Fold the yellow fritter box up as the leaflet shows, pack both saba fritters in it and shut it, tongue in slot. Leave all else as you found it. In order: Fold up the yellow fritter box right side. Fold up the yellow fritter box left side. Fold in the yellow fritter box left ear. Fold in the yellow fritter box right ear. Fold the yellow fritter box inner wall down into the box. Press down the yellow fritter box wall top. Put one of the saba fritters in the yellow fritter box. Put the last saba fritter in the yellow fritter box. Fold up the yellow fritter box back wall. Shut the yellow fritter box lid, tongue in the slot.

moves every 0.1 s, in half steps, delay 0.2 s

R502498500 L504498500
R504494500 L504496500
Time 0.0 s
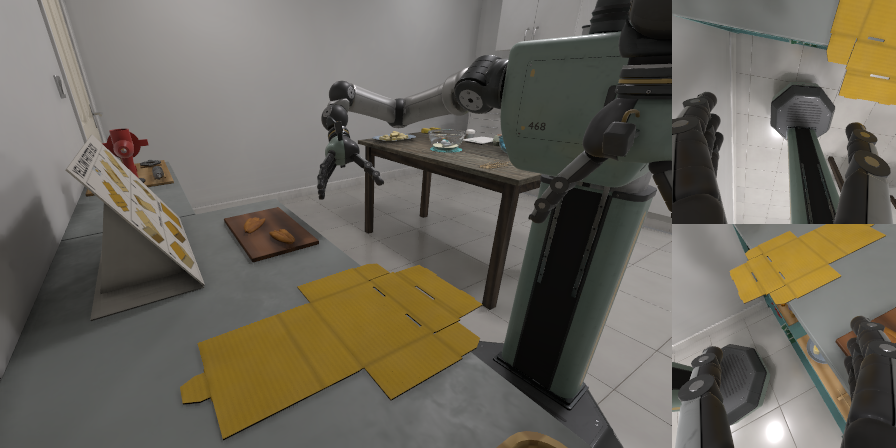C524 R508563449514560421401509490126t500425645i523574647m500574647r477574647e557532551 L579545335500600500443500582126t500576645i523426647m500426647r477426647e645466305

R504486500e498486500 L502486500e498488500
R504474500e498472500 L502474500e498474500
R502462500e498460500 L502462500e498464500
R504454500e496458498 L504454500e498460500
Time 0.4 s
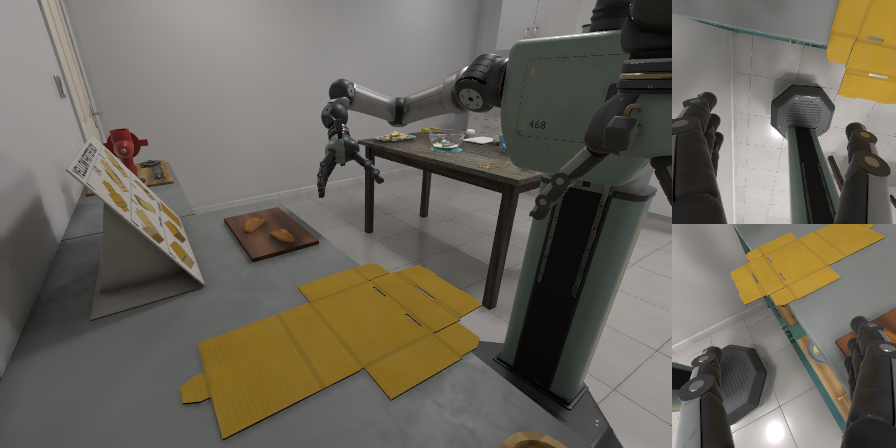C524 R508560449514559421401510490126t500425645i523574647m500574647r477574647e557529551 L579542335500600500443500582126t500576645i523426647m500426647r477426647e645463305

R504446500e496456498 L504448500e500456502
R502452500e496458498 L502454500e500458502
R502458500e496458498 L502460500e498462500
R502462500e498458500 L502464500e498462498
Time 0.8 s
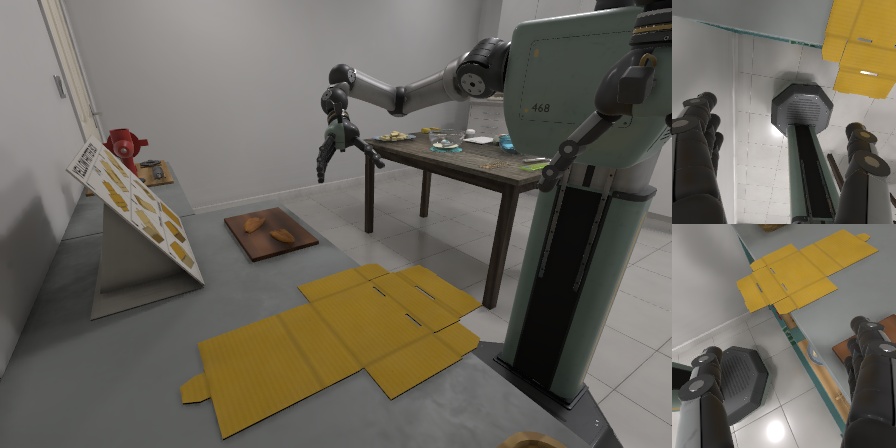C524 R508550449514560421401510490126t500425645i523574647m500574647r477574647e557520551 L579532335500600500443500582126t500576645i523426647m500426647r477426647e645454306

R502460500e498458500 L504462500e498462498
R504458500e498458500 L504458500e498460500
R504456500e498458500 L504456500e498460500
R504456500e498458498 L504458500e498460500
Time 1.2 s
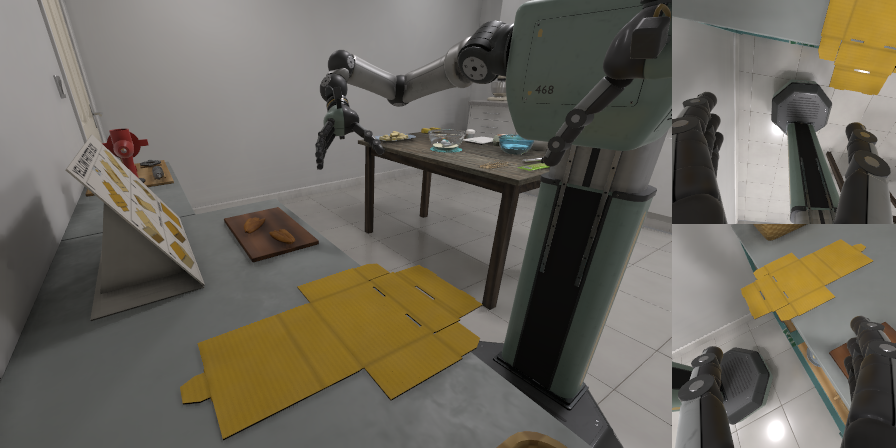C524 R508541449514560421401510490126t500425645i523574647m500574647r477574647e557511551 L579523335500600500443500582126t500576645i523426647m500426647r477426647e645445306

R502458500e498456498 L502460500e498460500
R502458500e498456500 L502460500e498460500
R504458500e498458500 L504460500e498462500
R504460500e498460498 L504460500e498462500
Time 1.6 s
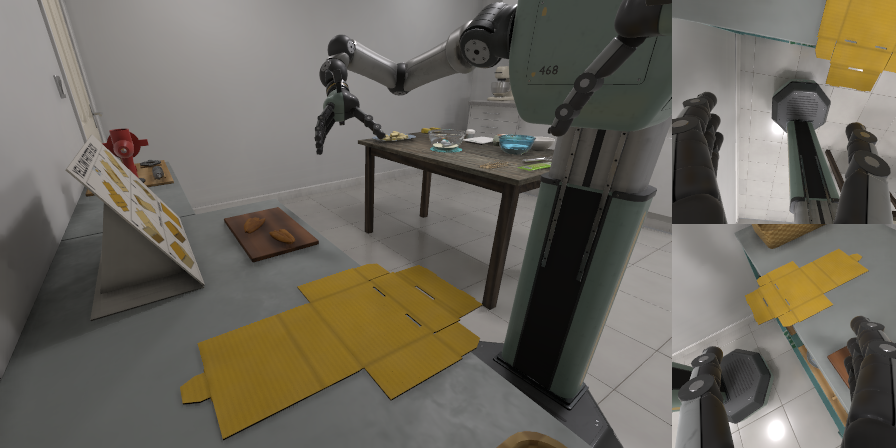C524 R508532449514559421401510490126t500425645i523574647m500574647r477574647e557502551 L579514335500600500443500582126t500576645i523426647m500426647r477426647e645436306

R504460500e498458498 L504460500e498460500
R502460500e498456500 L504462500e498460500
R502464500e498458500 L502466500e498464498
R504474500e500464500 L502476500e496472496
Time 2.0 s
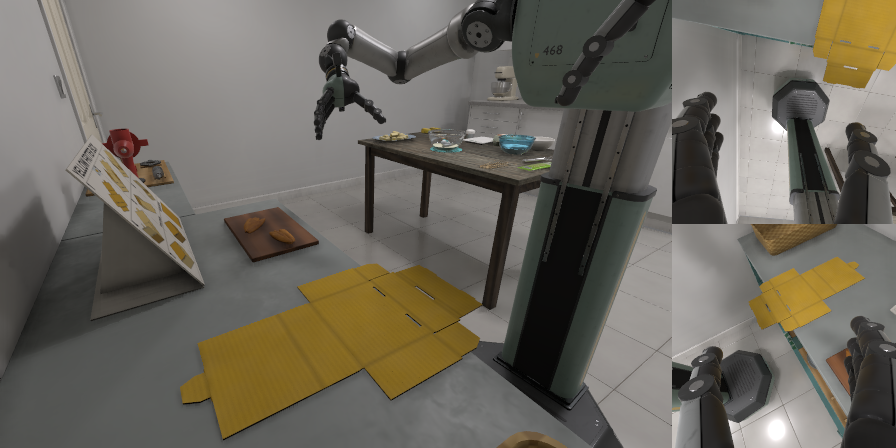C524 R508524449514560421401510490126t500425645i523574647m500574647r477574647e557496551 L579507335500600500443500582126t500576645i523426647m500426647r477426647e645430306

R504488500 L504488498e498486498
hold
L504498500
hold
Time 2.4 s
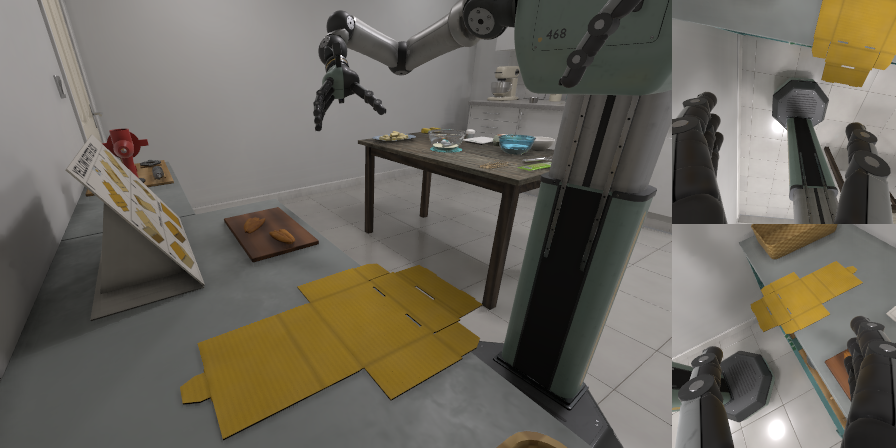C524 R508520449514560421401510490126t500425645i523574647m500574647r477574647e557489551 L579503335500600500443500582126t500576645i523426647m500426647r477426647e645424305

hold
hold
B499494500
B497482500
B494467500
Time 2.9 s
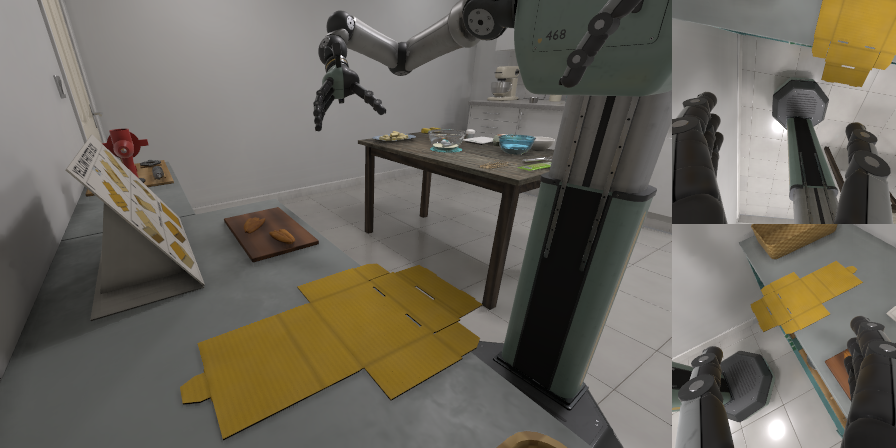C524 R508520449514560421401510490126t500425645i523574647m500574647r477574647e557489552 L579503335500600500443500582126t500576645i523426647m500426647r477426647e645424306

B492456500
R495502515 B491450500
B491450501
B491454501
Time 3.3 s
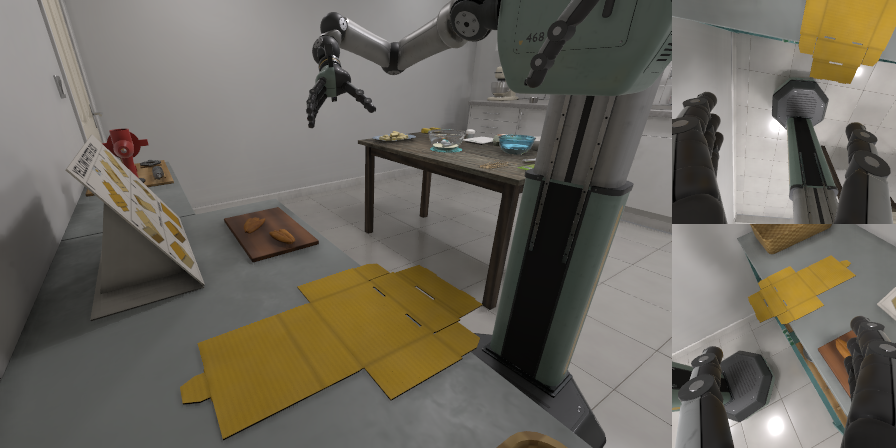C524 R500520466514560421401510490126t500425645i523574647m500574647r477574647e550489568 L572503352500600500443500582126t500576645i523426647m500426647r477426647e637423322

B493464500
B496477500
hold
hold
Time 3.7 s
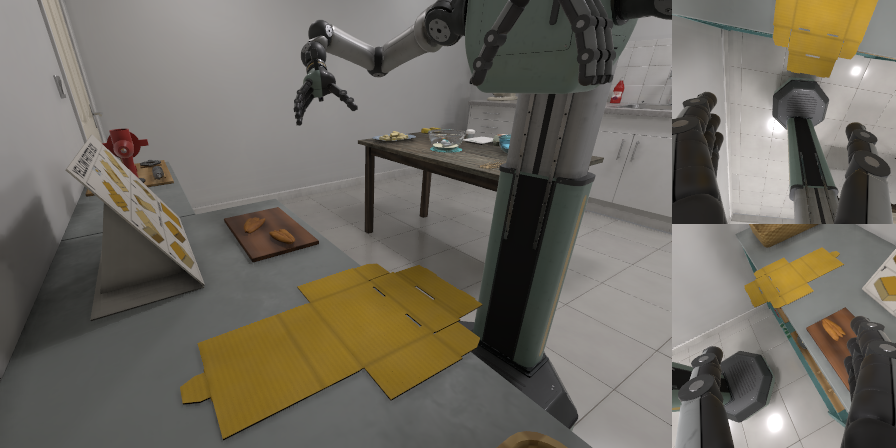C524 R493520482514559421401510490126t500425645i523574647m500574647r477574647e542489583 L565503368500600499443501582126t500576645i523426647m500426647r477426647e631424337

hold
hold
hold
hold
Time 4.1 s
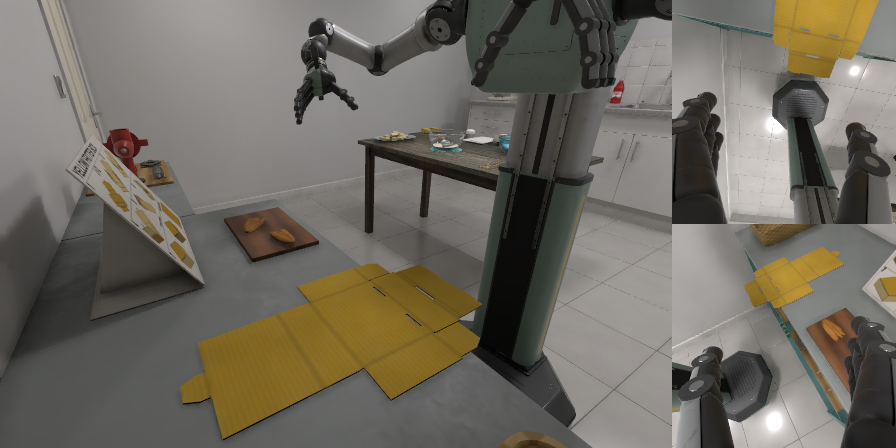C524 R494520479514560421401509490126t500425645i523574647m500574647r477574647e542489582 L566503366500600500442500582126t500576645i523426647m500426647r477426647e631424337

hold
hold
hold
R472530499495506513500t500502500i500498500m500498500r500498500 L489518487501472506500t500498500i500502500m500502500r500502500e499492506
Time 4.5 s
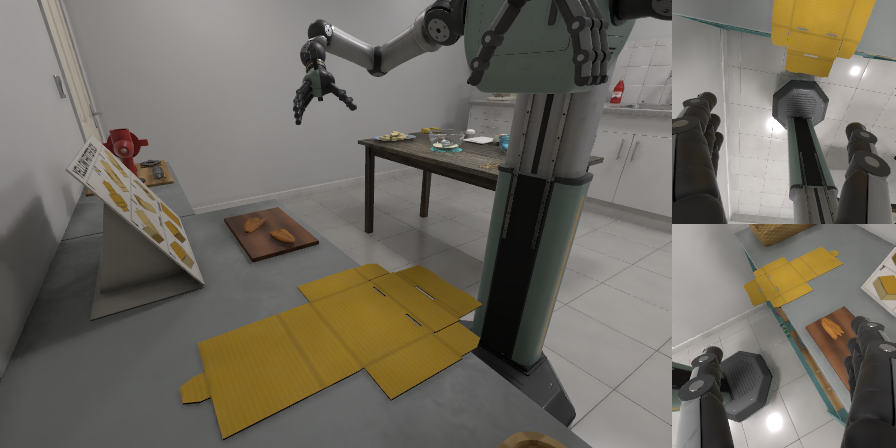C524 R493520481514559421401510490126t500425645i523574647m500574647r477574647e543489583 L565503368500600499443500582126t500576645i523426647m500426647r477426647e631424337

R440562504492512523500t500503501 L470538481499446510500t500496502i500502501m500502501r500502501e495484511
R432578499490514525500t500512504i500494502m500494502r500494502 L464544479499436510500t500487504i500507502m500507502r500507502e489484511
R435580488492512525500t500502500i500498500m500498500r500498500 L464544479501436512500t500498500i500502500m500502500r500502500e486504501
R443586475496510522500t500503499i500496500m500496500r500496500 L464546477503436512500t500498498i500503499m500503499r500503499e481524492
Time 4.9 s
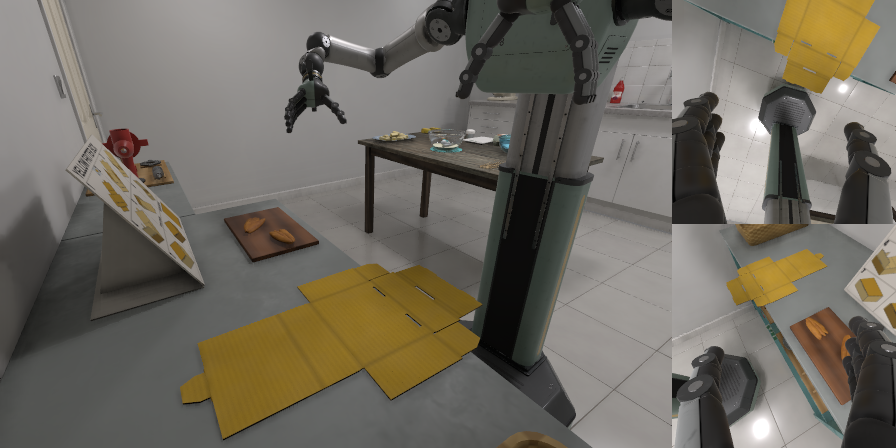C524 R483531480502557418400497496126t500428646i523571647m500571647r477571647e544492583 L560509364495600499420497559126t500572646i523428647m500428647r477428647e630421339

R456582462502508520500t500501498i500496499m500496499r500496499 L465546475503438512500t500500498i500503499m500503499r500503499e479534488
R469578455504504516500t500505498i500493499m500493499r500493499 L467546475505442510500t500495498e479534488
R481570454503500514500t500502499i500497499m500497499r500497499 L470542481507448509500t500498500i500504500m500504500r500504500
R487566451504498516500t500504500i500496500m500496500r500496500e468534465 L470538483507448509500t500495500i500504500m500504500r500504500
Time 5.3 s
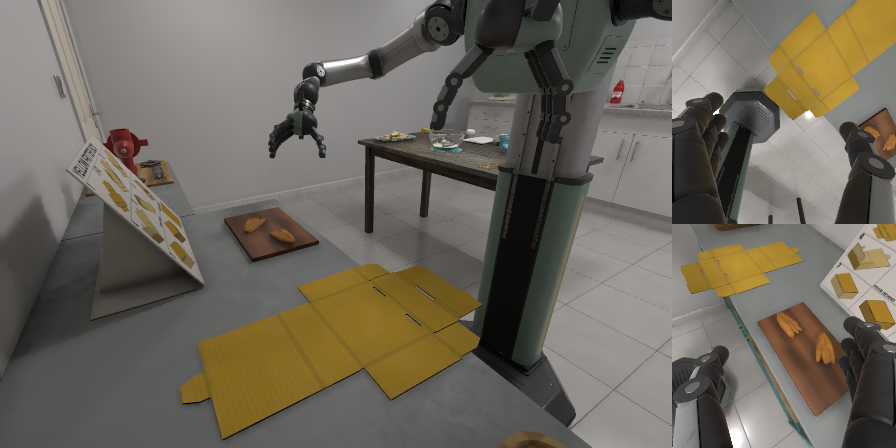C524 R472550473491556418401483500115t500433646i523565647m500565647r477565647e537491579 L551520359488599498402489516117t500568645i523433647m500433647r477433647e626427337

R491562445506496516500t500502500i500495500m500495500r500495500 L470536483507448509500t500498500i500504500m500504500r500504500
R495556432506492516500t500504500 L470538483507448509500t500496500i500505500m500505500r500505500
R500544416508488517500t500507500i500496500m500496500r500496500 L470542481509444511500t500494500
R504534399510484521500t500510500i500495500m500495500r500495500 L468544479511438513500t500491500i500505500m500505500r500505500
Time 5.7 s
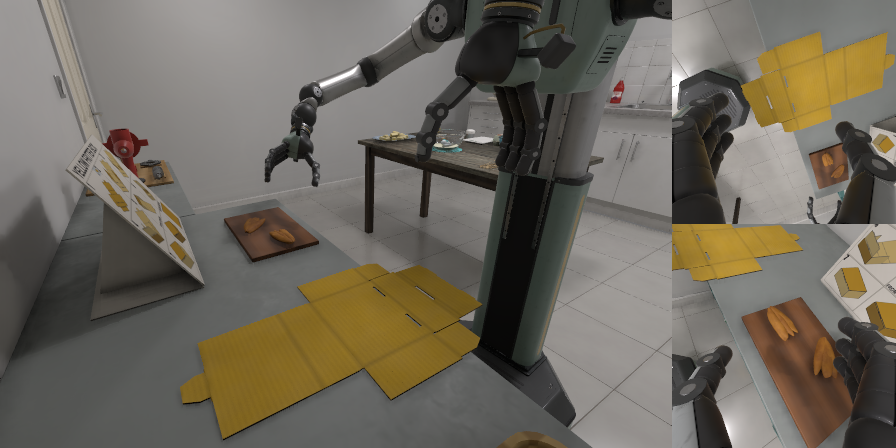C524 R469564461488557419404473495106t500436645i523559647m500559647r477559647e531502570 L543528356483599498404483476108t500564645i523438647m500438647r477438647e622434335

R512522394512482521500t500509500i500495500m500495500r500495500 L466546477511438513500t500491500
R520514396514480519500t500508500i500494500m500494500r500494500 L464546477509438513500t500492500i500505500m500505500r500505500e480538496
R522508397514476519500t500507500i500495500m500495500r500495500 L464546479511438513500t500494500e478536498
R524504395516474521500t500507500i500494500m500494500r500494500 L464546479513438515500t500494500i500505500m500505500r500505500
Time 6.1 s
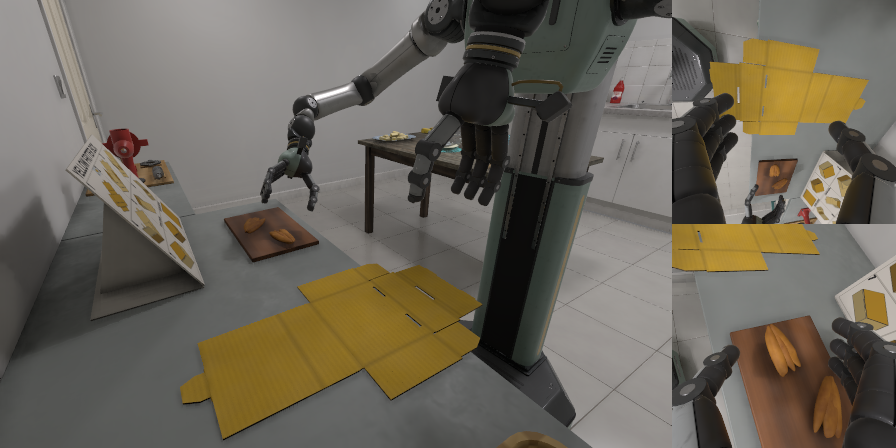C524 R471570438490563423410461480091t500445645i523554647m500554647r477554647e524515553 L535539351476597496428479434094t500555646i523443647m500443647r477443647e618443333

R526502395516474523500t500506500i500495500m500495500r500495500 L466546479515438515500t500494500i500507500m500507500r500507500
R530498395519472526500t500506499i500494500m500494500r500494500 L468546479517440514500t500494500i500510500m500510500r500510500
R534496396519468528500t500506499i500495500m500495500r500495500 L466544479519440514500t500494500i500509500m500509500r500509500
R534494396521466530500t500507500i500494500m500494500r500494500 L464546479521440514500t500495500i500504500m500504500r500504500
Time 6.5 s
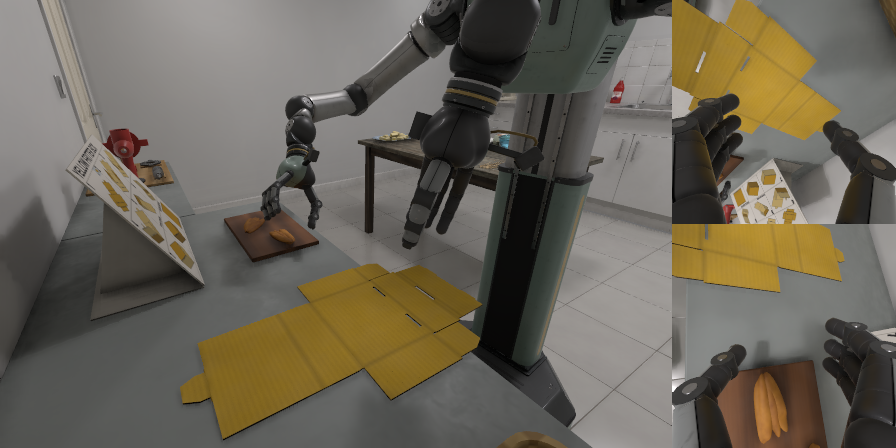C524 R476572415494571429425450457079t500452645i523548647m500548647r477548647e516519532 L526549346468595495468484407081t500549646i523450647m500450647r477450647e615453332

R532496398523464534500t500507500i500495500m500495500r500495500 L462546480521442514500t500495500i500504500m500504500r500504500
R530496397524460538500t500507500i500494500m500494500r500494500 L462548480521440514500t500494500i500505500m500505500r500505500e480550506
R523500405526460540500t500504500i500495500m500495500r500495500e491486429 L464548479522442516500t500493500e483548508
R516502414528462543500t500504500i500495500m500495500r500495500e488458377 L464546481524442516500t500493500i500506500m500506500r500506500
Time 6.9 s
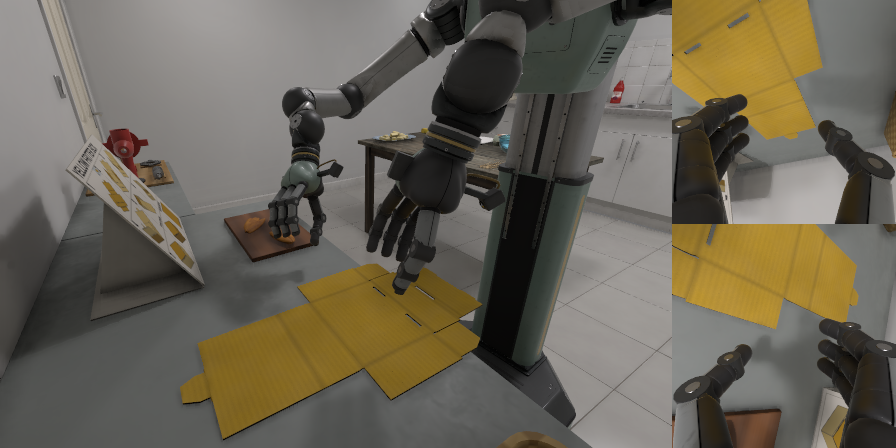C524 R482572395494579439450445433067t500458645i523543647m500543647r477543647e511518513 L518558341463593494509498400072t500545646i523456647m500456647r477456647e613462332

R510506421531462545500t500505500i500495500m500495500r500495500 L464544483526442516500t500496500i500505500m500505500r500505500
R505506427529462547500i500495500m500495500r500495500 L464542481526444516500t500495500i500506500m500506500r500506500
R504518441529464547500t500505500i500495500m500495500r500495500 L466548481527444513500t500495500i500505500m500505500r500505500
R499512452526470544500t500504500i500495500m500495500r500495500 L468538485525450514500t500495500i500505500m500505500r500505500
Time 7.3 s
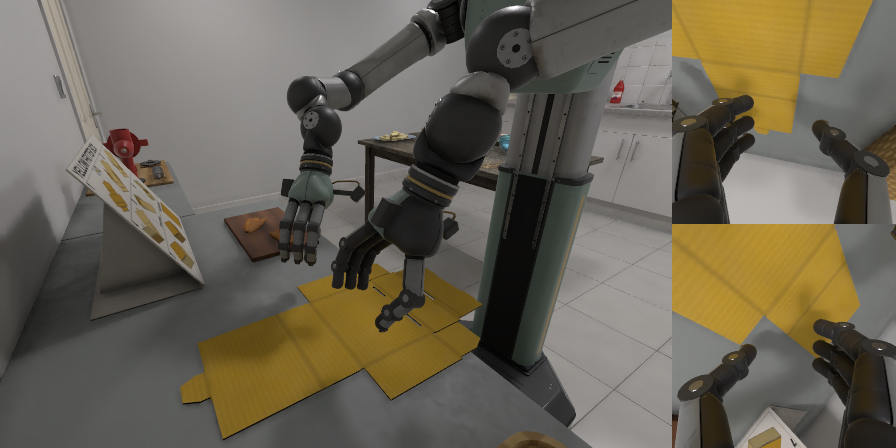C524 R484574374480587455497454411055t500463645i523536647m500536647r477536647e509508482 L508570336455589493555521419058t500538646i523463647m500463647r477463647e609476334

R500506476515482527500i500498500m500498500r500498500 L481522494515470509500t500498499i500502500m500502500r500502500
R502500496t500511498i500495499m500495499r500495499 Lt500492498i500505499m500505499r500505499
Rt500501500i500499500m500499500r500499500 Lt500498500i500502500m500502500r500502500
Rt500507499i500496500m500496500r500496500 Lt500496499i500502499m500502499r500502499
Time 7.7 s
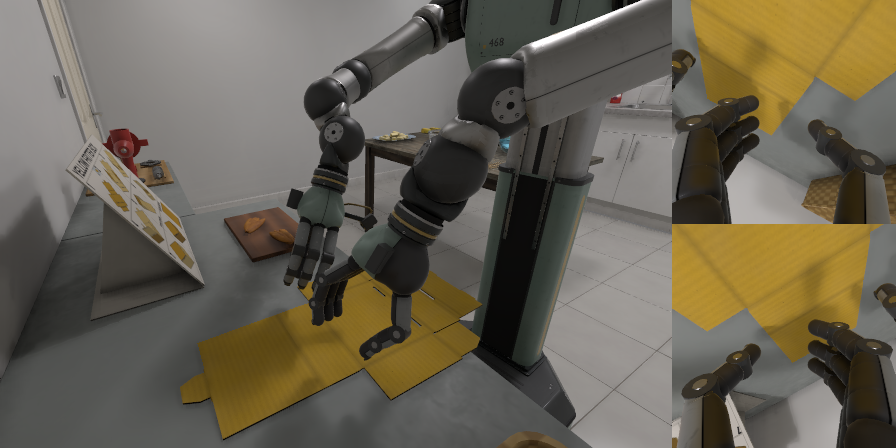C524 R484576367468587462519467408047t500468645i523532647m500532647r477532647e512504471 L504576333451587493571534438049t500534645i523467647m500467647r477467647e607483336

Rt500497500i500500501m500500501r500500501 Lt500501500i500501500m500501500r500501500
Rt500497500
R502498504i500501500m500501500r500501500 L502498502
L502496504
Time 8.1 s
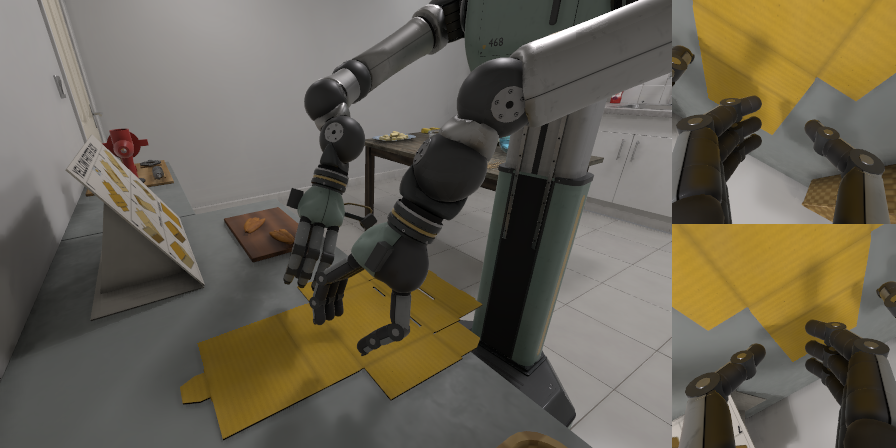C524 R484576367468587462518466408043t500470644i523531647m500531647r477531647e512504471 L504576333451587493570534438045t500531645i523469646m500469646r477469646e608483336

hold
hold
hold
R498516502 L498518504
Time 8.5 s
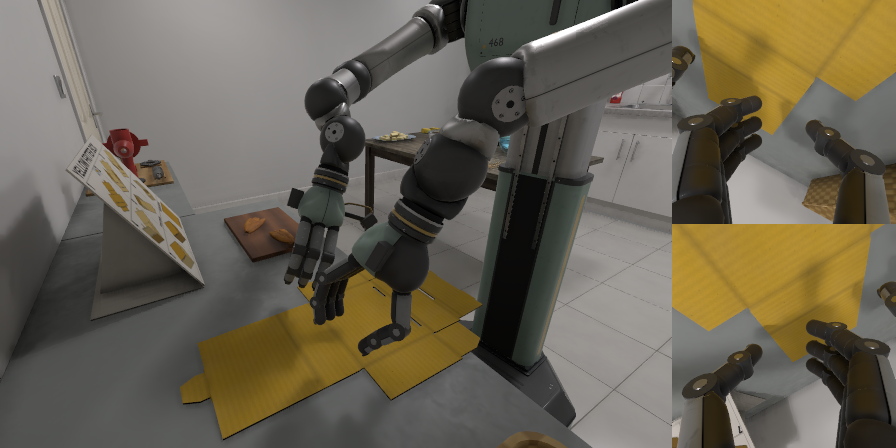C524 R484576368468587462518466408045t500468644i523531647m500531647r477531647e512505471 L504576334451587492570534438045t500532645i523469646m500469646r477469646e608483336

R494536503 L497538506
R494546503502500500500 L499546506
R496542500 L499542506498500500500
R500534502 L501534506
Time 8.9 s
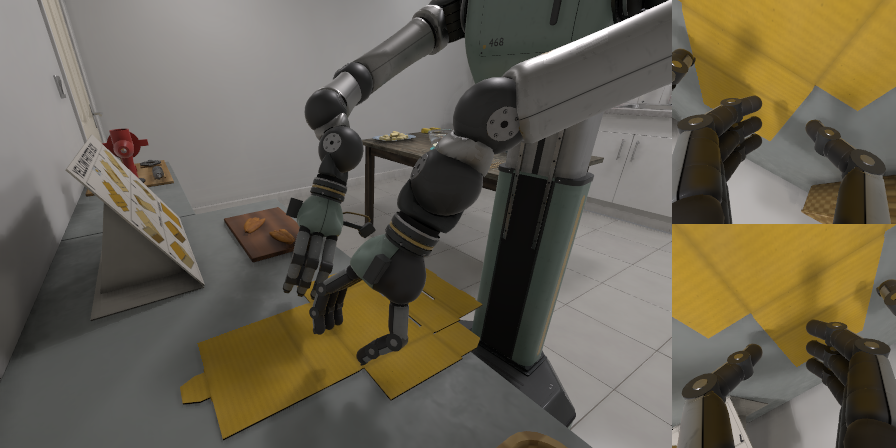C524 R483583368468587463518467407045t500468644i523531647m500531647r477531647e513506470 L503583334451587493570534438045t500532645i523469646m500469646r477469646e606487338

R500524504 L500526504
R502520502 L502518504
R504518502 L503518506
R504514502t500499501 L500512504
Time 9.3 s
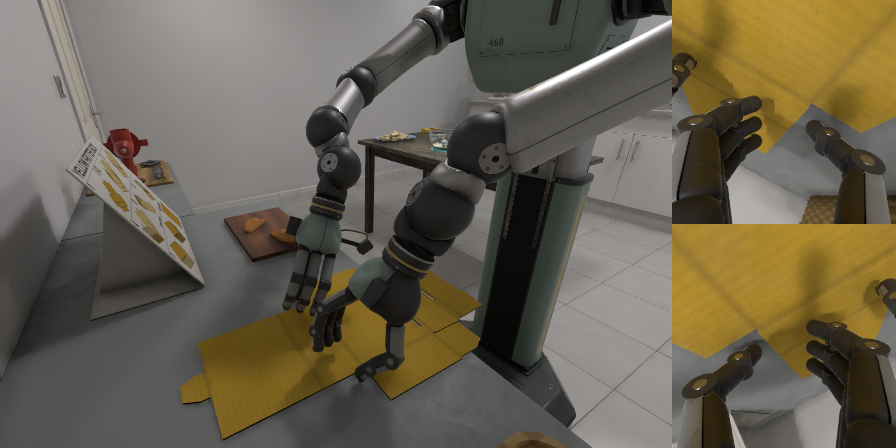C524 R482589368468587463518467407045t500469644i523531647m500531647r477531647e515508469 L503589335451587492570533437045t500532645i523469646m500469646r477469646e604491340

L500510504t500501501
hold
Rt500497502 Lt500502501
R506512499 L501508506
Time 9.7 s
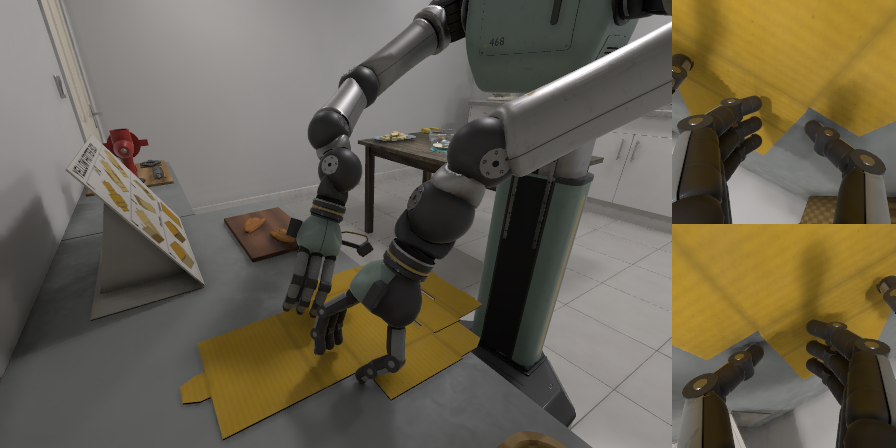C524 R482589368467587463518468407043t500470644i523531647m500531647r477531647e516508468 L503589334451587491570533437044t500530644i523469646m500469646r477469646e604491340

R514506501t500496502 L505506514
R524500504t500496502 L512502525t500503502
R542500516 L533502533t500504502e527494483
R557500533t500496502e492518537 L552502535
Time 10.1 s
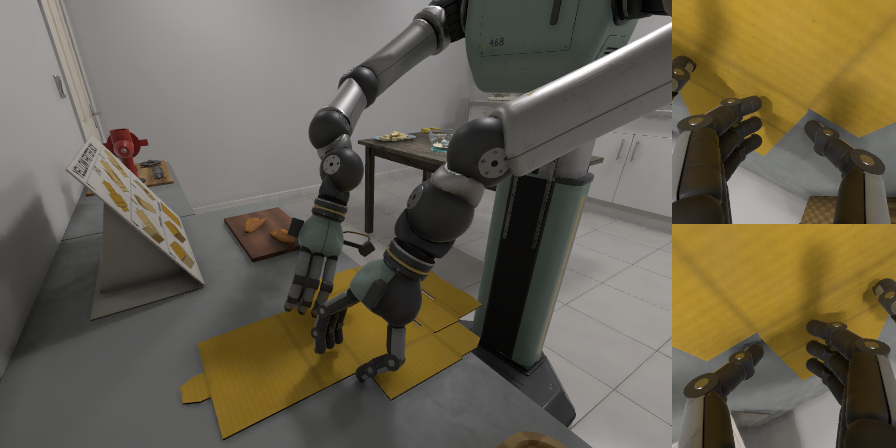C524 R484589368468587463518468407044t500469645i523531647m500531647r477531647e515509469 L504589336451587491570533437043t500530644i523469646m500469646r477469646e605491340

R564502540e492518541 L562504538t500505501
R560502538t500495501e495518535 L560506536t500505501
R539502526t500496500 L538506522t500505501
R513500511 L515502509t500506501
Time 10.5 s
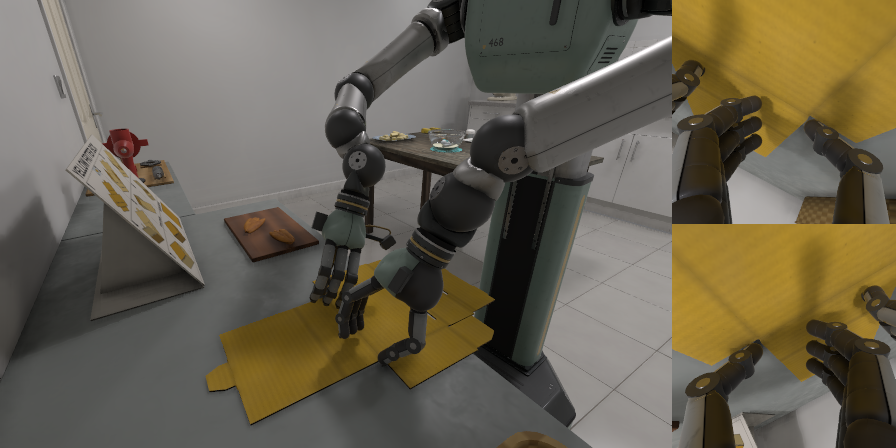C524 R496588374468587463519467407045t500468646i523531647m500531647r477531647e514513477 L515589344451587491570533437043t500530645i523469646m500469646r477469646e614489334

R500484502 L504486500
R496468502 L502470498
R498470502t500500499 L502470498t500502500
R500486504t500502499 L502486502t500498499
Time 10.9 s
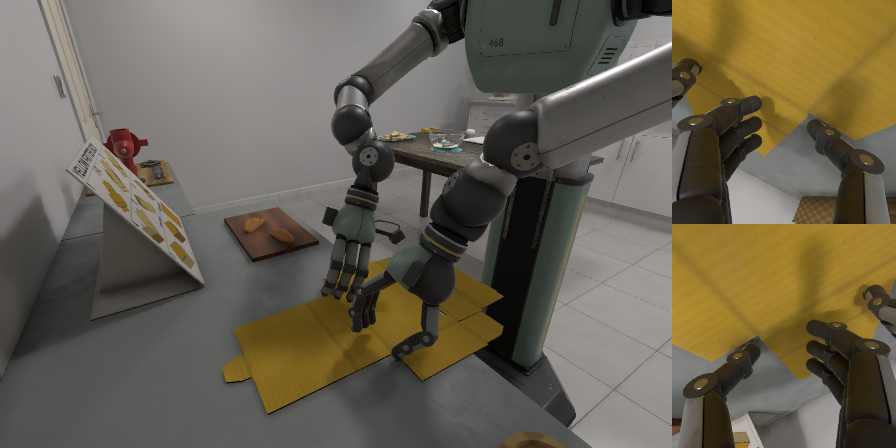C524 R497585375468587463518467407048t500465646i523531647m500531647r477531647e513512478 L516586344451587492570534437048t500535646i523469646m500469646r477469646e616488333

Lt500497499
hold
hold
Rt500501500
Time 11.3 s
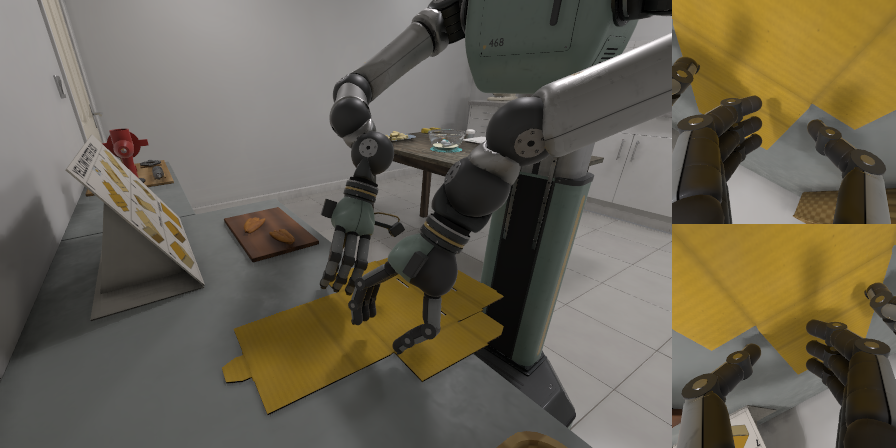C524 R497584375468587463518467407047t500467645i523531647m500531647r477531647e513512478 L516585344451587492570534437046t500533645i523469646m500469646r477469646e616487333

hold
L502498504
hold
hold
hold
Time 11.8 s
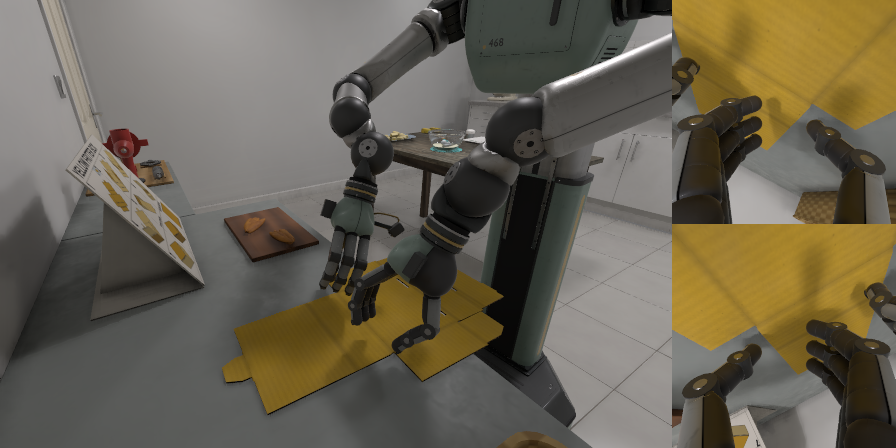C524 R497584375468587463518467407046t500467645i523531647m500531647r477531647e513512478 L517585344451587492570534437046t500533645i523469646m500469646r477469646e616487333

R521492526483498496500 L503498508510490497500
R541486550469494493500 L508496515520480494500
R546488564465490491500 L508492521524476494500
R544490564463490492500t500499500i500501500m500501500r500501500 L508494519524474494500
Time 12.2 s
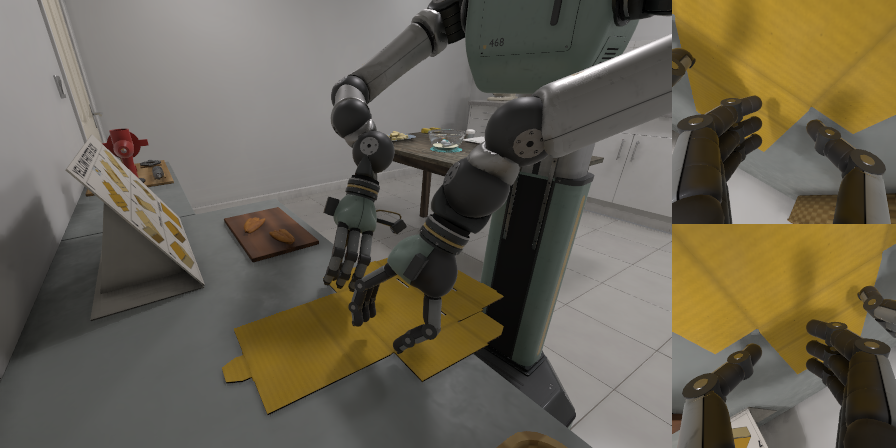C524 R501583380471583453519457412046t500467645i523531647m500531647r477531647e510515491 L517585345454588495575537445046t500533645i523469646m500469646r477469646e616488333

R542494562463490492500 L510498515524474494500
R538498561463490492500e509500618 L507498513524476494500
R534500563463490492500t500499500i500501500m500501500r500501500 L507496513523476492500
R531504567463490492500 L510498515523476492500
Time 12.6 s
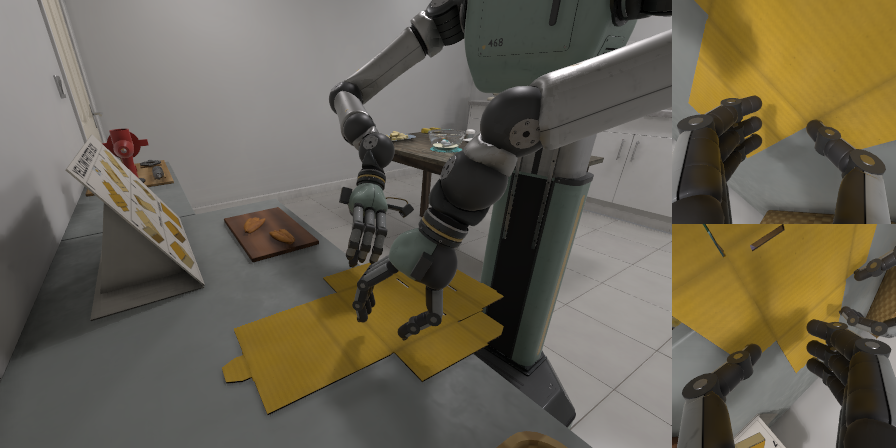C524 R511581392480569431521434428047t500467645i523532647m500532647r477532647e510516518 L519584349458591503586541468046t500533645i523469646m500469646r477469646e616489334

R529508572463490492500 L510498515524476494500
R525510572463492492500 L508496515524476494500
R520516564463492492500 L507496513524476494500e498504502
R515524553465492493500 L509498513525474494500e500506502
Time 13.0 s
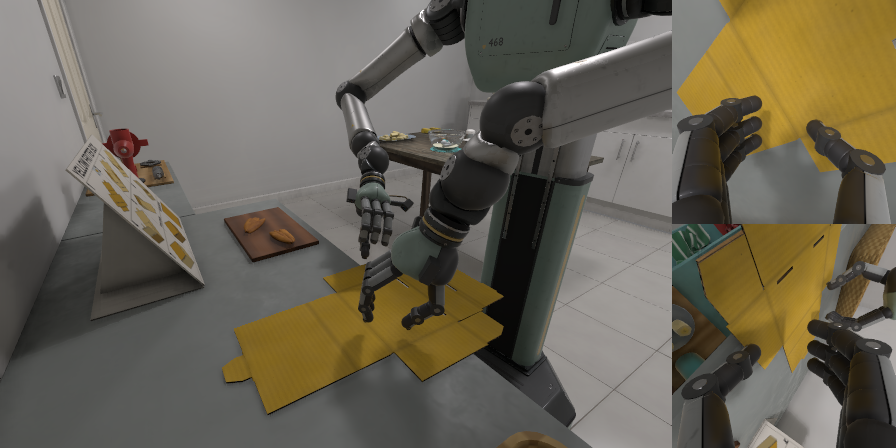C524 R517582407490549414520416450048t500466645i523532647m500532647r477532647e517516539 L520584352462592512592539492046t500533645i523469646m500469646r477469646e617491334

R508532525477496494500 L509498513524474494500e502510502
R504538498488498497500 L509500513524476494500e504510502
R502528476494500499500 L509498513524476494500
R503518468 L511498513524476494500
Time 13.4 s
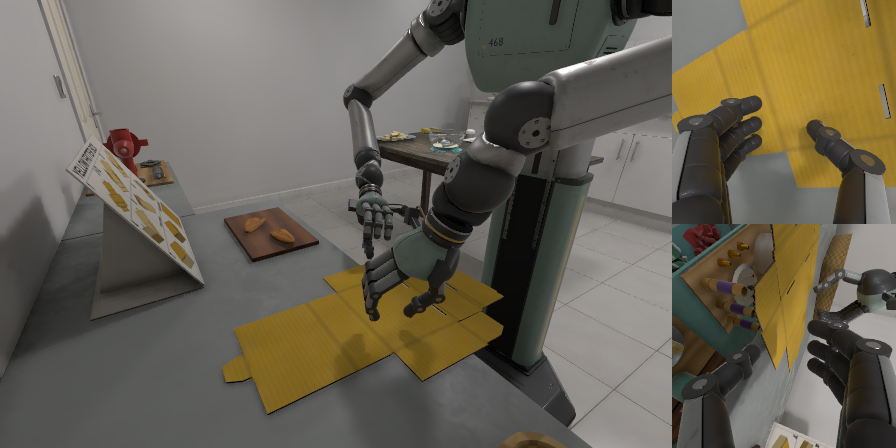C524 R519588413495534406519408466048t500466645i523532647m500532647r477532647e522520543 L522584355463590521593534516046t500533645i523469646m500469646r477469646e618493334

R508504461 L510498515524476494500
R510494463 L509500513524476494500
R508476477506500503500 L509502513522478494500
R503462494515500507500 L507508511518482496500
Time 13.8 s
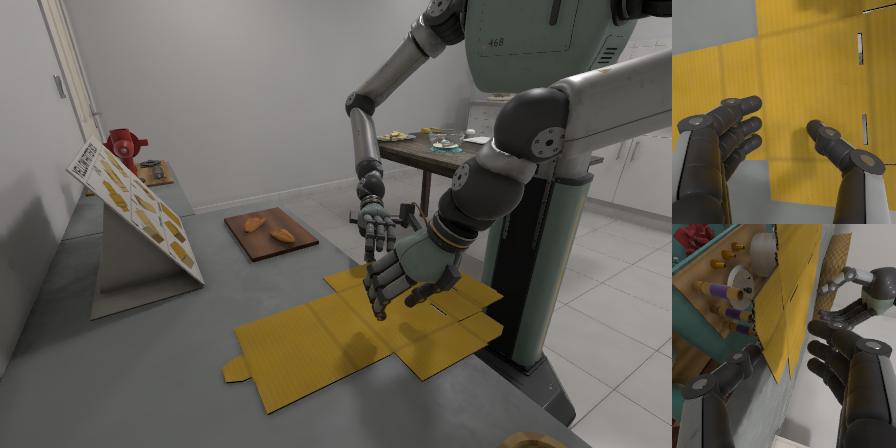C524 R520590405495533406518407467048t500466645i523532647m500532647r477532647e522524536 L524584358463588530589524539046t500533645i523469646m500469646r477469646e620496334

R503454494519500510500e472468499 L505518508510490497500
R509456487521500512500e471472489 L502528504
R512462481521500512500 L502532502
R518466474521498512500 L502532502
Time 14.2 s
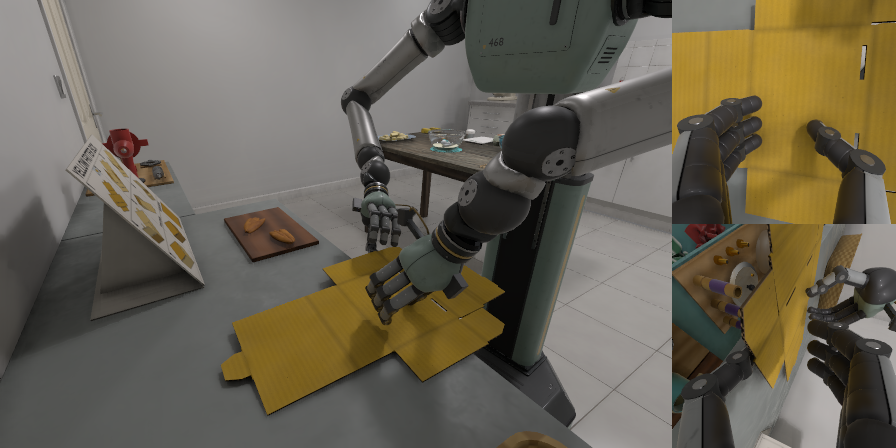C524 R521582402492544411524414455049t500466645i523532647m500532647r477532647e517519536 L524587359462586534586518548046t500533645i523469646m500469646r477469646e621499335

R521468466521498512500 L502528500
R520474462521500512500t500505499
R522484460521500510500t500506499
R522492458519500510500t500507499
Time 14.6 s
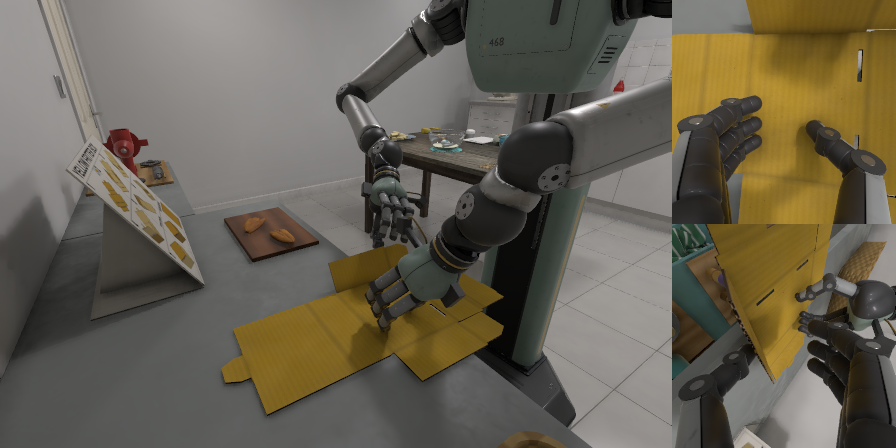C524 R524576396487557419532425442053t500462645i523532647m500532647r477532647e514518528 L524590360463586535586518548045t500532644i523469646m500469646r477469646e620500336

R522500458513500507500t500508499
R522506460506500503500t500508499 L504518500t500501501
R520514462t500508499e506512453 Lt500501502r500500501
R519520466
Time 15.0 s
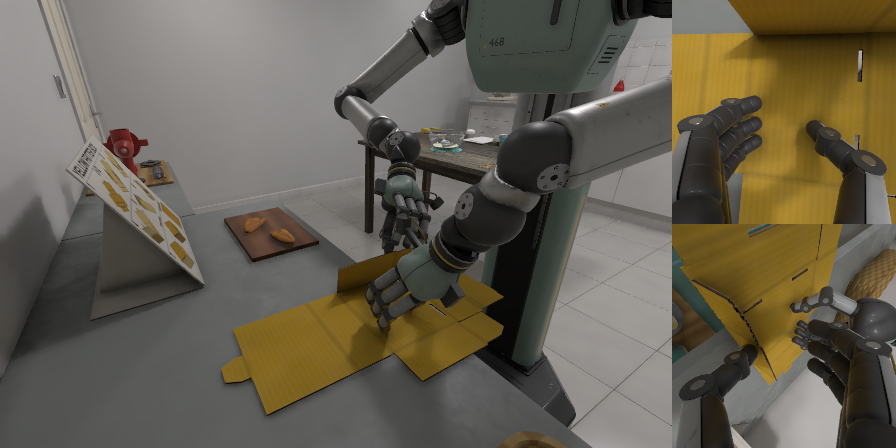C524 R529576388484564425535433435050t500465645i523532647m500532647r477532647e513521515 L524590360463586535586517548045t500532644i523469646m500469646r477470646e619500336

R514514479500500500500
R507504493
R502488504502498500500
R499472510t500503500
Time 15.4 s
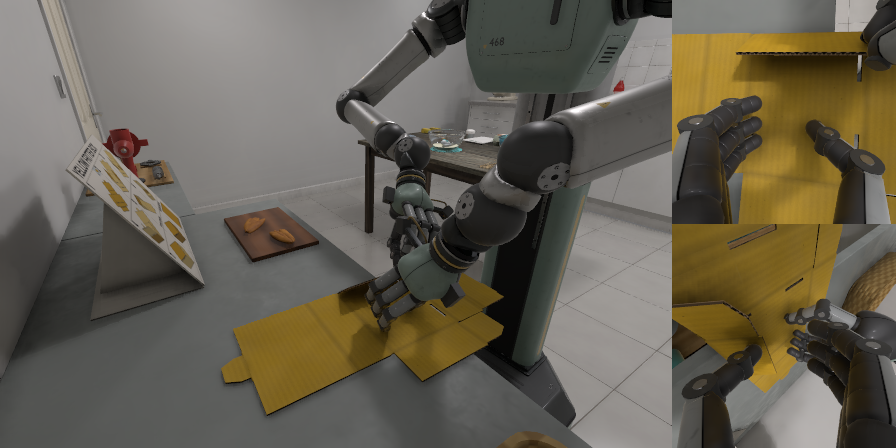C524 R531578383483565426536434434046t500468644i523532647m500532647r477532647e514522510 L524589360463586535586517548045t500532645i523469646m500469646r477470647e619500336

R493464515504500502500t500501500
R492464519
R490466521504500502500t500499500
R490472523506500503500t500497501
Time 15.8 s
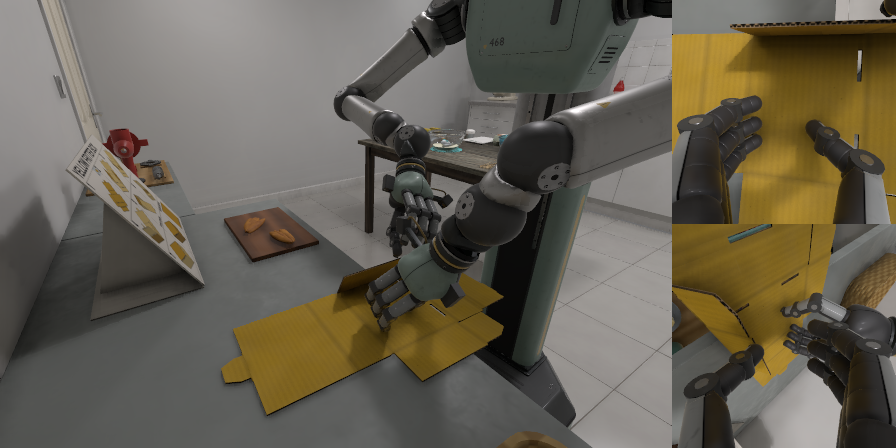C524 R530571386483566427537436433045t500470644i523532647m500532647r477532647e512519512 L524589360463586535586517548045t500532645i523469646m500469646r477470647e619500336

R493482515t500496501
R498494504 Lt500502501
R500498500502500500500t500498500
Lr500499500
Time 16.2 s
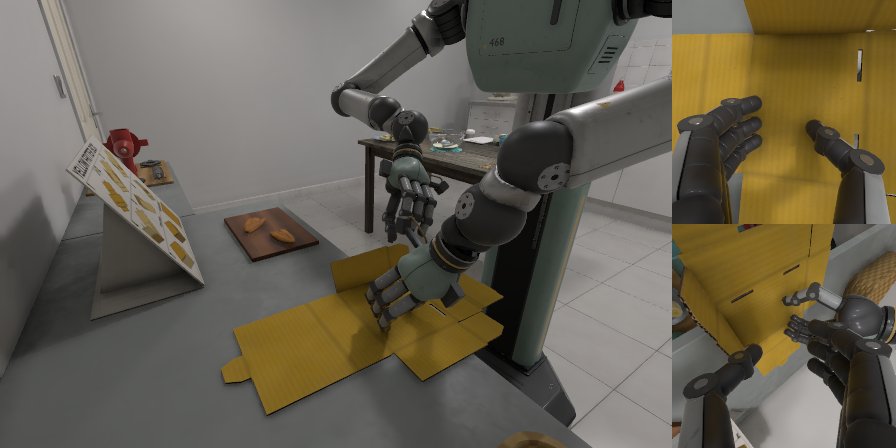C524 R529567390482568429538438431047t500467645i523532647m500532647r477532647e510517514 L524589360463586535586517548045t500532645i523469646m500469646r477470647e619500336

hold
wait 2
R498500498
hold
R500500498
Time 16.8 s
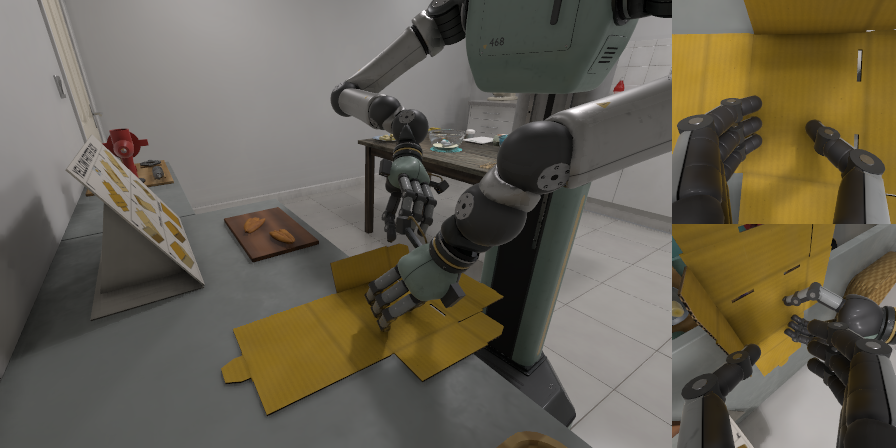C524 R529567390482569430538439431048t500466645i523532647m500532647r477532647e510517513 L524590360463586535586517548045t500532645i523469646m500469646r477469647e619500336

Lt500503501
hold
hold
R487500495504498502500 L508498497491508515500
R475500488510498503500 L514478495484516526500t500503502
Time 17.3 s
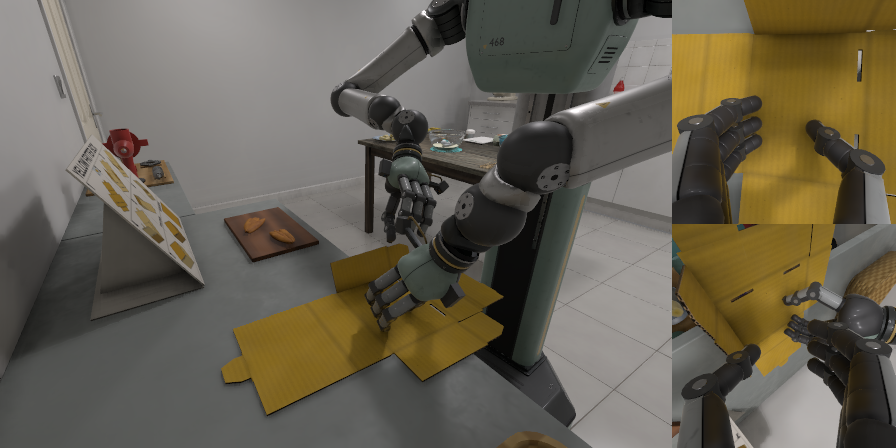C524 R529567389482569430538439431048t500466645i523532647m500532647r477532647e510517513 L524590360463586535586517548045t500532645i523469646m500469646r477470646e619500336

R472500485513498505500 L517464492483518532500
R477502488513496505500 L521460492483520532500t500499500r500501500
R477502490513496505500 L527470491483520532500t500498499
R477506490513496505500 L527482489485518530500t500499499i500498500m500498500r500499500
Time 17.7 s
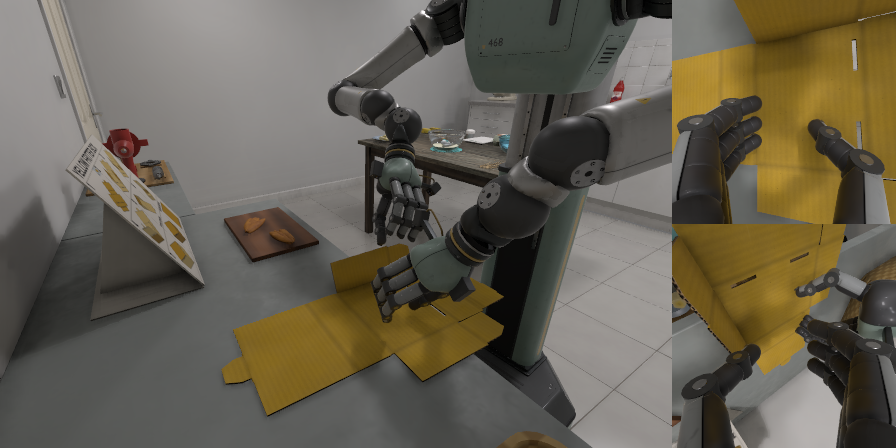C524 R523568386481574435541446427048t500466645i523532647m500532647r477532647e508515507 L527583358450581532586539534048t500535646i523469646m500469646r477469647e633498332

R477506488513496505500e492484459 L533490487487518529500
R477508488514498503500 L538490482485518530500e562490492
R479508488512498503500 L544492482485518528500
R481506488513496505500t500502500i500498500m500498500r500498500 L548492479485520530500
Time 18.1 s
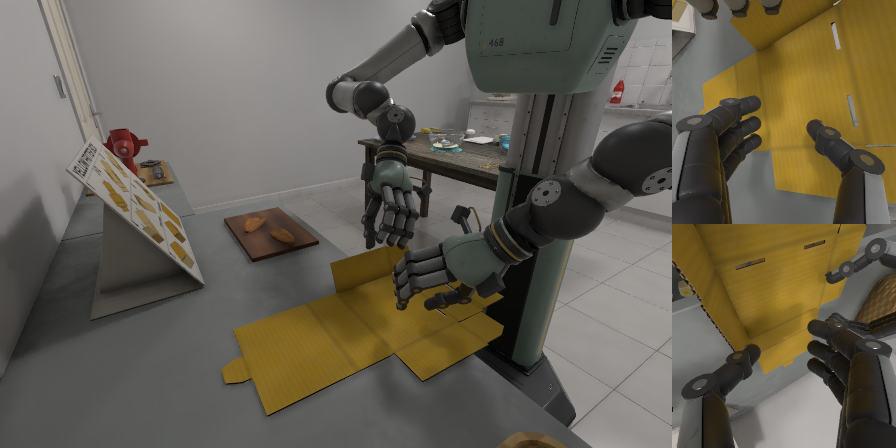C524 R517570384481579442545455423048t500466645i523532647m500532647r477532647e507512499 L534580355438572530578560516048t500533645i523468646m500468646r477469647e647497330

R483508490513496505500t500504500 L552496479487520529500
R483510488513496505500t500502500 L554496477487520527500
R485514487513496505500 L550496479485518528500
R485514485513496505500 L548498479485518530500
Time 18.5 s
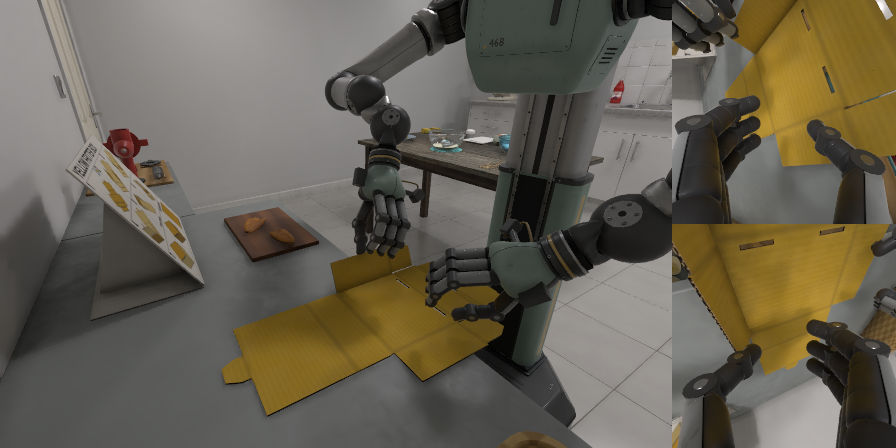C524 R513572381480584449548464420045t500468645i523531647m500531647r477531647e507510491 L545579350428561533564576498048t500533645i523468646m500468646r477468647e661494330

R489516485513498505500 L544500482487520529500
R490518483513498505500 L540502480485520528500
R490520483513496505500 L534508483485518528500
R492522483513496505500 L531518485487518527500
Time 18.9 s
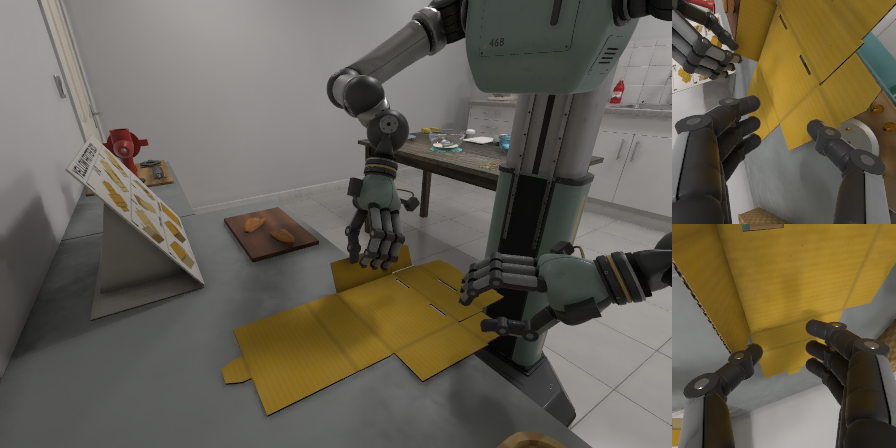C524 R510576377478588457551473419044t500468645i523530647m500530647r477530647e509508481 L554578345422549538545587480048t500533645i523468646m500468646r477468647e669493331

R494522482513496505500 L527530487487518527500
R494520482510496503500 L521534490487518527500
R497512490506498501500 L514524497492510517500
R500504498502500502500
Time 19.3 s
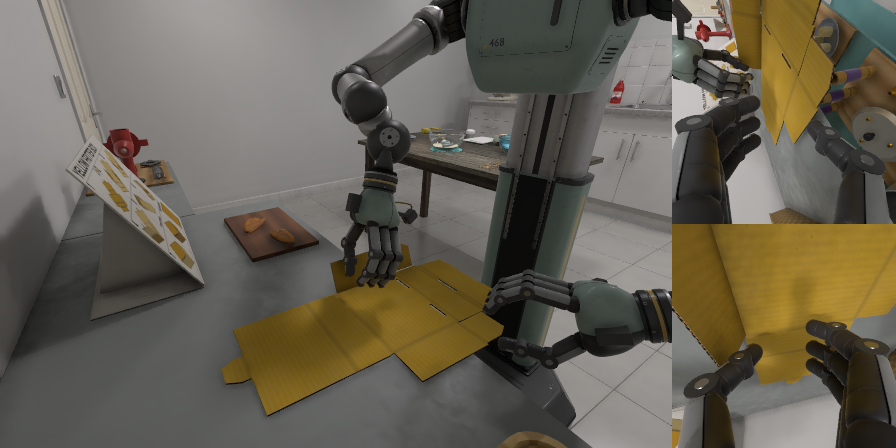C524 R509581372477591465555482418044t500468645i523530647m500530647r477530647e512507472 L560584341418537545522591466048t500533645i523468646m500468646r477468647e668499333

R500498504 L500498502498500500500
hold
L500498502
hold
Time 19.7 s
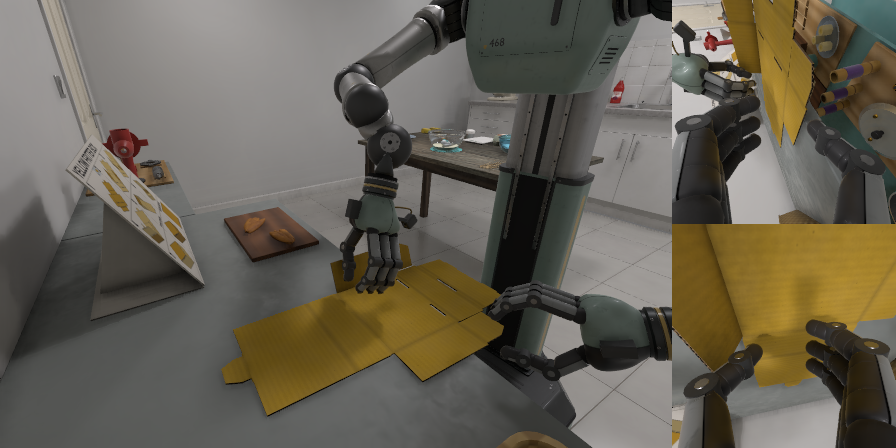C524 R508582372476591466555484418044t500468645i523530647m500530647r477530647e513507471 L561585341418535545519591464048t500533645i523468646m500468646r477468647e668500333

hold
hold
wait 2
R500514504 L496512502502500502500
R502530502 L490526505504500502500
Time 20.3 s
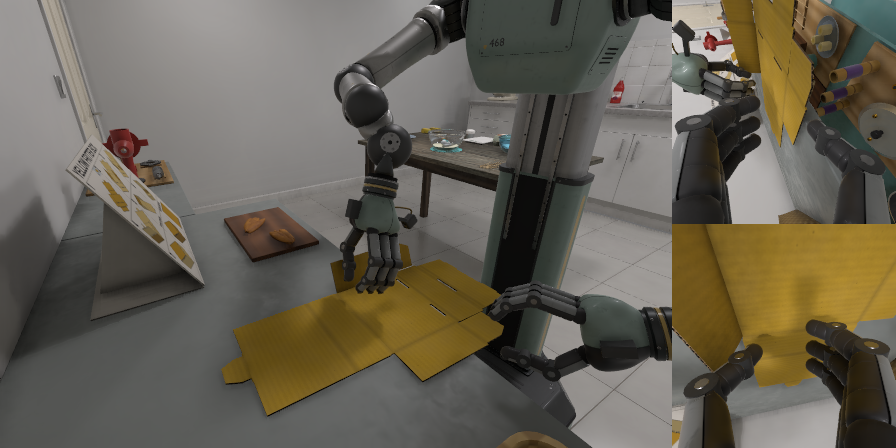C524 R508582372476591466555484418044t500468645i523530647m500530647r477530647e513507471 L561585341418535545520591464048t500533645i523468646m500468646r477468647e668500333

R502534502 L487528509504500502500
R500526502 L483522512502500502500
R500522504 L480512518502500502500
R500520504 L476502524
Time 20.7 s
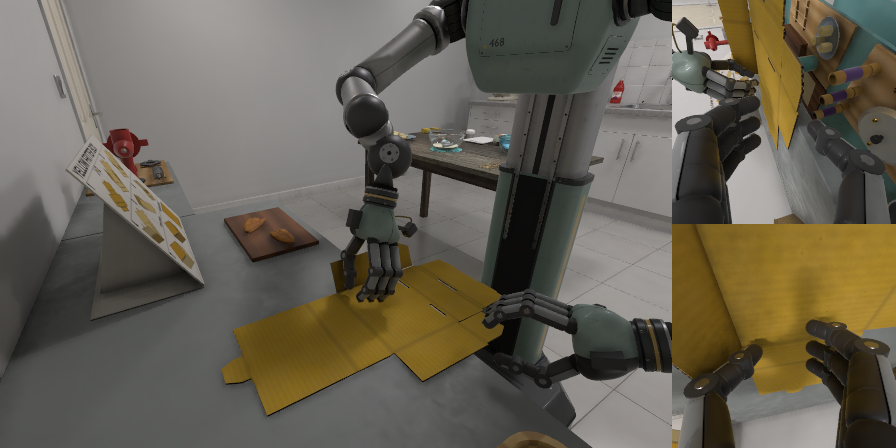C524 R508588372476591466555484418044t500468645i523530647m500530647r477530647e515509471 L558590342418533546518592467048t500533645i523468646m500468646r477468647e663506335

R502518504t500499500 L476496526e482502500
L476492522498500498500
Rt500497501 L483478514492500497500
R502516504 L493462507487500493500
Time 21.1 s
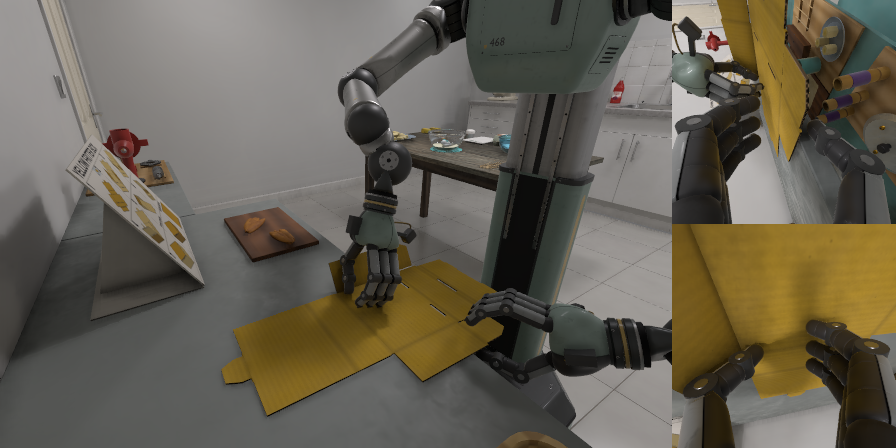C524 R508590372475591466555485418043t500470644i523530647m500530647r477530647e515509470 L553591347418532547518593467048t500533645i523468646m500468646r477468647e660507335

L497454506481500490500
Rt500497502 L491454513479500488500
Ri500501501 L488458521479500488500t500498499
L483460528479500488500t500496499
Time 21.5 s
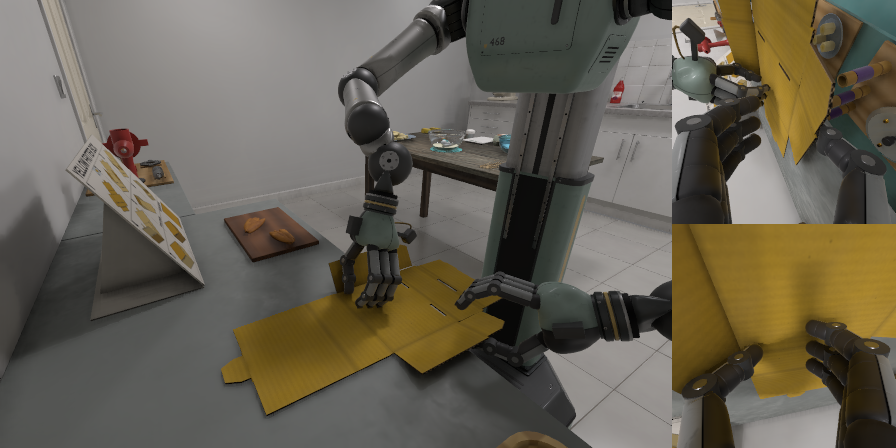C524 R508589372475591466555484418044t500468644i523530646m500530647r477530647e515509470 L552584349420542542523587457051t500537646i523468646m500468646r477468647e664498331

Ri500502501 L479468534479500488500t500495498
L478476538479500488500t500493498
Rt500497502 L476484541479502488500t500492498
Ri500503502 L474490543481502490500t500492499
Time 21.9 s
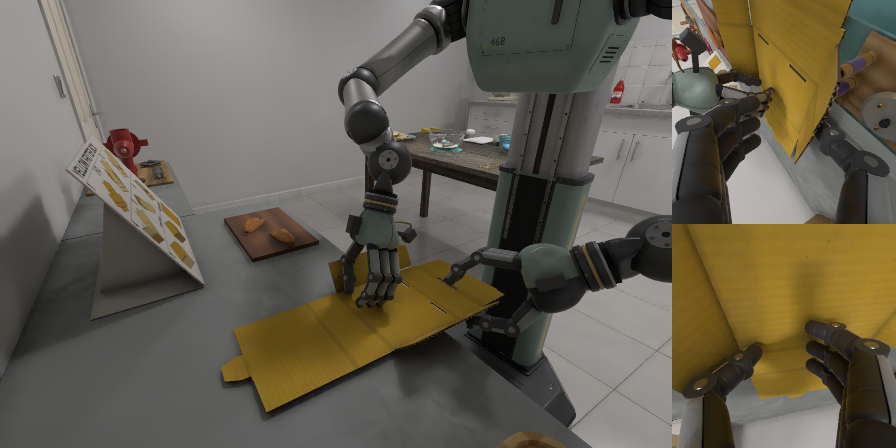C524 R508589372475591466555484418044t500468645i523529646m500530647r477530647e515509470 L549577354424555534531577444053t500538645i523468646m500468646r477468647e664492330

L474498543487500493500t500491499
L476506545494500497500
Ri500500499 L478514540t500492499
Ri500499499 L480520538e468520503
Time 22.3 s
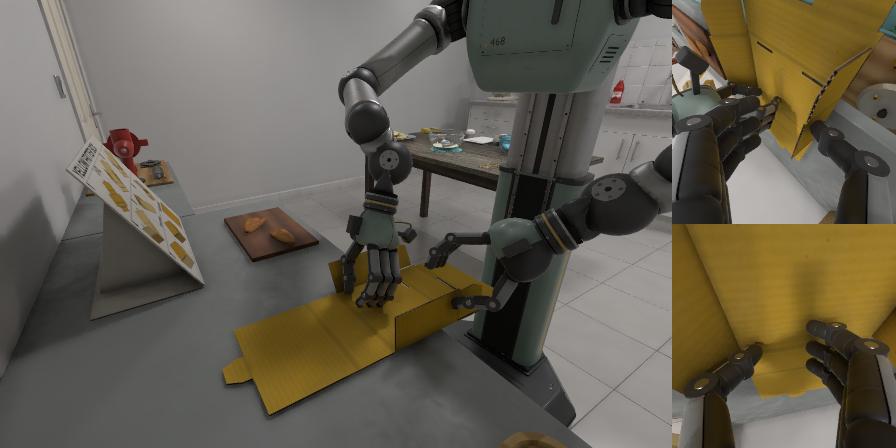C524 R508589372475591466555485418044t500469645i523531647m500530647r477530647e515509470 L544576361428564527536568436050t500536645i523468646m500468646r477468647e660493329

Ri500498499 L488516525e478514502
Ri500499500 L495506511t500496500e492504501
Rt500496501 L500488504500502500500t500497500
L504472498498502498500t500498501
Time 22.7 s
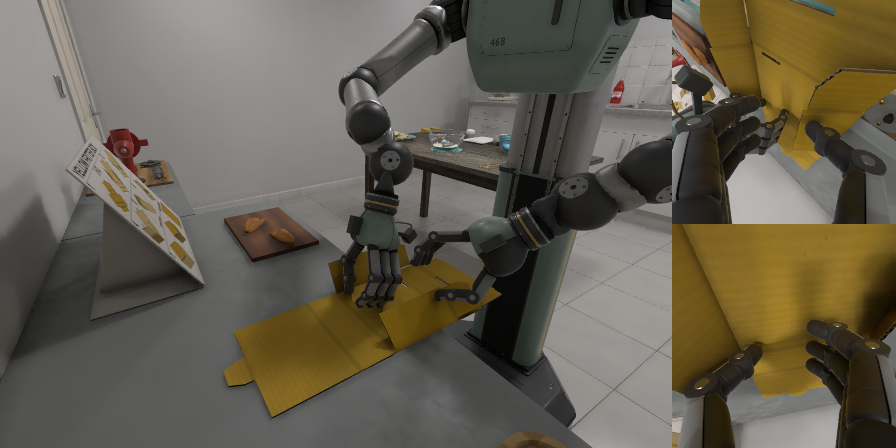C524 R508589372474591467555485418044t500469645i523531647m500530647r477530647e515509470 L541579367428565526536566434046t500531644i523468646m500468646r477468647e656495329

L509466489498500496500t500500501
L513466485498498496500t500501501
Rt500495502 L514466483496500496500t500501501
L514470481496498496500t500502500
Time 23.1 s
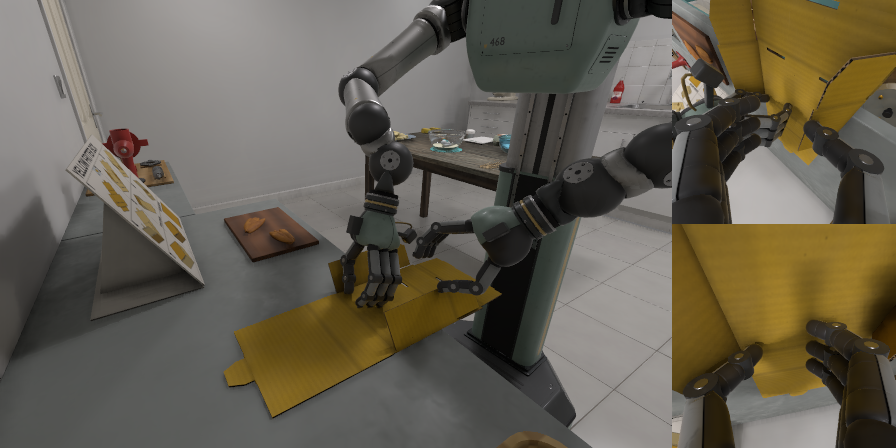C524 R508589372474591467555485418044t500469645i523531647m500530647r477530647e515509470 L543573366429566525537564433045t500530645i523468646m500468646r477468647e659491328

L514482483504488496500t500504500i500499500m500499500r500498500
Rt500495502 L515494487511478493500t500504500
L517500488515474492500
L515500489517474492500t500502500i500499500m500499500
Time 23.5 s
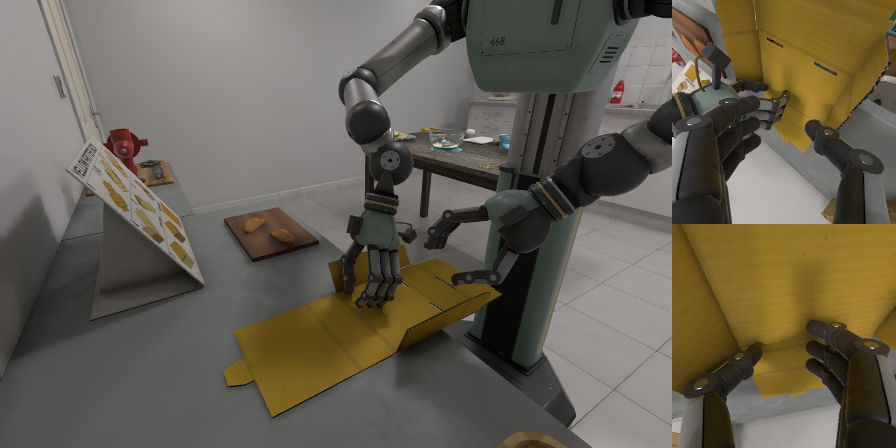C524 R508589372474591467555485418044t500468645i523531647m500530647r477530647e515509470 L546568362430568521543563436048t500533645i523467646m500467646r477468647e663488328

L515500489515472492500
Rt500495502 L517500488515472492500t500502500i500499500m500499500r500499500
L517500488515472492500t500503500i500498500m500498500r500498500
L515500490517472492500
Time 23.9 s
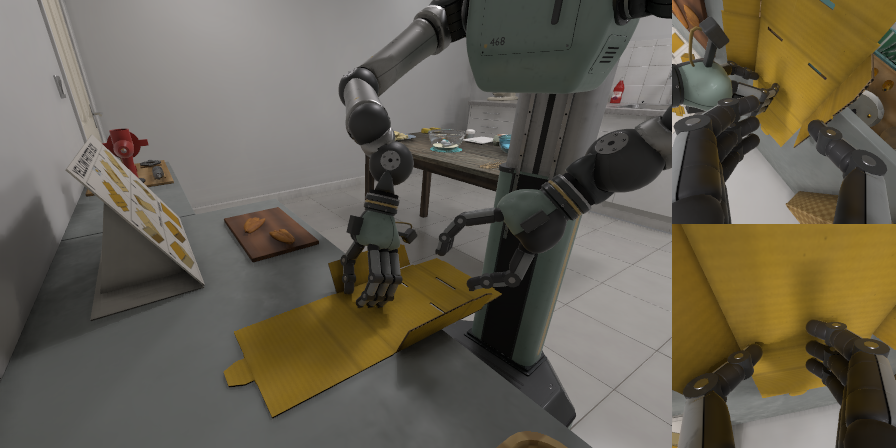C524 R509589372474591467555485418045t500468645i523531647m500530647r477530647e515509470 L550568359430570514558567454050t500535645i523467646m500467646r477467647e666487329

Rt500494501 L515500489515474492500
L515500489515472492500t500501500
L515498489516472494500
L515498490516474494500t500502500i500498500m500498500r500498500
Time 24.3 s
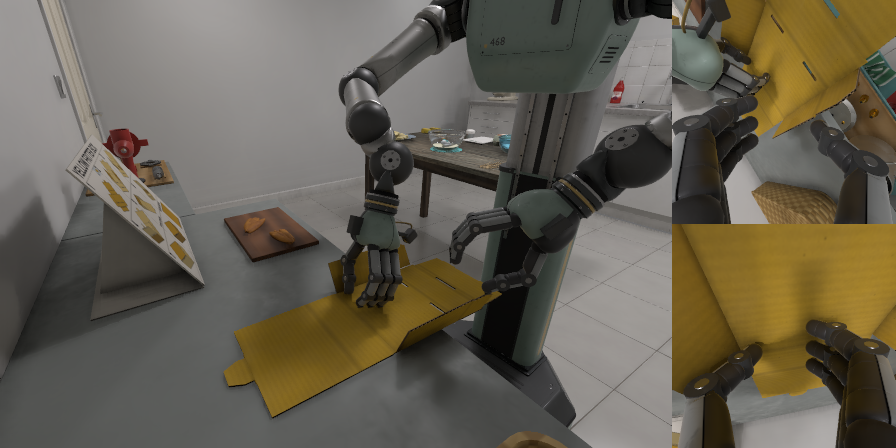C524 R509589372474591467555485418045t500468645i523531647m500530647r477530647e515509470 L553568356432572510568568473054t500537645i523465646m500465646r477465647e669486329

L515500489517472492500
L513500489515474492500r500498500e502490498
L507498493508486495500
L502498500502496498500
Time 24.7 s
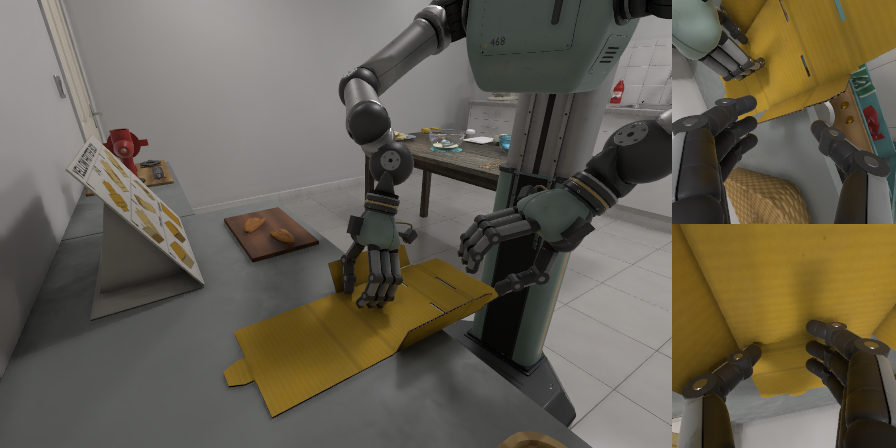C524 R509589372474591466555485418045t500468645i523531647m500530647r477530647e515509469 L557568353434575504575566501057t500538645i523464646m500464646r477464647e671484329

Rt500495502
hold
hold
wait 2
L498502502
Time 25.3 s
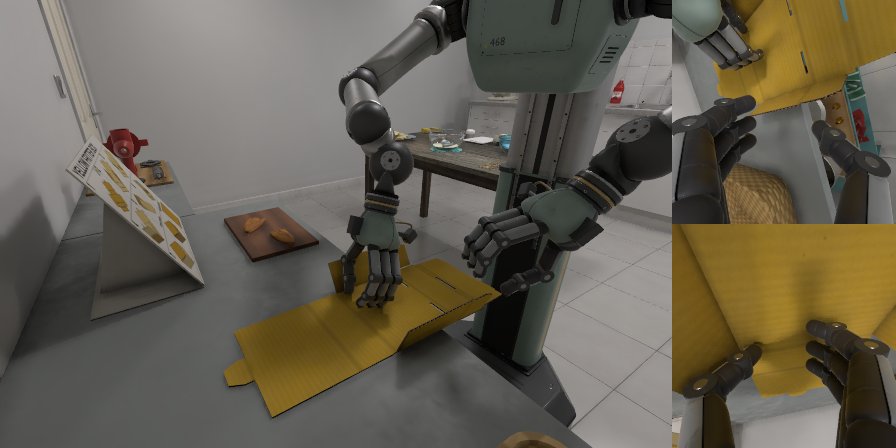C524 R509589372474591467555485418045t500468645i523531647m500530647r477530647e515509470 L558568352435576503576565505057t500539645i523463646m500463646r477463647e671484329

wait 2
L498498500
hold
L498508502
L497524506500498500500
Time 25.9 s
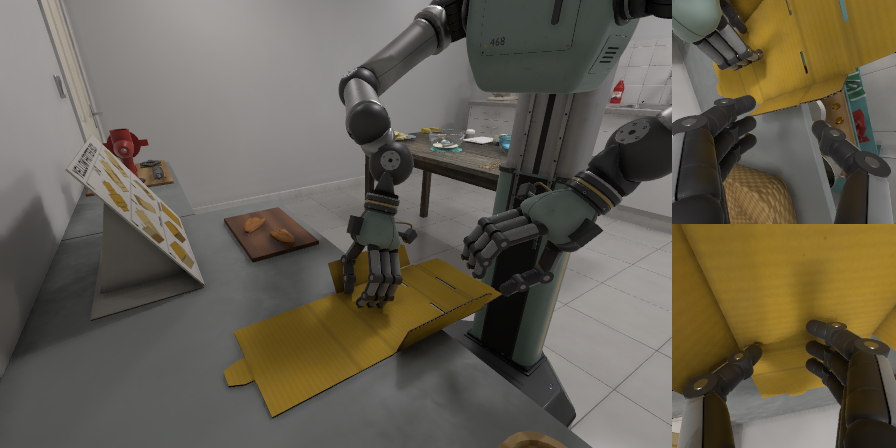C524 R509589372474591467555485418045t500468645i523531647m500530647r477530647e515509470 L558568352435576503576565505057t500539645i523463646m500463646r477463647e671484329

L495536509
L493538509500498500500
L493538509500496500500
L493538509
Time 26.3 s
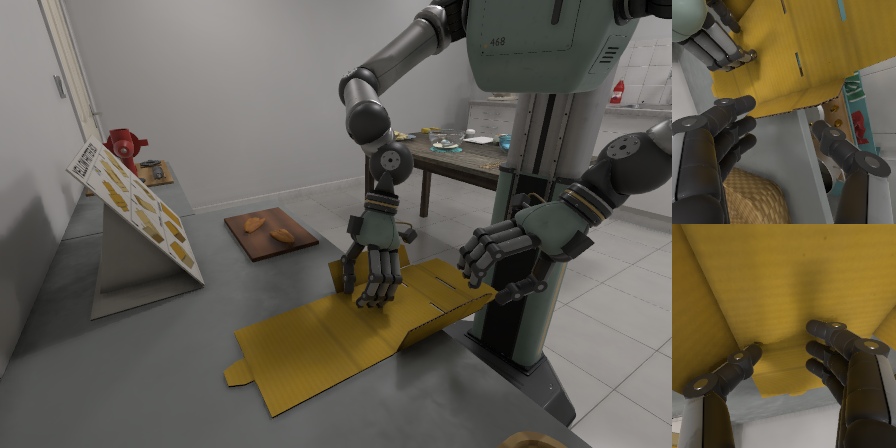C524 R509589372474591467555485418045t500468645i523531647m500530647r477530647e515509470 L557575353435576503576565506057t500539645i523463646m500463646r477463647e668488329

L494526517
L493502529
L488488539
L480484542
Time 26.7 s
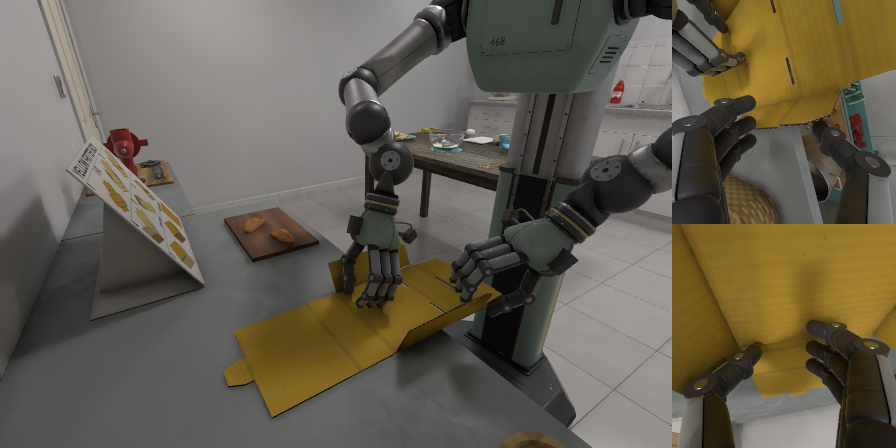C524 R509589372474591467555485418045t500468645i523531647m500530647r477530647e515509470 L555580357435576502576565507057t500539645i523463646m500463646r477463647e665492330

L474488539e468510497
L467492533e460512498
L461496530e456516500
L458498522e456516502
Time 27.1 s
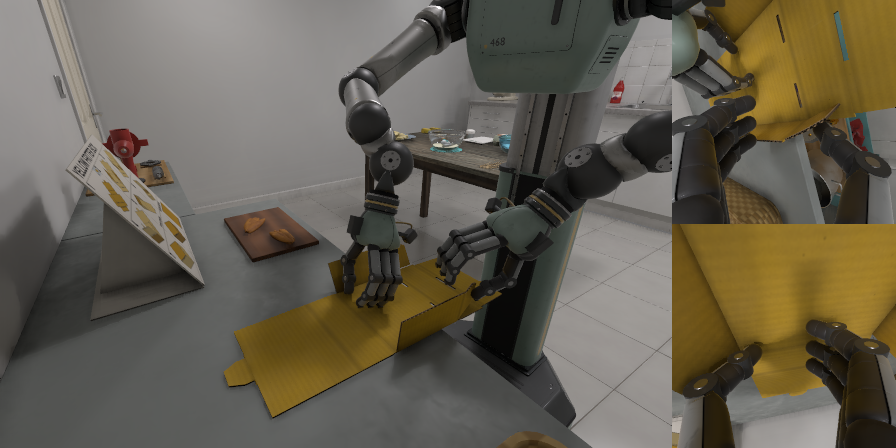C524 R509589372474591467555485418045t500468645i523531647m500530647r477530647e515509469 L550578365435576501576565507059t500540645i523463646m500463646r477463647e659494329

Rt500495501 L457502510e456514502
L456504500
L458504486t500498499
L465502473500498500500
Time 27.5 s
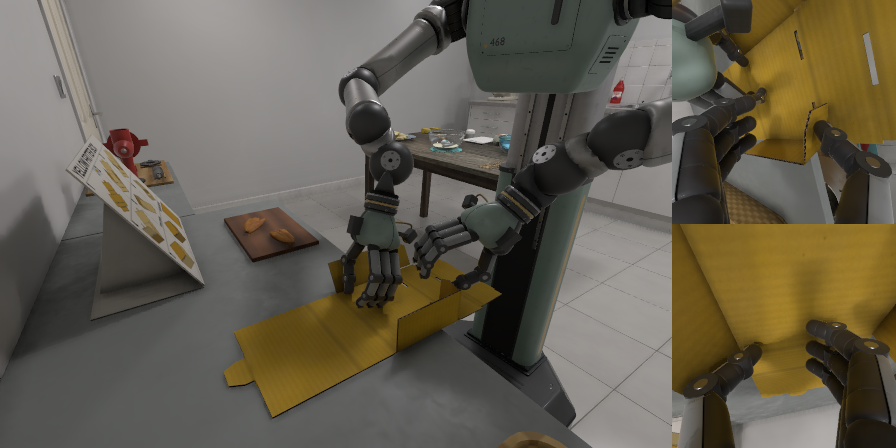C524 R509589372474591467555485418045t500468645i523531647m500530647r477530647e515509469 L542578367435576502576565507059t500540645i523463646m500463646r477463647e652497330

Rt500495502 L473502466
L482502462
L489502467t500499500
hold
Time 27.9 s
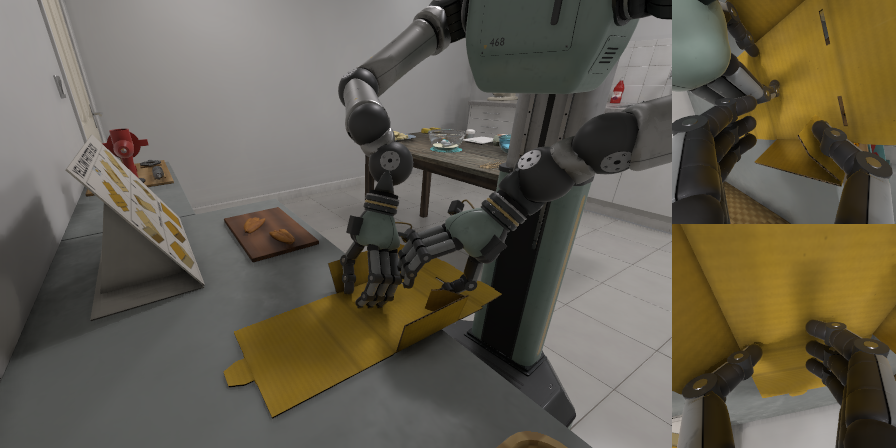C524 R508589372475591466555485418045t500468645i523530647m500530647r477530647e515509470 L535579360435576501576565508057t500539644i523464646m500463646r477463647e647497330

L500490500t500499501
L505474506
Rt500496502 L509464509t500500501
L513462511
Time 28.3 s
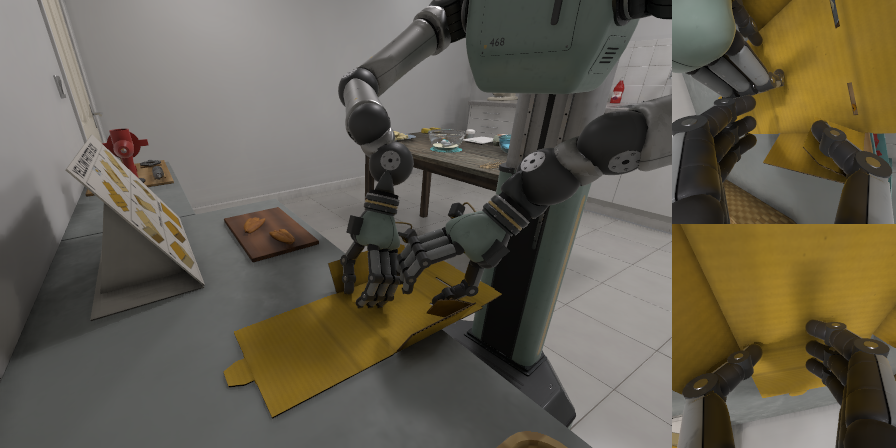C524 R508589372474591467555485418045t500468645i523530647m500530647r477530647e515509470 L535576358435576501576565508057t500538645i523463646m500463646r477463647e648496329

L511462511
L509460511e503478494
L507468507t500501500
hold
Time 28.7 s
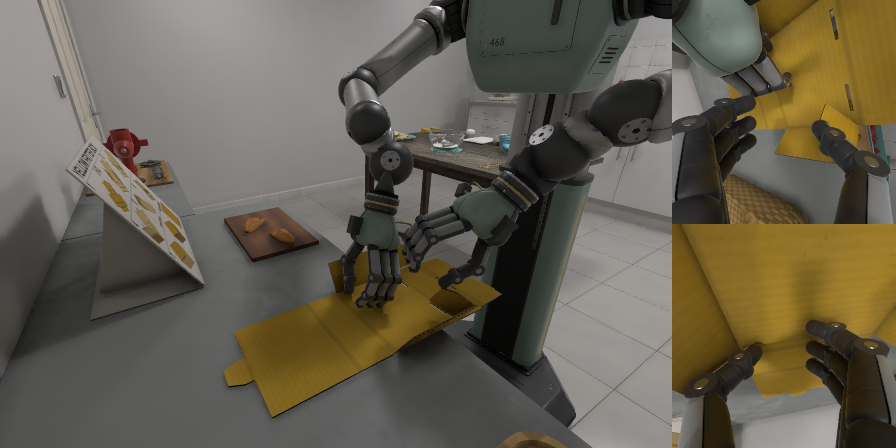C524 R508589372474591467555485418044t500468645i523530647m500530647r477530647e515509470 L538568360435576501576565507057t500538645i523463646m500463646r477463647e650492328

Rt500495501 L500496502
hold
L498500502
hold
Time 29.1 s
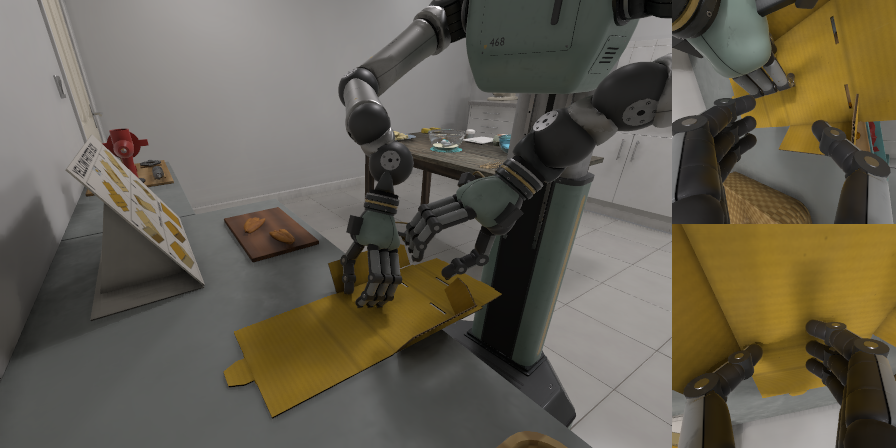C524 R508589372474591467555485418044t500468645i523530647m500530647r477530647e515509470 L538566361435576501576565507058t500539645i523463646m500463646r477463647e651491328

hold
R501496508491510491500 L495500492495512490500t500502500i500498500m500498500r500498500
R501474510485520485500t500494502i500502500m500502500r500502500 L490502483490524483500
R497458512483524486500t500495501 L486500481488528479500t500503500i500496500m500496500r500496500
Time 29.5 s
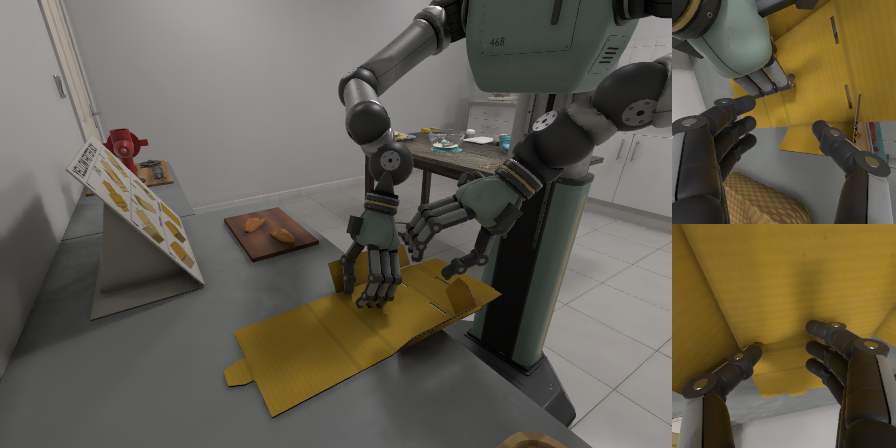C524 R509589372475591466552483417046t500467645i523530647m500530647r477530647e515510471 L538566360437578502578563504058t500539645i523463646m500463646r477463647e649490327

R499450514485526487500t500500499e485498530 L489502485488528477500r500497500
R504458516485526487500t500502499 L491502487488526479500
R506466518485524487500t500501499i500502500m500502500r500502500 L490504485488526479500
R512472523487524489500 L490506485488526479500t500503500i500498500m500497500r500498500
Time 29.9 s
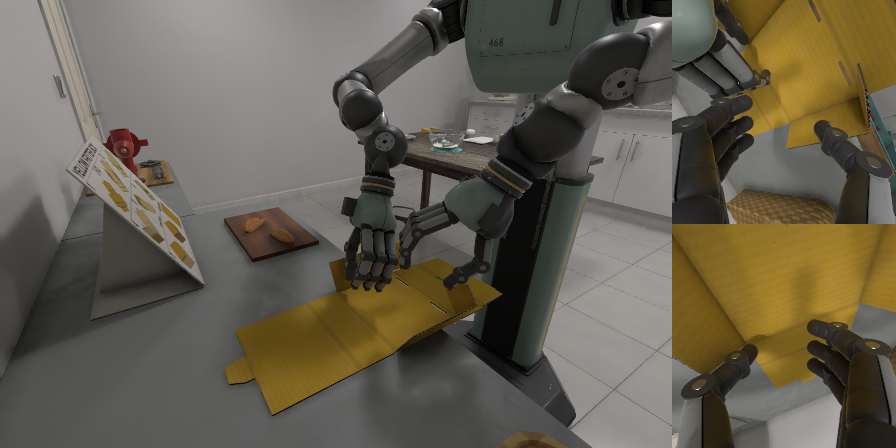C524 R508580374477588459533468411050t500464646i523532647m500532647r477532647e512511478 L535568356451587507585549481064t500541645i523460646m500460646r477460647e638487327

R517472529485524489500 L489506485488528477500t500502500m500499500r500499500
R524476536485524487500 L489508487486528477500t500504500i500496500m500496500r500496500
R528476541487524487500 L487506489486526479500t500502500i500498500m500499500r500498500
R530478543487524489500 L489508491488526479500t500504500i500496500m500496500r500496500
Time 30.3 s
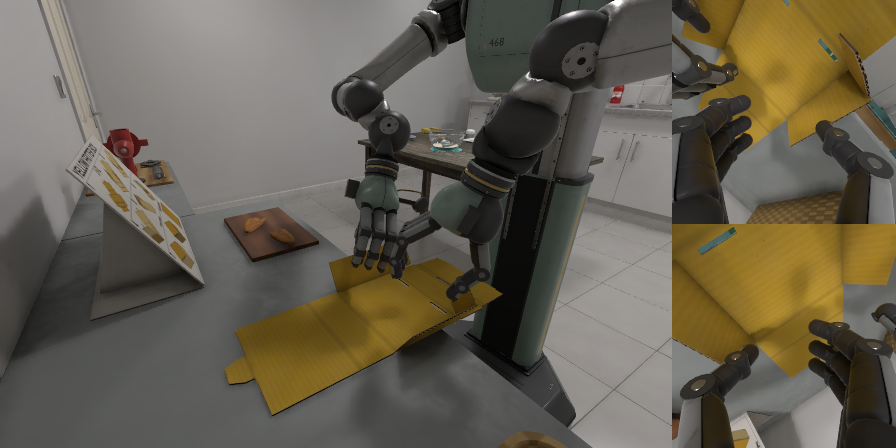C524 R512574380477586454513456411052t500464645i523533647m500533647r477533647e512515488 L533570352467594507585533459068t500543645i523458646m500458646r477458647e625484329

R533482545485524489500t500499500i500502500m500502500r500502500 L489508491488526479500r500497500
R533486545485524487500 L489510491488526479500
R528488543487524487500 L489512493488526479500
R524492544487524489500t500499500 L489512493486526479500t500503500i500497500m500497500r500497500
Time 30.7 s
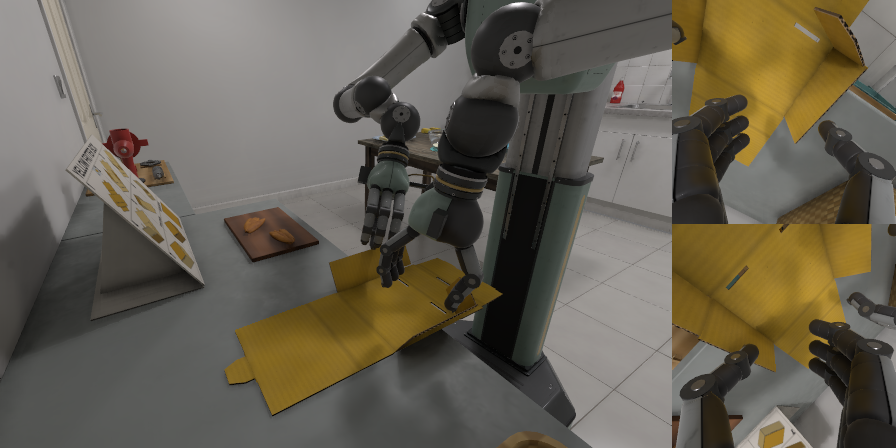C524 R519570389476582449493446416053t500464645i523534647m500535647r477535647e513520498 L531572349484599503579515440074t500546645i523455646m500455646r477455647e611481334

R521496546487526489500 L491514493486528479500t500502500i500498500m500498500r500499500e426484543
R516498545487524487500e507510554 L491514495488528479500t500505500i500496500m500496500r500496500e424480550
R516496545485524487500t500498500i500502500m500501500r500501500e508504560 L489514495488526479500e423482558
R515496547485524489500m500502500r500502500 L490514497486526479500e426486565
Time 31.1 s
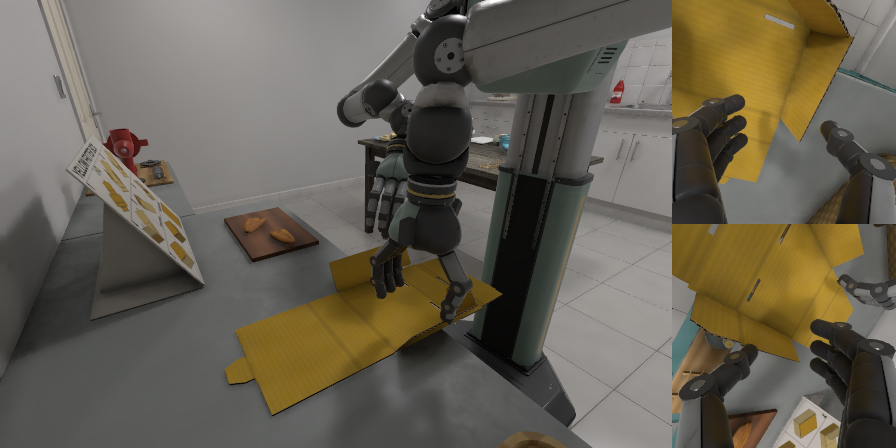C524 R523569399473579445472439426054t500463645i523535647m500535647r477535647e516524510 L529576347500600496565497424078t500549645i523453646m500453646r477453647e595477343

R512498545487524489500t500498500i500502500 L492514497486526481500e434492565
R507498527493514493500 L496508500493516489500e460496544
R503500510498504498500 Le484502520
hold
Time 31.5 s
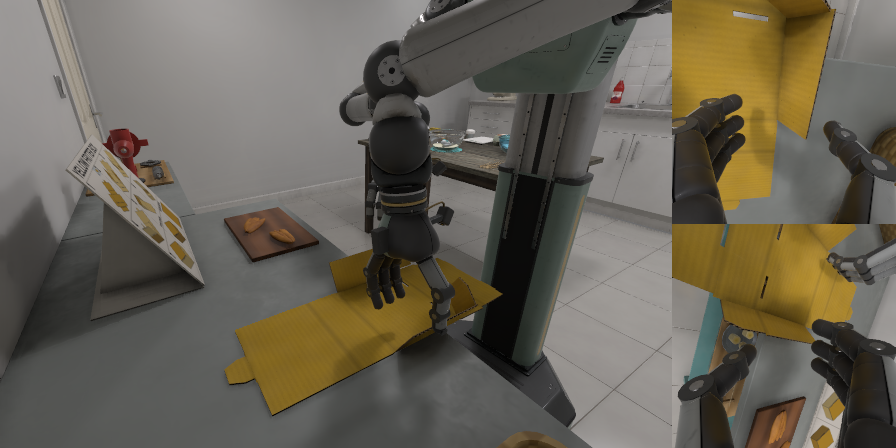C524 R525569407470577443457436437057t500462645i523537647m500537647r477537647e518525521 L527579346512598487550483415083t500552645i523451646m500451646r477450647e583475354

hold
hold
hold
L504498502
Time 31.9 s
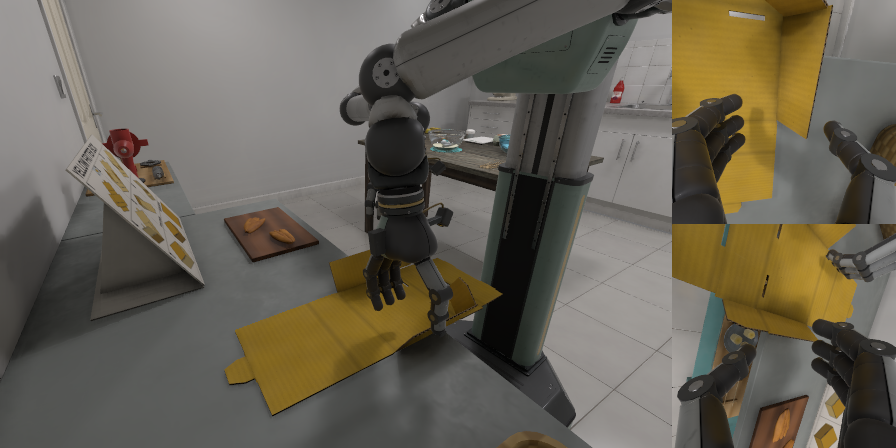C524 R525569407470576443457436437058t500462645i523537647m500537647r477537647e518524522 L527579345512598487550483415083t500552645i523451646m500451646r477450647e583475354

R502498500 L506498501
hold
L504498500
hold
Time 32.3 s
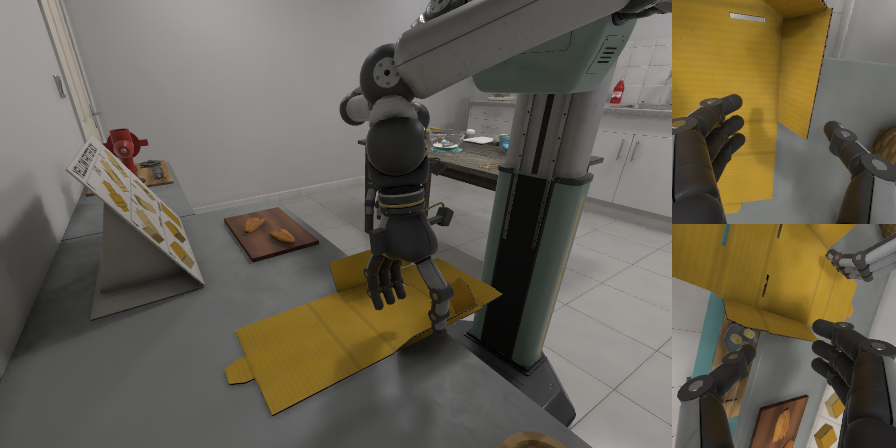C524 R525569407470576443457436437058t500462645i523537647m500537647r477537647e518524522 L527579346512598487550483415083t500552645i523451646m500451646r477450647e583475354

hold
R502516498 L500518502498500500500t500498500i500501500m500501500r500501500
R503534494 L500538502
R501540492498502500500 L500540504498502500500
R499538492 L500532500r500501500
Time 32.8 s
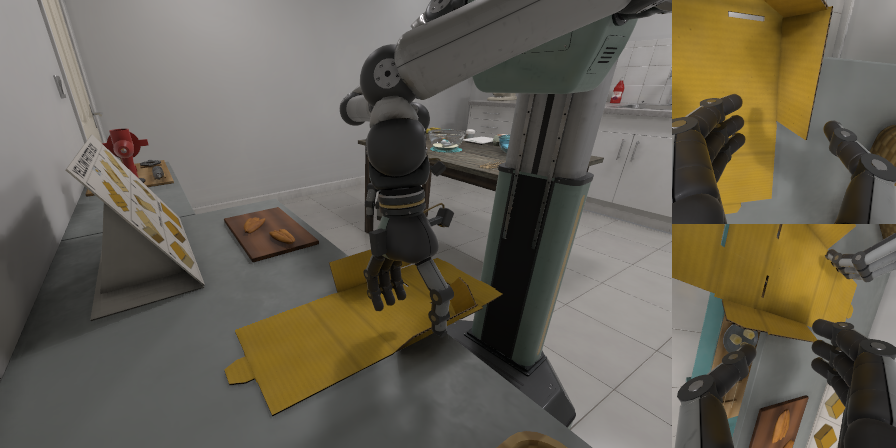C524 R525570407470576443457436437058t500462645i523537647m500537647r477537647e518524522 L527581346512598486550482415083t500551645i523451646m500451646r477450647e583476354

R501538494 L502530500
R505534491 L504526502
R517512486 L504514502
R528488477
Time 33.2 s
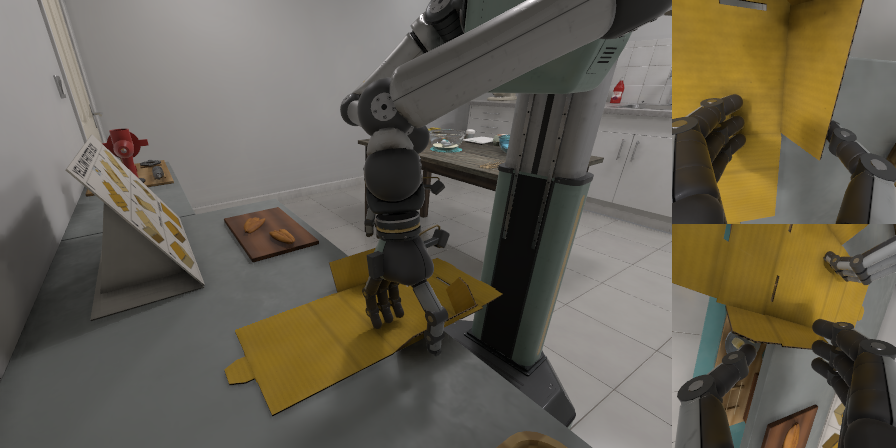C524 R525580405469576443456435437058t500461645i523537647m500537647r477537647e518525522 L526590346512598486549482415081t500550645i523451646m500451646r477452646e581482358

R529480467
R522482462e508516455 Lr500498501
R518486456e507514451 Lm500499501
R513490452 Li500501501
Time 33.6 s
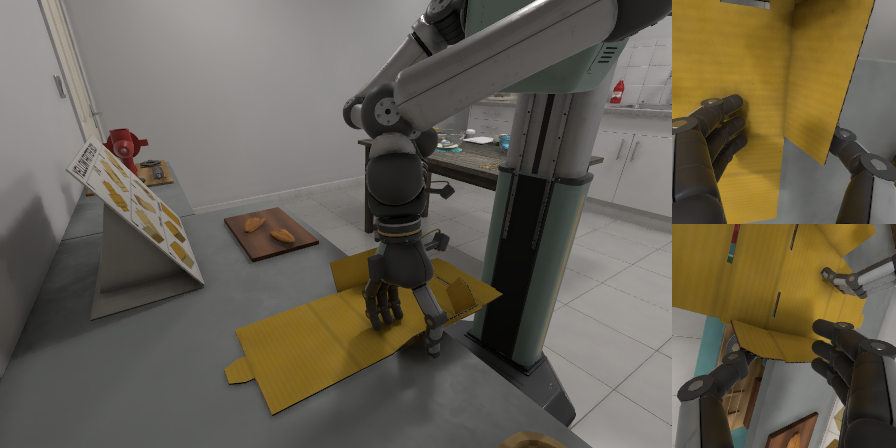C524 R530579399469576443456435437058t500461645i523537647m500537647r477537647e520528515 L526590346510599486549483415080t500550645i523451646m500452646r477453646e582482357

R508496453 Lr500497501
R498500454
R484504457 Li500501500r500496501
R474504464t500502499
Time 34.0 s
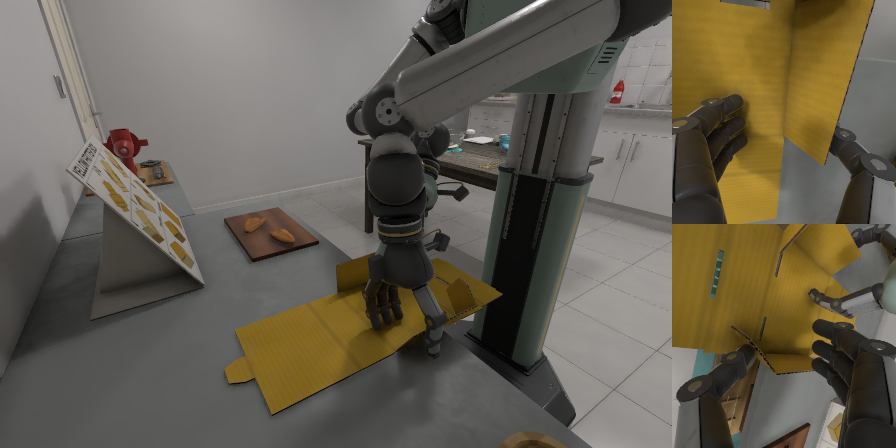C524 R532577391469576443456435437059t500460645i523537647m500537647r477537647e522531507 L526590346510599487549483415080t500550645i523451647m500452646r477453646e582482357

R465502475
R456502486
R452504499e484486504
R456504506t500501500 Lr500496502
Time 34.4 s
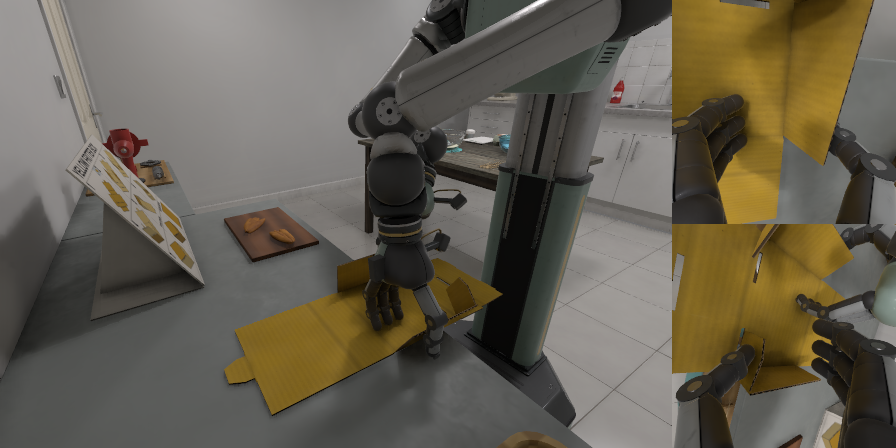C524 R526578382469576443456435437058t500461645i523537647m500537647r477537647e522530501 L526590346510599487549484415081t500550645i523452647m500452647r477453646e582482357

R473502507
R492498505 Lr500495502
R506482503 Lr500495501
R512468503t500500501
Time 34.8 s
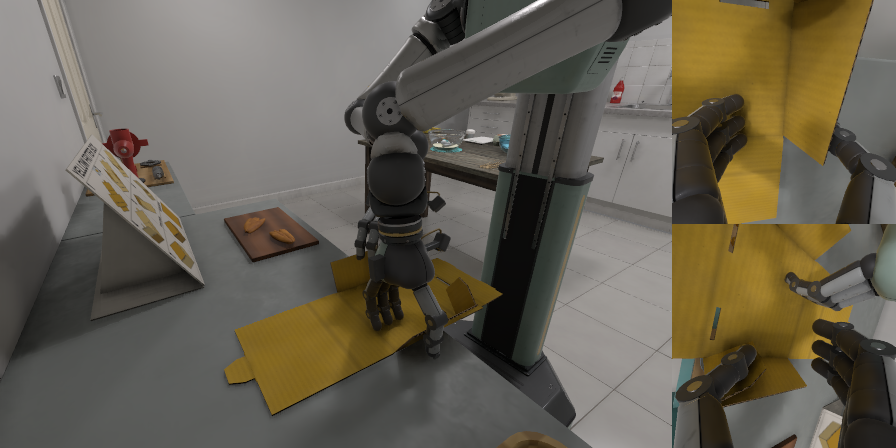C524 R518579383470576443456435438058t500462644i523537647m500537647r477537647e520529503 L526590346510599487549484415081t500550645i523452647m500452647r477453647e582482356

R514462503 Lr500494501
R515460505
R513460505 Lr500494500
R513462505
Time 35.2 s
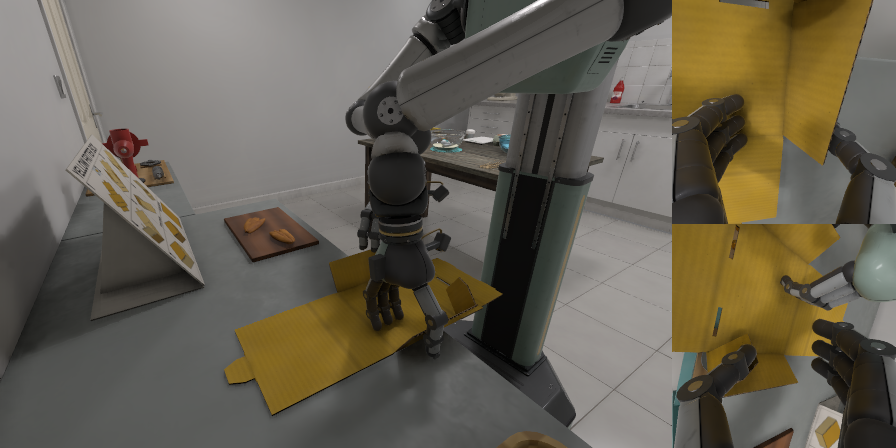C524 R521572384470576442456435438058t500461645i523537647m500537647r477537647e522530502 L526590346509599487549484415081t500550645i523452647m500451647r477453647e582482356

R508478503
Lr500493500
Lm500501500
Rt500499500
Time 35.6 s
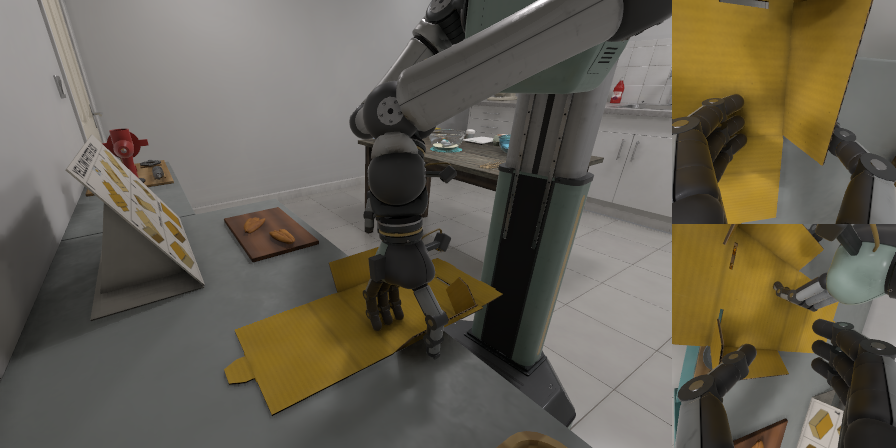C524 R523566385470576442456435438058t500462645i523537647m500537647r477537647e524532501 L526590346510599487549484415081t500550645i523452647m500451647r477452647e582482356

hold
Lm500501500
hold
R500500498
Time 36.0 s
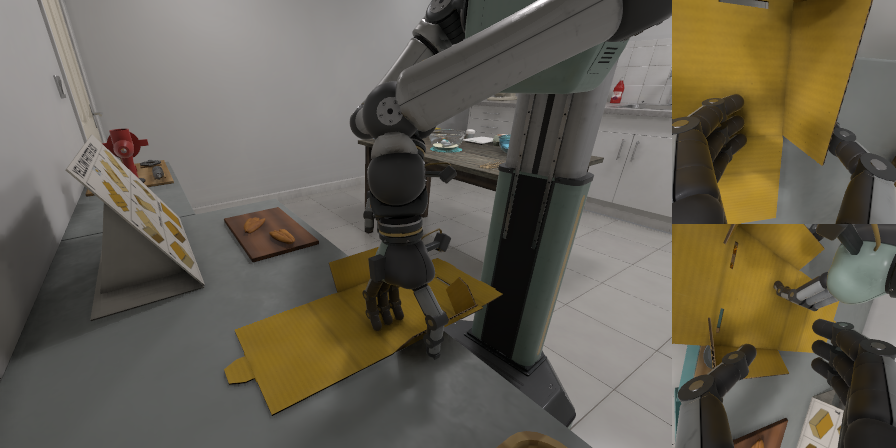C524 R523566385469576443456435438058t500461645i523537647m500537647r477537647e524532501 L526590346510599487549484415081t500550645i523452647m500451646r477452646e582482356

Re494494497 Lm500502500
hold
Lr500493501
hold
R499498506498492504500t500498500i500502500m500502500r500502500 L504512502
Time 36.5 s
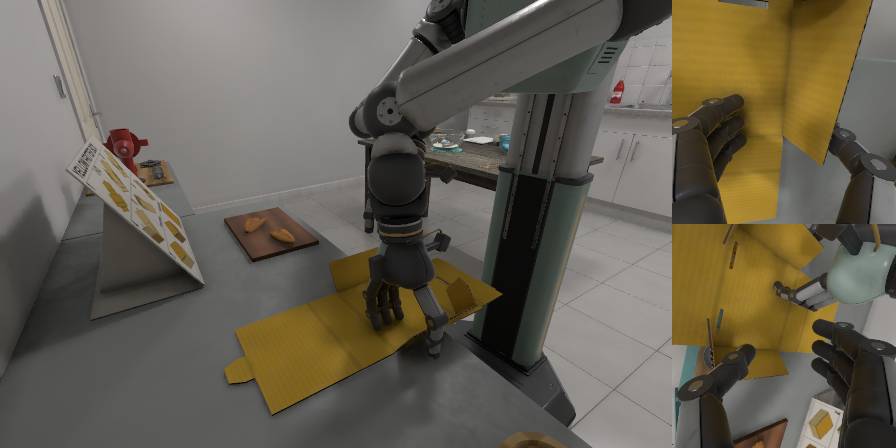C524 R523566385470576443456435438058t500461645i523537647m500537647r477537647e523531500 L526590346510599487549483415081t500550645i523452647m500451646r477452646e582482356

R496500518497480510500 L504516502
R491502529496470517500 L504518502m500499500
R491504531496468518500 Lm500499500r500492501
R493504529494468519500t500498500i500502500m500502500r500502500 Li500499500
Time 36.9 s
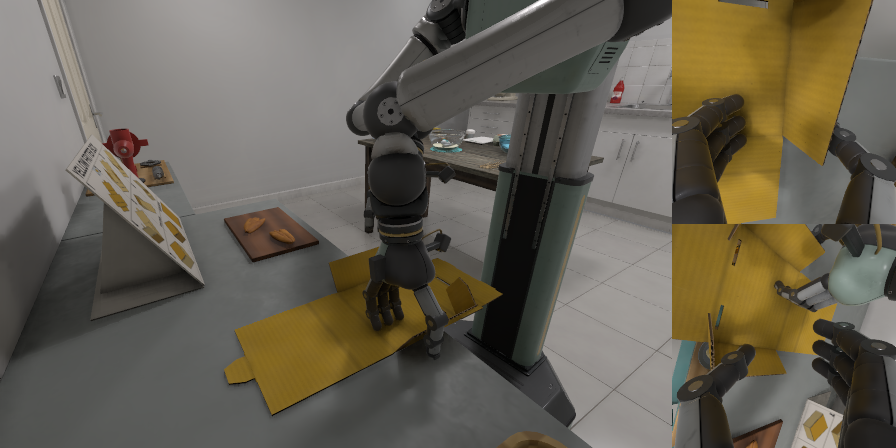C524 R522566387471574439466432434060t500460645i523538647m500538647r477538647e518527509 L526590346509599487549484415080t500550645i523452647m500453646r477452646e582482356

R495506529494468519500
R495508531494470521500t500497500i500503500m500503500r500503500
R497508530494470523500t500497500i500503500m500503500r500503500 Lr500491501
R497510528494470523500
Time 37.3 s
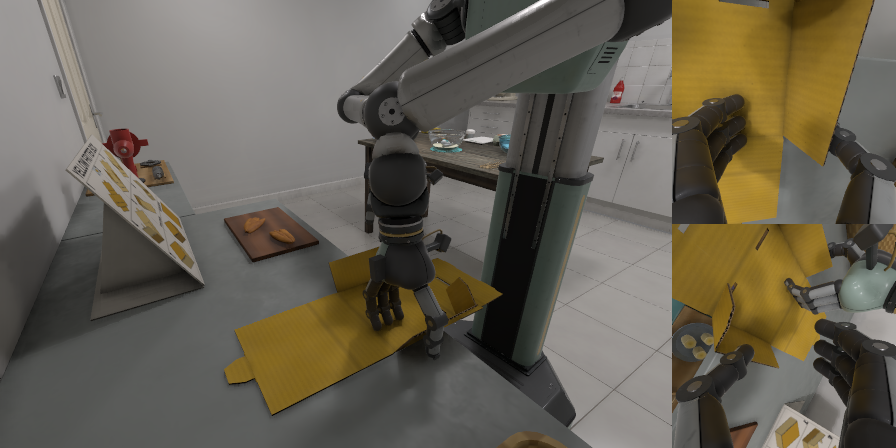C524 R521567394477567430493427432063t500459645i523540647m500540647r477540647e514520522 L526590346509599487549484414080t500550645i523453647m500453646r477453646e583482356

R499512528494472525500
R501512528494474525500t500497500i500503500m500503500r500503500 Li500498500m500498501
R501512530495474527500 Lr500490501
R503512528495474527500t500497500i500503500m500503500r500503500
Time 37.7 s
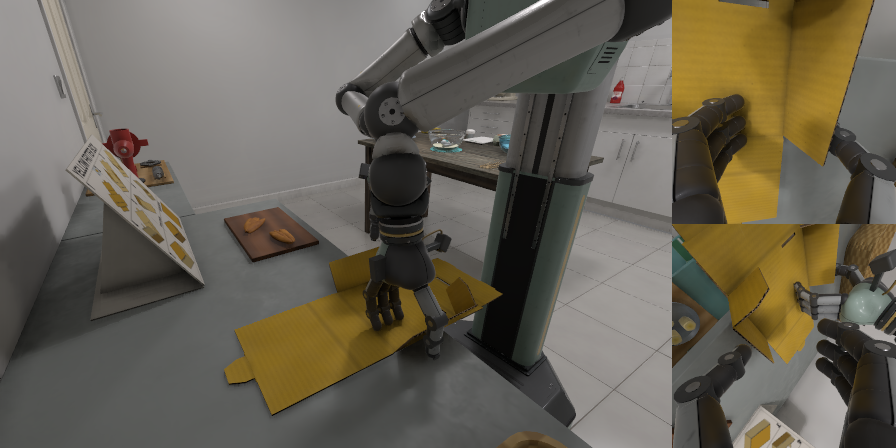C524 R520569400481561423521426437068t500456645i523542647m500542647r477542647e514517533 L526590346509599487549484414080t500550645i523452647m500453646r477453646e583482356

R505516528493476529500t500497500i500503500m500503500r500503500
R507518527493480531500t500497500i500503500m500503500r500503500 Li500501500
R511520529491482531500t500497500i500503500m500503500r500503500 Li500501500
R513520529489484531500t500497500i500503500m500503500r500503500 Lm500497500r500489501
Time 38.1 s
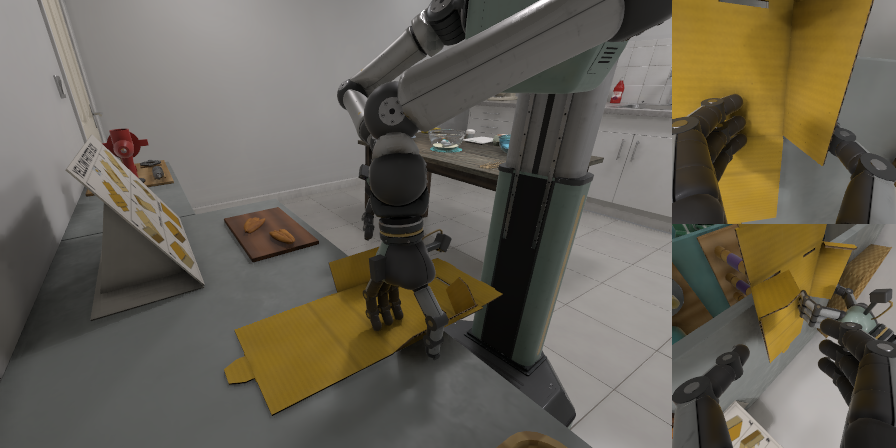C524 R521572407484553417548431446074t500453645i523545647m500545647r477545647e517515541 L526590346509599487549484414080t500550645i523451647m500453647r477453647e582482356

R513524531489486533500t500496500i500503500m500503500r500503500e516506523
R515526529487486533500
R514526525487486533500
R512528521487486533500t500498500i500502500m500502500r500502500 Lr500489500
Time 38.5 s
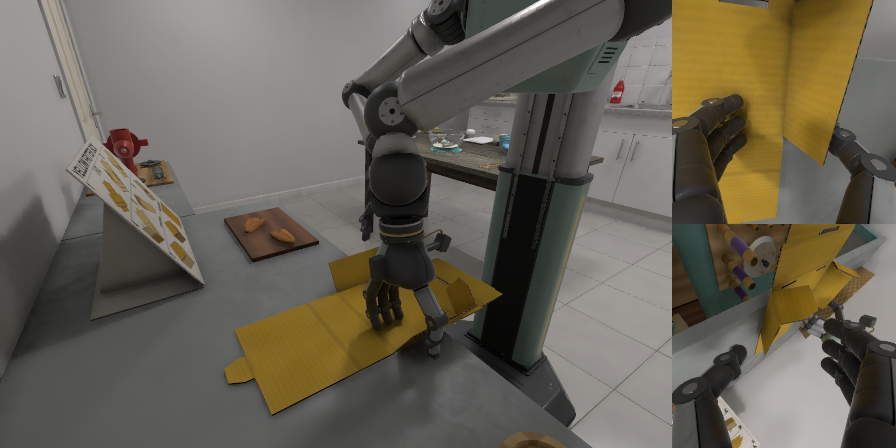C524 R524576413483543411570442458080t500450645i523548647m500548647r477548647e521516546 L526590346509599487549484415080t500550645i523452647m500452647r477452647e583482356

R512528517487486531500t500498500i500503500m500503500r500503500
R509528513487486531500t500498500 Lm500497500
R507530507487486531500t500497500i500503500m500503500r500503500 Lr500489500
R504532502489484533500
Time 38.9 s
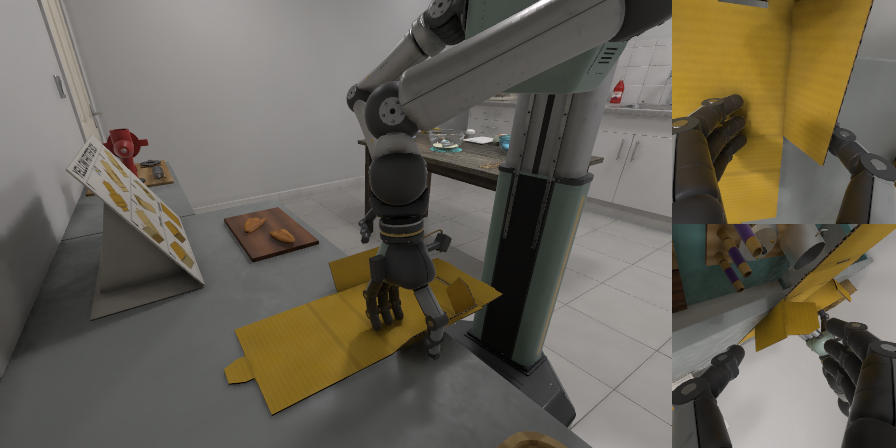C524 R526582418484530406586458472085t500448645i523551647m500551647r477551647e525520547 L526590346509599487549484415080t500550645i523452647m500452647r477452647e583482356

R504534500489484533500t500496500i500503500m500503500r500503500
R504534500489484531500
R506534497489484531500t500496500i500504500m500504500r500504500
R504534496489486531500
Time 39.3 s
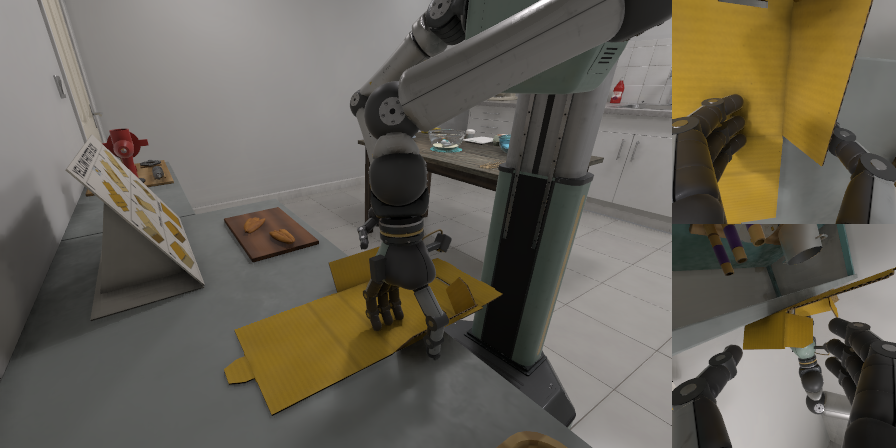C524 R528589419490518402597479486090t500445645i523553647m500553647r477553647e527525543 L526590346509599487549484415081t500550645i523452647m500452647r477452646e582482356

R504536496489486531500 Lm500497500
R505538493489484533500t500498500i500502500m500502500r500502500 Lr500489501
R505536491489486533500t500497500i500502500m500503500r500502500
R508530481493488527500i500502500m500502500r500502500
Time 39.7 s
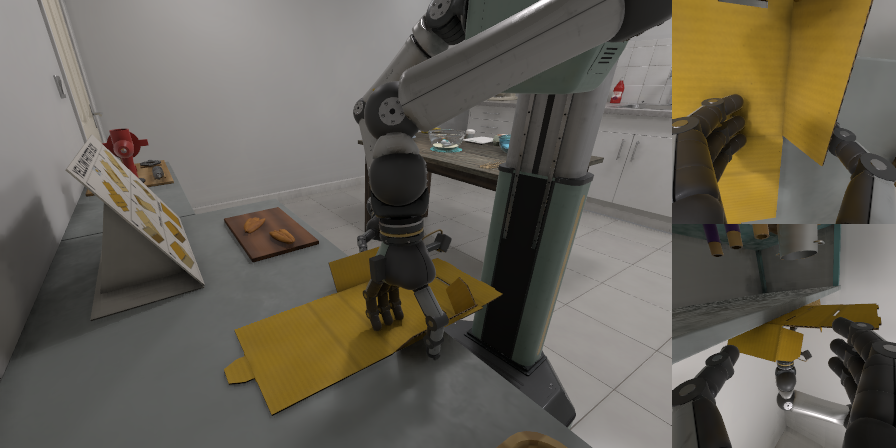C524 R529597418498508400600503498096t500443645i523556647m500556647r477556647e529531536 L526590346509599487549484415081t500550645i523452647m500452647r477452646e582482356

R517520464496492517500
R521510452 Lr500488500
R523504448500500502500e506514457
R518500456
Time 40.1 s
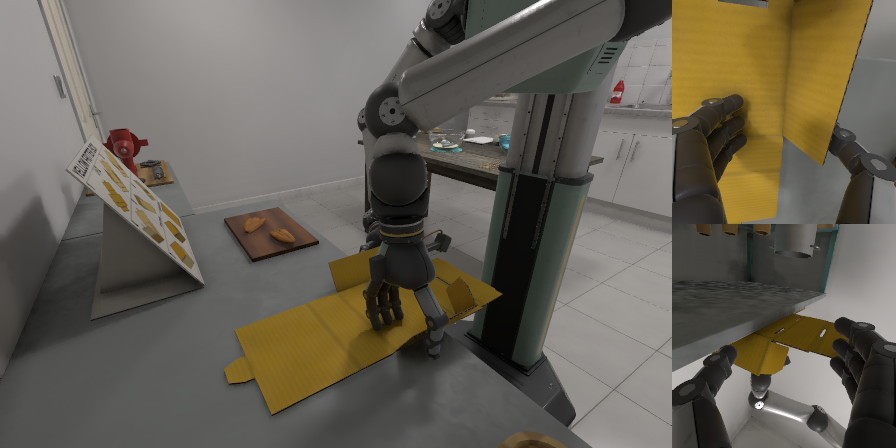C524 R532602413505502400598520506100t500440646i523558647m500558647r477558647e532536527 L526590346509599487549484415081t500550645i523452647m500452647r477452647e583482356

R508500479
hold
Lm500499500
hold
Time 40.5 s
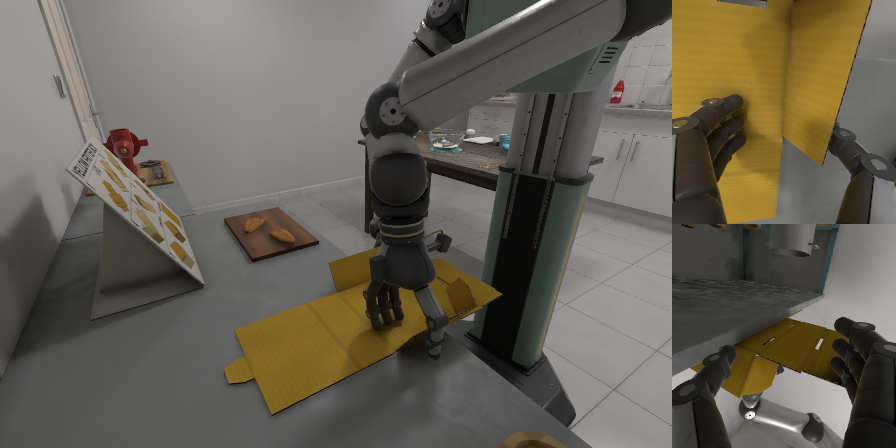C524 R534602405505503400598520505100t500440646i523558647m500558647r477558647e533538522 L526590346509599487549484415082t500550645i523452647m500451646r477452646e583482356

R498488498
R493466495
R491452493
R491448491
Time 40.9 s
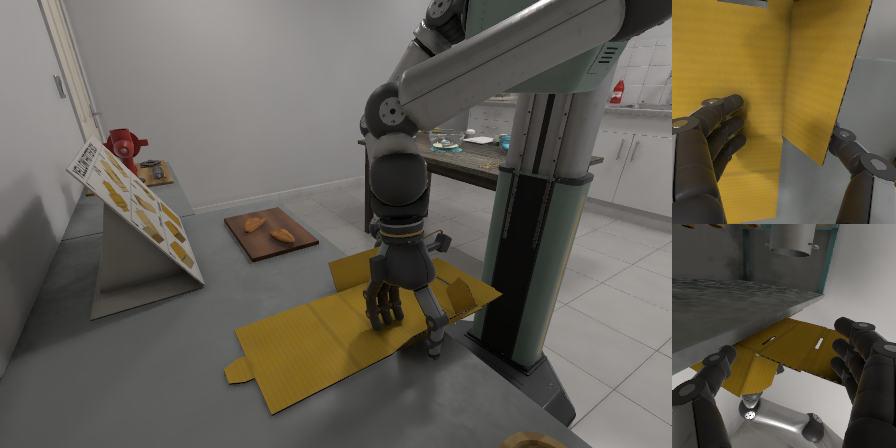C524 R534601405505503400598520505100t500440646i523558647m500558647r477558647e531536524 L526590346509599487550484415081t500550645i523452647m500451646r477452646e582482356

R489448489502502496500t500502500 Lm500500501
R489452485505502487500t500505500i500499500m500498500r500497500
R490460485508502477500t500512501i500495501m500495501r500493501 L504518504t500497500i500504501m500504501r500500501
R493472487511502471500t500521500i500490501m500490501r500489501 L503520508i500502500m500502500r500501500
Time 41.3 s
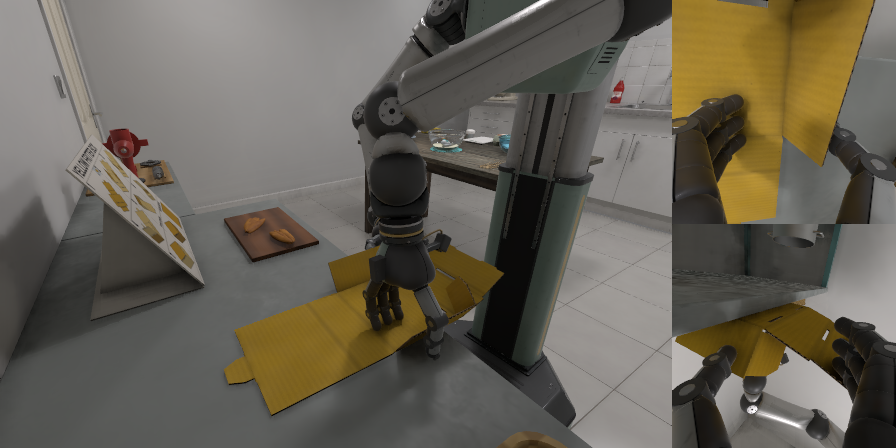C524 R532590404504504400598518505100t500441646i523558647m500558647r477560646e525530528 L526590346509599487550484415081t500550645i523452646m500451646r477452646e582482357

R497482488513504467500t500529498i500485501m500485501r500484502 L501520510t500490499i500505500m500506500r500505500
R495484488513504465500 L501520508t500479498i500509500m500510500r500509500
R495486486513504465500t500520496i500488499m500488499r500487500 L501518508t500470495i500513500m500513500r500513500
R492486485515506464500t500514496i500490498m500490498r500487498 L503518508t500476495i500510499r500510500
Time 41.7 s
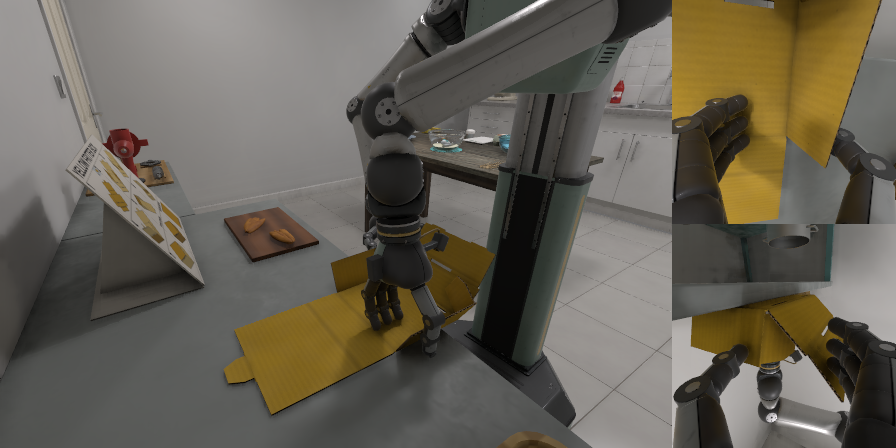C524 R530584401503511401600495503068t500461646i523547648m500547648r477550648e522526531 L525590347510599487549484414070t500545645i523458646m500457646r477458646e581483358

R494486482513506465500t500522492i500480496m500480496r500477496e483486494 L503518506t500475492i500518497m500518498r500517498
R494486478513506465500t500515495m500483497e485488489 L504518504t500483495i500516498m500516498r500516498
R492490477513506465500t500504499i500496500m500496500r500494500 L505516506t500488497i500510499m500512499r500511499
R494488476513506465500t500490504i500511502m500511502r500511502 Lt500495500i500502501m500503501r500502501
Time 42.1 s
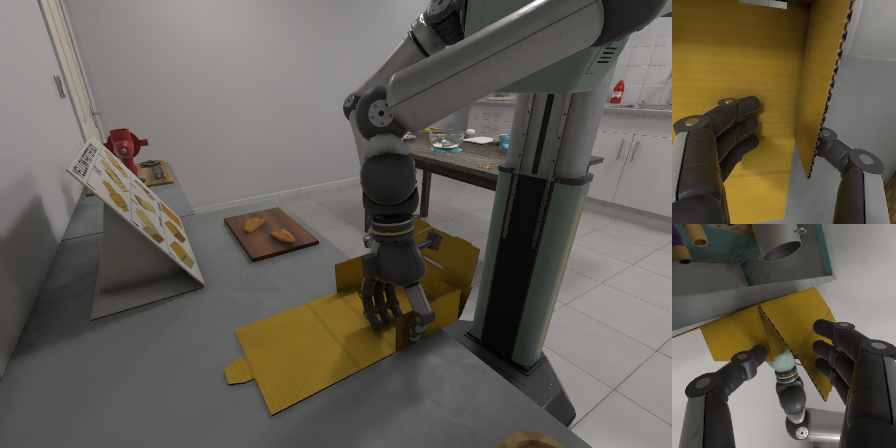C524 R529582398503520402595469497033t500480641i523531645m500531645r477534646e519523530 L524591349510599486549483415036t500524642i523473645m500470645r477472645e580483360

R492488475513510467500t500493505i500507503m500508503r500507502 Lt500500501i500496501m500497502r500497502
R492490477513512471500t500494504i500504501m500504501r500505501 Lt500501502i500494502m500495503r500495503
R492492481515514470500r500499500 Lt500502501i500493502m500493502r500493502
R490492481517516470500t500499501i500501500m500500499r500499500 L503510510t500502501i500493502
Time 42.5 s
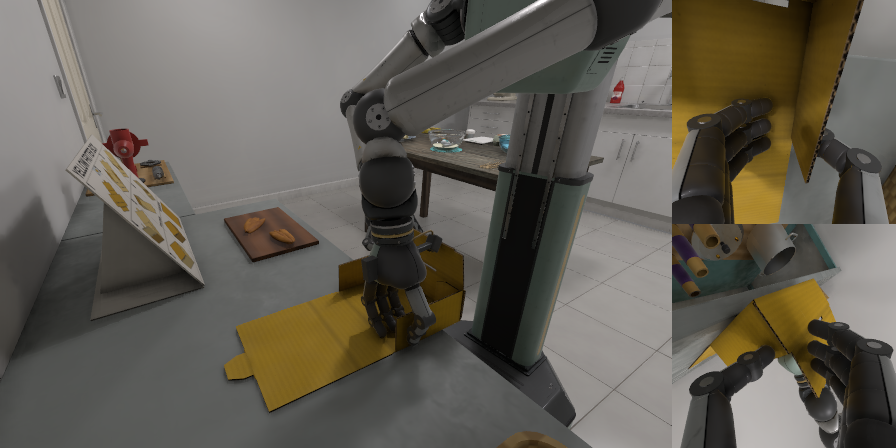C524 R527580395503528404585449488037t500479641i523534647m500534647r477538647e518522530 L525592348511598485550481415027t500524642i523480644m500480644r477480644e579484361

R490492481517518470500t500496501i500504500m500504500r500501500 Lt500502500m500492502r500492502
R490492481515518472500t500494501i500506500m500506500r500503500 Lt500502501i500494502
R490494483515518472500t500496501i500503500m500503500r500501500 Lm500492502r500492502
R492496485515520472500t500497500i500501500m500500501r500499500e488494477 Lt500499500i500496502m500495502r500494502
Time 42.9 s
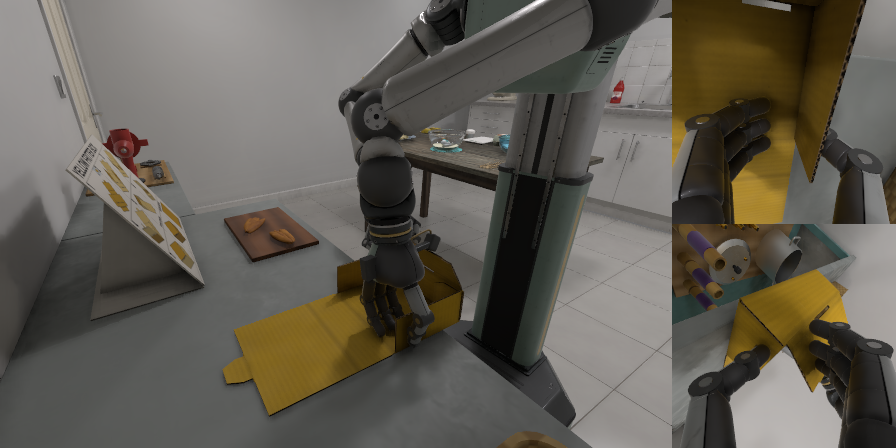C524 R524579393498541409567432468042t500475643i523535647m500535647r477542647e516521529 L524591349511598485550481415033t500529644i523478645m500479644r477479644e579484361

R491498487515520472500t500497502i500495500m500495500r500501500e488494477 Lt500502500i500491502m500491502r500490503
R491500487517520472500
R489500489517520472500t500497501i500495499m500499499
R489502491515522472500t500500501i500499500 Lt500500501i500493502m500493502r500492502
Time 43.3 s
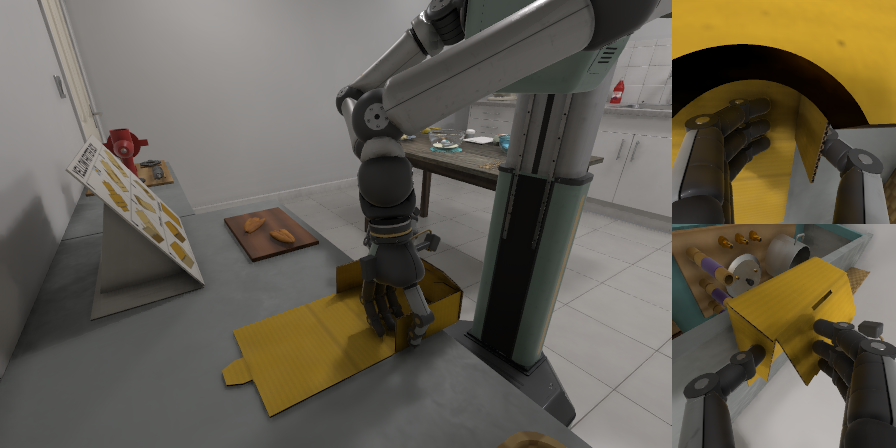C524 R522578391495552415546425452047t500471644i523536647m500536647r477545647e514519525 L524591349511598485550482415034t500530645i523478645m500478644r477479644e579484361

R489506491515522472500t500505499i500498499m500497499r500497499 Lt500502500i500490502m500489503r500488503
R489506493518524474500m500495500 Li500488502m500488503r500486503
R489506495520522476500 Li500487503m500486503r500484503
R489508493522522476500i500499500m500493500r500498500 Lt500501500i500487503m500485503r500483503
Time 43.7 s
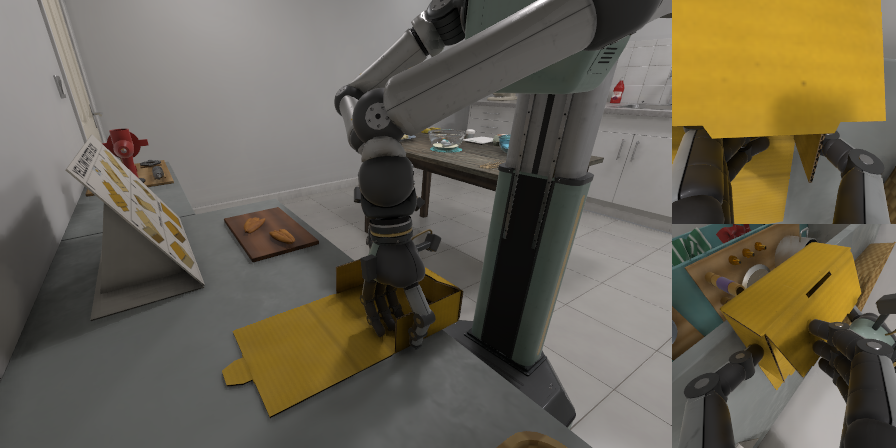C524 R520578390494562422521425438049t500471644i523533646m500537646r477544647e513519520 L524591348511598485550482415038t500532645i523476645m500476645r477478644e579484361

R489510493526516479500t500504499i500499500 Li500487503m500484503r500482503
R493512493533508485500 Li500486502m500484503r500483503
R495514492537502492500 Li500486502m500484503r500483503
R499514492538500498500t500503500i500498500m500496500r500499500 Li500486502r500483503
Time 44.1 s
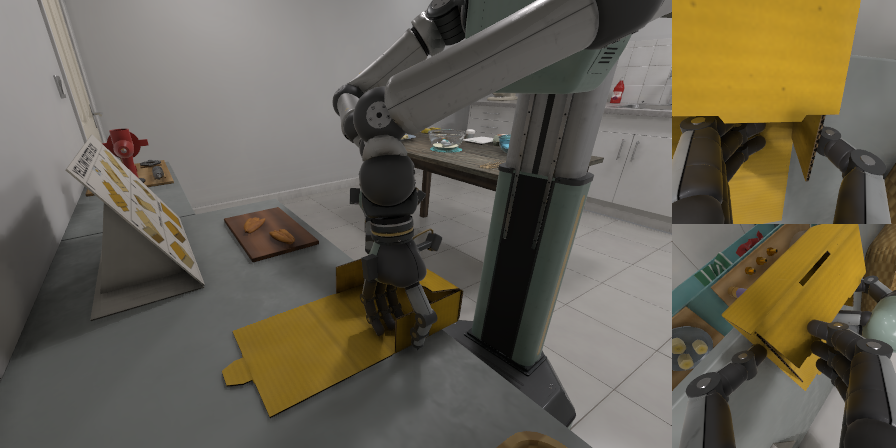C524 R518579389495576435501435424043t500474644i523531646m500534647r477541646e510518510 L525591348511598485550482415043t500533645i523472646m500473646r477473645e580483360

R501512494530500501500 Li500487502m500484502r500483503
R502510498518500502500r500499500 Lm500484502r500482503
Lm500484502
Lm500484502r500482502
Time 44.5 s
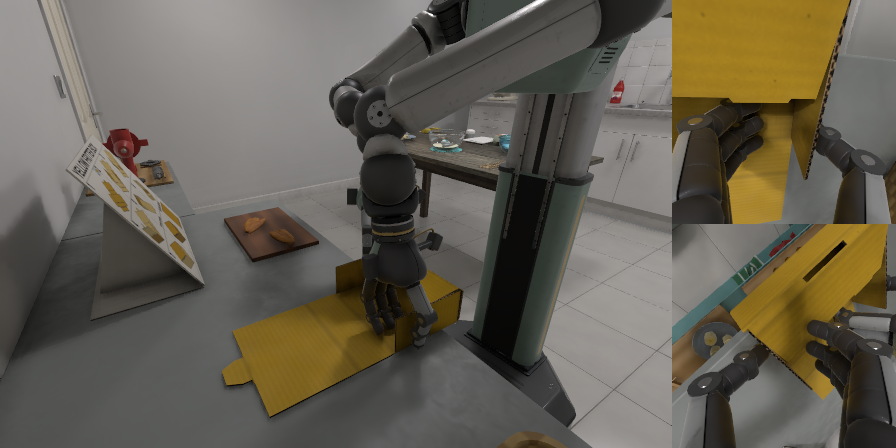C524 R518581388496588453499453412037t500475643i523531646m500530646r477541646e509514496 L525591348511598485550482415045t500533645i523469646m500470646r477471646e580483360

Lr500482502
L501510510t500503500i500486501m500481501r500478501
L503492506t500504500i500485501m500480501r500477501
L504474498t500502500i500490500m500485500r500482500
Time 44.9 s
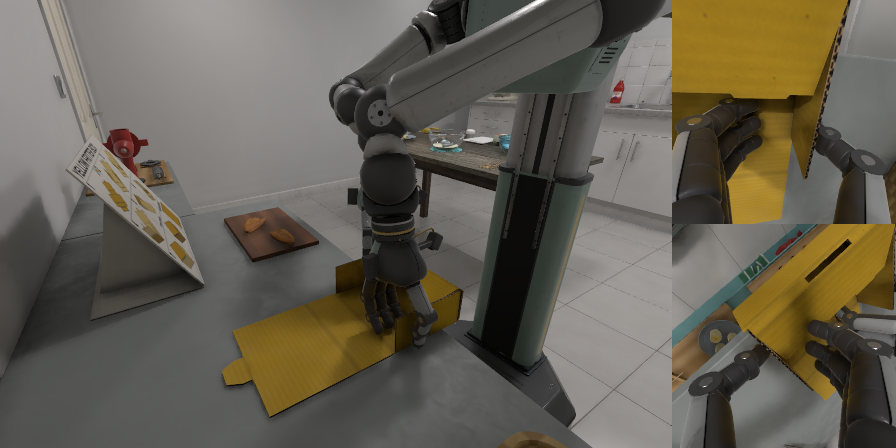C524 R518581388496589454499454411036t500476643i523532646m500530646r477540646e509514495 L525590348510598485550482415048t500533645i523466647m500468647r477469647e580483360

L505456487i500504500m500498500r500491500
L507440485500496502500i500511499m500511499r500510499
L511438491503488506500i500511499m500514499r500515499e515454470
L514448499505480510500m500512499r500515499e521452468
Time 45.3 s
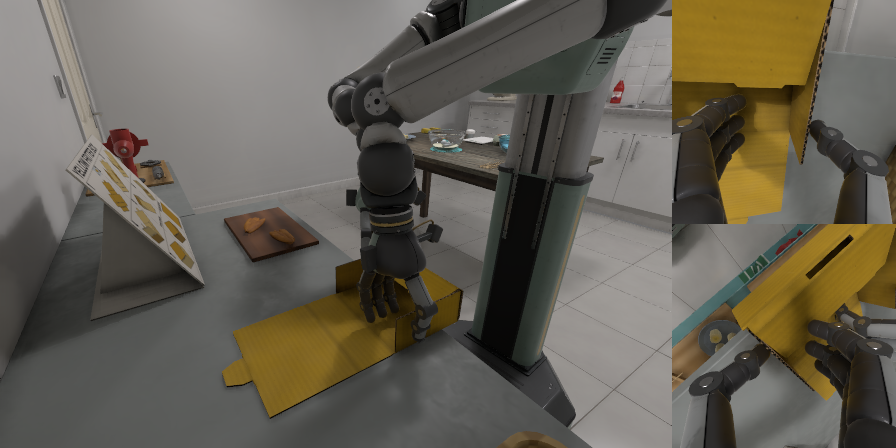C524 R517581388496589454499454411036t500476644i523532646m500530646r477540646e509514495 L524584347511598486550482415065t500535645i523457648m500452648r477449647e582477356

L515462505509472511500
L517476508511468513500r500505500
L519484508511466515500i500501500
L517486506510466517500t500502500i500499500m500499500r500499500
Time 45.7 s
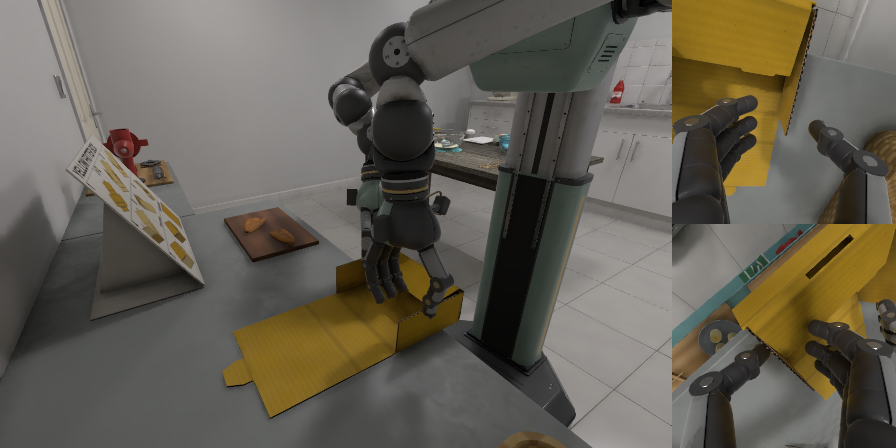C524 R517581388496589454499454411035t500476644i523532646m500530646r477540646e509514495 L527574347505600492565490424052t500535645i523466647m500465647r477465647e590470347

L519488508510468515500r500499500
L519490510511468515500
L517492508511468515500
L519492508510468515500
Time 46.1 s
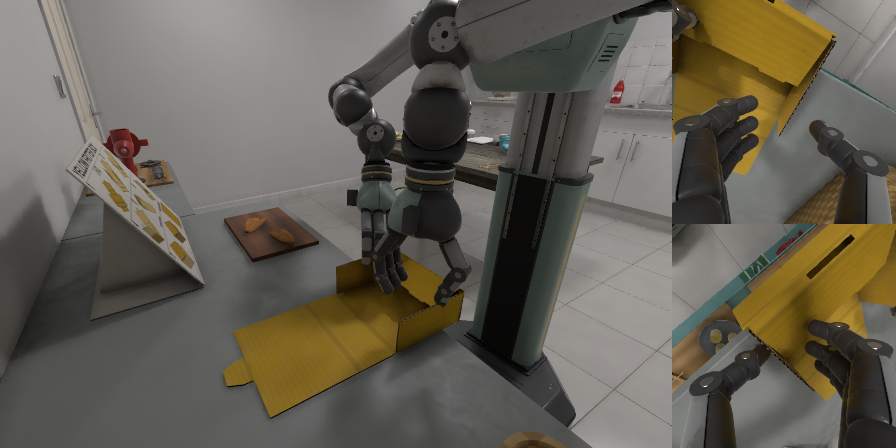C524 R517581388496589454499454411035t500477644i523532646m500530646r477540646e509514495 L530571349494600499582504443054t500536645i523465647m500465647r477465647e602471338

L519494512510468517500
L519496512512466517500t500502500i500498500m500498500r500498500
L519500512511468515500e554510479
L519502514510468515500
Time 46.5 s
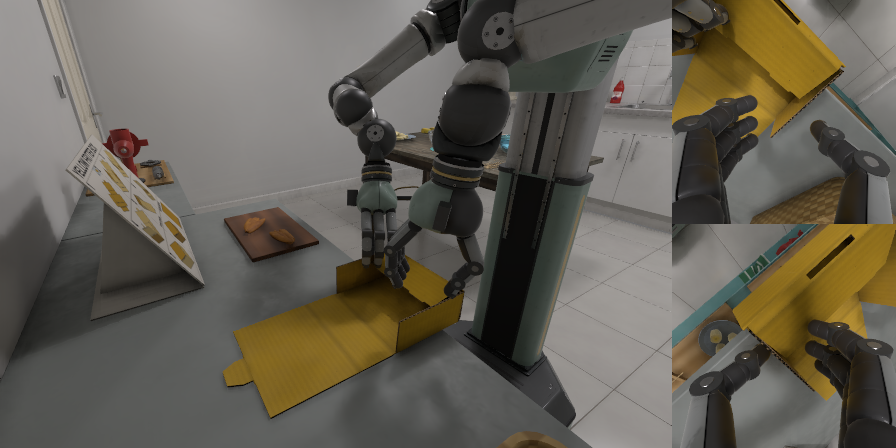C524 R517581388496589454499454411035t500477644i523532646m500530646r477540646e509514495 L533569351482598504592519466054t500537645i523465647m500465647r477465647e615475331

L518500516510468515500
L518500518510468517500
L518502520510468517500
L518502520510468515500t500502500i500498500m500498500r500498500
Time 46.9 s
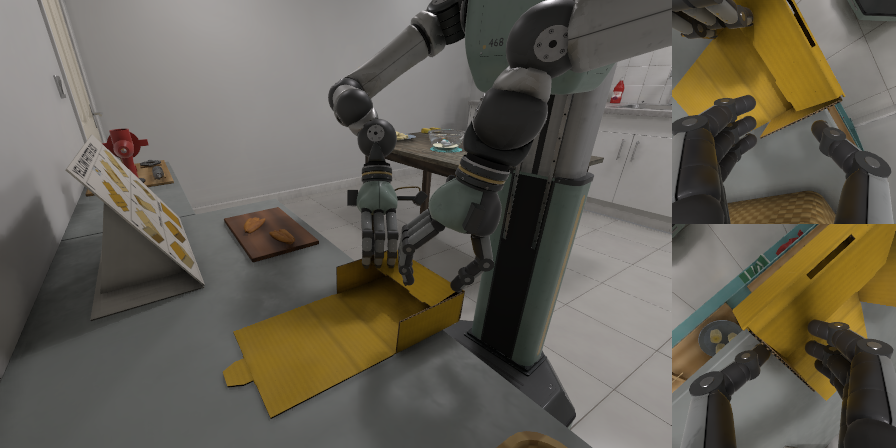C524 R517581388496589454499454411035t500477644i523532646m500530646r477540646e509514495 L537569354469595505595532491057t500538645i523463647m500463647r477464647e627478328

L518502520511468515500
L516502521510468517500
L516504523510468517500
L518506524510468515500
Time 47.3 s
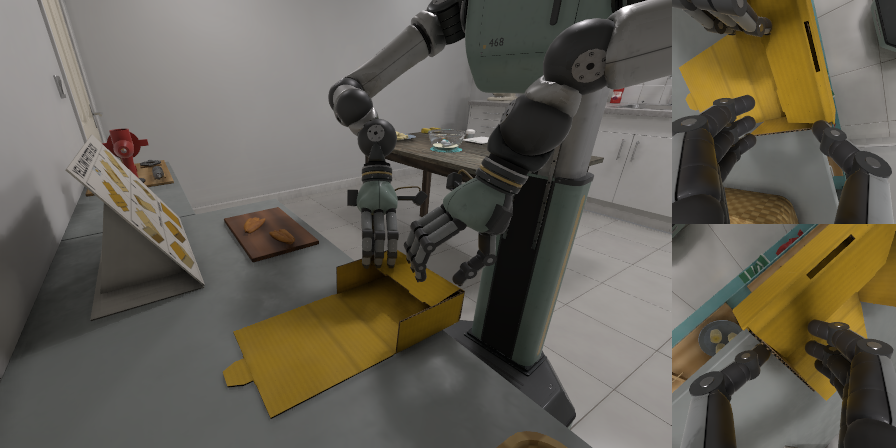C524 R517581388496589454499454411035t500477644i523532646m500530646r477540646e509514495 L540570358457590504589542517060t500539645i523462647m500462647r477462647e637482326

L516504525510468515500
L512502519507474513500e520512502
L507502509
L502500504
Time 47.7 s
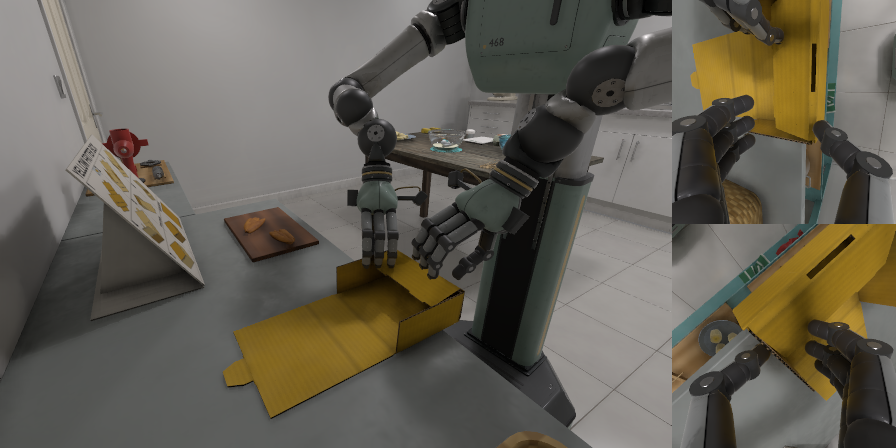C524 R517581388496589454499454411035t500477644i523532646m500530646r477540646e509514495 L544570363446584498576550541061t500540645i523462647m500462647r477462646e644486326

L500500502500500500500
hold
hold
hold
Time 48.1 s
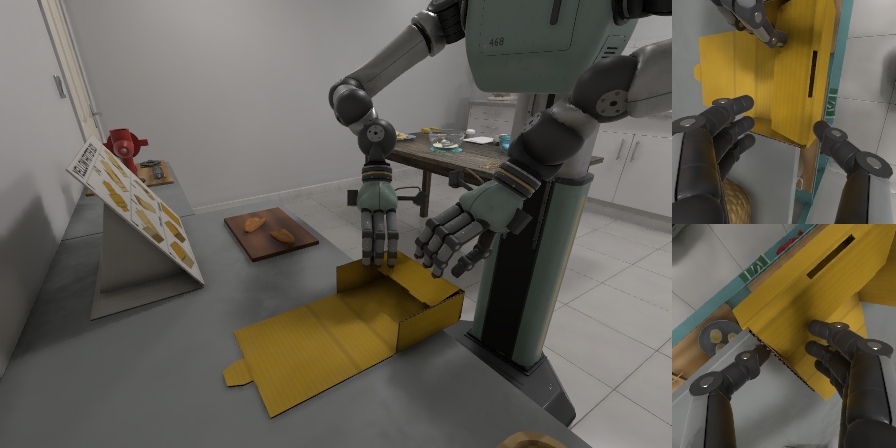C524 R517581388496589454499454411035t500477644i523532646m500530646r477540646e509514495 L544571363445583497574551544061t500540645i523462647m500462647r477462646e644486326

hold
hold
L500500502
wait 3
L499516506498500502500t500498500i500501500m500501500r500501500
L497534512498502504500t500495500i500503500m500503500r500503500
L497542514499502506500t500499500i500501500m500501500r500501500
L495540513t500494500i500503500m500503500r500503500
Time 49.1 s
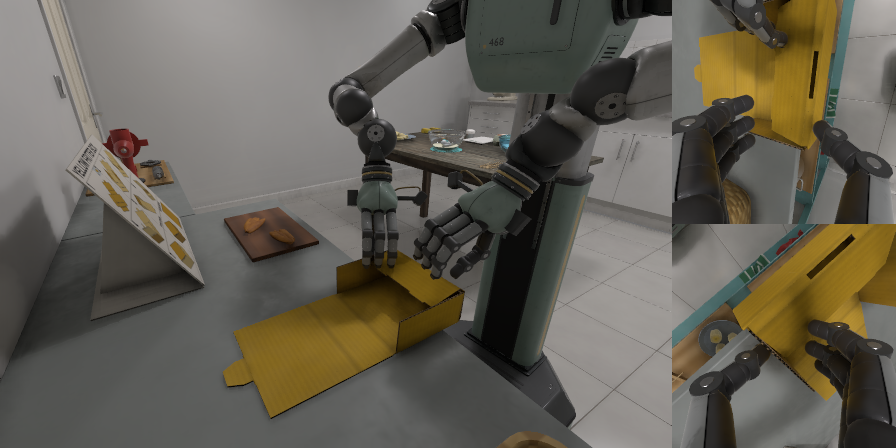C524 R517581388496589454499454411035t500477644i523532646m500530646r477540646e509514495 L543573364444583497574551543060t500539645i523462647m500462647r477462647e644489327

L495528509503500492500t500498500
L494516503508498477500t500497500
R499494506 L494510501509496471500t500488498i500507499m500507499r500507499
R497486508t500503500i500495500m500498500r500498500 L498512502511496469500t500497500i500503500m500503500r500501500e432486507
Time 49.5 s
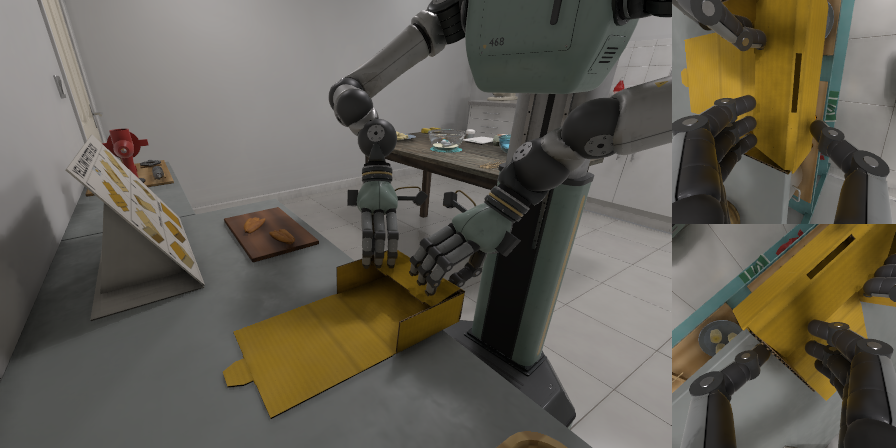C524 R518581388495589455499454411035t500477644i523532646m500530646r477540646e509514495 L542581366447585498576548544053t500536645i523464647m500464647r477465647e638492328

R497480508r500497500 L502514502509498469500t500495500i500505500m500505500r500500501
R499480508t500504500i500496500m500497500r500496500 L502514504507498471500t500502501i500505501m500505501
R499480506t500501500i500496500m500496500r500496500 L505514506509498473500m500501500
R501482506t500491501i500501500m500501500r500491500 L505514506509498473500i500505500m500499500
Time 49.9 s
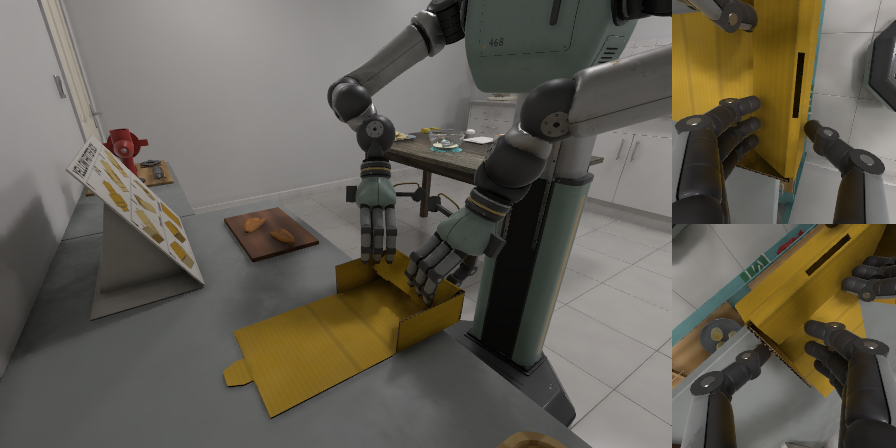C524 R517579389496589455499455411033t500478644i523528646m500528646r477539646e509514496 L542584366464593503583530548045t500530644i523468646m500468646r477465646e628490330

R500484504e492486499 L507512505510498475500t500499500i500501500m500501500r500501500
R498486504t500492501m500502500r500492500e494488499 L507510505510500477500t500494499i500503499m500504500r500504499
R500486504t500493501i500504501m500503500r500499500 L509510507508500479500
R502488504 L509508507506500483500t500494499
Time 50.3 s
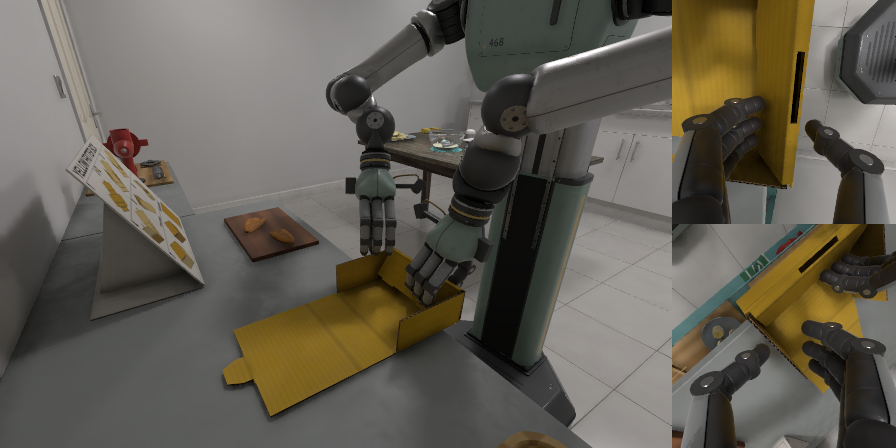C524 R516575390495589455499455411037t500473644i523527646m500528646r477531647e507511496 L543587366484598510586508550044t500531645i523472647m500469646r477465647e616490334

L506504503505500491500t500495499i500503500m500504500r500503500
Ri500501500 L502500502
R502498500 Li500503500r500503500
Lt500496499i500504499m500504499
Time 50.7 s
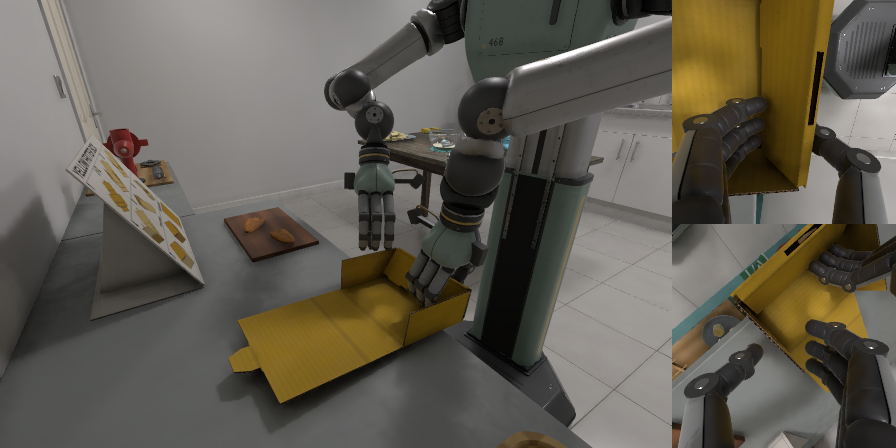C524 R516574391496589455499455411044t500468645i523530647m500530646r477530647e507510496 L544589367494599515586498551036t500526644i523475646m500473646r477469646e613490335

Lt500495499m500505499r500503499
Lt500494499i500504499r500503499
Lt500493498m500505499r500503499
Lt500492498i500505499m500505499r500503500
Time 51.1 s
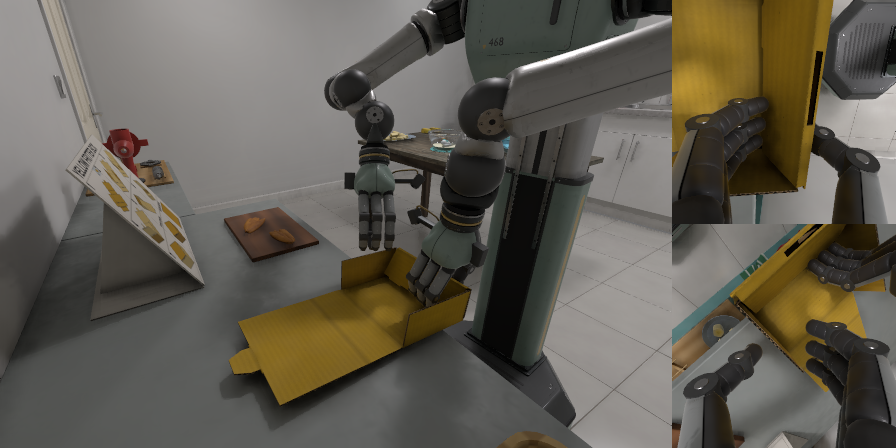C524 R516574390496589455499455411044t500468645i523531647m500530646r477531647e507510496 L545589367494599515586498551034t500525644i523476646m500474646r477471646e612490335

Lt500492498m500506499r500503500
Lt500492498i500506499m500507499r500504500
Lt500491498i500506499m500507498r500504499
Lt500491498i500507499m500507498r500505499
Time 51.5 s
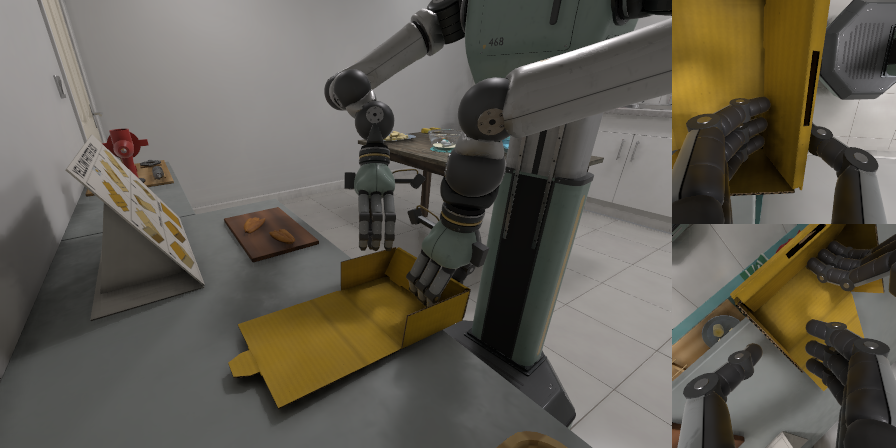C524 R516573390496589455499455411044t500468645i523531647m500530646r477531647e507510496 L545589367494599515586498551028t500522643i523478646m500476646r477473646e612490335

Lt500490497m500507498r500505499
Lt500491497i500507498m500507498r500505499
Lt500491497i500508498m500508498r500505499
R502498504 Lt500491497i500509497m500508498r500505499
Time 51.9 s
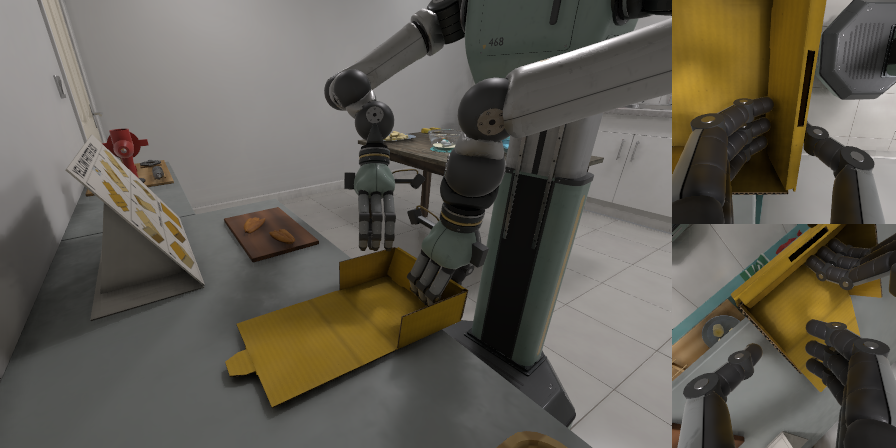C524 R516574390496589455499455411044t500468645i523531647m500530646r477531647e507510496 L545589367494599515586498551020t500517642i523482646m500480645r477477645e612490335

Lt500491498m500508499r500505500
Lt500491497i500508497m500508498r500505499
Lt500491497i500508498m500508498r500506499
Lt500490497i500509498m500509498r500507499
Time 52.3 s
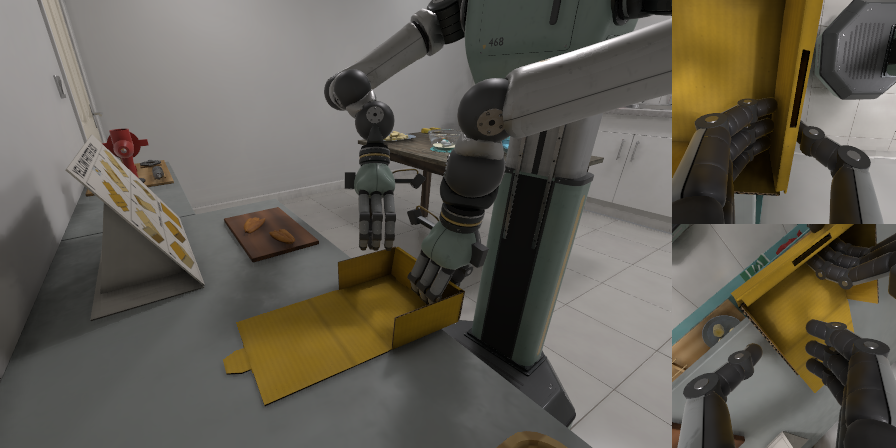C524 R516573390496589455499455411044t500468645i523531647m500530646r477531647e507510496 L544589367494599515586498551012t500513641i523485645m500483645r477480645e612490335

Lt500489496m500510497r500507498
Lt500488496i500510497m500510497r500507498
Lt500488496i500510497m500510497r500507498
R500498500498492498500 L493496495500498500500
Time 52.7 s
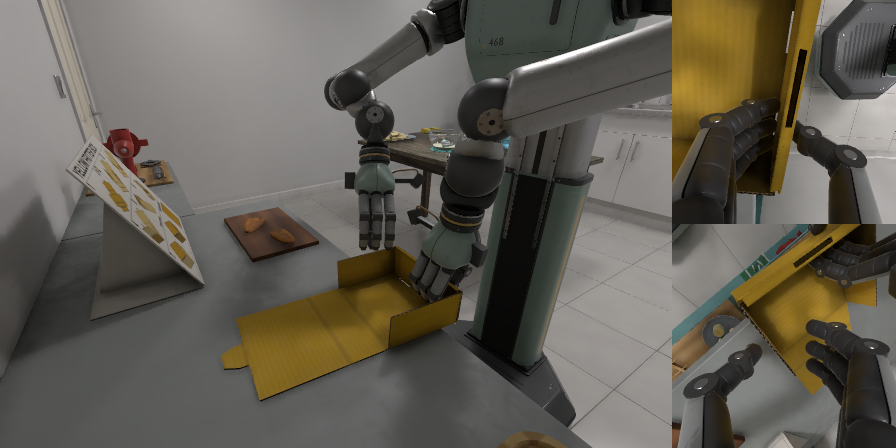C524 R516573391496589455499455411044t500468645i523531647m500530646r477531647e507510496 L545589367494599515586498550006t500510641i523489645m500486645r477484645e612490335

R500498496496478496500 L482490484500494500500t500492497i500508497m500509497r500505498
R497500494494468497500 L472490477500492500500t500494498i500506498m500507498r500504499
R495500492492464497500 L469492473500492500500t500496499i500505498m500506498r500503499
R497500492491464495500 L469498475500494500500t500497499i500504498m500505498
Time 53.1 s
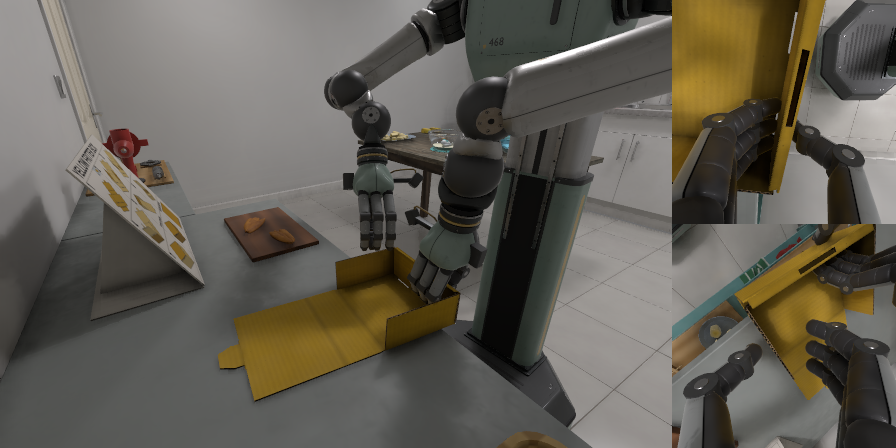C524 R517573390502588453508453412045t500468645i523531647m500530646r477531647e506510498 L542588365494599515585498553006t500510642i523489645m500487646r477484645e611489336

R499500494493464495500 L470504477498496500500t500498499r500502499
R499500492494466497500 L478508484t500499500i500503499r500501500
R499500492492466497500 L491510493t500498500i500504499m500505499r500502500
R499500494494472497500 L500510500i500503499m500504499
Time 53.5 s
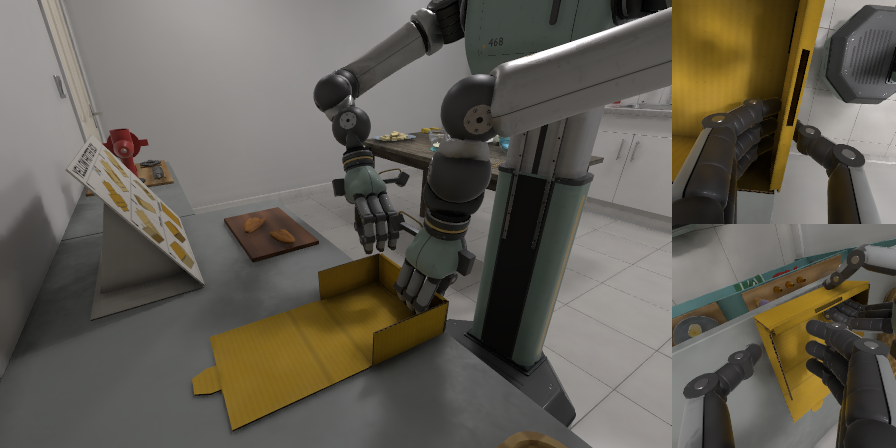C524 R516574388518585451530448420045t500468645i523531647m500530646r477531647e505508496 L535589359494599514583497556007t500511643i523489645m500487646r477484645e606489339

Li500502500m500502500r500501500
Lt500496499m500503499
L504502502500498500500
hold
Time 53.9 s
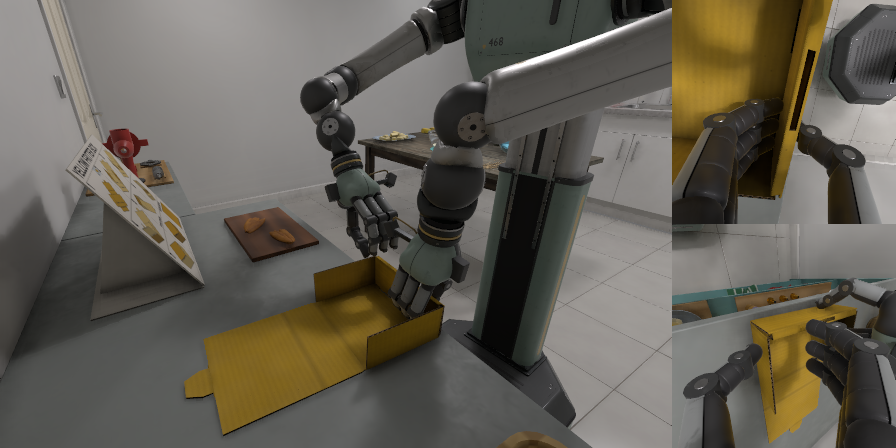C524 R516574386527583452541444428045t500468645i523531647m500530646r477531647e505507494 L534590358493599514583498556007t500512644i523491645m500488646r477484646e605490339

Lt500496499
R502502504 Lt500490496i500505498m500506498r500505499
R505512506500504500500 Lt500481491i500510496m500511496r500509497
R505518506500506500500 Lt500478488i500512495m500513495r500511496
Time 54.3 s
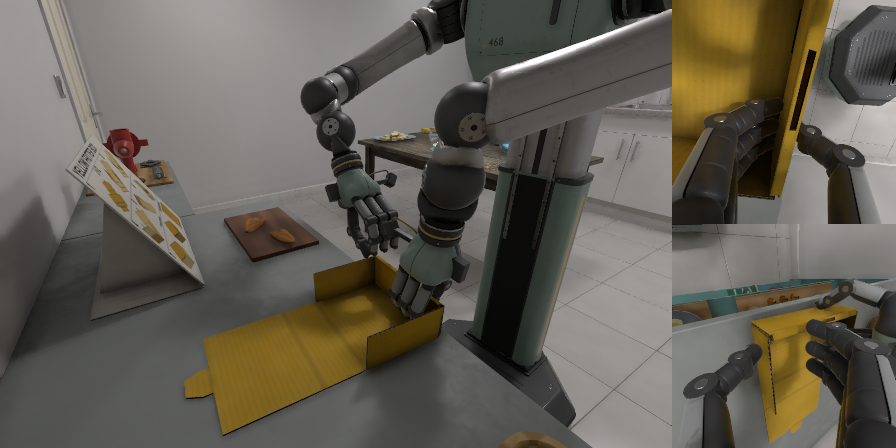C524 R516574386527583452541444427045t500468645i523531647m500530646r477531647e505507494 L534590358493599514582498557007t500512644i523491645m500488646r477484646e605490339

R505518506500506500500 Lt500478488m500513495r500511496
R505512506
R504506504500502500500
Lt500489495i500506498m500507498r500505498
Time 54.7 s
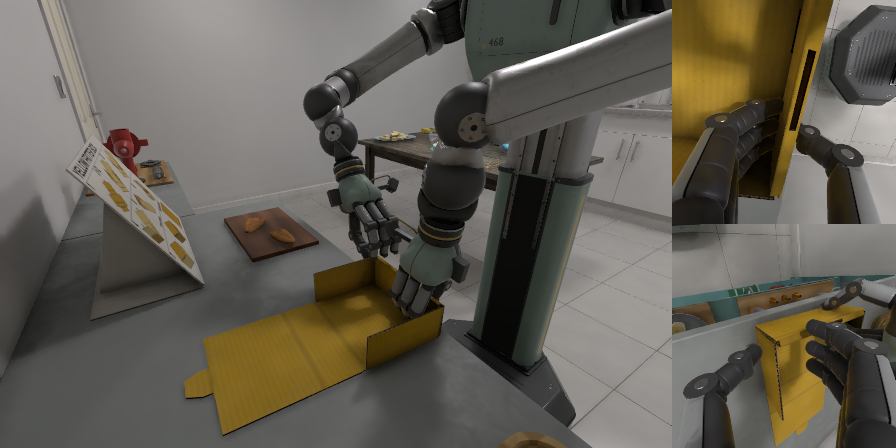C524 R516577387526583451538445426045t500468645i523531647m500530646r477531647e506509496 L534590358493599514582498557005t500511643i523492645m500489645r477485645e605490339

Lt500501500i500501500m500501500r500500501
R500502502 Li500499500m500499500r500499500
R500508502
R502514502 Lt500500499i500499500m500499500
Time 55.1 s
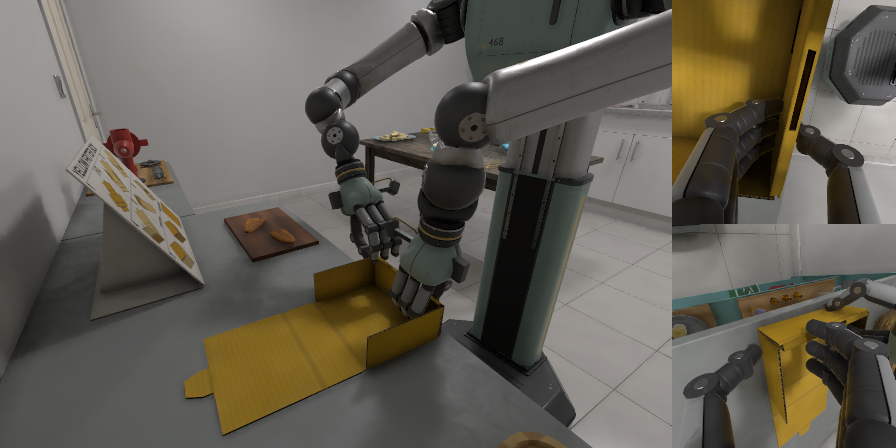C524 R517579388525583451537445426045t500468645i523531647m500530646r477531647e506510496 L534590358493599514582498557007t500512644i523491645m500488646r477485646e605490339

R502516500 Lr500499500
R502516500
R502520502 Lt500499500
R504526502m500498501 L502500500m500501499
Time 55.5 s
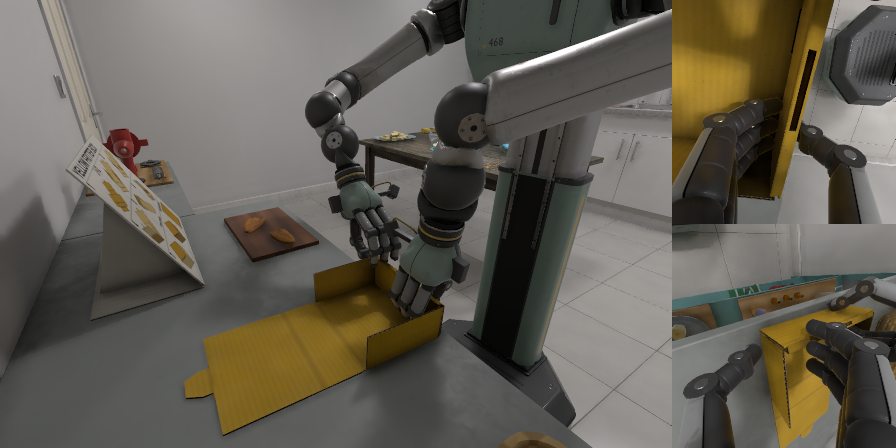C524 R516581388525583450537444426046t500468645i523531647m500532646r477531647e507511496 L534590358493599514582498557009t500513643i523490646m500487646r477483646e605490339

R504530500m500496501 Li500501499
R504530502m500493502
R506528501m500489502
R506524501m500486502
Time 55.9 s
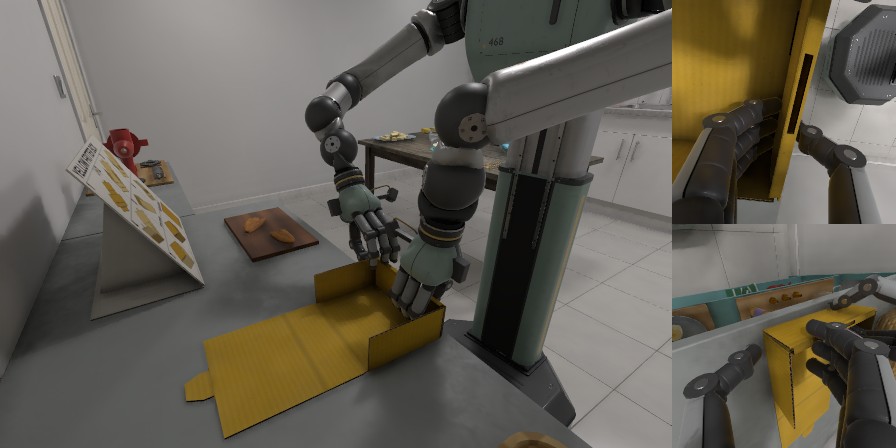C524 R516583387526581448537442427054t500468645i523531647m500539646r477531647e508512497 L534590359493599514582498557009t500513644i523489646m500486645r477483646e605490339

Rm500484501
Rm500481501 Li500502499
Rm500479500 Lt500503500i500498499m500498500r500497500
Rm500478500 Lt500511500i500490500m500492500r500492500
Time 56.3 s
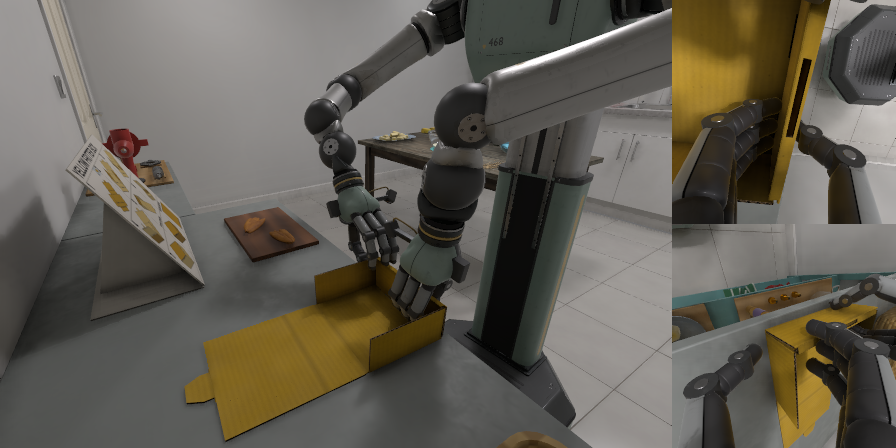C524 R516583388526581447537441428054t500468645i523531647m500540647r477531647e508512498 L534590359493599514582498557009t500513644i523489645m500486645r477483646e605490340

Rm500477499 Lt500515501i500484501m500487501r500489501
Rm500476499 Lt500512501i500487502m500490501r500492501
Rm500474498 Lt500507501i500493501m500495501
Rm500473498 Li500498501
R506528499m500472497 Lr500497500
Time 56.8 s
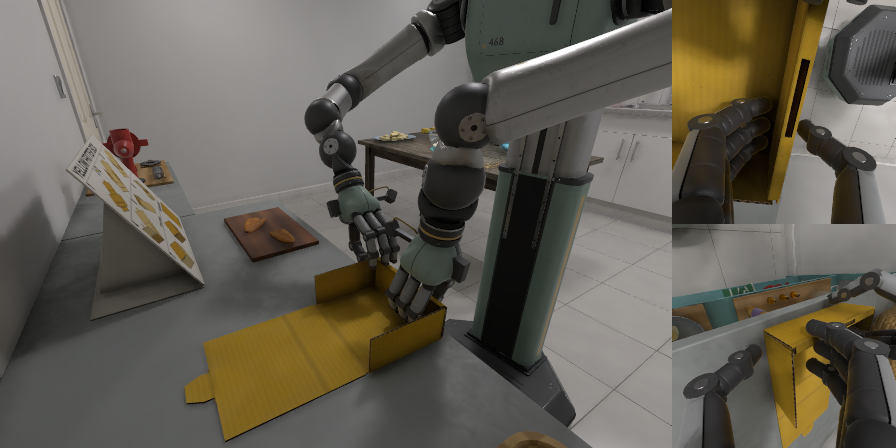C524 R516582387526580447537441428052t500468645i523531647m500538647r477531647e508512498 L534590359493599514582498557032t500525644i523476646m500475646r477475646e605490340

R504532496510498503500m500472496
R502536496m500472496
R500540498m500472495 Lr500500501
R500530500m500472495 Lr500502500
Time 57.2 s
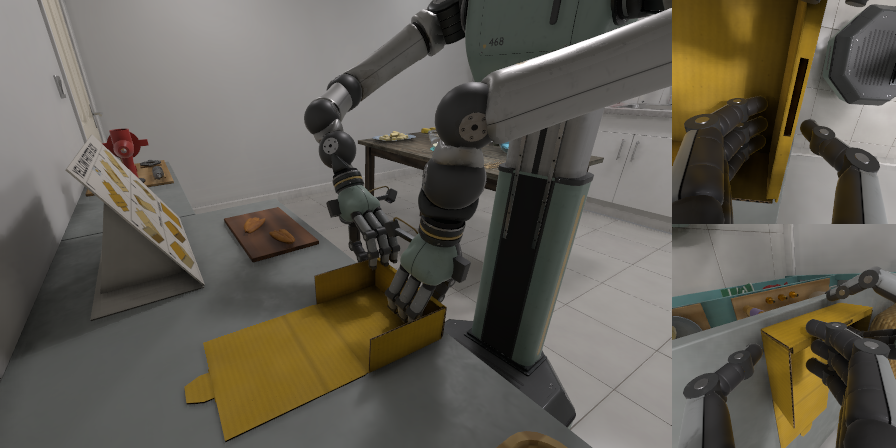C524 R516582386528580446538440430049t500468645i523531647m500535647r477531647e508512496 L534590359493599514582498557034t500526645i523475647m500475647r477472646e605490340

R500506504m500471495 Lr500503500
R499484508513502505500m500470495 Lr500503500
R497466512m500472494 Lr500502500
R498454520m500480494e482470506
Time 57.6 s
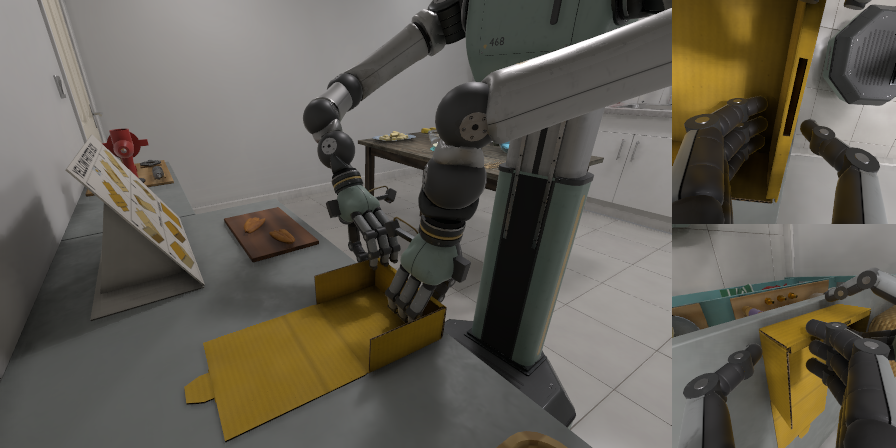C524 R516581386527581448538441429043t500468645i523531647m500529647r477531647e507511496 L534590358493599514582498557034t500526645i523475647m500475647r477474646e605490340

R495448527m500501500
R494460525m500518504 Lr500499501
Rm500521505
Rm500518503
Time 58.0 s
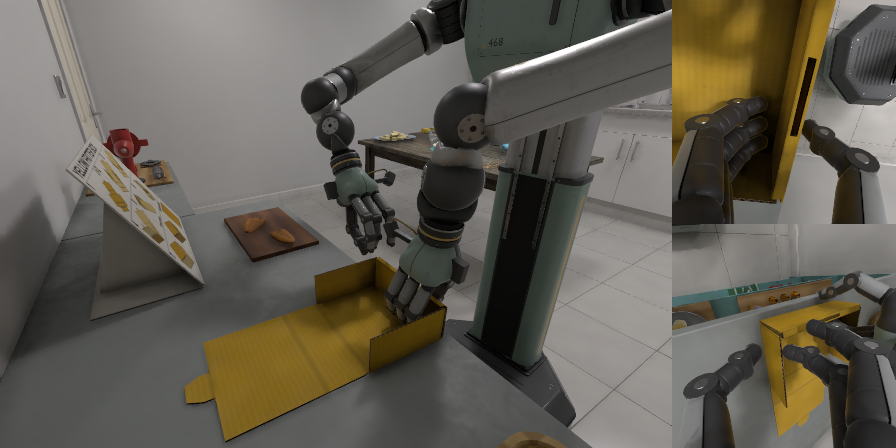C524 R514572391526583450538444427023t500468645i523531647m500509643r477531647e504506500 L534590358493599514582498557034t500526645i523475647m500475647r477475646e605490339

R502500500
hold
R506506495m500503500
R510522483
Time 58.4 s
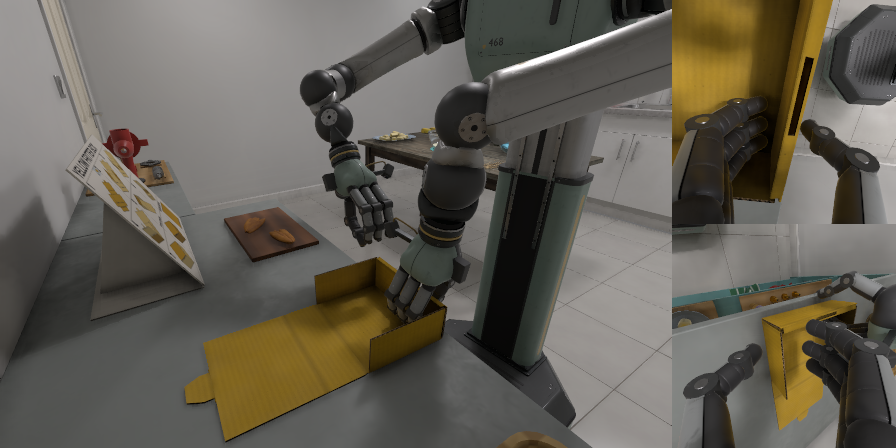C524 R514571391526583451538444426043t500468645i523531647m500529647r477531647e503505500 L534590358493599514582498557034t500526645i523475647m500475647r477476647e605490339

R514536477m500501500
R510540481
R507534487
R504524498
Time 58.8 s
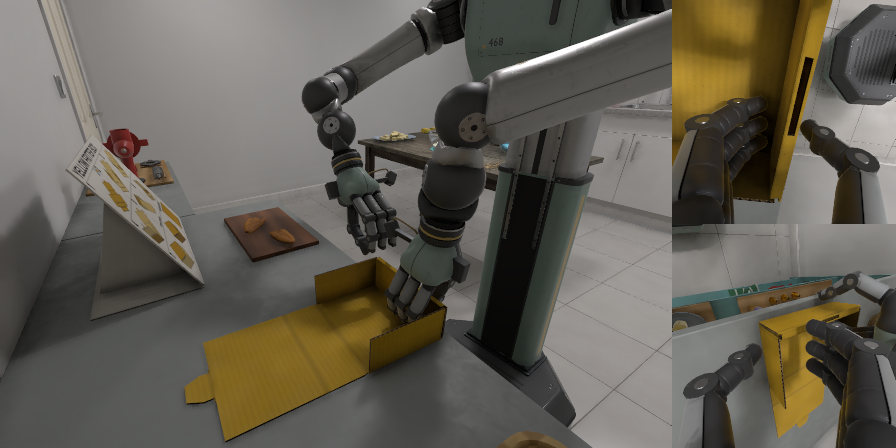C524 R516576387526583451538444426045t500468645i523531647m500530647r477531647e506508495 L534590358493599514582498557034t500526645i523475647m500475647r477475647e605490339

R502518502
R500518502 Lr500499501
R502522502
R502528502
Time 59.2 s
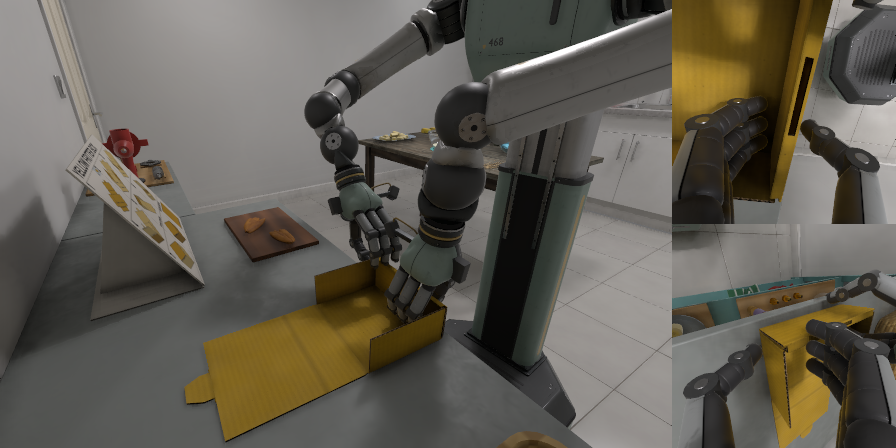C524 R516581386526583450539444427046t500468645i523531647m500532646r477531647e507510495 L534590358493599514582498557034t500526645i523475647m500475647r477475647e605490339

R504532500m500496501
R506538499m500494502
R506538499m500490502
Rm500483501 Lr500500499
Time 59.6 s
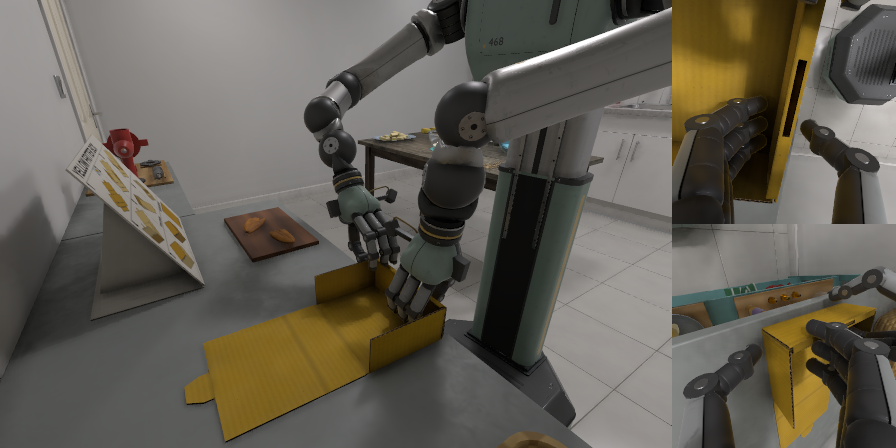C524 R516583386527581448538442428055t500468645i523531647m500540646r477531647e508511495 L534590359493599514582498557034t500526645i523475647m500475647r477475647e605490340

Rm500476500
Rm500472499
Rm500469498
R505512506m500466497
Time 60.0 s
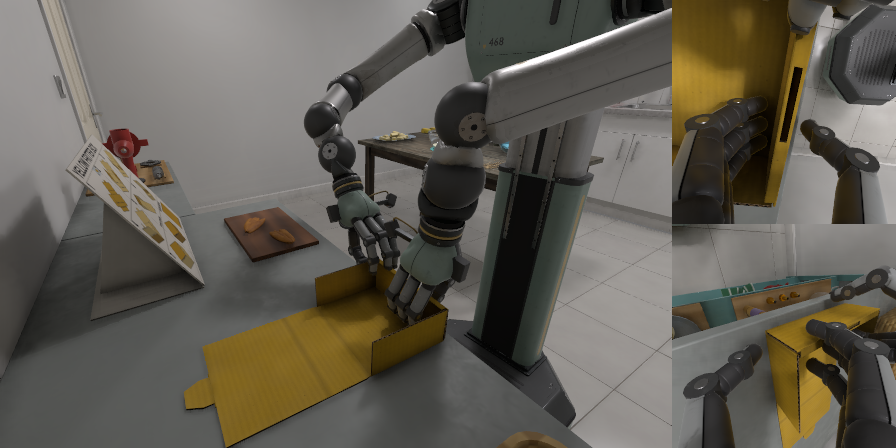C524 R516584386527580447538440429062t500468645i523531647m500548647r477531647e508512496 L534590359493599514582498557034t500526645i523475647m500475647r477475646e605490340

R505490508m500463496
R501470510m500462495 Lr500499501
R496458517m500466493
R494452521
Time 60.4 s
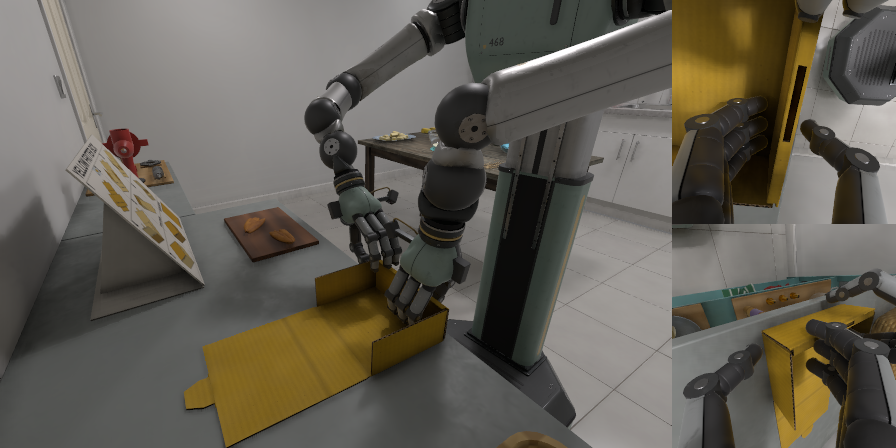C524 R516580386527582449538442428042t500468645i523531647m500527647r477531647e507510496 L534590358493599514582498557034t500526645i523475647m500475647r477476646e605490339

R494448523m500506501
R494460523m500519504
Rm500522505 Lr500497501
hold
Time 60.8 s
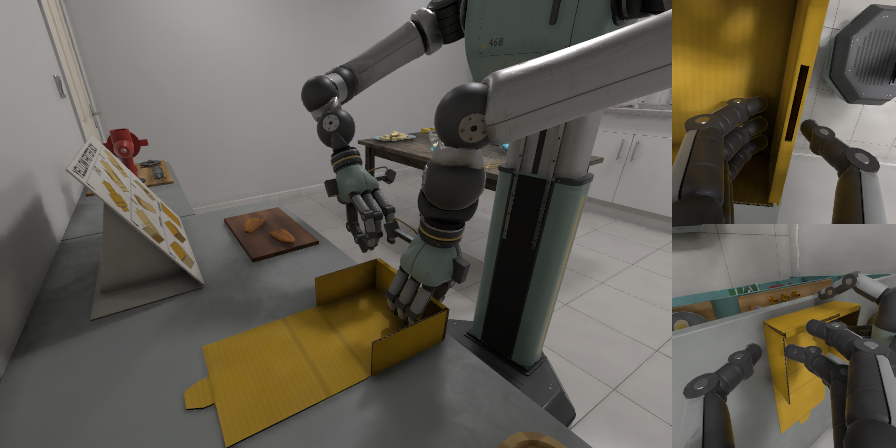C524 R515571391526583450538444426030t500468645i523531647m500515644r477531647e504506500 L534590358493599514582498557034t500526645i523475647m500475647r477476646e605490339

hold
Rm500503500 Lr500497501
R501496506506504503500 L502488500
R500492516519508506500 L504464498
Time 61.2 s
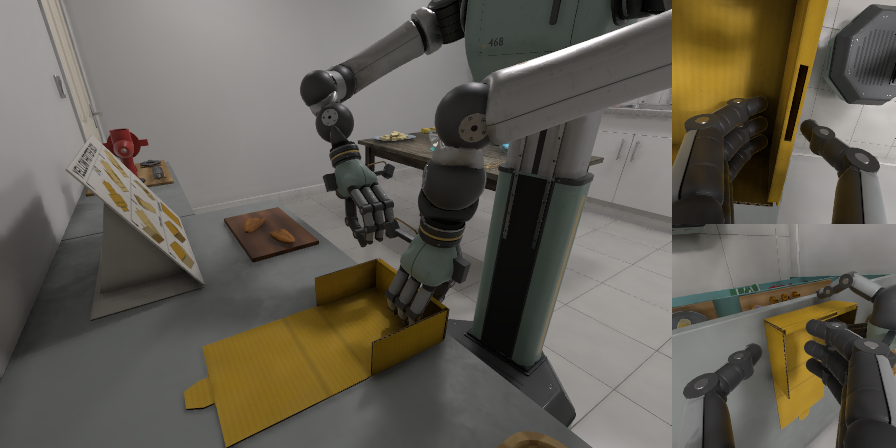C524 R514571391526583451538444426044t500468645i523531647m500529647r477531647e504506500 L534590358493599514582498557034t500526645i523475647m500475647r477476646e605490339

R498490524525512510500t500498500i500502500m500502500r500502500 L505436493r500499500e507462485
R497490526527514509500m500502500e489466467 L507414489r500501499e506448483
R497490528527514509500t500497500i500503500m500503500r500503500e486454461 L511412487500508502500e510444483
R495490531527514509500m500503500e488450461 L513426485498518504500e514442483
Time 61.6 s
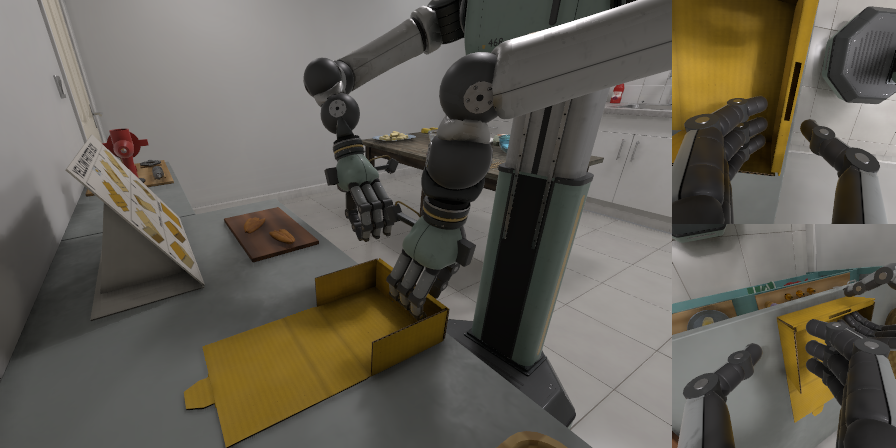C524 R514569395517591463534459415046t500467645i523532647m500531647r477532647e502501495 L535578357493599514582498557034t500527645i523475647m500475647r477473647e608483336

R493492533527516509500t500498500e490452463 L517448486497528506500r500501500e519450484
R493490535527518509500e492452463 L515468492497532510500e521468488
R494490539525520508500t500497500i500503500m500503500r500503500e495454466 L514482499495534511500
R492492543525520508500e496456474 L514486499495534511500
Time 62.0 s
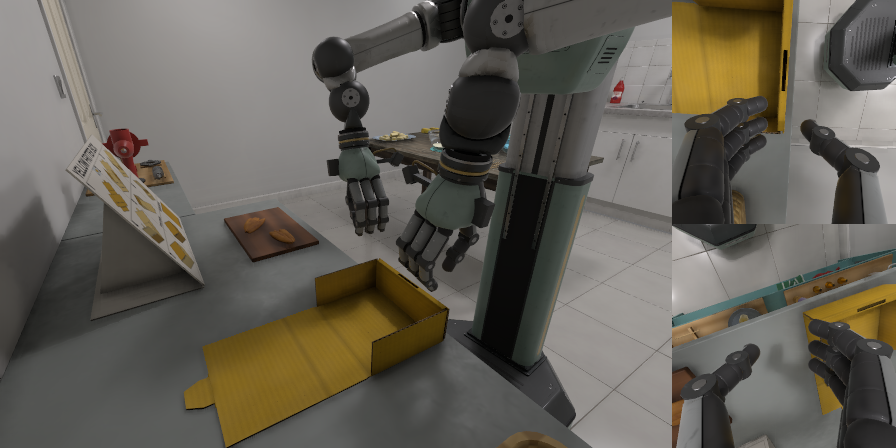C524 R512568402507598481525479405051t500465645i523533647m500533647r477534647e500491488 L538566354490599513591504540034t500527645i523475647m500475647r477475646e613472332

R489494549523522506500t500497500i500503500m500503500e494456482 L514488501495536511500
R487494553518526504500t500497500i500503500m500503500r500503500e492454497 L512488501495536511500
R486494562514528503500t500497500e489456513 L512490501495534511500
R486496568508530501500t500496500i500504500m500504500r500504500e487462531 L512492501497534510500
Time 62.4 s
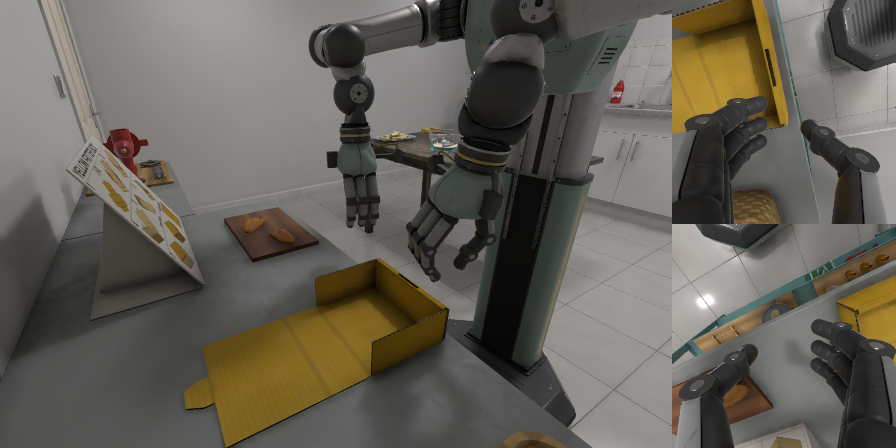C524 R509566413501600496509496400056t500463645i523536647m500536647r477536647e498481486 L540563353486598513598512514034t500527645i523475647m500475647r477475646e618470329

R485498570504530500500i500502500m500502500r500502500e486464544 L512492501497534510500
R485500570500530500500t500495500i500504500m500504500r500504500e487460550 L512494503495534513500
R486500568500532500500t500497500i500502500m500502500r500502500e489462551 L512494501495534513500
R486498566500532500500t500495500i500505500m500505500r500505500e493464551 L514494501495534511500
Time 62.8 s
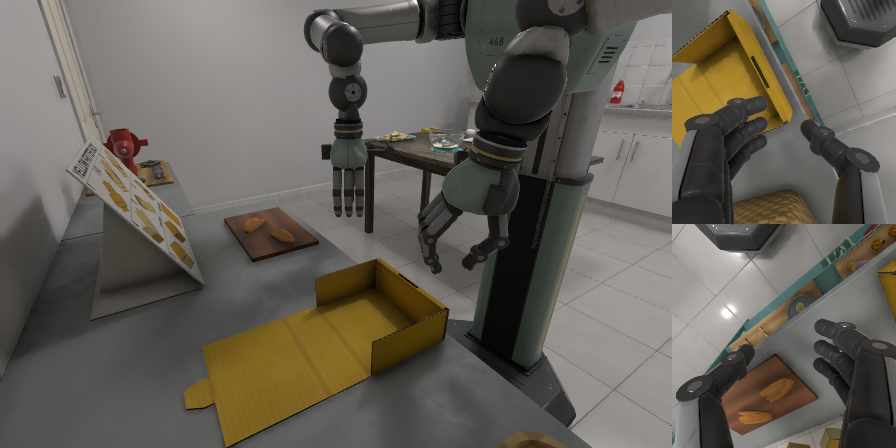C524 R506566428500600500486500401062t500459645i523539647m500539647r477539647e495472496 L543562353481597514597521488034t500527645i523475647m500475647r477475646e624469327

R486498564500532500500t500498500i500502500m500502500r500502500 L516496498495534511500
R484498566500532500500t500495500i500505500m500505500r500505500 L516498496495534513500
R486502568502530498500t500498500i500502500m500502500r500502500 L518502498497534512500
R486498564500530500500t500495500i500505500m500505500r500505500 L516498498497534512500
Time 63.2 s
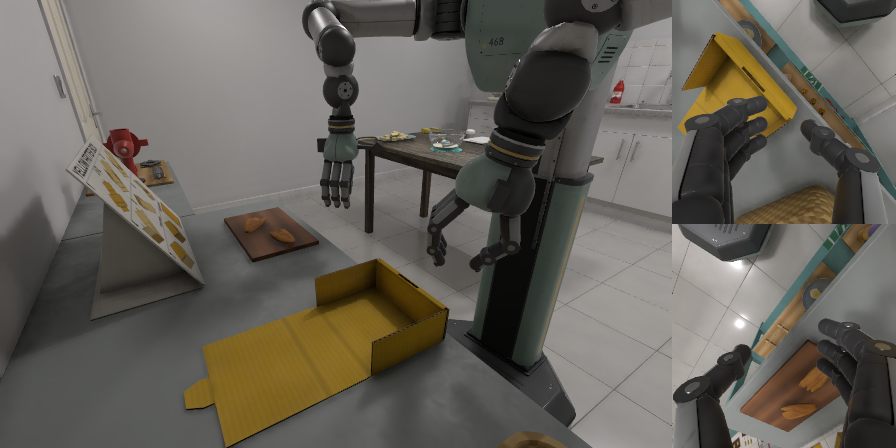C524 R502566442500600500461500408069t500456645i523543647m500543647r477543647e494467509 L546562353476596516588528462034t500527645i523475647m500475647r477475646e630468326

R486498564500532500500t500497500i500502500m500502500r500502500 L518500498495534511500
R486498566500532500500t500495500i500505500m500505500r500505500 L518502496495534511500
R486500566500532500500t500497500i500502500m500502500r500502500e510496557 L516502494497534512500
R484502568500532500500t500495500i500505500m500505500r500505500 L518504496495534513500
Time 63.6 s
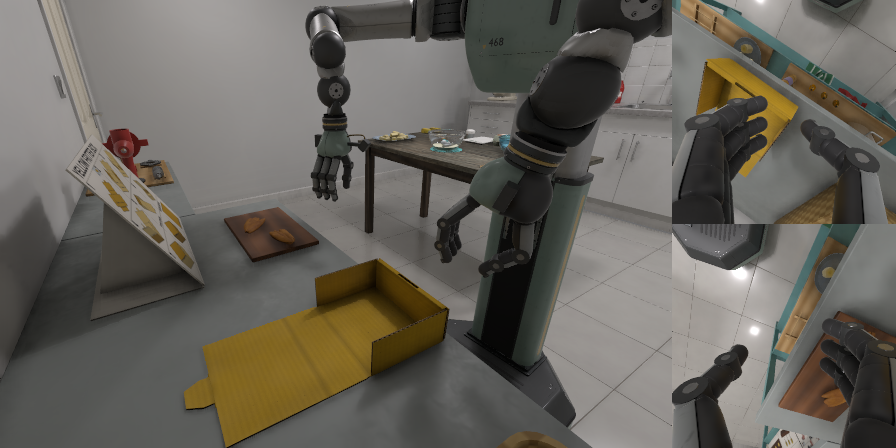C524 R499566454500600500443500418076t500452645i523546647m500546647r477546647e495468520 L549562353473594519575533443034t500527645i523475647m500475647r477475646e635468325

R484500566500532500500t500498500i500502500m500502500r500502500 L518504496495534511500
R484502568500532500500t500495500i500505500m500505500r500505500 L518506496495534511500
R486504566502530500500t500498500i500502500m500502500r500502500 L518508496495534511500
R486506564502530500500t500495500i500505500m500505500r500505500 L518508496495534511500
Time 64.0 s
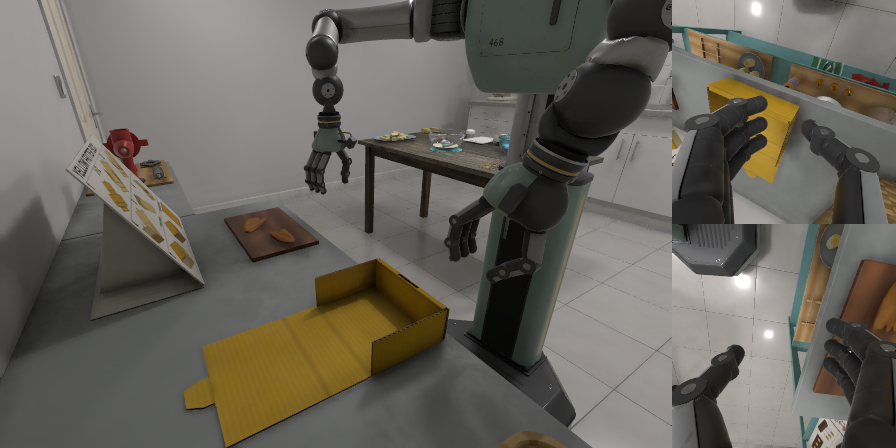C524 R496566469500600499425500434084t500449645i523550647m500550647r477550647e498468535 L552563351471593523554536424034t500527645i523475647m500475647r477475646e641469324

R486506564500532500500t500498500i500501500m500502500r500502500 L518510494495534511500e508494499
R486506564500532500500t500495500i500504500m500505500r500505500 L518512494495534511500
R489506551500524500500t500495500i500505500m500504500r500504500 L514508497497528508500
R496502524500512500500r500504500 L508504499498512504500
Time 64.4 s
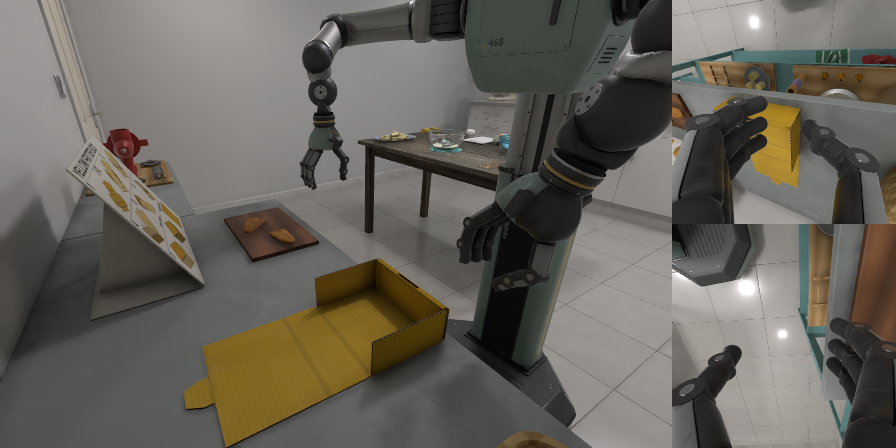C524 R492568485501600500410500457092t500445645i523554647m500554647r477554647e505469551 L556565350470591528526536411034t500527645i523475647m500475647r477475646e645468324

L504500500
hold
hold
hold
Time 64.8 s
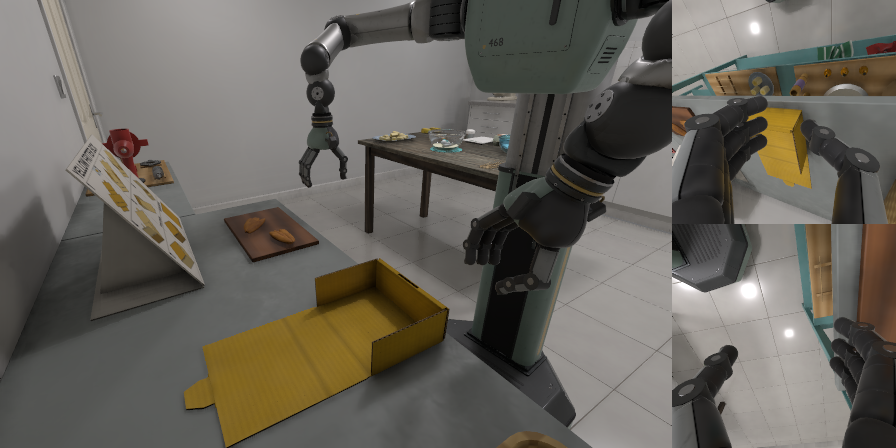C524 R491569488501600499408500462098t500441645i523558647m500557647r477558647e507469554 L557566350470591529521536409034t500527645i523475647m500475647r477475646e646469324

hold
L502496502
hold
hold
hold
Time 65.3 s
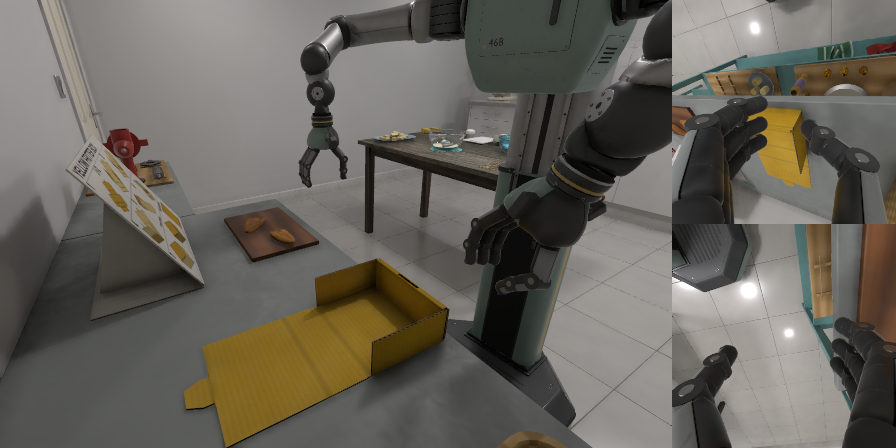C524 R491569488501600500408500462099t500441645i523558647m500557647r477558647e507469553 L557566350470591529521536409034t500527645i523475647m500475647r477475646e646469324

Rt500499500i500502499m500502500r500503500
Rt500495500i500511498m500506500r500513498
Rt500492501i500525494m500511500r500528493
Rt500488501i500537486m500514500r500536487
Rt500488500i500533485m500511500r500528487
Ri500522487r500517490
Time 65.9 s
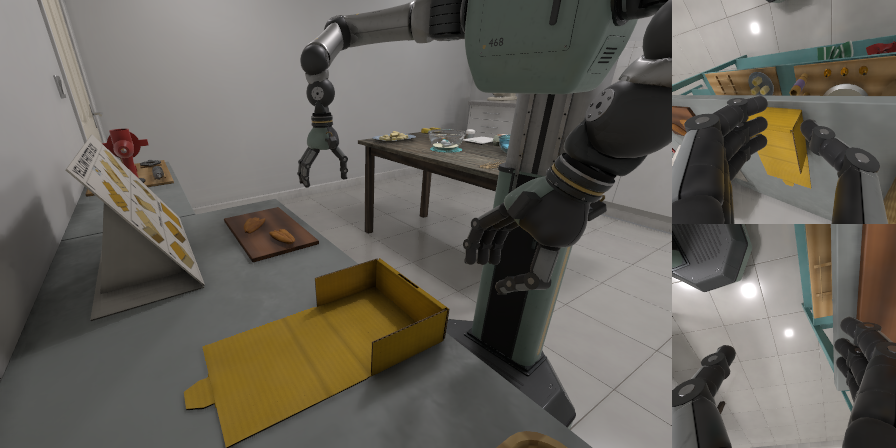C524 R491569488501600500408500462112t500435646i523574644m500565647r477576644e507469553 L557566350470591529521536409034t500527645i523475647m500475647r477475646e646469324

Rt500495499m500502500r500509493
Rr500506495
Rr500504497
B503500502
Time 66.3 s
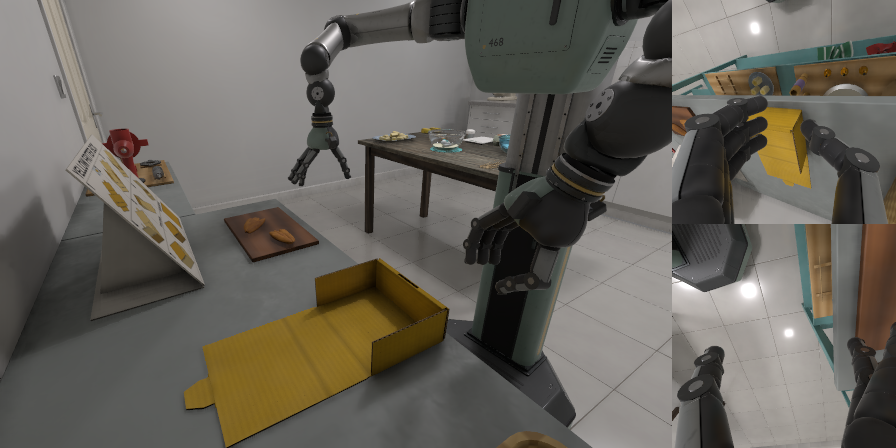C524 R491569488501600500408500462126t500425645i523602630m500574647r477600631e507469553 L557566350470591529521536409034t500527645i523475647m500475647r477475646e646469324

B511501508
B523503516
B534505523
B542506529
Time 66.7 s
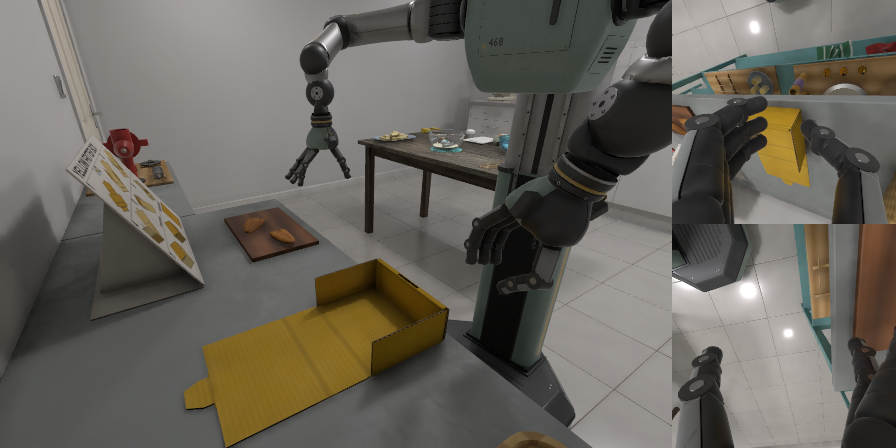C524 R489568484500600499408500460126t500424645i523602629m500574647r477603629e501469547 L557565348469591528522536409034t500527645i523475647m500475647r477475646e645469321

B547507532
B548508533
R504496504500500502500 B544507531
B537505526
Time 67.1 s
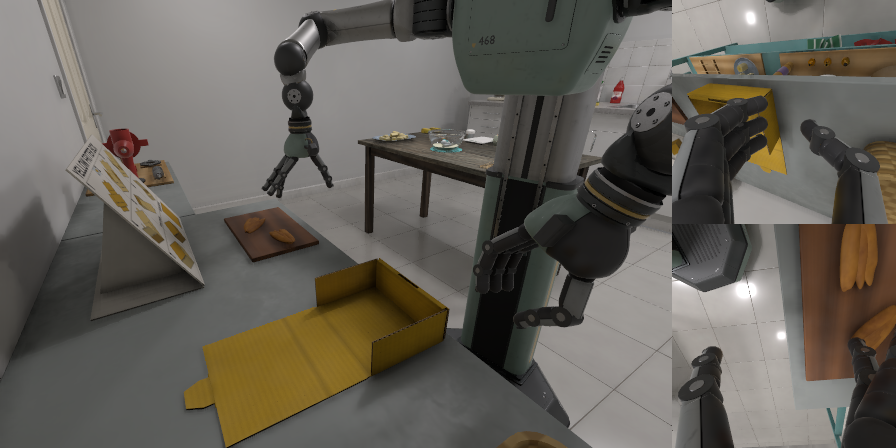C524 R474569457501600500412501452126t500424645i523602629m500574647r477603629e480469520 L553566327467591526530536412034t500527645i523475647m500475647r477475646e645469309

B529504520
B518503513
hold
hold
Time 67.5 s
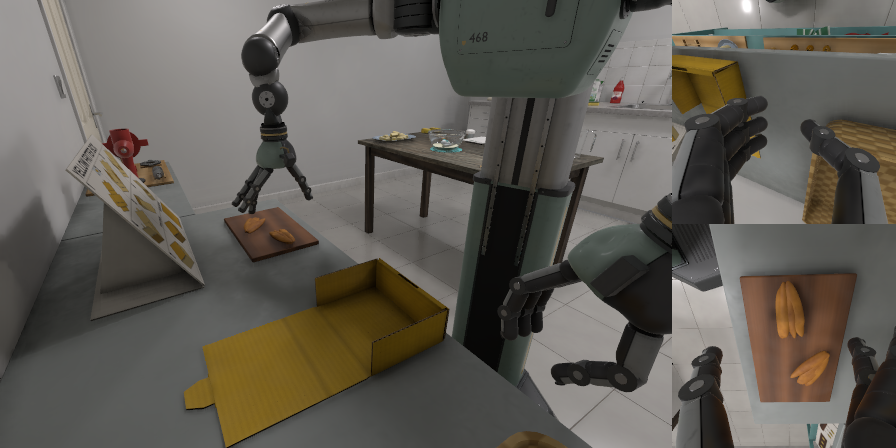C524 R464569435500600500416500446126t500424645i523602629m500574647r477603629e468469503 L553566312465591524537536414034t500527645i523475647m500475647r477475646e646468302

hold
hold
hold
hold
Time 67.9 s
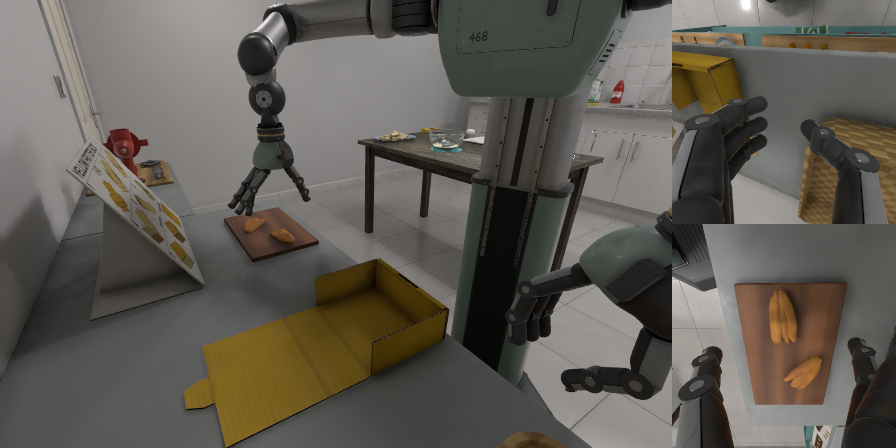C524 R465568435500600499416500446126t500424645i523602629m500574647r477603629e468469502 L554565312465591523537536414034t500527645i523475647m500475647r477475646e646468302

hold
hold
hold
hold
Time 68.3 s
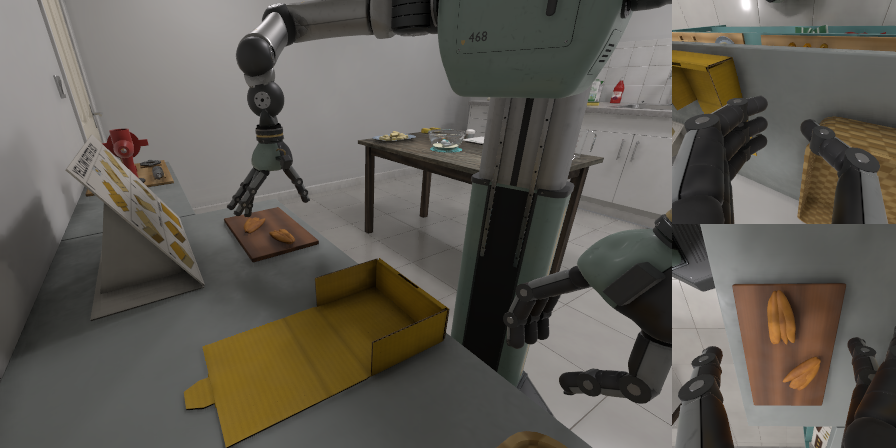C524 R464569434500600500416500445126t500424645i523602629m500574647r477603629e468469502 L554566311465591523537536414034t500527645i523475647m500475647r477475646e646469302

Rt500502500m500497500
R500500500500498500500t500505500m500495500
R502502502
Rt500505499m500496499
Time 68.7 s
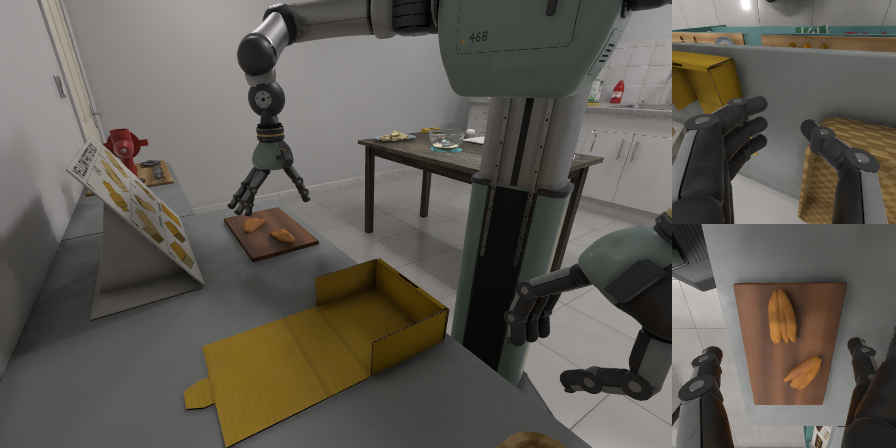C524 R464569435500600500416500445126t500426645i523602629m500572647r477603629e468469502 L554566311465591523537536414034t500527645i523475647m500475647r477475646e646469302

R502502504t500507500m500494500
R500502502500498500500t500509500m500491500
R500504502t500510500m500490500
R502506502500498500500t500508500m500489500
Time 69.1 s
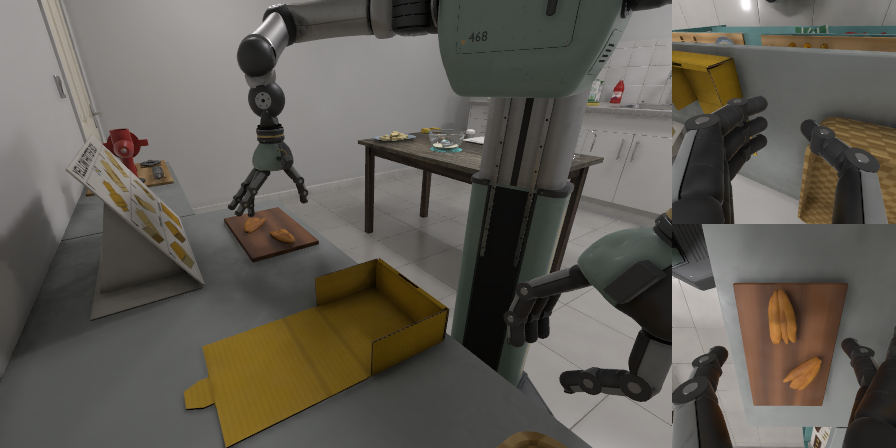C524 R464570435500600500417500445115t500433645i523602629m500566647r477603629e468469502 L554566311465591523537536414034t500527645i523475647m500475647r477475646e646469302

R502508502t500507500m500489500
R502510502t500506500m500490500
R502512502500498500500t500506500m500490500
R502514504t500507500m500496500
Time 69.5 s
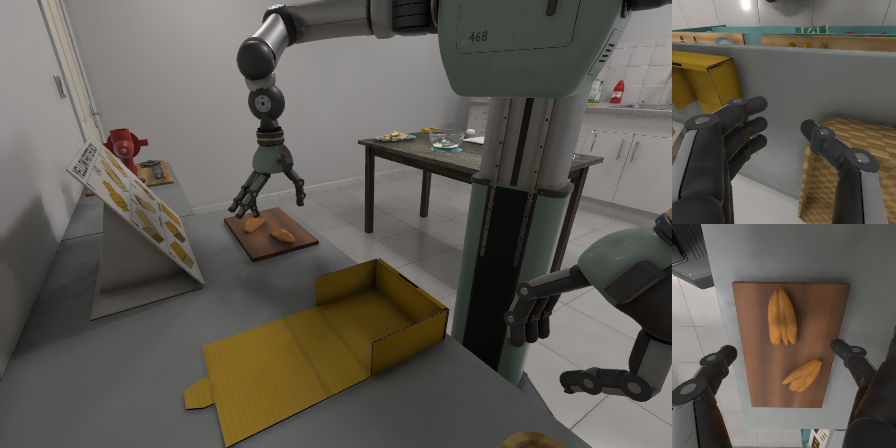C524 R464571435500600500417500444093t500442646i523602629m500553647r477603629e468470502 L554566311465591523537536414034t500527645i523475647m500475647r477475646e646469302

R502518502t500508500m500496500
R502524502t500508500m500494496
R502538502500498500500t500509496m500491491
R502548502t500508493m500493492
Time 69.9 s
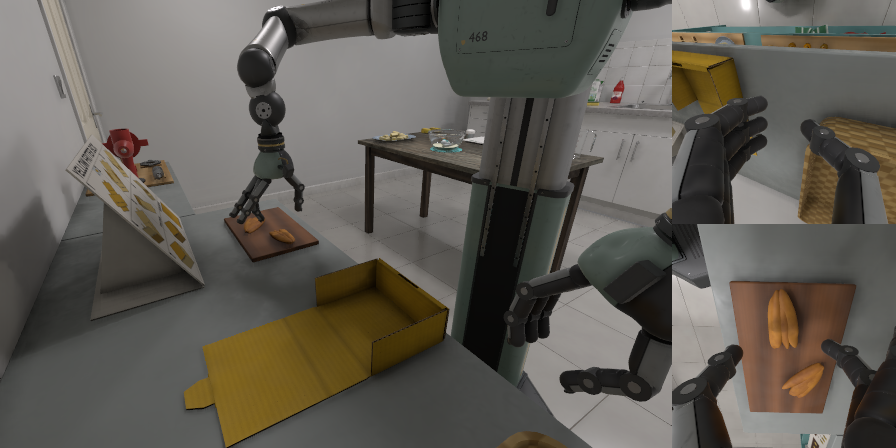C524 R464575435500600500418500443079t500449646i523602629m500546647r477603629e467472501 L554566311465591523537536414034t500527645i523475647m500475647r477475646e646469302

R502548502t500508491m500496493
R500542502m500497495
R500534502t500505493
R502530502
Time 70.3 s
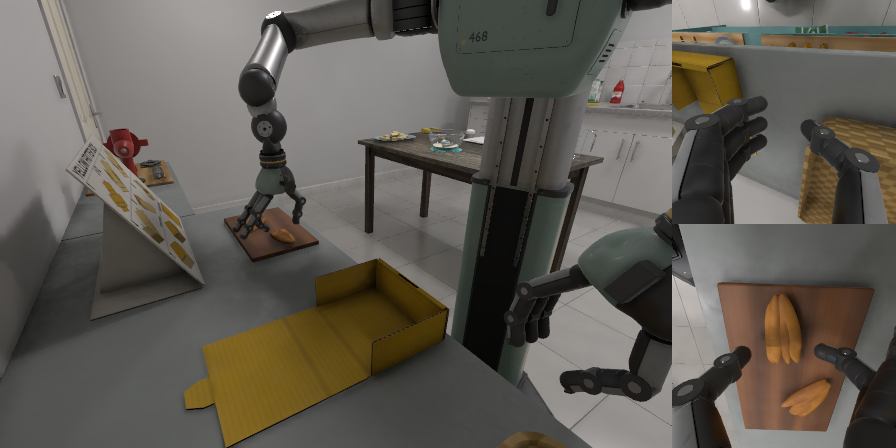C524 R464585435501600500418501442060t500459639i523602629m500537638r477603629e467476498 L554566311465591523537536414034t500527645i523475647m500475647r477475646e646469302

R502524502t500502500m500498500
R502520500t500501503i500496504m500494498r500497502
Rt500499500i500501500m500501500r500499500
R502512502t500500501i500499500m500498499
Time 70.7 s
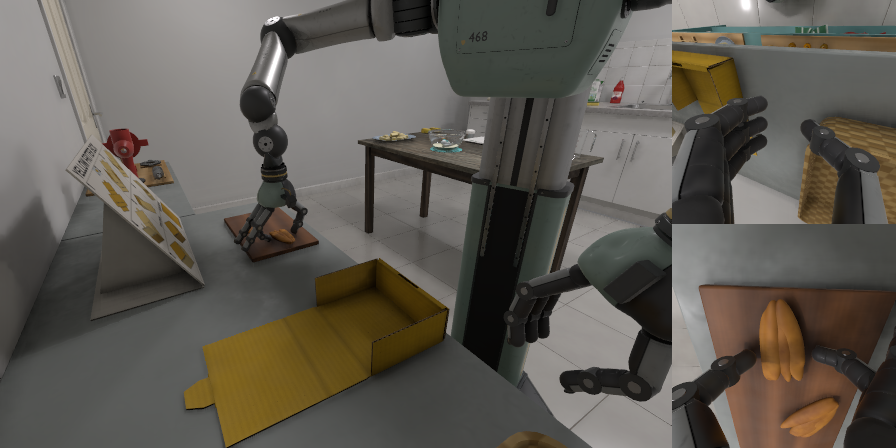C524 R464591435501600500418501442053t500463634i523602629m500534635r477603629e466478496 L554566311465591523537536414034t500527645i523475647m500475647r477475646e646468302

R500510500498500502500t500500499i500502498m500503501r500502498
Rm500503501
R500508500i500503498m500504501r500501500
R500510500t500501501i500504496m500505502e497498492
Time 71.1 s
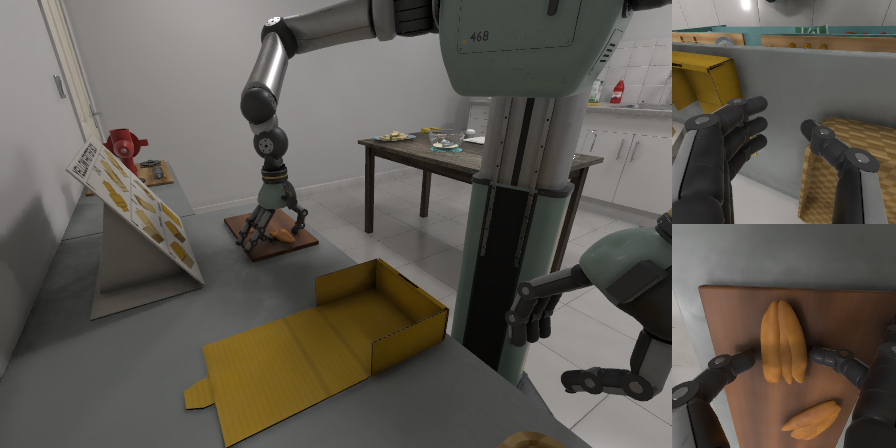C524 R464592435501600500419501442052t500463632i523600632m500532633r477602629e466478496 L554566311465591523537536414034t500527645i523475647m500475647r477475646e646469302

R500510500t500503498i500502498m500501498
R500510500t500507497m500497498
Rm500496498
Rm500495499
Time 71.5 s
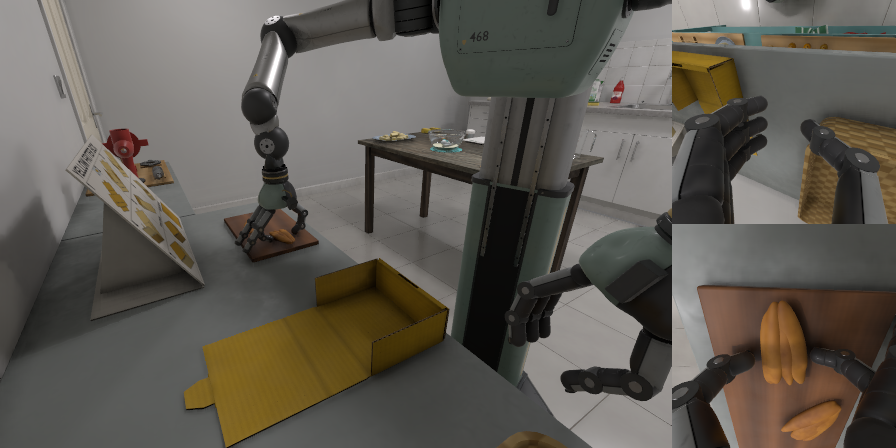C524 R464592436500600500418500442052t500463631i523603629m500533632r477603629e466478496 L554566311465591523537536414034t500527645i523475647m500475647r477475646e646469302

Rm500495500
hold
Rt500504501m500496501
Rt500506501m500501501
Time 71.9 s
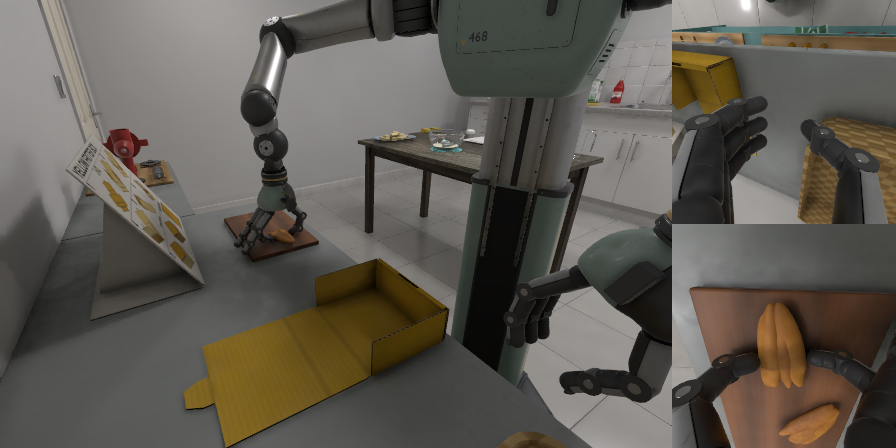C524 R464593435500600500418500442042t500469628i523603629m500528629r477602629e466478495 L554566311465591523537536414034t500527645i523475647m500475647r477475646e646469302

Rt500502500m500499500
Rt500503499i500496504m500495499r500498502
Ri500494505m500494499r500494505
Ri500494505r500492506
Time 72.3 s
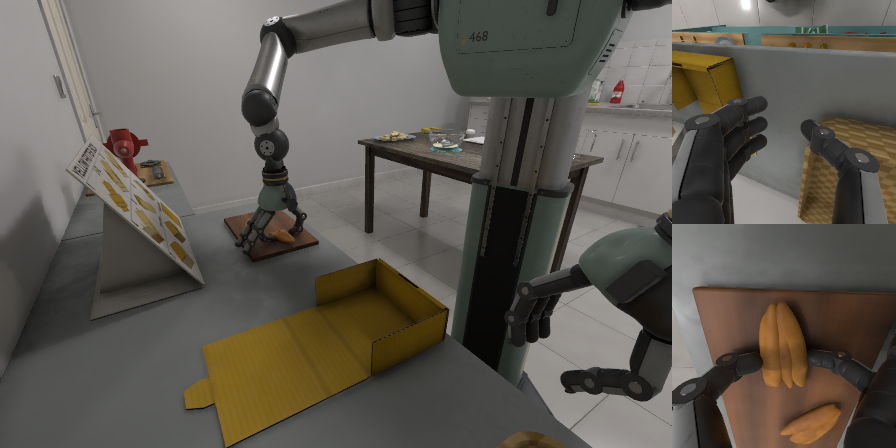C524 R464593435500600500418500442039t500471629i523603629m500528630r477602629e466478496 L554566311465591523537536414034t500527645i523475647m500475647r477475646e646469302

Ri500494505r500493506
R502498504i500494505r500494505
R502494504
R502488504t500504499i500494505m500496499
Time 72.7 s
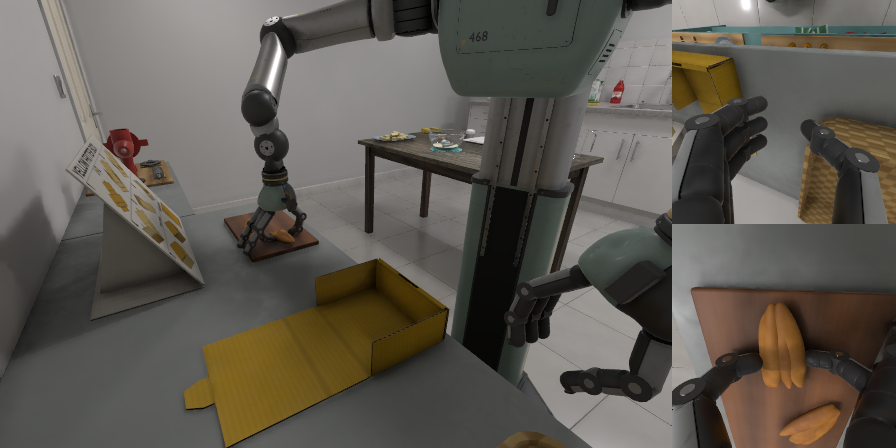C524 R464593435500600500418499442037t500471628i523600632m500526630r477598634e466478496 L554566311465591523537536414034t500527645i523475647m500475647r477475646e646469302

R504482504i500494505m500496499r500495504
R502474502t500504499i500495504
R500466500m500496499
R500458500t500504499
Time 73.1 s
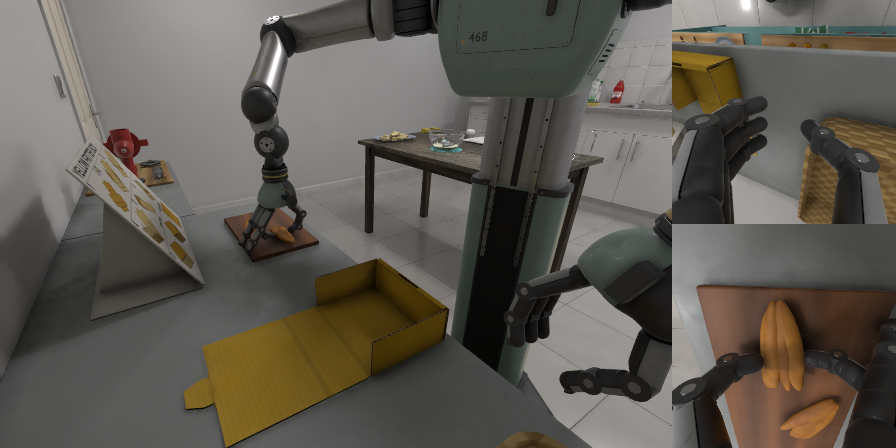C524 R464590436500600500419500442035t500472629i523594637m500525629r477593638e467476497 L554566311465591523537536414034t500527645i523475647m500475647r477475646e646469302

R502458500
R502474500
R502490500m500496500
hold
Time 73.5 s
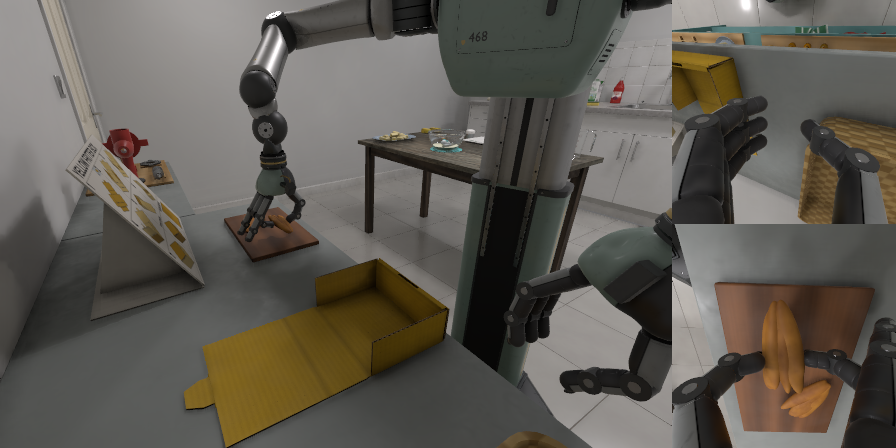C524 R464582435500600500419500442033t500473629i523591638m500524629r477592638e467474500 L554566311465591523537536414034t500527645i523475647m500475647r477475646e646469302

Rt500504499
R500498502
hold
R513488485500496500500t500504498m500495498
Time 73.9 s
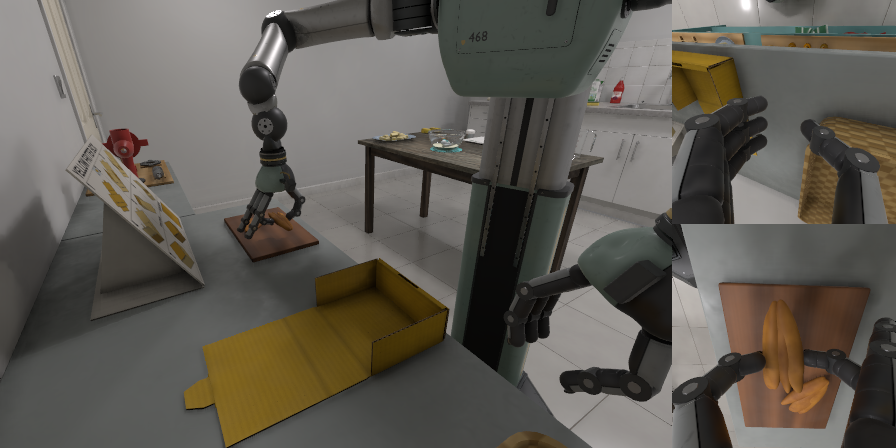C524 R464582435500600500418500442032t500474629i523591638m500524630r477592638e467474500 L554566311465591523537536414034t500527645i523475647m500475647r477475646e646469302

R530472455500486500500
R544464431500480500500
R549464423500480500500e481490424
R549472421500480500500e483490411
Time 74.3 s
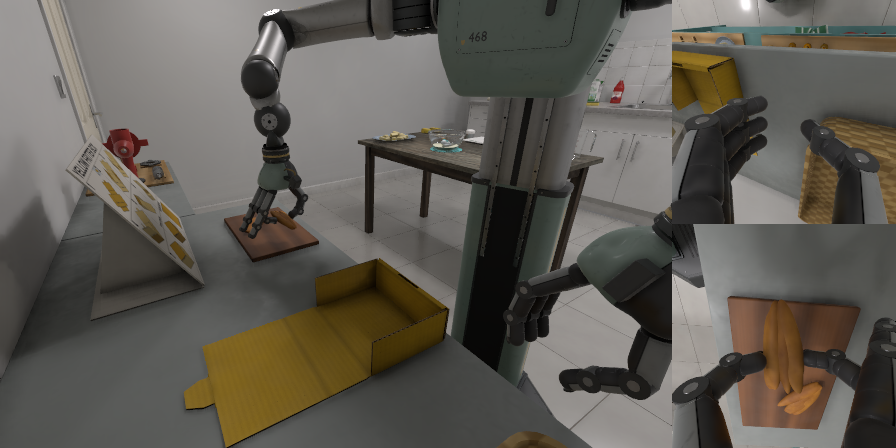C524 R469577427500600500424500435031t500474629i523591638m500523630r477592638e465473493 L554566311465591523537536414034t500527645i523475647m500475647r477475646e646469302

R551484423500478500500e487496409
R553494421500478500500
R551498421500478500500
R551498421500478500500
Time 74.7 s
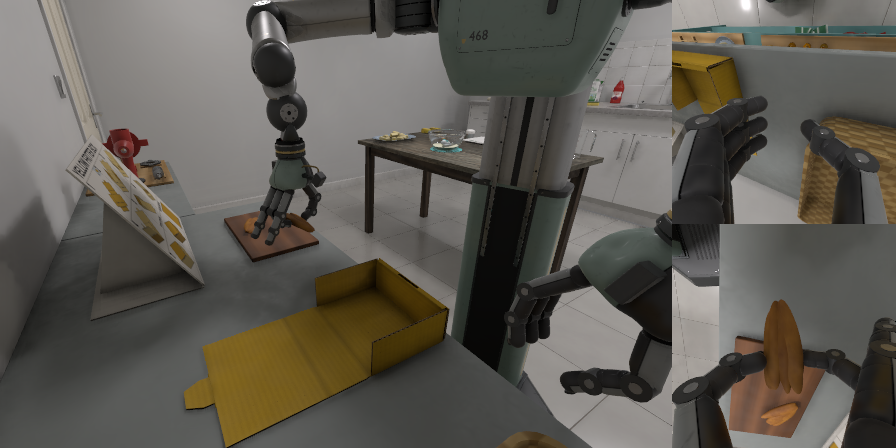C524 R480574409500600500435500424031t500474629i523591638m500523630r477592638e462472473 L554566311465591523537536414034t500527645i523475647m500475647r477475646e646469302

R553498421500478500500
R551498421498480500500e515500406
R549498423498480500500
R549498421496478502500
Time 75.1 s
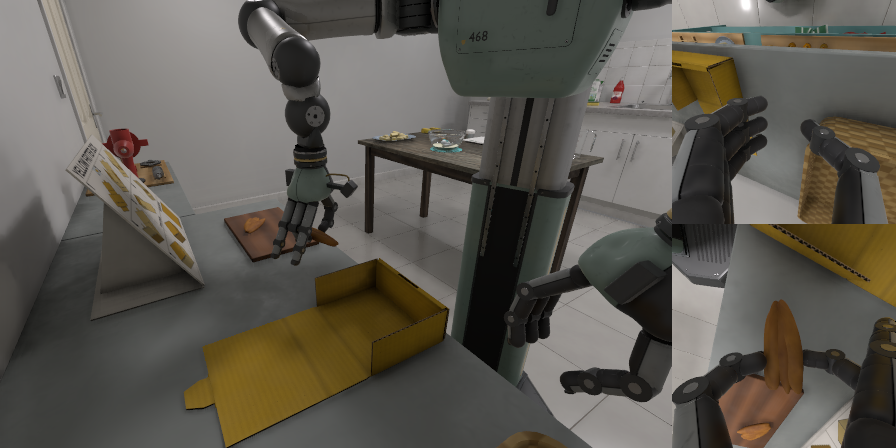C524 R491574391500600500448500414031t500475629i523591638m500523629r477592638e464474453 L554566311465591523537536414034t500527645i523475647m500475647r477475646e646468302

R551502423492478503500
R551504425486478503500
R549504425482478506500e527508443
R539502442484484506500e522502456
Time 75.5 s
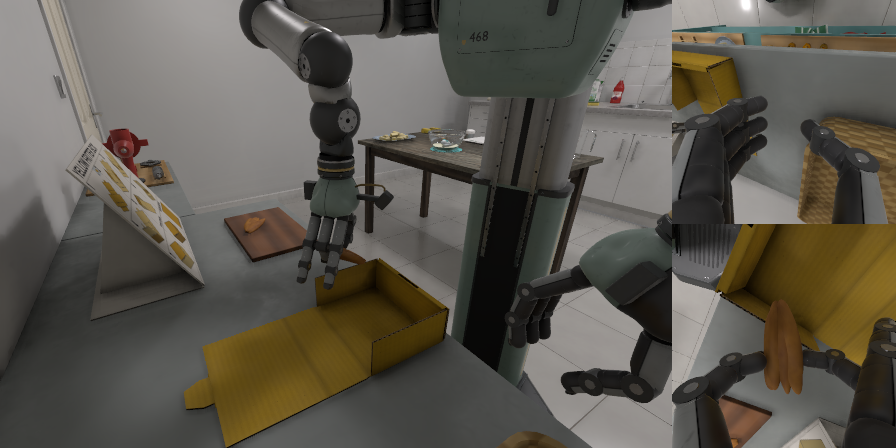C524 R502574373498600495464495407030t500475629i523591638m500523629r477592638e469475436 L554566311465591523537536414034t500527645i523475647m500475647r477475646e646468302

R520500474492492503500e510504481
Re502504498
hold
hold
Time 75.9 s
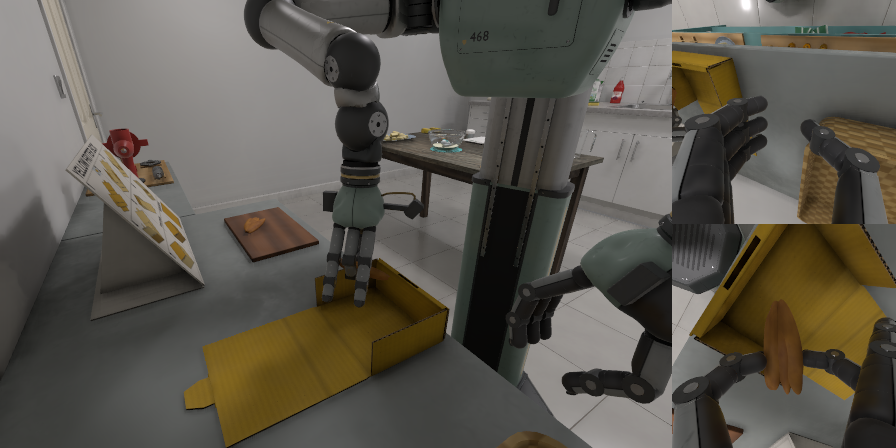C524 R507575365496599488471488405030t500475629i523591638m500523629r477592638e472476430 L554566311465591523537536414034t500527645i523475647m500475647r477475646e646468302

hold
R502522500
R502548498t500504498m500497500
R502558500
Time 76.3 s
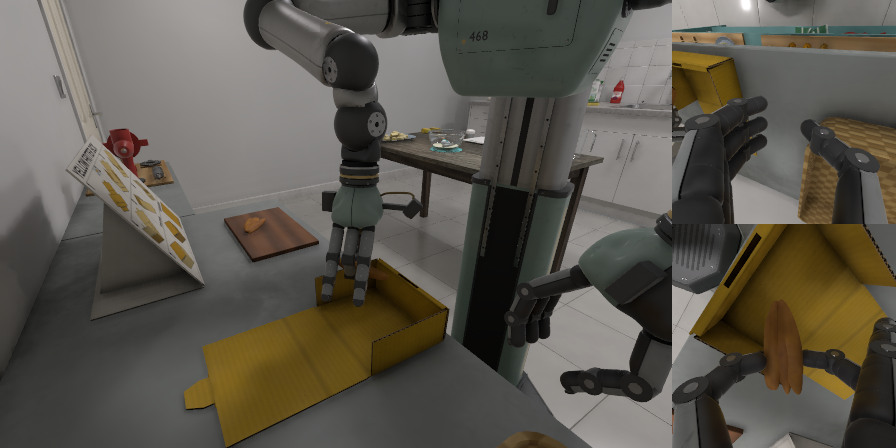C524 R507577365496599488471488405030t500475629i523591638m500523629r477592638e473477430 L554566311465591523537536414034t500527645i523475647m500475647r477475646e646468302

R502552500
R502542502
R500528502m500495499
R500522502e505508493
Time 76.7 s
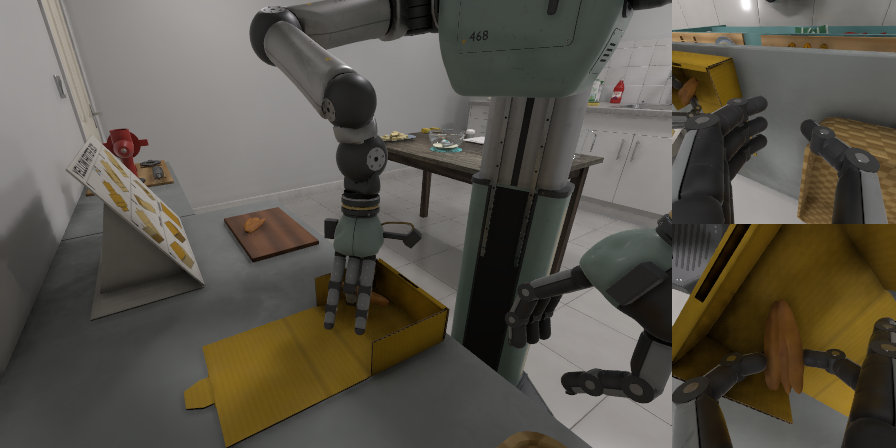C524 R507588364497599489471488405031t500475629i523591638m500523630r477592638e475485429 L554566311465591523537536414034t500527645i523475647m500475647r477475646e646468302

R500520502t500503499m500496499
R500512502t500501500m500499500
Rt500499500m500501500
hold
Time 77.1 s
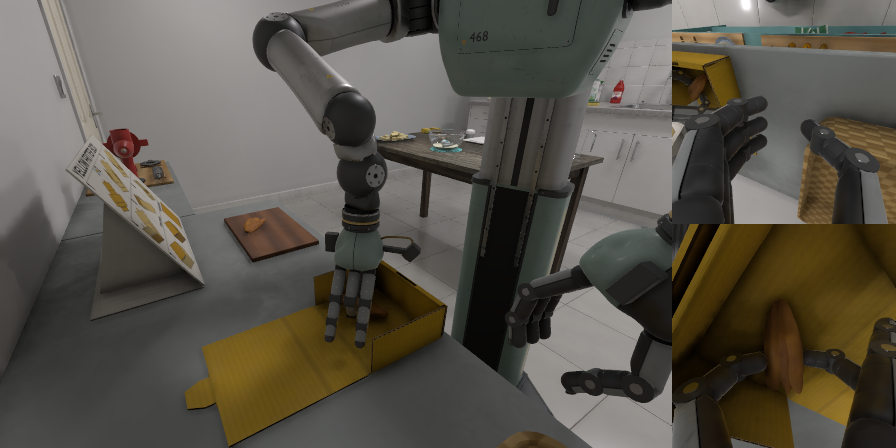C524 R507593364496599488471488405031t500475629i523591638m500523630r477592638e476486428 L554566311465591523537536414034t500527645i523475647m500475647r477475646e646468302

Rt500499500m500501500
Rt500498500m500502500
Rt500496500m500504500
Rt500495500i500504497m500505500r500504497
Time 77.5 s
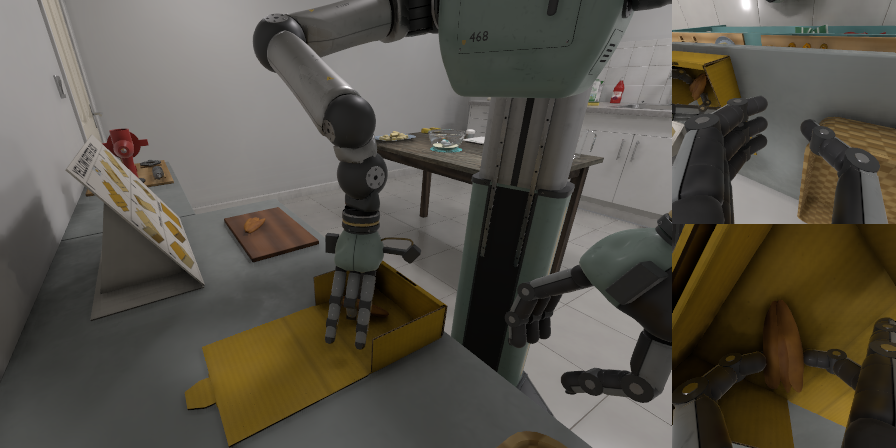C524 R507593364496599488471488405033t500474629i523591638m500525631r477592638e476486428 L554566311465591523537536414034t500527645i523475647m500475647r477475646e646468302

Ri500506495r500506495
Ri500508493
Ri500507494r500506495
Ri500507494r500506495
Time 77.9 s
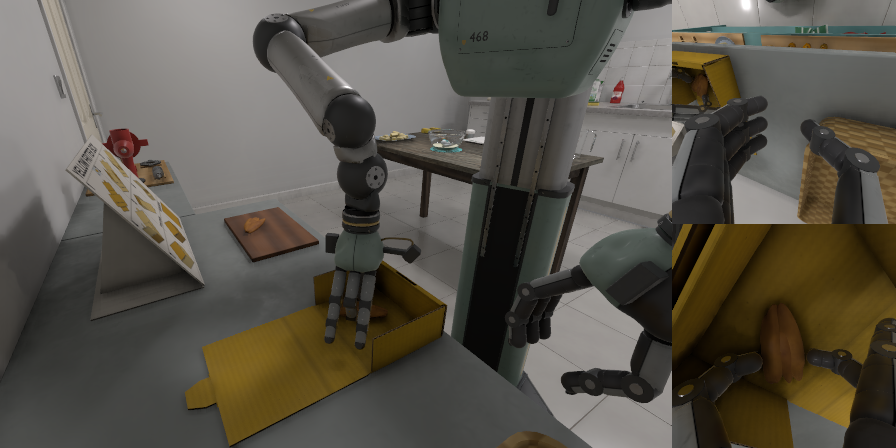C524 R507593364496599488471488405042t500470629i523594637m500529631r477596635e476486428 L554566311465591523537536414034t500527645i523475647m500475647r477475646e646468302

Rr500505496
Ri500506495
Ri500506495r500502498
hold
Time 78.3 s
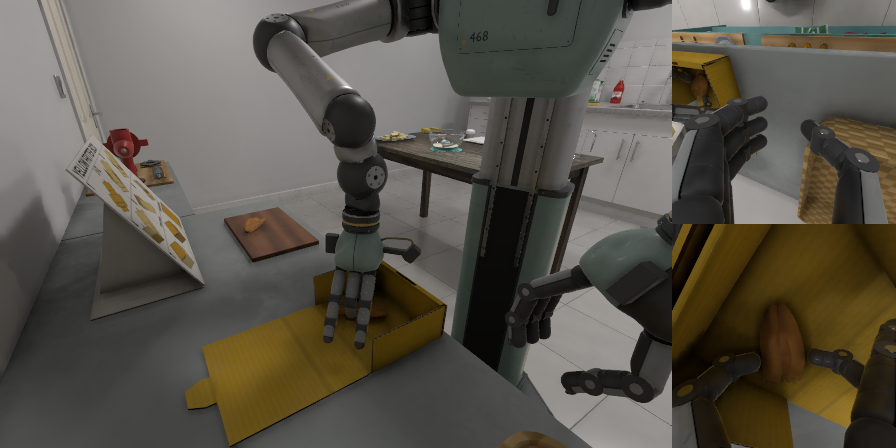C524 R507593364496599488471488405043t500469629i523597634m500530631r477602630e476486428 L554566311465591523537536414034t500527645i523475647m500475647r477475646e646468302

hold
R500492504t500497501m500503501r500503498
R500486504t500496502i500501499m500504502
R500470502r500502498
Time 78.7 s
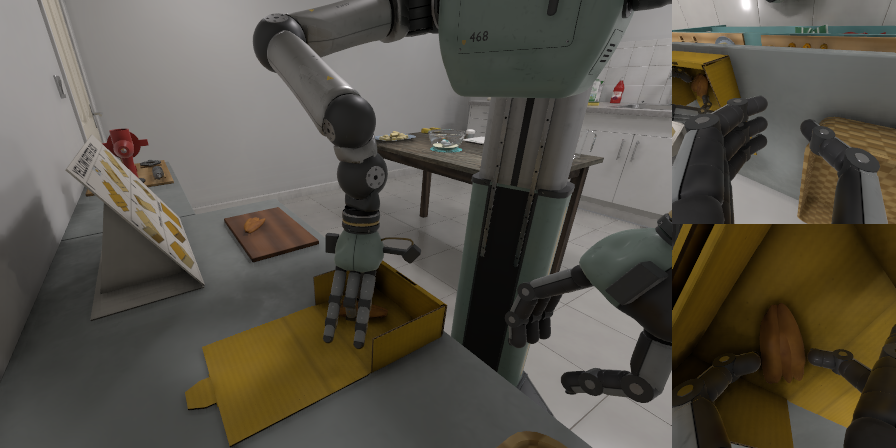C524 R507593364496599488471488405043t500469629i523602630m500530631r477600631e476486428 L554566311465591523537536414034t500527645i523475647m500475647r477475646e646468302

R498450502
R498424502
R497412506502502500500t500498502m500502502e487450507
R479434532506512497500e482456522
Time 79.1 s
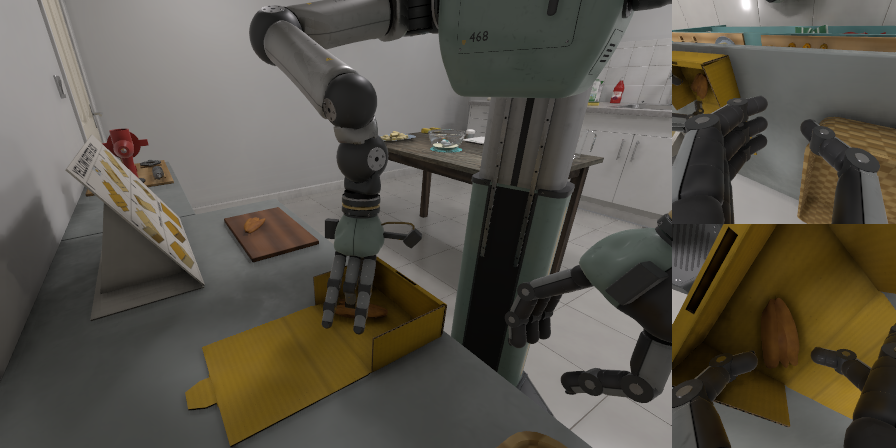C524 R507582364496599488471487405051t500465631i523601630m500533633r477603629e473481429 L554566311465591523537536414034t500527645i523475647m500475647r477475646e646468302

R458466560510524495500
R445486578512530495500t500499501
R441494580512532495500
R440496582510534495500
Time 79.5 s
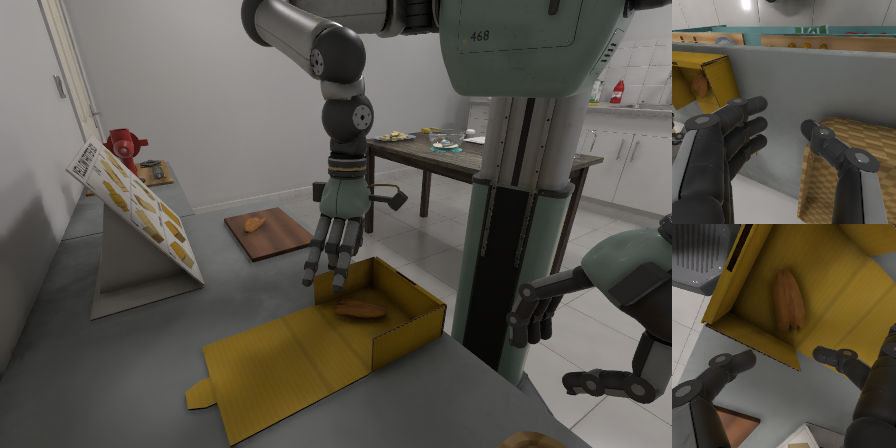C524 R500572375498600494457494410054t500464633i523601630m500535635r477603629e468474439 L554566311465591523537536414034t500527645i523475647m500475647r477475646e646468302

R442498582508534497500e477496579
R442500584504534498500e482490580
R442498584502534500500t500499502m500501502
R440498586502534500500
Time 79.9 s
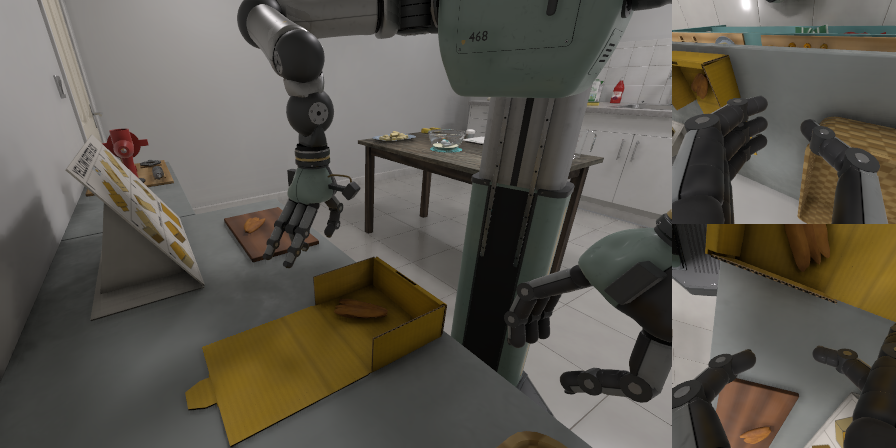C524 R486572393500600499435500424054t500463633i523601630m500535635r477602629e463473457 L554566311465591523537536414034t500527645i523475647m500475647r477475646e646469302

R440500586500534500500t500499501m500501502
R440500588500536500500
R440500586500536500500t500499501
R440498584500534500500
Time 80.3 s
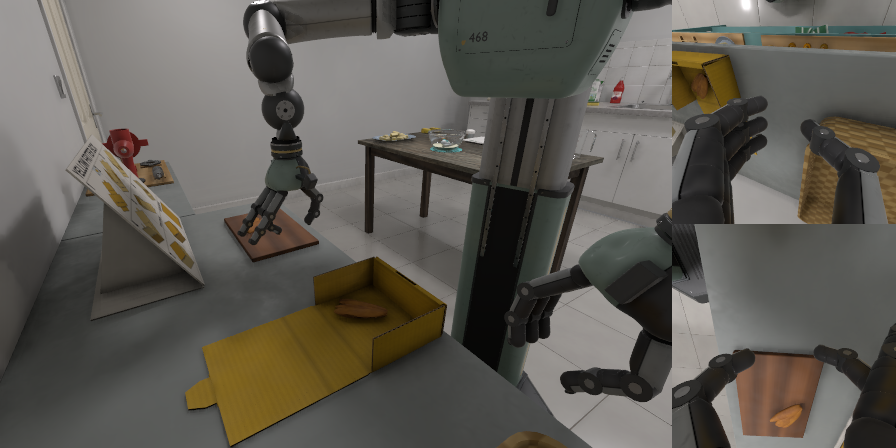C524 R473572412500600500417500444057t500462635i523601630m500537637r477602629e462473479 L554566311465591523537536414034t500527645i523475647m500475647r477475646e646469302

R440498586500534500500t500499502m500501502e515490577
R442500584500534500500t500499502m500502503
R440500584500534502500
R440502586502534502500m500501501
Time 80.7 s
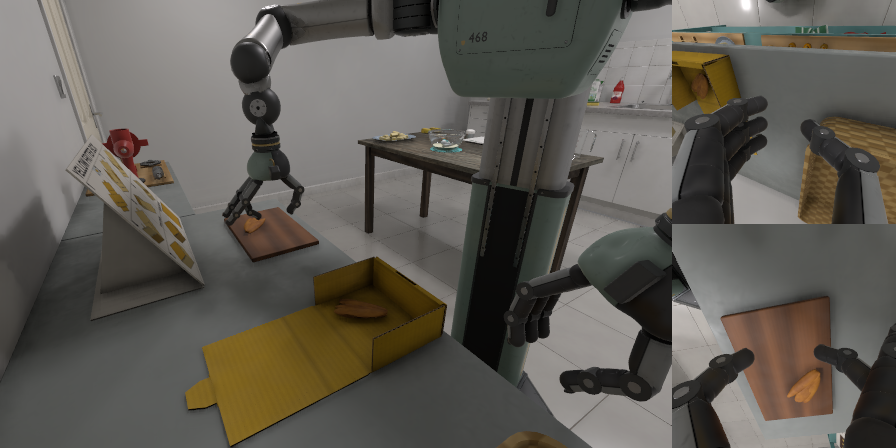C524 R460572430500600499405500468059t500461637i523601630m500538638r477602629e466471497 L554566311465591523537536414034t500527645i523475647m500475647r477475646e646469302

R440502586502536500500
R442504584500536500500
R445504578500532500500
R468500547500520500500
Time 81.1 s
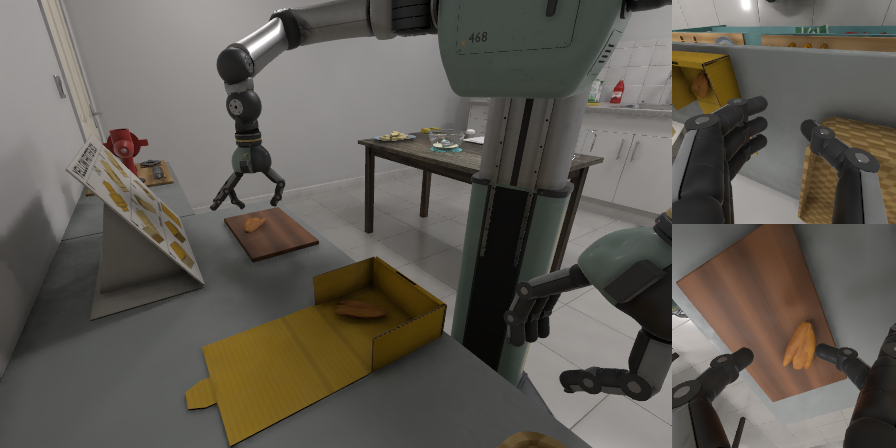C524 R446573449500600500400500494061t500460638i523601630m500539640r477602629e472471511 L554566311465591523537536414034t500527645i523475647m500475647r477475646e646469302

R490498517
Rt500499500
hold
hold
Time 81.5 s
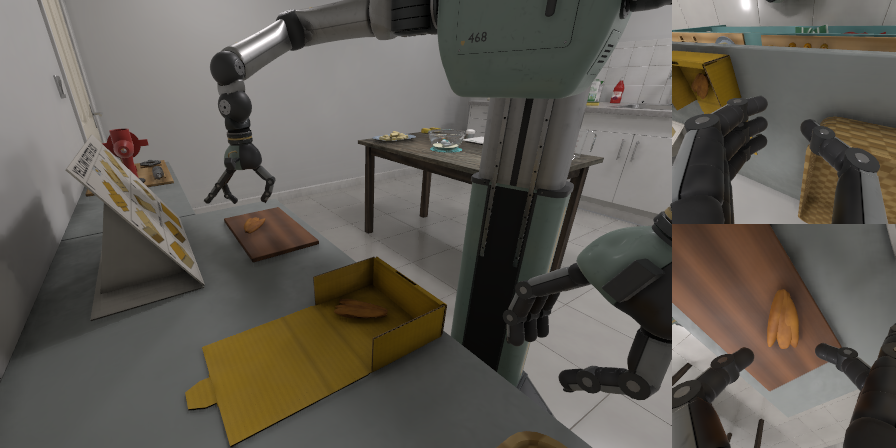C524 R442573455501600500400501503061t500460638i523601630m500539639r477602629e473471514 L554566311465591523537536414034t500527645i523475647m500475647r477475646e646469302

hold
R504498500
hold
hold
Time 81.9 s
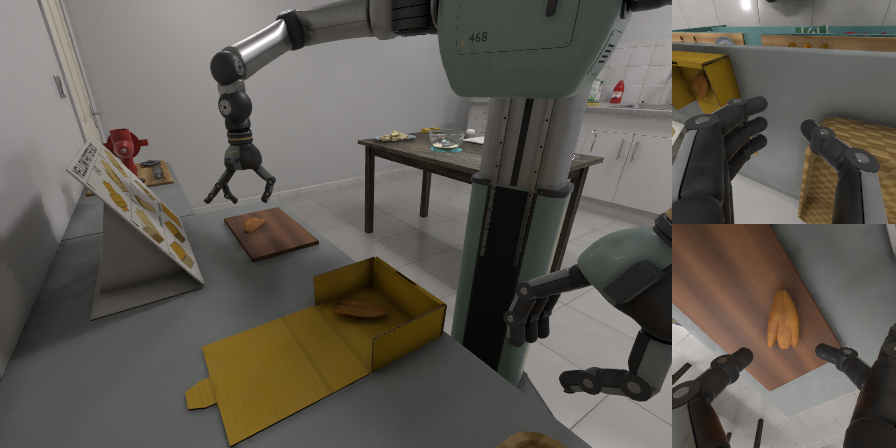C524 R442573455500600500400500503061t500460638i523601630m500539639r477602629e473471514 L554566311465591523537536414034t500527645i523475647m500475647r477475646e646469302

hold
R500534502500506502500t500502499m500498500
R498566504500512502500t500504499i500499500m500494499r500497502e488510477
R500564502500508500500t500501498i500501499m500499498r500501500
R500546500t500501500m500498500r500501500
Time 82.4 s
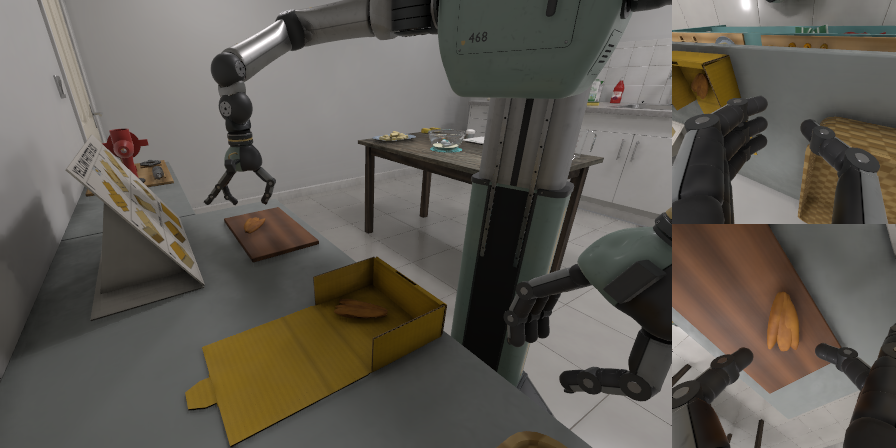C524 R442576455500600500400500505061t500460638i523601630m500539639r477602629e473472513 L554566311465591523537536414034t500527645i523475647m500475647r477475646e646469302

R504536502t500503499i500501499m500496499r500497503
R504528502t500499499i500503497m500501498r500501500
R504526502t500500501m500499499r500499500
R502520500t500502500i500501499m500496499r500499500
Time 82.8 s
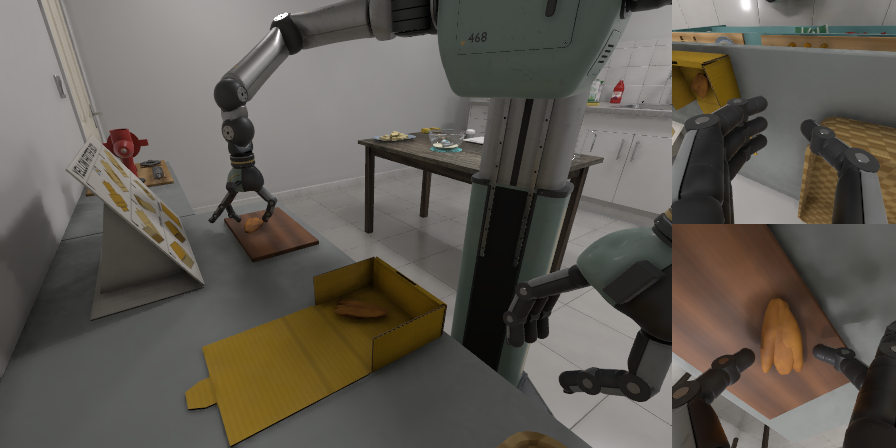C524 R442589455500600500400500508053t500463636i523599632m500534638r477601631e471475508 L554566311465591523537536414034t500527645i523475647m500475647r477475646e646469302

R500514502t500499500i500503498m500502500r500502498
Rt500498500
Ri500504496m500503500
Ri500503497m500503501
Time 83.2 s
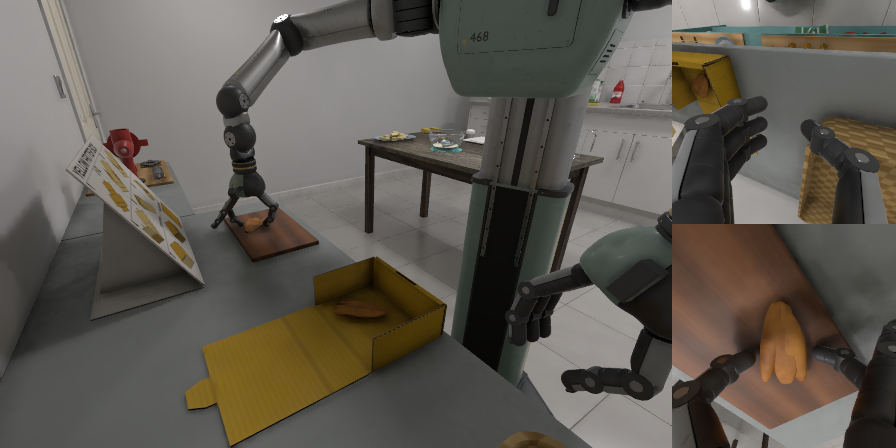C524 R442591455500600500400500508054t500463635i523599633m500535636r477601630e470475507 L554566311465591523537536414034t500527645i523475647m500475647r477475646e646469302

Rt500501498m500500498
Rt500506495m500496495
Rm500496496
R500506502m500495497
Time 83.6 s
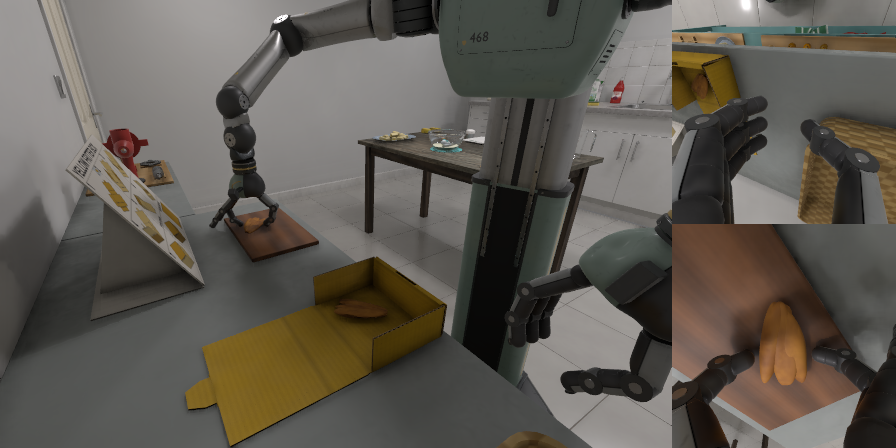C524 R442592455500600500400500508055t500462633i523602629m500535634r477603629e470475507 L554566311465591523537536414034t500527645i523475647m500475647r477475646e646469302

Rm500496499
Rt500502500m500495500
Rt500502501
Rt500502501m500496501
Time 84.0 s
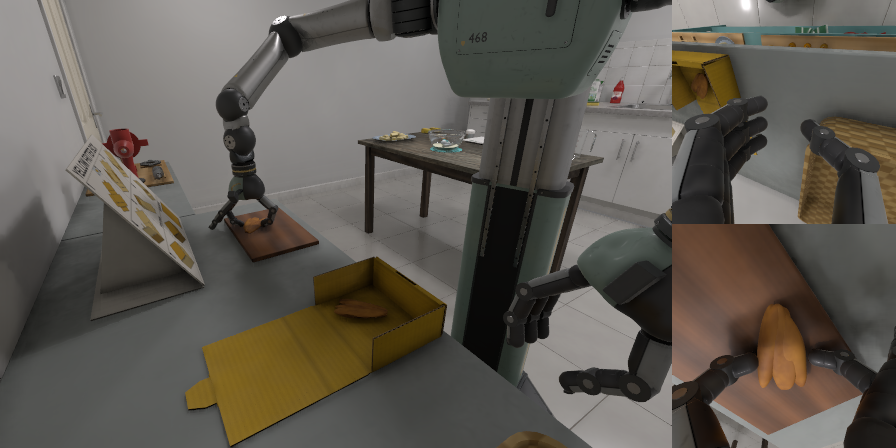C524 R441593455500600500400500508044t500468628i523602629m500530630r477603629e470476507 L554566311465591523537536414034t500527645i523475647m500475647r477475646e646469302

Rt500503500m500499500
Rt500505499i500498502m500496499r500497502
Rt500506499i500494505m500495498r500494505
Rr500494505
Ri500494505r500494505
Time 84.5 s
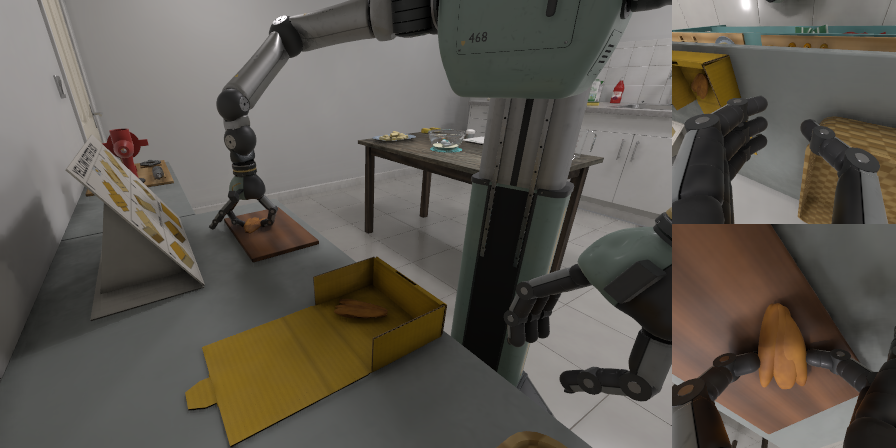C524 R442593455500600500400500508040t500470629i523602630m500527630r477601630e470476507 L554566311465591523537536414034t500527645i523475647m500475647r477475646e646469302

R502494500i500494505r500494505
R502490500i500493505r500493505
R500484500i500493505m500494499r500493504
R500480502r500493504
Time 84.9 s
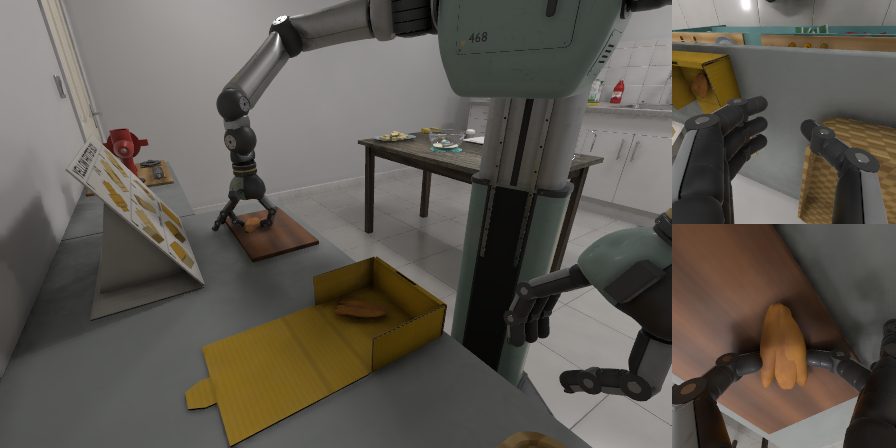C524 R442592455500600500400500508038t500471629i523595636m500527630r477594636e470475508 L554566311465591523537536414034t500527645i523475647m500475647r477475646e646469302

R502474502i500495503r500493504
R504466502
R502458500t500504499r500495503
R500458500i500497501m500495498
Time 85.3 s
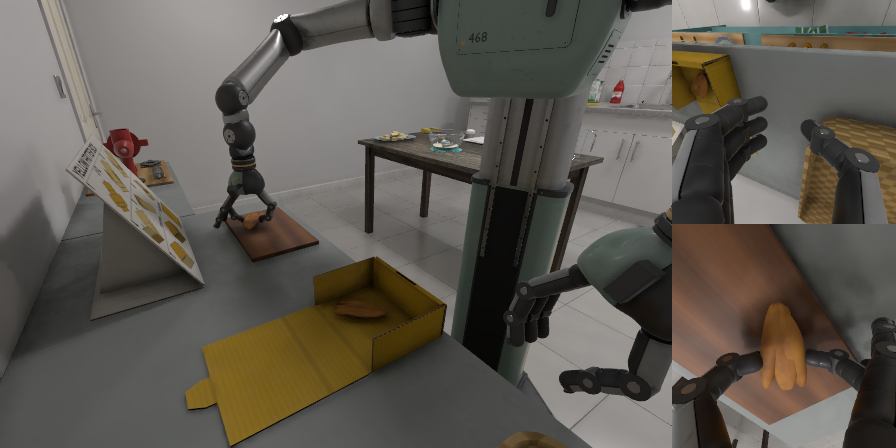C524 R442588455500600500400500508037t500472629i523588640m500526631r477586641e471474510 L554566311465591523537536414034t500527645i523475647m500475647r477475646e646469302

R502474500
Ri500497502
hold
hold
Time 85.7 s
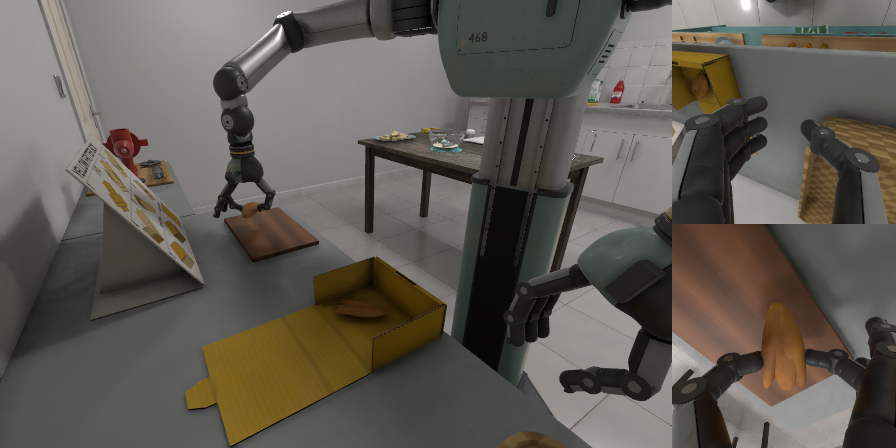C524 R442581455500600500400500508036t500472629i523584642m500526630r477582643e472472512 L554566311465591523537536414034t500527645i523475647m500475647r477475646e646469302

R525488467500486502500
R546476433500470502500
R556472414500462502500t500504498i500501499
R558474414500462502500e477496446
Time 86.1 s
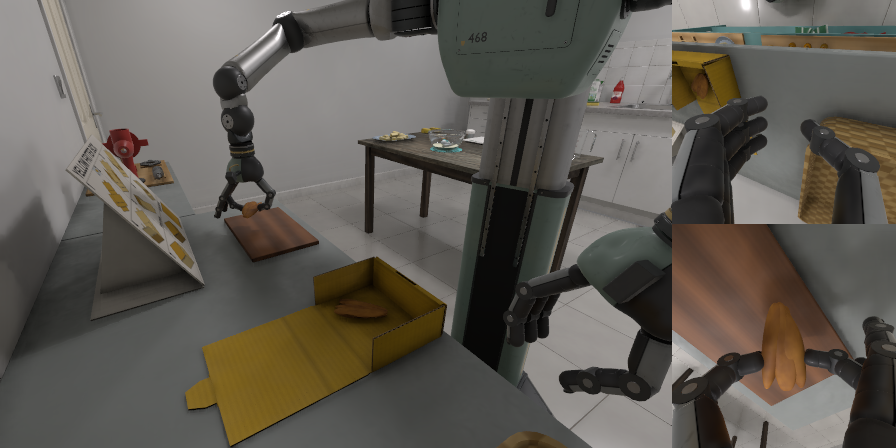C524 R445580450499600500400499501035t500473629i523583643m500526630r477582643e471472509 L554566311465591523537536414034t500527645i523475647m500475647r477475646e646469302

R560476412498464502500e476496438
R558482414498468502500i500499500m500495499e475494428
R560488414500472502500e476500420
R558490414500476504500
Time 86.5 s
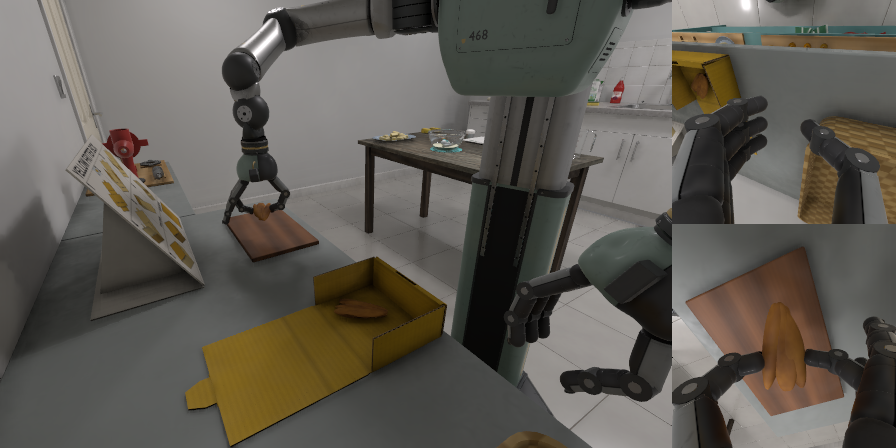C524 R457575431498600499404497473035t500473628i523584642m500526630r477582643e466471496 L554566311465591523537536414034t500527645i523475647m500475647r477475646e646469302

R560492412498478502500
R560494412498480502500
R558494412498482502500e495504402
R560496412496482502500e500502401
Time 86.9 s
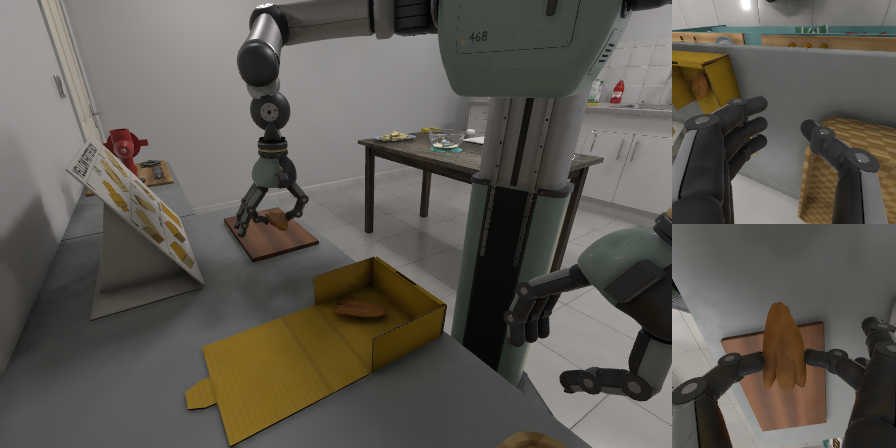C524 R469573412496600498410495456034t500473628i523582643m500526631r477582643e462473477 L554566311465591523537536414034t500527645i523475647m500475647r477475646e646469302

R560496412496482502500t500503499m500494498e507506403
R560496414498484502500e514508398
R558498414498486502500e520508400
R558498414496484502500e527504401
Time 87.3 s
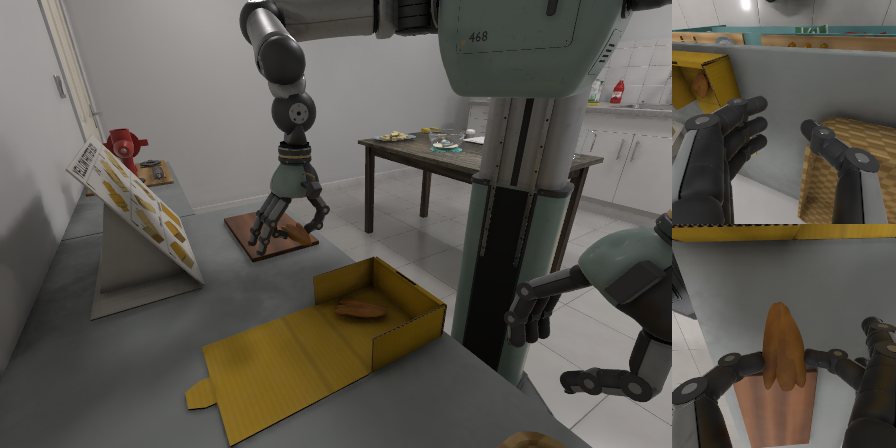C524 R482572392494600496417493444034t500473628i523582643m500525631r477582643e463474455 L554566311465591523537536414034t500527645i523475647m500475647r477475646e646469302

R558498416496484502500
R558498414496486502500
R558502414498486502500
R558504414498486502500
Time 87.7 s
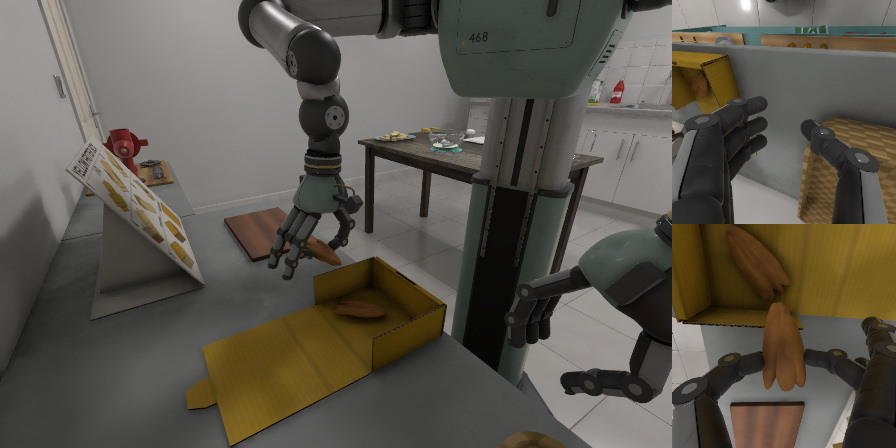C524 R495572372493600494424491435034t500473628i523582643m500525631r477582643e470475434 L554566311465591523537536414034t500527645i523475647m500475647r477475646e646469302

R558504414496486502500e556504414
R553504421496488502500
R532500455496492502500
R511498489
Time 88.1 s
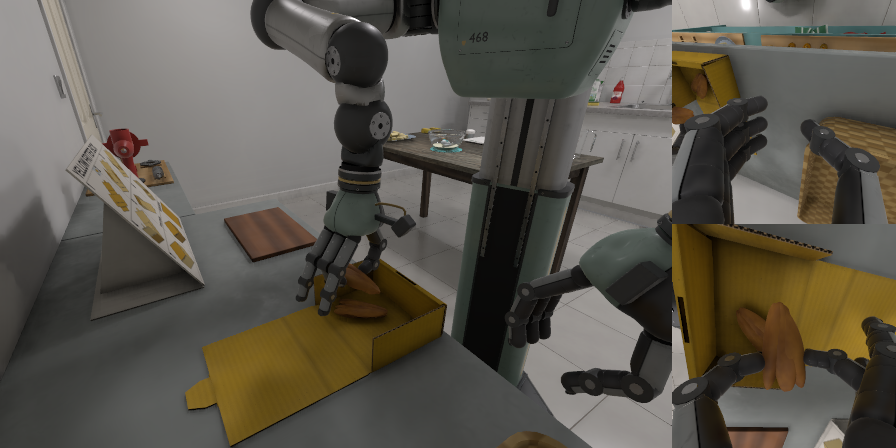C524 R508574352492599492432489428034t500473628i523582643m500525631r477582643e482477416 L554566311465591523537536414034t500527645i523475647m500475647r477475646e646468302

hold
hold
hold
hold
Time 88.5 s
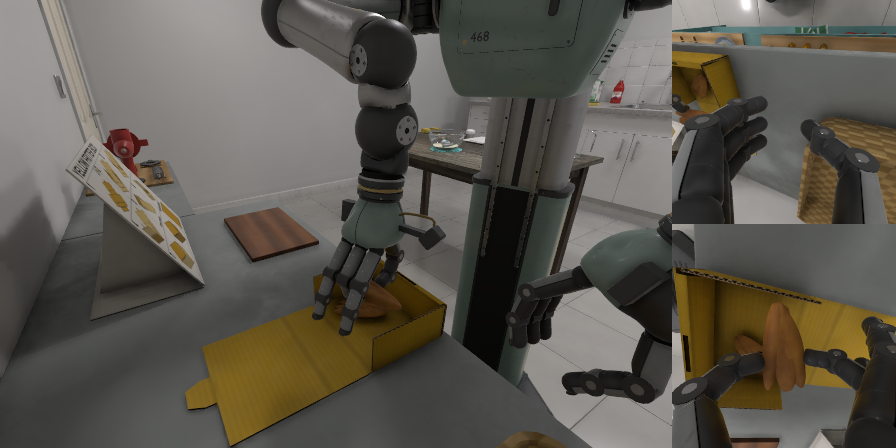C524 R510574348492599491433488426034t500473628i523582643m500525631r477582643e483477414 L554566311465591523537536414034t500527645i523475647m500475647r477475646e646469302

R500500502
R498500504
hold
hold
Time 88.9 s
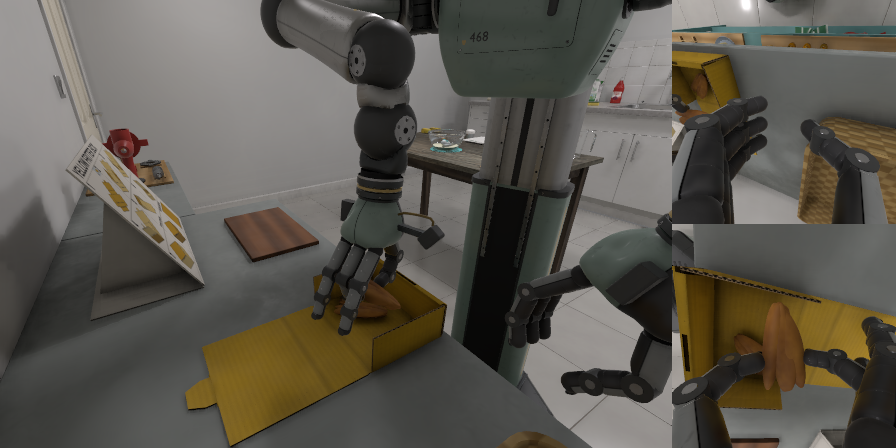C524 R510574348492599491433487426034t500473628i523582643m500525631r477582643e483477414 L554566311465591523537536414034t500527645i523475647m500475647r477475646e646469302

hold
hold
R497522508
R495548515
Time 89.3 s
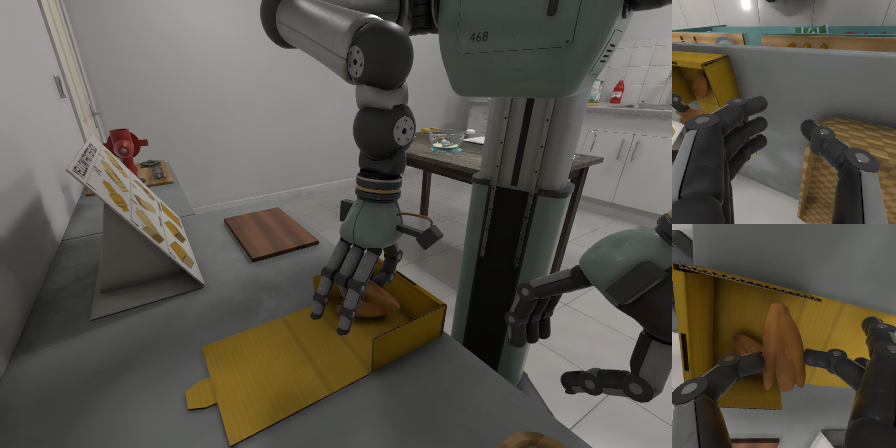C524 R510574348492599491433487427034t500473628i523582643m500525631r477582643e483477415 L554566311465591523537536414034t500527645i523475647m500475647r477475646e646469302

R497560510
R502556500
R504546500
R504532500e513516491
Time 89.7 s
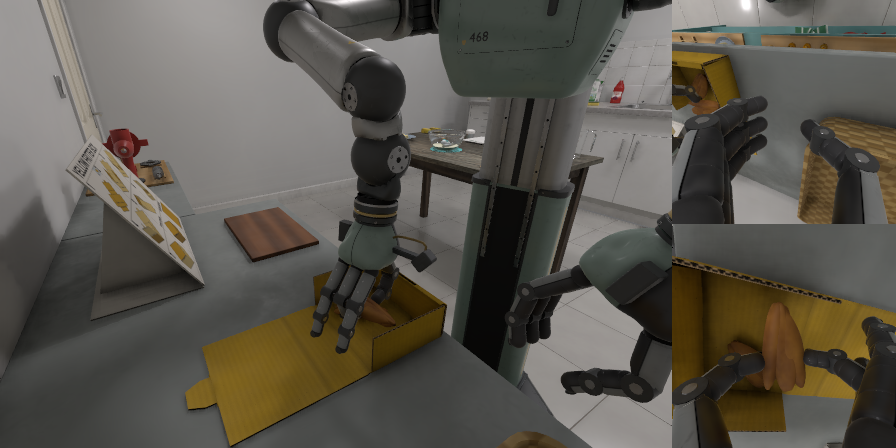C524 R509586349492599491433488427034t500473628i523582643m500525631r477582643e484484415 L554566311465591523537536414034t500527645i523475647m500475647r477475646e646469302

R502524500
R502520500m500496498
R500512502500500500500t500501500m500498500
Rt500499500m500501500
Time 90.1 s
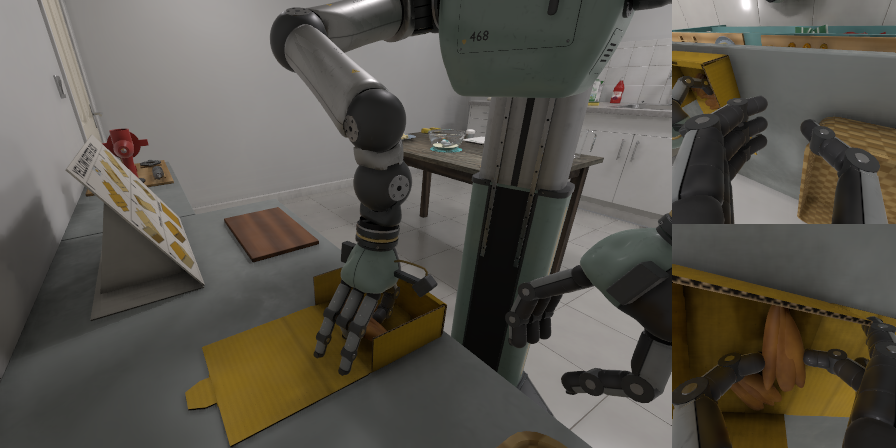C524 R510592348492599491433488427034t500473628i523582643m500525631r477582643e486487414 L554566311465591523537536414034t500527645i523475647m500475647r477475646e646468302

R500498502
Rt500499500m500501500
Rt500498500m500501500
Rt500495500i500510494m500505500r500510494
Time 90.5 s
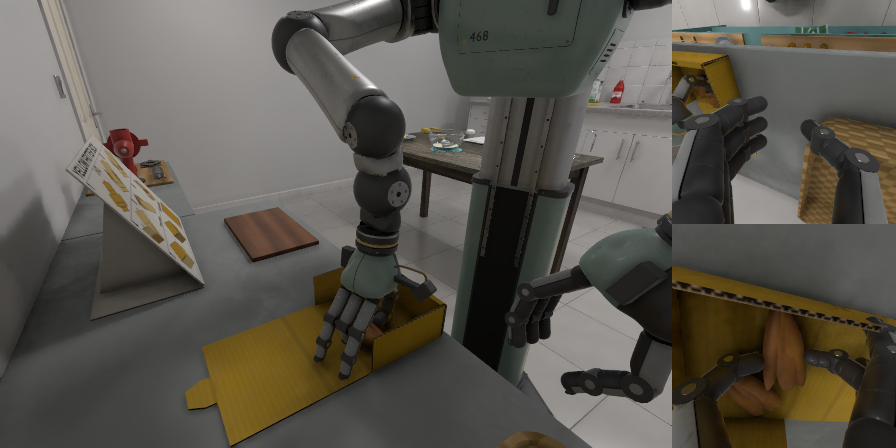C524 R510593348492599491433488426036t500473629i523582643m500526631r477582643e487488413 L554566311465591523537536414034t500527645i523475647m500475647r477475646e646468302

Ri500513492r500514492
Ri500513492r500513491
Ri500510493r500511491
Ri500508494r500505496
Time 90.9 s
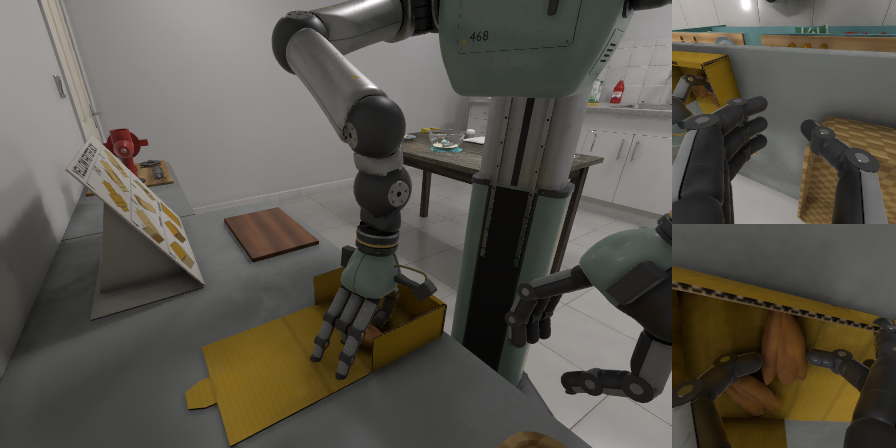C524 R510593348492599491433488426043t500469629i523591638m500530631r477593637e487488413 L554566311465591523537536414034t500527645i523475647m500475647r477475646e646468302

Ri500507495r500504497
hold
Rr500504496
Rr500504496
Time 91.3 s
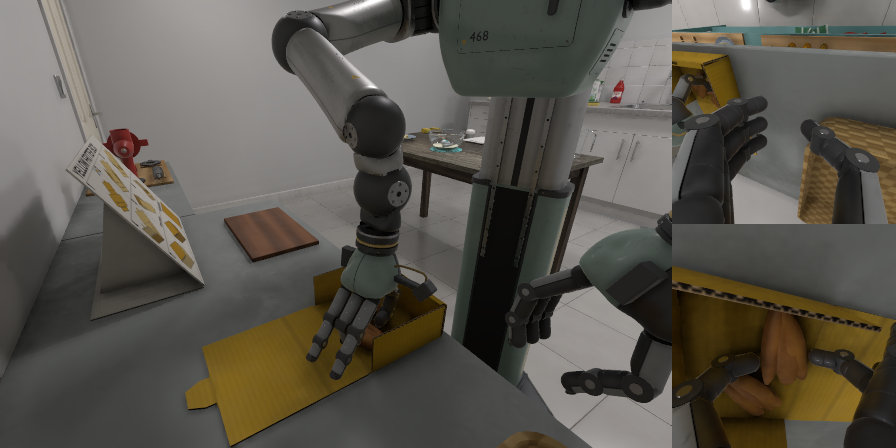C524 R510593348492599491433488426045t500468628i523602629m500531631r477598633e487488413 L554566311465591523537536414034t500527645i523475647m500475647r477475646e646468302

Ri500502498
Ri500502498
Rt500499500
R500496504t500496504m500504503
R500490502t500499501m500501500
R500474502t500497504m500503503
R500458504t500498502m500502502
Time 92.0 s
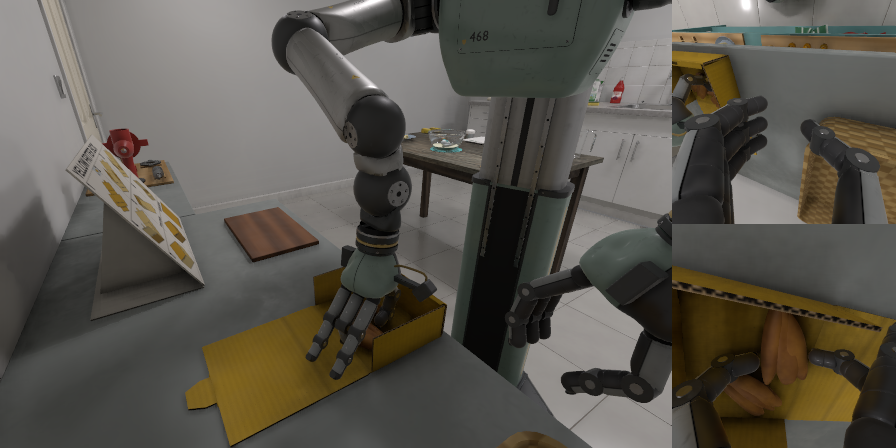C524 R510593348492599491433488426049t500466630i523601631m500532632r477598633e486487414 L554566311465591523537536414034t500527645i523475647m500475647r477475646e646468302

R493442509t500494507m500506507
R485428513t500497505m500501501e479454510
R476422520t500496504m500503504
R470424523t500496506m500505507
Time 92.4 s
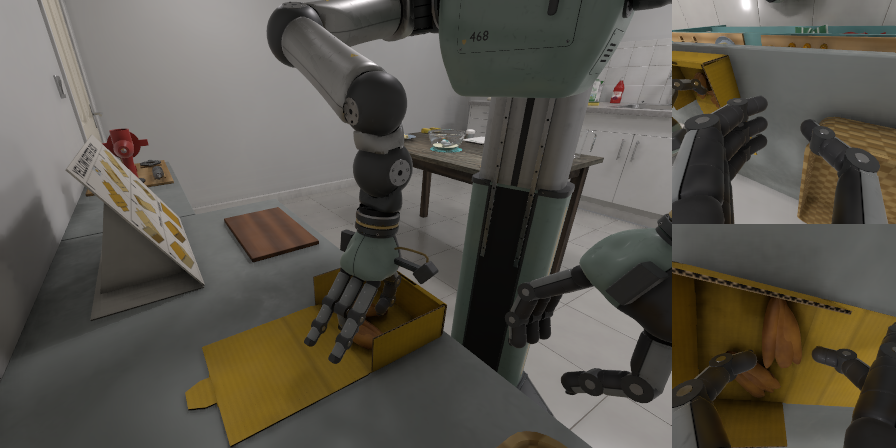C524 R509582349492599491433487426057t500462635i523601631m500537637r477598633e483480416 L554566311465591523537536414034t500527645i523475647m500475647r477475646e646469302

R479452516t500496507m500507509
Rt500497505
hold
hold
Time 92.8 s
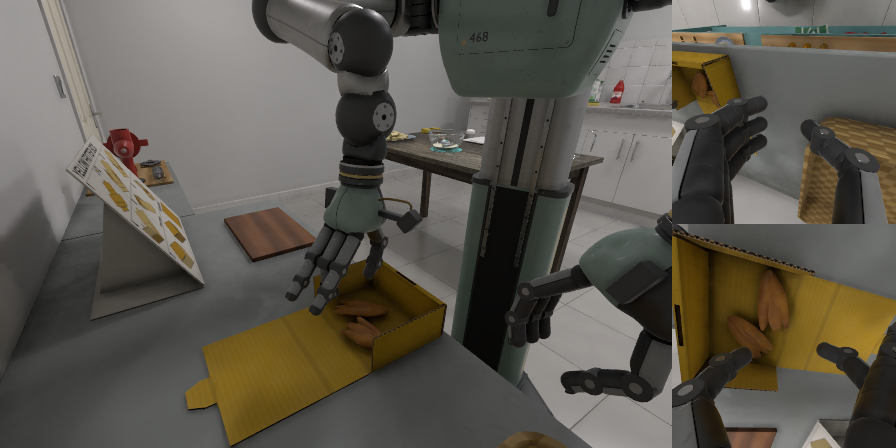C524 R504570353492599490433487426069t500457642i523601631m500543644r477598633e478474420 L554566311465591523537536414034t500527645i523475647m500475647r477475646e646469302

hold
Rt500499500i500502498r500503497
R498498504t500493503i500496503m500507502r500498502
Rt500482504i500487509m500513503r500492506
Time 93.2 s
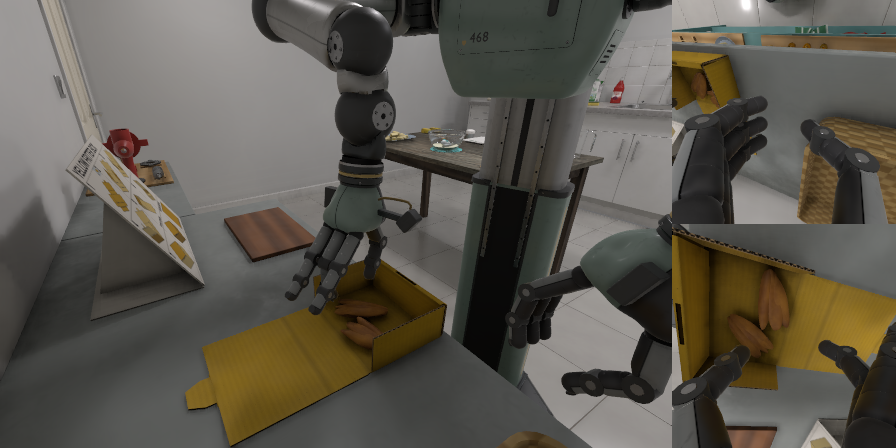C524 R504570352492599491433488426070t500456644i523601631m500543645r477598633e479474420 L554566311465591523537536414034t500527645i523475647m500475647r477475646e646469302

Rt500474502i500479513m500524502r500485510
Rt500477500i500483510m500524500r500480511
Rt500484498i500491504r500483508
Rt500491498i500499499m500508498
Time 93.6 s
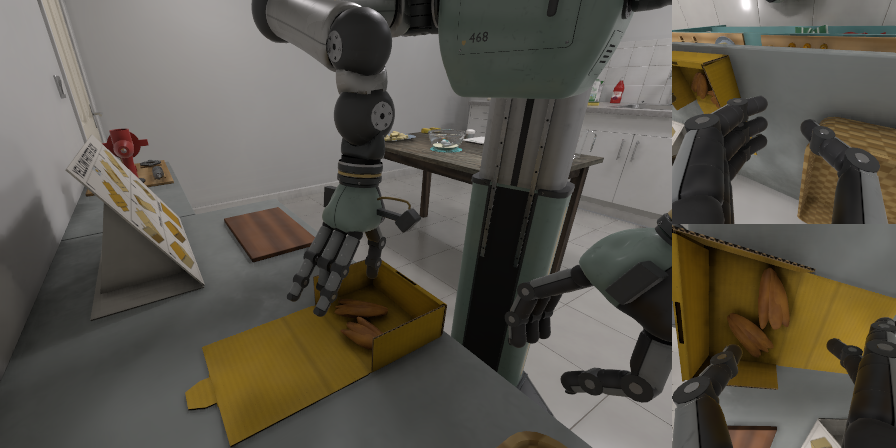C524 R504570352492599491433488426107t500437647i523582644m500561648r477588640e478474420 L554566311465591523537536414034t500527645i523475647m500475647r477475646e646469302

Rt500495498
Rt500497499
R488496501498502496500t500502500i500498498m500498500r500497501 L493498515
R457488494492508485500t500502501i500500499m500499501r500498501 L474500543
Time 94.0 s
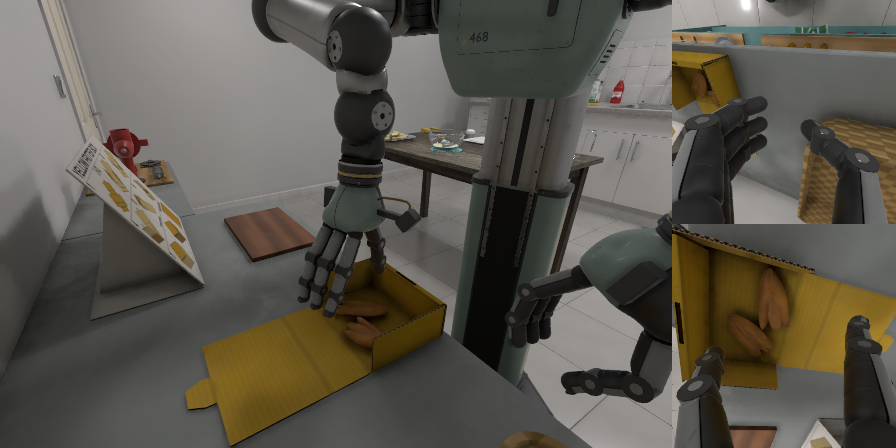C524 R504570352492599491433488426126t500426645i523573649m500573647r477574646e478474420 L554566311465591523537536414034t500527645i523475647m500475647r477475646e646469302

R431482489486512475500t500508503i500497500m500496502r500496502 L458502566500498500500
R418482488483514471500t500501500i500501498m500498500r500498500 L451502575
R416482484483514471500t500504499i500497498m500494499r500495499 L451504575500498500500e445510497
R420482482483514471500t500505498i500494498m500493499r500493499 L455508571500498500500e438506498
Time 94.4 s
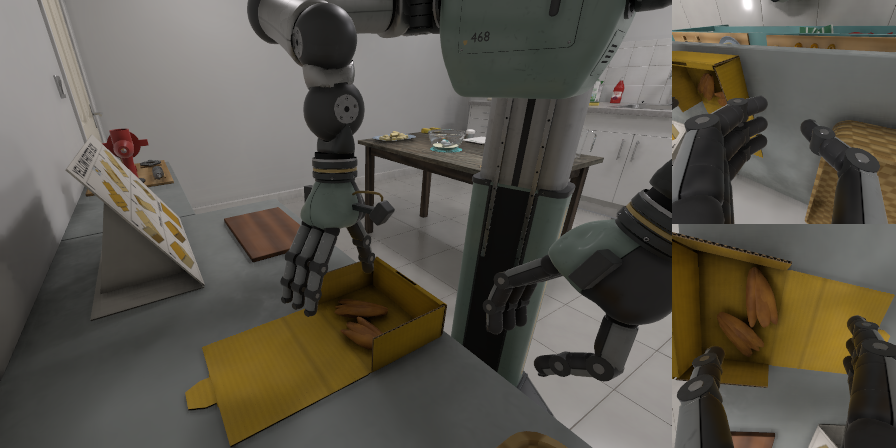C524 R494568350503599484428492432125t500429646i523571648m500572648r477572648e472475431 L548566321465591523538536415034t500527645i523475647m500475647r477475646e639471301

R421484477481514474500t500509499i500491499m500491499r500491499e487508529 L456512567500498500500
R419486476479514474500t500509499i500490499m500496499r500491499 L458516560500498500500
R415486472478516476500t500508500i500491500m500496500r500496500 L461522550
R413492470476516478500t500506500i500496500m500495500r500495500 L469530535t500497500i500502500m500502500r500502500
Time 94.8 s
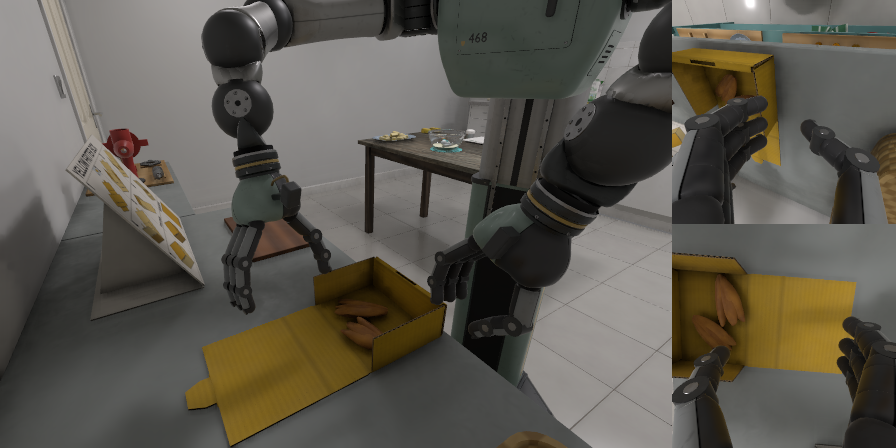C524 R476564345521593470420499440109t500436645i523563647m500562647r477563647e468477438 L537569336465591523539536415034t500527645i523475647m500475647r477475646e626473301

R424498465474514484500i500497500r500496500 L480534524t500499500i500501500m500501500r500501500
R450506459473510495500t500499499i500498500m500495500 L487536513t500496500i500504500m500504500r500504500
R481522452476508506500t500498500i500499500m500499500r500499500 L491540509t500496499i500503499m500502499r500502499
R514540440485504515500t500498499i500502500m500501500r500502500 L492540505t500500501i500501500m500501500r500500501
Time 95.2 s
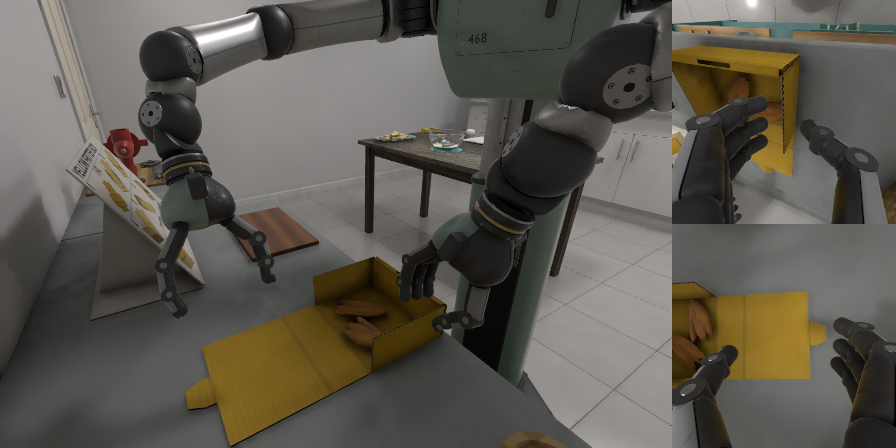C524 R458563337530582451414501449097t500442646i523557647m500557647r477557647e470483438 L531576342465591523540536416031t500525645i523476647m500476646r477476646e618478303

R531542443492500517500t500499500m500502500 L494534501t500498500i500503500m500503500r500502500
R525524465495500511500 L498518500t500498500i500501500m500501500r500501500
Lt500489497i500506499m500505499r500506499
Lt500498500i500502500m500501500r500502500
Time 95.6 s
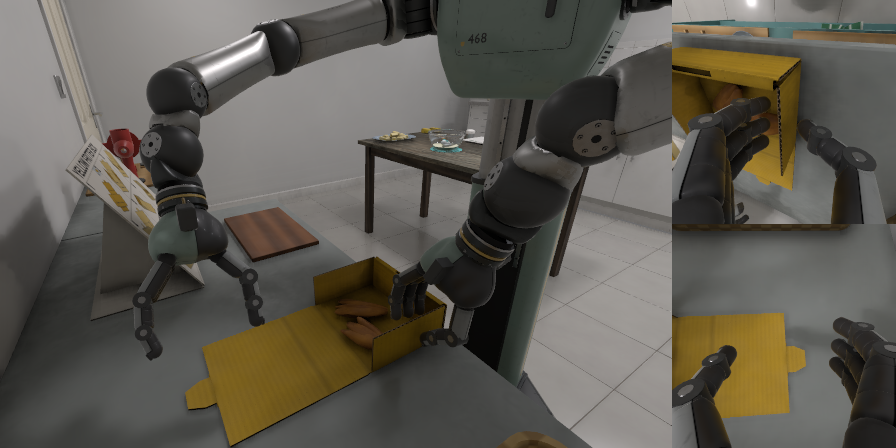C524 R460571325522579443414489451100t500440645i523557647m500557647r477557647e474489433 L529584343465591523540536416027t500523645i523479647m500479646r477478647e616483304

Lt500496500i500504500m500504500r500504500
Lt500498502i500504501m500503501r500504501
Lt500497501m500504501
Lt500496500i500505500m500504500r500505500
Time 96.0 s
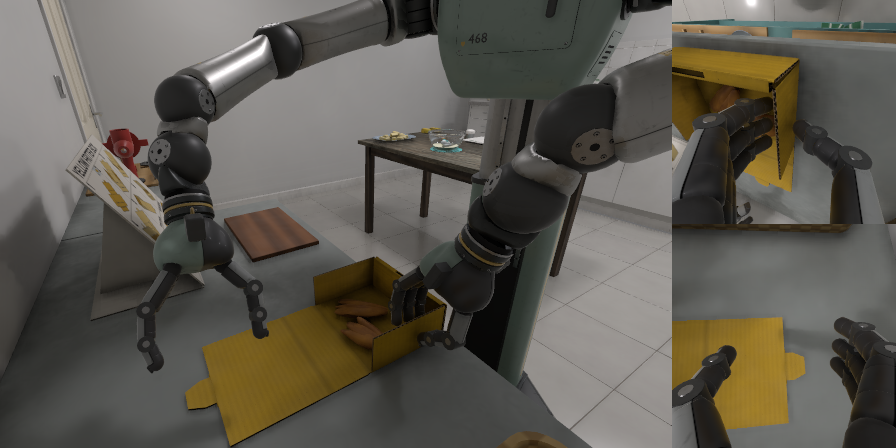C524 R460571325521579442414488451100t500440645i523558647m500558647r477558647e473489433 L529584343465591523539536416019t500518644i523482646m500482646r477482646e616483304

Lt500495500i500506500m500505500r500506500
Lt500495500i500506500m500506500r500506500
Lt500495500i500505500m500505500r500505500
Lt500495500i500506500m500505500r500506500
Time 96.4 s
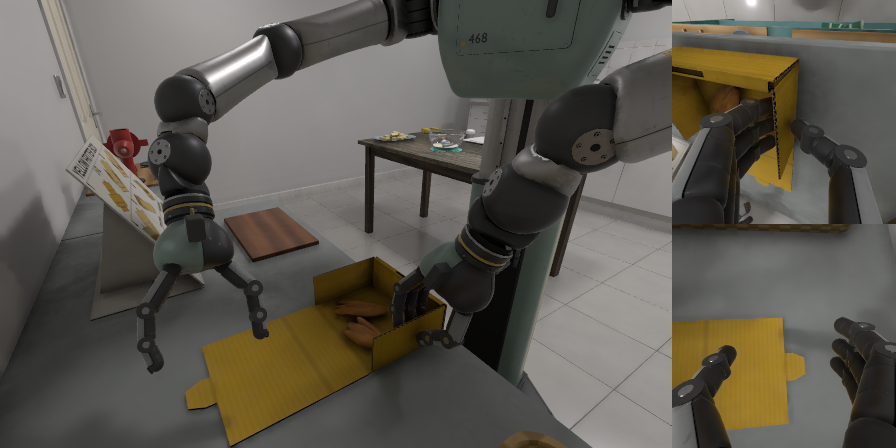C524 R460571324521579442414488451100t500440645i523558647m500558647r477558647e473489433 L529584343465591523539536416010t500514645i523488647m500487647r477487647e616483304

Lt500495500i500506500m500506500r500506500
Lt500500499i500502500
L502498502498500502500t500494497i500504498m500502499r500503498
L504496504495500509500t500486493i500508496m500505497r500506496
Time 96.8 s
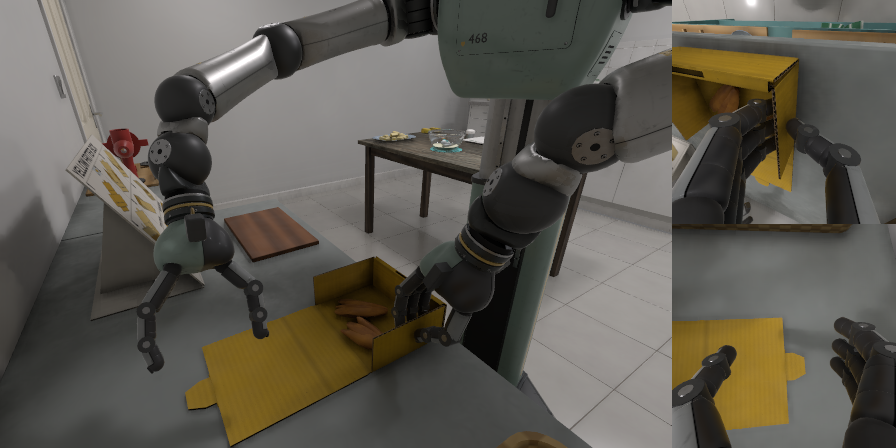C524 R460571325521579442414488451100t500440645i523558647m500558647r477558647e473489433 L529584343465591523540536416001t500511646i523492648m500492647r477493648e616483304

L509494505493500513500t500478489i500511495m500508495r500509495
L511492505493500515500t500479489i500511495m500509495r500510495
L508492503493500513500
L504494504r500511495
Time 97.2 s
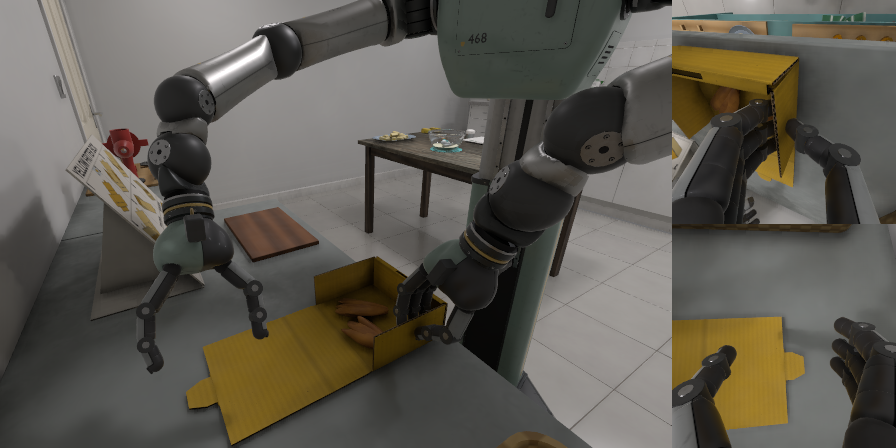C524 R460571325521579442414488451100t500440645i523558647m500558647r477558647e473489433 L530583343459589519537536414000t500509644i523493647m500493646r477494646e621484303

hold
hold
hold
L502496502498500504500
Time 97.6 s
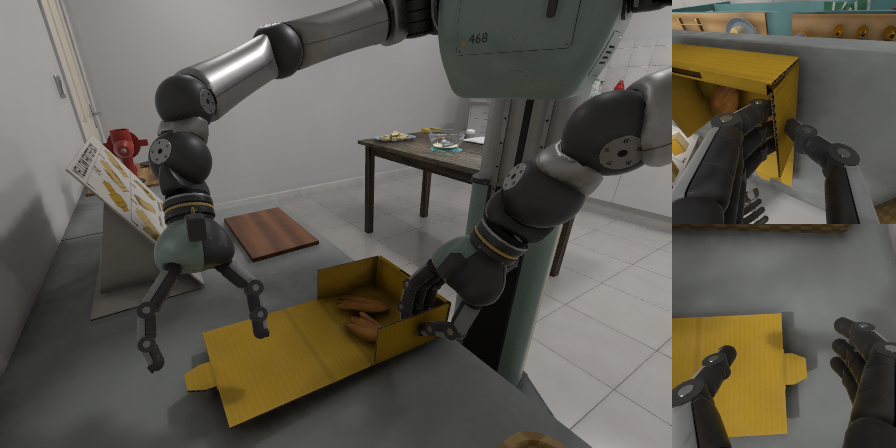C524 R460571325521579442414488451100t500440645i523558647m500558647r477558647e473489433 L530582344455588517536535414000t500509644i523493647m500493646r477493647e623484303

hold
L504498502
L502498502
hold
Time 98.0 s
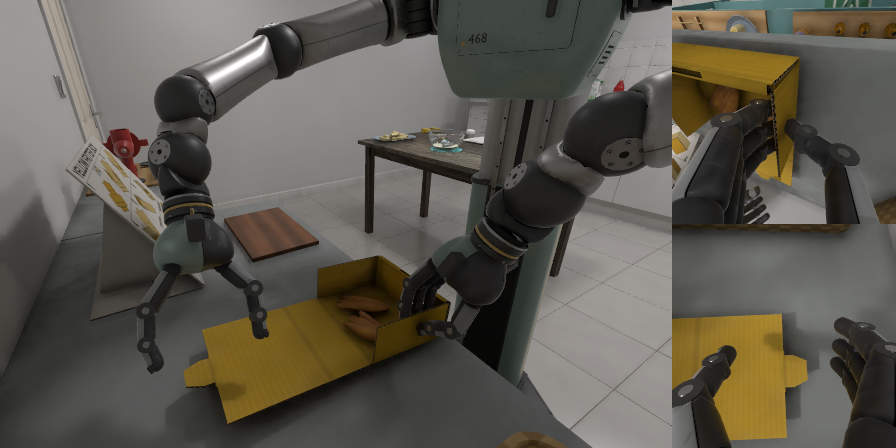C524 R460571325521579442414488451100t500440645i523558647m500558647r477558647e473489433 L530582344454587517535535413000t500509644i523493647m500493646r477493647e623484303

hold
R498518502505500489500t500499500i500502500m500502500r500502500e526500457
R494538503510502477500e552506419
R492544501510504475500t500501500i500501500m500501500r500501500e569516405
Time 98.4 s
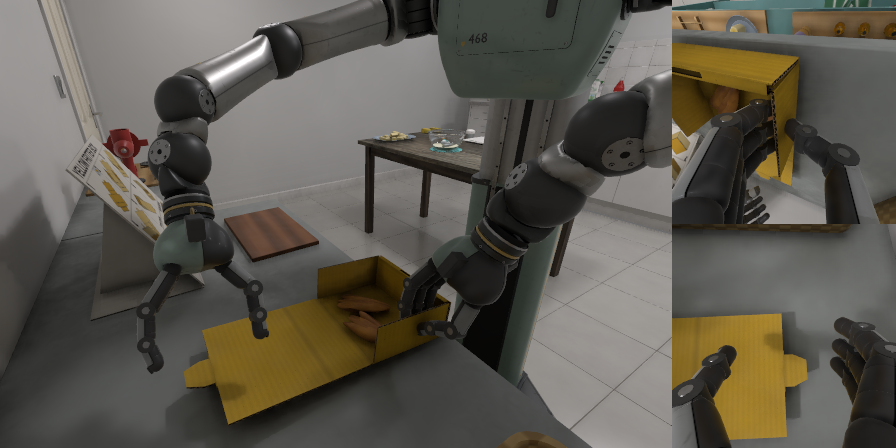C524 R460573325524579444413491451101t500440645i523558647m500558647r477558647e475489430 L531582344454587517536535413000t500509644i523493647m500493646r477493647e623484303

R494534503506504481500t500501500i500499500m500499500r500499500e575530420 L502500500500500502500
R492520501503504488500r500499500e570538437
R488516499501506490500e553546467
R503514508505500489500t500502500i500498500m500498500r500498500e531546493
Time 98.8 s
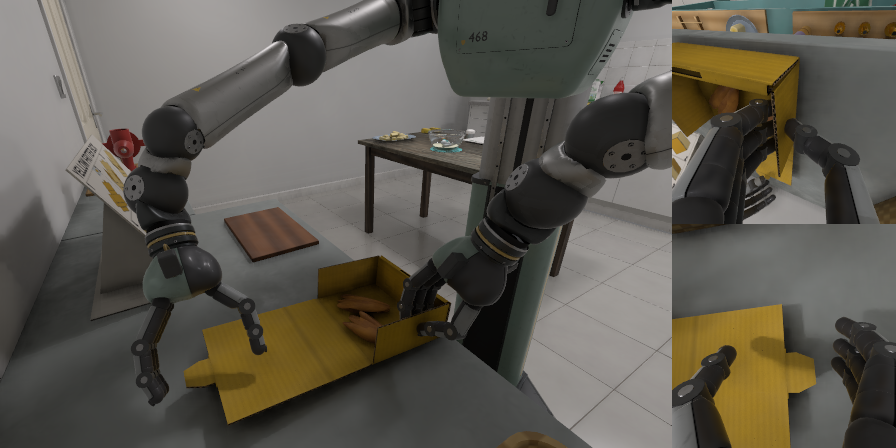C524 R458581324534577447412507453101t500440645i523559647m500559647r477559647e486492416 L531582343454587517535535413000t500509644i523493647m500493646r477493647e623484303

R515510515t500504500i500495500m500495500r500495500e505520506
R515506515i500498500m500498500r500498500e487494509
R511498511498500502500t500511501i500495501m500494501r500494501e488488505
R513498513t500501500i500498500m500498500r500498500e496492500
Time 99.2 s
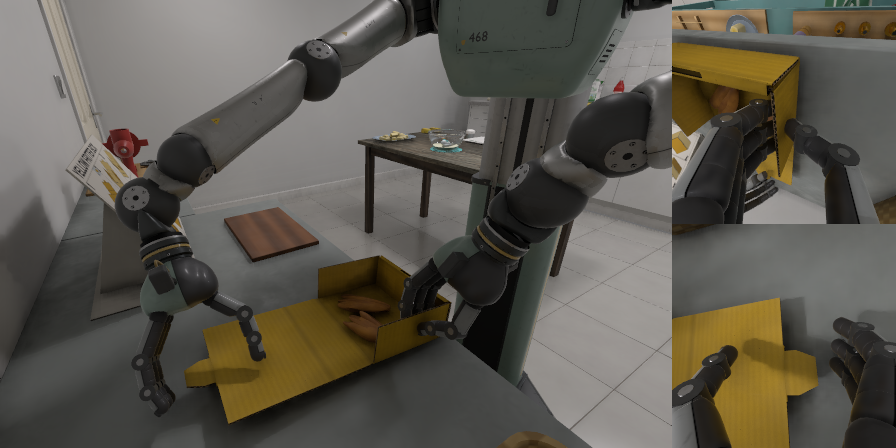C524 R459584324539577449413513453096t500442645i523556647m500556647r477556647e492499413 L531582344454587517535535413000t500509644i523493647m500493646r477493647e624484303

R517498512498500502500t500503500i500495500m500495500r500494500e491492507
R515496513t500503500i500493500m500493500r500493500e483492512
R509494511t500508500i500496500m500496500r500496500e491496507
Ri500496500m500495500r500495500e502500498
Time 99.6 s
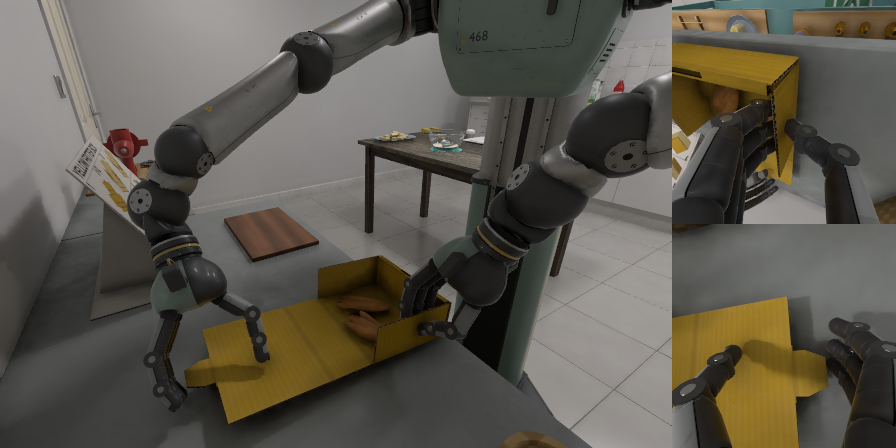C524 R461584326538577448412511453088t500446645i523552647m500552647r477551647e489495415 L531582344454587517535535413000t500509644i523493647m500493646r477493647e624484303

Rt500502500i500496500m500496500r500495500
Rt500500499i500496500m500496500
Rt500501500i500496500m500497500
Rt500503500 Lt500481490i500512494m500509496r500512494
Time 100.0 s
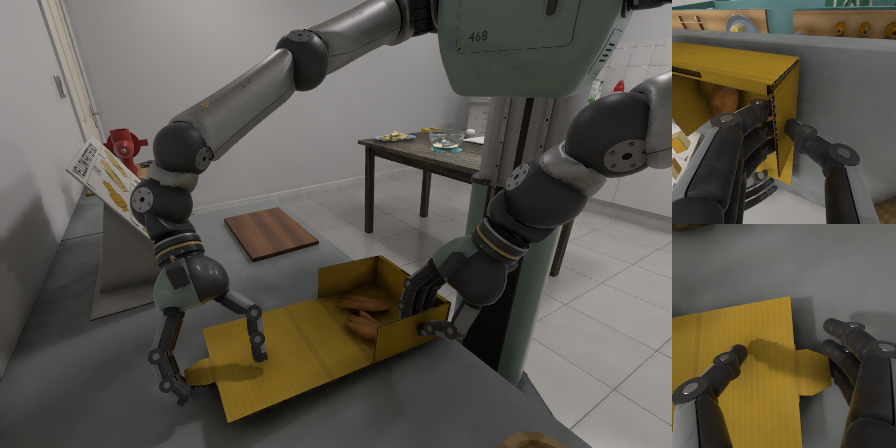C524 R461584326538577448412511453076t500452645i523547647m500546647r477545647e487494416 L531582344454587517535535413000t500509644i523493647m500493646r477493647e624484303

R507496507t500501500i500499500
R507496509t500506500i500497500m500496500r500496500
R505494508t500512499i500494499m500493499r500493499
Rt500512499
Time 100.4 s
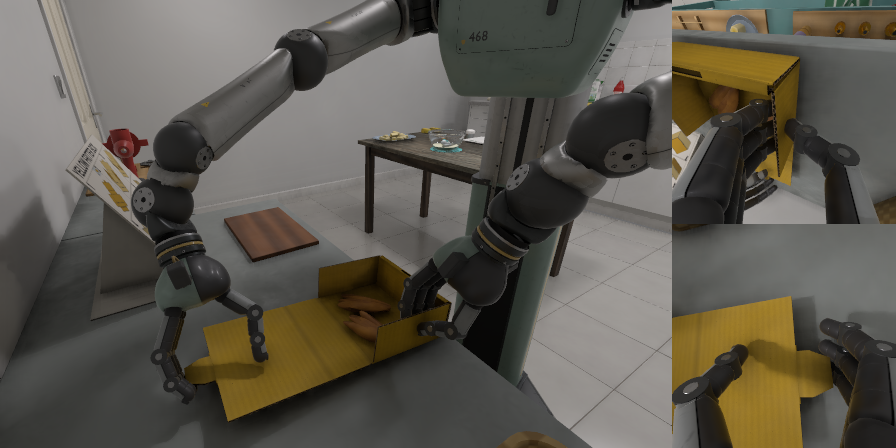C524 R462584326538577448413511453072t500453645i523544647m500544647r477544647e486494417 L531582344454587517535535413000t500509644i523494646m500493646r477493647e624484303

Rt500498500i500502500m500502500r500502500
hold
Rr500505500
R505498506t500499500i500499500m500499500r500499500
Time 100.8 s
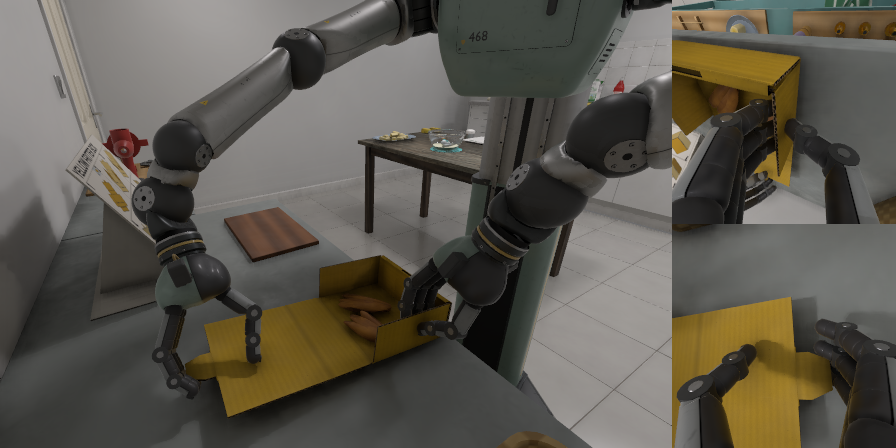C524 R462584327538577448413511453065t500459645i523542647m500541646r477542646e485494418 L531582344454587517535535413000t500509644i523494646m500493646r477493647e624484303

R507502509497502508500t500500499i500499500m500499500r500499500
R507500513494502521500t500501500r500498500
R506494516491500529500t500502500i500498500m500498500r500499500e451500573 L500498502500500498500
R507492511489500531500t500503500r500498500 L498498502502500496500
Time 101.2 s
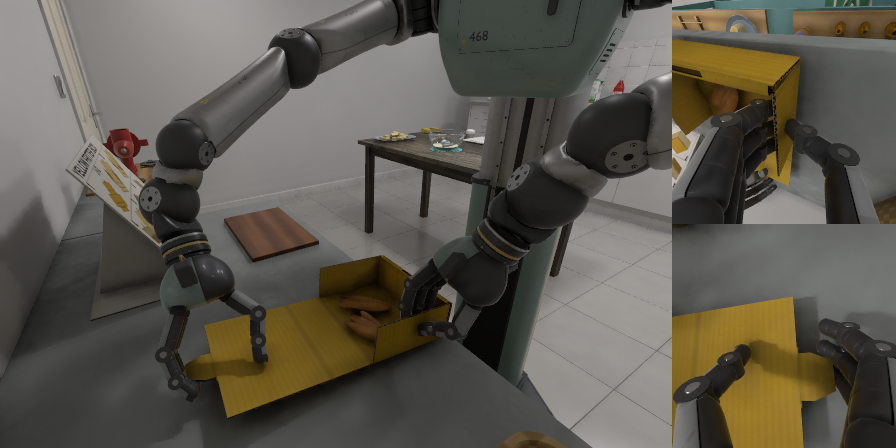C524 R462584327531578446412504454067t500457645i523542647m500542647r477543646e479493425 L531582343454587517535535413000t500509644i523494646m500493646r477493647e624484303

R507500509491502531500t500512499i500494500m500494500r500494500 L496500500503500494500
R509512505491500527500t500520497i500490499m500490499r500489499 L498500500503500494500
R506520503492500521500t500522496i500489499m500489499r500488499 L498500498503500494500i500510495r500514493
R506522503494500517500t500518496i500489499m500489499r500487499 L498502498505500493500
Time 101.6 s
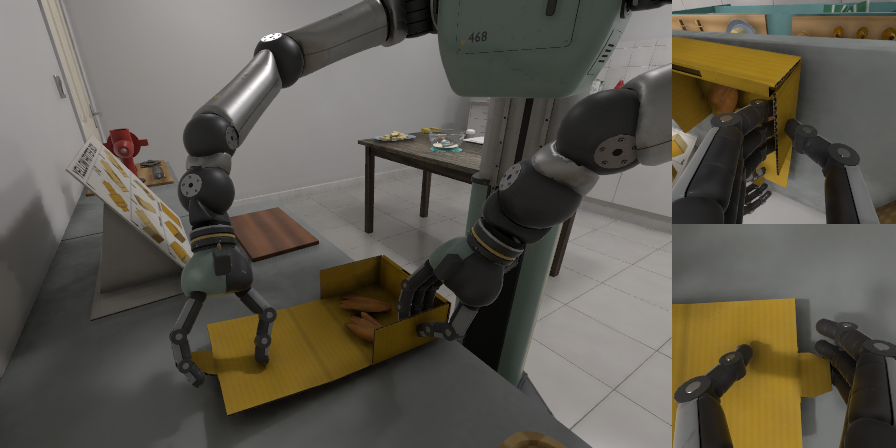C524 R463585329514579441413481454055t500464644i523537647m500537646r477539646e473494438 L530583344458589518537535414000t500509644i523494646m500493646r477493647e621484303

R509516505494500517500t500513497i500489499m500489499r500488499 L496500500504500496500
R513504507494500521500t500505500i500493500
R517496508492502523500t500490504i500501501m500502501r500497501
R517496508494502521500
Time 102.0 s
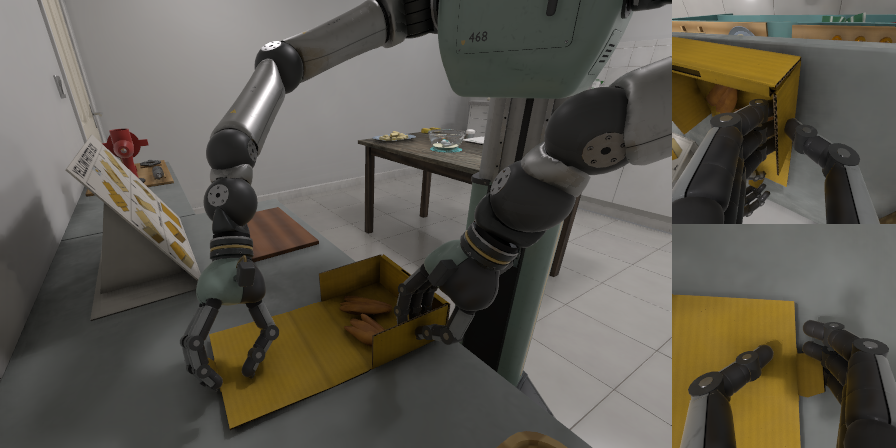C524 R464588329503578437417467456025t500482641i523525645m500524645r477530646e472496442 L530584343462590521538536415000t500509644i523494646m500493646r477493647e618483304

R517498506498500516500t500494503i500501501m500502501r500500501
R513500505499500510500i500500501m500500501
R513502505503500506500t500506499i500496499m500496499r500495498
R511502505504500504500t500512496i500493498m500493498r500491497
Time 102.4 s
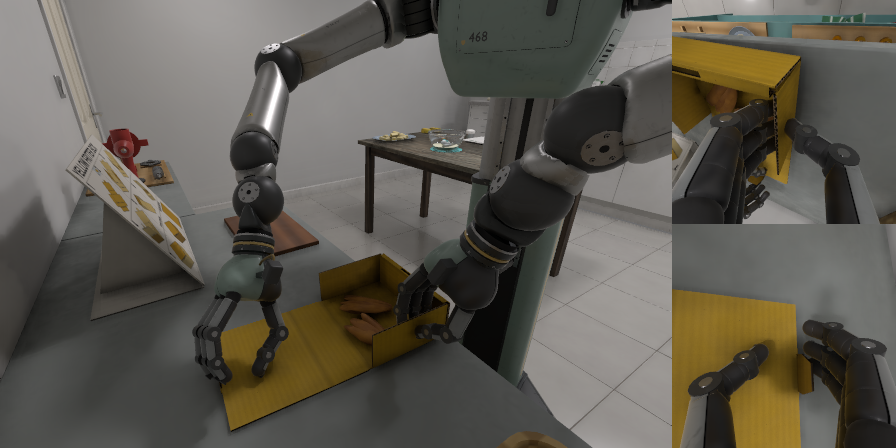C524 R466588330492576435421456457034t500476644i523527647m500527646r477531647e472497445 L530583343462590521538536415000t500509644i523494646m500493646r477493647e618483304

R508502503504500502500t500518493i500489497m500489497r500487497
R504500504t500513495i500493498m500493498r500490498
R500496502502500498500t500506498r500493499
R496494500499500494500t500494503i500503501m500503501r500498500
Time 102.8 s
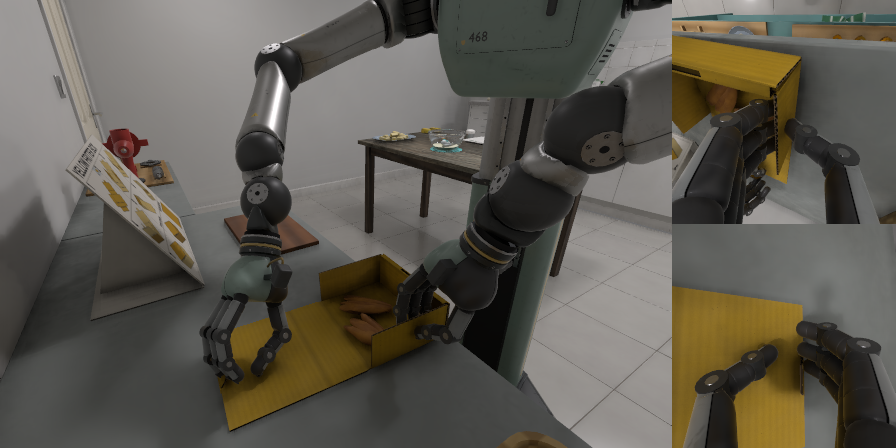C524 R467589331491577437422456456011t500490639i523518644m500518644r477524645e472497444 L529583343462590521538536415000t500509644i523494646m500493646r477493647e618483304

R494494499497500492500t500485505i500506502m500506502r500501501
R492494499497500490500t500479505i500511502m500511502r500506501
R490494497499500488500t500487504i500505502m500505502r500502502
R490492497501500486500t500490502i500506501m500505501r500504501
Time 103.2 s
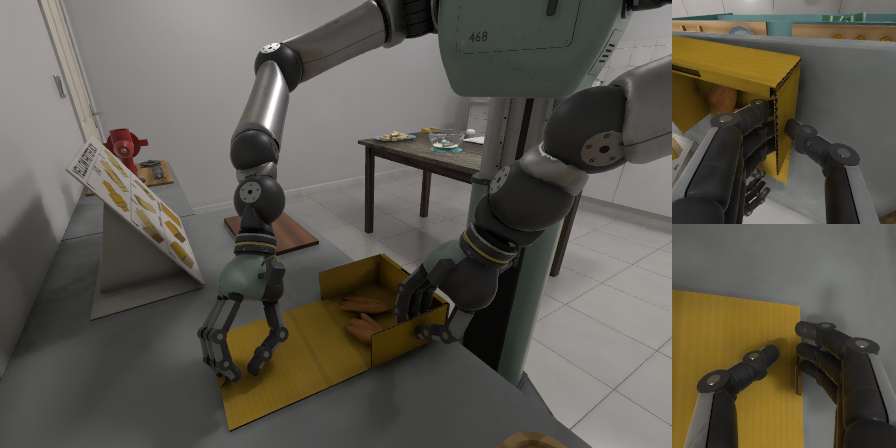C524 R466588330496577436420460457025t500480643i523523646m500523646r477525646e472497444 L529583343461590521538536415000t500509644i523494646m500493646r477493647e618483304

R490490497502500484500i500502500 Li500509496
R490490497504498483500t500494500i500505500m500505500r500505499
R491488495504498483500t500497500i500502500m500503500r500502499
R491486495504500483500t500494500i500505500m500505500r500504499
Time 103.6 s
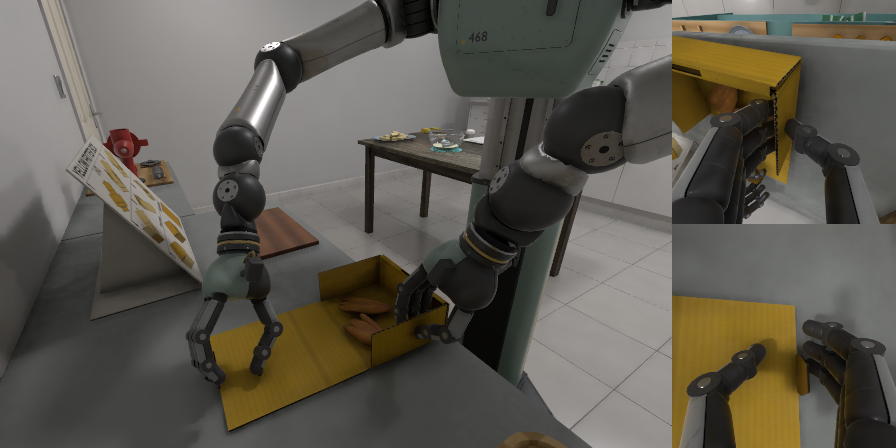C524 R464587329505578438416470455039t500471645i523528647m500528647r477529647e472496442 L529583343461590521538536415000t500509644i523494646m500493646r477493647e618483304

R483486514499502486500t500492500i500507500m500507500r500506500e498492498
R472484543485502491500t500490500i500510500m500510500r500509500e481500552
R464486568476502498500t500498500i500502500m500502500r500501500e475512591
R463490578474502501500t500497500i500502500m500502500r500502500e482518600
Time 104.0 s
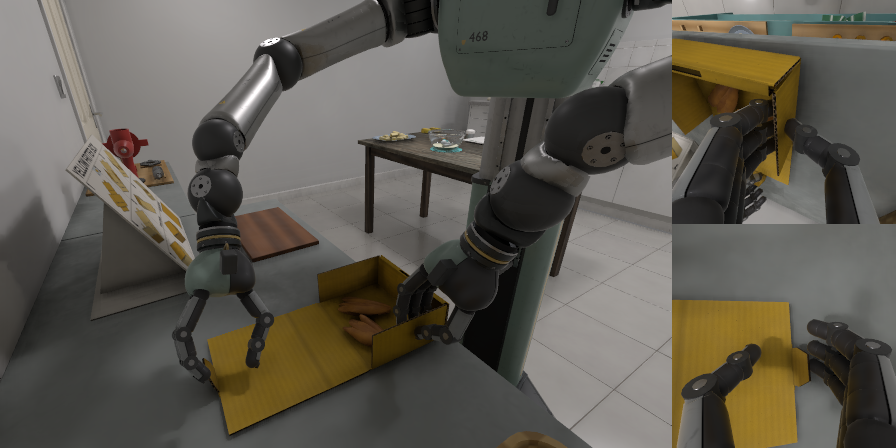C524 R460584332512576436413477457053t500464645i523535647m500535647r477535647e471495445 L529583343461590521538536415000t500509644i523494646m500493646r477493647e618483304

R471494577474502499500t500496500i500504500m500503500r500503500e491518593
R475496577476502498500m500504500
R481498574474502499500r500504500 L504498500500500502500
R483502574472504499500 L506496501497500508500
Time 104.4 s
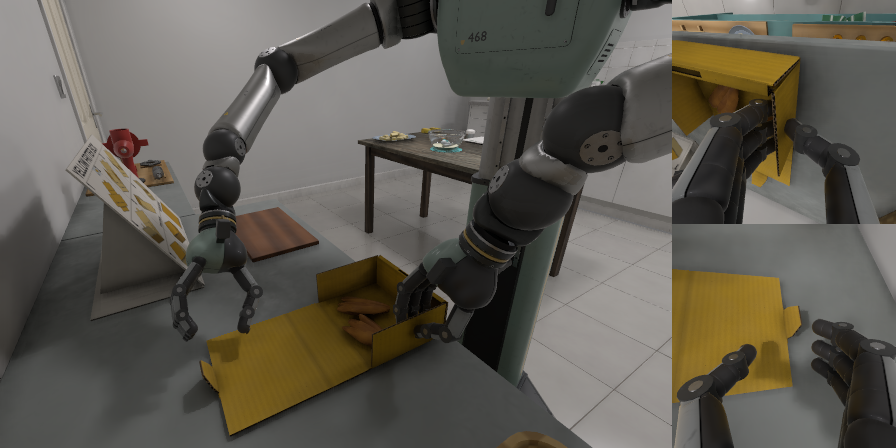C524 R453582349511562423412470463061t500460645i523539647m500538647r477538647e468498467 L529583343461590520538536415000t500509644i523494646m500493646r477493647e618483304

R490512567472504499500t500501500i500499500m500499500r500499500 L508494503493500513500
R501524554472504499500t500501500m500499500r500499500 L511492505493500513500e520500498
R505526536478502498500 L511492505495500513500t500482491i500510496r500515492
R504514516 L508494503493500513500
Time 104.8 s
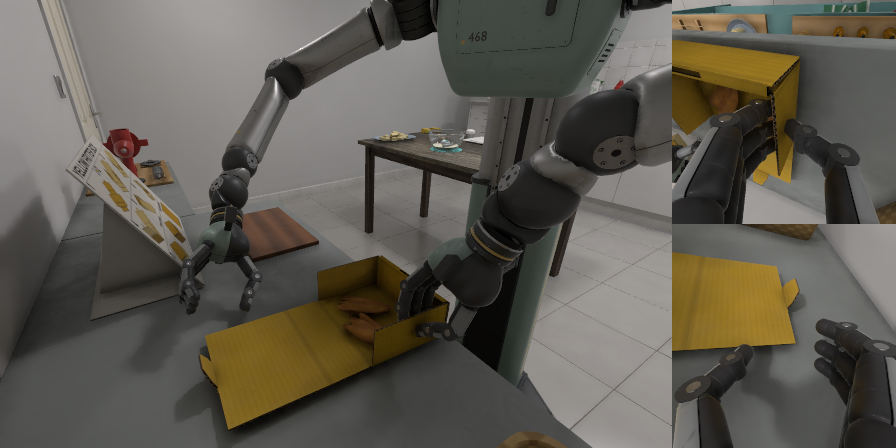C524 R450585363509545411411464472062t500459645i523540647m500539647r477539647e471504482 L530582344455588517536535413000t500509644i523493646m500493646r477493647e623483303

R502502502 L508496501495500511500
hold
hold
hold
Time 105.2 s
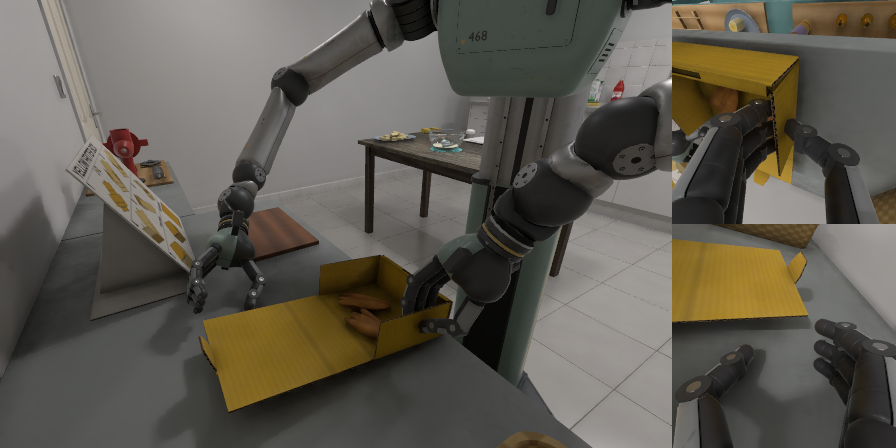C524 R450586365510541409411463474062t500459645i523539647m500539647r477539647e473507483 L531581344449585514533535412000t500509644i523493646m500493646r477493646e627484303

hold
hold
R502498500
R500498496 L502498500
hold
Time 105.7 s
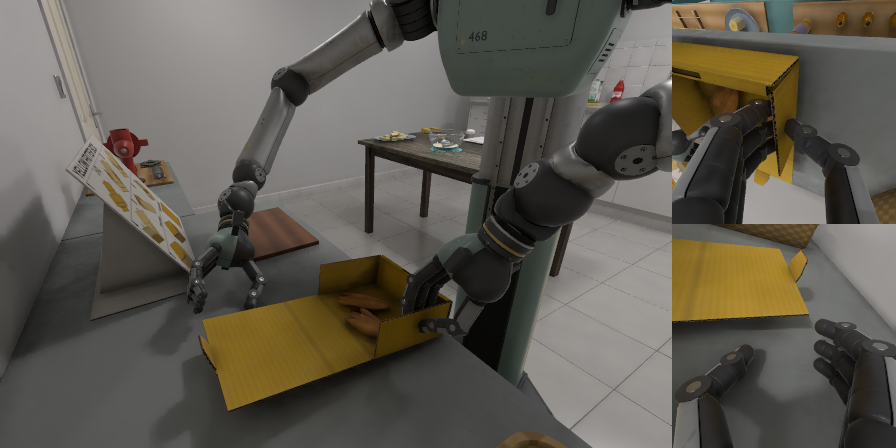C524 R450586365510541409411463474062t500459645i523539647m500539647r477539647e473507483 L531581344449585514533535412000t500509644i523493646m500493646r477493646e627484303

R502498500 L502498500
hold
hold
R500502484
R499506466500498500500
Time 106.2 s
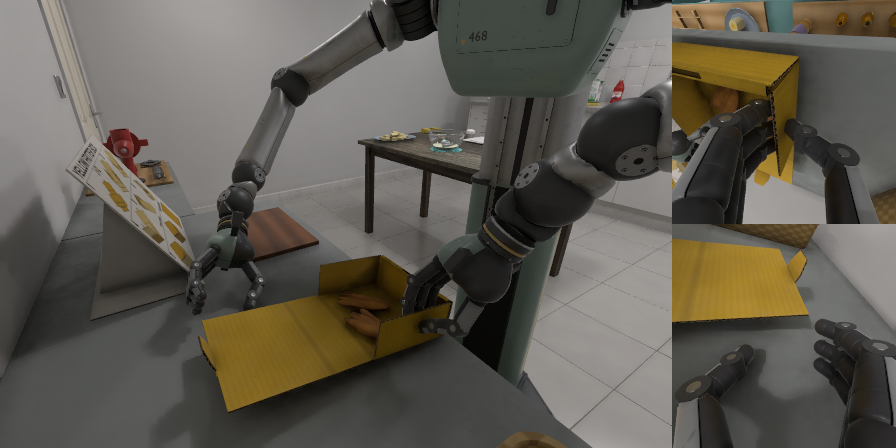C524 R450587364510541409411463474062t500459645i523539647m500539647r477539647e473507482 L531581344449585514533535412000t500509644i523493646m500493646r477493646e627484303

R500504458
R502502458
R506500459500500502500
R508494463
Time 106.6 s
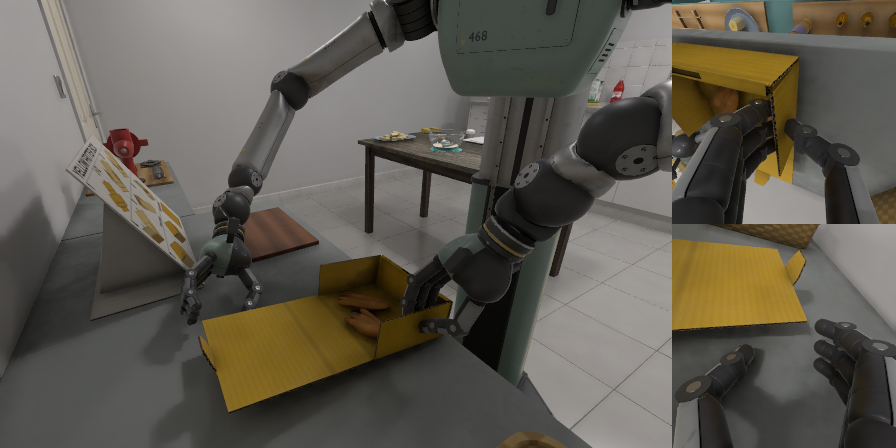C524 R450588357511541409411463473062t500459645i523539647m500539647r477539647e473509475 L531581344449585514533535412000t500509644i523493646m500493646r477493646e627484303

R508480477504494498500 L500500500504500496500
R507462493508490495500e481466488 L496504496507500489500
R514446503510488495500e474450501 L492504497509500485500
R521436508511488493500 L492504499509500485500
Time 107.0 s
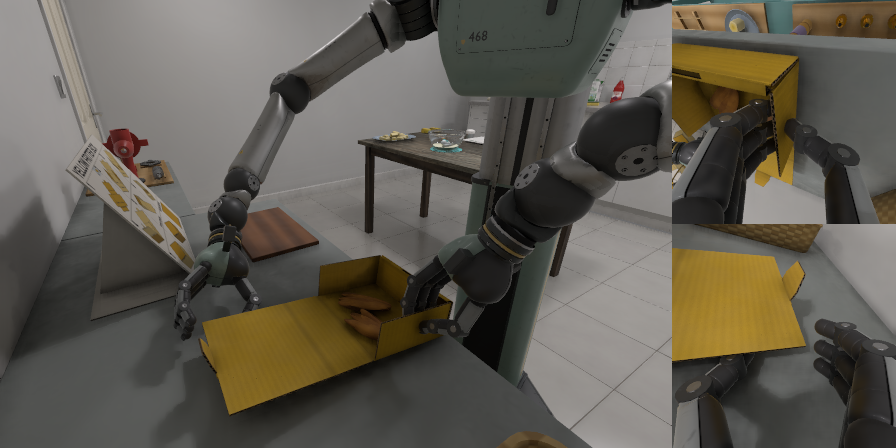C524 R451585350514542410411465470062t500460645i523539647m500539647r477539647e472507470 L531582344452586516534535413000t500509644i523493647m500493646r477494646e624484303

R529432511513488493500 L494504499509500485500i500512495r500513494
R538434514515486492500 L496504498509500485500
R546440518515488492500
R552446523514488495500 Lm500507497r500511495
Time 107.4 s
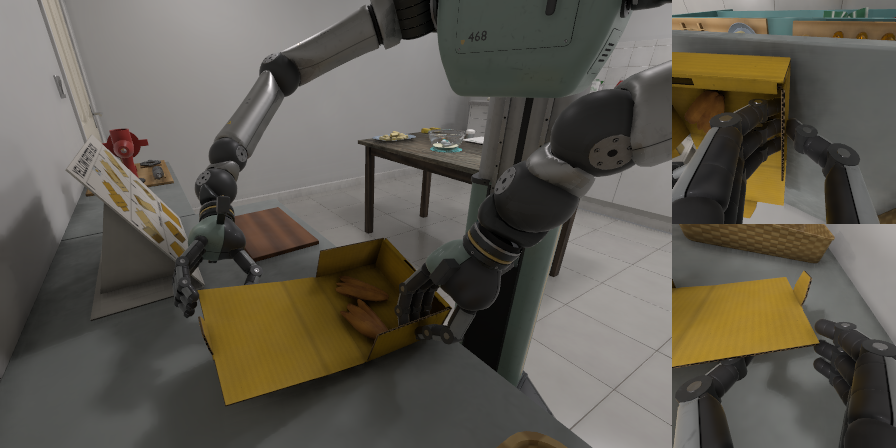C524 R456572352523549416413472459061t500460645i523539647m500539647r477539647e467495475 L529584343462590521538537415000t500509645i523493647m500494646r477495645e617483304

R559456526512490497500 L502498500500500498500
R563462528512492497500
R565472532512492497500t500499500e496474520 Lt500479489i500508496m500506498
R561480530510494499500e496476517
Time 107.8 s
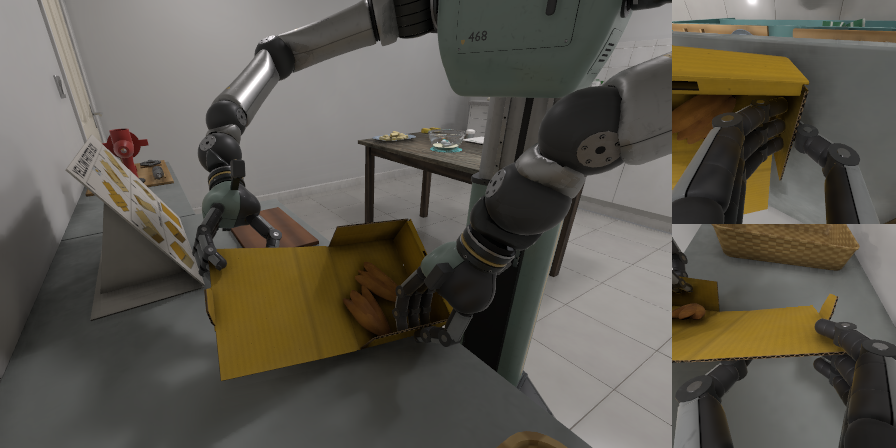C524 R467562357531556423416479450061t500460645i523539647m500539647r477539647e465488481 L529584343464591523539537416000t500511646i523495646m500495645r477495645e616483304

R540488518
R510496503
R472508485504502496500t500498501
R441520470508504495500 Lt500483492i500506497m500504499r500508497
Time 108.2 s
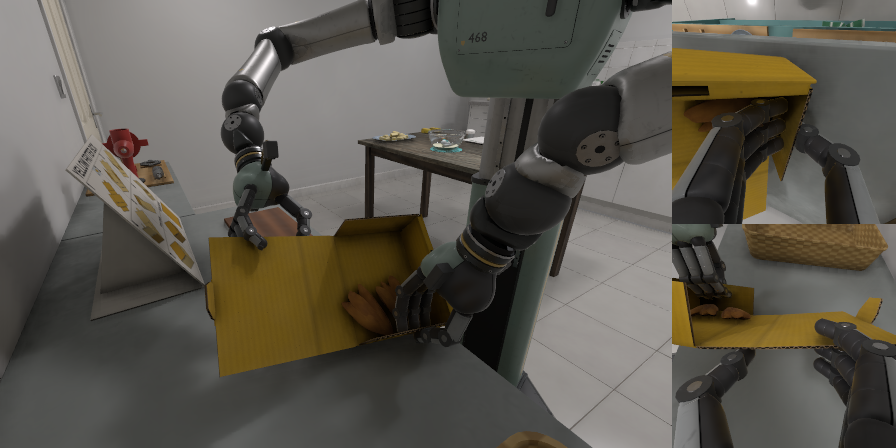C524 R477559362534560428417483447061t500460645i523539647m500539647r477539647e465485484 L529584343464590523539537416000t500511646i523495646m500495645r477495645e617483304

R428532465510506495500 Lt500494498i500503499m500501500r500502500
R431540469510506495500 L502498502t500501500i500502500m500499500r500498501
R440550478512506495500t500501500 L507478505i500502499r500497501
R447558487512506497500 L509456509t500501500i500502499m500499500r500496501
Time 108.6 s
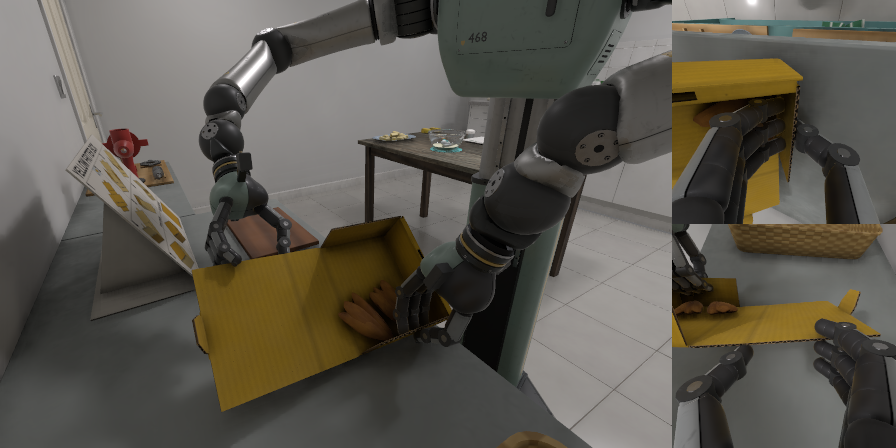C524 R465565356534563430415489449063t500458646i523539647m500539647r477539647e464487472 L529584343464591523539537416000t500511646i523492647m500494646r477497644e616483304

R445548509508504499500 L511444507t500501499i500501498r500497500e507466493
R443532530506504499500t500501499i500498500m500498500r500498500 L515440507t500502499i500498499m500497500r500496500
R463504528511508493500i500499500m500499500r500499500 L527454513498500502500t500505499i500492499m500492500r500492500
R491484515519514484500t500506499i500496500m500496500r500496500 L541472524497500506500t500508499i500488500m500488500r500488501
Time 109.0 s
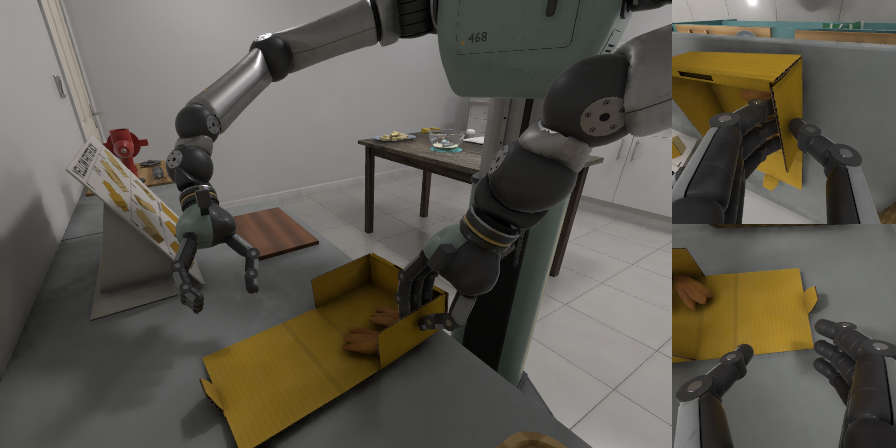C524 R451576355534566433413495451063t500459646i523539647m500539647r477539647e466491462 L530575344464591523539537416004t500514646i523492647m500492646r477492646e619476302

R507468505522518482500t500503500i500497500m500497500r500497500e497474486 L553488531493502513500t500506499i500491500m500491500
R515464505522518482500t500503500i500498500m500498500r500498500e495472488 L557504533492504517500t500503499i500495500m500495500r500495500
R517460506522518480500t500510498i500494499m500494499r500494499 L547524528490504519500i500499500r500499500
R517460506522518480500t500503500i500497500m500497500r500497500 L534538519490502519500t500499500
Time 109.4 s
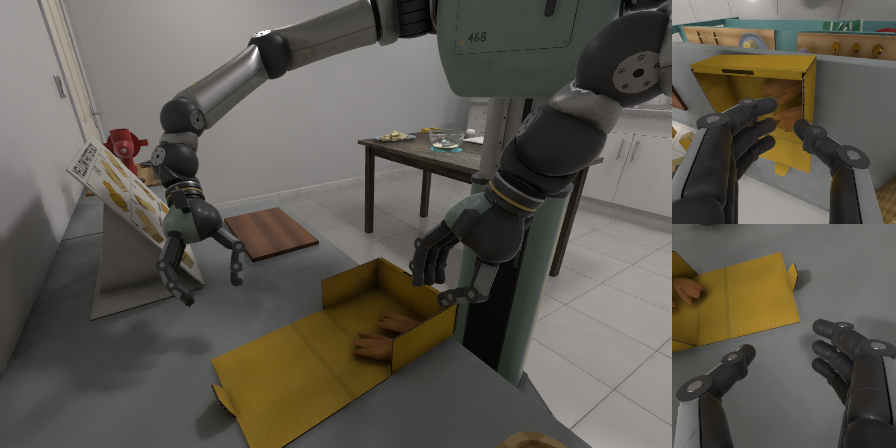C524 R449572359535571439409512461056t500462645i523536647m500536647r477536647e465486461 L539570349458589519536536414021t500520645i523482646m500482646r477482646e631477301

R510474503515510487500t500506500i500497500m500497500r500497500 L519528510493502513500
Rt500498501i500500501m500500501
hold
R500498502500500500500m500501500
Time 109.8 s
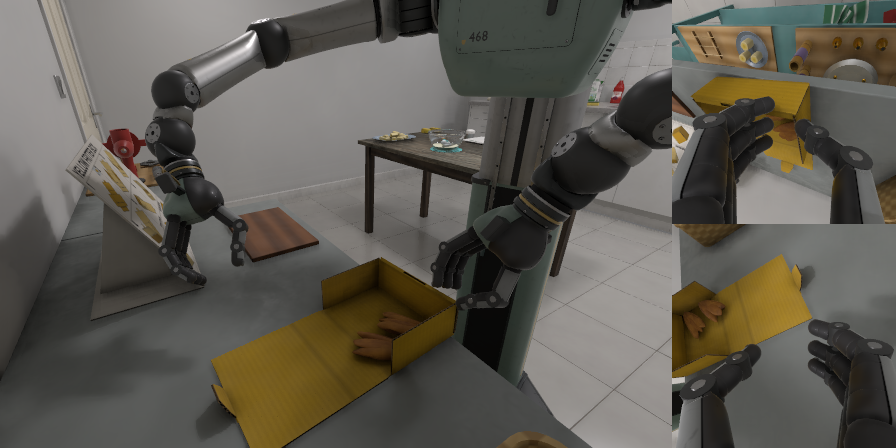C524 R452566359538574444408527473048t500467644i523533647m500532647r477533646e464483460 L545575352449585515531534411021t500520645i523482646m500482646r477482646e638482302

R504498500500500502500t500501500i500498499m500498499r500499500 L498494502500498500500t500498500m500501500r500501500
R510508477499494512500t500504499 L484478506498496502500m500500501r500500501
R513518452498486520500t500501500i500498500m500498500 L467462509496494502500t500494498i500502500m500502500r500502500
R516524440496484524500t500502500i500499500r500499500 L449470513496494500500t500497500m500502500r500502500
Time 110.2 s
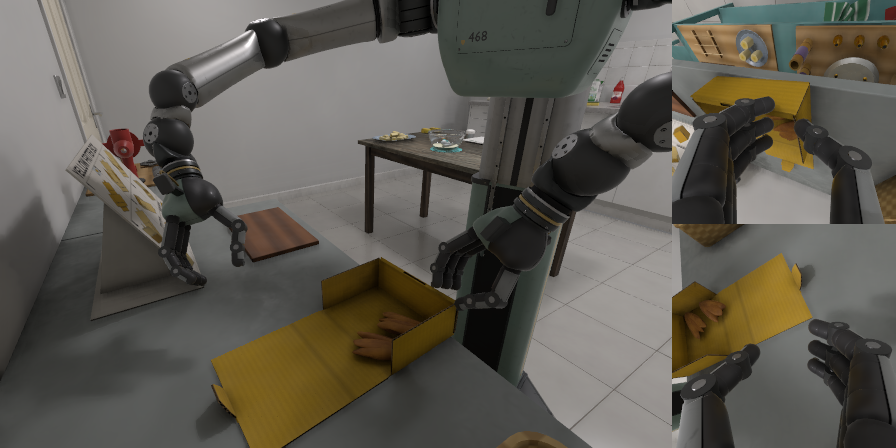C524 R452567359537575445407525472049t500466645i523532647m500532646r477532646e464483458 L544574352449585514532534412020t500519645i523482646m500482646r477482646e637482302

R514524438497484526500t500506499i500496500m500497500r500496500 L438484520498494500500t500497500i500504500m500505500r500505500e418496502
R515524442499484526500t500503500i500497500r500497500 L432492525498494502500t500498501i500504501e416500506
R516522442499484526500i500498500m500498500r500499500 L434498526496494502500t500497500m500505500r500505500e419506512
R519522444498484524500t500508498i500495499m500495499r500495499 L436500522496494502500t500499500i500501500m500501500r500501500e421508518
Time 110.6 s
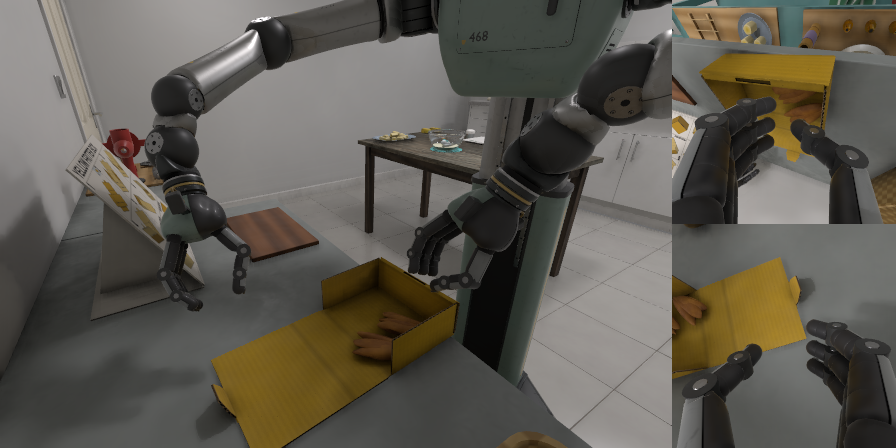C524 R455572345530580447409508460043t500470644i523530646m500530646r477530646e468484444 L532569356447584510535533412013t500516645i523484646m500485647r477485647e621481303

R518522440497484526500t500501500i500498500m500498500r500497500 L434500522498494502500t500495498i500503499m500503499r500503499
R516524442497484526500t500504500i500497500m500498500 L434502520496494502500t500499500i500502500m500501500r500501500
R515522444498484524500t500509498i500494499m500495499r500495499 L438504520496494502500t500497499i500502499m500502499r500502499
R509512467499492514500t500500501i500500501m500500501r500500501 L463504514t500494498i500504499m500504499r500504499
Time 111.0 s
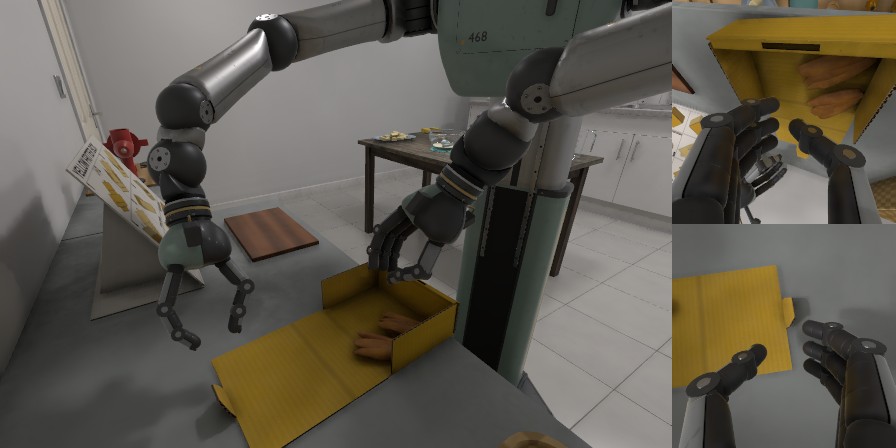C524 R457578332521584449415490449035t500474644i523526646m500527646r477527646e474486431 L517570360446584506539531413007t500513644i523487646m500488646r477488646e605483307

R505502491t500497501i500501500 Lt500490496i500506498m500505498r500506498
R504498504500500502500m500502501r500502501 L502496504500500500500t500492497i500504499r500504499
Lt500504502i500498501m500498501r500498501
hold
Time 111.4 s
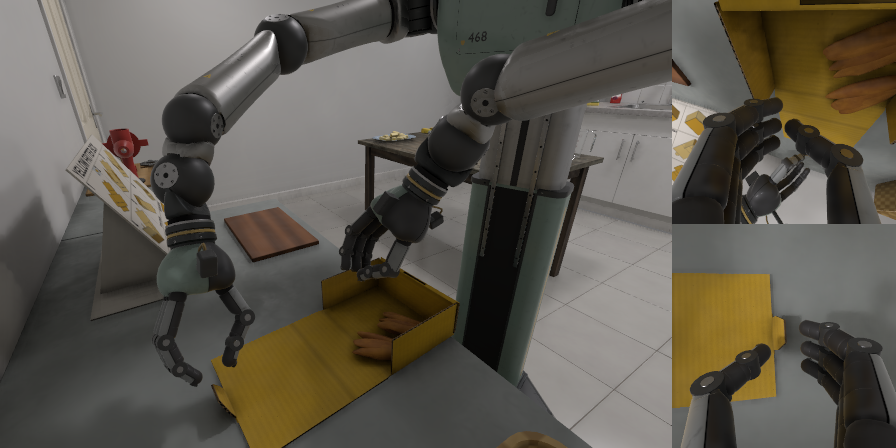C524 R459581326516585450419483444033t500475644i523525646m500526647r477526647e477487426 L510571362445584504540531414000t500507642i523492645m500491645r477492645e600484309

hold
hold
L502500500
R502498504 L502500500
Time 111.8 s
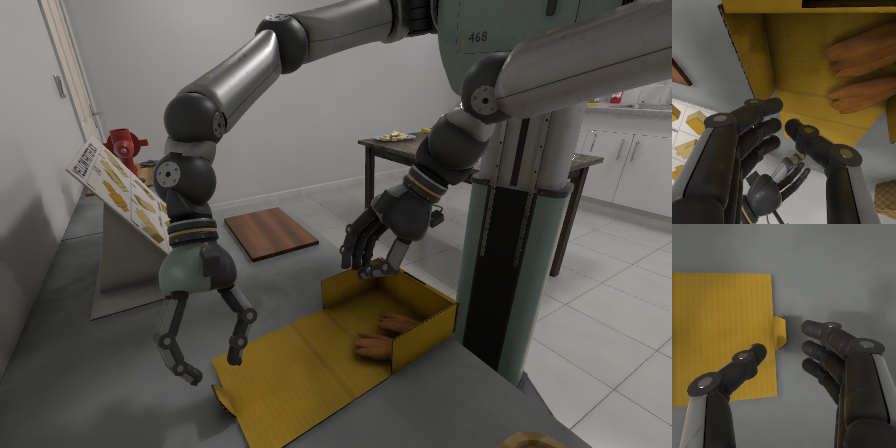C524 R459581326516585450419483444036t500473645i523526646m500526647r477526647e477487426 L510570362445584504540530414004t500511644i523489646m500489646r477490646e600484309

hold
hold
hold
R505512491m500499500r500499500
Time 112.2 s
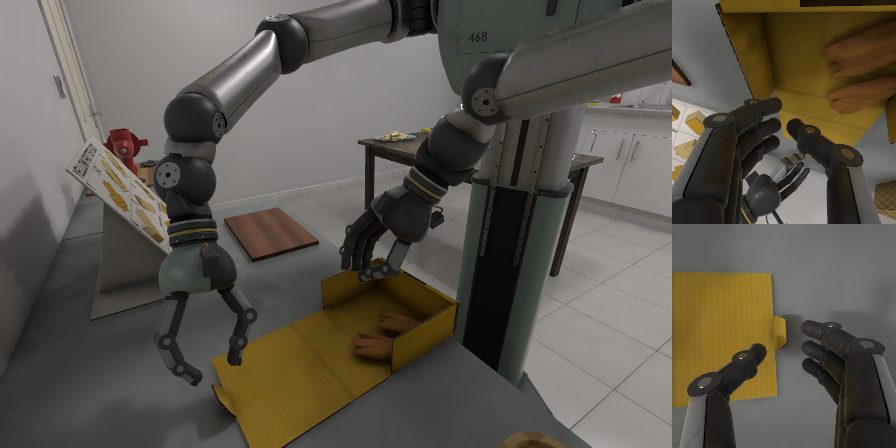C524 R459581326516585450419483444036t500473645i523526646m500526647r477526647e477487426 L510571362445584504540530414005t500512645i523489646m500489646r477489646e600484309

R510526483t500504499i500498500m500497499r500497499
R512532479t500501500i500499500m500498500r500498500
R508528481t500504500i500496500m500496500r500496500
R507518491t500507498m500496499r500496499
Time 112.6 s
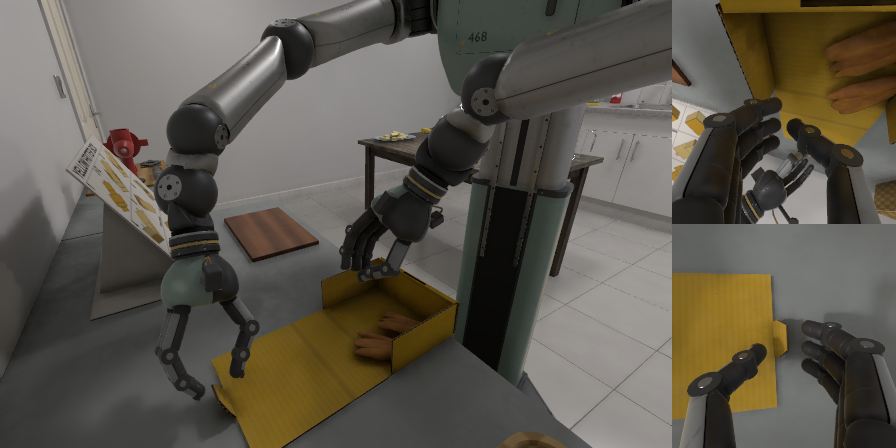C524 R460586323516585450419483444033t500474644i523525646m500524646r477524646e482490420 L510571362445584504540530414005t500512645i523489646m500489646r477489646e600484309

Rt500500501i500500501m500499500r500499500
Rt500501500i500499500m500499500r500499500
R502498504t500506498i500497499m500496499r500496499
Rt500500501i500498500m500499500r500499500
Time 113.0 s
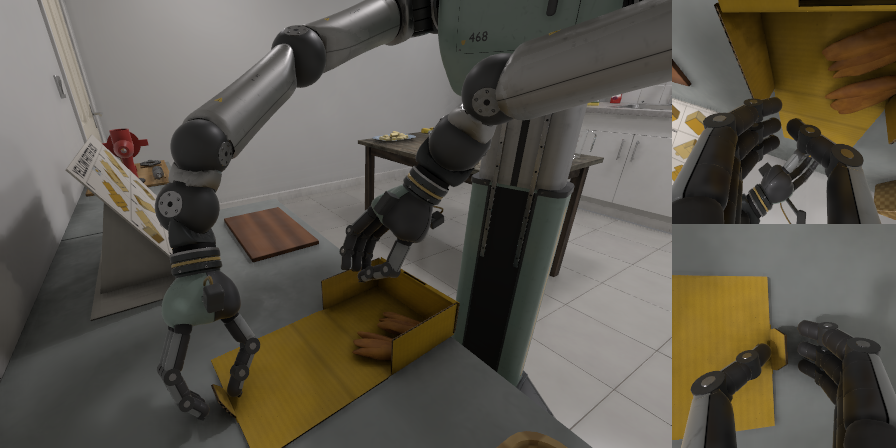C524 R460588321516585451419483444028t500476644i523523647m500522646r477522646e485493417 L510571362445584504540531414005t500512645i523489646m500489646r477489646e600484309

Rt500503500i500496500m500496500r500496500
Rt500502502i500496501m500497501r500497501
Ri500496500m500496500r500496500
Rt500504500i500495500m500496500r500496500
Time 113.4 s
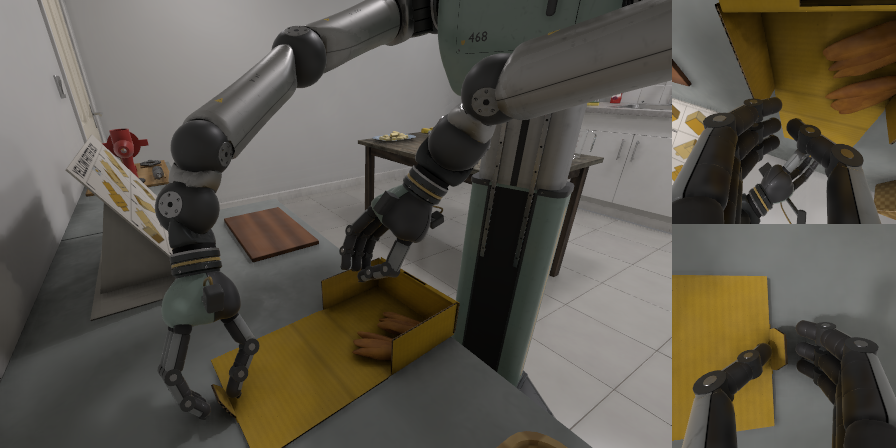C524 R460588321516585451419483444022t500479645i523520647m500519646r477519646e486493417 L510571362445584504540531414005t500512645i523489646m500489646r477489646e600484309

Rt500505500i500495500m500495500r500495500
Rt500506500i500495500
Rt500505500i500495500m500495500r500495500
Rt500505500i500495500m500495500r500495500
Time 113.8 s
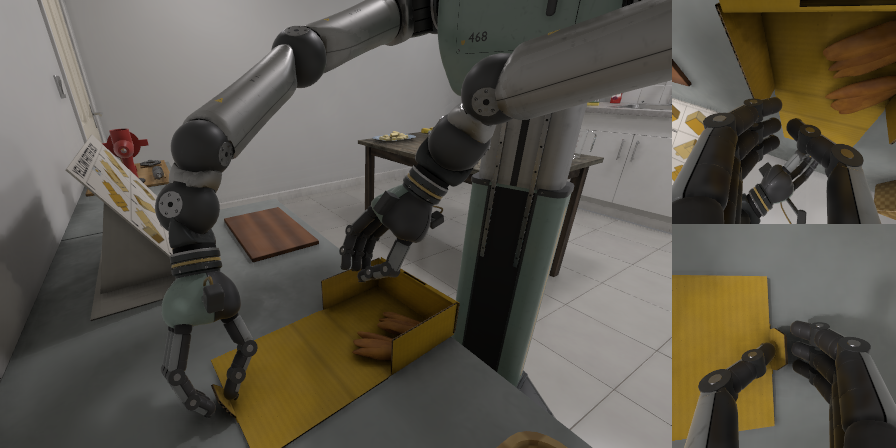C524 R460588321516585450419483444013t500484645i523514647m500514647r477514647e486493417 L510571362445584504540531414005t500512645i523489646m500489646r477489646e600484309

Rt500506500i500495500m500495500r500495500
Rt500501500i500495500m500495500r500495500
R503496506i500494500m500500499r500495500
R499494510498504500500t500504498i500498499m500498499r500499499
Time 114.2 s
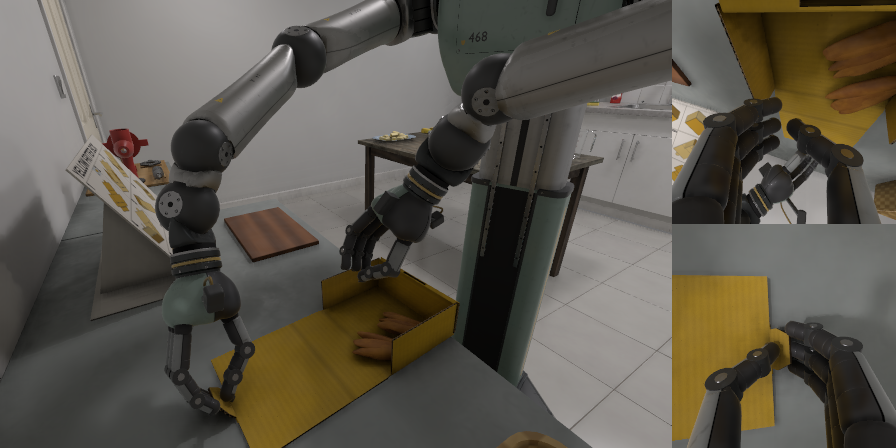C524 R460588321516585450419483444006t500487646i523510647m500510647r477509647e486493417 L510571362445584504540531414005t500512645i523489646m500489646r477489646e600484309

R496492517498506502500t500513495i500496498m500495498r500496498
R492492521500508502500t500520490i500494496m500491496r500494496
R492490519498508500500t500519491i500493496m500490496r500493497e482490520
R494490519498508500500t500512494i500494497m500489496r500495498e482492520
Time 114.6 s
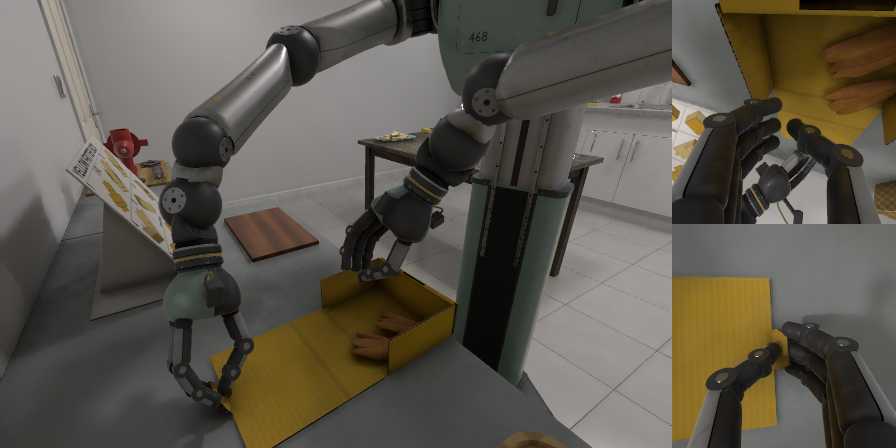C524 R459587323513585449417482448000t500492644i523506646m500510647r477505645e481492422 L510571362445584504540531414005t500512645i523489646m500489646r477489646e600484309

R494490517500506502500t500510496i500498499
R497492510500504502500i500501501m500488495
Ri500503502
Rr500494497
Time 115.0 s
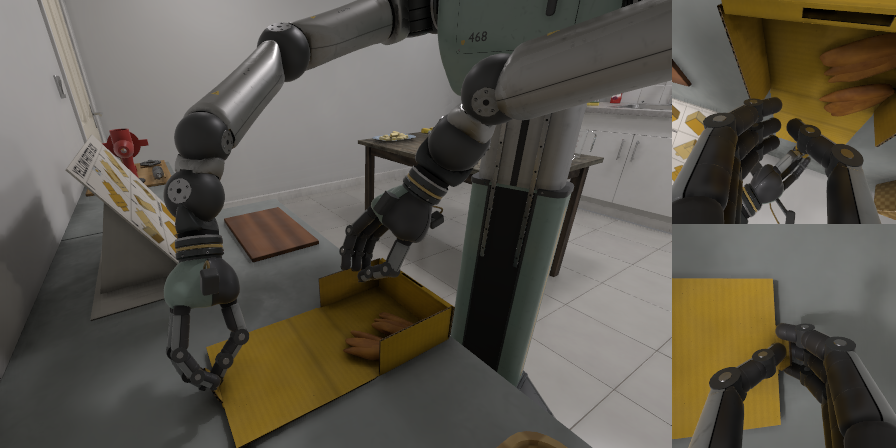C524 R457586326510585448415481452000t500493644i523502643m500510647r477505645e477490427 L510571362445584504540530414005t500512645i523489646m500489646r477489646e600484309

R502498502t500511495i500502502m500487495r500493497
Rt500514493i500500501m500485494r500491496 L500502502
Rt500516491i500499500m500484493r500490495 L493516509500506500500
L485532515500510500500
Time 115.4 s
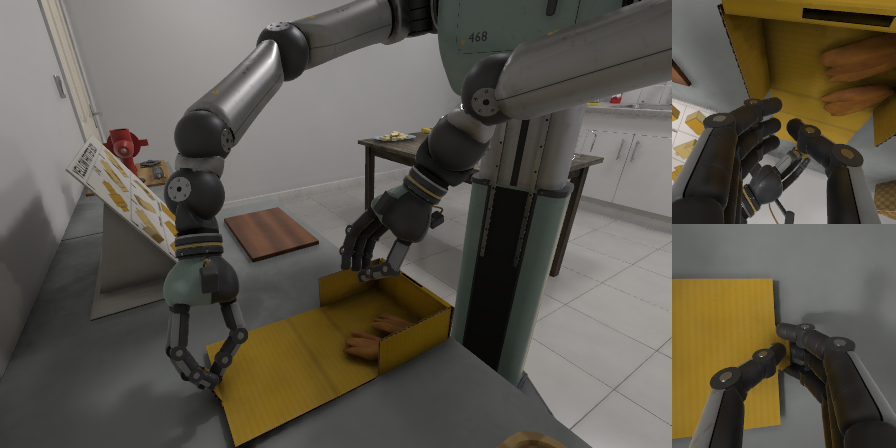C524 R457586326510585448415481452000t500494644i523502644m500510647r477505645e477490427 L510571362445584504540531414005t500512645i523489646m500489646r477489646e600484309

Rt500516491m500483492r500490495 L485542515500510500500
R502498502500502500500 L489544513500510500500e481522516
L495546507e489520511
L498546504
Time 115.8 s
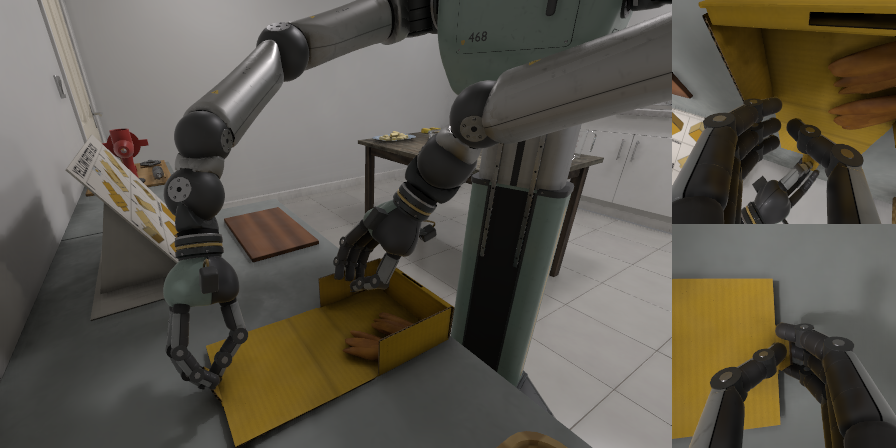C524 R457586326510585448414481452000t500494643i523501644m500510647r477504645e477490427 L507580365446584508534530411005t500512645i523489646m500489646r477489646e597489312

L502538502
L502526502
L502522500
R502494504i500501501r500489495 L502518502
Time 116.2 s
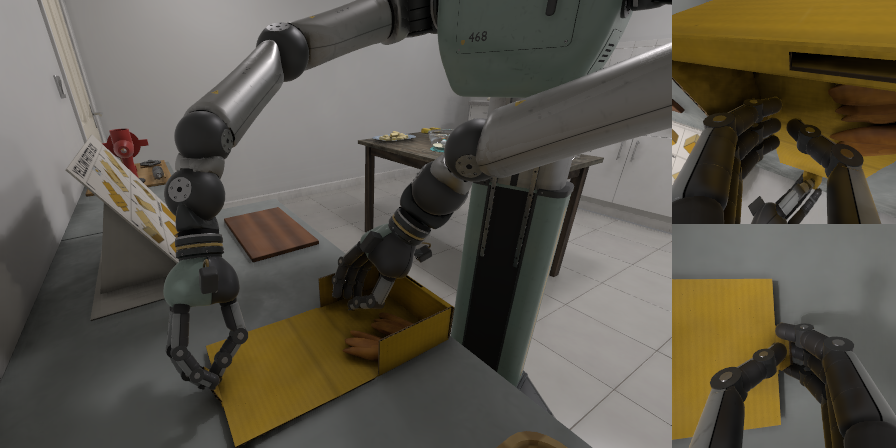C524 R457586326510585448414481452000t500494643i523501644m500510647r477504645e477490427 L507588365446584509533530411005t500512645i523489646m500489646r477489646e596494314

R506476503496500504500 L504512500
R509458505495500509500 L504512500498500500500
R513452509493500511500
R515450509491500511500 L504510500i500500502
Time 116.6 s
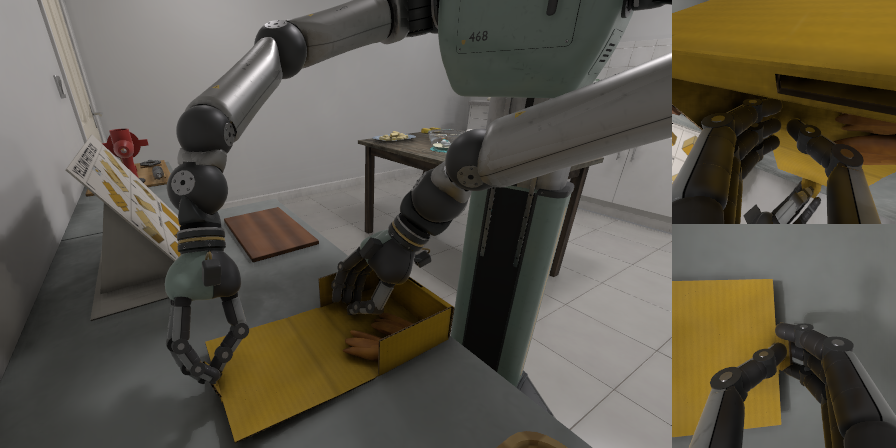C524 R458581327507584446415477452000t500494643i523501644m500510647r477505645e474487431 L506589365446584509533531411005t500512645i523489645m500489646r477489646e597495314

R517450510491500511500t500515492i500502501m500482492r500488494e477474534
R521452512493500511500
R525448514491498513500 Li500499502
R530442517489498515500 Li500499502
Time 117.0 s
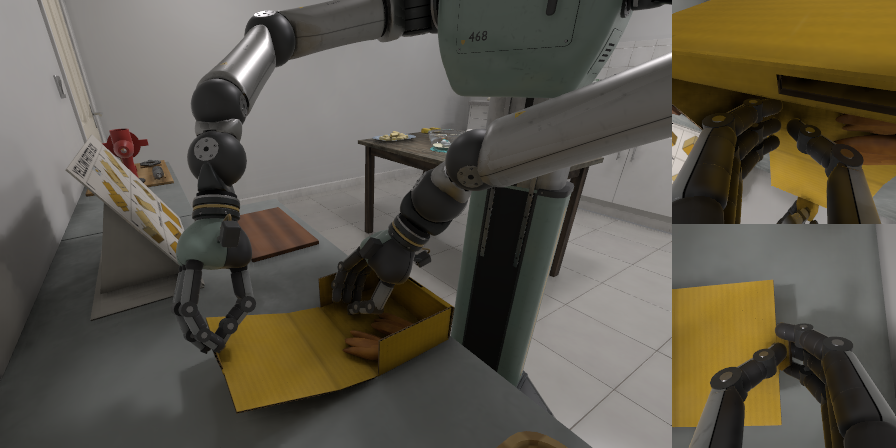C524 R460572328501581442418468454000t500494643i523501645m500509647r477504645e470483438 L506589365446584509533531411005t500512645i523489646m500489646r477489646e597495314

R536440523489500515500 Li500499503
R543442526489500515500e486478540
R549444527488500517500e486478542
R551450529486500517500e490488539
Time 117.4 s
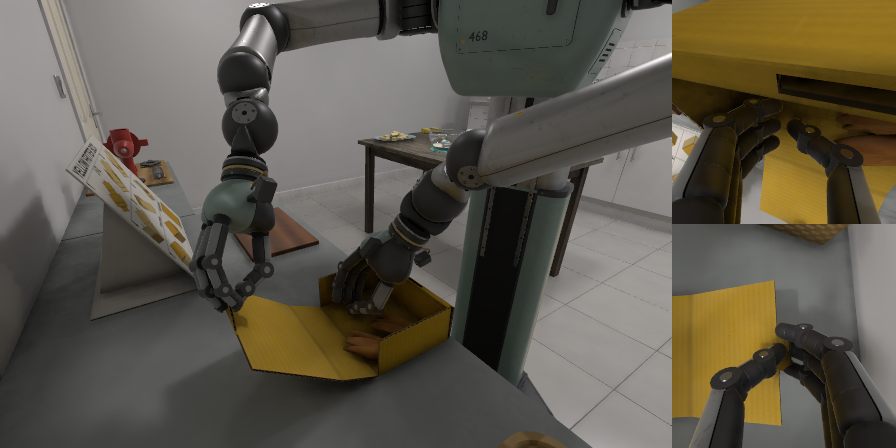C524 R468558333491575435423453456000t500494643i523501645m500509647r477504645e465477450 L506589365446584509533531411005t500512645i523490646m500489646r477489646e597495314

R555454533486498517500t500515493i500503502m500482491r500487493e492490537
R558460535488498517500e493494531
R560466536485498515500e497500528 Li500498502
R562474536485498515500
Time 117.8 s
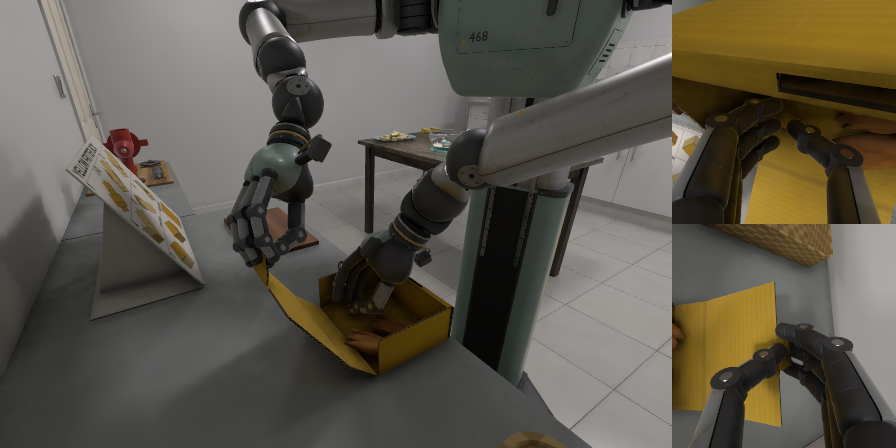C524 R480547340482566427432438461000t500494644i523501645m500509647r477504645e463474458 L506589365446584509533531411005t500512645i523490647m500489646r477489646e597495314

R564480536486498517500
R566486538486496517500
R568490538488496517500e501526512
R564494536487498515500e505536508
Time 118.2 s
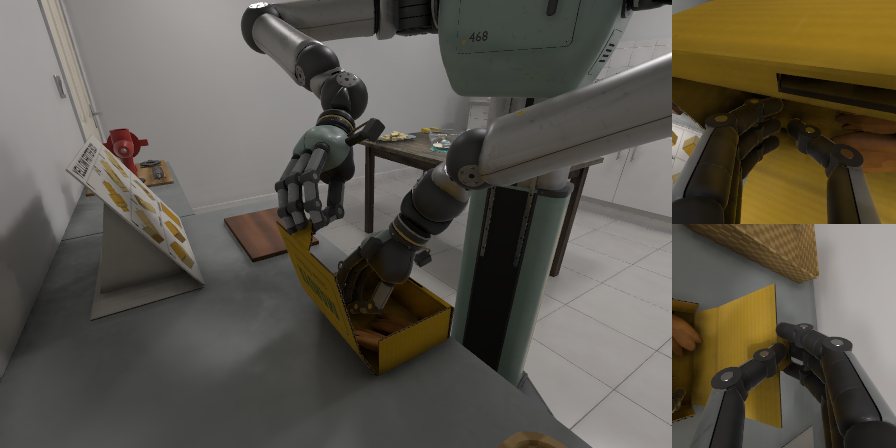C524 R494542347476555420442426467000t500494644i523502645m500509647r477504645e463477464 L506589365446584509533531411005t500512645i523489647m500489646r477489646e597495314

R538500522e505532506 Li500497502
R511502507
hold
R500502500498500500500
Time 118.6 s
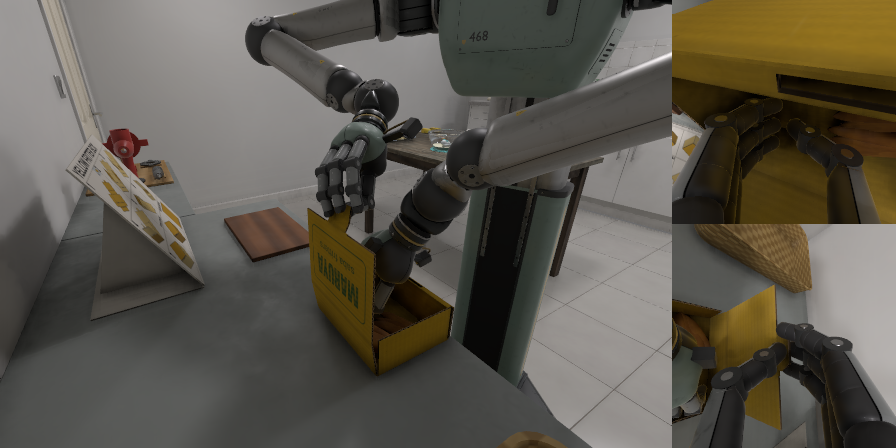C524 R502541352473549417447420470000t500494644i523502646m500509647r477504645e463482465 L506589365446584509533531411005t500512645i523489647m500489646r477489646e597495314

hold
R500502500t500514492m500481490
hold
hold
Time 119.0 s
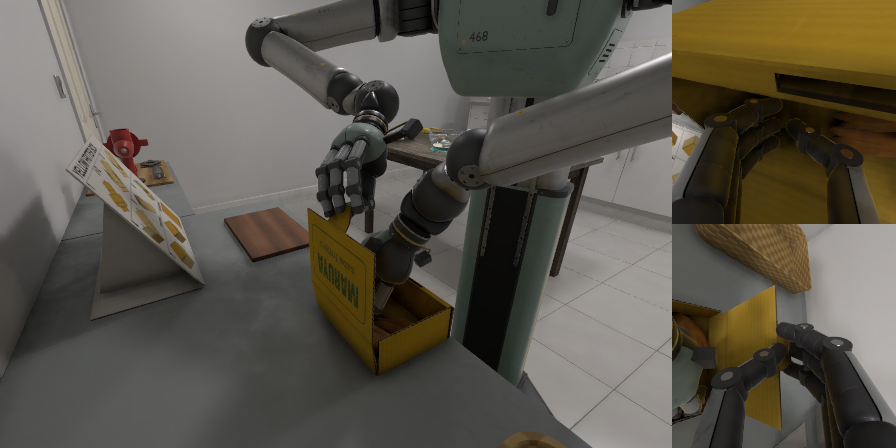C524 R502541352473548417448420470000t500494644i523502646m500509647r477504645e463482465 L506589365446584509533531411005t500512645i523489647m500489646r477489646e597495314

R481504490503500494500e498480496
R453508472509500485500e494466499
R432512460512500479500e496468496
R424518457514500475500e497476492
R426524457516500474500e498480482
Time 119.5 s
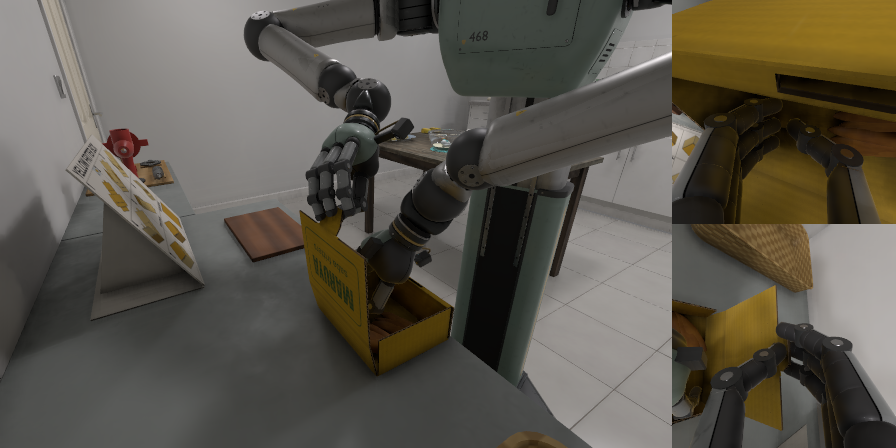C524 R495542348476553419443425468000t500494644i523502645m500509647r477504645e463477465 L506589365446584509533531411005t500512645i523489647m500489646r477489646e597495314

R432526460516500474500t500513493i500503501r500486492
R438530466513500473500 Li500497502
R445534467513500473500
R447542469514500475500
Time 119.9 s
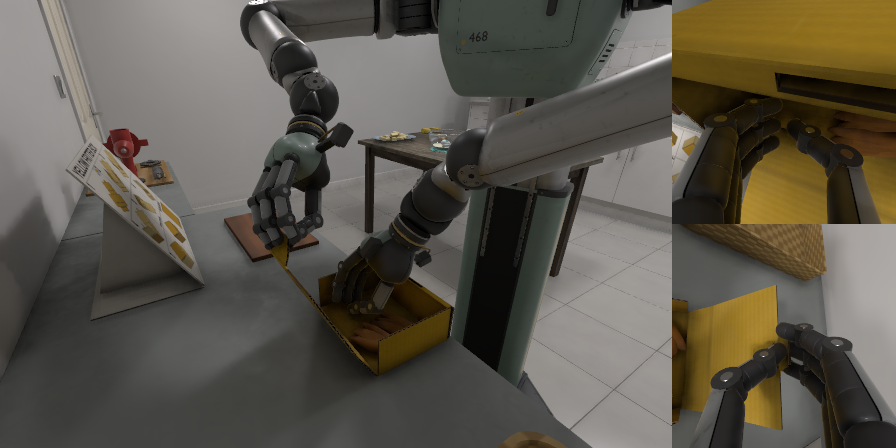C524 R479547339488565425430441460000t500494644i523502645m500509647r477504644e463475461 L506589365446584509533531411005t500512645i523489647m500489646r477489646e597495314

R451546471512500475500e509512453
R462540478510500479500t500508497i500501501m500489495r500493497 L504498500
R483520488t500501500i500501500m500499500r500499500 L506470497
R498504496t500499500m500501500r500501500 L508438495e505462485
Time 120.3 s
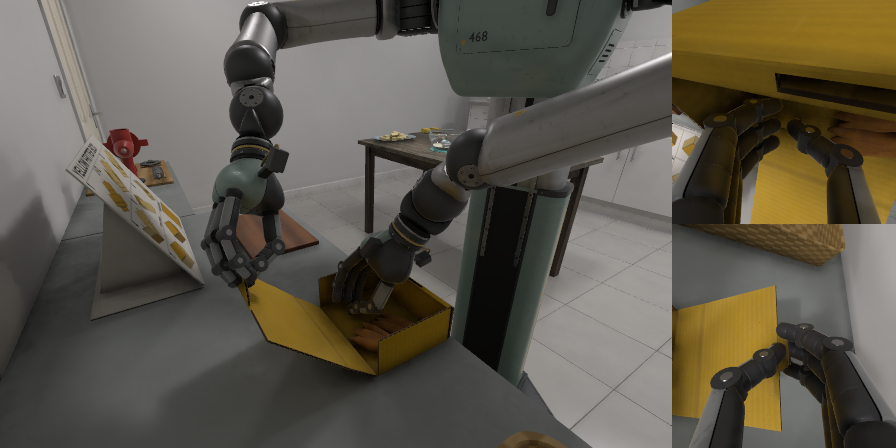C524 R468557333502573432420460455000t500494644i523502645m500509647r477504644e464477452 L507589365446584509533531411005t500512645i523489647m500489646r477489646e597495314

L515418492i500501499e512448479
R502496502t500501499m500498499r500499499 L531420485502500500500t500504500i500499498m500497500r500497500e528450475
R500500500500500500500t500501499m500499499r500499499 L552438475504500498500e551456469
Rt500498499i500503500m500501499r500502499 L569458469504500498500i500499499r500497500
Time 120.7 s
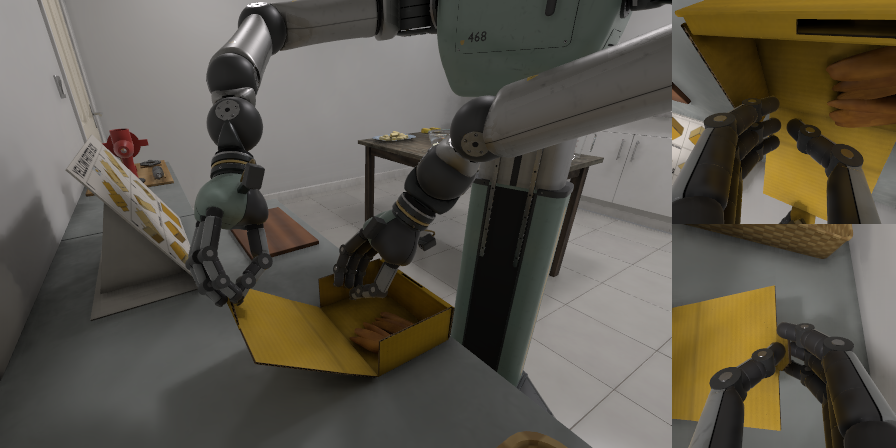C524 R466559332504574433420462454001t500492644i523502645m500511647r477506645e465477451 L509576364446584509533531411005t500512645i523487648m500489646r477489646e601485309

Rt500493500i500508500m500506499r500507500 L585484470504502498500t500504500i500497500m500496500r500496500
R500500500t500496500i500506500m500502499r500505500 L596502473
Rt500493501i500509501m500504500r500507502 L600508476502502498500t500504500i500496500m500496500r500496500
Rt500492501i500510501m500506500r500509502 L592516477504500498500e596498491
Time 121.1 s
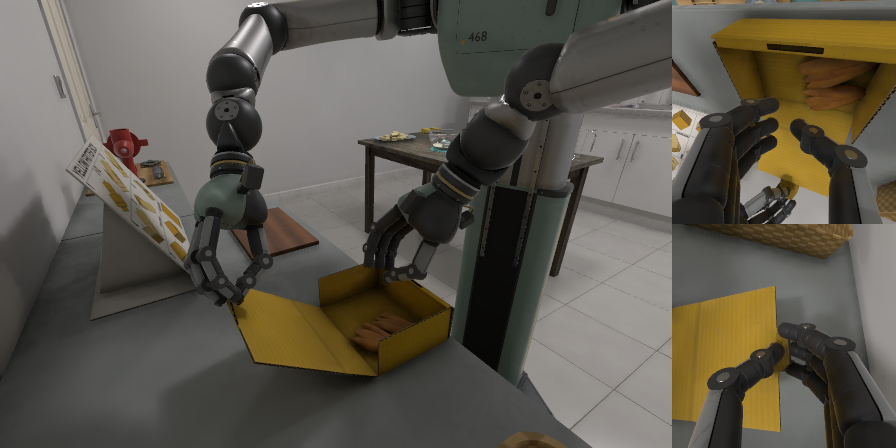C524 R466559332504574433420463454007t500489644i523506645m500514646r477509644e465477451 L525569357447584511533532411013t500516645i523485647m500486646r477485646e619481303

Rt500489501i500512501m500509500r500512502 L586532474504500498500e588504499
Rt500488501i500513501m500511500r500513501 L564534480
Rt500487500i500513500m500512500r500513500 L531520491502502500500
Rt500487500i500513500m500512500r500513500 L506504499
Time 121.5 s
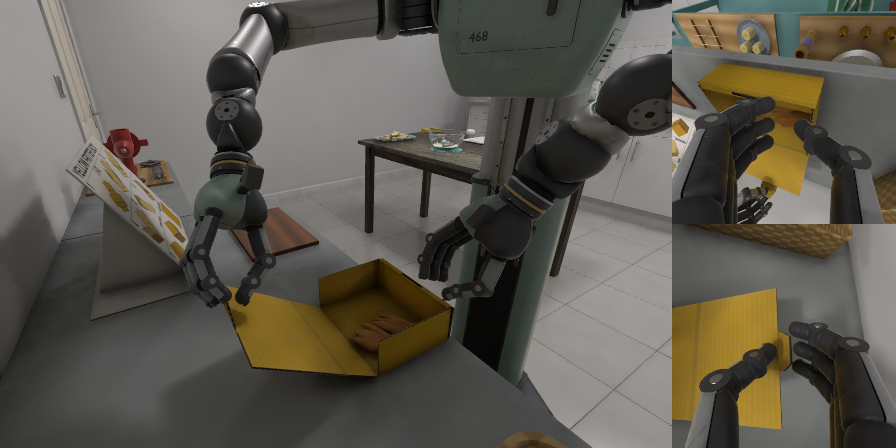C524 R466559332504574433420463454022t500481645i523517646m500520646r477519646e465478451 L544574352449585513533534412019t500519645i523482647m500483646r477482646e639482302

Rt500490500i500510500r500509500
R500500502t500493500m500504500r500505500
hold
hold
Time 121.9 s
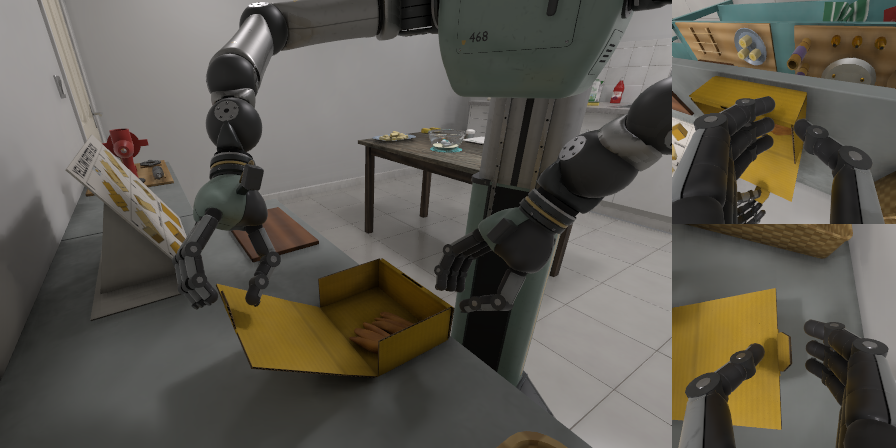C524 R466559332504574433419463454045t500469645i523530646m500532646r477531646e465478451 L546575351448585514533535412020t500520645i523482647m500482646r477482646e640482302

hold
hold
R502498500505504487500 L502510502
R506498495511506473500 L502522502
R507500491513506469500 L502524502
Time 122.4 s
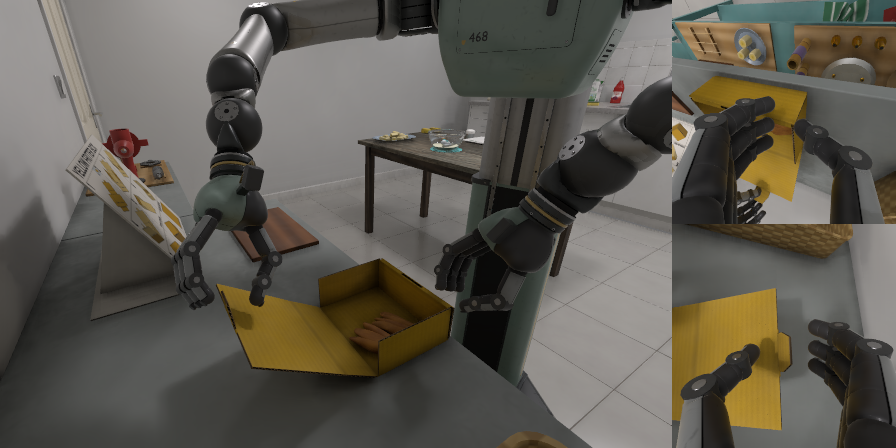C524 R466559332505574433419464454050t500466645i523533647m500533646r477533646e465478450 L546575351448585514533534412020t500520645i523482647m500482646r477482646e640483303

R507502491513506469500 L500518500
R509504493513506469500 L500516500
R510504495513508469500 L502518502
R514512499513508469500
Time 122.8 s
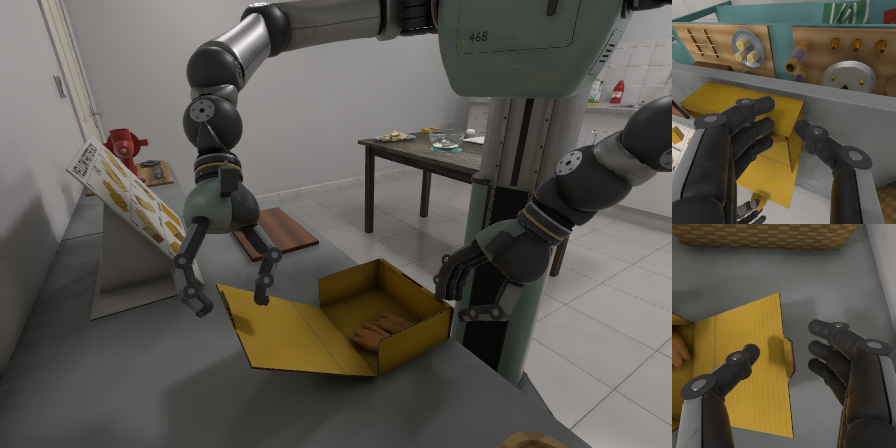C524 R468560330520578440411489456050t500465645i523533647m500533646r477533646e467479443 L546580351448584514532535412020t500520645i523482647m500482646r477482646e640485303

R514522499509506473500 Lr500500502
R512536503506502483500 L504516502
R513540507e511518489
R509526505500500500500e506510495 Lr500501503
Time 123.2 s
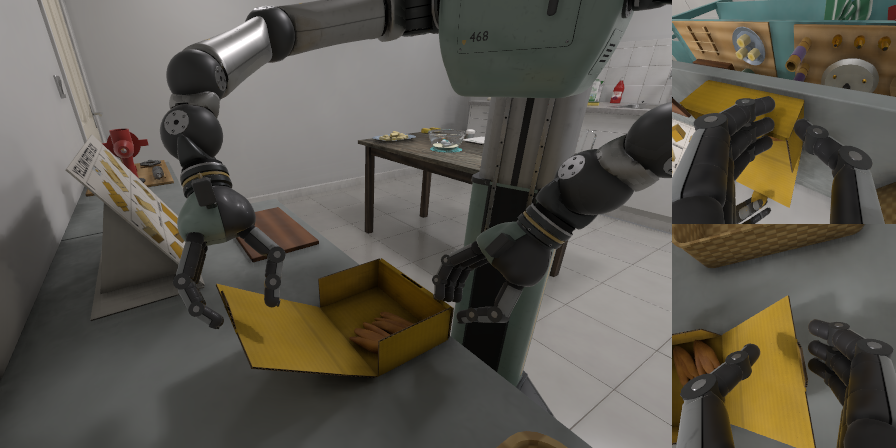C524 R471564329534576445409512460050t500465645i523533647m500533646r477533646e470483437 L546580351447583514532535412020t500520645i523482647m500482646r477481645e640485303

R504502504e502500504
R517470512500500504500e490486521
R532444521e479470534 Lr500501503
R543434526499498506500
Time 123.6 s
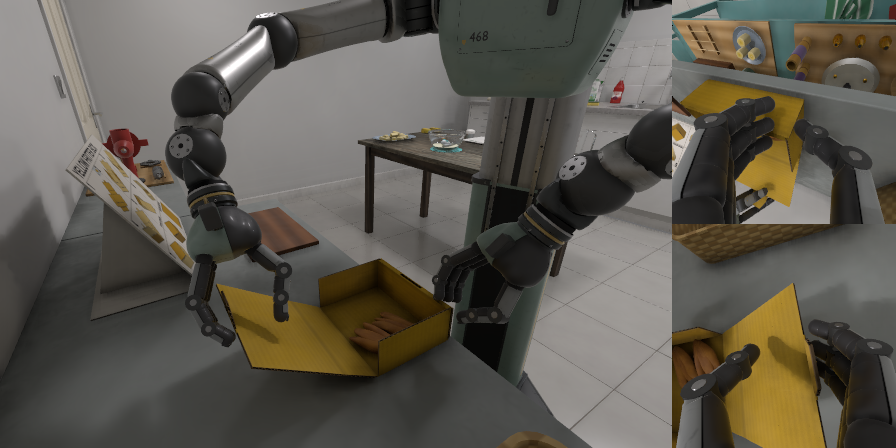C524 R473568330534577446409512461050t500465645i523533647m500533646r477533646e469483439 L546580351446583514532536412020t500520645i523482647m500482646r477481646e641485303

R549442531499496508500
R555450533501494510500
R560458534499492510500 Lr500501502
R564466540497492512500
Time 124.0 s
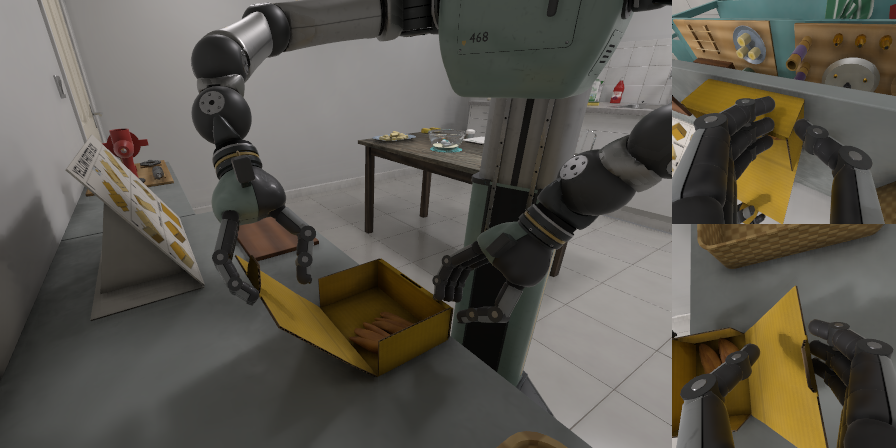C524 R483555336530578446409507459050t500465645i523533647m500533646r477533646e465477448 L546580351446583514532536412020t500520645i523482647m500482646r477482647e641486303

R566472542496490517500e492482525
R569480544496488517500e494478521
R571492545496488517500
R571502543498488516500
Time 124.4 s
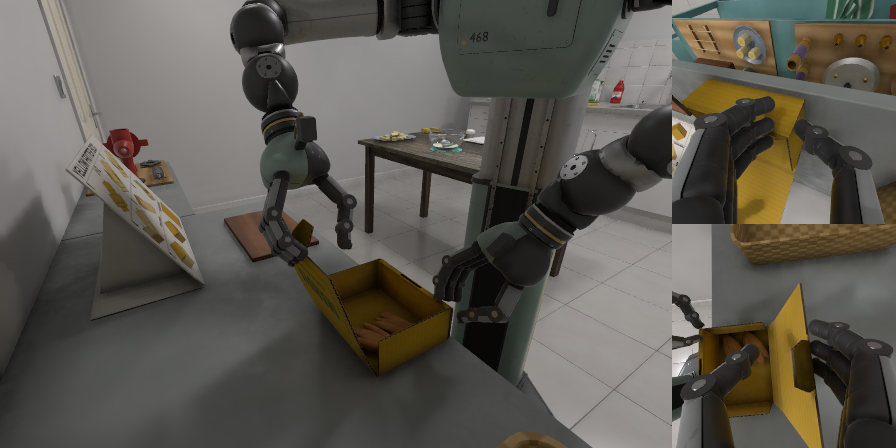C524 R497548344525580446412495453050t500465645i523533647m500534646r477533646e463472455 L546580351446583514532536412020t500520645i523482647m500482646r477482647e641486303

R569508544498488516500
R569514544498486516500
R567522544496486518500m500498500
R562534542496484520500e502510484 L504518504
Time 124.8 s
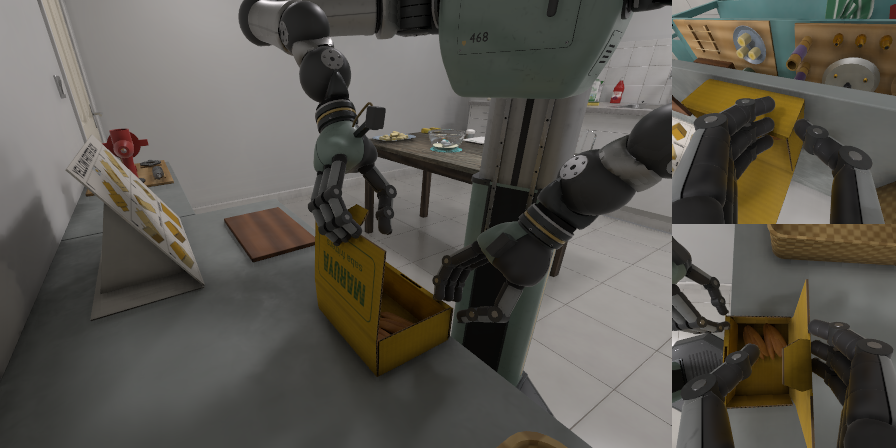C524 R512549354519582445418483446051t500465645i523533647m500534646r477533646e463473457 L546580351446583514532536412020t500520645i523482647m500482646r477482647e641486303

R556542539496482520500
R545544534494480521500 Lr500500502
R535544529492482519500r500498500
R524540522491490515500
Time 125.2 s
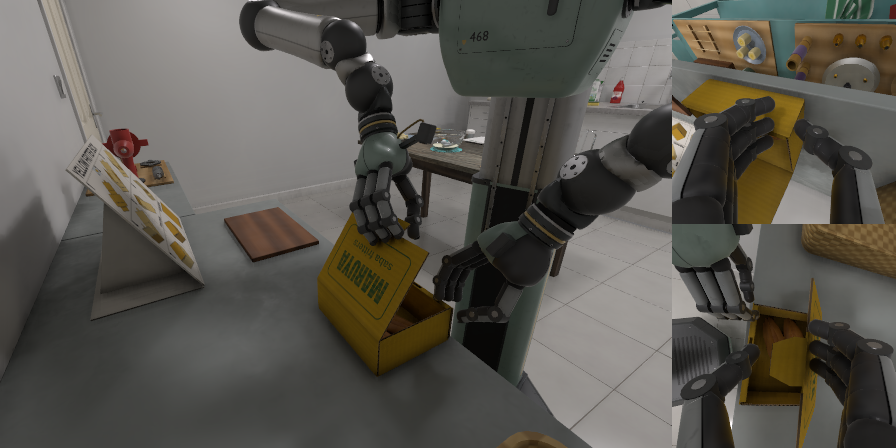C524 R525557362513582445429469437050t500465645i523533647m500533647r477535646e464478453 L546580351446583514532536412020t500520645i523482647m500482646r477482647e641485303

R519538514491496511500r500497500
R515536509493500509500
R509532505495502509500m500501500r500496500
R504520504m500501500
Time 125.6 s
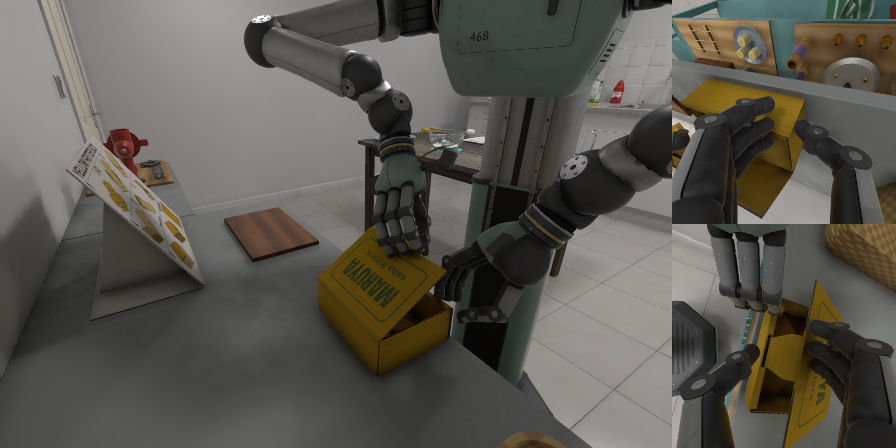C524 R530564366509580441437458434049t500465645i523533647m500532647r477535647e465484454 L546580351446583514532536412020t500520645i523482647m500482646r477482647e641485303

Rr500497500
hold
hold
hold
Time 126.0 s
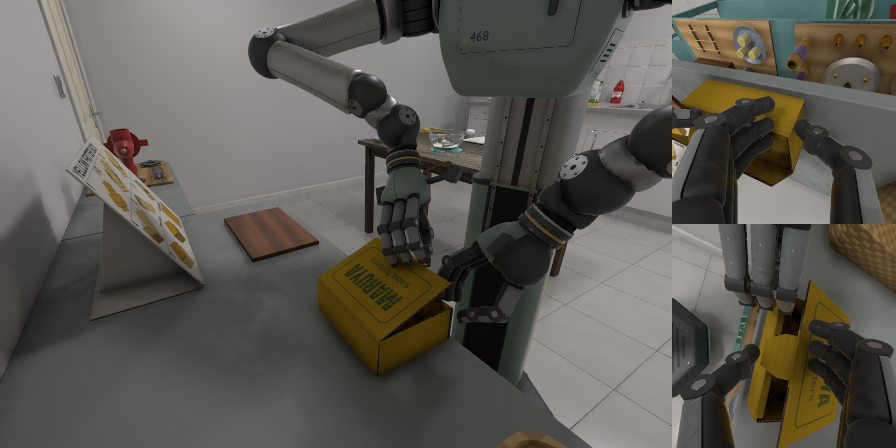C524 R531569366505579439439454436050t500465645i523533647m500533646r477532647e466489454 L546580351446583514532536412020t500520645i523482647m500482646r477482647e641485303

hold
R498500500
hold
Rr500499500 Lr500499501
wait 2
R496500498507500487500e498486498 Lr500500502
R493500495514500475500
R487500491512502477500r500500499
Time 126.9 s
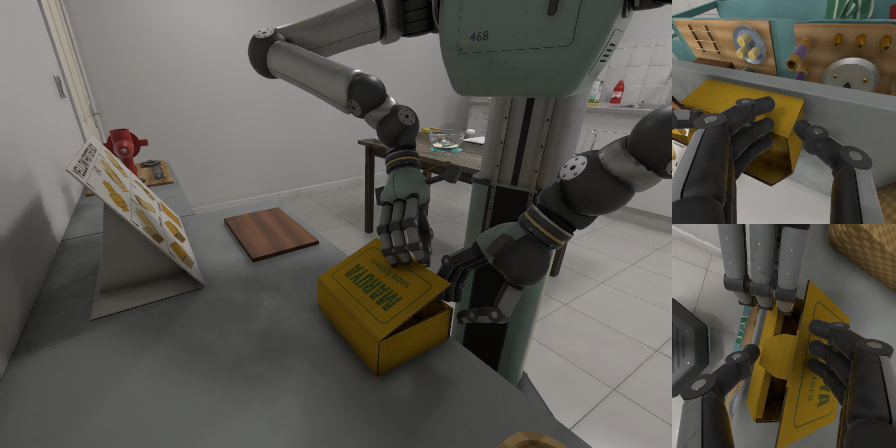C524 R531569366506580440438456435050t500465645i523533647m500533646r477532647e466488454 L546580351446583514532536412020t500520645i523482647m500482646r477481646e641486303

R485502489507500485500
R483504492
R481506492500500502500r500501500
R483510492497500508500r500501501
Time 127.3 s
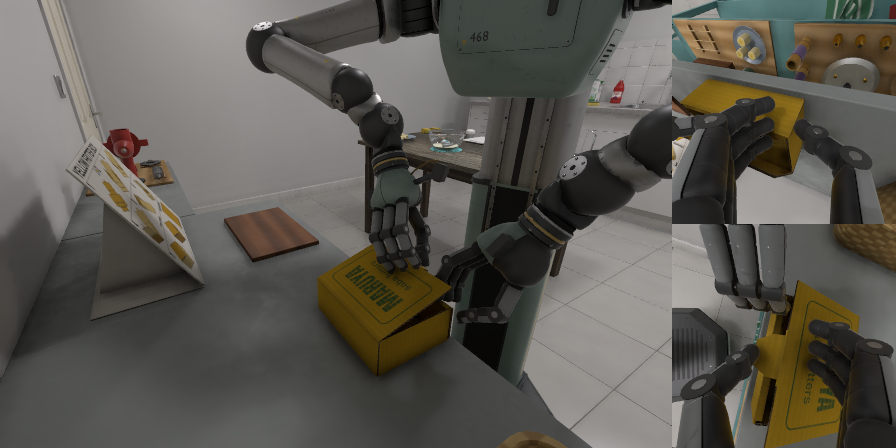C524 R528569364518582445433470433050t500465645i523533647m500533646r477532646e465486456 L546580351446583514532536412020t500520645i523482647m500482646r477482646e641485303

R487512493493500513500
R492506497495500511500
hold
hold
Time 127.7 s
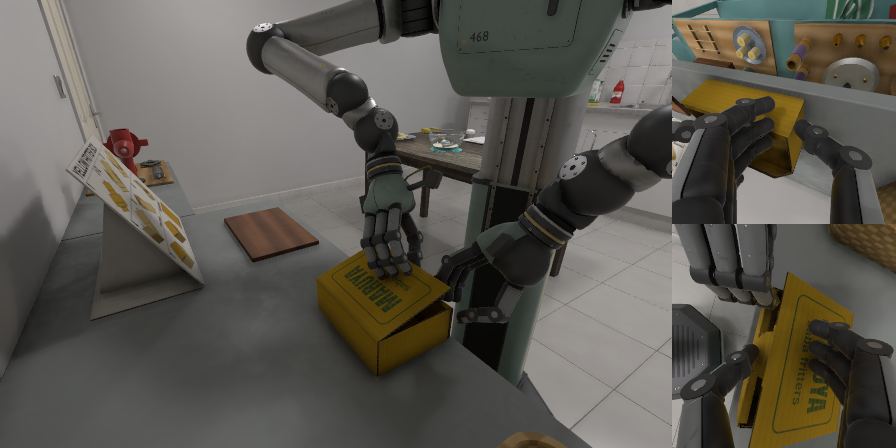C524 R525571362512581443435463434050t500465645i523533647m500533646r477534647e466487455 L546580351446583514532536412020t500520645i523482647m500482646r477482646e641485303

Lr500501503
R500502500r500499500
R500504500500500498500
R500506500500500496500r500498500
R498508500503500492500t500501500 Lr500500502
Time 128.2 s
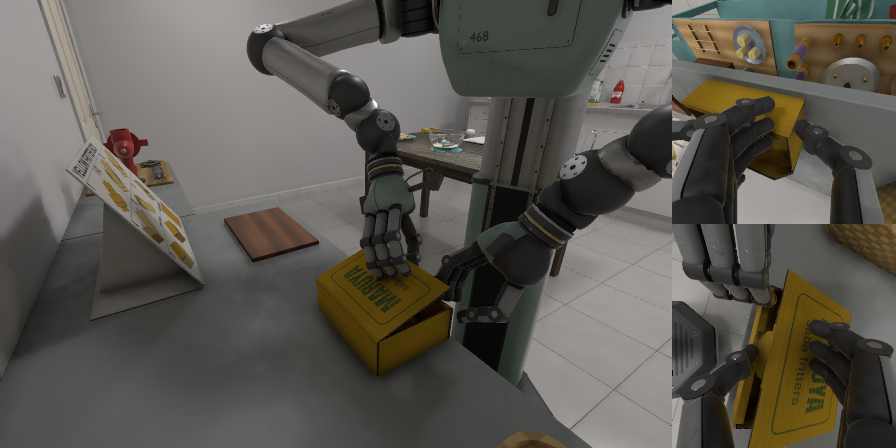C524 R525571362511581443435463434050t500465645i523533647m500533646r477534647e466487455 L546580351446583514532536412020t500520645i523482647m500482646r477482647e641485303

R498508500507500489500
R498504500505500491500e500494496
hold
hold
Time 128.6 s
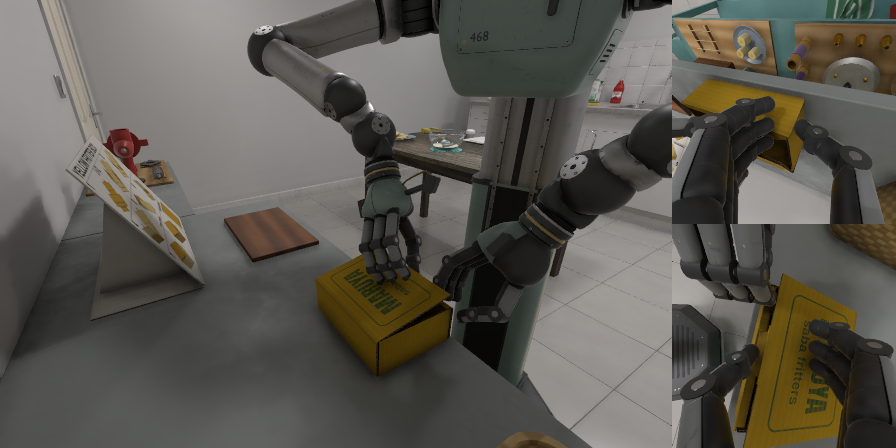C524 R525573362515582445434467433050t500465645i523533647m500533646r477534647e466488456 L546580351446583514532536412020t500520645i523482647m500482646r477482647e641485303

Rr500498500 Lr500499501
hold
R504500504
R509500507 L504516504
R511502509500500498500r500497500 L506510503
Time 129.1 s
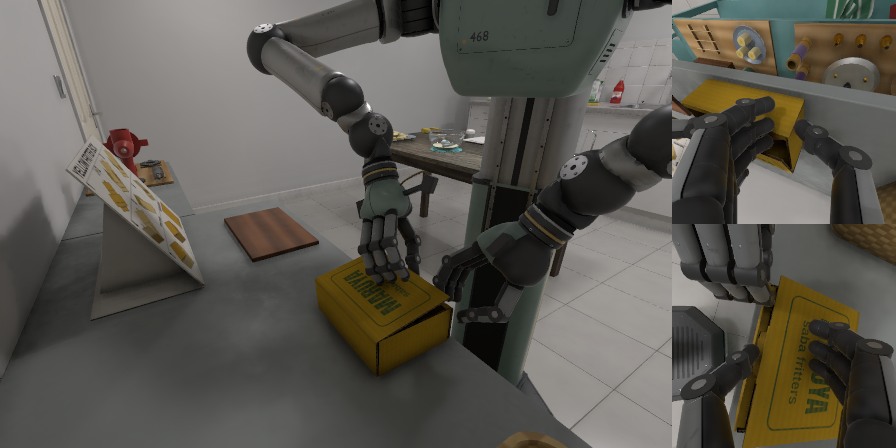C524 R525573362517582445433469433050t500465645i523533647m500533646r477534647e466487455 L546580351446583514532536412020t500520645i523482647m500482646r477482646e641485303

R511502509 L509504505
L519502510
R504502504502500498500r500495499 L534498515r500501501
R504506504504500496500r500495499 L549488511
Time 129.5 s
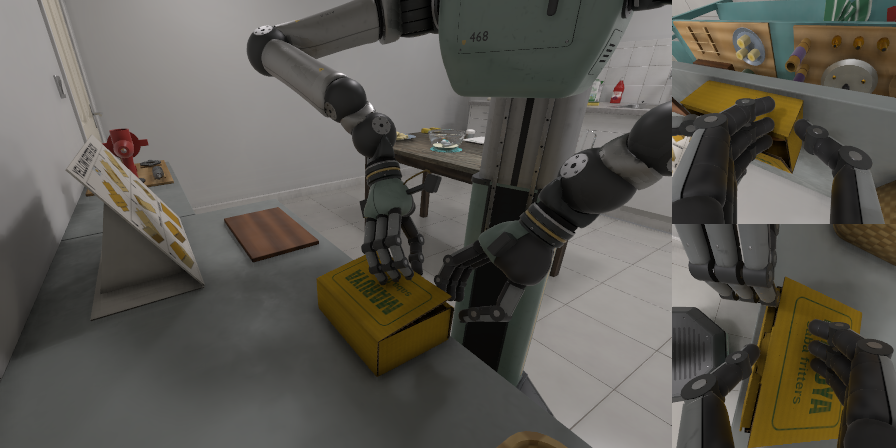C524 R526573363517582445433469433050t500466645i523533647m500533646r477535647e466488456 L547580351447584514532535412020t500520645i523482647m500482646r477481648e642485303

R506508503503500494500r500495499 L553478505r500501499
R504514504503500492500 L536484502
R502518502505500489500
R500514502r500494500
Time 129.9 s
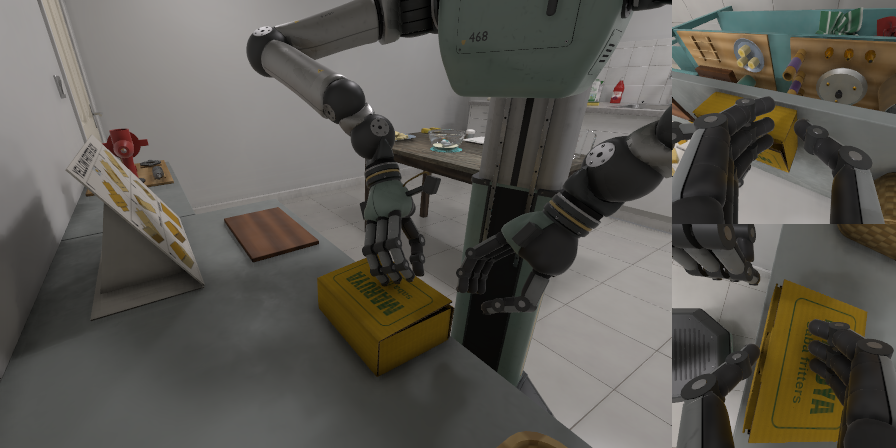C524 R527574363520582447432473432050t500466645i523533647m500533646r477535646e466488456 L557577353448584514533534412020t500520645i523482647m500482646r477482647e651483304

hold
R500510504502500496500r500494500
hold
Rr500493501 L500498502
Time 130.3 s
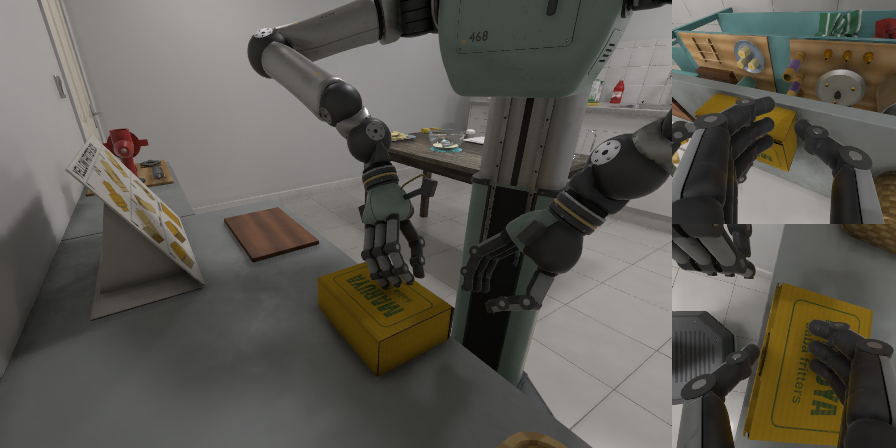C524 R527575363522582447431475432050t500466645i523533647m500533646r477534646e466489456 L557577353449585514533534412020t500520645i523482647m500482646r477482647e651483304

R502506504t500498500i500502500m500502500r500495501 L500498500t500502500i500498500m500498500r500498499
R501488506t500497500i500503500m500503500r500496501 L503496492t500503500i500497500m500497500r500497499
R497466510t500499500i500501500m500501500r500495500e492472505 L508494481t500502500i500498500m500498500r500498500e510484499
R490440519r500498500 L510492477t500504500i500496500m500495500r500495500e514484501
R483424532r500502500 L510492475t500502500i500498500m500498500r500498500
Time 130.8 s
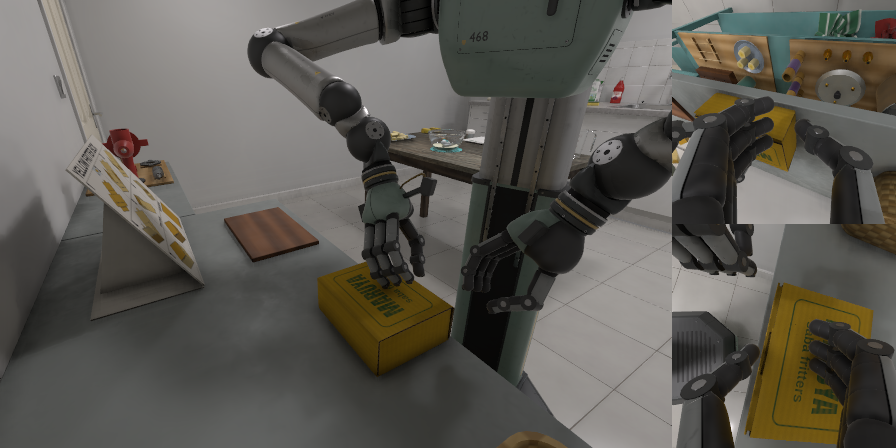C524 R527573364523582448431476432053t500464645i523535647m500535646r477532647e465486457 L557576351449585514533535412023t500521645i523480647m500481646r477481646e652481304

R474424547502500502500r500503500 L510494477t500505500i500495500m500495500r500495500
R469436557504500502500t500499500i500501500m500501500r500505500 L508492477t500502500i500499500m500499500r500499500
R473452549506500503500t500495500i500504500m500504500r500507500 L508492475t500505500i500496500m500496500r500495500
R481472536509500505500t500498500i500501500m500501500r500503500 L508494477t500502500i500499500m500498500r500498500
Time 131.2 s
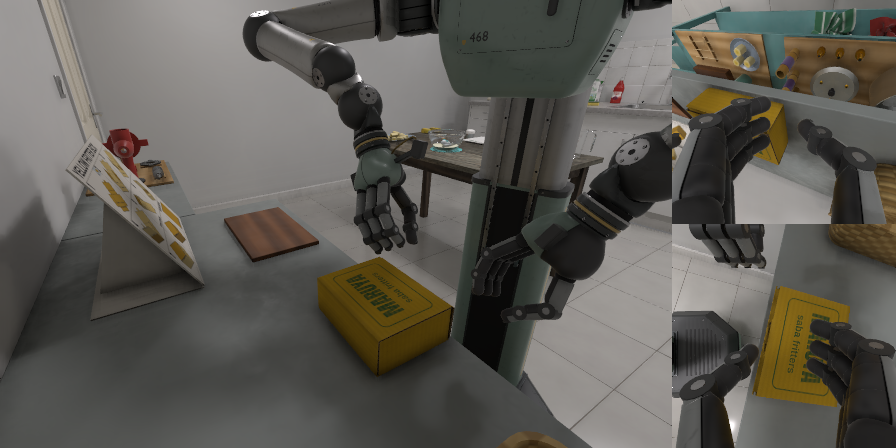C524 R522558372522583449431476432053t500464645i523534647m500534646r477532647e462476469 L559575346448585514533535412030t500525645i523477647m500477646r477477646e657479305

R488484521511500505500t500496500i500504500m500504500r500504500 L510494477t500505500i500495500m500495500r500495500
R491490515508500503500t500499500i500501500m500501500r500501500 L510494475t500501500i500498500m500498500r500499500
R495494511508500503500t500495500i500505500m500505500r500505500 L510494475t500504500i500495500m500496500r500496500
R497496510509498505500t500498500i500501500m500501500r500501500 L508494477t500502500i500499500m500499500r500499500
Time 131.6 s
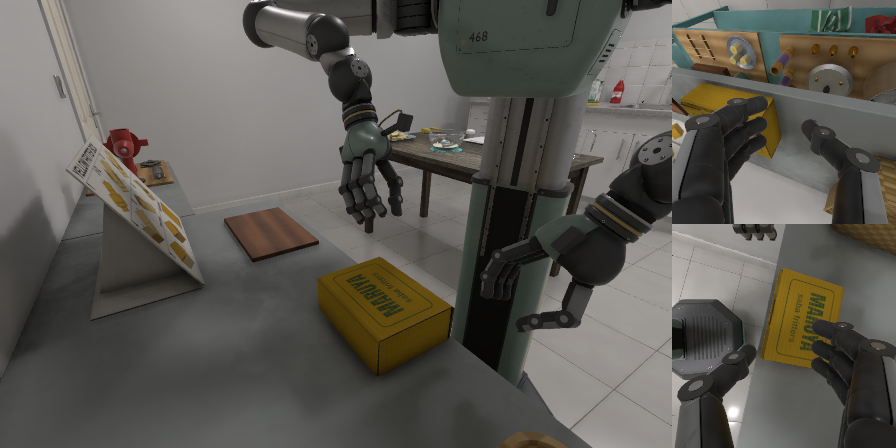C524 R518552379520586454431479431058t500461645i523537647m500537646r477537647e462471471 L561574340448585514533534412037t500528645i523474647m500473646r477473646e661477306

R499496506507498505500t500495500i500504500m500504500r500504500 L508494477t500505500i500496500m500495500r500495500
R498498504506500503500t500499500i500501500m500501500r500501500 L510492477t500502500i500499500m500499500r500499500
R498498504506502503500t500495500i500505500m500505500r500505500e498484480 L510492477t500504500i500496500m500496500r500496500
R500498504504500504500t500493500i500507500m500507500r500507500 L508494477t500507500i500493500m500494500r500494500
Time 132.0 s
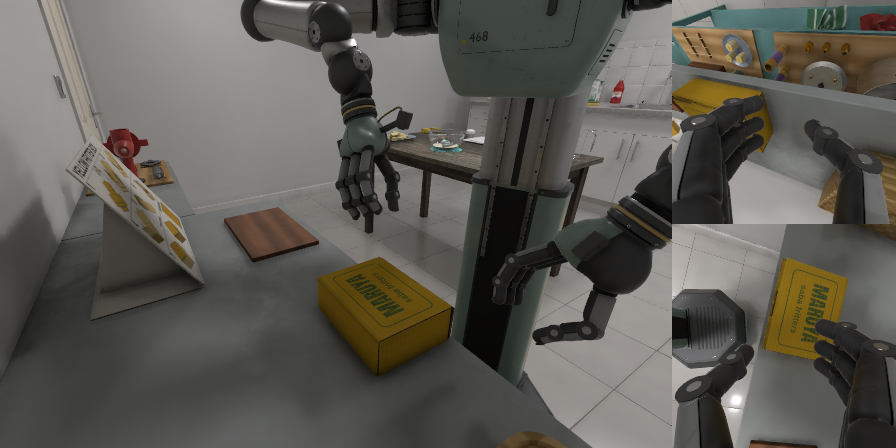C524 R517551381518589459432480429064t500458645i523540647m500540646r477540647e462468468 L562573335449585514533534412043t500531645i523470647m500470647r477470647e664476307

R502498502t500490500i500510500m500510500r500510500 L505496487t500510500i500490500m500490500r500490500
R500500502502500502500t500488500i500511500m500511500r500511500 Lt500511500i500489500m500489500r500489500
Rt500487500i500512500m500512500r500512500
R500498502500500500500
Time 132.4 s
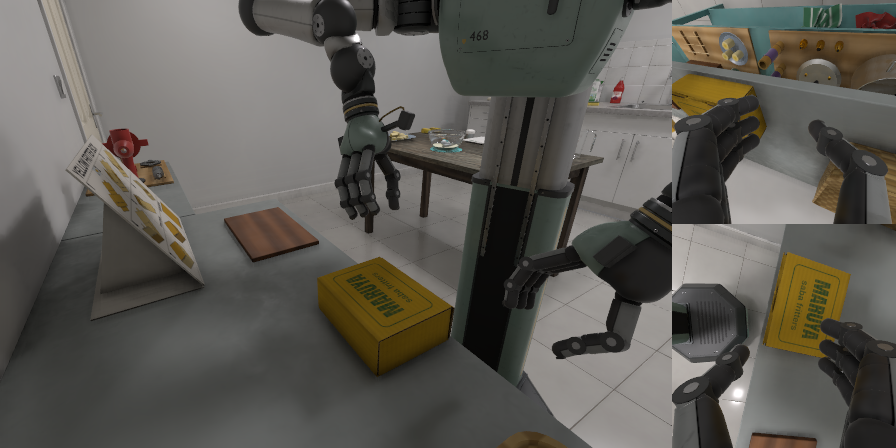C524 R517551381516591461432481429079t500451645i523548647m500548647r477548647e462466465 L564572331448585514533534412057t500538645i523463647m500463647r477463647e666475308

Rt500494500 L500498502
hold
R502500504
R504498504
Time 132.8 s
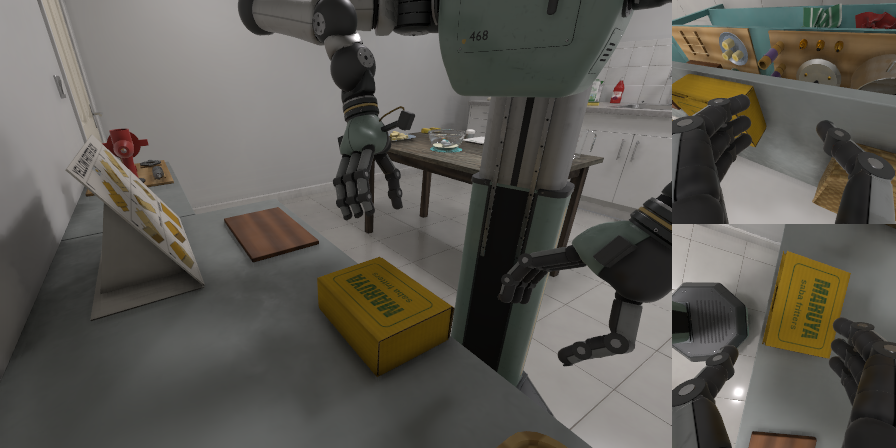C524 R517551381516591461432481429099t500441645i523557647m500557647r477557647e462466465 L564572331448585514533534412069t500544645i523457647m500457647r477457647e665475308

hold
hold
hold
hold
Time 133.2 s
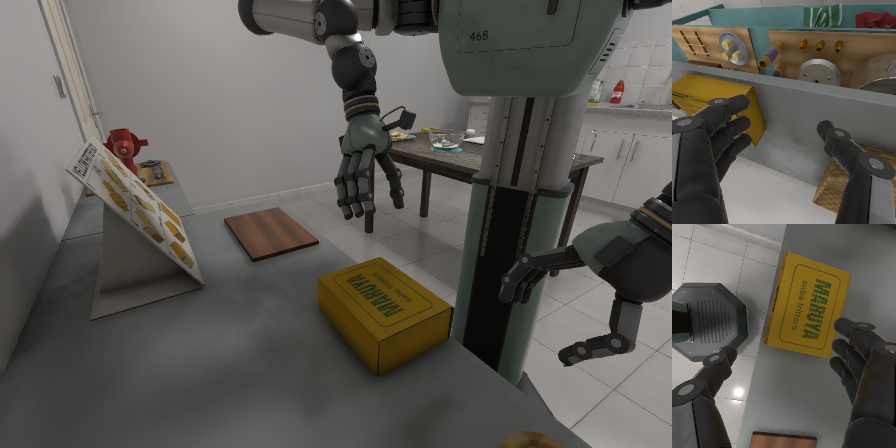C524 R518551381516591462432481429100t500441645i523558647m500558647r477558647e462466465 L564572331448585514533534412069t500544645i523457647m500457647r477457647e665475308

hold
hold
hold
hold
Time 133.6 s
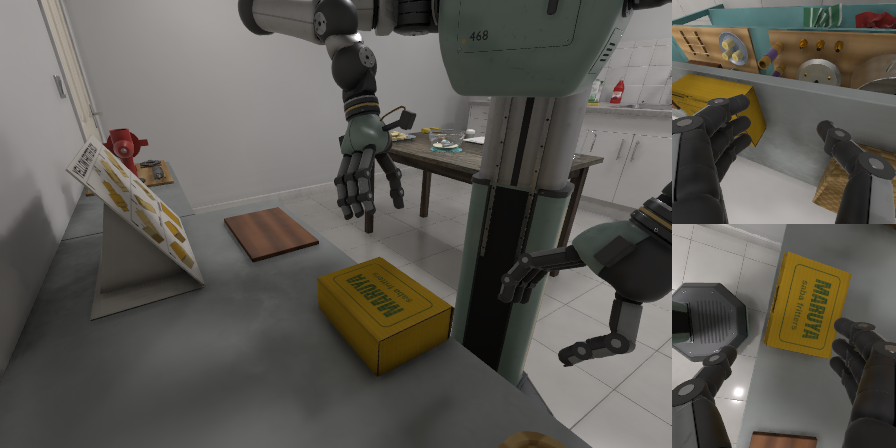C524 R518551381516591461432481429100t500440645i523558647m500558647r477558647e462466465 L564572331448585514533534412069t500544645i523457647m500457647r477457647e665475308

hold
hold
hold
hold
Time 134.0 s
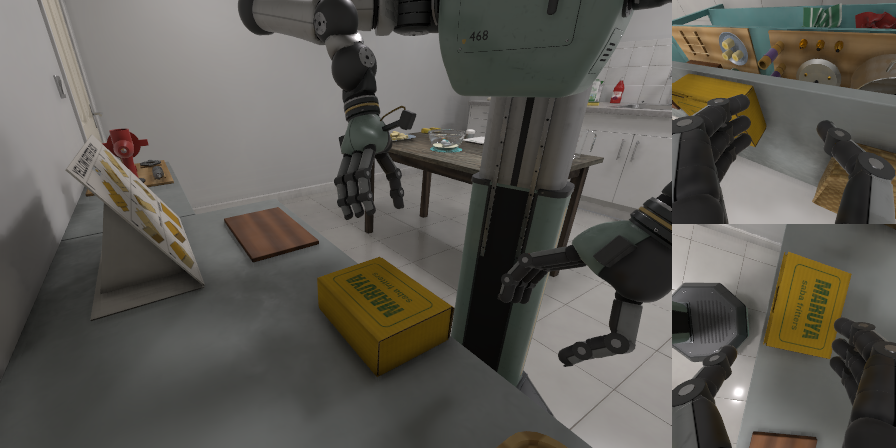C524 R518551381516591461432481429100t500440645i523558647m500558647r477558647e462466465 L564572331448585514533534412069t500544645i523457647m500457647r477457647e665475308

done
